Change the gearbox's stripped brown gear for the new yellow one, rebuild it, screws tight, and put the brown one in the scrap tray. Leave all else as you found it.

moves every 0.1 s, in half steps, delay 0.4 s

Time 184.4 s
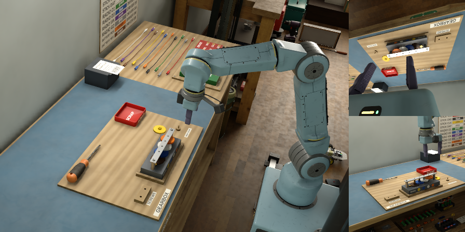C535 R528690518499600500469499405072e609632527

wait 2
R500502500
Re498490499
Re498482499
Re497478501
Re497478501
Re496474498
Re496470498
Re494468499
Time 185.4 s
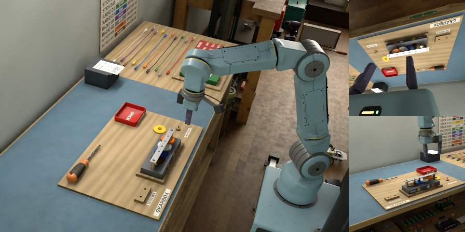C535 R528690518499600500469499405072e608630527

Re494464499
Re492462498
Re489462499
R500502500e489464499
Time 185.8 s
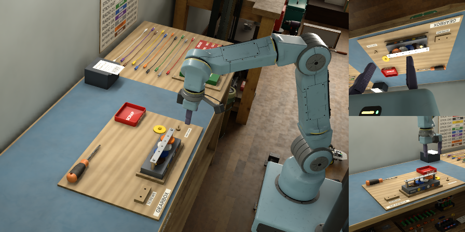C535 R528690517499600500469499405072e608624527

Re489464499
Re488464498
Re488464498
Re486466497
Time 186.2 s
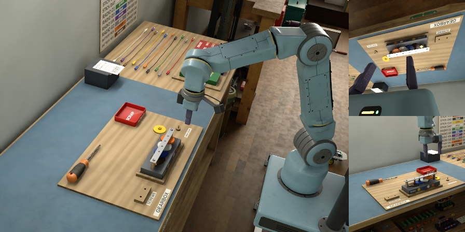C535 R527690517499600500469499405072e606616526

Re486466497
Re486466497
R502498501e486466497
Re483466498
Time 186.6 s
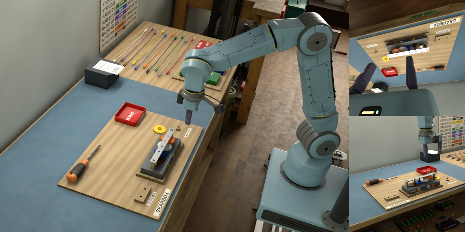C535 R527690518499600500469499405072e603608526

Re483470498
Re486476497
Re490482497
Re492486498
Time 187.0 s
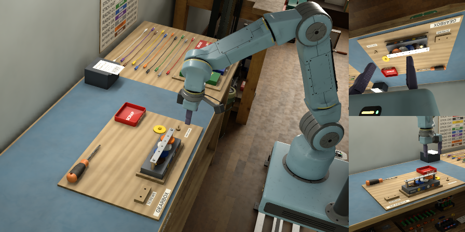C535 R528690518499600500469499405072e600601525

R500498500
Re496492500
hold
hold
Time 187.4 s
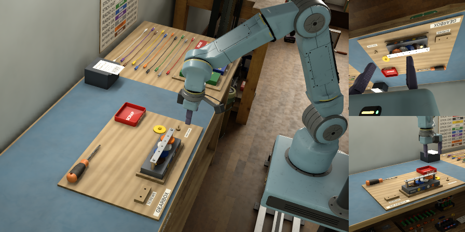C535 R528690518499600500469499405072e596595525

hold
hold
B500501500
B500507500
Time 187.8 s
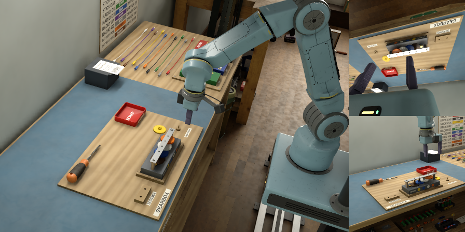C535 R528690518499600500469499405072e595594524

B500520500
B500534500
B500546500
B500553499
B500558499
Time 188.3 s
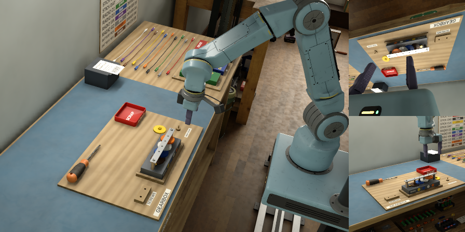C535 R527690517499600500469499405072e595594524

B500557500
B501553500
B501544500
B499533500
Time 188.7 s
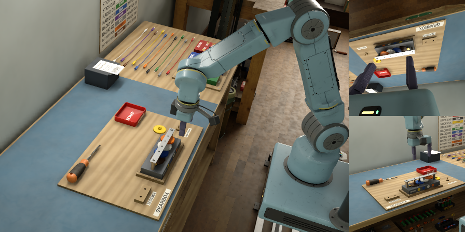C535 R522690500499600500468499405072e589594506

B499520500
B501507500
hold
hold
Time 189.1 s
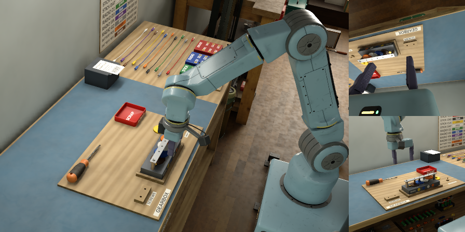C535 R514690477499600500468500405072e582594484

hold
hold
hold
hold
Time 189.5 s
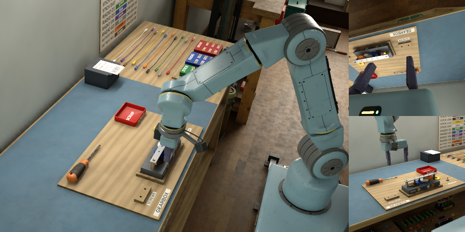C535 R512690473499600500468500405072e580594479

hold
hold
R502490505500508500500
R501482514500520500460
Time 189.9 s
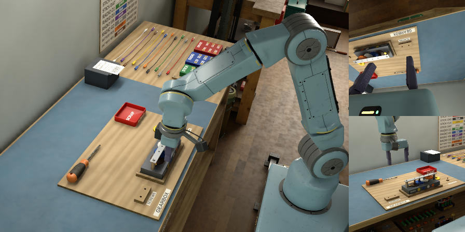C535 R512690473499600500468499405072e580594480

R502486529500542500460
R503496545500566500460
R504500559500586500460
R505500569502598501466
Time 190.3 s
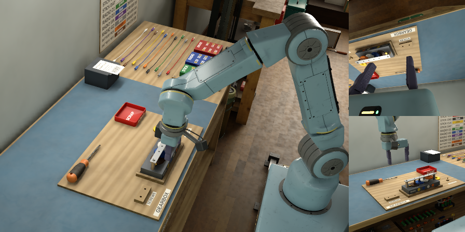C535 R513689474499600500464499407072e581593480

R506500572502606501500
R506500572500606500500
R505500574500608500500
R505502574500606500500
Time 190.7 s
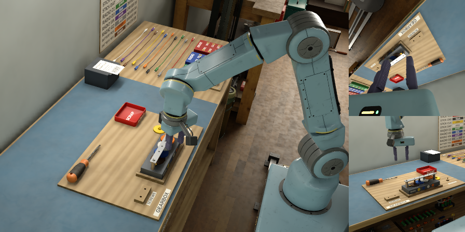C535 R513687484499600500421499439029e583593480

R506504572501604498500
R506508572503606499500
R505518574502606501500
R506530572502606501500
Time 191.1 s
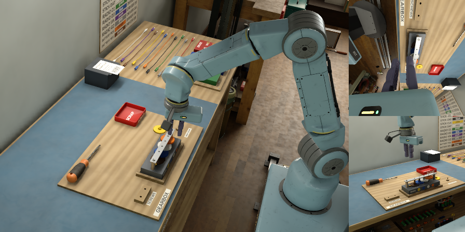C535 R515687500499600501401499515016e582593481

R505544574500606500500
R504554571500606500500
R504562571502604501500
R506566572502606501500
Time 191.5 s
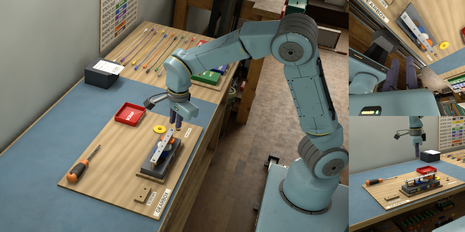C535 R516690516500600501442499581016e577595481

R506564572502602501500
R505562569500598500500
R505554557500582500500
R505542541502560501500
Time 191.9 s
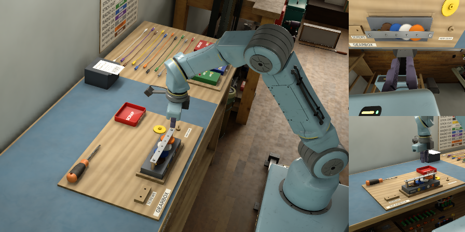C535 R517703532501600501519499598016e564604482

R503528524502536501500
R500516509500516500500
R501508503
R500502500
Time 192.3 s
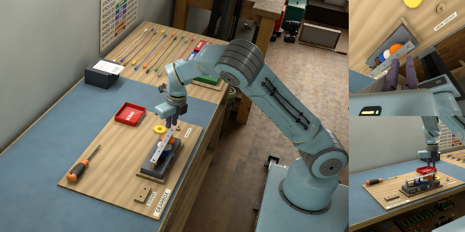C535 R519715546501600500577499564016e550617485

hold
hold
hold
hold
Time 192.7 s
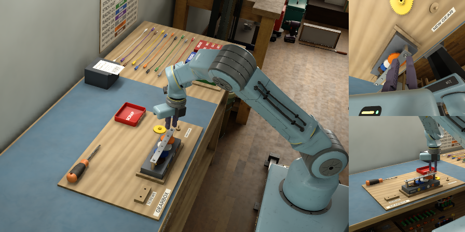C535 R519718548501600500584499554016e546622487

hold
R504490502
R504486505501498503500
R503502504
R501522503
R500526500
R500520500
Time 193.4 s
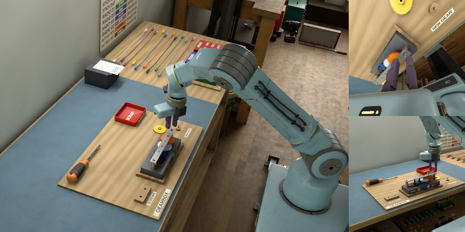C535 R519717549501600500584499555016e546621487

R498510499
R496504498
R497500496
R499500497500500500483
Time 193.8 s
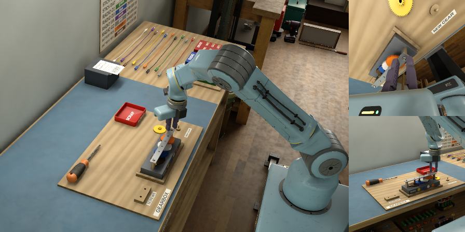C535 R519721549500600500583500555016e546622488

hold
R498500499
hold
hold
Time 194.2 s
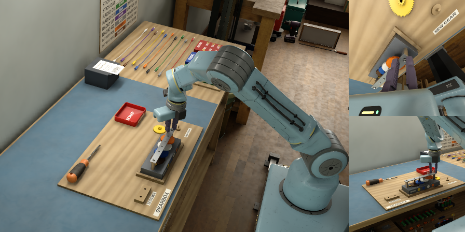C535 R519722549500600500583500555016e545623488

hold
hold
hold
R500500500500486500500
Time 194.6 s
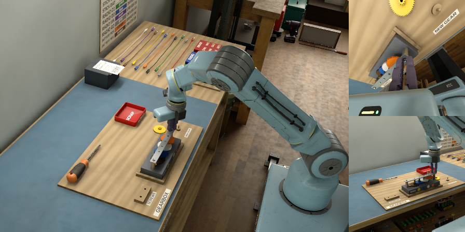C535 R519722549500600500583500555007e545623487

R500500500500466500500
R497500501498432499500
R496500503497400501500
R495500502499386502500
R495500502499382502500
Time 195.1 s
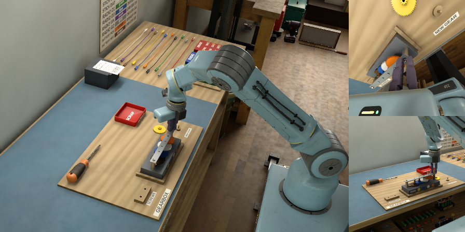C535 R519722549500600501579500562007e545622488

R496500500497382501500
R496498500497382501500
R494498499500382500500
R495498497500382500500
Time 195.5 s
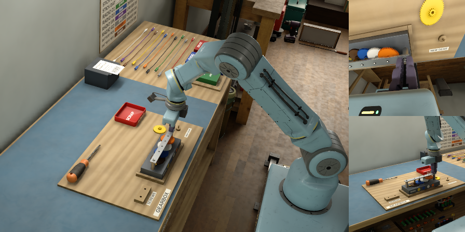C535 R518722549500600501516499599007e550617495

R496498498499384502500
R497498496497382501500
R497498496498384499500
R497498496500382500500
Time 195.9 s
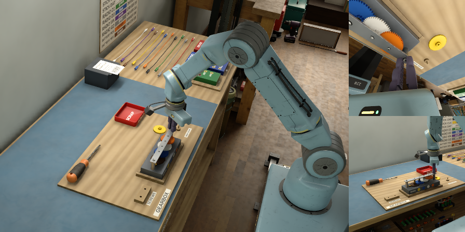C535 R518722549500600501433500574007e555613505

R499498497499382502500
R499498497499384502500
R501498498499382502500
R501498498499380502500
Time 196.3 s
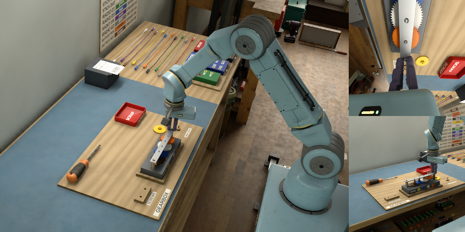C535 R517722548501600500400501494007e560611513

R501498498499382502500
R503498499500384500500
R502496501500382500500
R502496501499382502500e528504545
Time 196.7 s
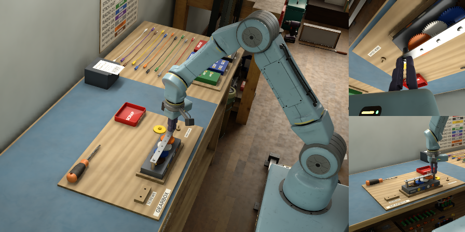C535 R518722547500600500442500419007e565610521

R504496502499380502500
R503496504499384502500
R503496504499386502500
R500496504497386501500
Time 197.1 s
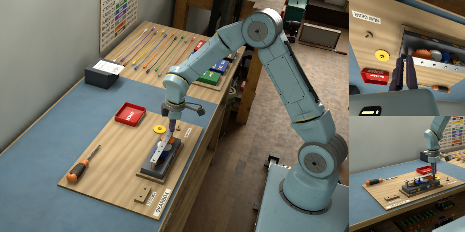C535 R518722547501600500527500404007e570610529

R500496504498388499500
R500496504500388500500
R497496505499390502500
R497496505499390502500
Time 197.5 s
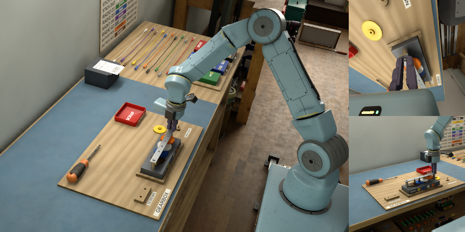C535 R519722548500600500591500459007e575612538

R497496505499412502500
R498496504500440500500
R498496504500468500500
R499496502500488500500
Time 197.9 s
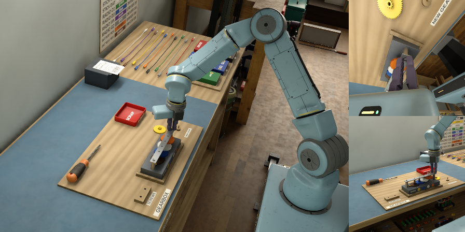C535 R519722548500600500592500540007e578615546

hold
hold
hold
R501496503500518500510
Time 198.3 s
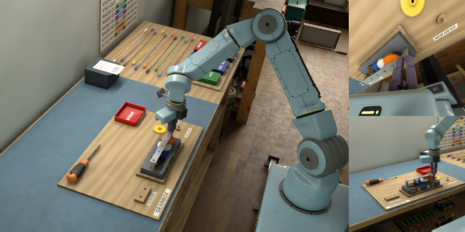C535 R519722549500600500568500573007e580618550

R504496505500538500509
R506496501500568500500
R505500496500594500500
R502502492500606500500
R502502492501610498500
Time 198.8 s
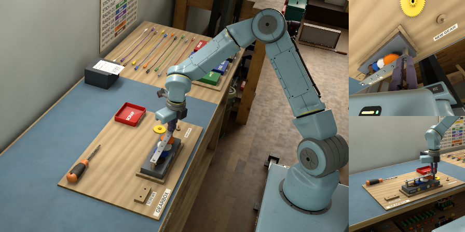C535 R519722549500600500571500570007e580617549

R501500494501614498500
R497500494502612501500e485488469
R498500495502612501500
R496500495501616498500
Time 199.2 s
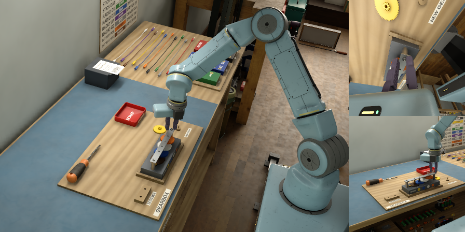C535 R520721548500600500599500515016e579614544

R493500496501616498500
R495500497500618500500
R495500497500616500500
R494500499501618498500
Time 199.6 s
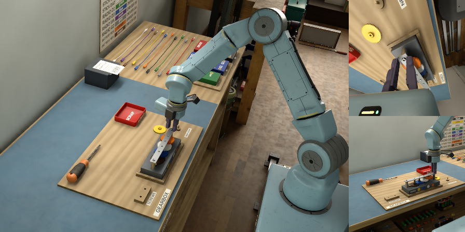C535 R519721547500600500575500434016e575611537

R492500502501620498500
R494500503503616499500
R495500504503614499500
R495500504500616500500
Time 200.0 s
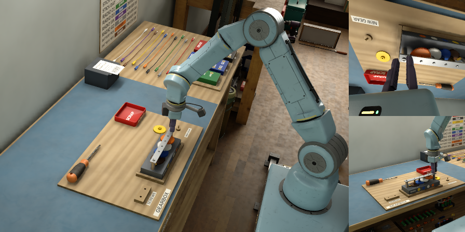C535 R518721547500600500497500400016e570610529

R499500506500620500500
R501500507501618498500
R502500505501618498500
R502502505500616500500
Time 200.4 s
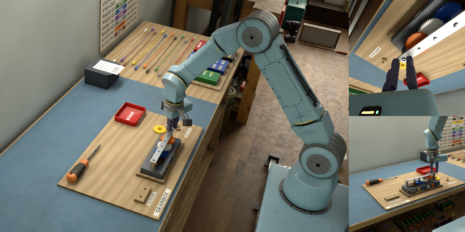C535 R517721547500600501421500439016e565610520

R503502506500620500500
R504500505500616500500
R505500503501618498500
R505502503501618498500
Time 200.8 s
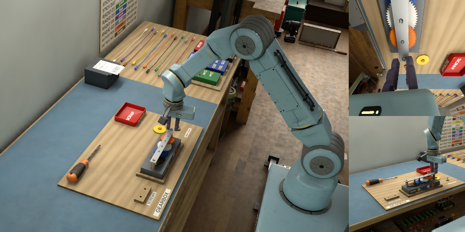C535 R517721548500600500403500524016e560611512

R506502501503616499500e478516461
R507500499503616499500
R508500498500620500500
R506502497500616500500
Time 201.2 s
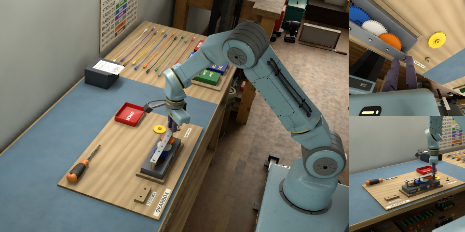C535 R518721550500600500459500591016e554614503

R504500497502596501500
R499500497503562499500
R499500497501534498500
hold
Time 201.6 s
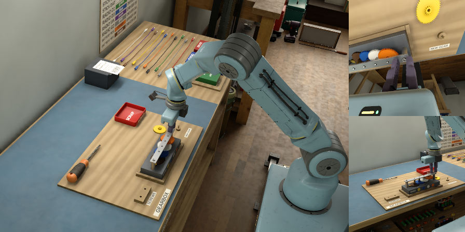C535 R519721549500600500545500590016e549618494

hold
hold
R499502502499484502484
R497502501499462502500
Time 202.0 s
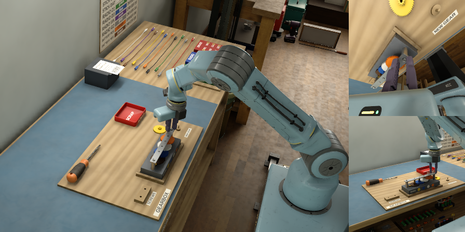C535 R519721549500600500584500555016e545623487

R496502503500428500500
R496502503500398500500
R496502503498386499500
R496502503497382501500
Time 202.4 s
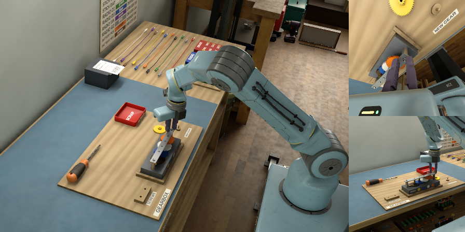C535 R519721549500600500582500558014e545622488

R497502501499382502500
R496502500499382502500
R496502500500382500500
R496502498500382500500
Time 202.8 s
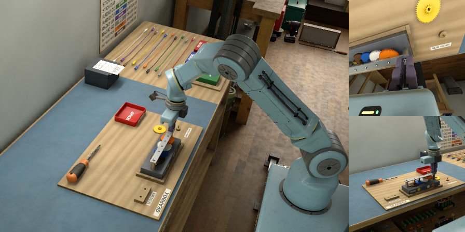C535 R518722549500600500527500596007e550618495

R496502498500382500500e527488547
R498502499498382499500
R499502497498384499500
R499500497499382502500
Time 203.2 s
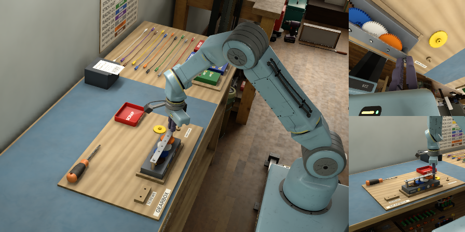C535 R517722549500600500442500581007e555613505

R501500498499382502500
R501500498500384500500
R501500498500380500500
R503500499499382502500
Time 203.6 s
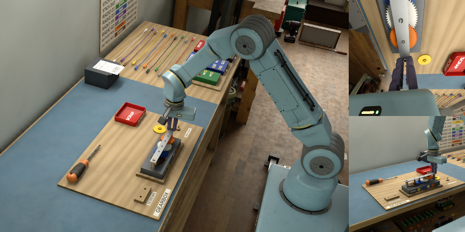C535 R517722548500600500400500506007e561611514

R503500499499382502500
R503500499499384502500
R504500502499384502500
R504500502499382502500
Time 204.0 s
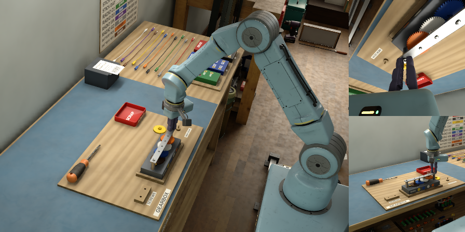C535 R517722547501600500433500426007e566610522

R503500504499382502500
R503500504500384500500
R502500505500384500500
R502500505499388502500
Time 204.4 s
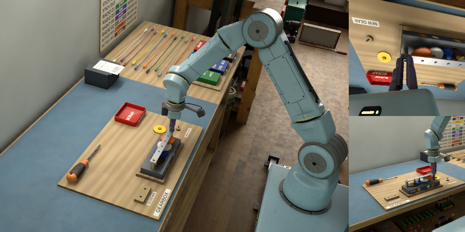C535 R518722547500600500516500401007e571611530

R500500504499388502500
R499500506499388502500
R499500506500392500500
R497500505500390500500
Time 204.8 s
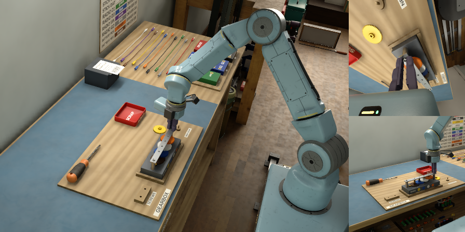C535 R519722548500600500587500450007e575612538

R497500505498412499500e514518533
R498500504498440499510
R500500504499478502509
R503500504500514500500
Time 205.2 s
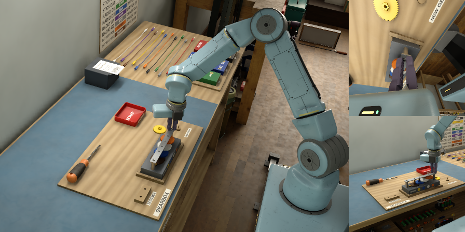C535 R519722548500600500595500531007e579615545

R504502500500550500500
R505502496500584500500
R504500493500604500500
R501500494500612500500
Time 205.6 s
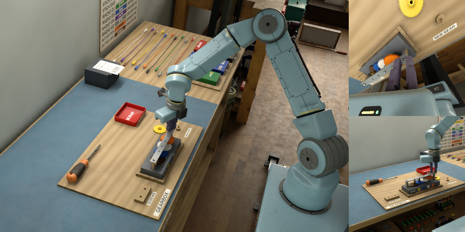C535 R519722549500600500571500571016e581618550

R499500493500612500500
R499500493501614498500
R498500495501612498500
R496500495500616500500
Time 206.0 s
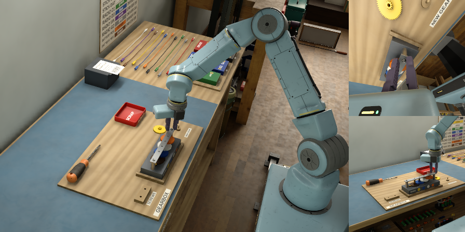C535 R520722549500600500597500523016e579615546

R496500495500618500500
R493498496501618498500
R494500499501616498500
R494500499503618499500
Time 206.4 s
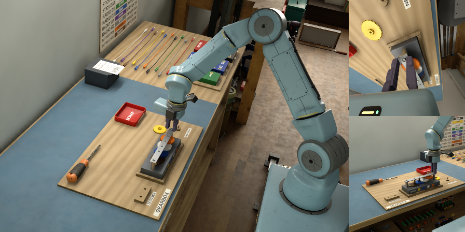C535 R519722547500600500582500442016e575612538

R493500501503618499500
R493500501500618500500
R495500504500618500500
R497500505501616498500e481504472
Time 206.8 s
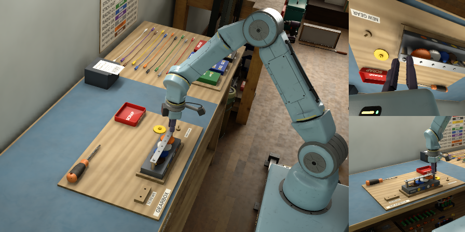C535 R518722547500600500506500400016e570610529

R497500505501618498500
R499502506500618500500
R499500506500618500500
R502500505501618498500
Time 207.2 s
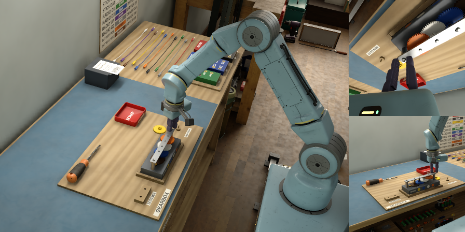C535 R517721547500600500426500433016e565610521

R503502506501618498500
R504502505500616500500
R504500505500616500500
R505500503501618498500
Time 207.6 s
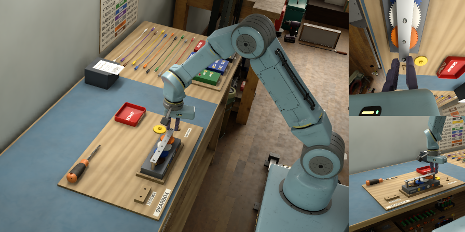C535 R516721549500600500401500516016e560611514

R506500501501618498500
R506500501503616499500
R507502499503618499500
R506502497500618500500
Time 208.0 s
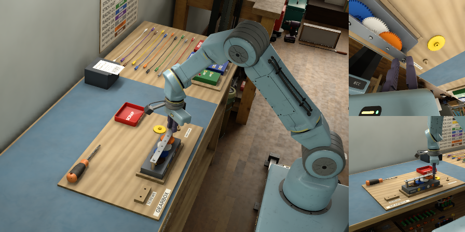C535 R517722550500600500450500587016e555614505

R506500497500608500500
R502500496500578500500
R497500496502546501500e491510484
hold
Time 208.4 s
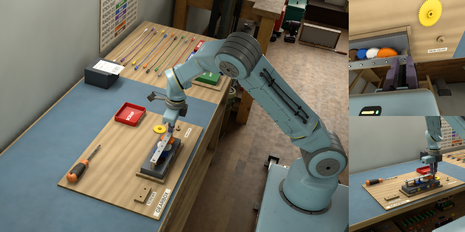C535 R518722550500600500537500593016e549618495

R500500500500504500500
hold
hold
R500500500501482498484
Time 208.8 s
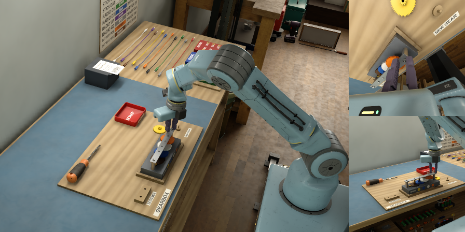C535 R519722549499600500583500556016e545622488

R500500500501462498500
R498498499500428500500
R497498501497398501500
R497498501497384501500
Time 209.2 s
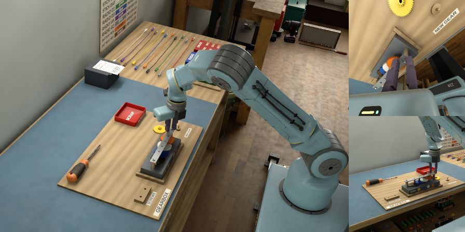C535 R519722549499600500584501554016e545622488

R497498501499384502500
R497498501499380502500
R496498498498380499500
R496498498498382499500
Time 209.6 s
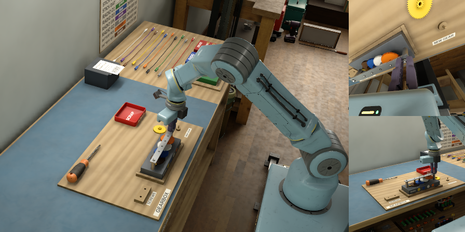C535 R518722549500600500547500588008e549619494

R497498496498382499500
R499498497498384499500
R499498497498384499500
R499498497499382502500
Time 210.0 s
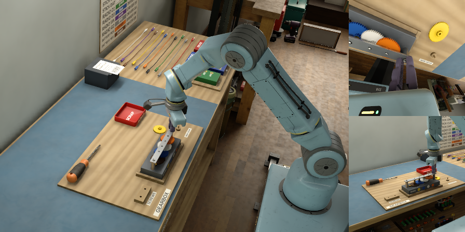C535 R518722549500600500461500592007e554614503

R500498496499384502500e528492545
R502498496500382500500
R502498496500380500500
R504498497498382499500
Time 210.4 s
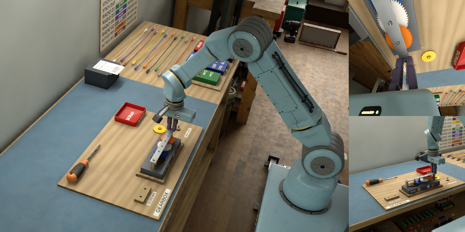C535 R517722548500600500404500527007e559611512

R503498499497382501500
R503498499499384502500
R504498500499382502500
R504498502500384500500
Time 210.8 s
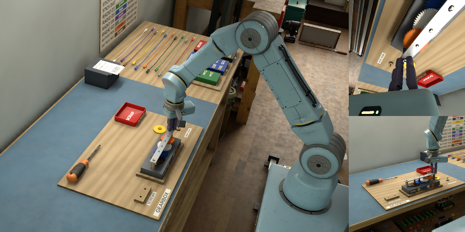C535 R517722548500600500418500442007e565610521

R504498502499384502500
R504498502499382502500
R503498504499382502500
R503498504500386500500
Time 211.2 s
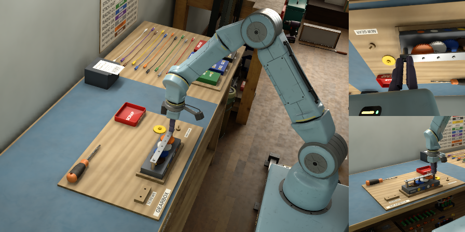C535 R518722547500600500495500400007e570610529

R502498505500386500500
R500498504497388501500
R500498504497390501500
R500498504500388500500
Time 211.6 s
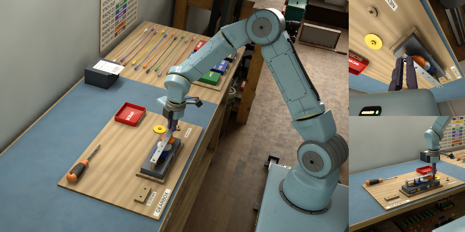C535 R519722547500600500574500432007e574612537

R498498504500394500500
R498498504498412499500
R498498504498440499510
R501498503499476502508
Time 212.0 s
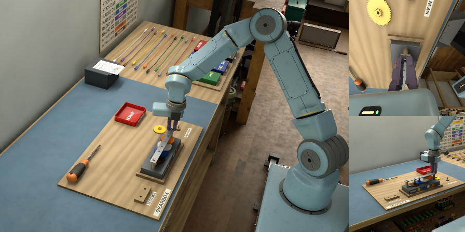C535 R519722548500600500599500512007e578615544

R504500502499514502500e505500503
R505500498500552500500
R505500496501584498500
R501500494500604500500
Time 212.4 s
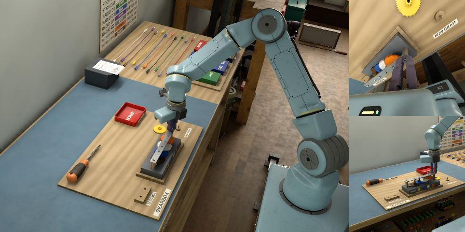C535 R519722549501600500572499569009e580617549

R501500494500608500500
R501500494500612500500
R499500493500614500500
R497500494501610498500
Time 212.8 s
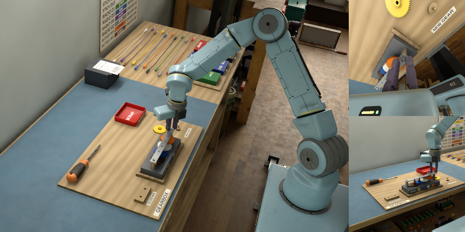C535 R520721549500600500591500541015e580616547

R496500495501616498500
R496500495503616499500
R495500497503620499500
R493500496500616500500
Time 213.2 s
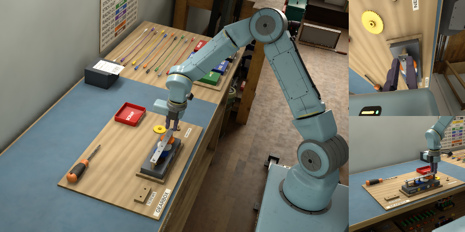C535 R520721548500600500592500460015e576612540

R493500501500618500500
R495500502503616499500
R495500502503618499500e479500468
R494500503500616500500
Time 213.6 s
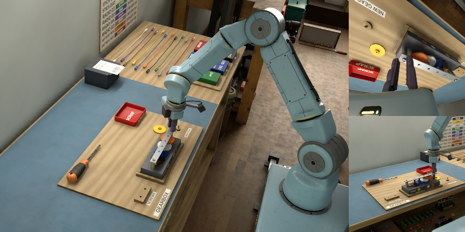C535 R519721547500600500528500404015e571610531

R496500507500618500500
R495500504501618498500
R498500504501616498500
R501500507500616500500
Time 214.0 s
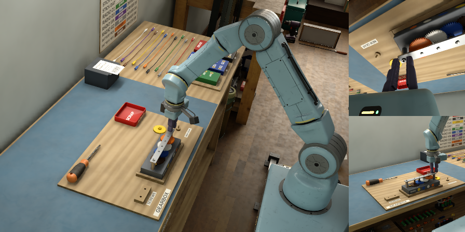C535 R517721547500600501442500418015e567610523

R502502508500618500500
R503502506501616498500
R504500505501616498500
R505500503503618499500
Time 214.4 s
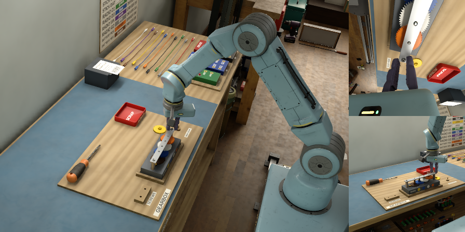C535 R516721548500600500400500493015e562611516

R505500503503618499500
R506500501500618500500
R506500501500618500500
R507502499501616498500
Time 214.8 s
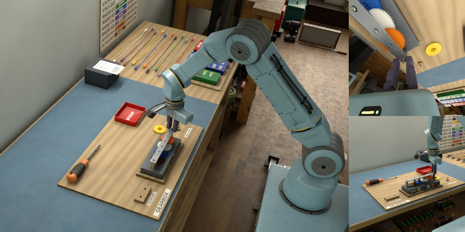C535 R517721549500600500432500574015e557613507

R506502497503616499500e476522457
R505500496502606501500
R502500496500576500500
R499500497500546500500
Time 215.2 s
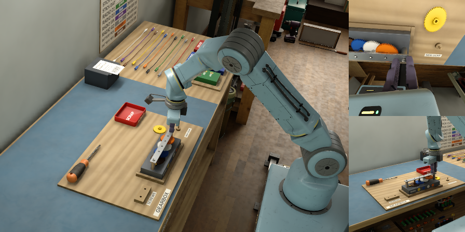C535 R518721550500600500515500599015e551616498

hold
R500500500500504500500
hold
hold
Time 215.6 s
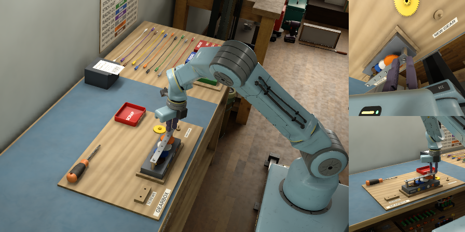C535 R519721549500600500579500561015e546621490

R500500500500484500484
R498500499500462500500
R497498501500428500500
R497498501500398500500
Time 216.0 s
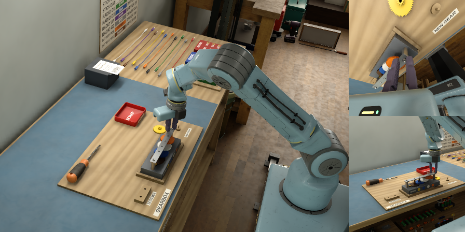C535 R519721549500600500584500554015e545622489

R496498500499384502500
R496498500497380501500
R496498500498380499500
R496498498498382499500
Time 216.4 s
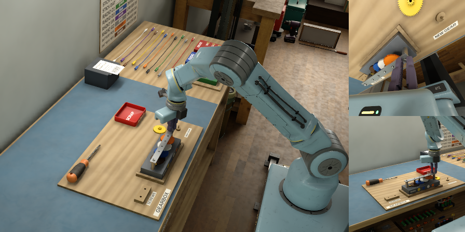C535 R519722549500600500565500576008e547620492

R496498498497382501500
R497498496497382501500
R497498496498384499500
R498498495498382499500
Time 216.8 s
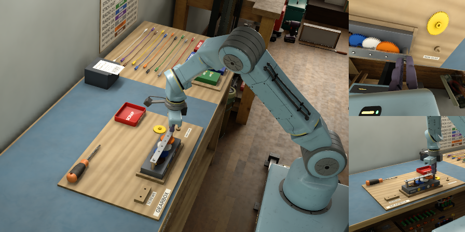C535 R518722549500600501482499598007e553615501

R500498496497384501500
R500498496497382501500
R500498496500382500500e527494542
R502498496500384500500
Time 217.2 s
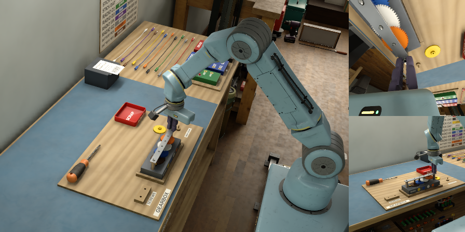C535 R517722549500600500412500547007e558612510

R502498496499384502500
R504498497499382502500
R504498497500382500500
R503498499498382499500
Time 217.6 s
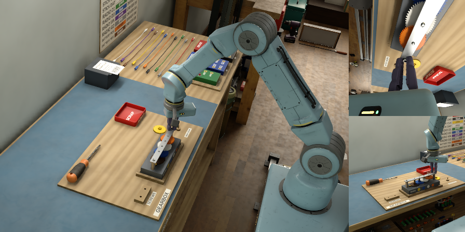C535 R517722548500600500408501461007e564610519

R504498500498382499500
R504498502499382502500
R504498502499384502500
R503498504499382502500
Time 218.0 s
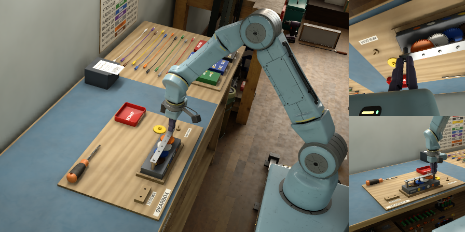C535 R518722547500600501472501404007e569610527

R503498504498384499500
R500498504498388499500
R500498504499388502500
R500498504499388502500
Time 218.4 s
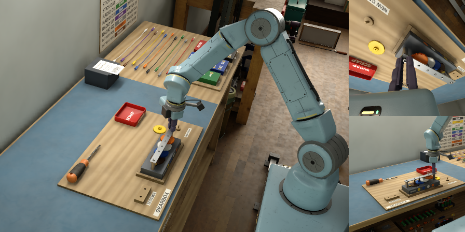C535 R519722547500600500557500418007e573611535

R498498504497390501500
R497498505498394499500
R498498504500410500500
R498498504499438502510
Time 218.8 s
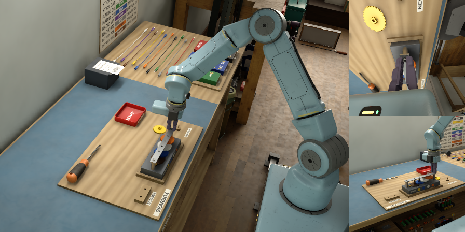C535 R519722548501600501600500490007e577614543

R499498502499478502508
R502498501500514500500
R504500500501550498500
R504502497500584500500e494490483
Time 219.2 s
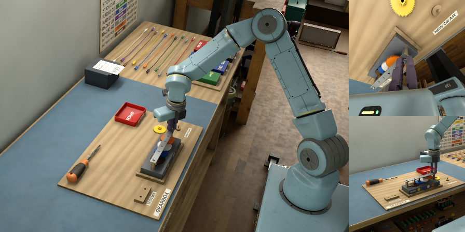C535 R519722549500600501578499563007e580617549

R503502495500604500500
R504500493500606500500
R500498491500606500500
R499500493500612500500
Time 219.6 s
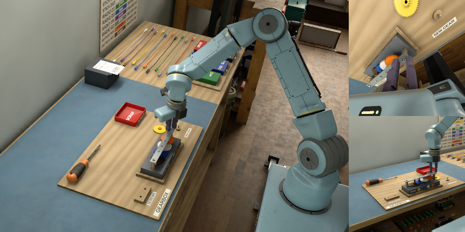C535 R519721549500600501581499558015e580616548

R497500496502612501500
R496500495503612499500
R494500494501616498500
R493500496500620500500
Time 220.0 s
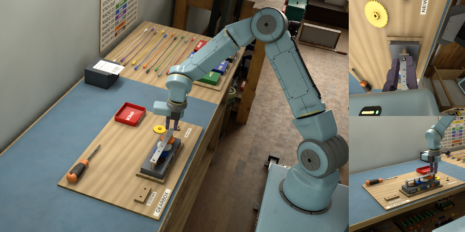C535 R520721548500600500598500482015e578613542

R494500499502620501500
R496500500503618499500
R494500499501616498500
R495500502500618500500
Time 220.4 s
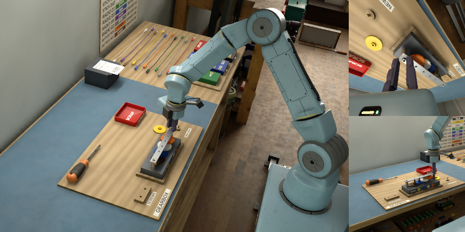C535 R519721547500600500551500414015e573611534

R494500503500620500500
R495500504501616498500
R497500505501618498500
R499500506503618499500
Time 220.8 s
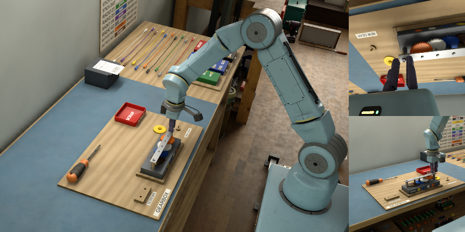C535 R518721547500600500465500406015e568610526

R501500507502618501500
R501502507500616500500e481506472
R503502506500620500500
R504500505501616498500
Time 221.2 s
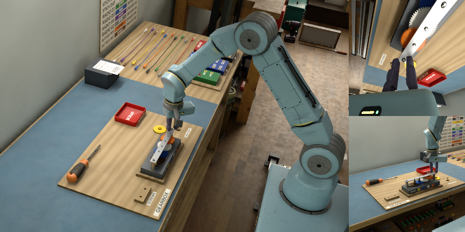C535 R517721548500600500405500469015e563610517

R505500503501618498500
R505500503500618500500
R505502503502616501500
R506500501503616499500
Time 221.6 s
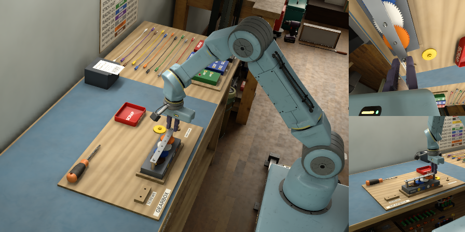C535 R517721549500600500416500555015e558612510

R508500498501618498500e477520460
R506500497500616500500
R505502498502610501500
R500500496503580499500
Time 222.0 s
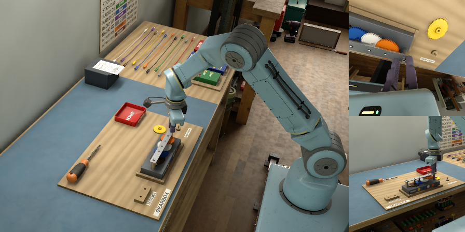C535 R518721550500600500490500600015e553615501

R498500495500546500500
R499500497500522500500
R498502499500506500484
hold
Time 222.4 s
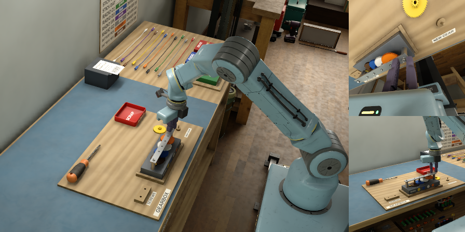C535 R519721549500600500570500571015e547620492

R498500499
hold
hold
hold
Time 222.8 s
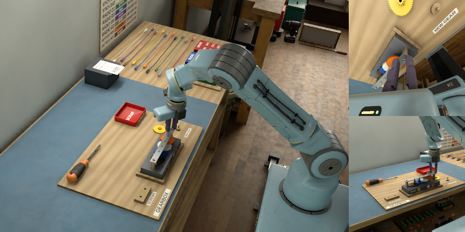C535 R519721549500600500584500554015e546622488

hold
hold
R500500500500484500500
R500500500500464500500
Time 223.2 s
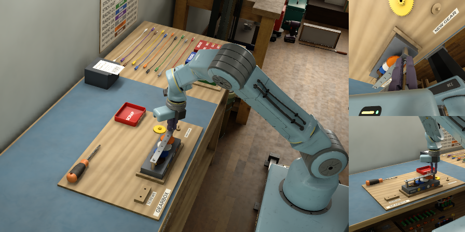C535 R519721549500600500584500554007e546622488

R497500501500430500500
R497500501498398499500
R497500501497382501500
R496500500497384501500
R496500500498384499500
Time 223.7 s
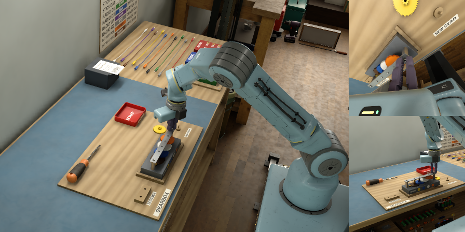C535 R519721549500600501576500565007e547621490

R496500498498384499500
R496500498497384501500
R497500496497382501500
R497500496498380499500e527488547
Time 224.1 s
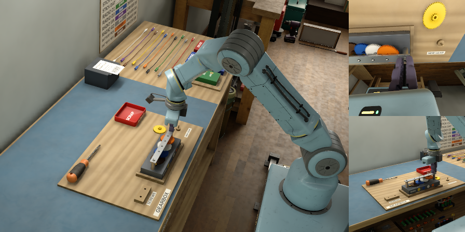C535 R518721549500600501503499600007e552615499

R497500496500382500500
R498500495497382501500
R500500496498384499500
R500500496500384500500
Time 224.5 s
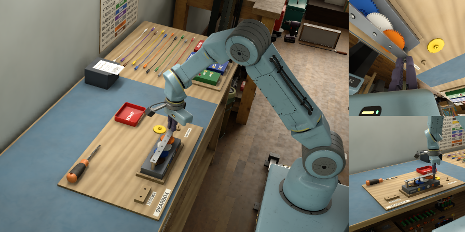C535 R517721549500600500425500566007e557612508

R502500496499382502500
R502500496497380501500
R502500496500382500500
R503500499500384500500
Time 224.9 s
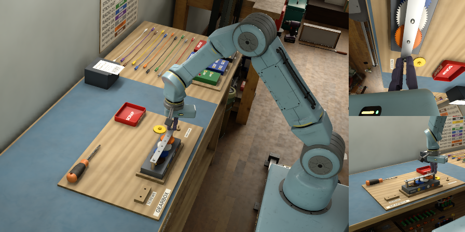C535 R517721548500600500402500482007e563610517

R503500499499382502500
R503500499499382502500
R504500502497384501500
R504500502498384499500
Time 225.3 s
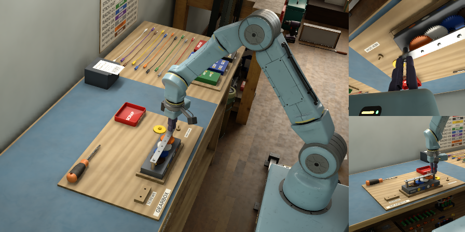C535 R518721547500600500452501412007e567610525

R503500504500382500500
R501500503499384502500
R500498504497388501500
R500498504497386501500
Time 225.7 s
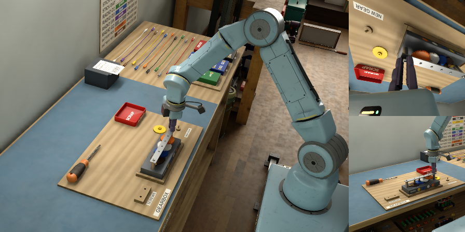C535 R518721547500600500538500407007e572611533

R500498504499388502500
R497498505499392502500
R497498505500394500500e516520536
R495500504500392500500e521528546
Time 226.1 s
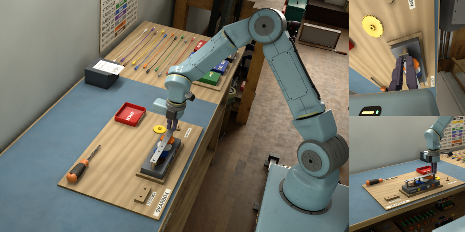C535 R519721548501600500595499470007e576613541

R496500503498392499500e530546567
R496500503498408499500e530552567
R496500503499436502500
R496498503500464500500
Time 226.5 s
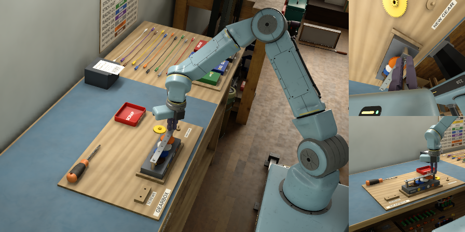C535 R519721548500600501586499551007e580617548

R499496502500484500500
R500496500
hold
hold
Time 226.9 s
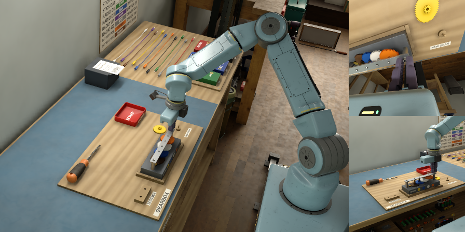C535 R519721549500600500535500593007e585625560

hold
hold
R500486500
R499474497500504500500
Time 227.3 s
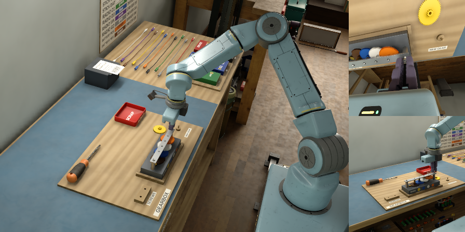C535 R518720549500600500529500596007e586625560

R497478485500520500500e500488491
R491488470501540498500e486486481
R487496449501564498500e464462441
R483500431500584500500e447442402
R481498426502592501500e446444390
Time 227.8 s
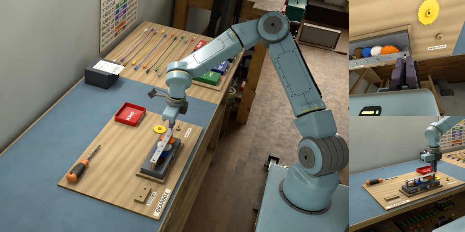C535 R518718549500600500530500595007e587623559

R481498430502592501500e456462410
R483500431500590500500e465478431
R481500430500588500500e469486440
R481500428502590501500
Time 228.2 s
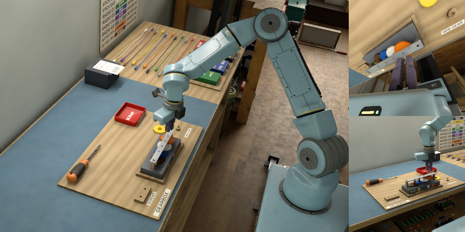C535 R516716539501600500569499573007e579616547

R481502428502592501500
R480502429500592500500
R478506428500592500500
R478514428502592501500
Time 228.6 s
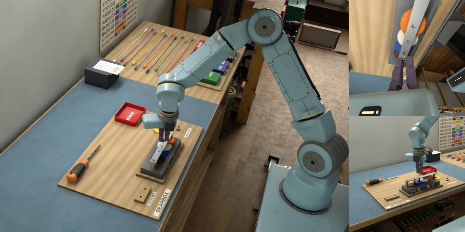C535 R511716523501600500599499512007e571610530

R478522428502592501500
R476530427500594500500
R476536427500596500500
R475542429502596501500
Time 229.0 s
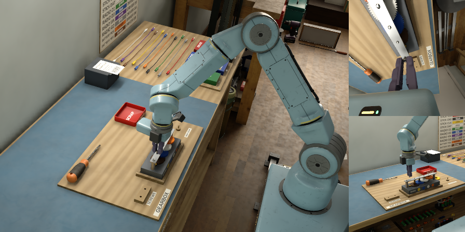C535 R507717507500600500584500446007e564609515

R478548428502596501500
R481544444500576500500
R488534464500550500500
R495524484500526500500
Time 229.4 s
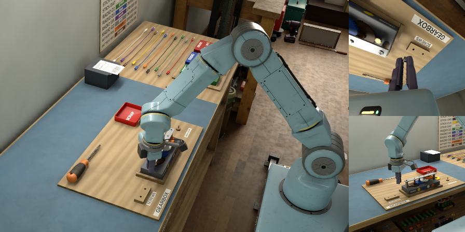C535 R501723492500600500529500404007e556612500

R498516495
hold
R500500500
hold
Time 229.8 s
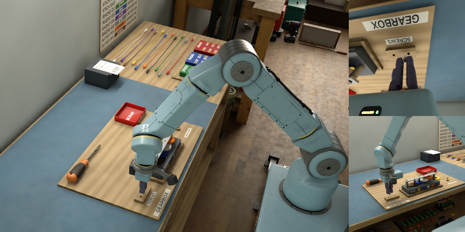C535 R497732480500600500473500404007e549618486

hold
hold
hold
hold
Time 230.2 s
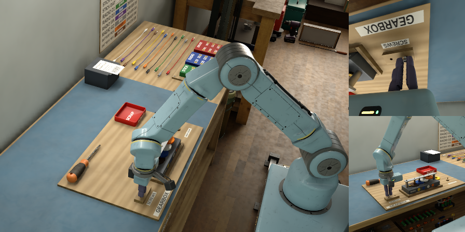C535 R497734479500600500469500405007e548619485

R497502501
R494504499
R496506500
R498506499
R500506500
R500508500
hold
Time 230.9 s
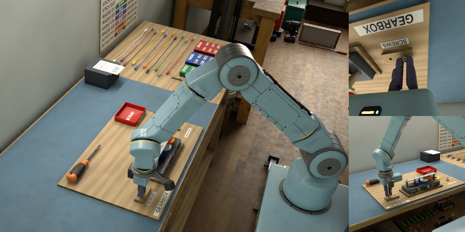C535 R496734479500600500469500405007e547620485

hold
hold
R500504500
R500506500
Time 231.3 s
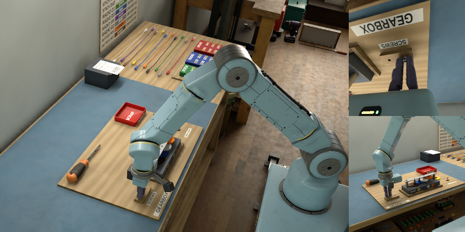C535 R496736479500600500470500405007e546621485

hold
R500502500
hold
hold
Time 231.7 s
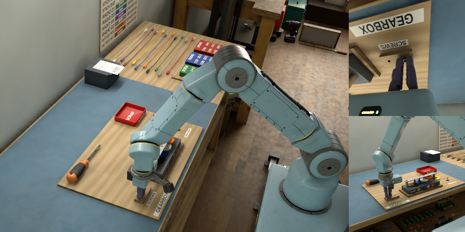C535 R496737479500600500469500405007e546621485

R500500500500500500510
R500500500500500500509
hold
hold
hold
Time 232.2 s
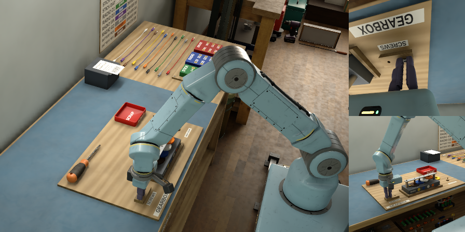C535 R496737479500600500469500405007e546622485

R498496499
R499490497500502500500
R500474500500510500500
R502454505500522500500
R504434514500544500500
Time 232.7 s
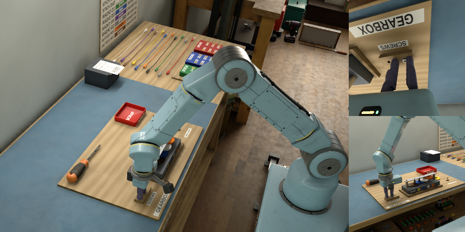C535 R496737479500600500469500405017e546622485

R507424520501568498500
R509434525501586498500
R508452527502596501500
R508472532502604501500
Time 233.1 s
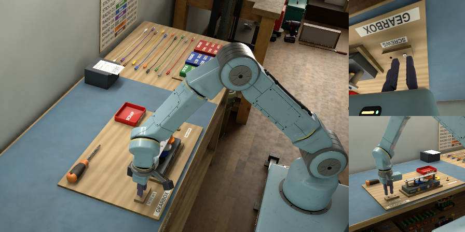C535 R496731479500600500462500408016e549618485

R510492531500602500500
R510500531500602500500
R509500530501602498500
R509500530501602498500
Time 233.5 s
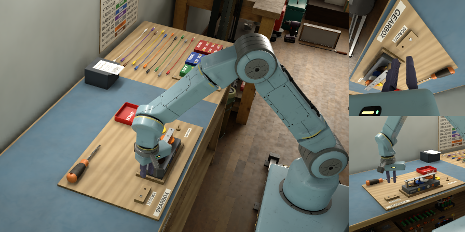C535 R498717484500600500415500448016e557610481

R509502530502604501500
R510500531502606501500
R510500531500604500500
R510502531500602500500
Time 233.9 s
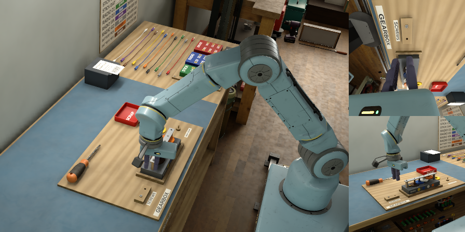C535 R500715491500600500402500522016e558609476

R510500531503604499500e494512478
R509500530503604499500
R509502530500602500500
R509502525500590500500
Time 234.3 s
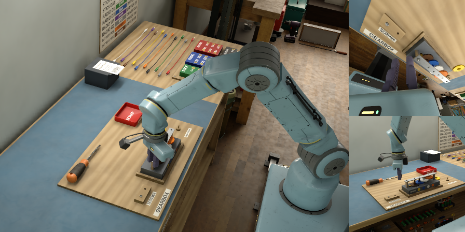C535 R502716498500600500447500585016e557611471

R506504522502572501500
R504510514502546501500
R502514508500526500500
R503510504
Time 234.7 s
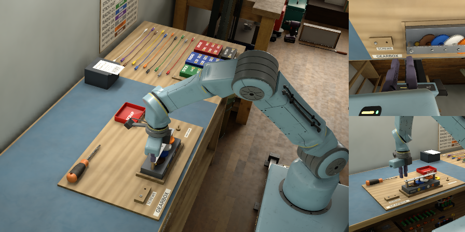C535 R504716504500600500523500597016e555614466

R502504501500502500500
hold
hold
hold
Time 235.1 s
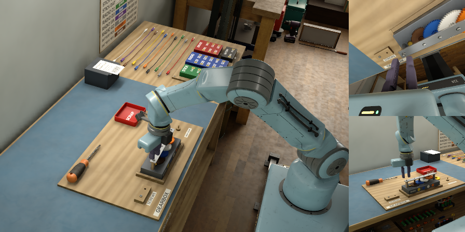C535 R505718508500600500559500581016e553618463

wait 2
R497492501
R496488500
R496504500
R498524499
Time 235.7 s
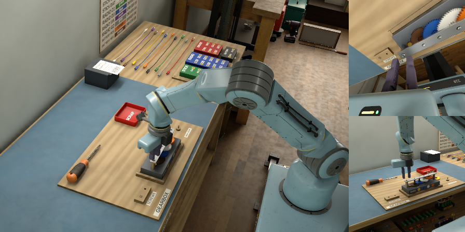C535 R505718508500600500559500580016e553618463

R500528500
R500520500
R498510499
R497504496
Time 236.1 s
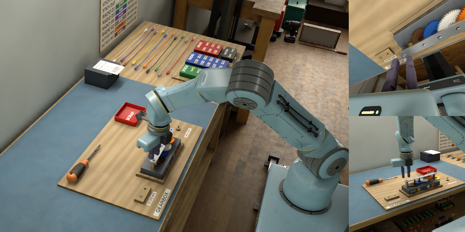C535 R505718508500600500559500581016e553618463

hold
hold
R500500500501500498483
hold
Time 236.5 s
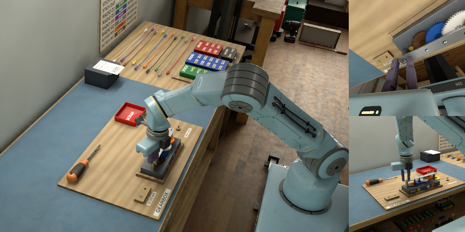C535 R504722508500600500559500581016e551621463

hold
hold
hold
hold
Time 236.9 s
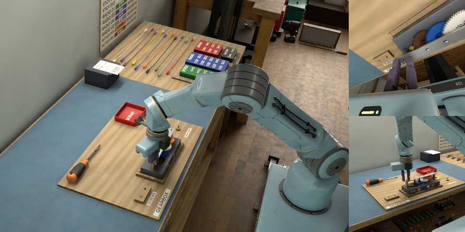C535 R504722507501600500559499581009e551621462

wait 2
R500500500500486500500
R499500502499464502500
R497500501499430502500
R497500501500398500500
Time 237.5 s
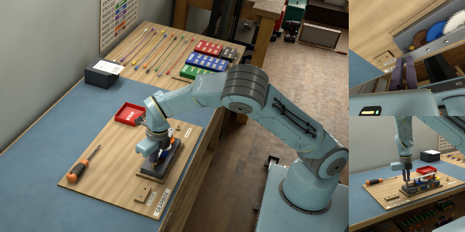C535 R504722507501600500559500581007e551621462

R497500501498384499500
R496500500498382499500
R496500500498384499500
R496500498498384499500
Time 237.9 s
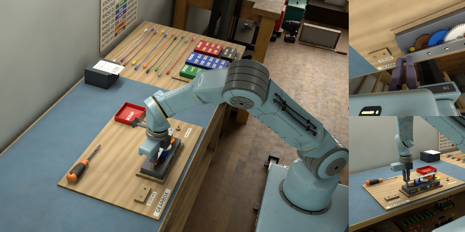C535 R504722507500600500535500594007e551619466

R498500499498382499500
R498500499498382499500
R498500499498382499500
R498500499499384502500
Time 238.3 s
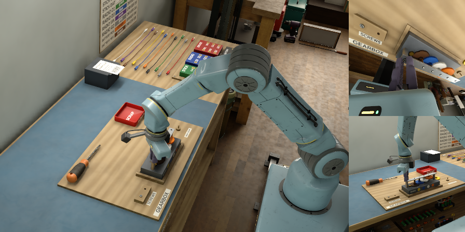C535 R503722507500600500449500586007e553614476

R498500499499382502500
R500500500500382500500
R500500500500382500500
R500500500500382500500e509498550
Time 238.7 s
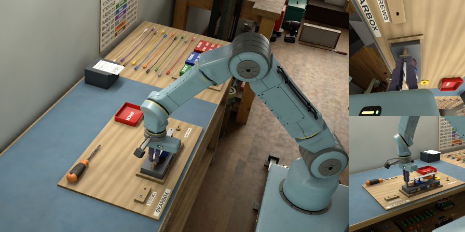C535 R503722506501600500401501514007e555612487

R500500500499384502500
R502500501497384501500
R501500503499384502500
R501500503499382502500
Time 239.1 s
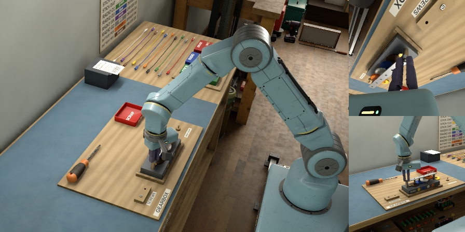C535 R503722505501600500427500431007e557610496

R501500503500384500500
R501500503500384500500
R500500504497380501500
R500500504497382501500
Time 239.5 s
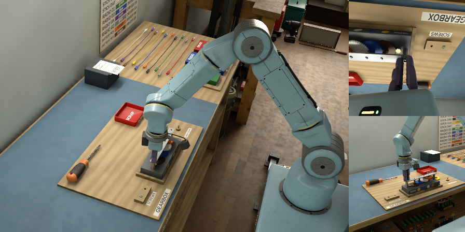C535 R504722505501600500508500400007e559611506

R498500504499386502500
R498500504500390500500
R498500504498392499500
R497500505498390499500
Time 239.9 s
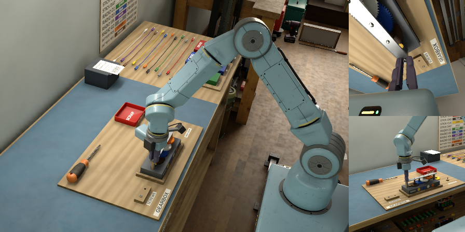C535 R505722506501600500582500443007e560612515

R495500504497392501500
R496500503497394501500
R496500503500410500500e503522540
R496500503500438500500
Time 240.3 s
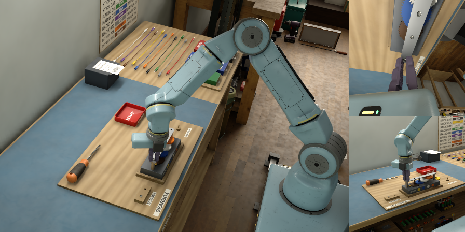C535 R505722507500600501597499524007e561615524

R497500501498466499500e501514523
R499500502
R499500502500498500500
hold
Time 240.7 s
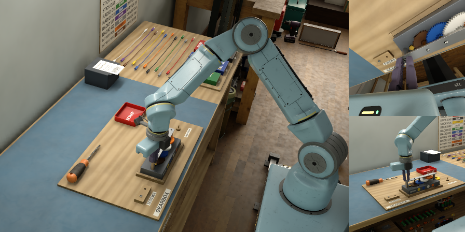C535 R504722507500600501552500585007e562619532

hold
hold
R501500503500518500510
R502500505500538500508
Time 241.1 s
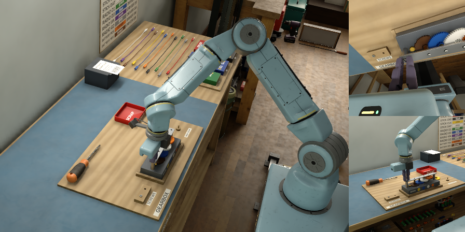C535 R504722507500600500538500593007e562621535

R504500500501568498500e499480465
R506502497501594498500
R504500493502606501500
R504500497502608501500
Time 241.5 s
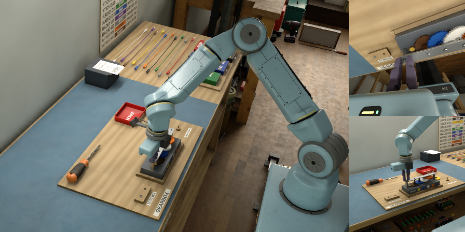C535 R504722508500600500545500589015e562620534

R503500495500608500500
R502500492500610500500
R499500493502612501500
R497500494503616499500
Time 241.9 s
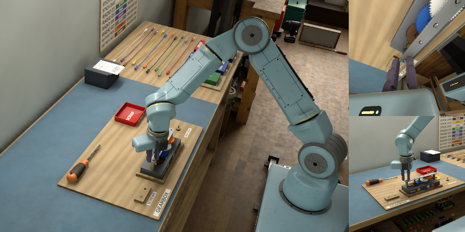C535 R505722507500600500592500539015e562616527

R497500494501616498500
R496500495500616500500
R495500497502618501500
R495500497503618499500
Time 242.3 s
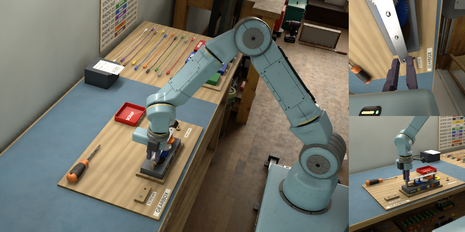C535 R505722506500600500590500457015e561613518

R494500499501618498500
R493500501502618501500
R494500503502618501500
R495500502500618500500
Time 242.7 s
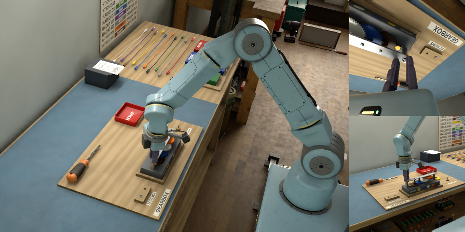C535 R504722505500600500523500403015e559611509

R497500505500616500500
R499502506501618498500
R499500506501616498500
R499500506503618499500
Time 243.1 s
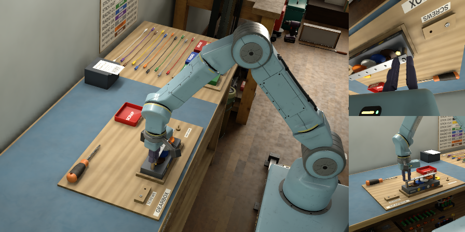C535 R503722505500600500439500421015e557610499

R501500507503618499500
R502502505502616501500
R503502506502618501500
R505500503500618500500
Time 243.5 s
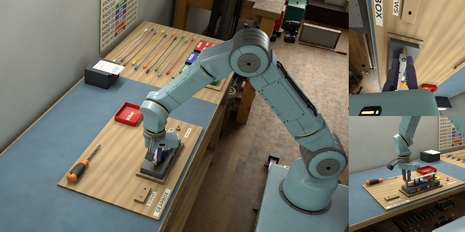C535 R502722507500600500400500499015e555611490

R505500503500618500500e493512459
R505500503500616500500
R508502502503618499500
R507502499503618499500
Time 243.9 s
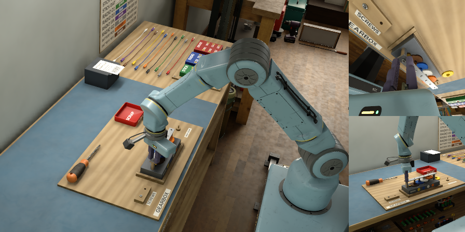C535 R503722508500600500436500577015e554613480

R506500497502598501500
R502500496500568500500
R499500497500536500500
hold
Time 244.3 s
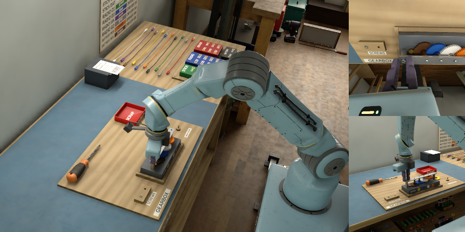C535 R504722508500600500519500598015e552617470

hold
R501502498500484500484
R501500498500464500500
R500500500500430500500
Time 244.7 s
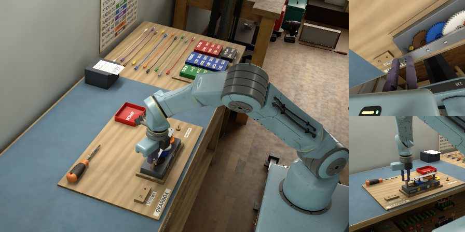C535 R504722508500600500560500580015e551621462

R497500501498398499500
R497500501498382499500
R496500500498382499500
R496500498498382499500e509480558
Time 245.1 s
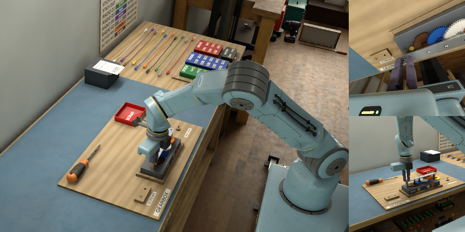C535 R504722507500600500543500590008e551620464

R496500498498382499500
R497500496497380501500
R499500497497382501500
R499500497498386499500
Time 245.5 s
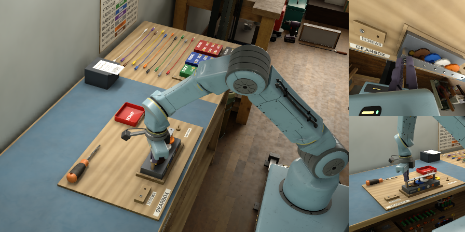C535 R503722507500600501459500591007e553615474

R500500496498384499500
R502500496500380500500
R502500496500384500500
R504500497500382500500
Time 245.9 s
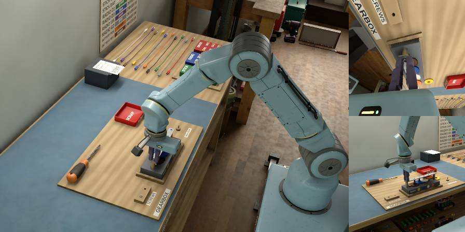C535 R503722507500600500403500525007e555612486

R504500497498382499500
R505500498498382499500
R504500500498384499500
R504500500500382500500
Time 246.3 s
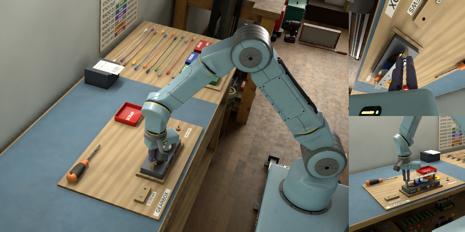C535 R503722506500600500420500440007e557610495

R504500502500384500500
R505500503498382499500
R504500505497382501500
R503500504497384501500
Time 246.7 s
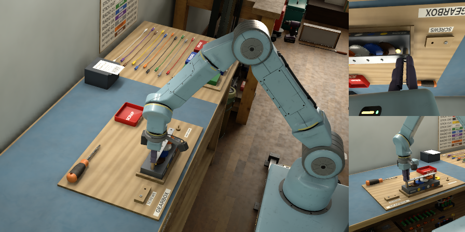C535 R504722505501600500496500400007e558610504

R502500505500382500500
R502500505500386500500
R499500506498390499500
R499500506498390499500
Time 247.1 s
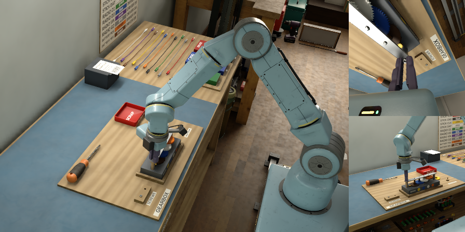C535 R505722506500600500575500434007e560611513

R499500506497394501500e505518544
R497500505499392502500
R497500505500392500500e503524545
R495500504500408500500e503528548
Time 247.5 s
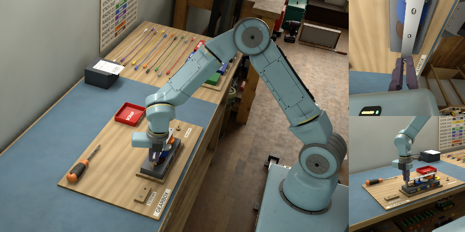C535 R505722506501600500599499514007e561614521

R496500503498436499500
R498500504500474500510
R502500505500510500508
R505500503500548500500e500484479
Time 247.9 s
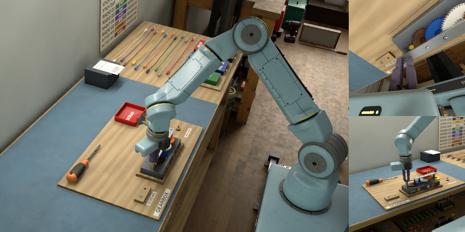C535 R505722507500600501558499581007e562618530

R505500498500582500500e499476461
R504500493500602500500
R503500495500606500500
R502500496502606501500
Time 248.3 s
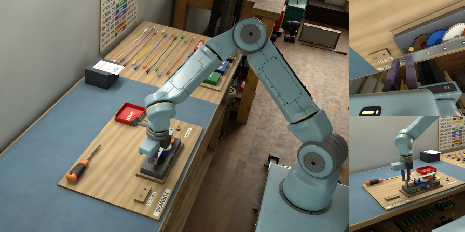C535 R505722508500600500549500587015e562620534

R501500494502610501500
R502500492500612500500
R499500493500616500500
R497500494502616501500
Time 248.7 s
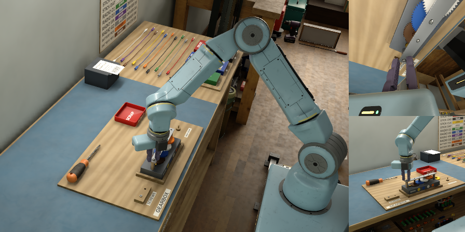C535 R505722507500600500595500530015e562616526

R496500495503616499500
R495498497501616498500
R495500497500618500500
R495500497502618501500
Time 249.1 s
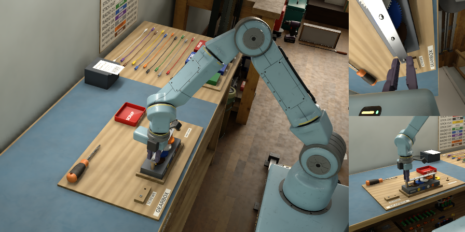C535 R505722506500600500585500447015e561612518

R494500499503616499500
R493500501500620500500
R494500503500618500500
R495500504503616499500
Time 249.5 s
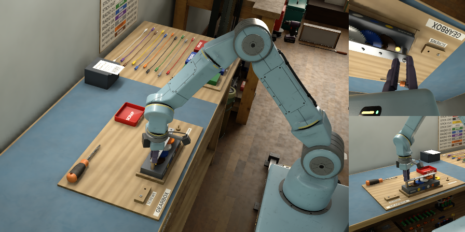C535 R504722505500600500513500401015e559611508

R497500505503616499500
R497502505500616500500
R499502506500616500500
R501500507501616498500
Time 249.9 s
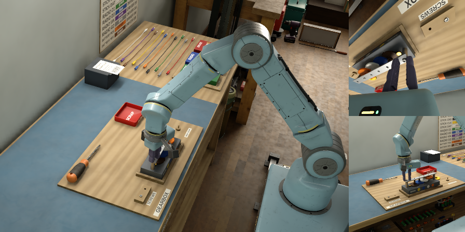C535 R503722505500600500430500429015e557610499

R502500505503620499500
R503500506502618501500
R504500505502616501500e493508462
R506500506500618500500
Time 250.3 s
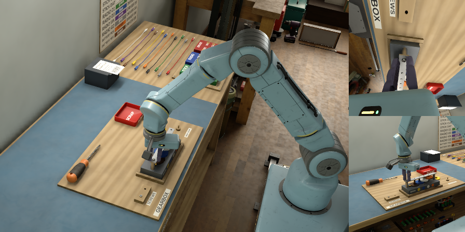C535 R502722507500600500400500508015e555611490

R505502503500616500500
R506502501503616499500
R507500499503618499500
R505500498502612501500
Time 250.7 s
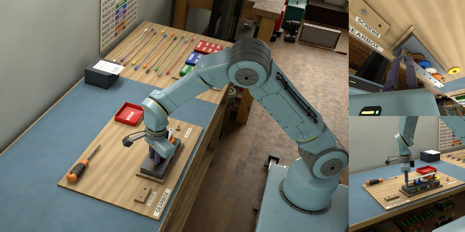C535 R503722508500600500445500583015e554613480

R504500497500582500500
R502500496500548500500
R501500498500524500500
hold
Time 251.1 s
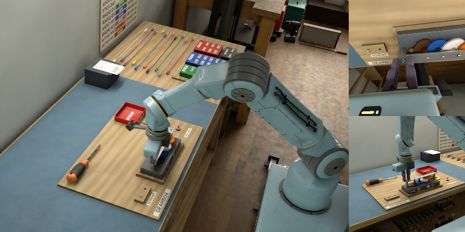C535 R504722508500600500531500595015e552617469

hold
R498500499500484500484
R496500500500462500500
R496498500500428500500
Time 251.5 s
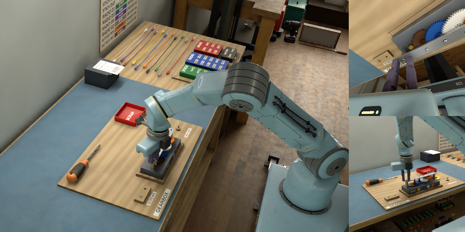C535 R505722507500600500560500580015e551620463

R496498500500398500500
R496498500499382502500
R496498500497380501500
R496498500498382499500
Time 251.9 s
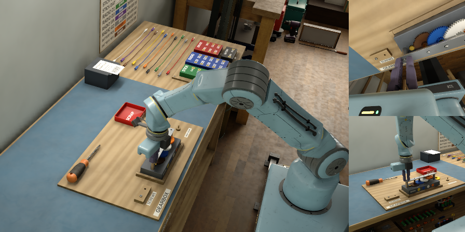C535 R504722507500600500543500590008e551619464

R496498498498384499500e509482555
R496498498498382499500
R496498498498384499500
R499498497498382499500
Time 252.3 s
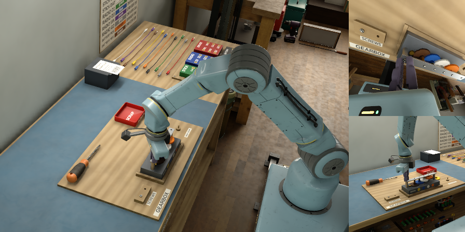C535 R503722507500600500459500591007e553615475

R499498497497382501500
R499498497499382502500
R501498498500384500500
R501498498500384500500
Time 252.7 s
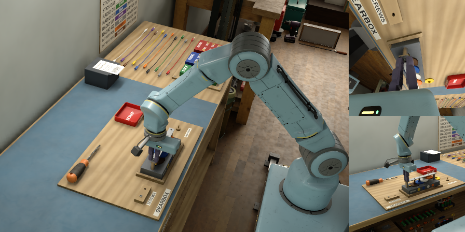C535 R503722507500600500403500525007e555612486

R503498499500384500500
R503498499500382500500
R503498499498384499500
R504498502498384499500
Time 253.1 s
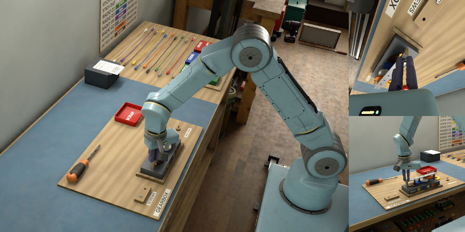C535 R503722506500600500420500441007e556610495

R504498502499382502500
R503498504499380502500
R503498504500382500500
R502498505500382500500
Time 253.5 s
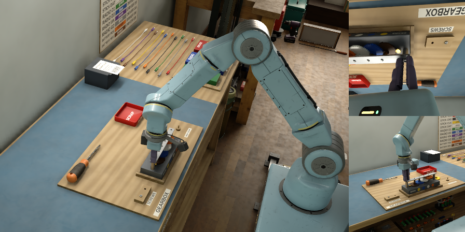C535 R504722505501600500495500400007e558610504

R500498504498384499500
R499498506498386499500
R499498506497388501500e508516548
R497498505497390501500
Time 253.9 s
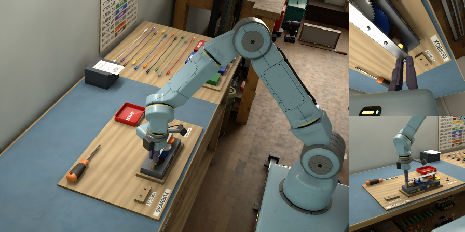C535 R505722506500600501575500434007e559611513

R497498505499390502500
R497498505500394500500
R495498504500394500500e505522541
R495498504500410500500e505528549
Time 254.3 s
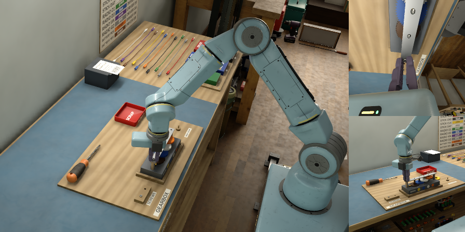C535 R505722506501600500599499515007e561614522

R495498504498438499500
R498498504500474500510
R500498504499510502508
R504500502500548500500e501482478
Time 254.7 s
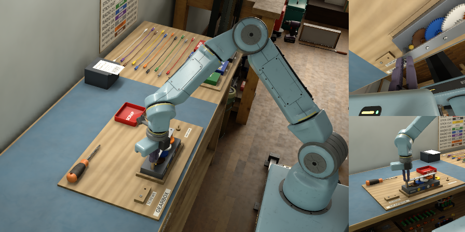C535 R505722507500600501558499582007e562618530

R507502499500582500500e498474458
R506500494500600500500
R505500496500608500500
R503500495500610500500
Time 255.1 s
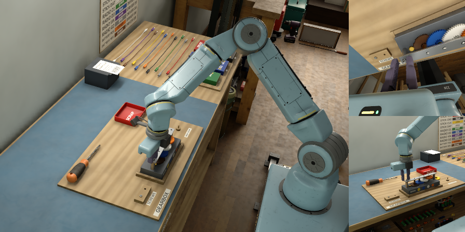C535 R504722508500600500550500587016e562620535

R502500492502610501500
R501500494503612499500
R498500495500616500500
R497500494500618500500
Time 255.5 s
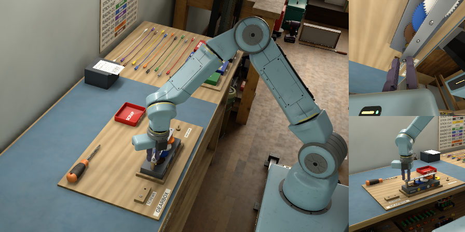C535 R505722507500600500595500530015e562616527

R497500494500618500500
R494500494502618501500
R495500497503616499500
R494500499501618498500
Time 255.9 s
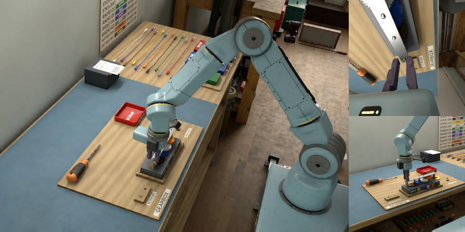C535 R505722506500600500585500448015e561612518

R494500499500616500500
R495500502502618501500
R494500503503618499500
R494500503501618498500
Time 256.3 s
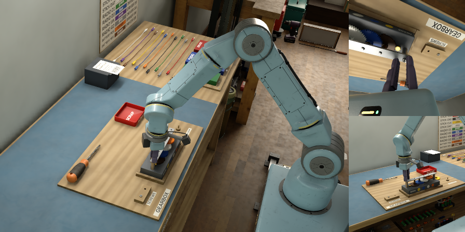C535 R504722505500600500512500401015e559610508

R497500505500618500500
R499500506502618501500
R499500506502616501500
R499500506500618500500
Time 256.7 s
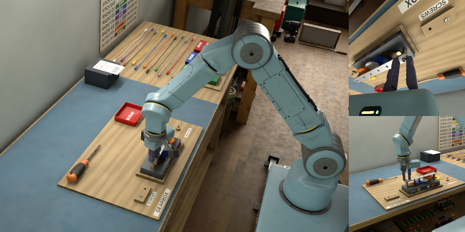C535 R503722505500600500431501428015e557610499

R502500505500618500500
R503502506501618498500e492508461
R504502505501618498500
R506500506502616501500
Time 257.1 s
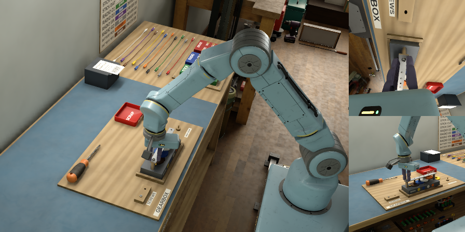C535 R502721507500600500400500508015e556611489

R508500502502616501500
R507500499502620501500
R504502500501618498500
R505500498500612500500
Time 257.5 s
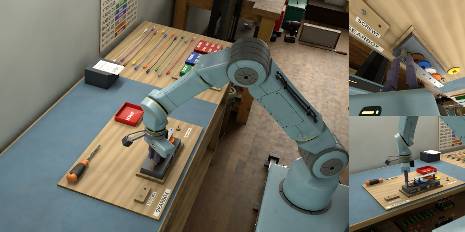C535 R503722508500600500444500583015e554613480

R504500497502582501500
R502500496502550501500
R501502498500524500500
R500500500
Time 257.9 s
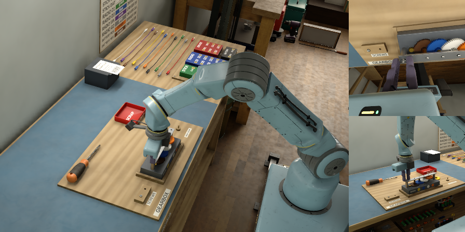C535 R504722508501600500530500596015e552617469

hold
hold
R498500499500484500484
R498498499500464500500e505488521
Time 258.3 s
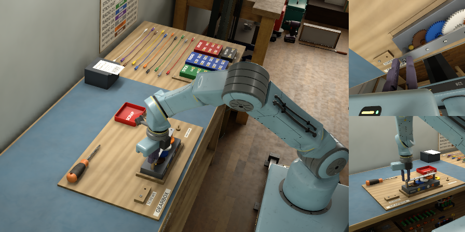C535 R505722507500600500560500580015e551620463

R497498501500428500500
R497498501500398500500
R496498500498382499500
R496498500498380499500
R496498498498382499500
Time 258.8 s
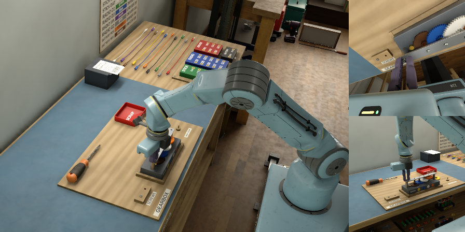C535 R504722507500600500549500587008e551619465

R496498498498382499500
R496498498498384499500
R499498497497384501500
R499498497497382501500
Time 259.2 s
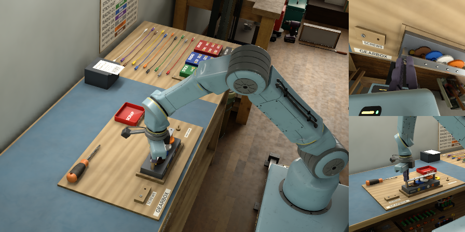C535 R503722507500600501469500595007e553614475

R499498497498384499500
R499498497500382500500
R501498498500384500500e508496548
R501498498500384500500
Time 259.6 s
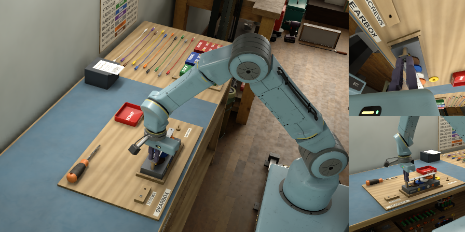C535 R503722507500600500406500535007e555611485

R503498499500384500500
R503498499500382500500
R503498499498382499500
R502498501498384499500
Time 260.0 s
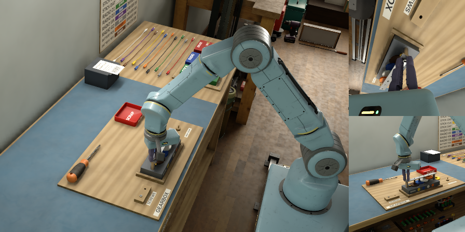C535 R503722506500600500414500449007e557610495

R504498502499382502500
R503498504499382502500
R503498504498380499500
R501498503498382499500
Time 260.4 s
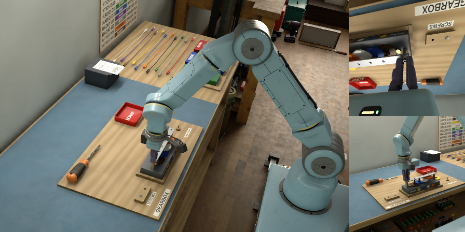C535 R504722505501600500485500401007e558610505

R500498504499384502500
R500498504499386502500
R500498504498386499500
R497498505498390499500
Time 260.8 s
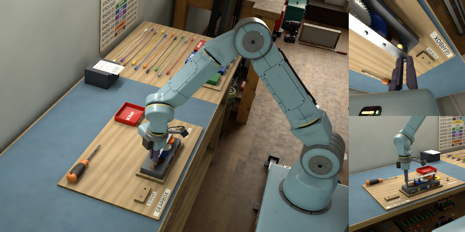C535 R505722506501600500568500427007e560612514

R497498505497392501500
R497498505497394501500
R495498504500396500500e504522543
R496498503500408500500e503528548
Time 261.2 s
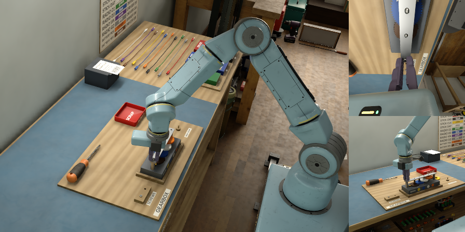C535 R505722506501600501600499505007e561614522

R496498503500438500500
R498498504500474500510
R500498504500510500508
R503498504500548500500e503484479
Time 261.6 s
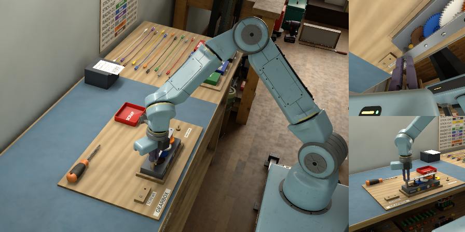C535 R505722507500600501565499576007e562618531

R506502497500582500500
R506500494500602500500
R505500496500608500500
R503500495500608500500
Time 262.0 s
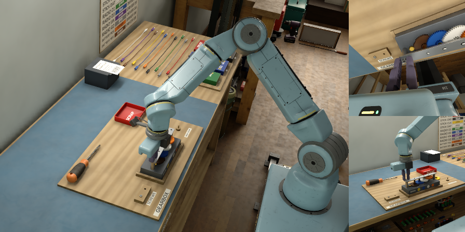C535 R504721508500600501545499589015e562620534

R502500492502608501500
R501500494502612501500
R499500493500616500500
R498500495500616500500
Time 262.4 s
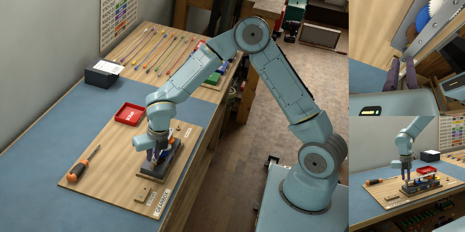C535 R505721507500600500592500539015e562616527

R496500495503620499500
R496500495503618499500
R495500497502618501500
R494500499500616500500
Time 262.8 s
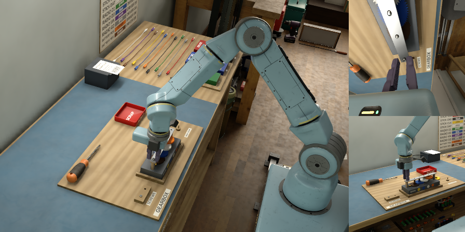C535 R505721506500600500591500458015e561613519

R494500499500618500500
R493500501502616501500
R494500503503616499500
R495500504501618498500
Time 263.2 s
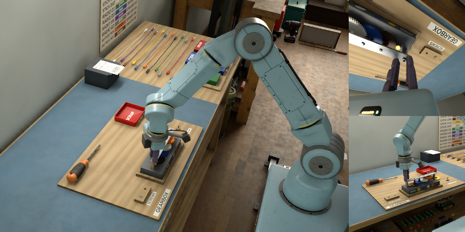C535 R504721505500600501524500403015e560610509

R497500505500616500500
R497500505502618501500
R499500506502616501500
R501502507500616500500
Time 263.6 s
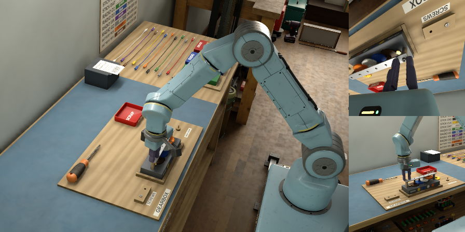C535 R503721505500600501438501421015e558610500

R503502506500618500500
R502500505501620498500
R504500505503618499500
R505500503502618501500
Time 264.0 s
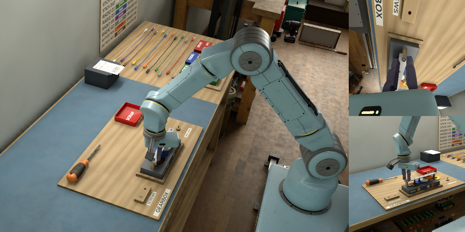C535 R502721506500600501400500498015e556611490

R506500501502616501500
R508500502500616500500
R506502501500616500500
R504502500502610501500
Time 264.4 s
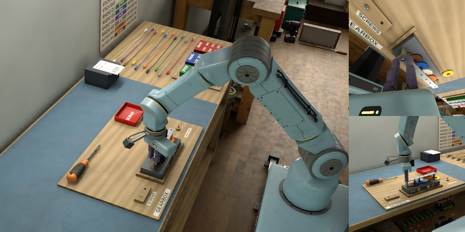C535 R503721508500600501436500577015e554613480

R502500496503582499500
R502500496500550500500e497508480
R501500498500524500500
R500500500500508500484
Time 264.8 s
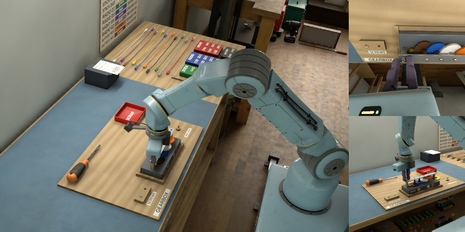C535 R504721508500600500520500598015e552617470

R499500497
hold
R500500500
hold
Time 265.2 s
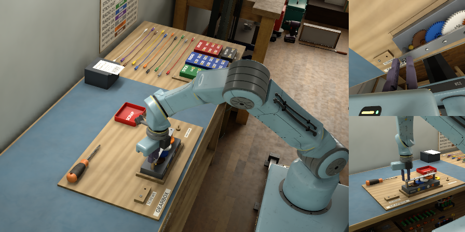C535 R505721508500600500560500580015e551619464

hold
hold
hold
R500500500500484500500
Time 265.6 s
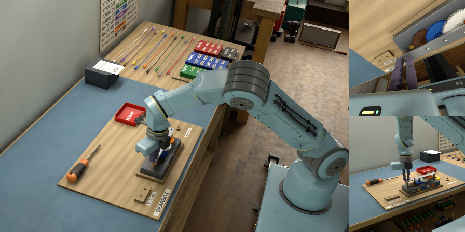C535 R504721507500600500560500580007e551619464

R499500502500462500500
R499500502500428500500
R497500501500398500500
R497500501498386499500
R497500501498382499500
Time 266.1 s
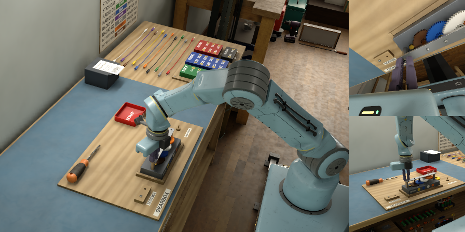C535 R504721507500600500556500583007e551619464

R498500499498382499500
R498500499498384499500
R498500499498384499500
R499500497498380499500
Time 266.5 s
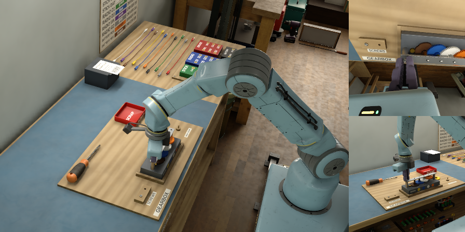C535 R504721507500600501491499600007e553615473

R499500497498382499500e508490552
R499500497498384499500
R501500498500384500500
R501500498500384500500
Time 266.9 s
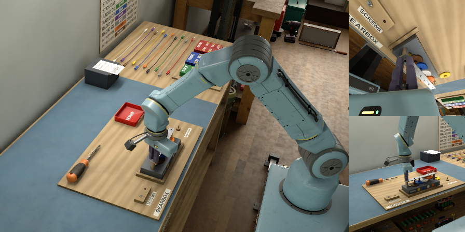C535 R503721507500600500417500555007e555612483

R503500499500384500500
R503500499500380500500
R503500499500382500500
R503500499498384499500
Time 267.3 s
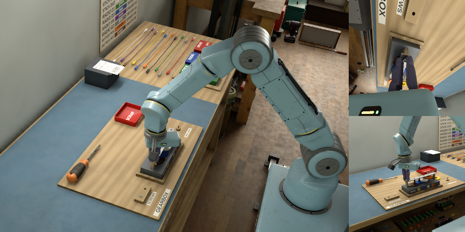C535 R503721506500600500405500469007e557610494

R504500502498382499500
R504500502500382500500
R503500504499382502500
R503500504497384501500
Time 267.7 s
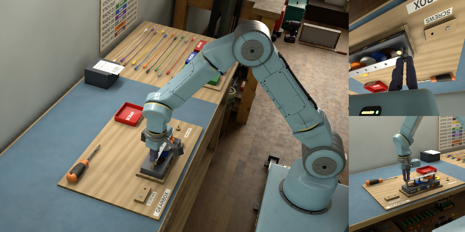C535 R504721505500600501464501407007e558610502

R502500505498384499500
R502500505500384500500
R500500504500386500500
R500500504498386499500
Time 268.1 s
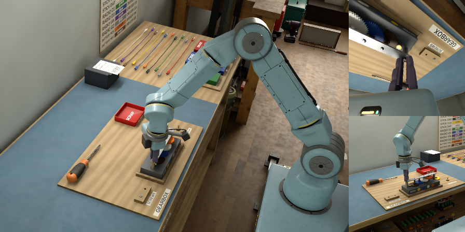C535 R504721505500600501551500414007e560611511

R497500505498392499500e507518545
R497500505498392499500
R497500505498392499500
R495500504498392499500e504526550
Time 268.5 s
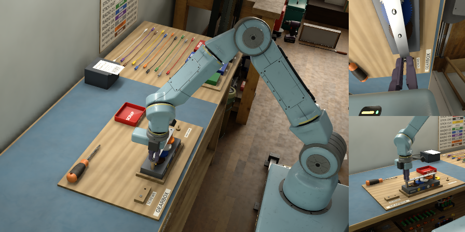C535 R505721506500600501599500485007e561613520

R496500503498394499500e504548575
R496500503498394499500e504568591
R496500503500406500500e504568580
R496500503500432500500
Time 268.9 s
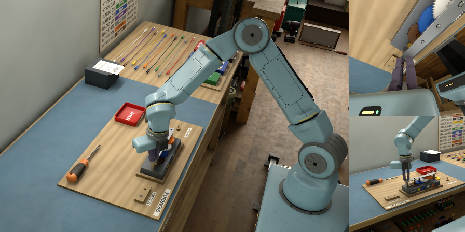C535 R505721507501600501578499562007e562617529

R496500503500460500500
R497498501500484500500
R500496500
hold
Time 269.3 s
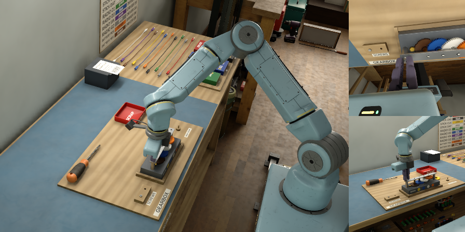C535 R504721507500600500512500599007e563629545

hold
hold
R501488498500502500500
R500478496500508500500
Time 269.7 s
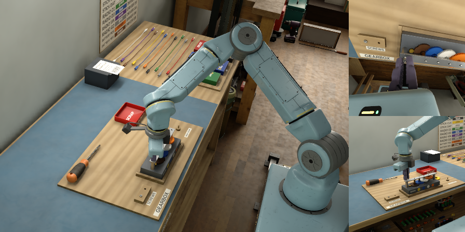C535 R504721508500600500494500600007e563630547

R499482490500526500500e503492495
R498492483500548500500e494492485
R497500476500574500500e490466451
R497502469500592500500e486440413
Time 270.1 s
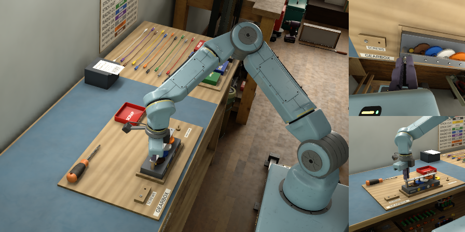C535 R504719508500600500495500600007e564630547

R495506463500602500500e482436392
R495512463502608501500e480448384
R495526463502606501500e475466384
R494540465500598500500e471488399
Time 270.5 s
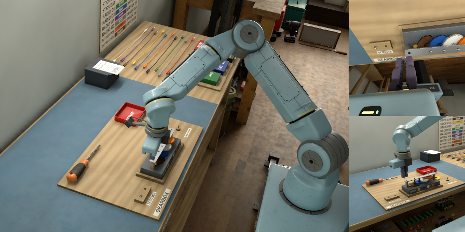C535 R503717504500600500530500596007e563625541

R492550468500596500500
R494558469502596501500
R496550475502576501500
R496534482502552501500
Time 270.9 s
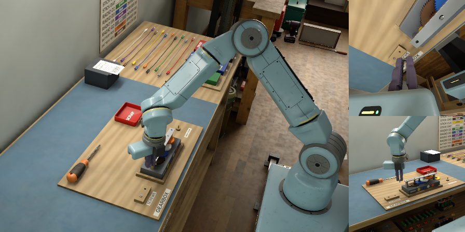C535 R502720496500600500589500546007e558614517

R499518490500528500500
R500506496500510500500
hold
hold
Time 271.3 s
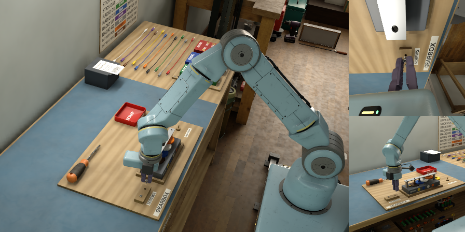C535 R500731490500600500598500482007e551618503

R500500500
hold
hold
R500502500
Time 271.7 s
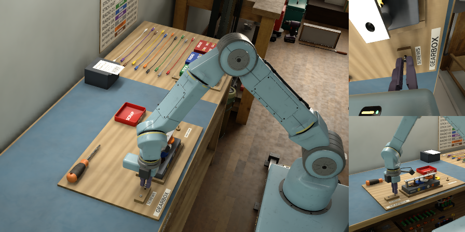C535 R500734488500600500595500469007e549619501

R500506500
R500506500
R500504500
R500506500
R500508500
R500506500
hold
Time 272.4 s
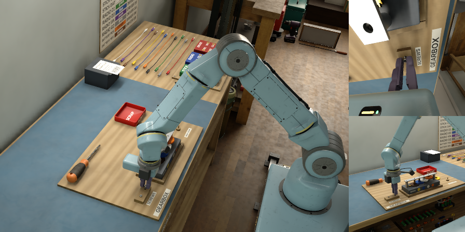C535 R500735488500600500595500469007e549619501

hold
R500504500
R500508500
hold
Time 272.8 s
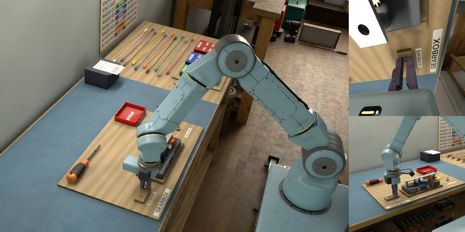C535 R500736488500600500595500469007e548620501

hold
hold
R500500500500500500510
R500500500500500500509
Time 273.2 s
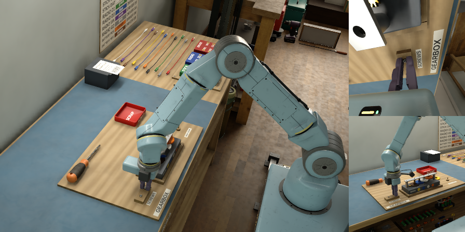C535 R500737488500600500595500469007e548621501

hold
hold
R501498498
R503494499
R503480504
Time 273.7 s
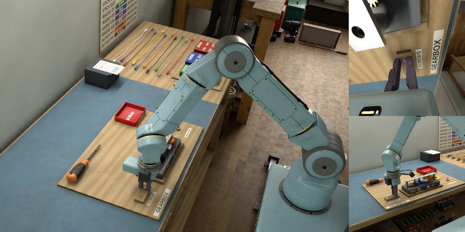C535 R500737488500600500595500469016e548621501

R505460512
R510438531500500500513
R520420559
R526426581
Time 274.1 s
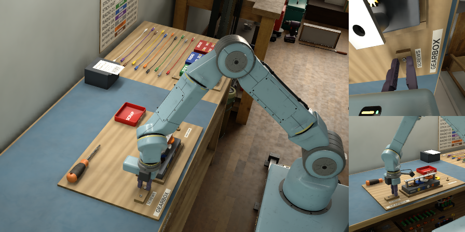C535 R501736488500600500595500469016e548620501

R533444594
R534466601
R534486603
R530498590
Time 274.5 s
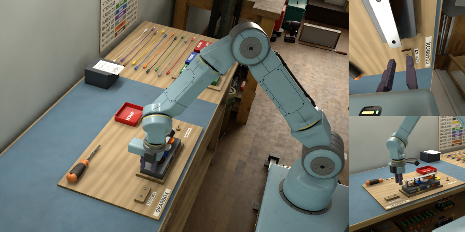C535 R504721498500600501595501469029e557612505

R524502568
R514506542
R506514519
R501516507
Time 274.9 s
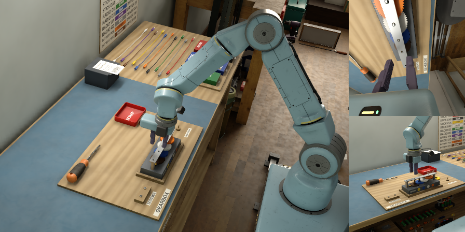C535 R511715519500600500595500469029e568606516

hold
hold
hold
hold
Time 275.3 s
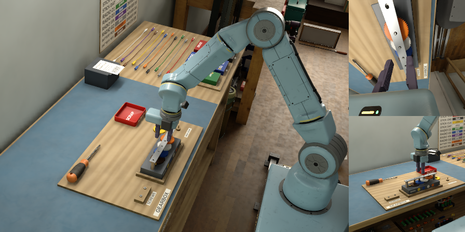C535 R514717527500600500595500469029e570607522

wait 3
R503512499
R503524499498502499500
R502528501
R500520500
R498510499
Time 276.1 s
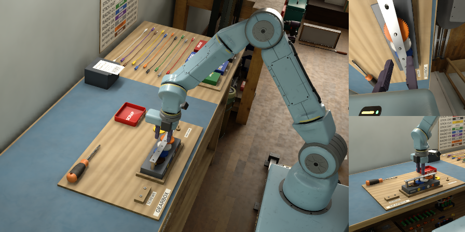C535 R514718527500600501595500469029e569607522

R495504502
hold
hold
R500498500500500500470
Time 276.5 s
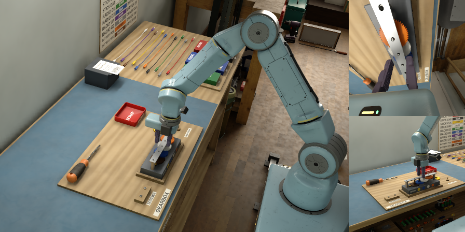C535 R514723527501600500595499469029e567610523

hold
hold
hold
hold
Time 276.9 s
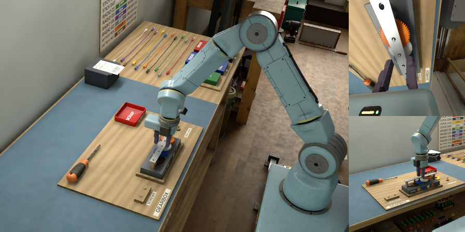C535 R514723527501600500595499469029e566610523

hold
hold
hold
R500488500
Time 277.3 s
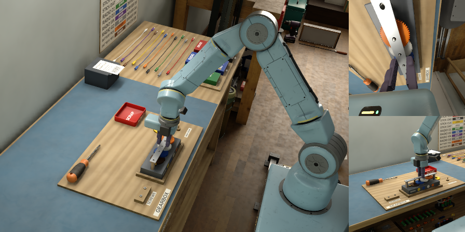C535 R514723527501600500595499469019e566610523

R497476501
R492476502
R478486506
R453504515
R426520523
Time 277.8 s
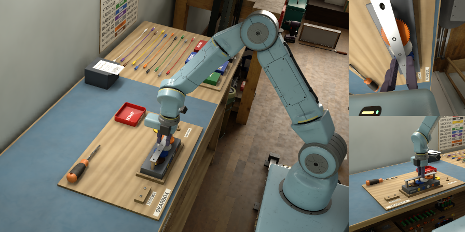C535 R514721527501600500595499469018e567610523

R408546529
R403570531
R408578529
R422576526
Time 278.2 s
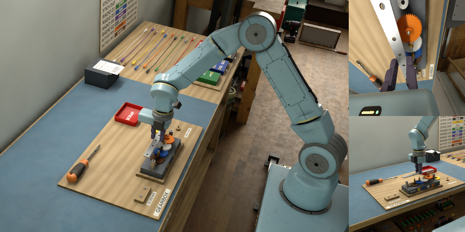C535 R506720530501600500595499469018e565611524

R452552517
R477530508
R492512502
hold
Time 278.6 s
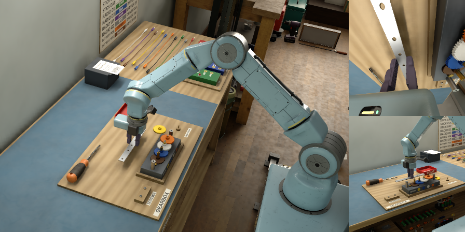C535 R486734536501600500595499469018e550630528

hold
R498504499500500500511
hold
hold
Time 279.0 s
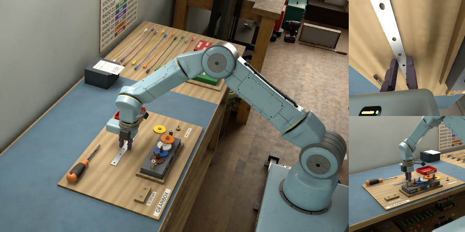C535 R481740538501600500595499469018e545639529

hold
R500502500
R500498500
R504484500500500500500
R509462500
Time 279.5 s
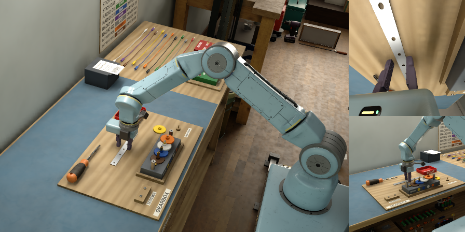C535 R481740538501600500595499469029e545639529

R525442500500500500491
R547426501
R572424501
R592436503
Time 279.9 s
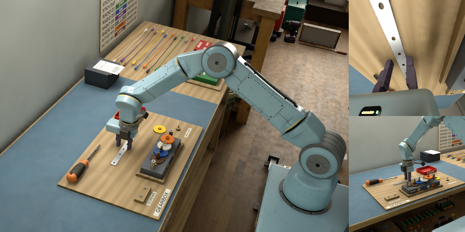C535 R482739538501600500595500469029e546638529

R598460504500500500500
R603480504
R588496503
R561502502
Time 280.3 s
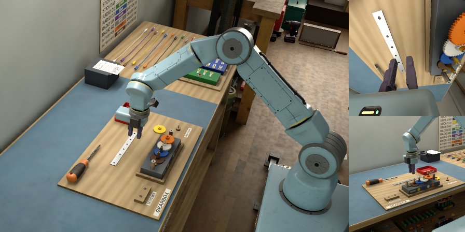C535 R491724538500600500595500469020e555623528

R534506500
R514512499
R503520499
R500526500
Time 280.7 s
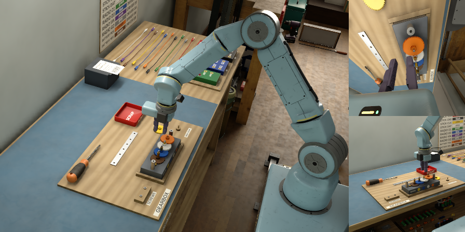C535 R512718539500600500595500469020e569610528

R500524500
R500518500
R499512502
R496504503
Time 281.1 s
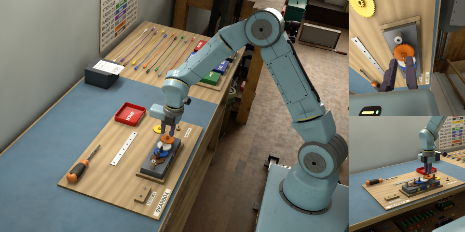C535 R517721538500600500595500469020e571610529

R495500502500500500479
hold
hold
hold
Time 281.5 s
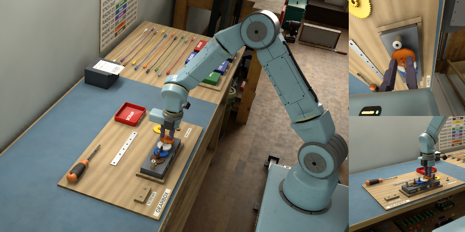C535 R517725539500600500595500469020e568612530

hold
hold
hold
hold
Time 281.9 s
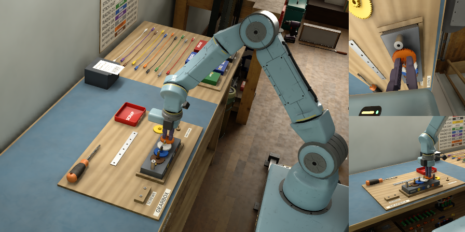C535 R516725539500600500595500469010e568612530

R500486500
R500472500
R500462500
R497464501
R487476507
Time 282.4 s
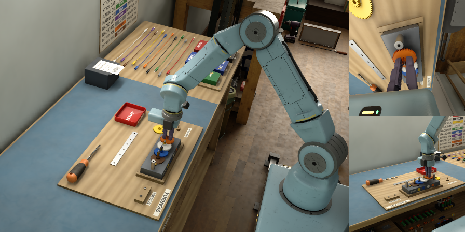C535 R516725539500600500595500469009e568612530

R473492512
R448514524
R430528532
R432552533
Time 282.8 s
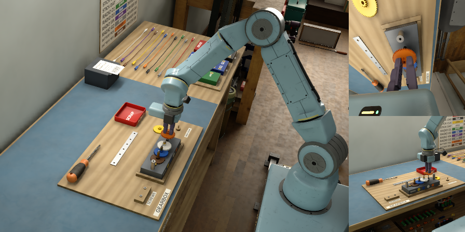C535 R516718539500600500595500469009e572609528

R445570525
R469576515
R487568507
R497550501
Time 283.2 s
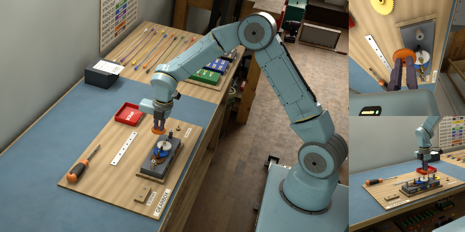C535 R506720544501600500595499469009e566615531

R501526498
R501510498
hold
R500502500
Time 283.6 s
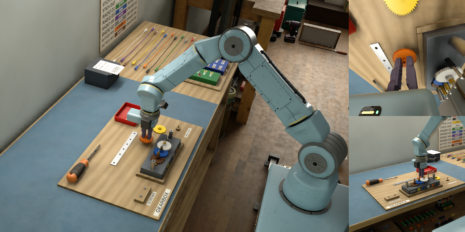C535 R498735548501600500595499469009e556629536

hold
R500502500500500500511
hold
hold
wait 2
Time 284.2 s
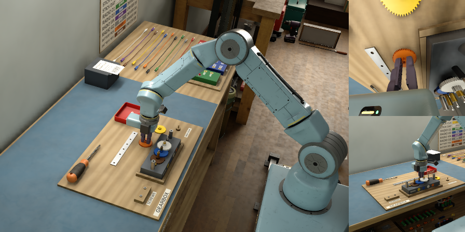C535 R498739547500600500595500469009e555630536

R502498501
R503492499
R504474497
R507456495
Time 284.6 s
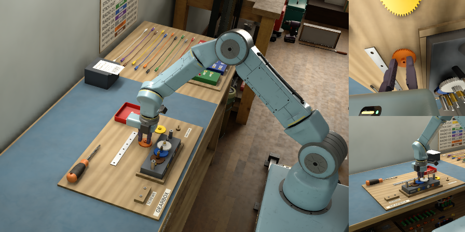C535 R498739547500600500595500469020e555630536

R520436481
R535426465
R553434449
R561452442
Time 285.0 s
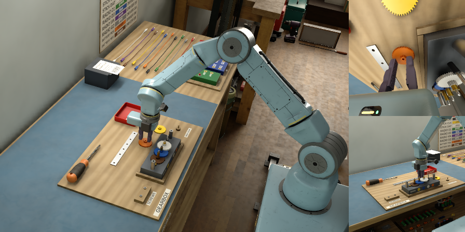C535 R498735547500600500595500469020e556629536

R553474449
R537492461
R520506481
R507512492
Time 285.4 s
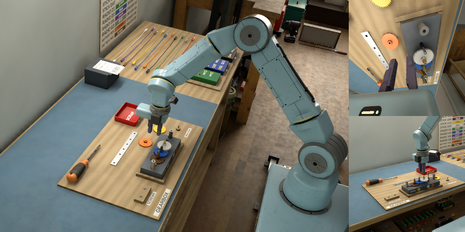C535 R507721538500600500595500469020e564615530

R501528498
R500540500
R499534502
R500520500
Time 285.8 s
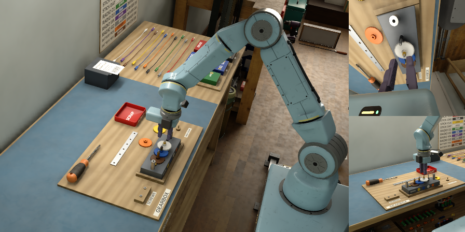C535 R514719532500600500595500469020e569608525

R497508501
R495504502
hold
hold
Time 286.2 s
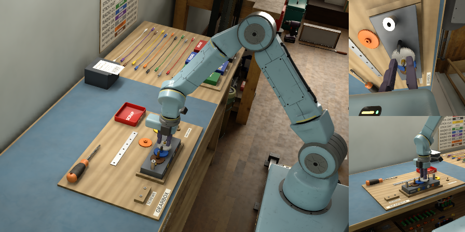C535 R514726532500600500595500469020e566612526

R500500500500500500490
R500500500500500500490
R500500500500500500481
hold
hold
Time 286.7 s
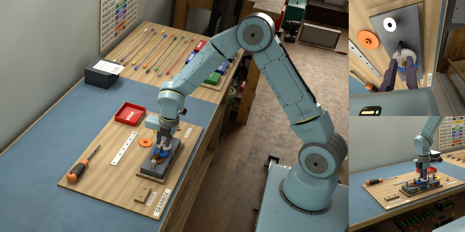C535 R514727532500600500595500469020e565613526

hold
hold
hold
R500486500
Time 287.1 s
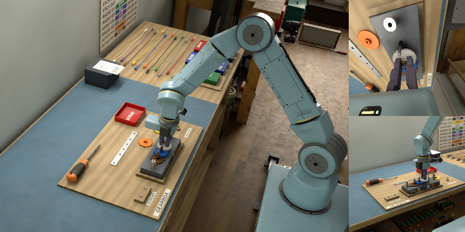C535 R514727532500600500595500469010e565613526

R500470500
R500456500
R497454501
R487468502
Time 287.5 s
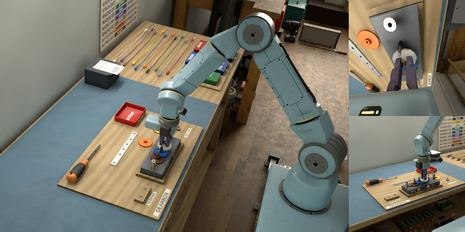C535 R514727532500600500595500469009e565613526

R476490503
R449510506
R424524509
R422548509
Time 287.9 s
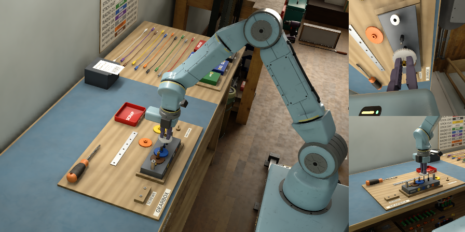C535 R513718532500600500595500469009e569609525

R432570508
R459578505
R483572502
R496552500
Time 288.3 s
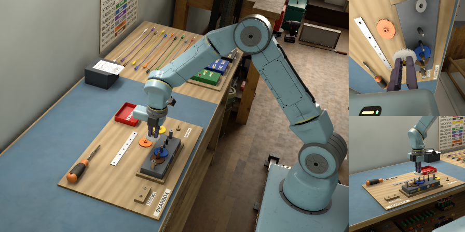C535 R501721533501600500595499469009e563614526

R500528500
R503512499
hold
hold
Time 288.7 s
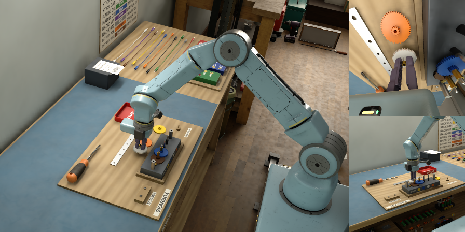C535 R493736534501600500595499469009e552628528

R500502500500500500511
hold
hold
hold
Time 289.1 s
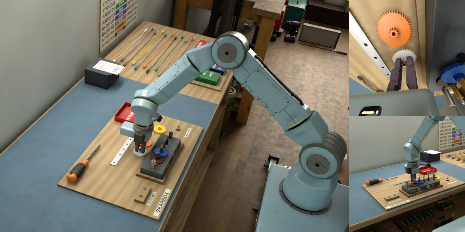C535 R493739534500600500595500469009e550630529

R502500501
R502496501
R502482501
R500460500
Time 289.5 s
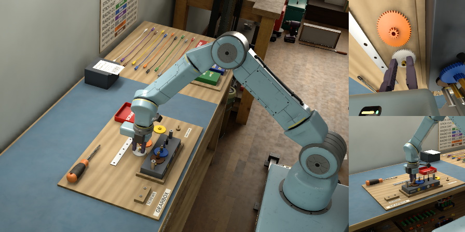C535 R493739534500600500595500469020e551630528

R509440496
R523426487
R543430476
R565446465
R570468463
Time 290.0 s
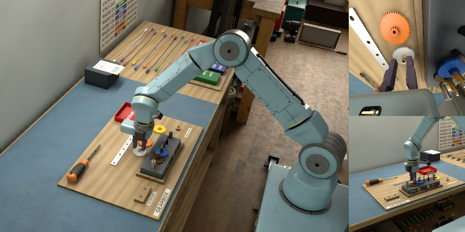C535 R494734534500600500595500469020e552627528

R560488469
R541502479
R518510492
R504524497
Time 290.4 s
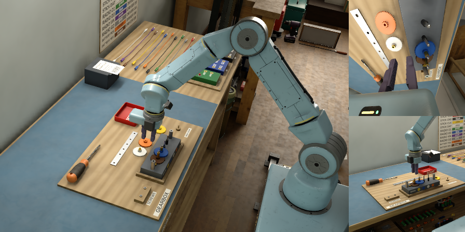C535 R503720529500600500595500469020e562614524

R500542500
R500546500
R500534500
R498516499
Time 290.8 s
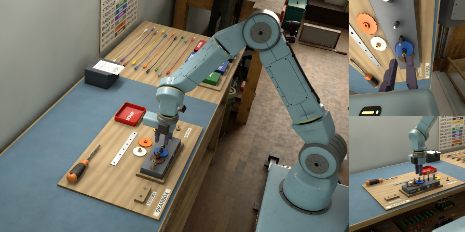C535 R512719524500600500595500469020e567608521

R496506500
R495502502
hold
R499500502500500500479
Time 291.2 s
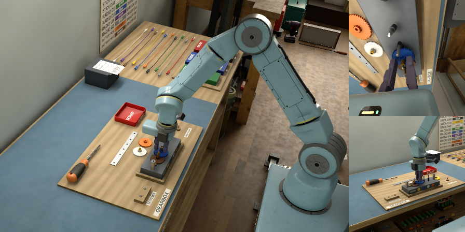C535 R512728524500600500595500469020e563613523

hold
hold
hold
R500500500
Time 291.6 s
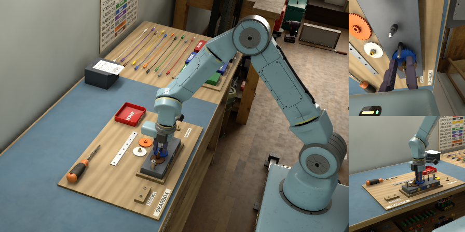C535 R511729524500600500595500469020e562614523

hold
hold
hold
R500488500
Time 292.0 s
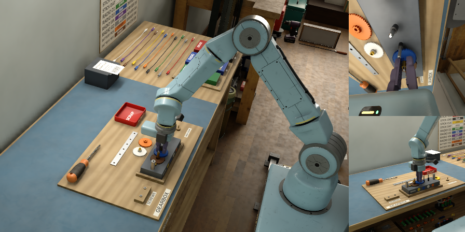C535 R511729525500600500595500469009e562614523

R500472500
R500456500
R500448500
R498458499
R492476498
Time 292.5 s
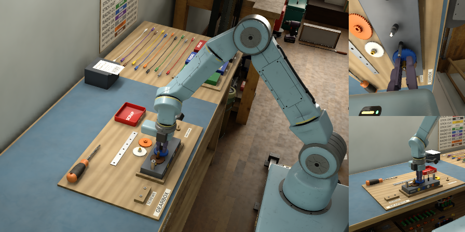C535 R511727525500600500595500469009e562613523

R472494496
R452502492
R431518489
R416534486
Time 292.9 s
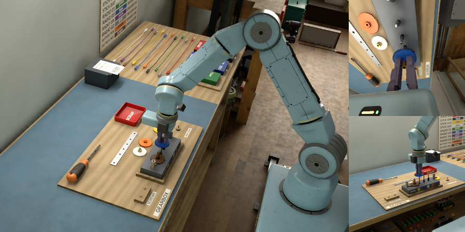C535 R511717524500600500595500468009e568608521

R425558486
R447572489
R471572495
R489562499
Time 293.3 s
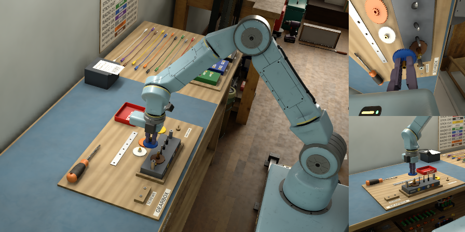C535 R499719523500600500595500469009e562613521

R498544499
R500524500
hold
R502502501
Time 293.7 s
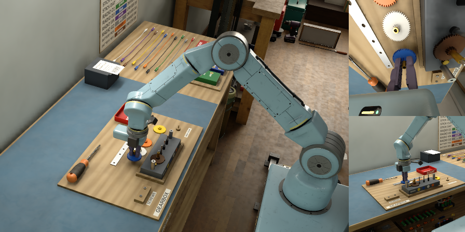C535 R489734521501600500595500469009e549626521

hold
hold
R500500500500500500511
hold
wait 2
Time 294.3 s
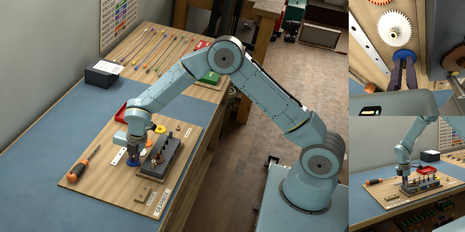C535 R489739521500600500595500469009e547630521

R502500501
R503496499
R503482499
R500460500
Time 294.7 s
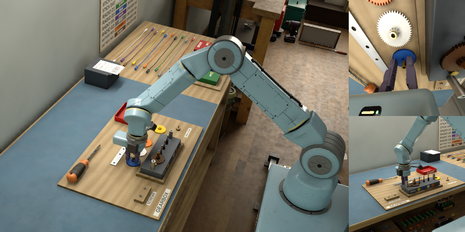C535 R489739521500600500595500469020e547630521

R504440500
R515428497
R536430492
R563446489
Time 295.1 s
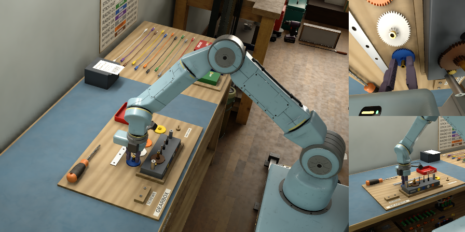C535 R489737521500600500595500469020e548629521

R577468488
R575486489
R553500490
R528506495
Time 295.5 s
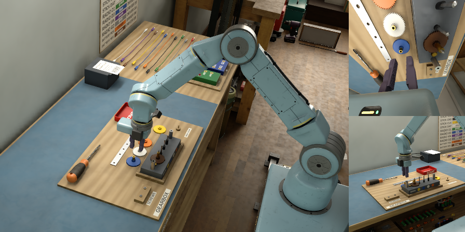C535 R493723520500600500595500469020e555619519

R510516499
R503534499
R500540500
R500530500
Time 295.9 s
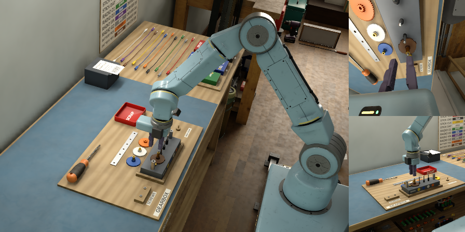C535 R508719518500600500595500468020e565609518

R499518502
R495508502
hold
hold
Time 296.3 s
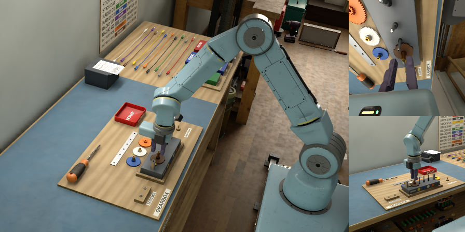C535 R509725517500600500595500469020e562611518

R500500500500500500479
hold
hold
hold
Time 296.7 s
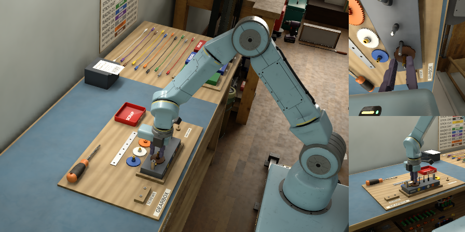C535 R509727518500600500595500468020e561613519

R500500500
hold
hold
hold
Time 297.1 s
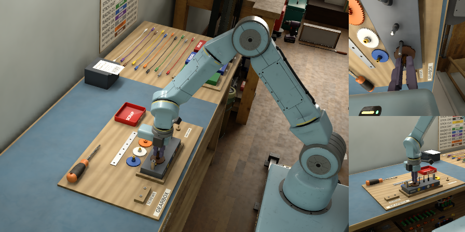C535 R509727518500600500595500468008e561613519

R500488500
R500474500
R500460500
R500454500
R496466498
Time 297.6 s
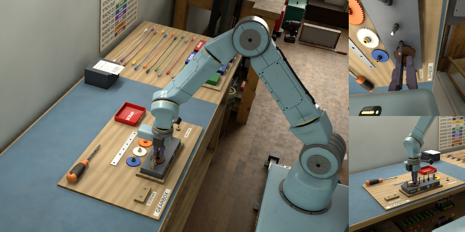C535 R509727518500600500595500468007e561613519

R487488495
R466514491
R448534483
R427554476
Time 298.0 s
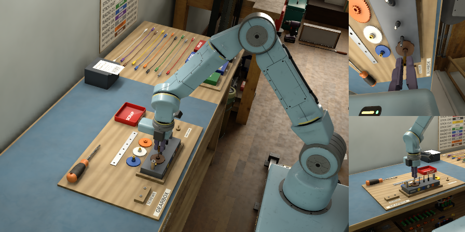C535 R509719517500600500595500468007e565609518

R420570472
R429572475
R450562484
R471542491
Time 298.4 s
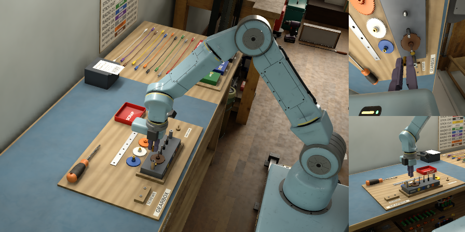C535 R502721515500600500595500468007e560613517

R489524496
R498508499
hold
hold
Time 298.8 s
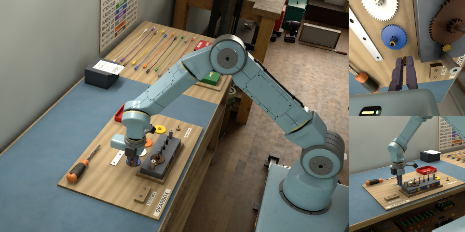C535 R487735510501600500595499469007e546628515

R500500500500500500511
hold
hold
hold
hold
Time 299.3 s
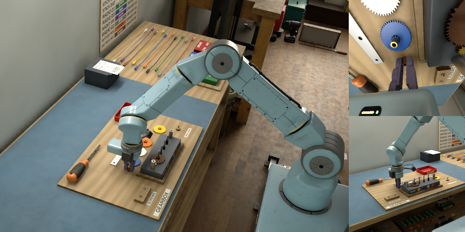C535 R486738510500600500595500469007e544631514

hold
hold
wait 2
R502496501
R502484501
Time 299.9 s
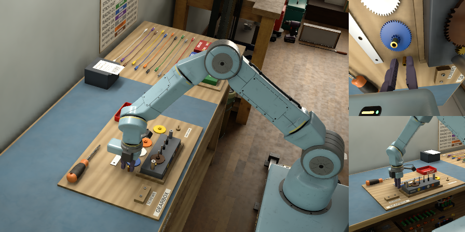C535 R486738510500600500595500469018e544631514

R501466498
R506446501
R518430505
R539430512500500500503
R562444520
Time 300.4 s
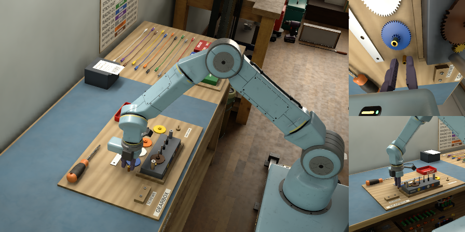C535 R486736510500600500595500468018e545630514

R577462526
R581484527
R568498522
R544500515
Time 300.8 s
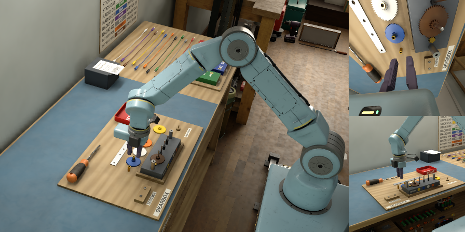C535 R492722512500600500595500469021e552620515

R521506507
R508518502
R502534501
R500550500
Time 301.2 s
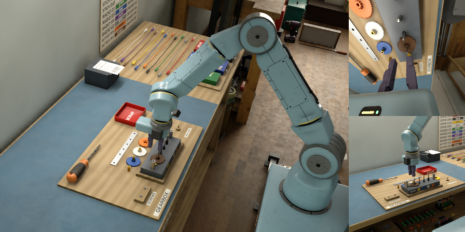C535 R508719517500600500595500469021e564609517

R500548500
R500534500
R498516499
R496506500
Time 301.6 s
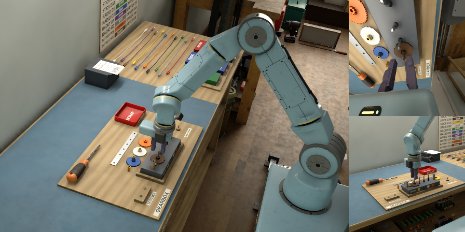C535 R510724517500600500595500469021e564610518

R495500502
hold
hold
R500500500500500500478
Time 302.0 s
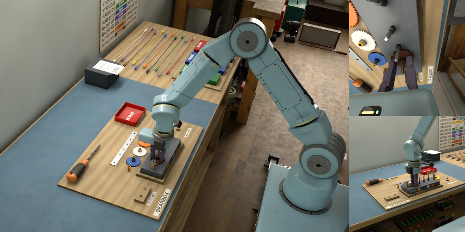C535 R510730517500600500595500469021e559614519

hold
hold
hold
hold
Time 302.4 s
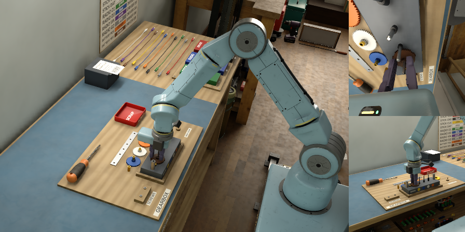C535 R509730517500600500595500469021e559615519

hold
hold
hold
R500484500
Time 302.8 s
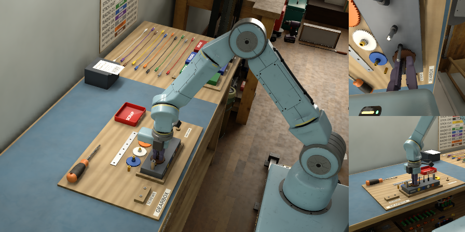C535 R509730517500600500595500469009e559615519

R500466500
R500448500
R499440502
R500454504
R499478511
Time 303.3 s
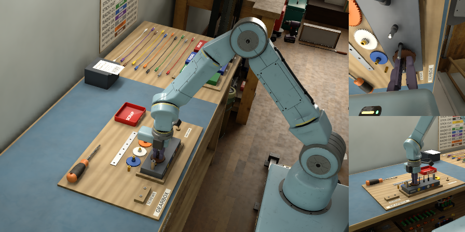C535 R509728517500600500595500468009e560614519

R492494535
R489498562
R488500589
R483502605
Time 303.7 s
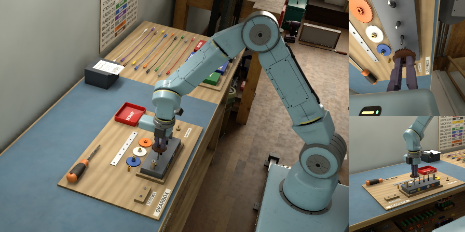C535 R509717518500600500595500469009e566608518

R483504609
R484508612
R484522612
R483538609
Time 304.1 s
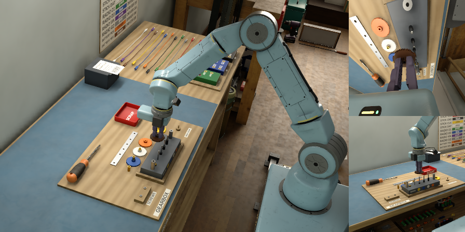C535 R507717533500600500595500469009e566610524

R482560607
R483574605
R487568586
R491556566
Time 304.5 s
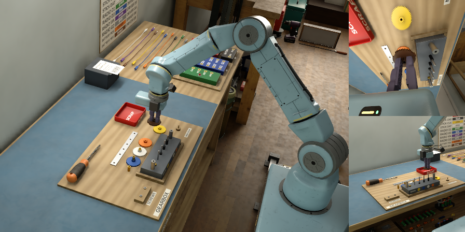C535 R503720557500600500595500469009e566619537

R494538536
R495522513
R499506502
hold
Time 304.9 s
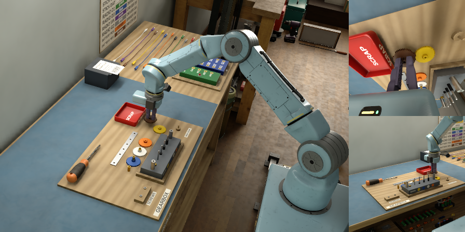C535 R500734578500600500595500469009e561636549

hold
R500502500500500500511
hold
hold
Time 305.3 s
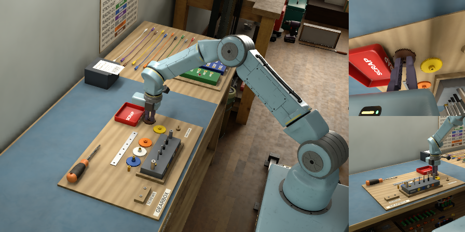C535 R500739581500600500595500469009e560641552

hold
R501500498
R501496498
R501490498
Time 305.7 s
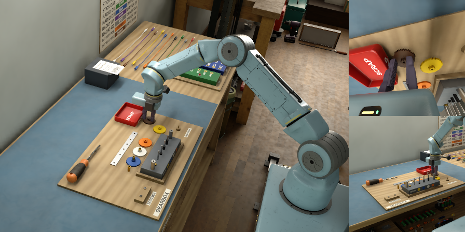C535 R500739581500600500595500469020e560641552

R504470497
R507452492
R522454473
R536470456
R542484448
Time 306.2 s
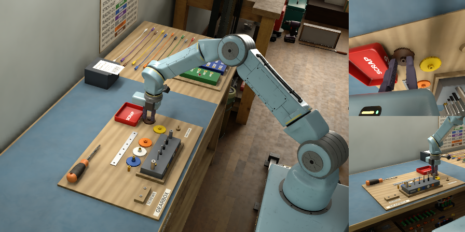C535 R500737581500600500595500469020e560641552

R538498452
R524510470
R509516487
R502512496
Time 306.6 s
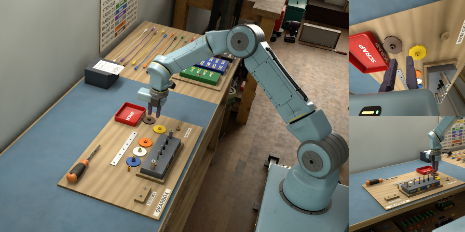C535 R505729574500600501595500469020e565630548

hold
hold
hold
hold
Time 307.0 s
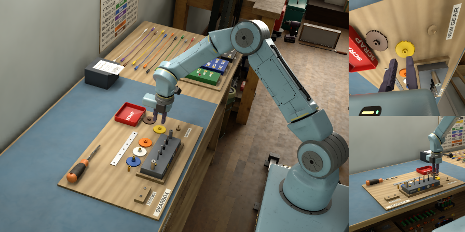C535 R510731568500600500595500469020e567626546

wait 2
R504494502
R505488503
R504500502
R501520498
R500538500
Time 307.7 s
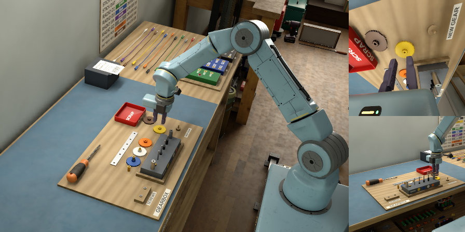C535 R510731568500600500595500469020e567626546

R500542500
R500532500
R500520500
R497508501
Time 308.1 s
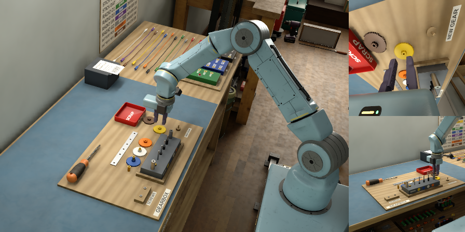C535 R510732569500600500595500469020e567626546

R495502502
hold
hold
R500500500498500499479
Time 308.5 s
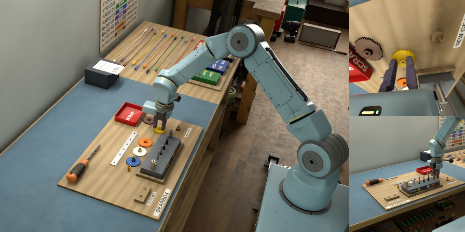C535 R511739569500600500595500469020e565630548

hold
R500500500500500500500
hold
hold
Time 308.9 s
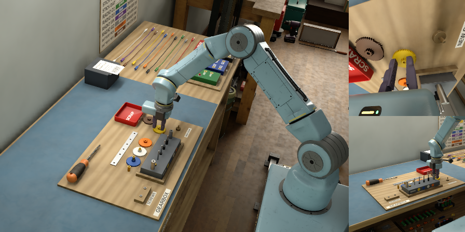C535 R510739569500600500595500469020e564630548

hold
hold
hold
R498484495
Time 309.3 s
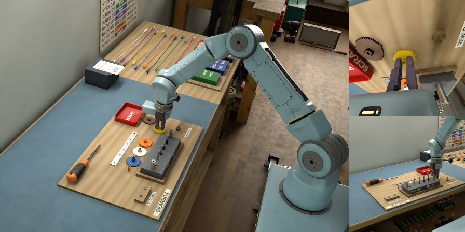C535 R510739569500600500595500469010e564631548

R500464484
R500438454
R499420427
R498420403
R499434390
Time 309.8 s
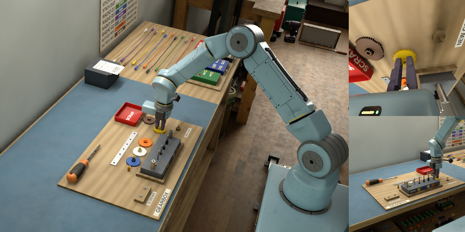C535 R510738569500600500595500469009e565630548

R499464385
R500486388
R499498390
R499500399
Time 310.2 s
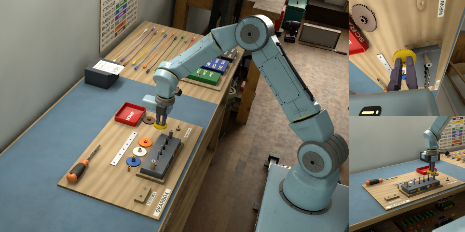C535 R510722554500600500595500469009e568617537

R500508425
R501514453
R500512479
hold
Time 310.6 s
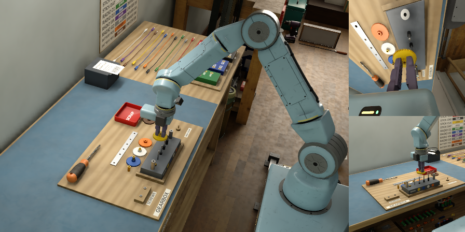C535 R509717529500600500595500469009e567609524

R500500500
hold
hold
hold
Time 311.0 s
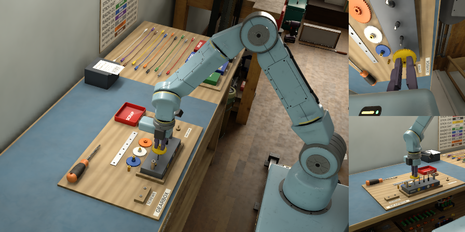C535 R509719518500600500595500468009e565609518

hold
R499502502
R499504502
R500504500
R499504497
R499506497
R500508500
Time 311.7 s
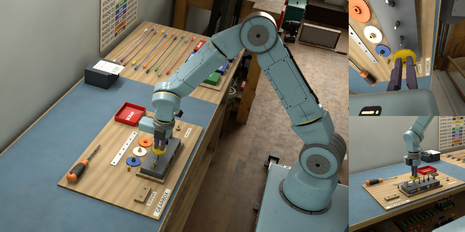C535 R509720518500600500595500469009e565609518

R500508500
hold
hold
hold
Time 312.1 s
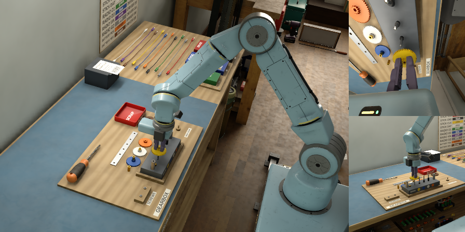C535 R509721517500600500595500469009e564610518

R500506500
R500514500
R500522500
R500528500
R500528500
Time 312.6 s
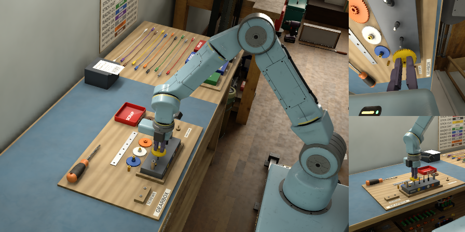C535 R509722518500600500595500469009e564610518

R500524500
R500520500
R500512500
hold
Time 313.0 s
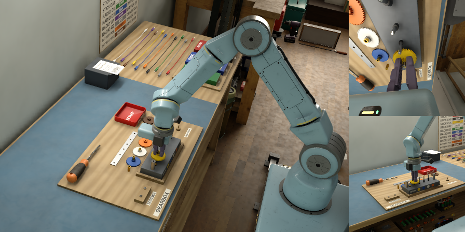C535 R509727518500600500595500469009e561612519

hold
hold
R500502500500500500511
hold
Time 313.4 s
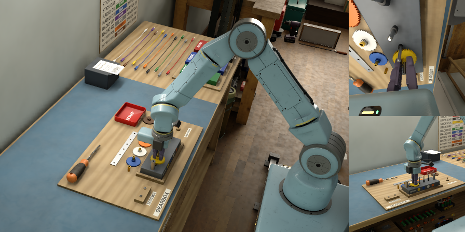C535 R509730518500600500595500469009e559615519

hold
hold
R500500500
R500496500
R501482498
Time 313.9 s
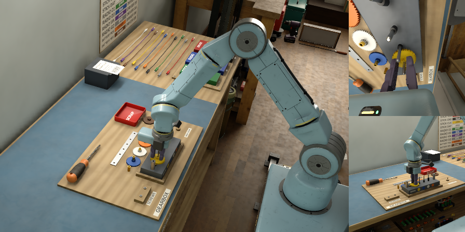C535 R509730518500600500595500469020e559615519

R501460498
R502450501
R501454503
R492468498
R482486492
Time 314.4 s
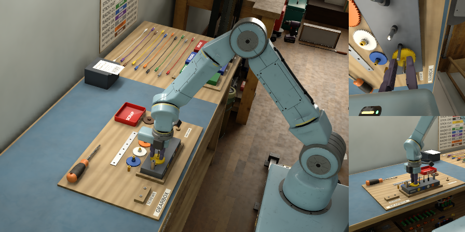C535 R509729517500600500595500469020e560614519

R459500484
R432506478
R419522473
R418546471
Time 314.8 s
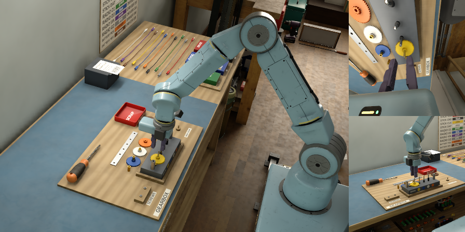C535 R509719517500600500595500468020e565609518

R437556477
R464548487
R484528496502500501500
R496510500
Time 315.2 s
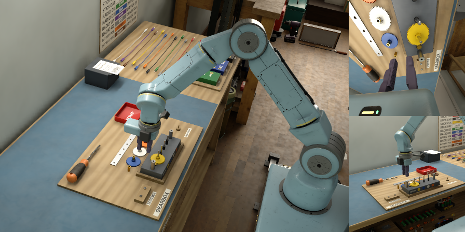C535 R496721513500600499595500469020e556616516

hold
hold
hold
hold
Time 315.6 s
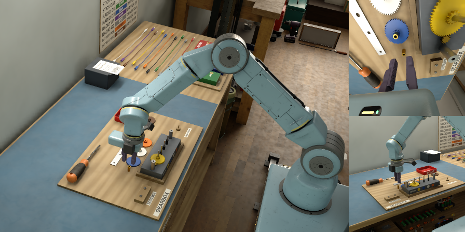C535 R486730510500600500595500469020e547626514

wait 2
R500510500
R498520499
R498530499
R500532500
R501526498
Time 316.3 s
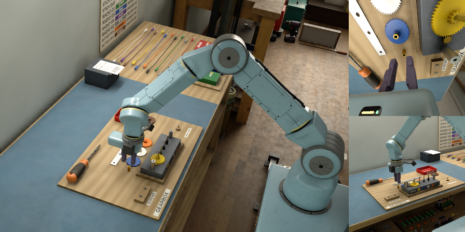C535 R486731510500600500595500469020e547626514

R500516500
R497508501
R496502503
R496500503
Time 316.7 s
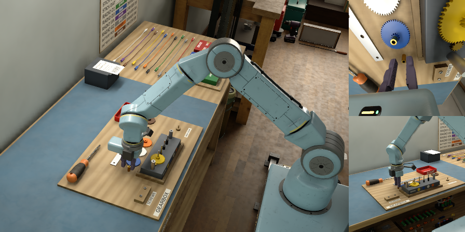C535 R486737510500600500595500469020e545629514

hold
hold
R500500500500500500479
hold
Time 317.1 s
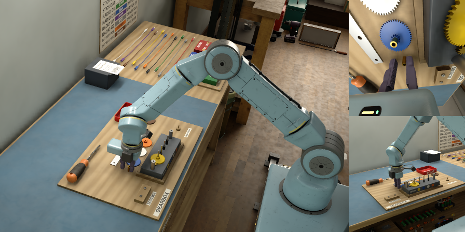C535 R486738510500600500595500469020e544631514

hold
hold
hold
hold
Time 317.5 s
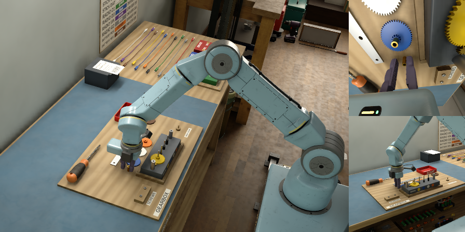C535 R486738510500600500595500469014e544631514

hold
hold
R508484502
R519464506
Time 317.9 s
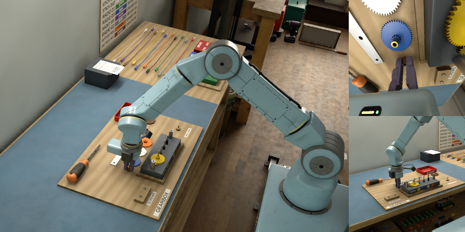C535 R486738510500600500595500469007e544631514

R546438516
R570422522
R585422528
R583440527
R559472521
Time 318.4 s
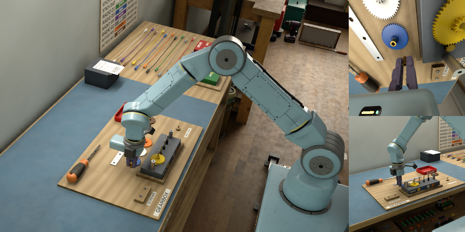C535 R489733511500600500595500469007e546627515

R533498511
R513508505
hold
hold
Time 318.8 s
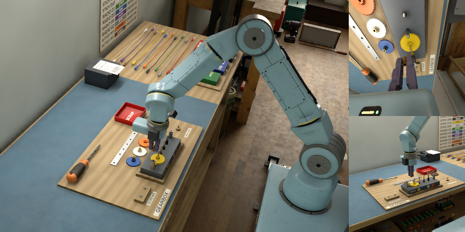C535 R506718517499600500595501469007e562611517

hold
hold
hold
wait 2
R501502503
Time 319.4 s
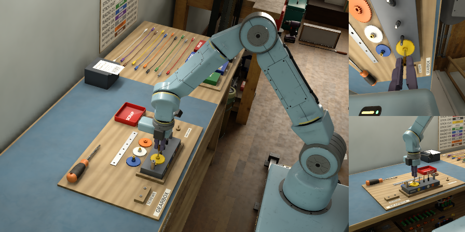C535 R509719517500600500595500469007e565609518

R500504500
R498506499
R499508497
R500508500
R500508500
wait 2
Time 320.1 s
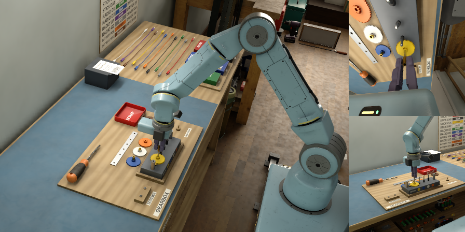C535 R509720517500600500595500469007e564610518

R500506500
R500514500
R500522500
R500524500
R500520500
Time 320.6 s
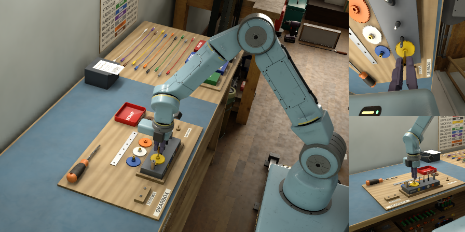C535 R509721517500600500595500469007e563610518

R500512500
hold
hold
R500502500500500500511
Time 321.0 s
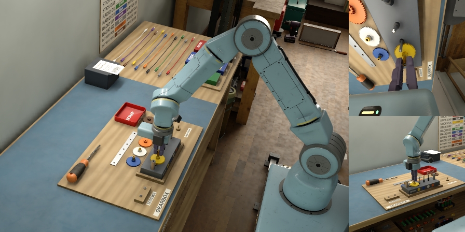C535 R509726517500600500595500469007e561612519

hold
hold
hold
hold
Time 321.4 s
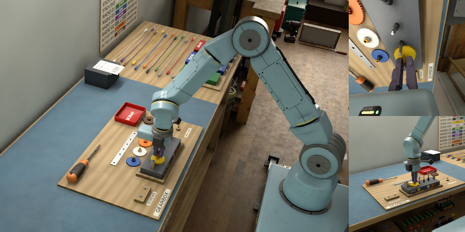C535 R509727517500600500595500469007e560613519

R500496500
R501490498
R501472498
R500458500
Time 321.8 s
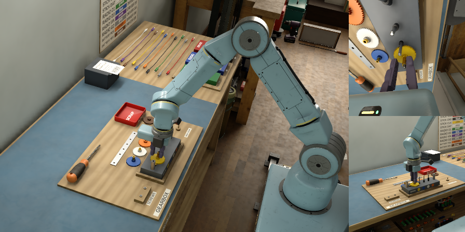C535 R509727517500600500595500469018e560613519

R496462503
R489478503498500499503
R465496506
R441510508500500500500
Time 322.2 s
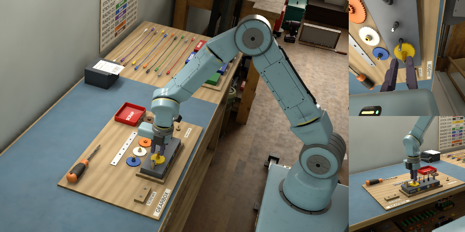C535 R509723517500600500595500469018e562611518

R425536511
R424554513
R447554510
R470540504
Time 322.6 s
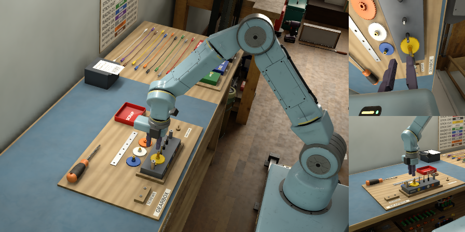C535 R504719518500600500595500469021e563611519

R490520501
hold
hold
R500500500
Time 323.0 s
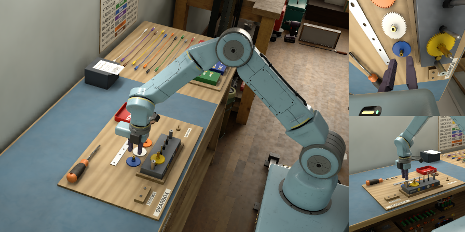C535 R490729520501600500595499469021e552623520

hold
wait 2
R500510500
R500520500
R498528499
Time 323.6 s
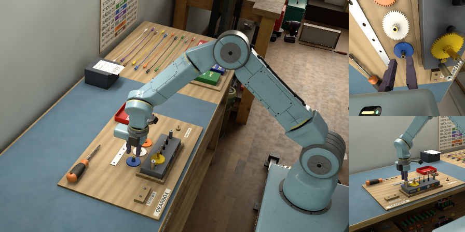C535 R490731521500600500595500469021e550625520

R498532499
R500528500
R499516502
hold
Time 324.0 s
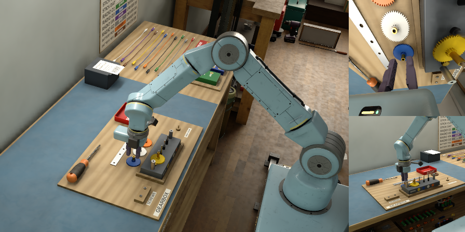C535 R490734521500600500595500469021e549627521

R496502503
R497502501500500500478
hold
hold
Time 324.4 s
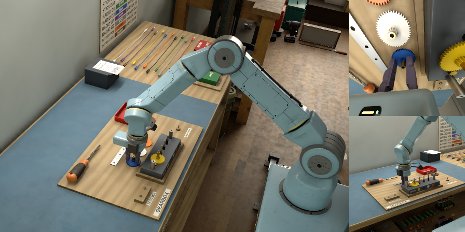C535 R489739521500600500595500469021e547630521

hold
hold
hold
hold
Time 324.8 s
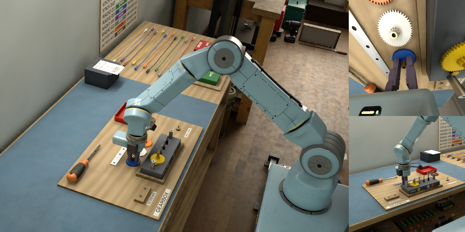C535 R489739521500600500595500469010e547630521

hold
R500490500
R502474501
R508450502
R521432503
R545426506
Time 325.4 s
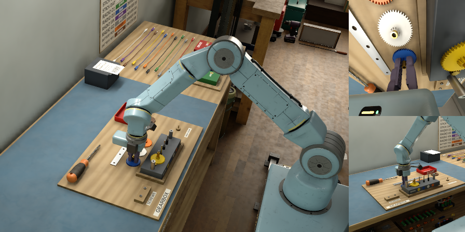C535 R489739521500600500595500469009e547630521

R565430511
R576452515
R577472513
R560496510
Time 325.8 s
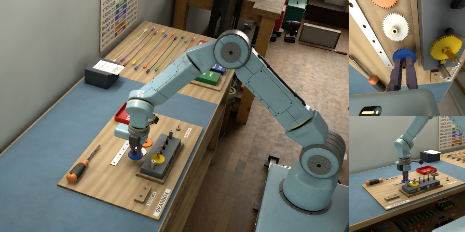C535 R491729521500600500595500469009e552623521

R537510507
R516512504
hold
hold
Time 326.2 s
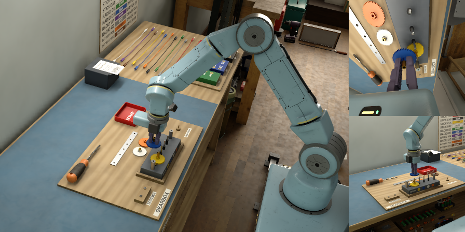C535 R506718524500600500595500469009e565610521

hold
hold
hold
hold
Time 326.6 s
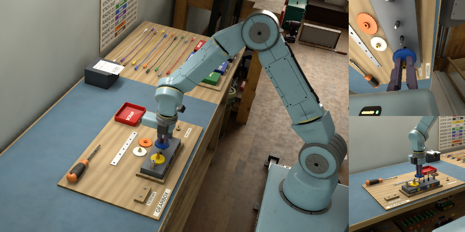C535 R511719525500600500595500469009e567609522

hold
R502502501
R500504500
R499506497
R499506497
R500508500
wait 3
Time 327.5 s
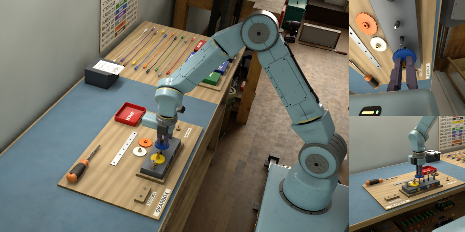C535 R511720524500600500595500469009e566609522

R500508500
R500518500
R500528500
R500530500
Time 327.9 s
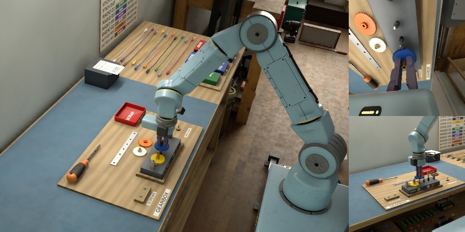C535 R511721524500600500595500469009e566610522

R500524500
R500516500
hold
hold
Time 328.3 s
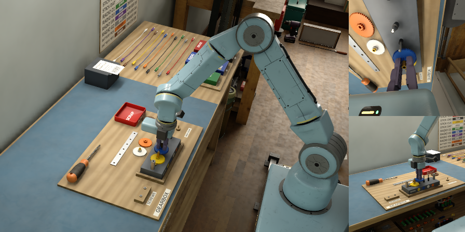C535 R511726524500600500595500469009e564612523

hold
R500500500500500500511
hold
hold
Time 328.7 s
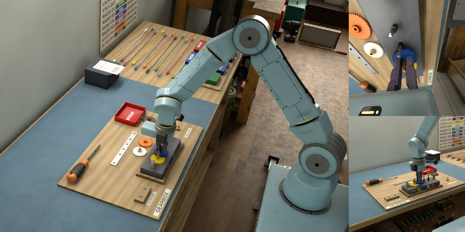C535 R511729524500600500595500469009e562614523

hold
hold
R500498500
R501492498
R501476498
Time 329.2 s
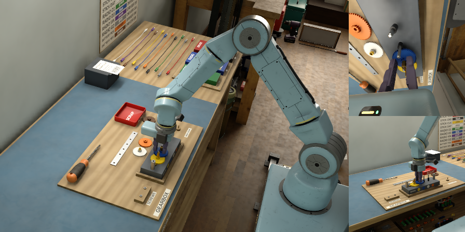C535 R511729524500600500595500469020e562614523

R502462501
R502458501
R497464501
R491480504
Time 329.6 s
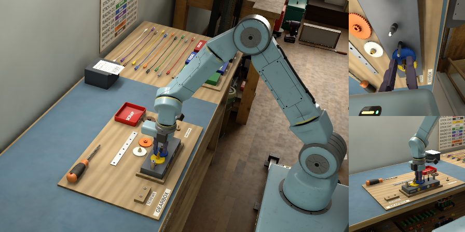C535 R512727524500600500595500469020e562613523

R480494512
R458508522
R439518532
R433540534
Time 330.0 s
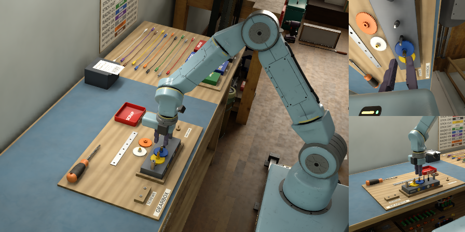C535 R511719524500600500595500469020e567609522

R442554530
R462550520
R481534510
R494516503
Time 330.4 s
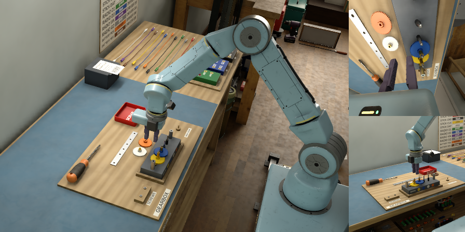C535 R501721530500600500595500469020e562614524

R499504502
hold
hold
hold
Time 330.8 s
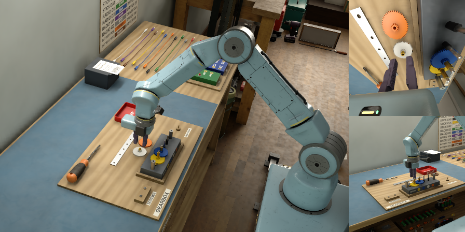C535 R494731534501600500595499469020e554625528

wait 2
R497510501
R497520501
R498530499
R500532500
R500526500
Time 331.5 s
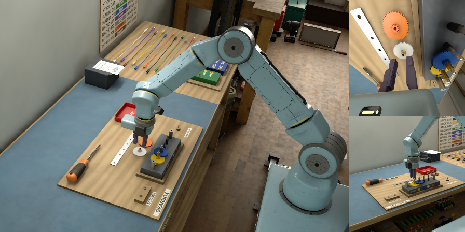C535 R494731534500600500595500469020e554625528

R500516500
R497506501
R495502502
hold
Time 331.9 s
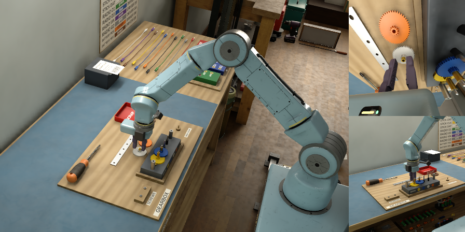C535 R494736534500600500595500469020e552628529

hold
R500500500500500500490
R500500500500500500490
R500502500500500500480
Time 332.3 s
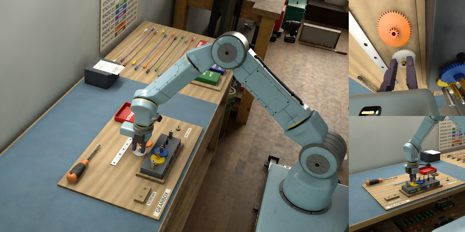C535 R493739534500600500595500469020e551630529

hold
hold
hold
hold
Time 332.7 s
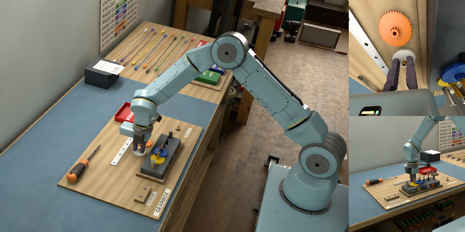C535 R493739534500600500595500469011e551630529

hold
R500488500
R503472499
R507448499
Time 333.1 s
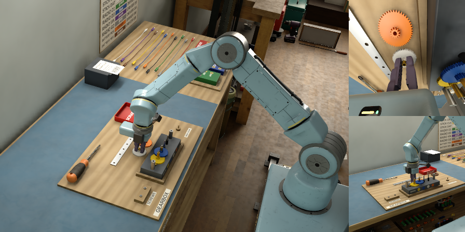C535 R493739534500600500595500469009e550630529

R519432499
R541424495
R566430493
R576452491
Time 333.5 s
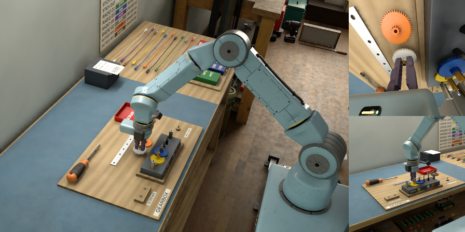C535 R493735534500600500595500469009e552628529

R571476491
R551498494
R529510498
R512512500
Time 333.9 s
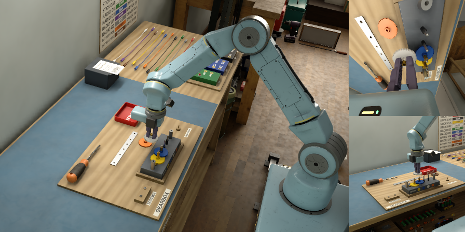C535 R504719533499600500595501469009e562615526

hold
hold
hold
hold
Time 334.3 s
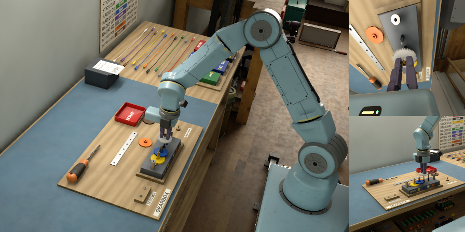C535 R514719532500600500595500469009e569609525

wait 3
R502502501
R502504501
R500504500
R499506497
R499508497
R500506500
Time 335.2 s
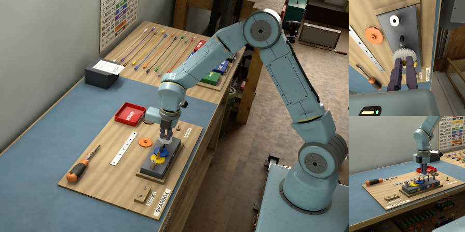C535 R514720532500600500595500469009e569609526

hold
hold
R500508500
R500516500
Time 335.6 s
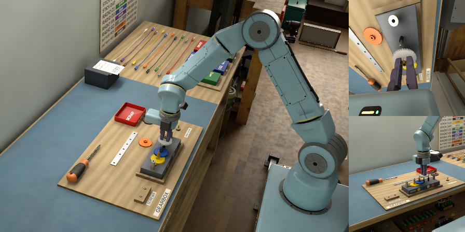C535 R514721532500600500595500468009e568610526

R500520500
R500522500
R498520499
R498512499
R500504500
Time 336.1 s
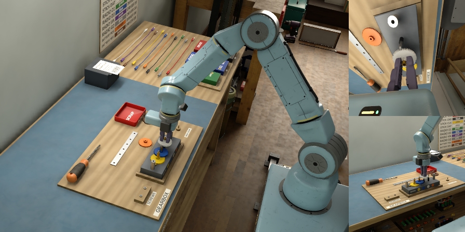C535 R514723532500600500595500469009e567611526

hold
hold
hold
R500500500500500500511
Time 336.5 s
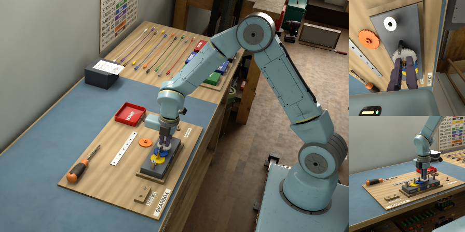C535 R514727532500600500595500468009e565613527

hold
hold
hold
R500498500
R500494500
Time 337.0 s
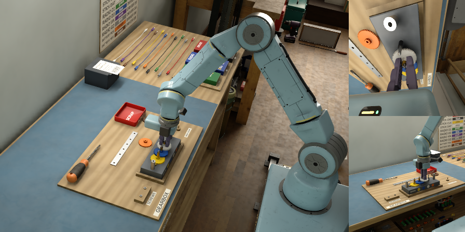C535 R514727532500600500595500469011e565613527

R501482498
R501464498
R499458502
R494470506
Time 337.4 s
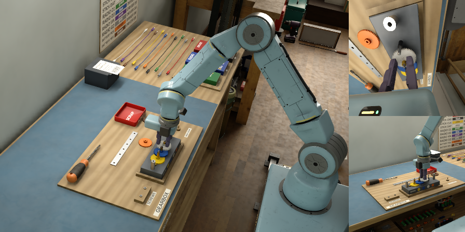C535 R514727532500600500595500469020e565613527

R482488520
R464502537
R448522553
R438548562
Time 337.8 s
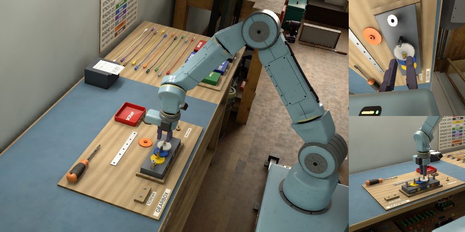C535 R514720531500600500595500469020e569609526

R448558553
R466548534
R484530516
hold
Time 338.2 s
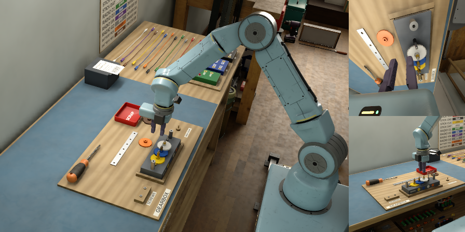C535 R507720539500600500595500469020e566614530

hold
R500500500
hold
hold
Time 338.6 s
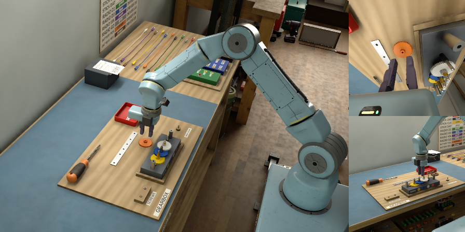C535 R499730547500600500595500469020e558625535

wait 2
R498508499
R498518499
R497530501
R500532500
R500526500
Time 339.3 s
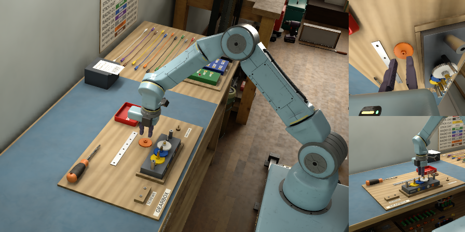C535 R499731547500600500595500469020e558626535

R500516500
R497506501
R496502500
hold
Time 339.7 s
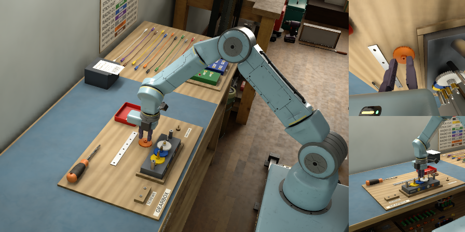C535 R498736547500600500595500469020e556629536

hold
R500500500500500500479
hold
hold
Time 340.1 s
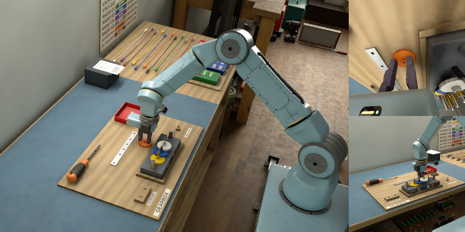C535 R498738548500600500595500469020e555630536

hold
hold
hold
hold
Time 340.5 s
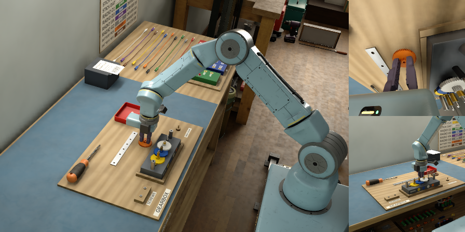C535 R498739548500600500595500469010e555631536

hold
R500488500
R500472500
R506448497
R517430494
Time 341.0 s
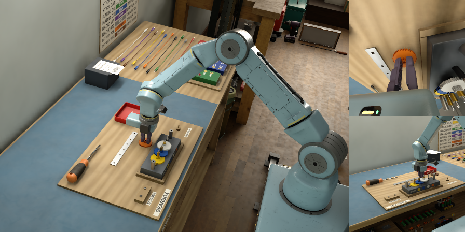C535 R498739548500600500595500469009e555631536

R539426483
R558430473
R568452467
R567476469
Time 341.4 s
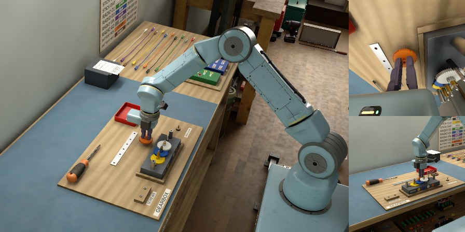C535 R498732547500600500595500469009e557626535

R548500479
R525512488
R509510496
R503504499
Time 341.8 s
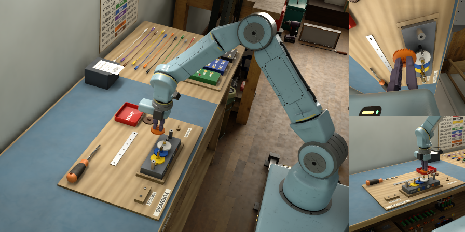C535 R509718542500600500595500469009e568612531

hold
hold
hold
hold
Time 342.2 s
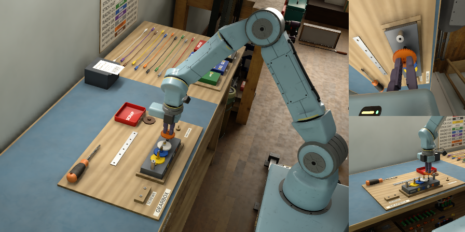C535 R516719539500600500595500469009e571609529

hold
R502502501
R501502503
R499504502
R498504499
R499506497
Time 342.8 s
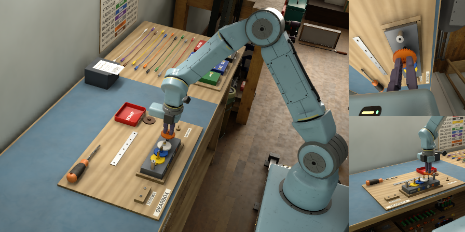C535 R516719539500600500595500469009e571609529

R501508498
R500508500
hold
hold
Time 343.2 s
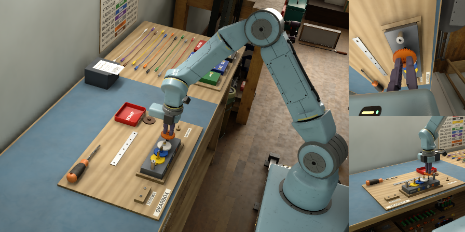C535 R516720539500600500595500469009e571610529

hold
R500508500
R500518500
R500520500
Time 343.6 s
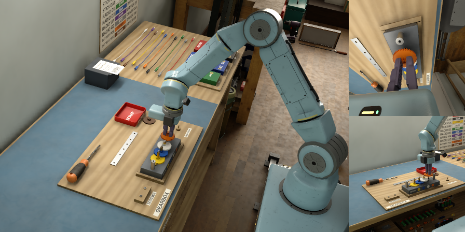C535 R516721539500600500595500469009e570610530

R500514500
R500508500
hold
hold
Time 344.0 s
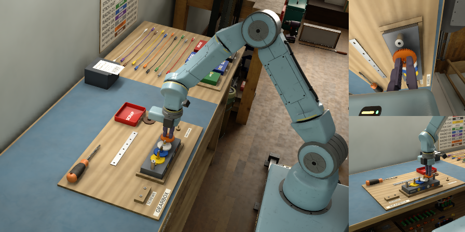C535 R516724539500600500595500469009e569611530

R500500500500500500511
hold
hold
hold
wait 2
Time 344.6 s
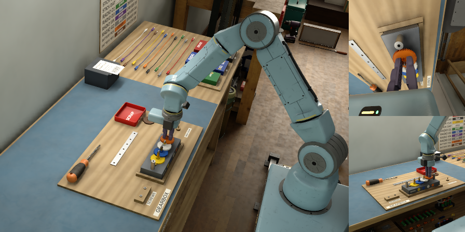C535 R516725539500600500595500469009e568612530

hold
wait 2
R500496500
R501490498
R503476499
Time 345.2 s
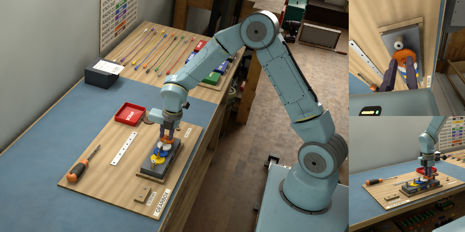C535 R516725539500600500595500469020e568612530

R500464500
R493472501
R479486500500500500509
R453496499
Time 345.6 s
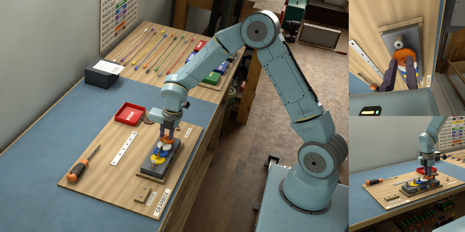C535 R516724539500600500595500469020e569612530

R427500496
R404510495
R395520497
R402544496
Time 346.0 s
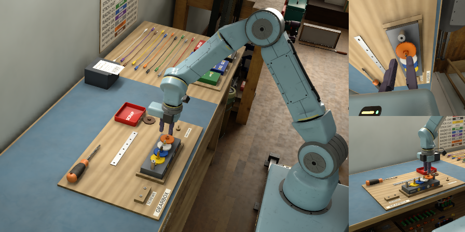C535 R514719539500600500595500469020e571610529

R418562496
R444560499
R472542501
R493520501
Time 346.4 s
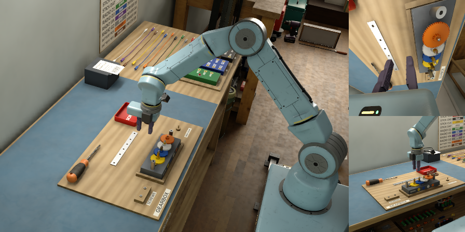C535 R495720538500600500595500469029e559620529

hold
R500500500
hold
hold
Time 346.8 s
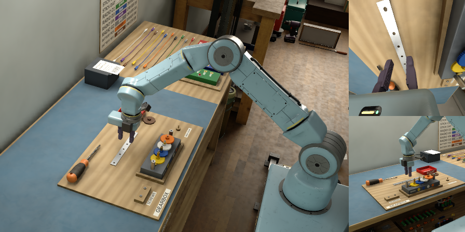C535 R482732538500600500595500469029e548634529

hold
hold
R499508502
R499518502
R499526502
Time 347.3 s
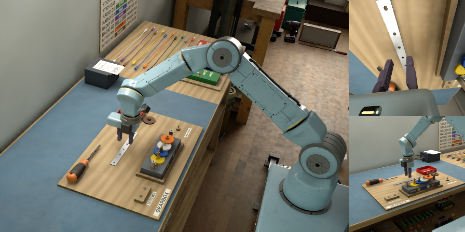C535 R482733538500600500595500469029e548634529

R500530500
R500524500
R498516499
R496506500
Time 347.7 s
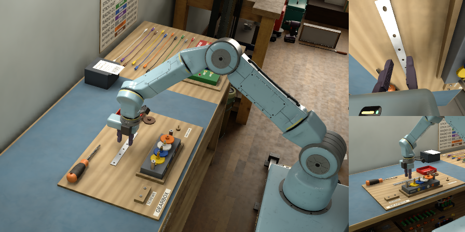C535 R482735538500600500595500469029e547635529

R495502502
hold
hold
R500500500500500500470
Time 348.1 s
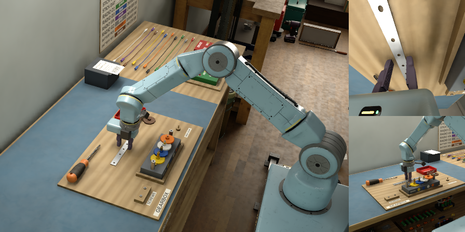C535 R482740538500600500595500469029e546639530

hold
hold
hold
hold
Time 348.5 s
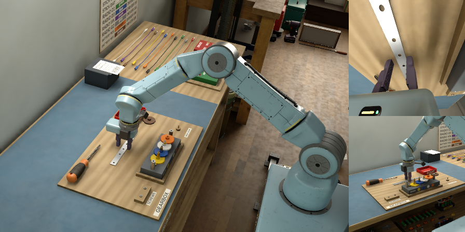C535 R481740538500600500595500469029e545639530

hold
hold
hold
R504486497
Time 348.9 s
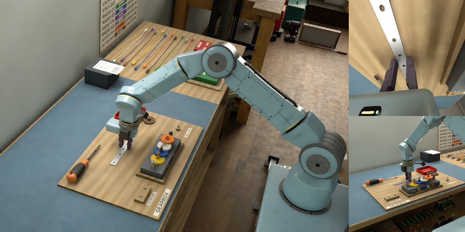C535 R481740538500600500595500469018e545639530

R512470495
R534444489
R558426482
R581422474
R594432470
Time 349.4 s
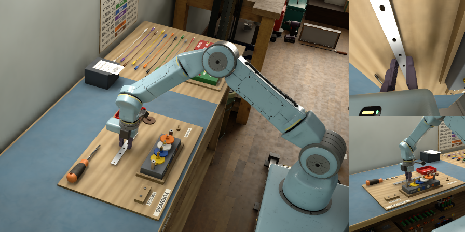C535 R482738538500600500595500469018e546638530

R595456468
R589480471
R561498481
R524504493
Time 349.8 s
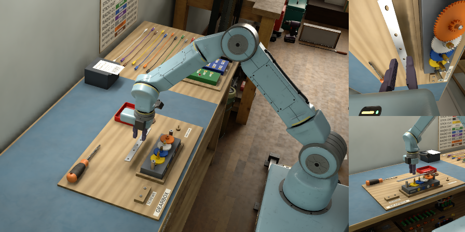C535 R496723533499600500595501469019e556622527

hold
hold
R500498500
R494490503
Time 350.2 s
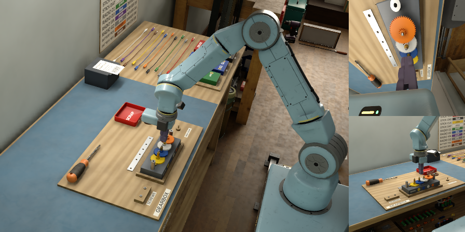C535 R511719528500600500595500469000e567609524

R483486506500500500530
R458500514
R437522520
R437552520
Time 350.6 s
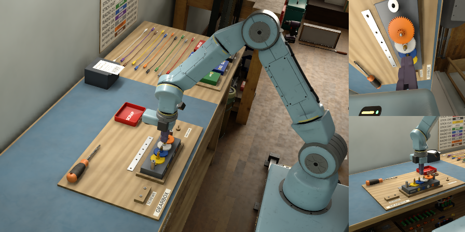C535 R511719528500600500595500469000e568609524

R453570515
R474564506
R492544502
R502518501
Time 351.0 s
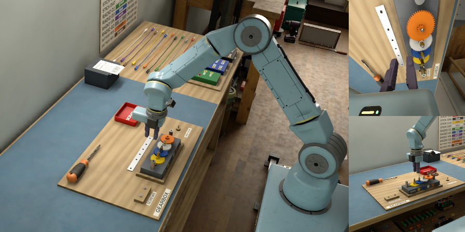C535 R501721532500600500595500469026e563614525

R500506500
hold
hold
hold
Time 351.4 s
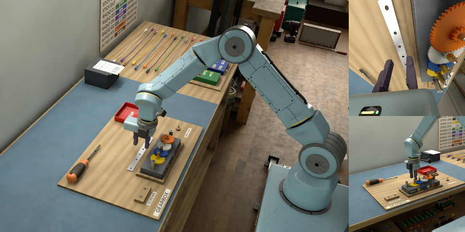C535 R497732533500600500595500469030e555624528

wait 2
R502508501
R502518501
R502528501
R500530500
R500524500
R498514499
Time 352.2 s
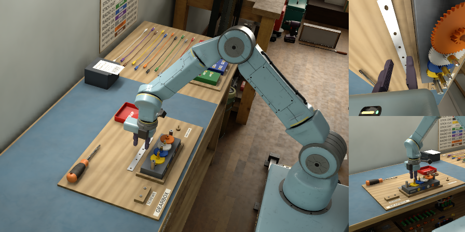C535 R497733533500600500595500469030e554625528

R497508501
R495502502
hold
hold
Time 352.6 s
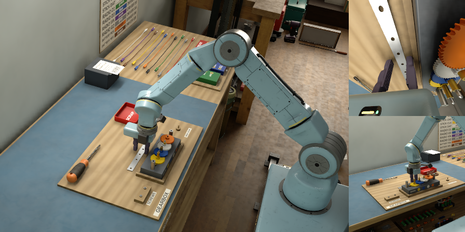C535 R497739533500600500595500469030e552628529

R500500500500500500470
hold
hold
hold
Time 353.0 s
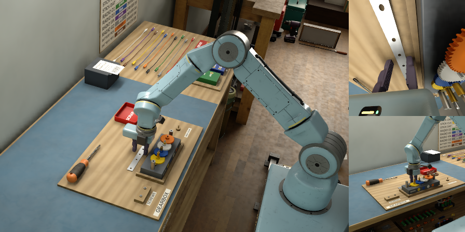C535 R496740533500600500595500469030e551629529

hold
hold
hold
hold
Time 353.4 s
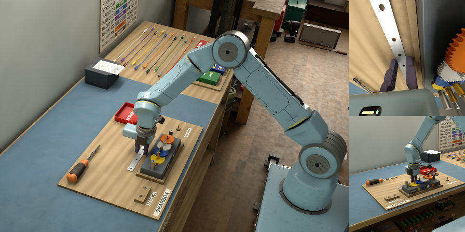C535 R496740533500600500595500469019e551629529

R500488500
R500474500
R505454498
R514438496
R534428489
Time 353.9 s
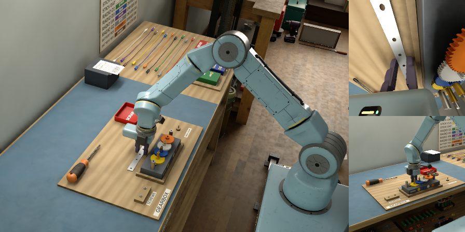C535 R496740533500600500595500469018e551629529

R553430483
R564446478
R564470478
R547494485
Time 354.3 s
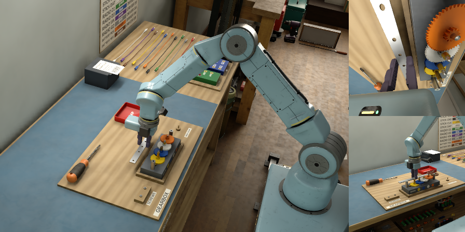C535 R498729533500600500595500469018e556623528

R527508492
R511510497
hold
hold
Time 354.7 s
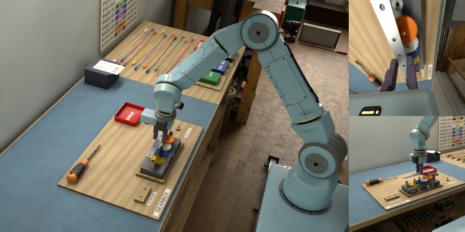C535 R511719528500600500595500469018e567610524

hold
hold
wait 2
R500502500
R499504502
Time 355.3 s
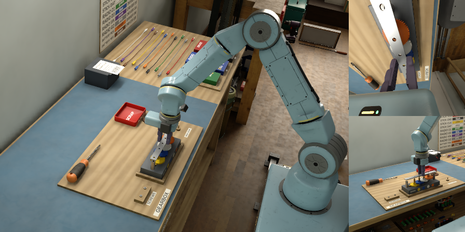C535 R514720527500600500595500469018e568609524

R500506500
R498506499
R499508497
R498512499
hold
R500502500
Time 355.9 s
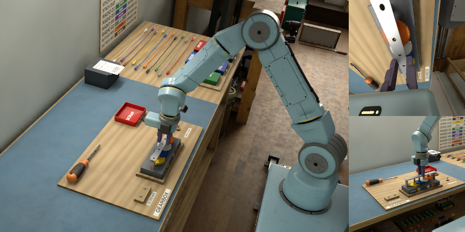C535 R514721527500600500595500469018e568609524

hold
hold
R500500500500500500511
hold
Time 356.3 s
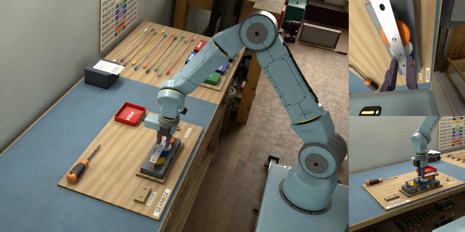C535 R513723527500600500595500468018e566610524

hold
hold
R500498500
R500496500
R501488498
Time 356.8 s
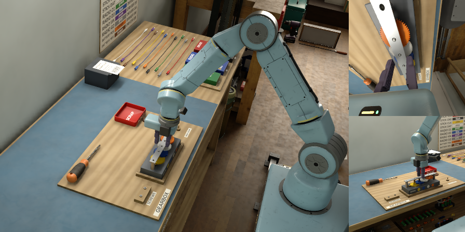C535 R513723527500600500595500469030e566610524

R499476493
R493476476500500500487
R486486451
R478498428
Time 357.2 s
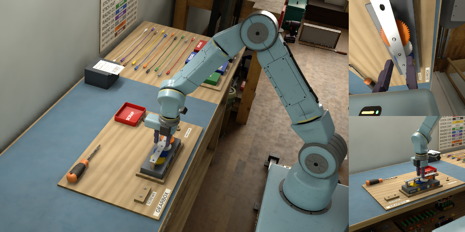C535 R514722527500600500595500469029e567610524

R471500411
R468508400
R467522398
R470540406
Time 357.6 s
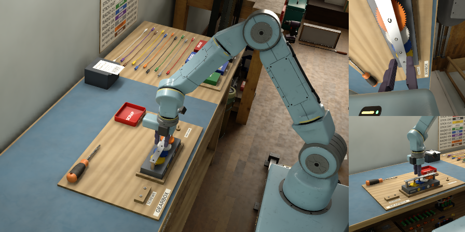C535 R511719520500600500595500469016e567608520

R474554422
R482556442
R490542469
R497522489
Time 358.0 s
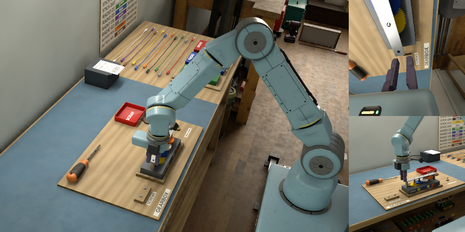C535 R504722498500600500595500469016e560610509

hold
R500502500
hold
hold
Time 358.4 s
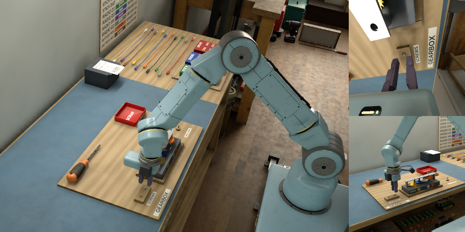C535 R501732488500600500595500469016e551617502

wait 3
R500510500
R499520502
R499522502
R499516502
R499510502
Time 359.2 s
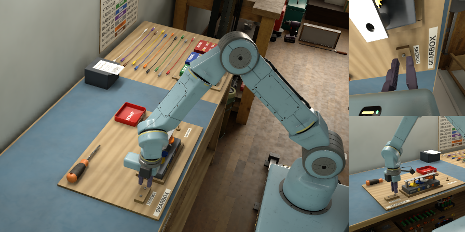C535 R501733488500600500595500469016e550618502

R496504503
R496500503
R497500501500500500483
hold
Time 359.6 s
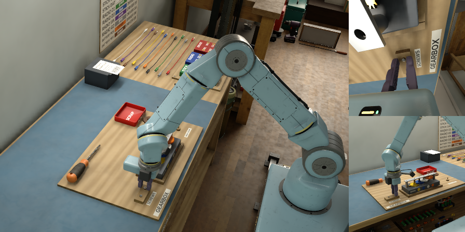C535 R501736488500600500595500469016e548621502

hold
R500500500
hold
hold
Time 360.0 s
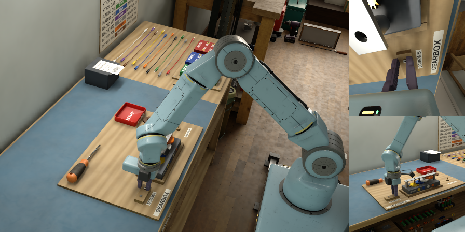C535 R500737489500600500595500469013e548621502

hold
hold
R500488500
R500472500500498500500
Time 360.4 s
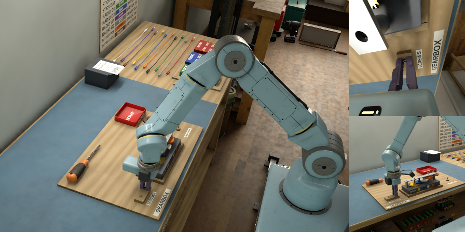C535 R500737489500600500595500469007e548621502

R502450505500490500500
R503434511500478500500
R506432519500456500500
R507438529500434500500
R508460536500418500500
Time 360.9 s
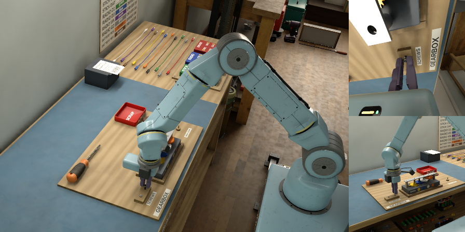C535 R500733489500600500595500470007e549619502

R507480541498406499500
R506494542499402497500
R508498543500404500500
R508500539500412500500
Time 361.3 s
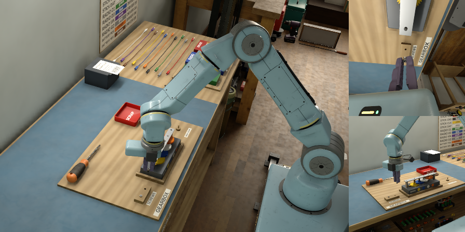C535 R501719494499600500600501509007e558612508

R505502532500424500500
R501508523498446499500
R502514513500468500500
R502512505500484500500
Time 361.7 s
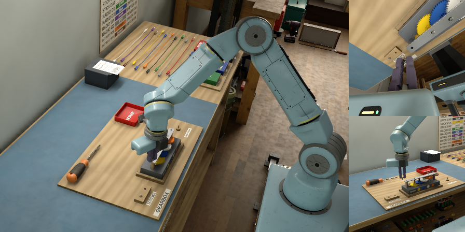C535 R503717503500600500569500572007e562612520

hold
hold
hold
hold
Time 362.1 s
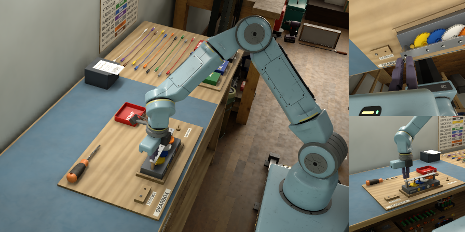C535 R504719507500600500539500592007e563615526

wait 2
R499502502
R497502501
R498504499
R501506498
R503508499
R502508501
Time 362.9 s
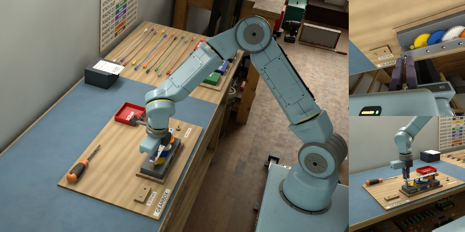C535 R504719507500600500539500592007e562615527

R500506500
hold
hold
R500502500500516500500
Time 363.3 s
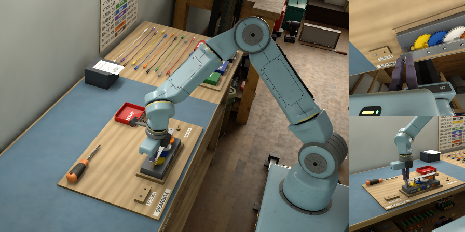C535 R504721507500600500539500592007e562616527

R500502500500536500500
R500502500500568500500
R501502498502596501500
R502502496502610501500
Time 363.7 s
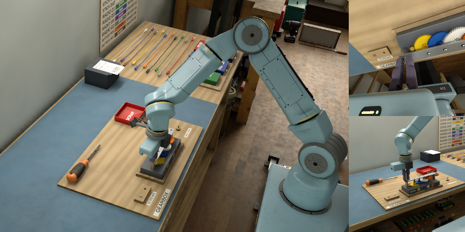C535 R504721507500600500539500592007e562616527

R502502496502614501500
R500502496501614498500
R498502495501618498500
R497502496502616501500
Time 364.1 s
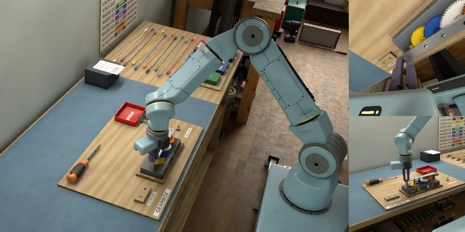C535 R505721507500600500577500564007e561614523

R497502496502616501500
R496502495502616501500
R495502497503620499500
R494502499501618498500
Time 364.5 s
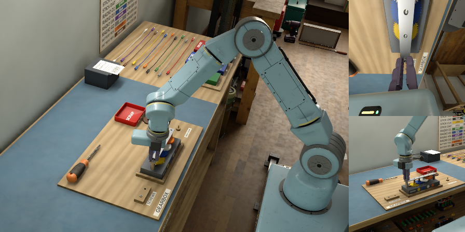C535 R505721506500600500598500482007e560611514

R494502499500618500500
R493504501502618501500
R493504501502616501500
R494504503502618501500
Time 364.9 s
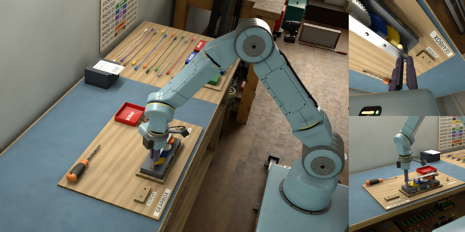C535 R505721505500600500548500412007e559610504

R494504503503618499500
R495504504501616498500
R497504505500618500500
R497504505502618501500
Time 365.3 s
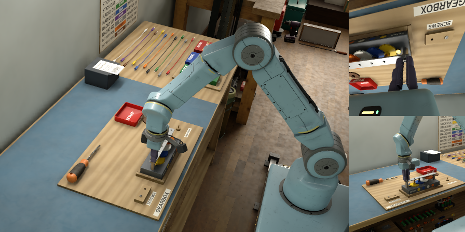C535 R504721505500600500462500408007e557610495

R499504506503618499500
R501504507500620500500
R502504505500618500500
R502504505503616499500
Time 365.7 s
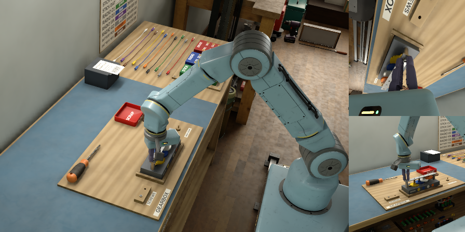C535 R503721506500600500404500472007e555611485

R504504505503618499500
R504504505502620501500
R505504503500618500500
R506504501501618498500
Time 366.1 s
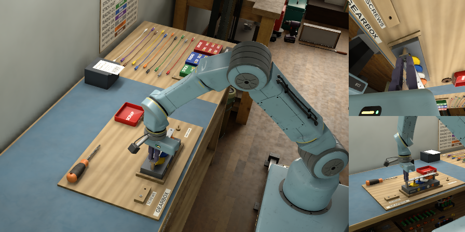C535 R503721507500600500417500556007e553614475

R504504500503618499500
R504502500503592499500
R503502499500556500510
R502502501500516500508
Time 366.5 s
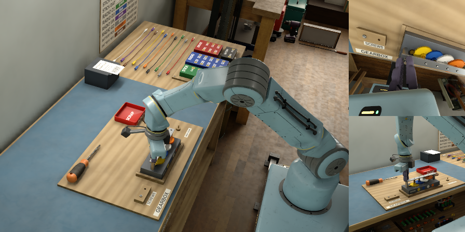C535 R503721507500600500492500600007e551620464

R503502504500480500500
R500502504500438500500
R496500503500404500500
R493498501500386500500
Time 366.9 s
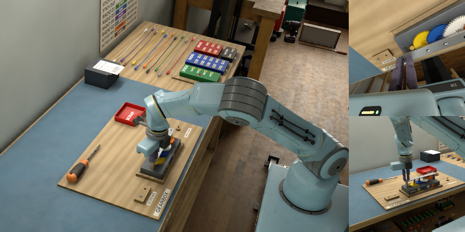C535 R504721507500600500556500583008e549626455

R493498501498384499500
R494500499498384499500
R495500497497380501500
R496500495499382502500
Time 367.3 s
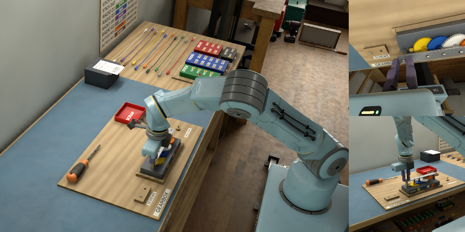C535 R504722508500600500517500598016e550622461

R496500495500382500500
R498500495498384499500
R499498493498382499500
R501498494500382500500
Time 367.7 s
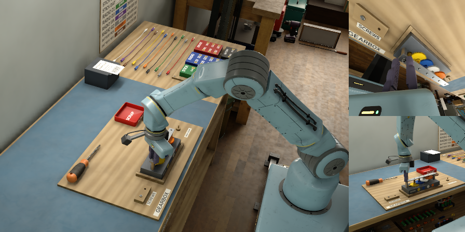C535 R503722507500600500435500576015e552616472

R502500492500382500500
R503500495498384499500
R505500496498382499500
R505500496500380500500
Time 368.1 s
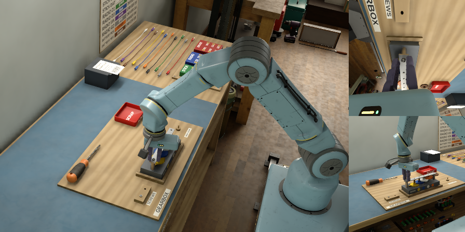C535 R502721506500600500400500497015e554612482

R505500498500382500500
R507500499498384499500
R506500501497384501500
R505500503499384502500
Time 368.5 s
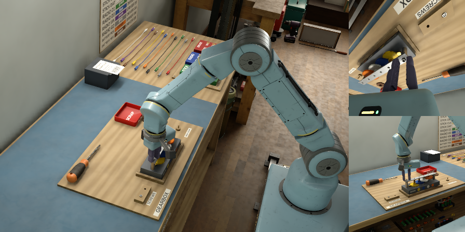C535 R503721505500600500440500420015e556610492

R505498503500382500500
R505500503498382499500
R504500505498384499500
R503500506500384500500
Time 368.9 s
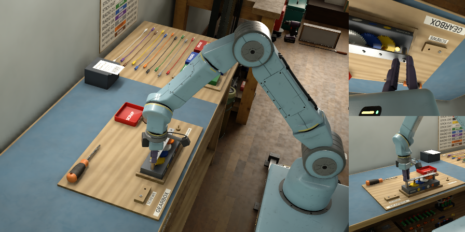C535 R504721505500600500525500403015e558610501

R501500507500382500500
R498500508498384499500
R499500506498388499500
R497500505497388501500
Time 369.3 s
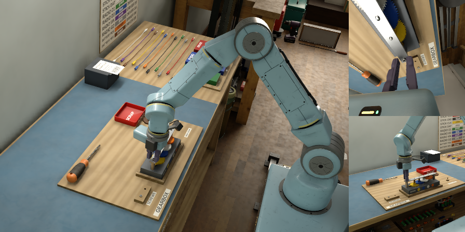C535 R505721506500600500591500458015e560611511

R497502505498386499500
R495500504500408500500
R496500500500440500500
R496500498500466500500
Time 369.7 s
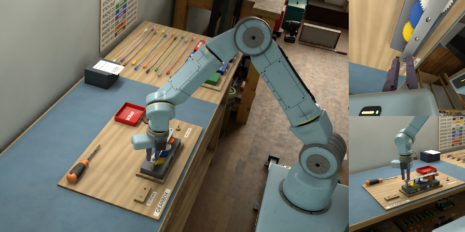C535 R505721507500600501590500543015e561613520

hold
hold
R500500500500504500484
R501500498500516500500
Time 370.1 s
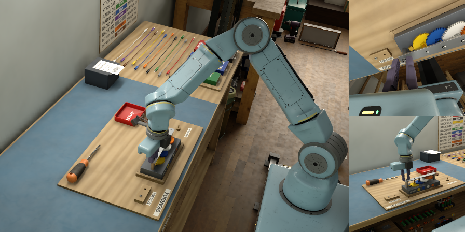C535 R504721507500600501543499590015e562616527

R501500498500534500500
R502500496500568500500
R504500497500598500500
R503500495500610500500
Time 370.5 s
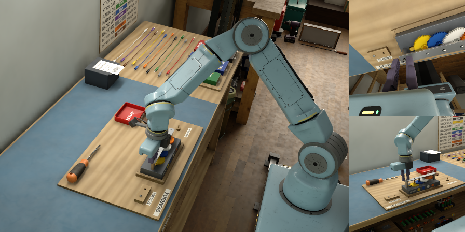C535 R504721507500600501539499592015e561616527

R503500495500612500500
R501500494502614501500
R499500493502616501500
R498500495502616501500
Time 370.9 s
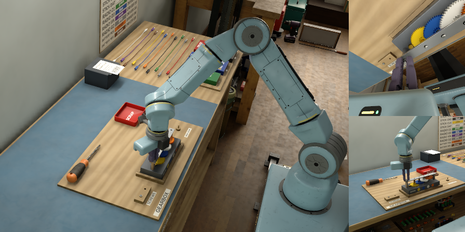C535 R504721507500600500577500563007e561614523

R497500494500618500500
R496500495500618500500
R494500494502618501500
R493500496503618499500
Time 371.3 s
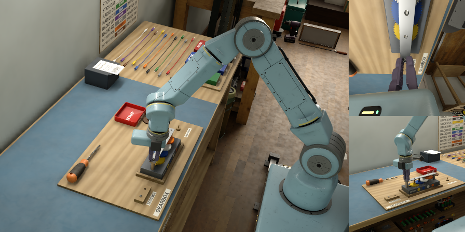C535 R505721506500600500598500483007e560611514

R492500498500616500500
R491500500500618500500
R493500501502618501500
R492500502502618501500
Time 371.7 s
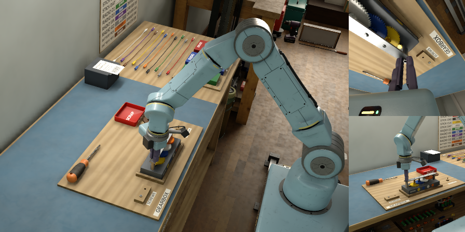C535 R505721506500600500548500412007e559610505

R494500503502618501500
R495500504503620499500
R494500506501616498500
R496500507500618500500
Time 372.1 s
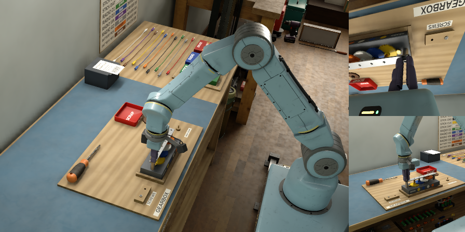C535 R504721505500600500462500408007e557610495

R499500506502618501500
R501502507503620499500
R502502505503616499500
R503502506503616499500
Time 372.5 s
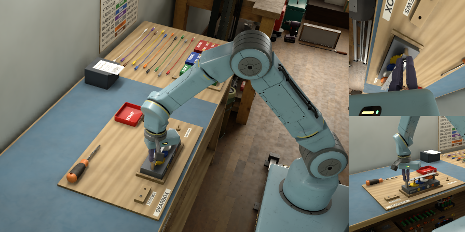C535 R503721506500600500404500471007e555611486

R504502505500620500500
R507502504500618500500
R507502504501616498500
R506502501501618498500
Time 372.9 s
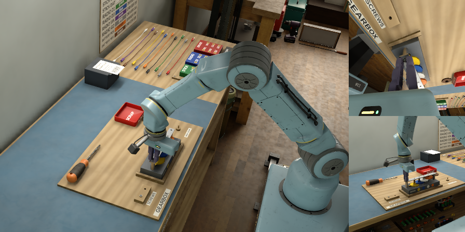C535 R503721506500600500417500556007e553614476

R507502499503618499500
R505500498503592499500
R504500500501556498510
R504500502501514498508
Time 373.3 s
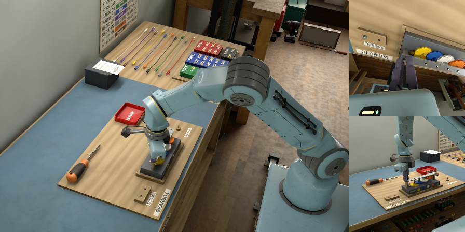C535 R503721507500600499492501600007e551619465

R503500504500480500500
R501502503498438499500
R496502503498404499500
R493500501500388500500
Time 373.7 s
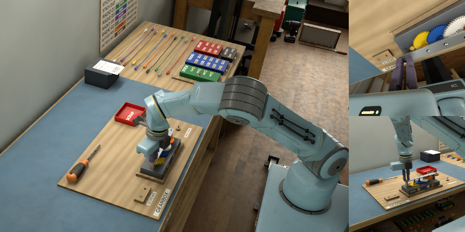C535 R504721507500600500556500583008e549625456

R494498499499382502500
R495498497497380501500
R494500499498380499500
R495500497500382500500
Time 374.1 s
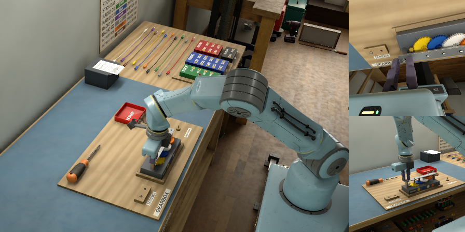C535 R504722508500600500518500598015e550622461

R497500494500382500500
R499500493498384499500
R497500494498384499500
R498500495499382502500
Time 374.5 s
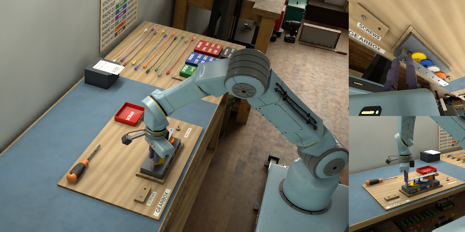C535 R503721508500600500435500576015e552616473

R501498494499382502500
R506498494498384499500
R506500494498384499500
R505502496500384500500
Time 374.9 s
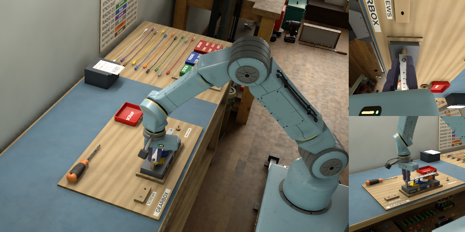C535 R502722506500600500400500497015e554612483

R505500498500382500500
R507500499500384500500
R506500501499384502500
R506500501497382501500
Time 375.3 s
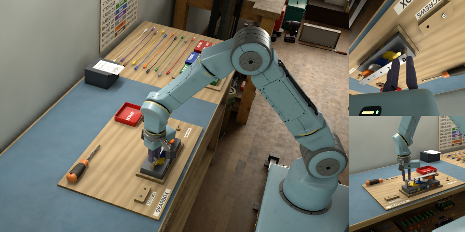C535 R503721505500600500440500420015e556610492

R507500504498382499500
R504500505500384500500
R502500505500384500500
R503500506500382500500
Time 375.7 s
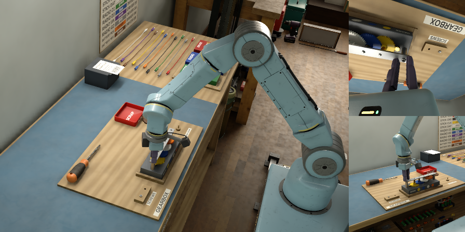C535 R504722505500600500524500403015e558610502

R502500508498384499500
R499500506497386501500
R496500507497388501500
R497500505500386500500
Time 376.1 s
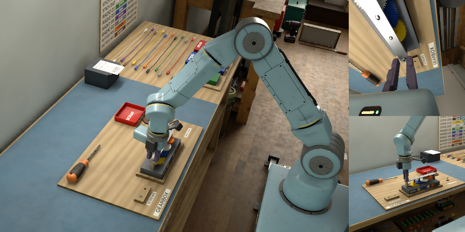C535 R505721505500600500591500459015e560611511

R497500505500390500500
R496500503500408500500
R496502500500438500500
R496500498500468500500
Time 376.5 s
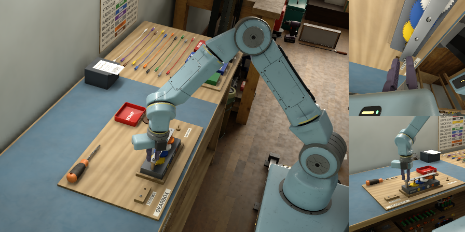C535 R505721507500600500590500544015e561613521

R498500499498488499500
R500500500
hold
R500500500500500500484
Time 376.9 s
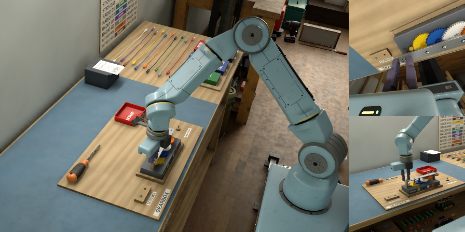C535 R504722507500600501543500590015e562616527

R500500500500510500500
R501502498502526501500
R501502498502554501500
R504502497500588500500
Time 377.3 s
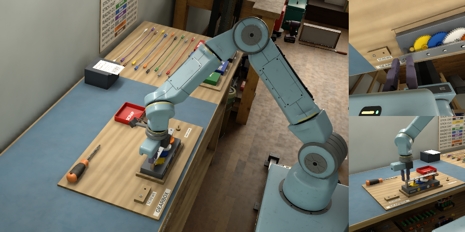C535 R504722507500600500538500592015e562617528

R502502496500608500500
R503502495500614500500
R501502494500612500500
R501502494501616498500
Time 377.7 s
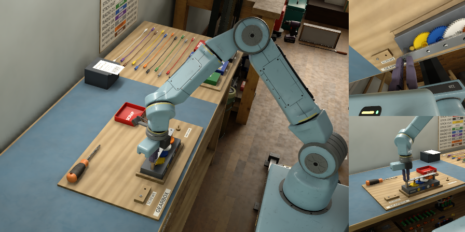C535 R504721507500600500557500582007e561616526

R498502495501616498500
R497502494502618501500
R497502494502618501500
R496502495500616500500
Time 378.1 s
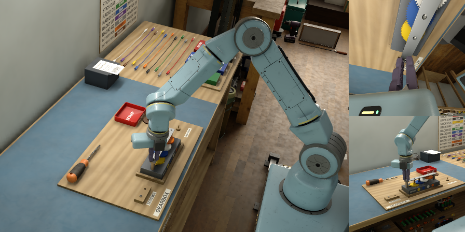C535 R505721507500600500599500513007e561612518

R493502496500616500500
R493502496501616498500
R492502498502620501500
R493502501502620501500
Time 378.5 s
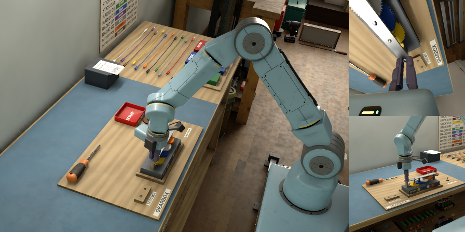C535 R505721506500600500572500431007e559610508

R493502501502620501500
R494502503500618500500
R494502503500618500500
R495502504501618498500
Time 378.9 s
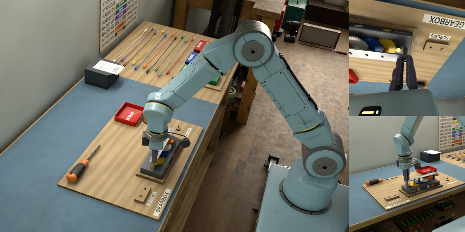C535 R504721505500600500493500400007e558610499

R497502505503616499500
R497502505503618499500
R499502506502618501500
R501504507502620501500
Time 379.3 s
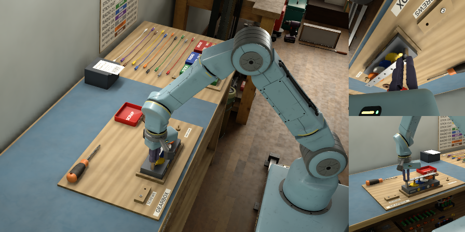C535 R503721505500600500417500444007e556610490

R502504505500618500500
R504504505500618500500
R504504505501620498500
R505504503501620498500
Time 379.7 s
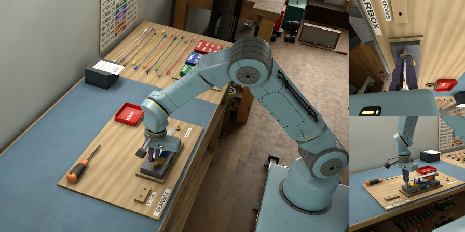C535 R503721506500600500404500529007e554613479

R506504501503618499500
R506504501503616499500
R505502498501604498500
R505502498501570498500
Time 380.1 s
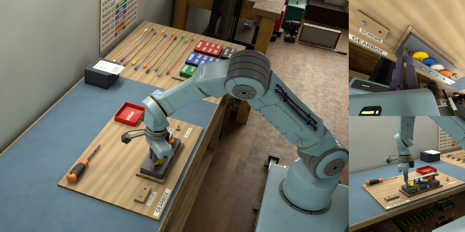C535 R503721507500600500462500593007e552617469

R504502500500534500510
R504502502500494500509
R501504503500454500500
R498502504500416500500
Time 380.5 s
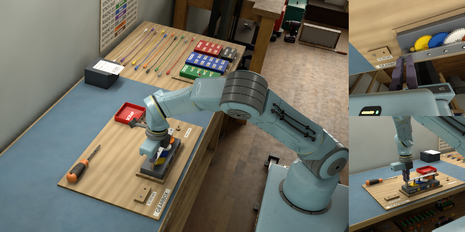C535 R504721507500600500544500590007e550624458

R496498503500392500500
R493498501500382500500
R492500498498382499500
R494500499498384499500
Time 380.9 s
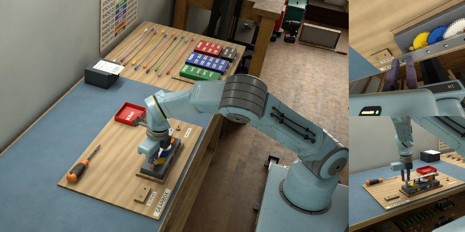C535 R504722507500600500544500590016e550624458

R495500497498384499500
R497500494500382500500
R497498494499382502500
R498500495498382499500
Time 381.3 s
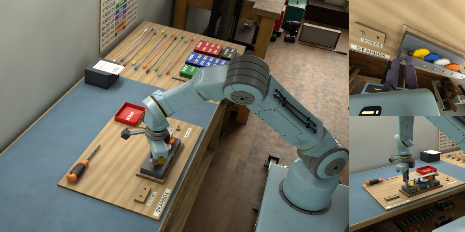C535 R503722508500600500461500592016e552617469

R500500496498382499500
R501500494498382499500
R503498495500382500500
R503500495500382500500
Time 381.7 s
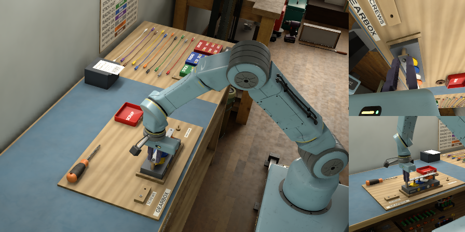C535 R502722506500600500404499527016e554613479

R506502494498384499500
R506500497497384501500
R505500498499382502500
R506498501500384500500
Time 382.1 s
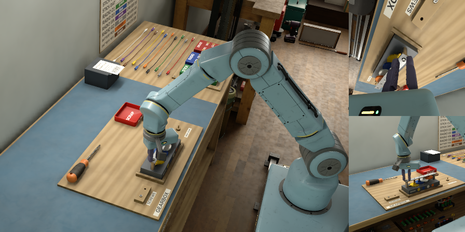C535 R502721506500600500419500442016e556611489

R506500501500382500500
R505500503498382499500
R505500503498384499500
R504500505499382502500
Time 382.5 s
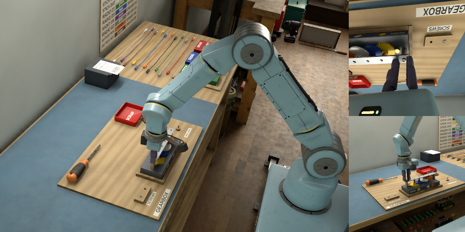C535 R504722505500600500493500400016e558610499

R503500506499382502500
R503500506500382500500
R501502507500384500500
R499500506498386499500
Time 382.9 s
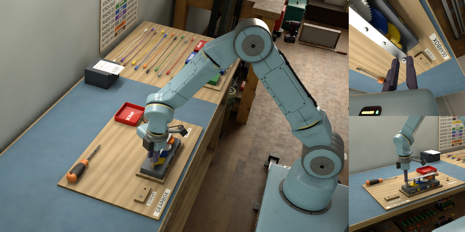C535 R505722505500600500573500432016e559610508

R496500507498388499500
R495500504500390500500
R495500504500398500500
R497500501498426499500
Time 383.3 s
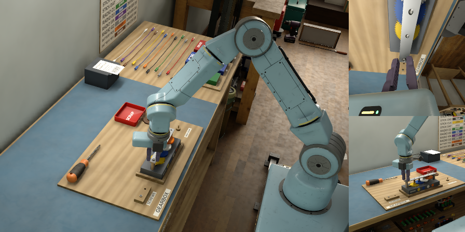C535 R505722506500600501599500514016e561612517

R496500500498454499500
R498500499500480500500
R500502500500494500500
hold
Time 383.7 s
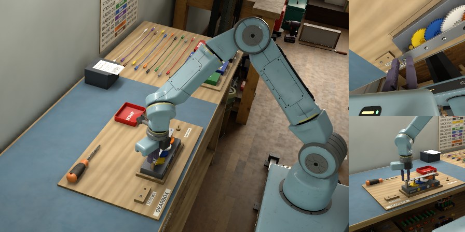C535 R505722507500600501557500582016e562615526

hold
R499500497500516500484
R500500496500538500500
R500500496502570501500
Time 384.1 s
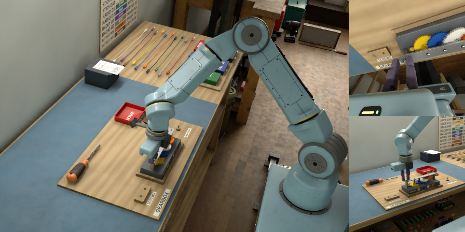C535 R504722507500600500538500592016e562617528

R503500495500596500500
R503500495500610500500
R501500494500614500500
R499500493502618501500
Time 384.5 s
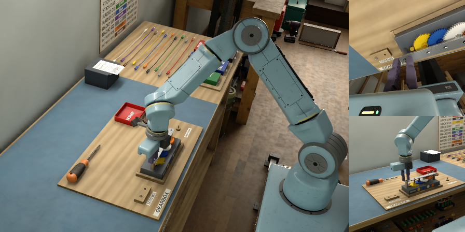C535 R504722507500600500550500586010e561616527

R499500493502618501500
R498500492500616500500
R495500493500618500500
R495500493502618501500
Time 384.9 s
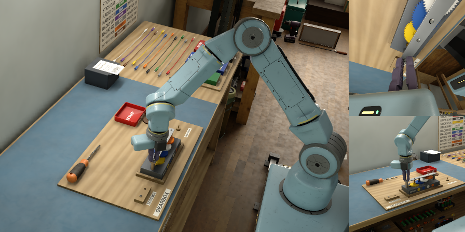C535 R505722507500600500596500527007e561613519

R494500494502618501500
R491500495502620501500
R490500497502620501500
R492500498502620501500
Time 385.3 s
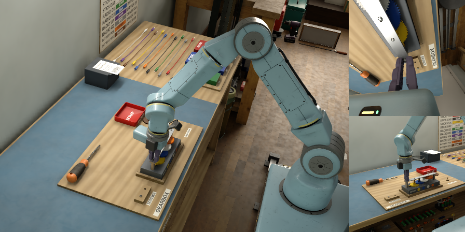C535 R505722506500600500581500442007e559611510

R491500500502620501500
R493500501502618501500
R492500502502618501500
R494500503502618501500
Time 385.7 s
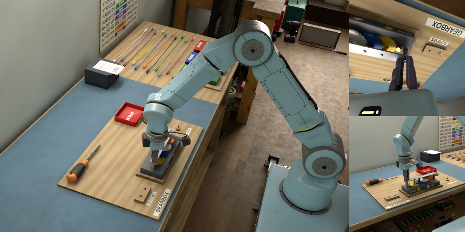C535 R504722505501600500506500400007e558610500

R495500504502618501500
R497500505502622501500
R497500505502622501500
R499500506502618501500
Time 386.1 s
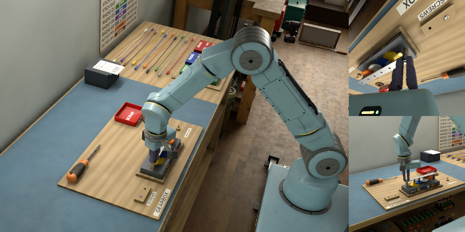C535 R503722505501600500426501433007e556611491

R502500505502618501500
R502500505502618501500
R504500505500618500500
R505502503500618500500
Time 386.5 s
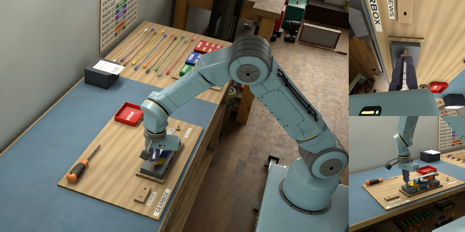C535 R503722506500600500401500516007e554613481

R506502501503616499500
R506502501503616499500
R505502498501616498500
R505500498500592500500
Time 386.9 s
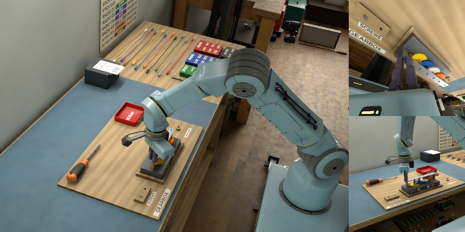C535 R503722507500600500451500587007e552617470

R504500497502556501510
R503500499501514498508
R504500502501478498500
R498502504500438500500
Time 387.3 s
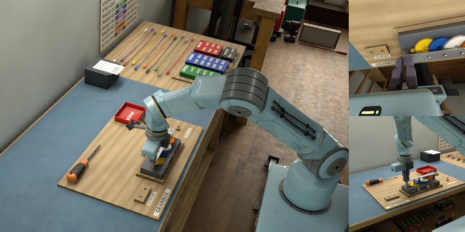C535 R504722507500600500536500593007e550623459

R496500503498404499500
R495500502497384501500
R494500499497382501500
R494498499500382500500
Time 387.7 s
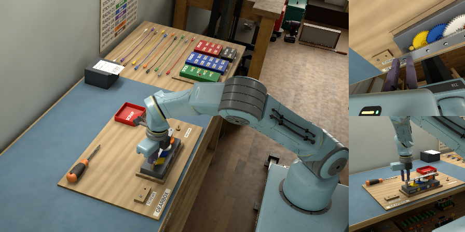C535 R504722507500600501551499586015e550625456

R492500498500384500500
R496500495498384499500
R497500494498382499500
R498498495500384500500
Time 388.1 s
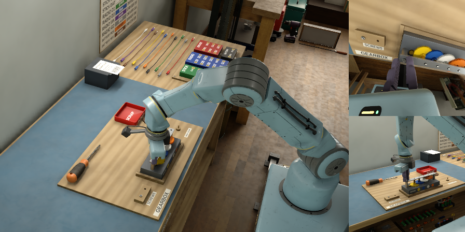C535 R503722508500600500473500596015e551618467

R498498495500382500500
R501500494498384499500
R501500494498382499500
R503500495498384499500
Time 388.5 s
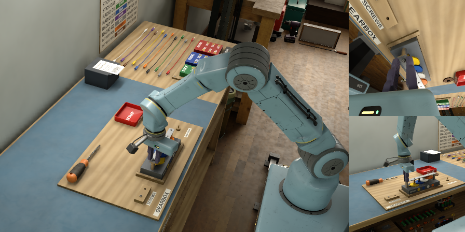C535 R502722507500600500408500540015e553614478

R505500496500384500500
R506500497499382502500
R506500497498382499500
R505500498498384499500
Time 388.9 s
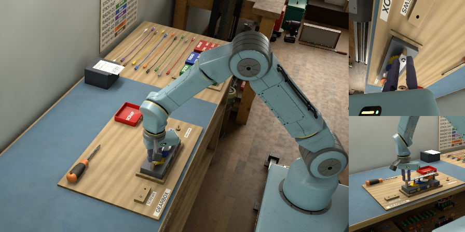C535 R502722505500600500412500453015e555611488

R504500500500382500500
R507498504499382502500
R507498504498382499500
R504500505498384499500
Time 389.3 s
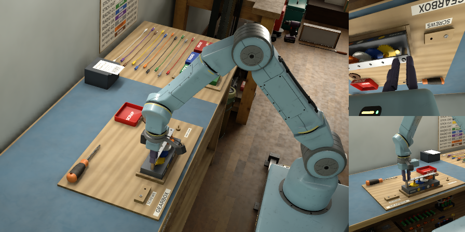C535 R503722505500600500480500402015e557610497

R503502504499382502500
R503502506499384502500
R503500506500384500500
R499500506500384500500
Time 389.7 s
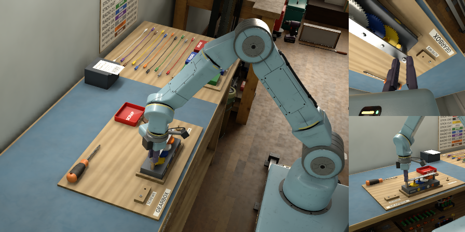C535 R505722505500600500564500423015e559610507

R497500505498386499500
R496500507498388499500
R496500507500390500500
R496500503500410500500
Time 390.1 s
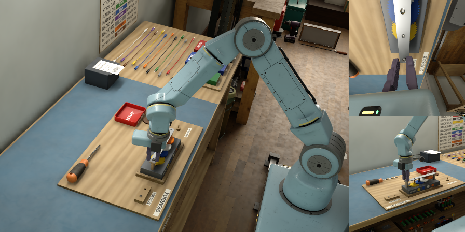C535 R505722506500600500600500501015e561612516

R496500498500440500500
R496500498500466500500
hold
R500500500498498499500
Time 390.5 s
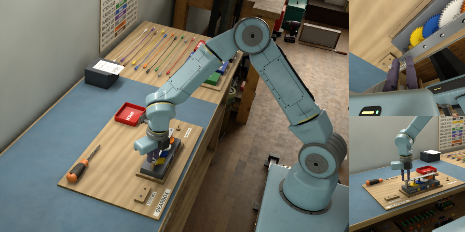C535 R505722507500600500565500576015e562615525

hold
hold
R499502497500516500484
R501502498500536500500
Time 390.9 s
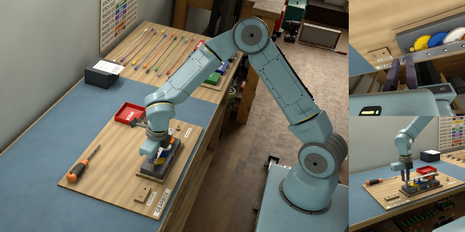C535 R504722507500600501539500592015e561617528

R502502496502568501500
R502500496502596501500
R502500496500608500500
R501502494500614500500
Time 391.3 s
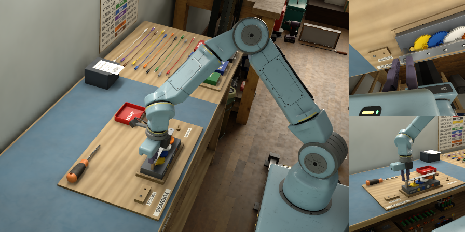C535 R504722507500600500543500590013e561617528

R501502494500614500500
R499502493500616500500
R497502494502618501500
R497502494503620499500
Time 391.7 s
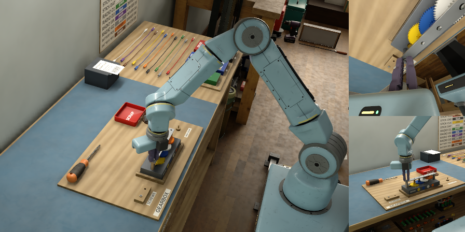C535 R505722507500600500589500546007e561614521

R494502494500620500500
R494502494500618500500
R493502496502616501500
R492502498502616501500
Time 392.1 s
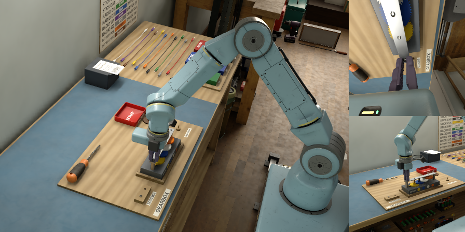C535 R505722506500600500592500462007e560611512

R492502498502616501500
R491502500500620500500
R492502502500618500500
R492502502502618501500
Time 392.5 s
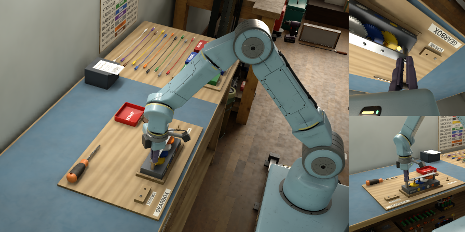C535 R504722505500600500527500404007e558610503

R494502503502618501500
R495502504502618501500
R497502505502616501500
R497502505501618498500
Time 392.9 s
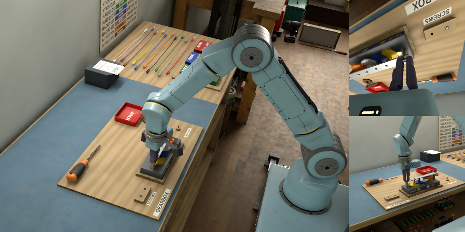C535 R504722505500600500442500418007e557610494

R499502506500618500500
R501502507502618501500
R502502505503620499500
R504502505501620498500
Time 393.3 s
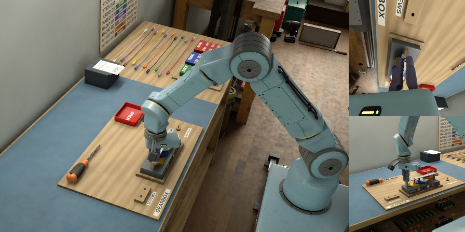C535 R503722506500600500400500494007e555612484

R504502505502620501500
R505502503502616501500
R506502501503618499500
R504502500501618498500
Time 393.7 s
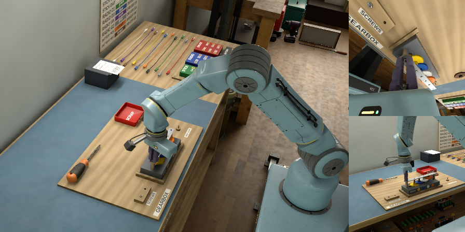C535 R503722507500600500432500573007e553615473

R504502500500590500500
R503502499502556501500
R503502499502528501500
R500502500500510500500
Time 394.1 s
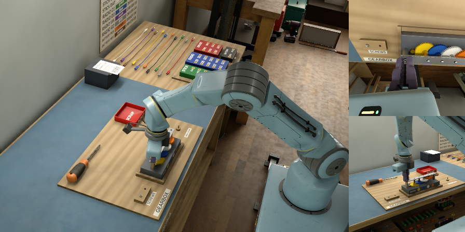C535 R504722507500600500515500599007e551621462

hold
R500502500
R500502500500500500510
R500502500500500500509
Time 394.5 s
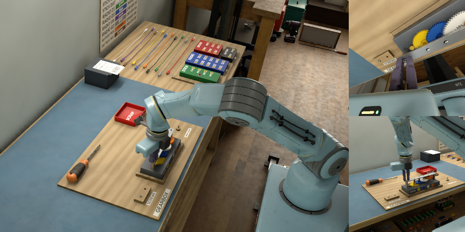C535 R504722507499600500559500581007e549626455

hold
hold
hold
R500498500
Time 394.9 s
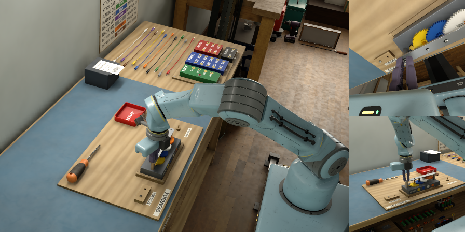C535 R504722507499600500560500580009e549626455

R500496500501498498500
R501486498500490500500
R498480495500478500500
R496482486500454500500
R494494478498430499500
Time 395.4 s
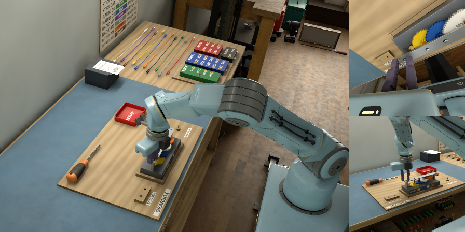C535 R504722507500600500560500580016e549626455

R494500474498410499500
R490500472499398502500
R490500469499394502500
R490500469498392499500
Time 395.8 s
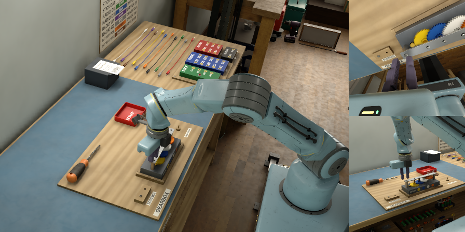C535 R504718506500600501544499590016e552622456

R492500468498392499500
R492500468500392500500
R490502469500394500500
R490506469498394499500
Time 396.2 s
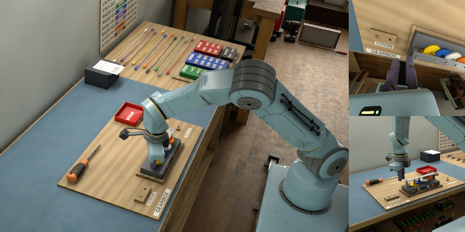C535 R502719500499600500473500596016e554617462

R491514470498392499500
R492520468500394500500
R491528467500394500500
R490532469498392499500
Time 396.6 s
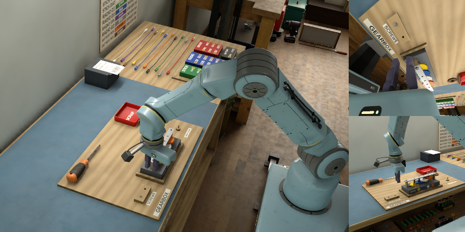C535 R500719493500600500411500546016e556613468

R491534470498396499500
R491534470500398500500
R494530474500416500500
R494522481498438499500
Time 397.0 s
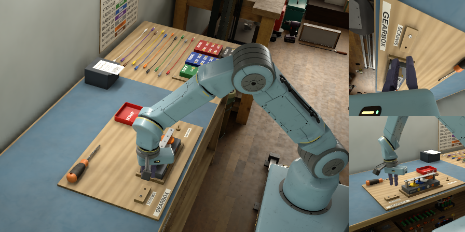C535 R498723486500600501406500467016e554614474

R497516489499462502500
R498510495499484502500
R500504500
hold
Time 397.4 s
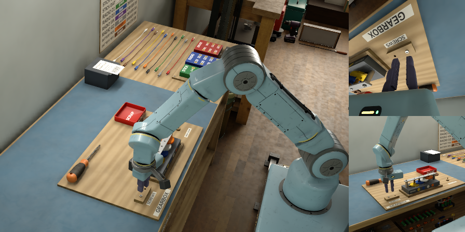C535 R496730479500600501452501412016e550618479

hold
hold
hold
hold
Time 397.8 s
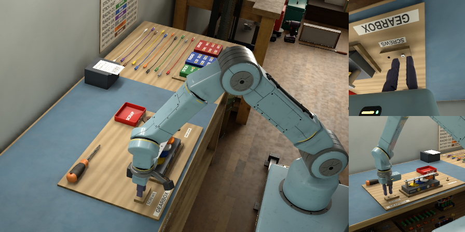C535 R496733478500600500469500405016e548619480

hold
R502510501
R502520501
R502522501
R502516501
R501508503
R500504504
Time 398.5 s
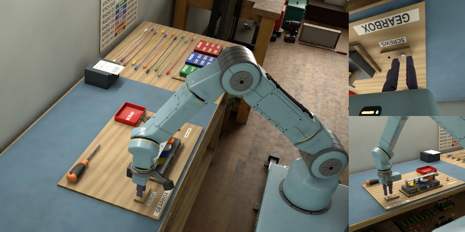C535 R496733478500600500468500405016e548620480

hold
hold
R502500501501500498484
hold
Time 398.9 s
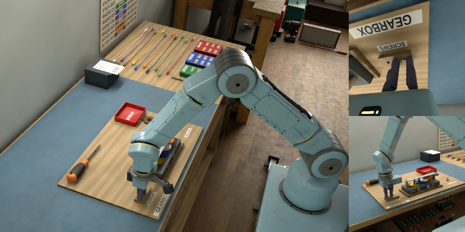C535 R496737478500600500468500405016e546622480

hold
hold
hold
hold
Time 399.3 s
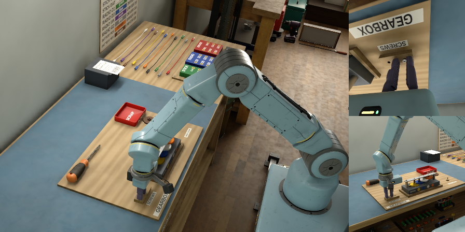C535 R496737479500600500468500405013e546622481

hold
hold
R500488500
R499470502500498500500
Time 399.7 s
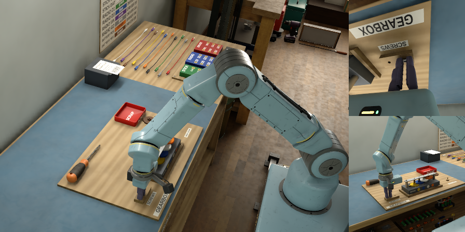C535 R496737479500600500468500405007e546622480

R502446505500492500500
R505430516500482500500
R512424536500460500500
R519434556500436500500
R526458574498418499500
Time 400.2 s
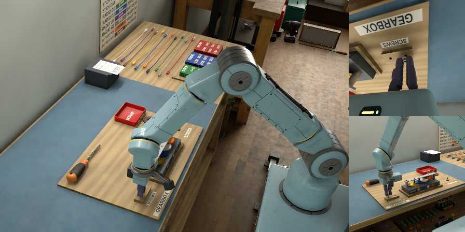C535 R496732479500600500470500405007e548620481

R528480582498410499500
R530492587498404499500
R528498586500402500500
R526500585499404502500
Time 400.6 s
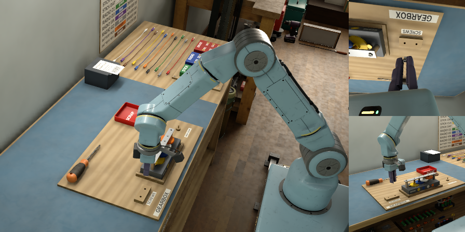C535 R499717488500600501506501400007e557610488

R527500583498408499500
R527500583498408499500
R526500585500406500500
R524500584499408502500
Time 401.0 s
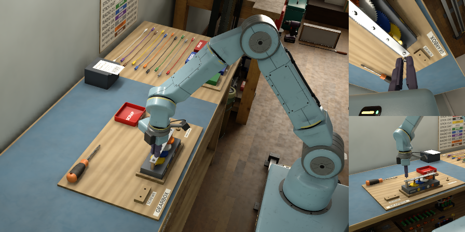C535 R506716507500600501571500430007e563607506

R524500584498408499500
R524500582498410499500
R521504578500414500500
R519506570500422500500
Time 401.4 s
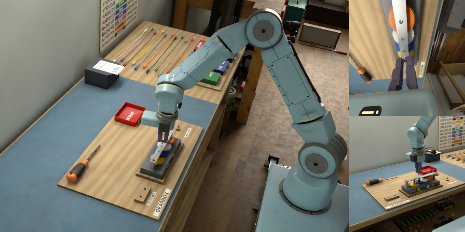C535 R512716526500600501600500492007e569607522

R513514551500442500500
R509516530500466500500
R503510511500484500500
hold
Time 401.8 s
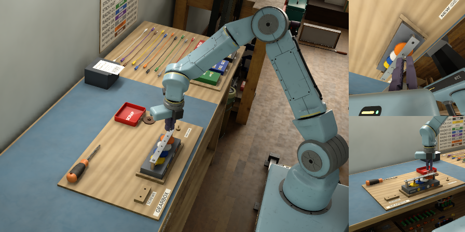C535 R517716543500600501583500555007e577610537

R500500500
R500500500500500500500
hold
hold
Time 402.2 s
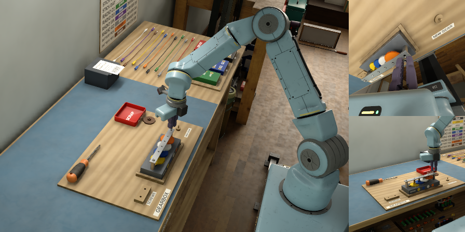C535 R519719549500600500569500573007e579613544

hold
R499502502
R496504503
R497506501
R501506498
R502508496
R501508498
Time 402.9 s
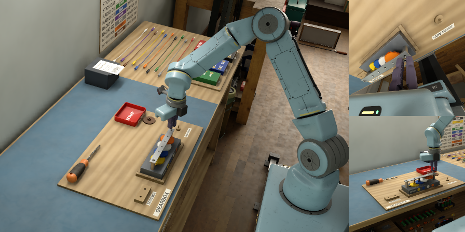C535 R518719549500600500569500573007e579614544

hold
R500510500
hold
hold
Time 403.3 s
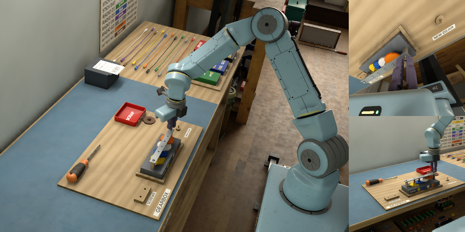C535 R518720549500600501569500573007e578614544

R500506500
R500502500
R500498500
R500494500
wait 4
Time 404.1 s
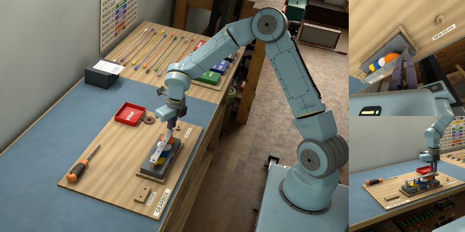C535 R518720549500600500569500573007e579614544

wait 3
R500502500
hold
R501504498
R501506498
R500506500
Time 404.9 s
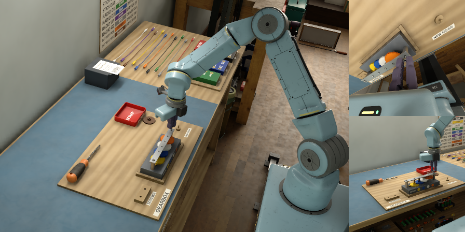C535 R518719549500600500569500573007e579614544

R499504502
R500502500
R500502500
hold
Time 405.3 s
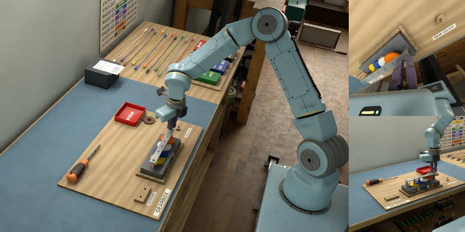C535 R519720549500600500569500573007e578614544

hold
R500502500
R500504500
hold
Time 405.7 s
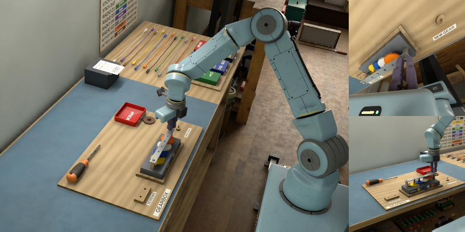C535 R519721549500600500569500573007e578614544

hold
R500502500500514500500
R500502500500534500500
R501502498500568500500
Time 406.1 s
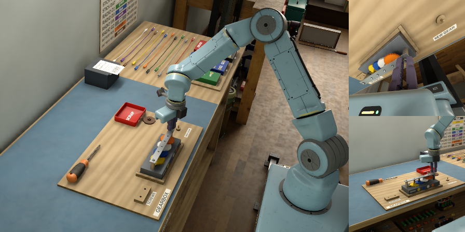C535 R518721549500600500569500573007e578615544

R502502496500598500500
R500502496500612500500
R498502495501616498500
R498502495503620499500
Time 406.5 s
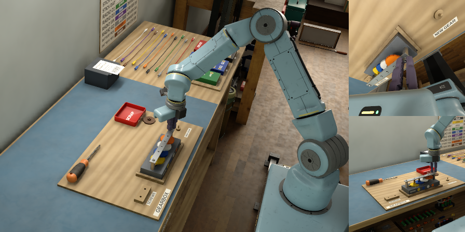C535 R519721549500600500581500559007e578614543

R496502495503620499500
R494502494502620501500
R493504496502616501500
R492504498500618500500
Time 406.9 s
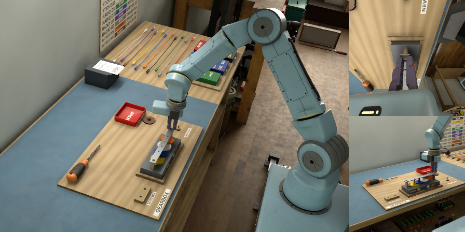C535 R519721548500600500598500479007e574612536

R491504500500620500500
R491504500503618499500
R490504501503618499500
R491504504502616501500
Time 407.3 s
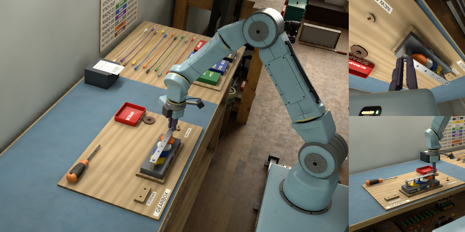C535 R519721547500600500545500410007e570610528

R491504504502616501500
R493504505502620501500
R493504508502620501500
R495504509503620499500
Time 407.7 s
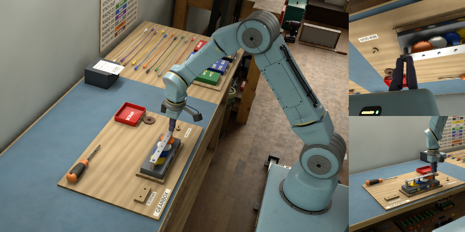C535 R518721547500600500458500409007e565610519

R496504507501618498500
R498504508502618501500
R500504509502620501500
R501504507503618499500
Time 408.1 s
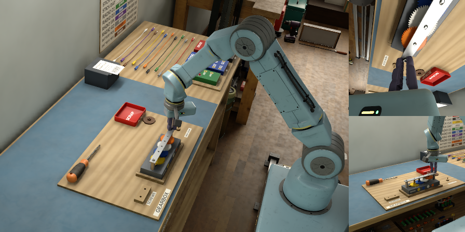C535 R517721548500600500403500476007e560611511

R503504506501616498500
R503504506503616499500
R504504505503618499500
R505504503503618499500
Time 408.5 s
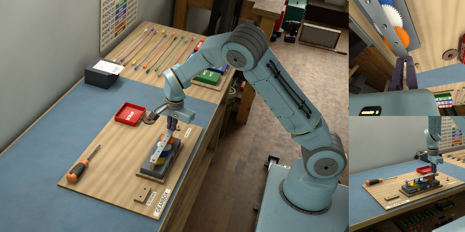C535 R517721548500600500421500561007e554614502

R506504501500620500500
R504504500501618498500
R505504498501616498500
R503502499503590499500
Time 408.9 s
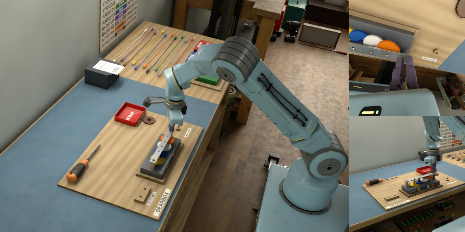C535 R518721549500600500497500600007e548619493

R503502499503552499510
R502502501500514500509
R503502504500476500500
R500502504500434500500
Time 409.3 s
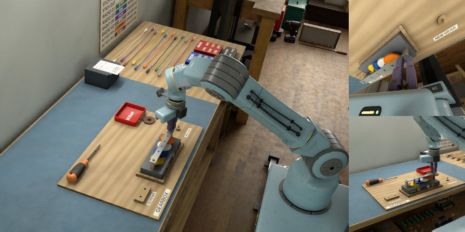C535 R518721549500600500573500568007e542627483

R496502503500400500500
R494500503499386502500
R494498503499384502500
R495498502498382499500
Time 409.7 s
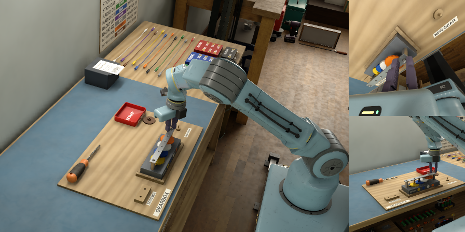C535 R519721549500600500573500569016e541629482

R495498497498382499500
R493500496500382500500
R495500497499384502500
R496500495497380501500
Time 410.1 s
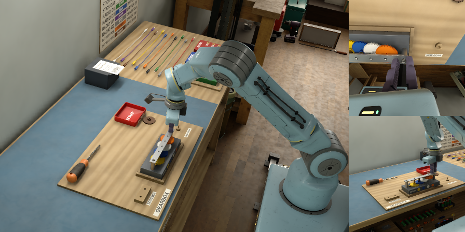C535 R518721550500600500496500600016e546621491

R497498496500382500500
R499500493500382500500
R499500493500382500500
R501500494498382499500
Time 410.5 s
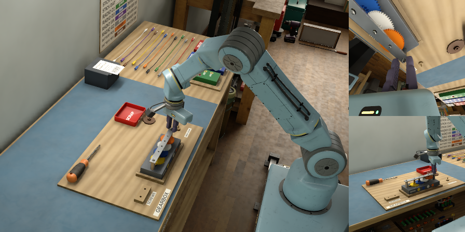C535 R516721549500600500420500560016e552615500

R502498492498382499500
R505500496499382502500
R506500497499384502500
R506500497500380500500
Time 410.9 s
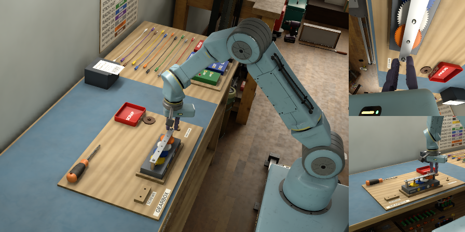C535 R516721548500600501403500475016e558612509

R505500498500382500500
R504500500498382499500
R506500501498384499500
R506500501499386502500
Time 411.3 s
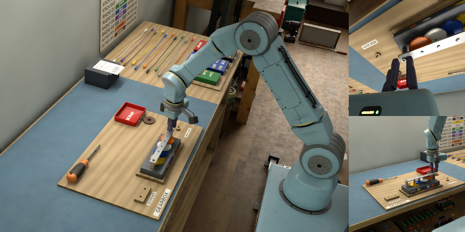C535 R517721547500600500459500409016e563610517

R507500504499384502500
R506500506500384500500
R503500506498382499500
R501500507498382499500
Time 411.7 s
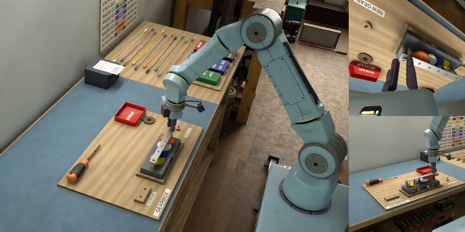C535 R518721547500600500546500411016e568610526

R501500507499384502500
R499500506499384502500
R499500506498388499500
R495502504498412499500
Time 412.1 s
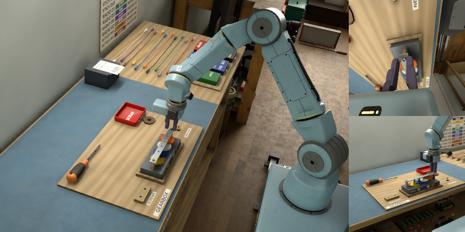C535 R519721548500600500598500479016e573611534

R495500502500444500500
R498500499500472500500
hold
hold
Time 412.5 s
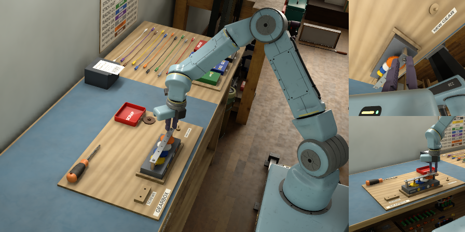C535 R519721549500600500581500559016e578614543

hold
R498500499500516500484
R499500497500536500500
R500500496500570500500
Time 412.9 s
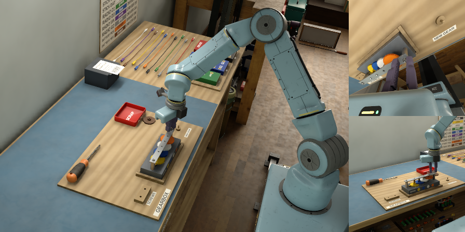C535 R519721549500600500568500573016e578615545

R501500494500598500500
R501500494502610501500
R499500493502618501500
R497500494500618500500
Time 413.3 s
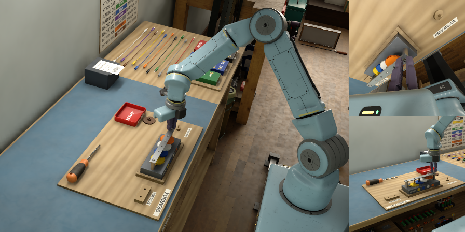C535 R519721549500600500581500558008e578615544

R497500494500616500500
R494500494500618500500
R492500493500620500500
R491500495503620499500
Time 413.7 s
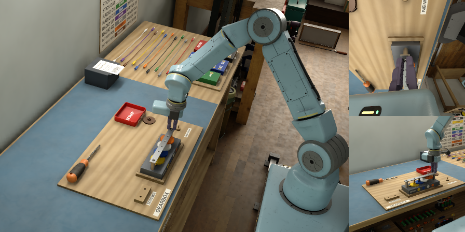C535 R519721548500600500598500478007e574612537

R490500497503616499500
R489500499502618501500
R488500500501618503500
R489500503502618501500
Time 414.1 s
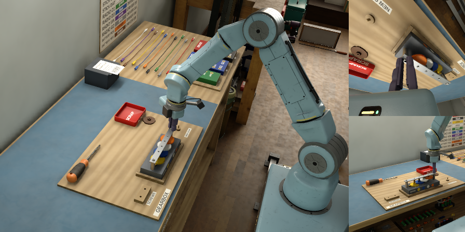C535 R519721547500600500544500410007e570610529

R491502504502618501500
R491502504502616501500
R492502507502616501500
R493502508502620501500
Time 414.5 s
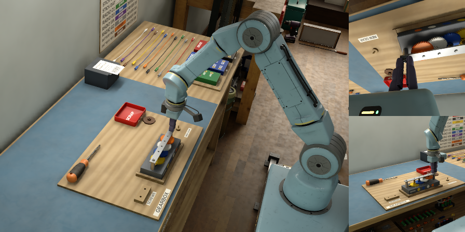C535 R518721547500600500457500409007e565610520

R495502509502618501500
R498502508503620499500
R500502509503620499500
R501502507501618498500
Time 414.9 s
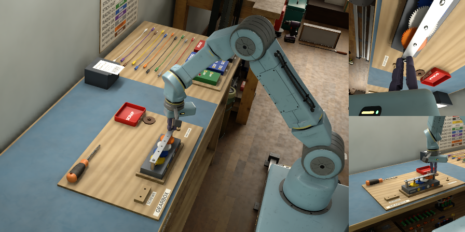C535 R517721547500600500403500475007e560611512

R502502508500618500500
R503502506503620499500
R506502506503620499500
R505502503503618499500
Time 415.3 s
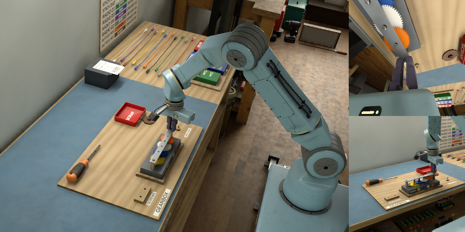C535 R517721548500600500420500560007e554614503

R506502501501618498500
R507502499501620498500
R505502498503614499500
R504500497503586499500
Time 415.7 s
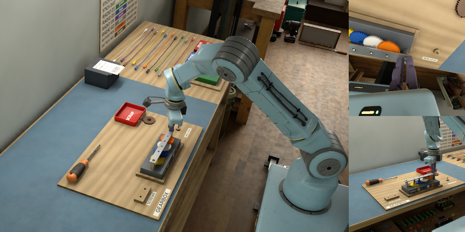C535 R517721549500600500497500600007e548619493

R504500497500554500510
R503500499500514500509
R504500502500476500500
R501502503498434499500
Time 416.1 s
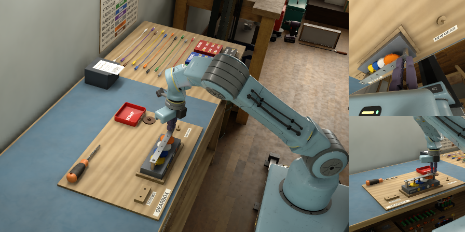C535 R518721549500600500573500568007e542627484

R497500505498400499500
R495500504499384502500
R495500502499382502500
R493498501500382500500
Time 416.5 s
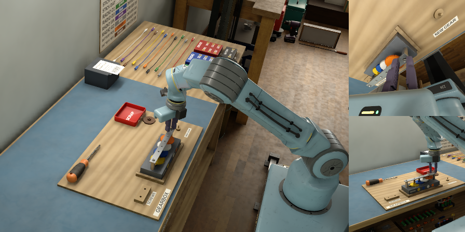C535 R519721549500600500573500568016e541628482

R492498498500382500500
R495500497497382501500
R495500497497382501500
R496500495500382500500
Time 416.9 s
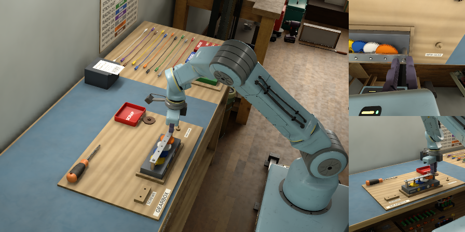C535 R518721550500600500496500600016e547621491

R497498494500380500500
R499500493500382500500
R500500496500386500500
R501500494498382499500
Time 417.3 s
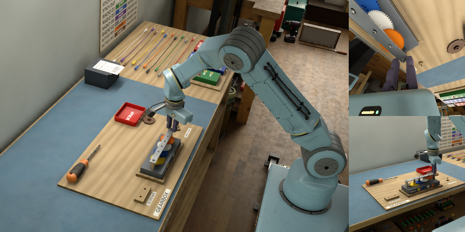C535 R516721549500600500420500560016e553615501

R503500495498382499500
R503500495499384502500
R506500494499382502500
R506500497500384500500
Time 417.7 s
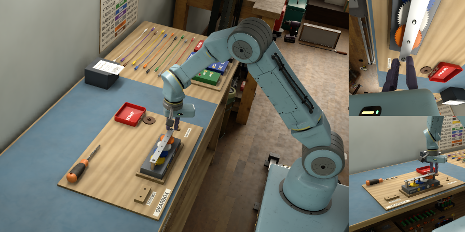C535 R516721548500600501403500474016e558612509

R505500498500382500500
R506500501498384499500
R508500502498384499500
R506500501499384502500
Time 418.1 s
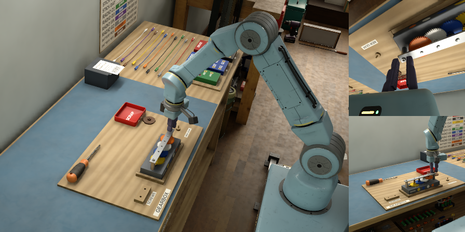C535 R517721547500600500459500409016e564610518

R505500503499384502500
R504500505500382500500
R503500506500384500500
R502500505498380499500
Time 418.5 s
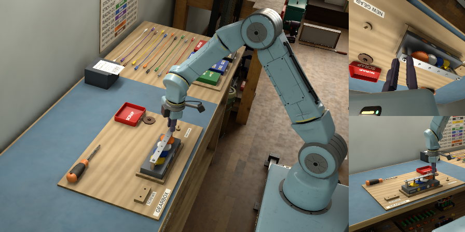C535 R518721547500600500545500411016e569610526

R501500507498382499500
R498500508499386502500
R499500506499388502500
R498500504498416499500
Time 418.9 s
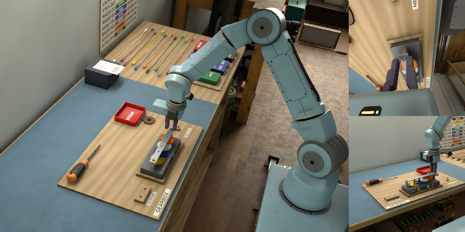C535 R519721548500600501598500480016e574611534

R495500502500446500500
R497500501500472500500
R500500500
hold
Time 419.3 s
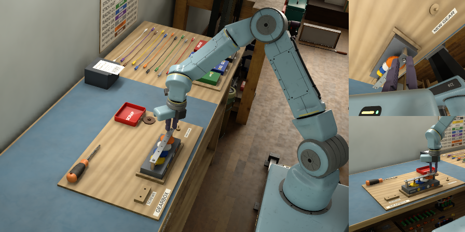C535 R519721549500600500580500559016e578614543

hold
R499502497500516500484
R499502497500536500500
R500502496500570500500
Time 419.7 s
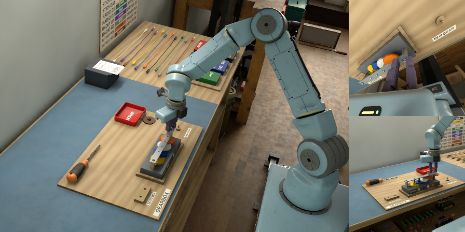C535 R519721549500600500568500573016e579615545

R500502496500598500500
R500502496500614500500
R498502495500616500500
R497502494500618500500
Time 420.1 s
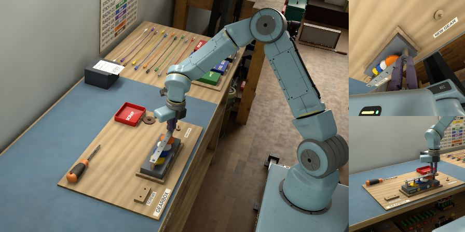C535 R519721549500600500581500559008e578615544

R497502494503620499500
R494502494503616499500
R494502494500618500500
R491502495500620500500
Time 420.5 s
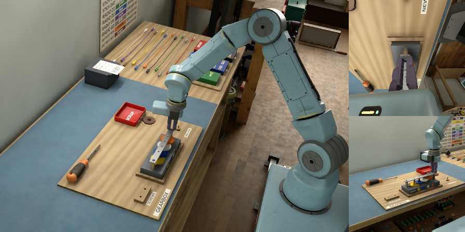C535 R519721548500600500597500478007e575612537

R490502497500618500500
R491502500502618501500
R491502500502618501500
R490502501502618501500
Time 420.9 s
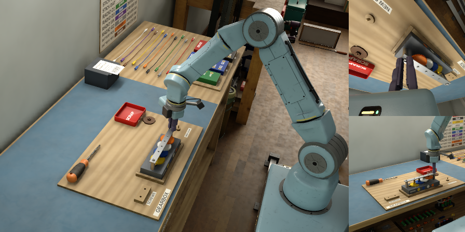C535 R519721547500600500544500410007e570610529

R492502502500620500500
R493502505500620500500
R493502505501618498500
R494502506503620499500
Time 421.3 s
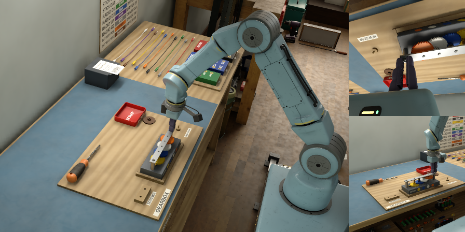C535 R518721547500600500458500409007e565610520

R496502507503618499500
R498502508502618501500
R499502506502618501500
R501502507503618499500
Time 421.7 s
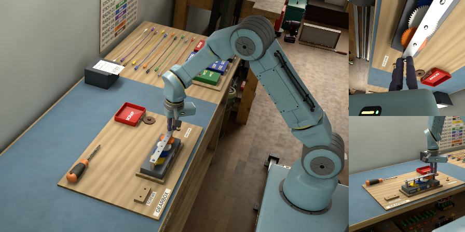C535 R517721547501600500403500476007e560611512

R502502505501618498500
R504502505500620500500e468528450
R505502503502618501500
R505502503503618499500
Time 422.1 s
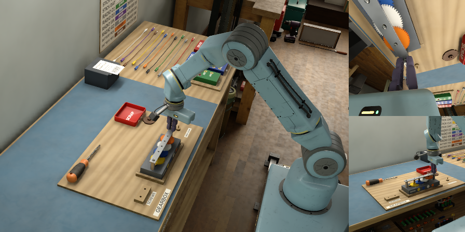C535 R517721548500600500420500560007e554614503

R506502501501620498500
R505502498501618498500
R505502498501612498500
R504502497501588498500
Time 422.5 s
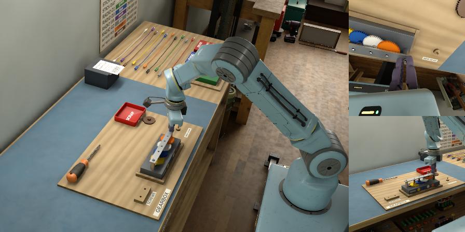C535 R517721549500600500498500600007e548619493

R501502498501550498510
R503502499500512500509
R504502502500476500500
R501502503500434500500
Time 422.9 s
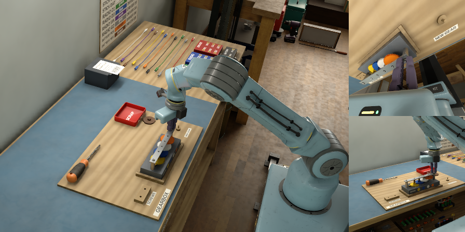C535 R518721549500600500574500568007e542628483

R497502505500400500500
R494498503499384502500
R494498503499382502500
R493498501500382500500
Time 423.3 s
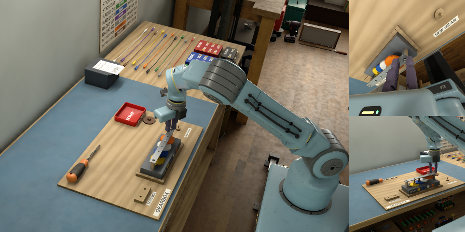C535 R519722549500600500573500568016e541629482

R494500499500382500500
R495500497498382499500
R495498497498382499500
R496498495497384501500
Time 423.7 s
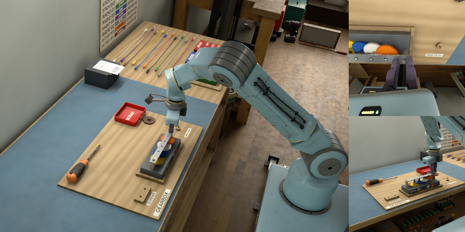C535 R518722550500600500496500600016e546621491

R497500494499382502500
R498500495500382500500
R499500493500382500500
R501500494498382499500
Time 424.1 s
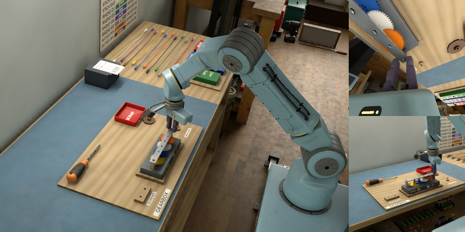C535 R516721549500600500420500560016e552616500

R503500495498384499500
R503500495499382502500
R506500494499382502500
R506500497500384500500
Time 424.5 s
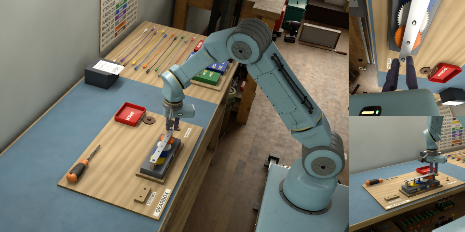C535 R516722548500600500403500475016e558612509

R505500498500384500500
R506500501498384499500
R508498502497382501500
R506500501499382502500
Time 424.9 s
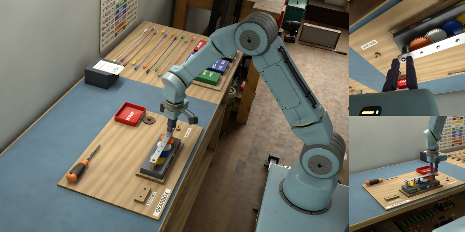C535 R517722547500600500460500409016e563610517

R505500503499384502500
R504500505500384500500
R504500509500382500500
R503500506500382500500
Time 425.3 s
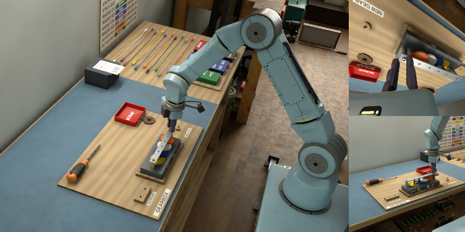C535 R518721547500600500546500411016e568610526

R501502507498384499500
R499500506498384499500
R497500505499390502500
R496500503499414502500
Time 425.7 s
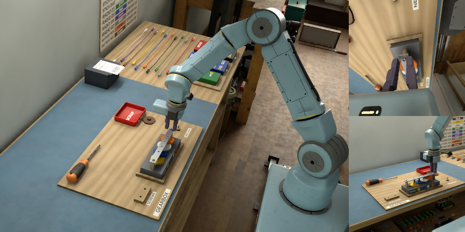C535 R519721548500600501598500479016e573611534

R496500503500444500500
R497500501500472500500
hold
hold
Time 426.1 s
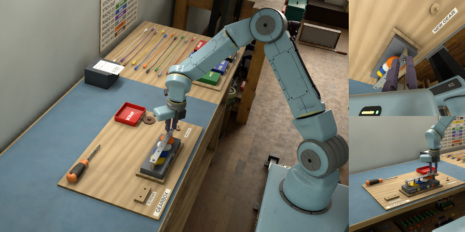C535 R519721549500600500581500559016e577614543

hold
R499502497498516499484
R499502497498536499500
R499502497500568500500
R500500496503598499500
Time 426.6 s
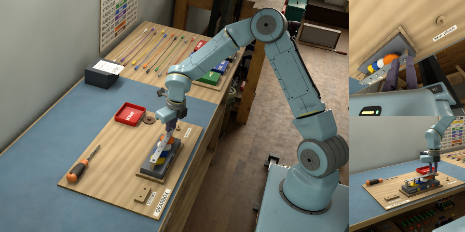C535 R519721549500600500568500573016e578615545

R500502496501612498500
R498502495500618500500
R498502495502618501500
R497502494503618499500
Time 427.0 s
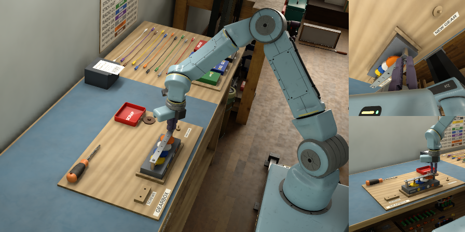C535 R519722549500600500586500550007e577614543

R496502495501616498500
R493502496500620500500
R493502496502620501500
R492502498503618499500
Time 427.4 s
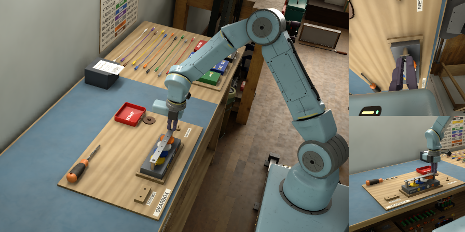C535 R519722548500600500594500467007e573611535

R491502500501618498500
R491502500500618500500
R492502502502620501500
R492502502503618499500
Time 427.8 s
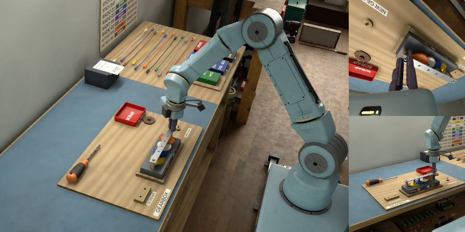C535 R519722547500600500534500406007e569610526

R493502505503620499500
R494502506502620501500
R494502506502618501500
R496502507503616499500
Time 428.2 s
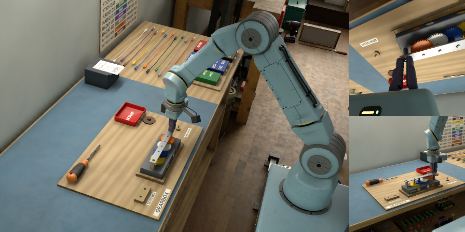C535 R518722547500600500448500414007e564610518

R499502506503618499500
R499502506502620501500
R502502505500618500500
R502502505501620498500
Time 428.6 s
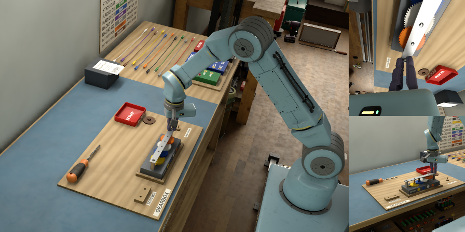C535 R517722548500600500401500487007e558612509

R504502505501618498500
R505502503503620499500
R505502503503616499500
R504502500501616498500
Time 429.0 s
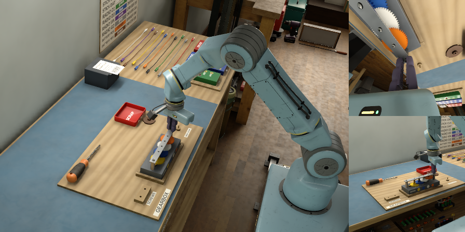C535 R517722549500600500428500569007e553615500

R504502500501618498500
R505502498503614499500
R504502497503584499500
R503502499500552500510
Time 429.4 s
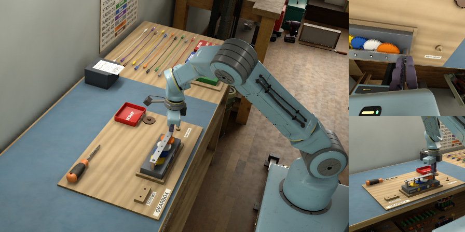C535 R518722549500600500509500600007e546621491

R502502501500512500509
R504502502500476500500
R501502503500434500500
R499502506500400500500
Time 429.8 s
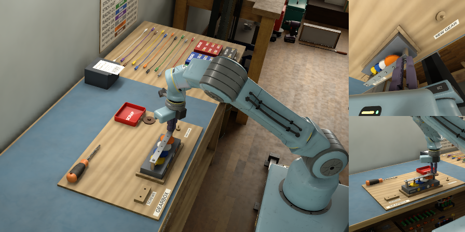C535 R518722549500600500577500564007e541629482

R495498504500386500500
R493498501499382502500
R493500501497382501500
R493500501498382499500
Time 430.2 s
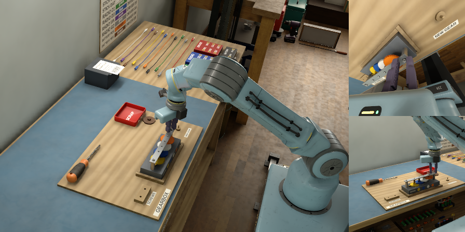C535 R519722549500600500567500575016e542627484

R495498497500382500500
R494498494499384502500
R496500495497384501500
R496500495498384499500
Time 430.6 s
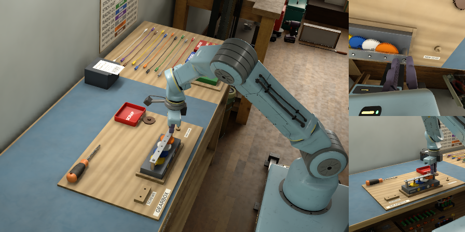C535 R518722550500600500485500599016e548620494

R499500493500382500500
R499498493499384502500
R501500494497384501500
R503500495500384500500
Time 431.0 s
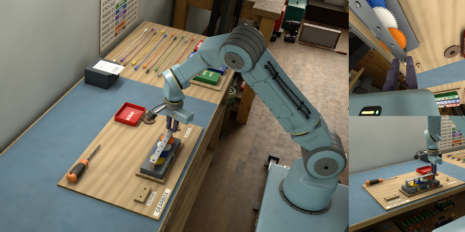C535 R516722549500600500413500550016e554614503

R505500496500384500500
R506500494497382501500
R506500497497380501500
R507498499499380502500
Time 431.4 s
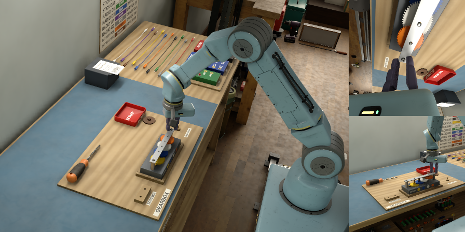C535 R516722548500600500407500464016e559611512

R506498501500382500500
R506500501500384500500
R506502501499384502500
R505500503499380502500
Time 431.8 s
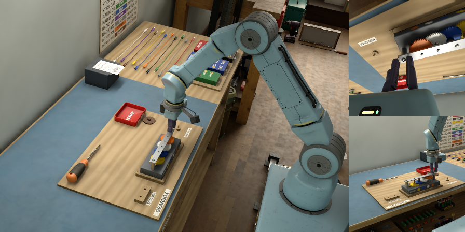C535 R517722547500600500469500405016e565610520

R504500505498384499500
R503500506498384499500
R502500508499382502500
R501500507499384502500
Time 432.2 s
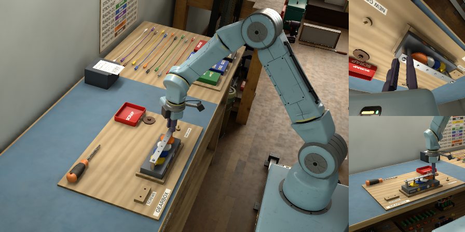C535 R519722547500600500555500417016e570610528

R499500506500384500500
R497500505498388499500
R496500503498414499500
R496500503500446500500
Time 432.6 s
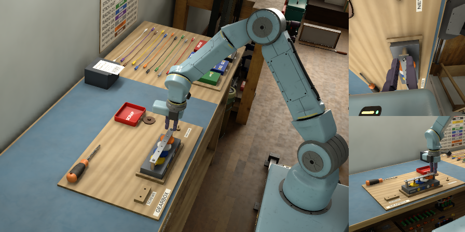C535 R519722548500600500599500490016e575612537

R497500501500474500500
hold
hold
R500500500500500500500
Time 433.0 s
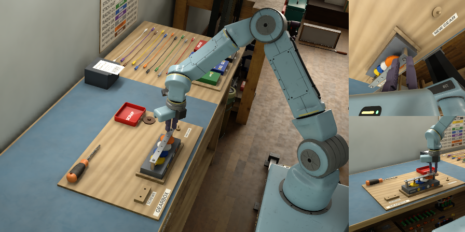C535 R519721549500600500577500564016e578615544

hold
R500500500500502500484
R499502497500512500500
R499502497499528502500
R499500497500560500500
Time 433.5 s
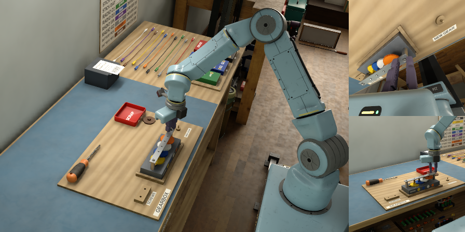C535 R519721549500600500568500573016e578615545

R500500496500594500500
R500500496500610500500
R500500496500614500500
R498502495501620498500
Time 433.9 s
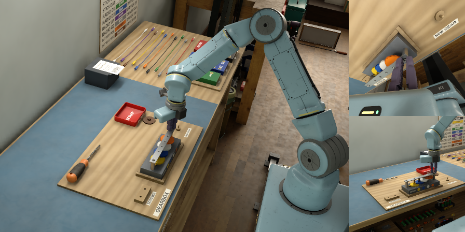C535 R519722549500600500579500561007e578615544

R497502494503620499500
R496502495503618499500
R494502494500618500500
R493502496500616500500
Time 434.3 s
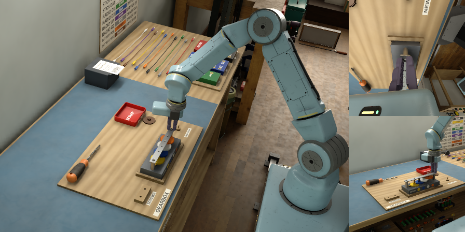C535 R519722548500600499598500482007e575612538

R492502498501616498500
R492502498503618499500
R491502500502618501500
R492502502502618501500
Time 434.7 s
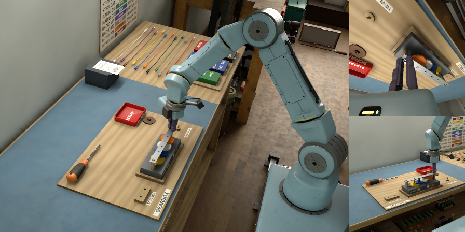C535 R519722547500600500548500412007e570610529

R492502502500618500500
R494502503500616500500
R494502506501618498500
R494502506501618498500
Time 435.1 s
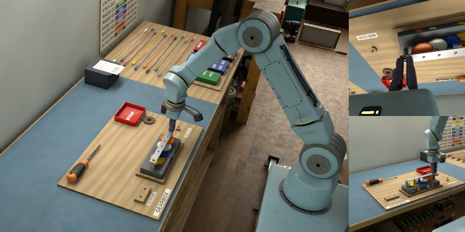C535 R518722547500600500461500408007e565610521

R497502505503620499500
R499502506502620501500
R499502506502618501500
R502502505501618498500
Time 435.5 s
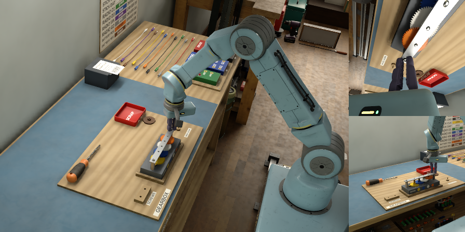C535 R517722548501600499404500471007e560611513

R502502505501616498500
R503502504501618498500
R505502503503620499500
R505502503503618499500
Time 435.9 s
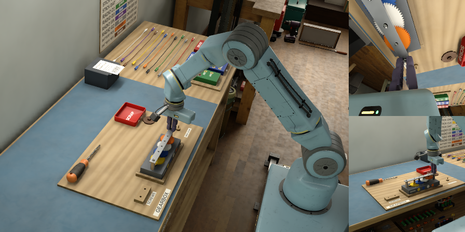C535 R517722548500600500418500557007e555614504

R504502500503620499500
R504502500501620498500
R505502498500616500500
R504502497502592501500
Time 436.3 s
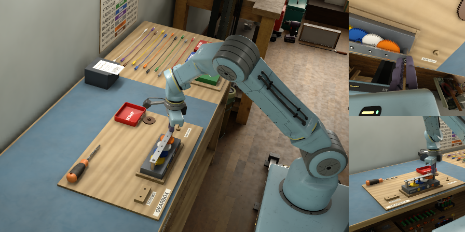C535 R518722549500600500492500600007e549619494

R501502498503562499500
R501502498501530498500
R500502500500512500500
hold
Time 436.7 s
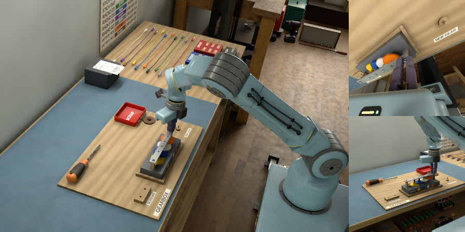C535 R518722549500600500571501570007e542626485

hold
R500502500500498500510
R500502500500498500509
hold
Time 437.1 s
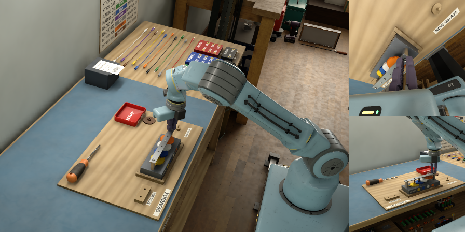C535 R519722549500600500584500554007e540630481

hold
R498498499
R500496500
R500488500
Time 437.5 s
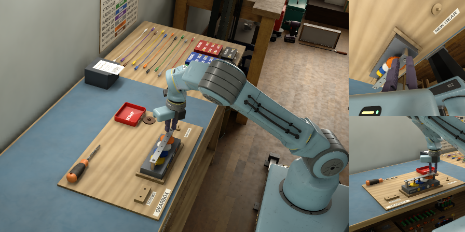C535 R519722549500600500584500554016e540630481

R502470501
R502458501
R500462500
R498472499498498499500
R497486501498488499500
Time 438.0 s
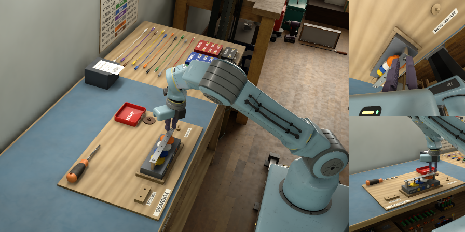C535 R519720549500600500584500554016e541629481

R494496503500474500500
R485502503500452500500
R477502504500430500534
R472500505500410500500
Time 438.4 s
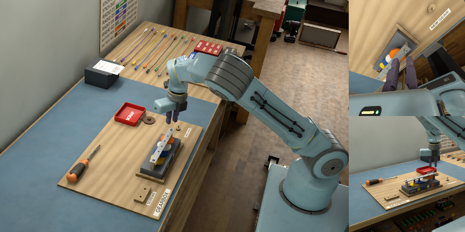C535 R519712549500600500583500556016e544625480

R469500506499400502500
R465500506499396502500
R465500506499394502500
R463498505500392500500
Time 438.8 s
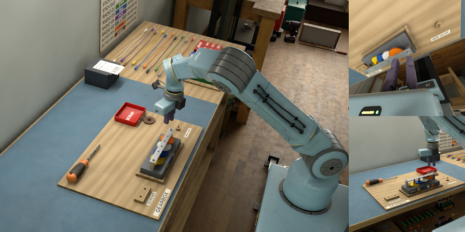C535 R515713550500600500552500586020e546622484

R462498507500392500500
R462500507497394501500
R464500508498396499500
R464500508503394499500
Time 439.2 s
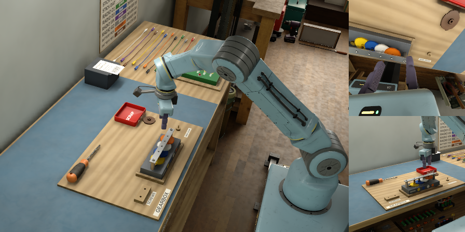C535 R507713551500600500475500597050e548619493

R465502506506394497500
R466500508511394492500
R465500510517392486500
R465500510521394478500
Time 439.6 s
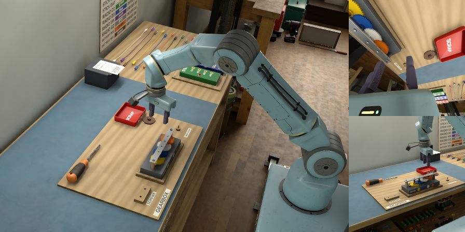C535 R499712552501600500413500549050e550619503

R466500511528396470500
R465498513530396462500
R465496513527400455500
R465498513524404447500
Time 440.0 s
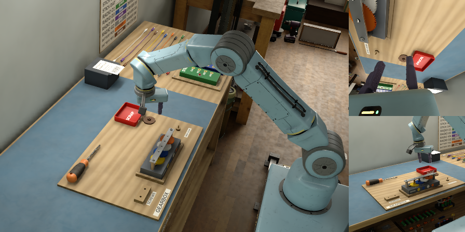C535 R492712554505599512405508471050e548622507

R467500514525406438500
R465504513523412433500
R465510513520416426500
R465520513517422420500
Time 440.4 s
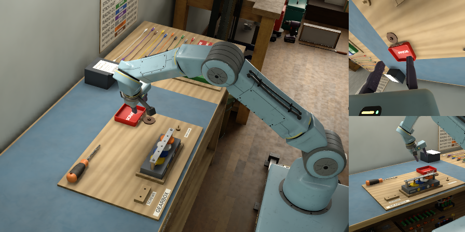C535 R484712557514591540459542419050e543628503

R468528512515428415500
R469536510514436412500
R475538509513448418500
R483534506513464432500
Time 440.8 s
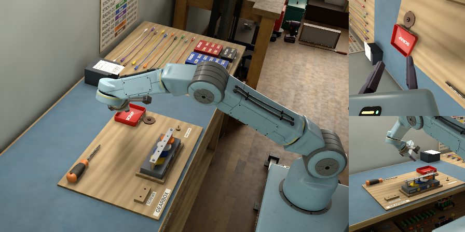C535 R477713560522572566541554427050e535641498

R488526505510476448500
R492518502507488470500
R496508503506496489500
R500506500504498497500
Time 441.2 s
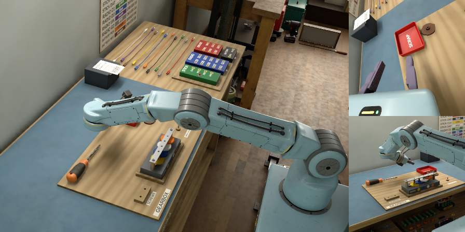C535 R471721562528548583590516460050e527661494

R500502500
hold
hold
B500501500
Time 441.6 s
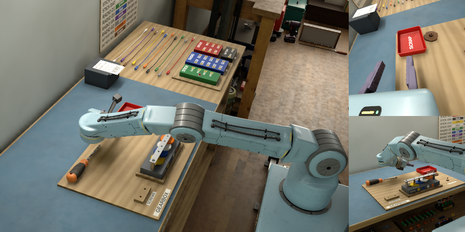C535 R469724563529538588595500469050e525673493

B500507500
B500517500
B500529500
B500539500
B500547500
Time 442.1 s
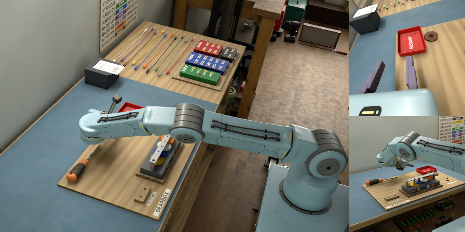C535 R469724563529537588595500469050e525673493

B500554500
B500560501
B500563501
B500563500
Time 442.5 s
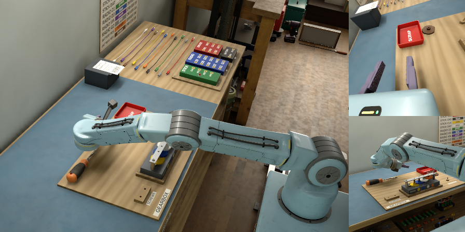C535 R465724552529538588595500469050e522673482

B500563500
B500562500
B500556500
B501550500
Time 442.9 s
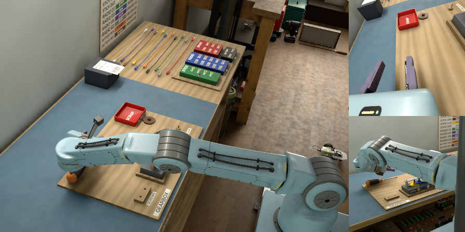C535 R457724527529537588595500469050e514673458

B501542500
B500533500
B499523500
B500512500
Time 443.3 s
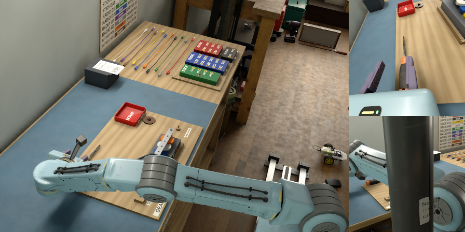C535 R449724502529537588595500469050e505673432

hold
hold
hold
hold
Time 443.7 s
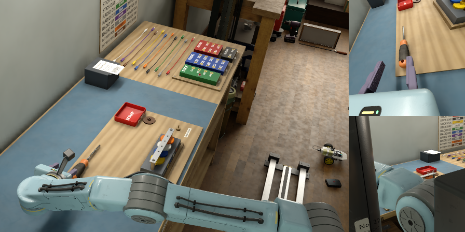C535 R444724487529537588595500469050e500673418

hold
hold
R504508509
R508516518
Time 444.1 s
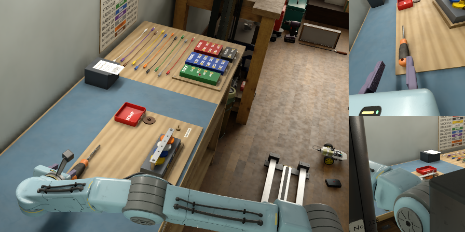C535 R444724487529537588595500469050e500673417

R514524528
R516528534
R516532536
R514532533
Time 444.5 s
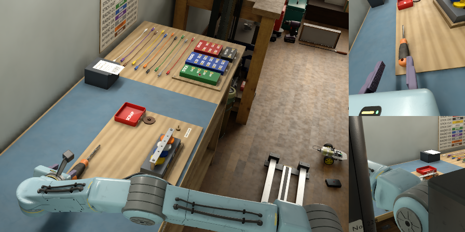C535 R444725488529537588595500469050e500673418

R510528524
R507524516
R503518506
R500514500
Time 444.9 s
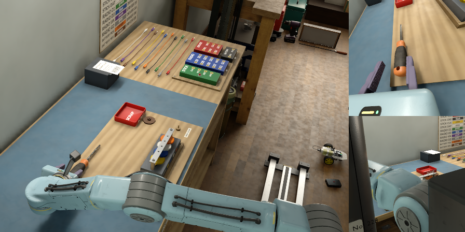C535 R448731495529537588595500469050e500675421

R496508500
R495502502
R496500503
R497500501
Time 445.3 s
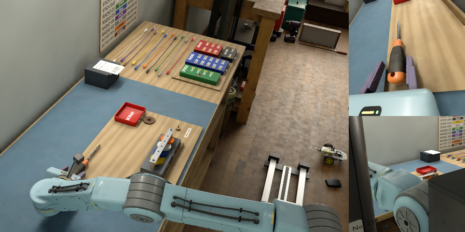C535 R449736498529537588595500469050e500678424

hold
R500500500500502500460
R500500500500502500460
R500500500500500500460
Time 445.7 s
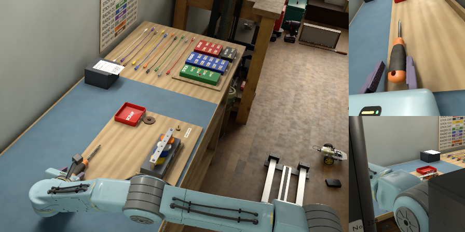C535 R448737498529537588595500469050e500680424

R500500500500500500463
hold
hold
hold
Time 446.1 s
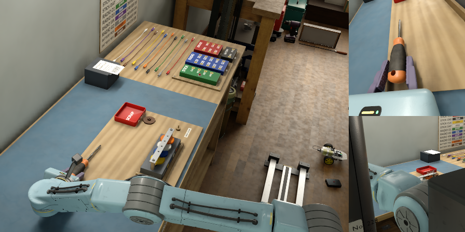C535 R448737498530537588595500468033e500681425

hold
R500486500
R500470500
R500456500
R503448499497500501500
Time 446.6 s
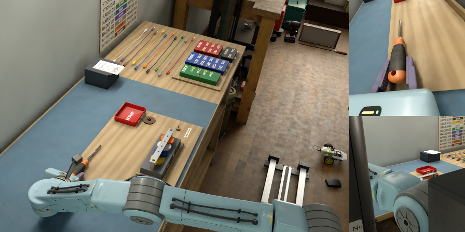C535 R448737498530538588595500468032e500681425

R508434493492500502500
R517424489485500506500
R527410485478502511500
R538400485469504515500
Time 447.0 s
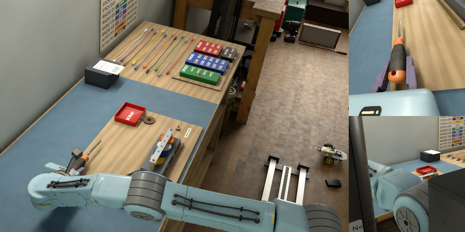C535 R448730498530538588595500468032e500677424

R549400486461506517500
R555408487455506519500
R559424492454506518500
R564436496454506518500
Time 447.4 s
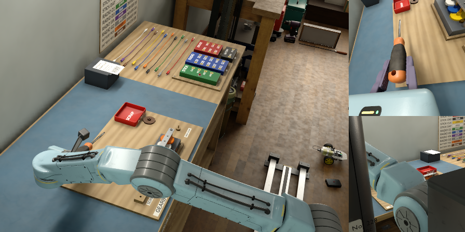C535 R452712496527551581595501467032e504655423

R567442503453506520500
R569446508453504520500
R571452512453506520500
R574458515453506520500
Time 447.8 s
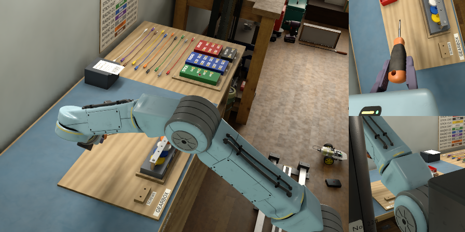C535 R465694493521578559593503463032e520626429

R575462521450506520500
R578468525451506519500
R575476525454504518500
R573482524455504519500
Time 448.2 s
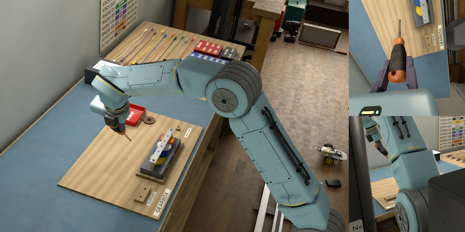C535 R480683495509596528591503459032e539608440

R563490523462506515500
R549502518471504511500
R534512512480502507500
R522514510488502505500
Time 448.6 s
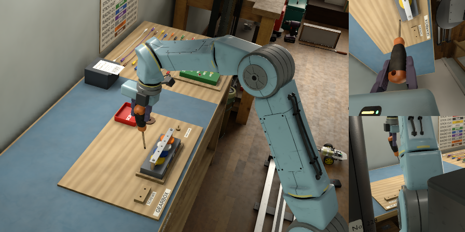C535 R497676499495600493589501455032e557601451

R509512505494500503500
R502504501497500501500
hold
hold
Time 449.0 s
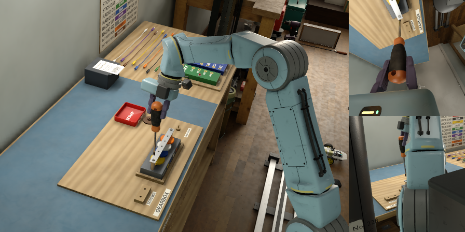C535 R506677503486596474588500453032e565601459

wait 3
R497504505
R495508509
R495514509
R498516504
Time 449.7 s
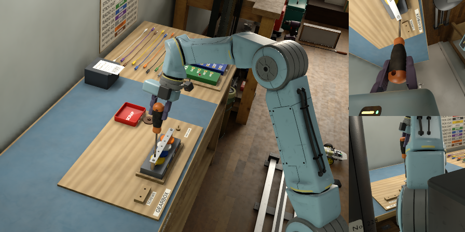C535 R507678503486595473588500453032e566602460

R499516502
R500512500
R498508499502510501500
R496506500502522501500
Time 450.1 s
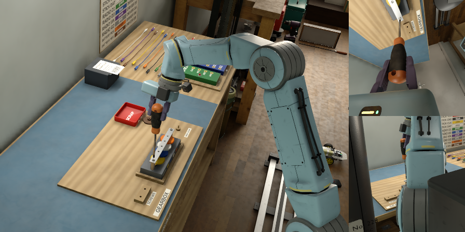C535 R506680504486595472588500453032e565603462

R494506499502542501500
R492506498502562501500
R492508498503572499500
R491508500501578498500
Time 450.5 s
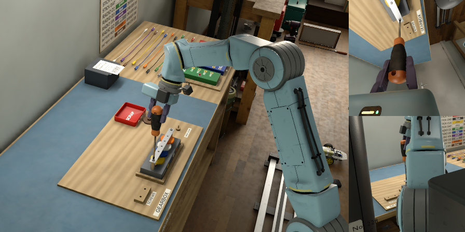C535 R506681504484595473585500448032e565603462

R490508501501582498500
R492508502501580498500
R491508504501576498500
R494508503501568498500
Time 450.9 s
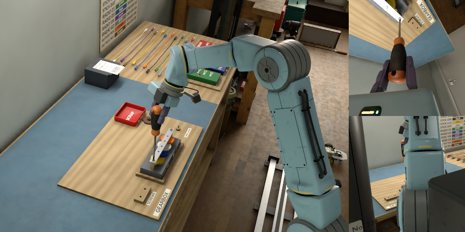C535 R505681504474595483553499415032e566600457

R494506503501552498500
R496506503501532498500
R499506502501516498500
hold
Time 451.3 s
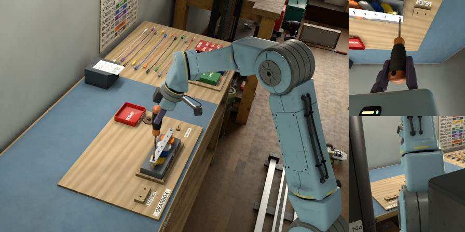C535 R503682504468595500498499400032e565596448

hold
R501506503498502499500
hold
hold
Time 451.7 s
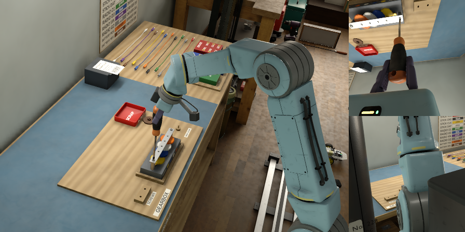C535 R502682504469595507478500402032e563596444

R500506500501510498500
R499506502501520498500
R498506504501536498500
R497506505501552498500
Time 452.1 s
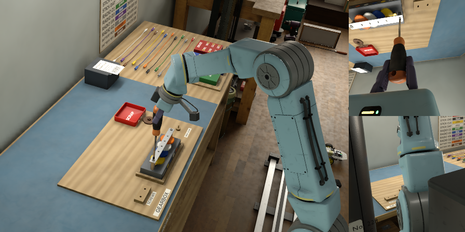C535 R502682504469595506477499403032e563596444

R496506507501566498500
R498506508501572498500
R498506508500570500500
R498506508500562500500
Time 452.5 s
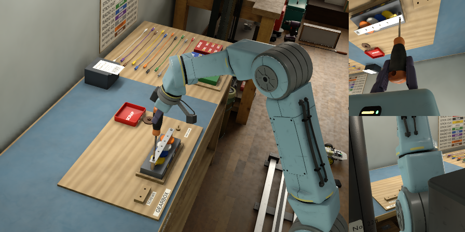C535 R502682505471595513459499409032e561595442

R499506506500548500500e460516473
R500506504500530500500
R501506503500518500500
hold
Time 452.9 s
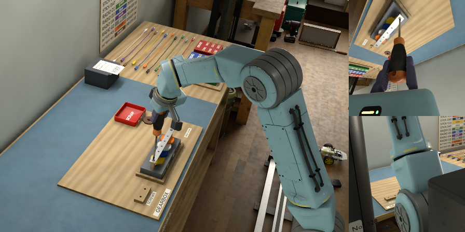C535 R501681506480595525421499439032e555596435

hold
R500506500500494500500
R500506500500488500500
R500502500500488500500
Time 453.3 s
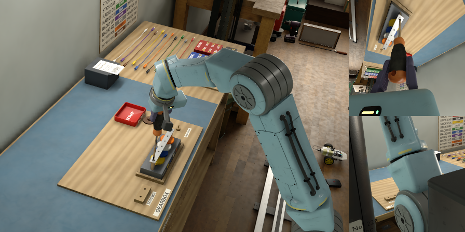C535 R501681507485595527412499453032e550598431

R500496500500492500500
R502484501500494500500
R503474504500492500500
R506478515500476500500
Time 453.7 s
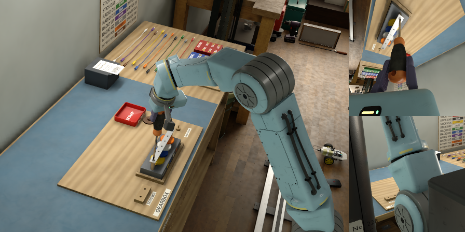C535 R501681507483595526414499449032e550598432

R509490525500458500500
R516498536500442500500
R519498540499432502500
R522498544499428502500
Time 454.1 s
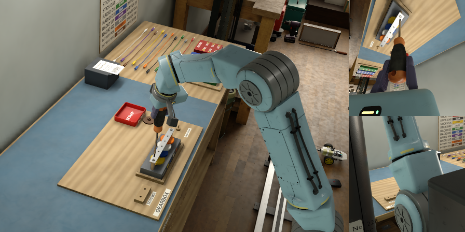C535 R501678507482595525418499443032e553597432

R522498547499426502500
R522500547500424500500
R525500550502420501500
R528500552499420502500
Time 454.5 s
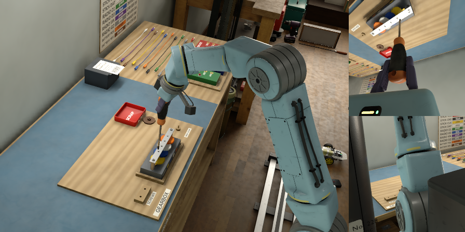C535 R505677515473595514451499413032e559597443

R528500557499418502500
R527500558499416502500
R528500561502414501500
R527500558502420501500
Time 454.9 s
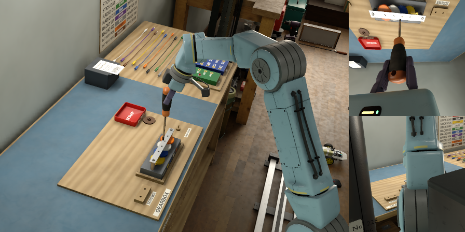C535 R510677525469595497507500400032e564601458

R523500554499428502500
R518502542499442502500
R512504525500466500500
R506504510500484500500
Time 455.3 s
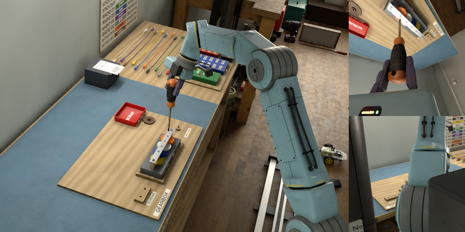C535 R517677538477595480565500424032e567613476

R501504503500494500500
hold
hold
hold
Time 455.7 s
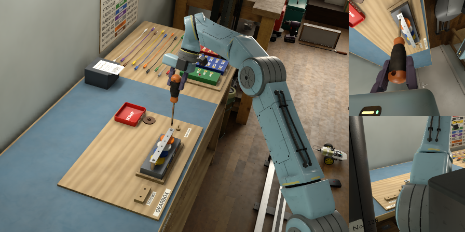C535 R520678546485595473587500451032e566626488

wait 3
R501504498
R501510498
R503514499
R502516501
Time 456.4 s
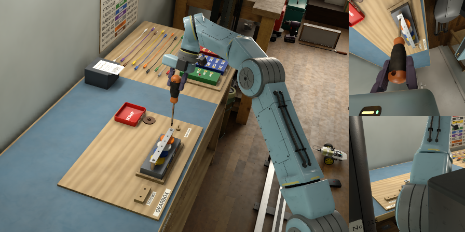C535 R520678546486595473588500453032e566627488

R500514500
R498510499
R498510499500510500500
R496510498500522500500
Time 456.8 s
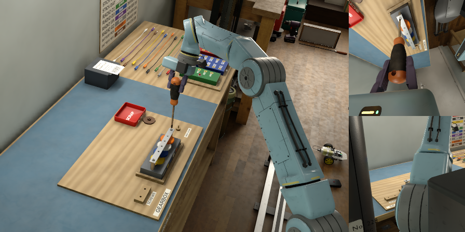C535 R520681546486595473588500452032e566626488

R495512497500542500500
R492512498498560499500e498470474
R491512500499572497500
R491510500499578497500
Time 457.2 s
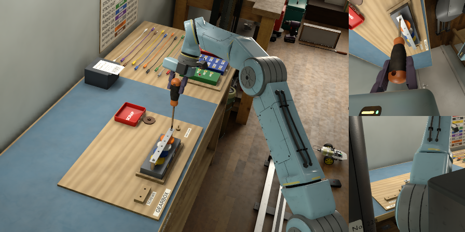C535 R520681546484595474585500448032e567626488

R490510501501582498500
R492508502502580496500
R491508504500576496500
R493508505499570497500
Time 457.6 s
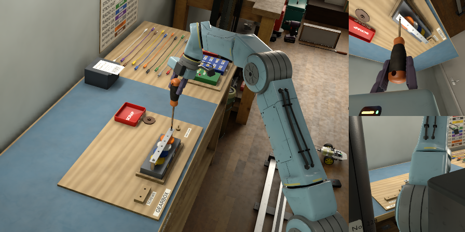C535 R519681545473595483553500415032e567619483

R495508504499554497500
R496508503499532497500
R499508502499514497500
R502508501498506499500
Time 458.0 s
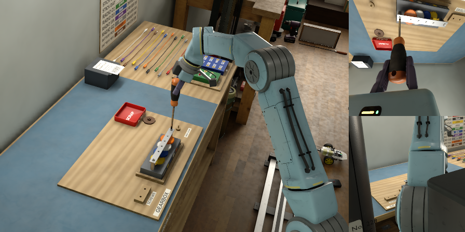C535 R517681545468595500499500400032e565612474

hold
hold
hold
R500508500499508497500
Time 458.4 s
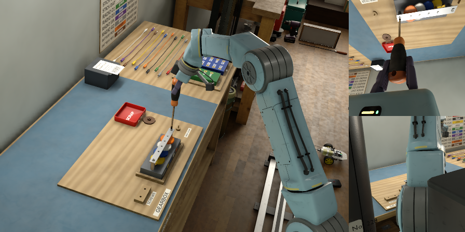C535 R516681546469595507478500403032e562610470

R499510502499520497500
R496510503499536497500
R495510504499552497500
R496510507499564497500
R496508507499568497500
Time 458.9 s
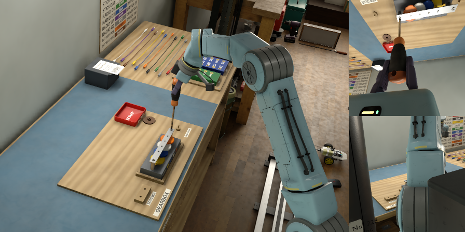C535 R516681546469595508475500403032e562610470

R498508508498566499500
R499508506498562499500
R500508504498546499500
R499508502498528499500
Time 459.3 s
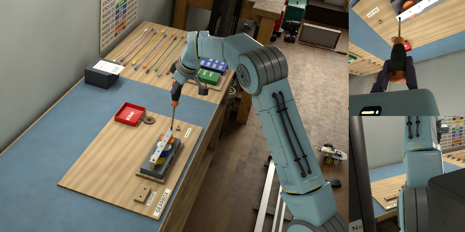C535 R515681547474595518442500419032e557609465

R499508502498516499500
hold
hold
hold
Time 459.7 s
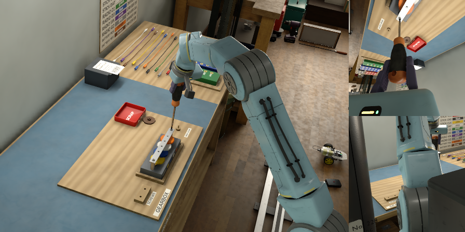C535 R515681548483595527414500449032e550611460

R500508500500510500500
R499508502500520500500e479512493
R500508504498534499500e467520489
R499508506498546499500
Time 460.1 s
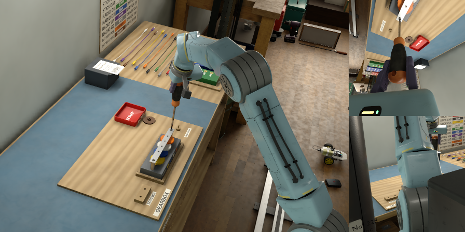C535 R515681548485595528411500454032e548611460

R501508507500554500500
R502508505500552500500
R502508505500540500500
R500508504500528500500
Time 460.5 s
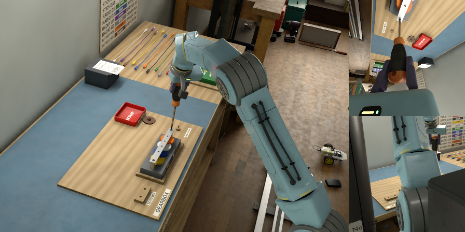C535 R515681549489595529406500466032e545613458

R501508503
hold
hold
hold
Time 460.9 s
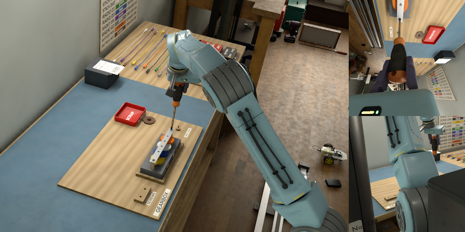C535 R515681550499595531400499498032e539618457

R499508502500496500500
R500506500500488500500
R498504499500488500500
R498500499500492500500
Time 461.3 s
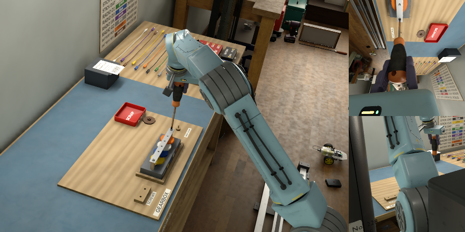C535 R515681550500595531400499503032e538618457

R498488499
R500476500500494500500
R497476496503480499500
R491490491503464499500
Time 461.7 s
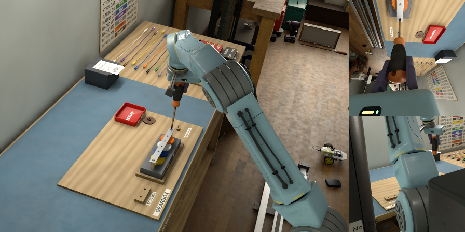C535 R515681550498595531400499497032e539617457

R479498477509448496500
R466500463516434491500
R449504444522426485500
R434510434530424478500
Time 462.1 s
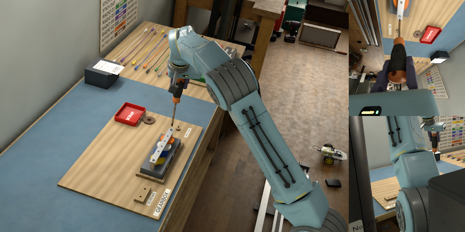C535 R515678549495595531401500485032e541615457

R424518426534428471500
R418526421536430463500
R415534421538430457500
R418540425535434453500
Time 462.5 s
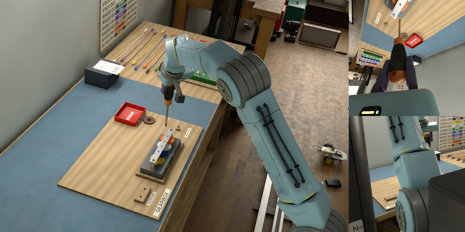C535 R506678540486591539421514440032e545608451

R421546432533440448500e424550419
R423550437533442440500
R423552441531446435500
R428554449529454431500
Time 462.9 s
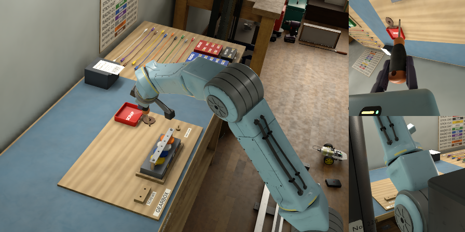C535 R488685523486582556471550419032e538608436

R429558454527460426500
R429564459526464423500
R435572469524470424500
R439584473521474420500
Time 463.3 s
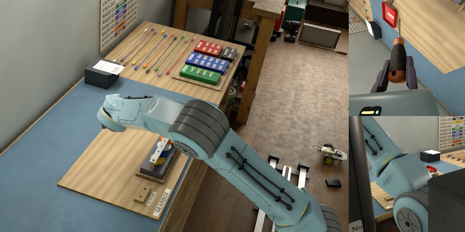C535 R471696510496571570532567433032e522621419

R449588481515482424500
R462584486509488430500
R476576494505492450500
R487564495503496470500
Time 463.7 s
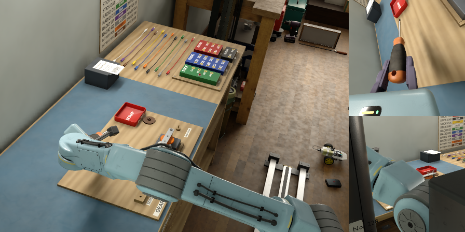C535 R456711501514554583581543459032e507646410

R496552500501500485500
R497544501
R500530500
R500514500
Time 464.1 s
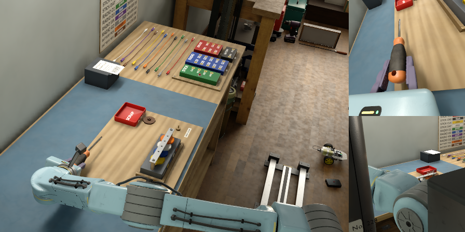C535 R448728499528539588595504468032e500675415

R500506500
hold
hold
R500502500498500499515
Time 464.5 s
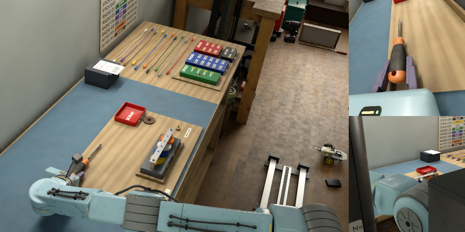C535 R448737499530538588595500468032e499686419

hold
hold
hold
R503498499
R505494498
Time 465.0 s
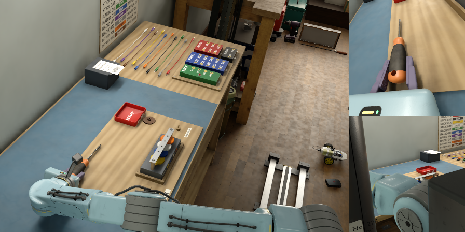C535 R448737499530538588595500468035e499686419

R505478498
R503454499
R504436500496500503500
R510432503488500505500
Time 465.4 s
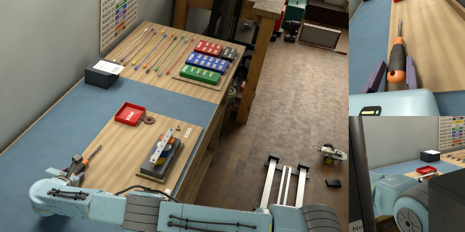C535 R448737499530538588595500468047e499686419

R520448509477500508500
R533472514464500512500
R540494515454500513473
R541502516451500514500e531410551
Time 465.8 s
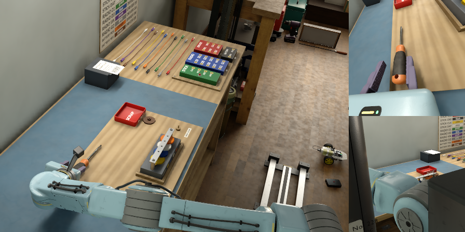C535 R449728498529539587595500468047e500677416

R540506515452500517500
R541506513452500517500
R541506513453500515500
R539506512453500515500
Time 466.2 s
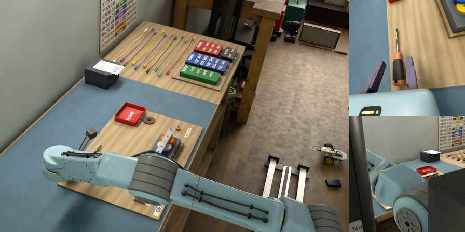C535 R456721501525562575595500468047e504655421

R539504512452502517500
R541504513450502516500
R536512513453500515500
R534526512458500514500
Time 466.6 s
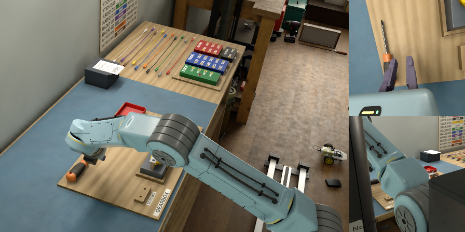C535 R465723504516586548595500469020e513639435

R526534507469500510500
R512534502483500506500
R504524502
R502512501498500499500
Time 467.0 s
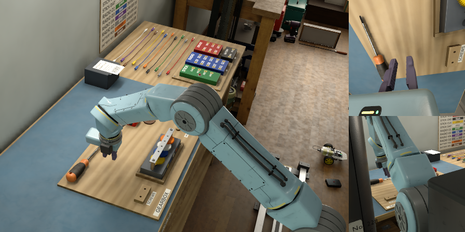C535 R473724507505599515595500469020e525632455

hold
hold
R500500500
B500497500
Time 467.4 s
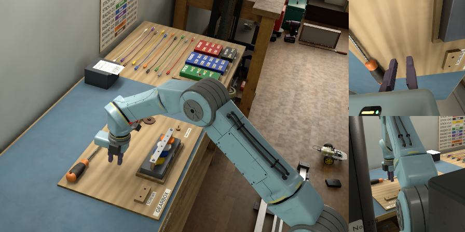C535 R476730508499600501595501469020e529634464

B500489500
B500478500
B500468500
B499458500
B499450500
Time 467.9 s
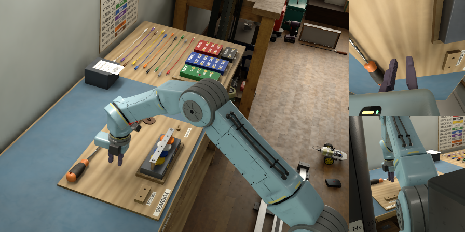C535 R476731508500600500595500469020e529635465

B500442500
B500438500
B500438500
B500438500
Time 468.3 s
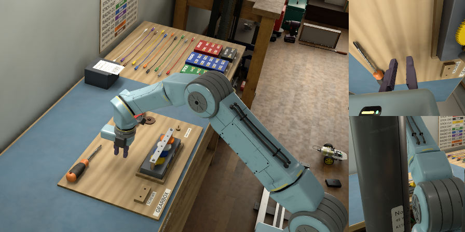C535 R481731520500600500595500469020e533635477

B500438500
B500442500
B499448500
B499455499
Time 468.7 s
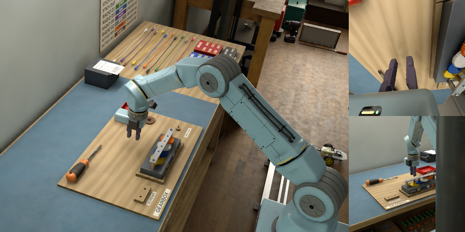C535 R489731545500600500595500469020e542635502

B501466499
B501476500
B499487501
hold
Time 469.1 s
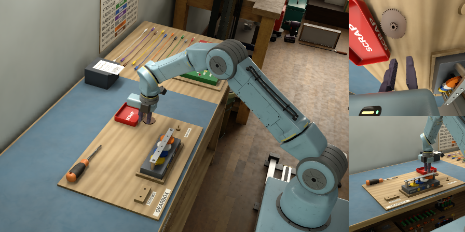C535 R497731570500600500595500469020e550635526

hold
hold
hold
hold
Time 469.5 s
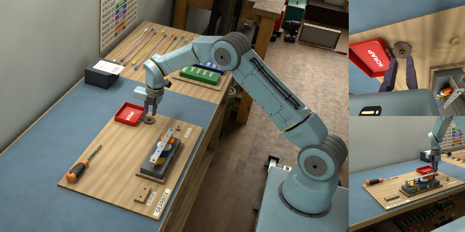C535 R501731581500600500595500469020e554635537

hold
R498492504
R496486507
R497498505
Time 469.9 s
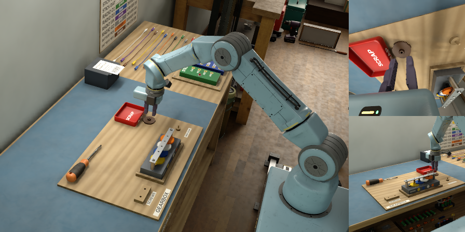C535 R501731580500600500595500469020e553635537

R499518502
R498536499
R500544500
R500538500
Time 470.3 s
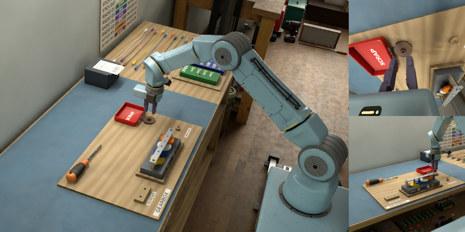C535 R500729581500600500595500469020e554635537

R500522500
R497508501
R495502502
hold
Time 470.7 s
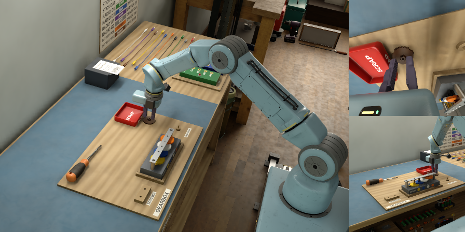C535 R500737581500600500595500469020e552639539

hold
R500502500500500500480
hold
hold
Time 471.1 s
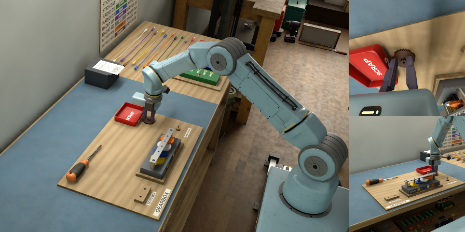C535 R500738582500600500595500469020e551641539

R500502500
hold
hold
hold
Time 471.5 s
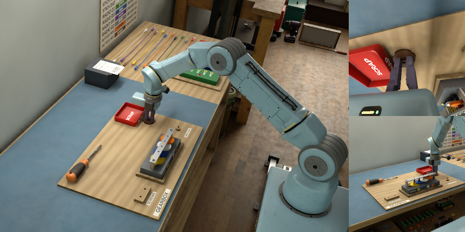C535 R499738582500600500595500469010e551641539

hold
R500488500
R500472500
R497456501
R493450501
R475464504
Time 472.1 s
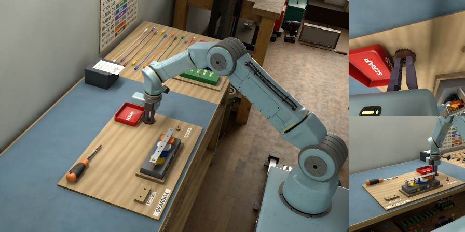C535 R499738582500600500595500469009e551641539

R454484509
R439500512
R429500513
R439506512
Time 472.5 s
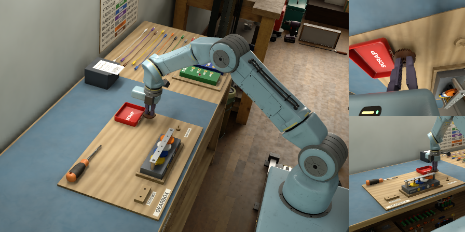C535 R499730582500600500595500469009e553637538

R457514508
R477514505
R490506501500502500500
hold
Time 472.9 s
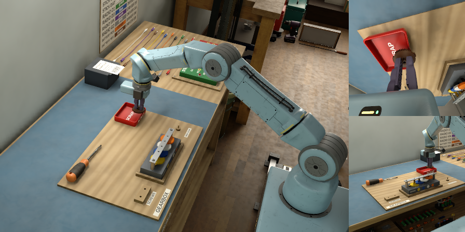C535 R486728584500600500595500469009e547648538

hold
R500508500
R500518500
R500528500
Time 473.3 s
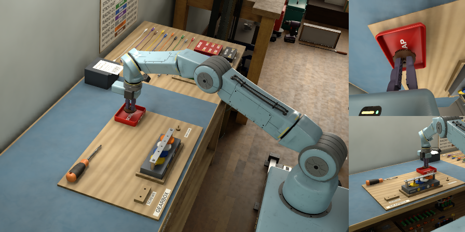C535 R480730585500600500595500468009e544658539

R500530500
R500524500
R500516500
R500508500
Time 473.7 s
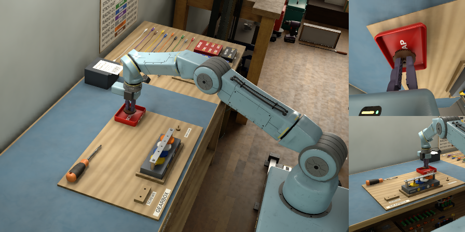C535 R480732585500600500595500468009e543659539

hold
hold
R500502500500500500511
hold
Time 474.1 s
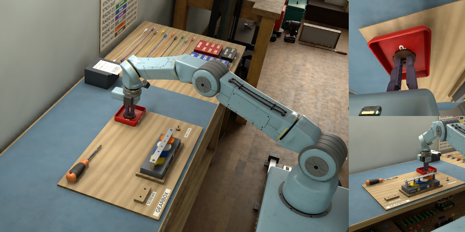C535 R480737585500600500595500468009e543662540

hold
hold
R501500498
R503496499
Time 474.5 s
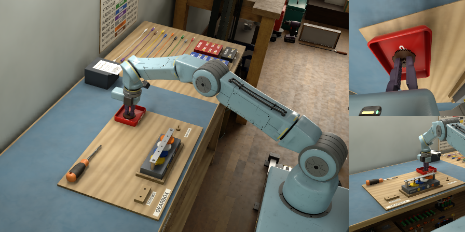C535 R480737585500600500595500468014e543661540

R503480499
R502458501
R500436500500500500540
R500420500500500500540
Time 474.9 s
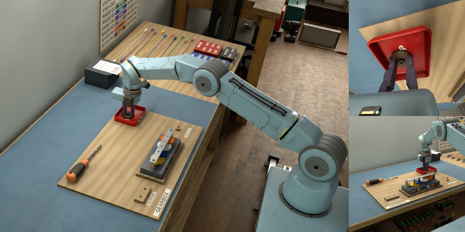C535 R480737585500600500595500468020e543661540

R500412500500500500540
R500412500500500500538
R498426499
R500448500
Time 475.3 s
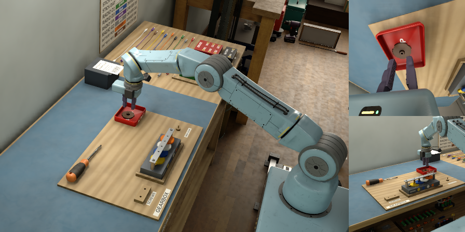C535 R480727585500600500595500468028e544656539

R500470500
R500488500
hold
hold
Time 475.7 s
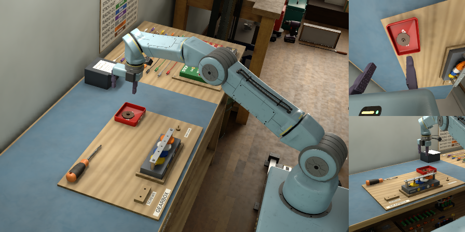C535 R480710585500600500595500468072e546649538

hold
hold
hold
hold
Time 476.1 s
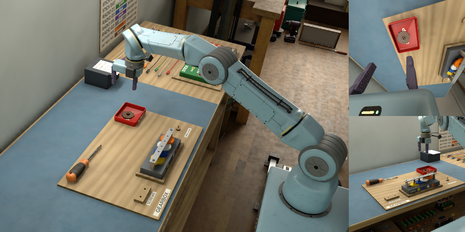C535 R480707585500600500595500468072e546648537

hold
hold
hold
hold
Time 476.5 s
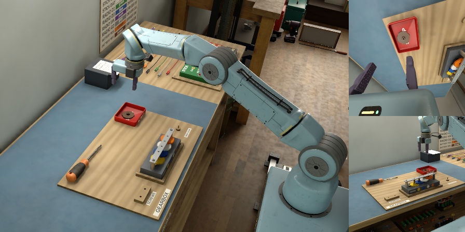C535 R480707585500600500595500468072e546648537

hold
hold
hold
hold
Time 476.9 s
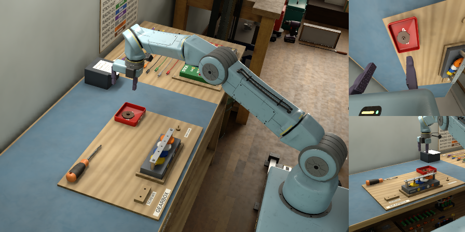C535 R480707585500600500595500468072e546648537

done
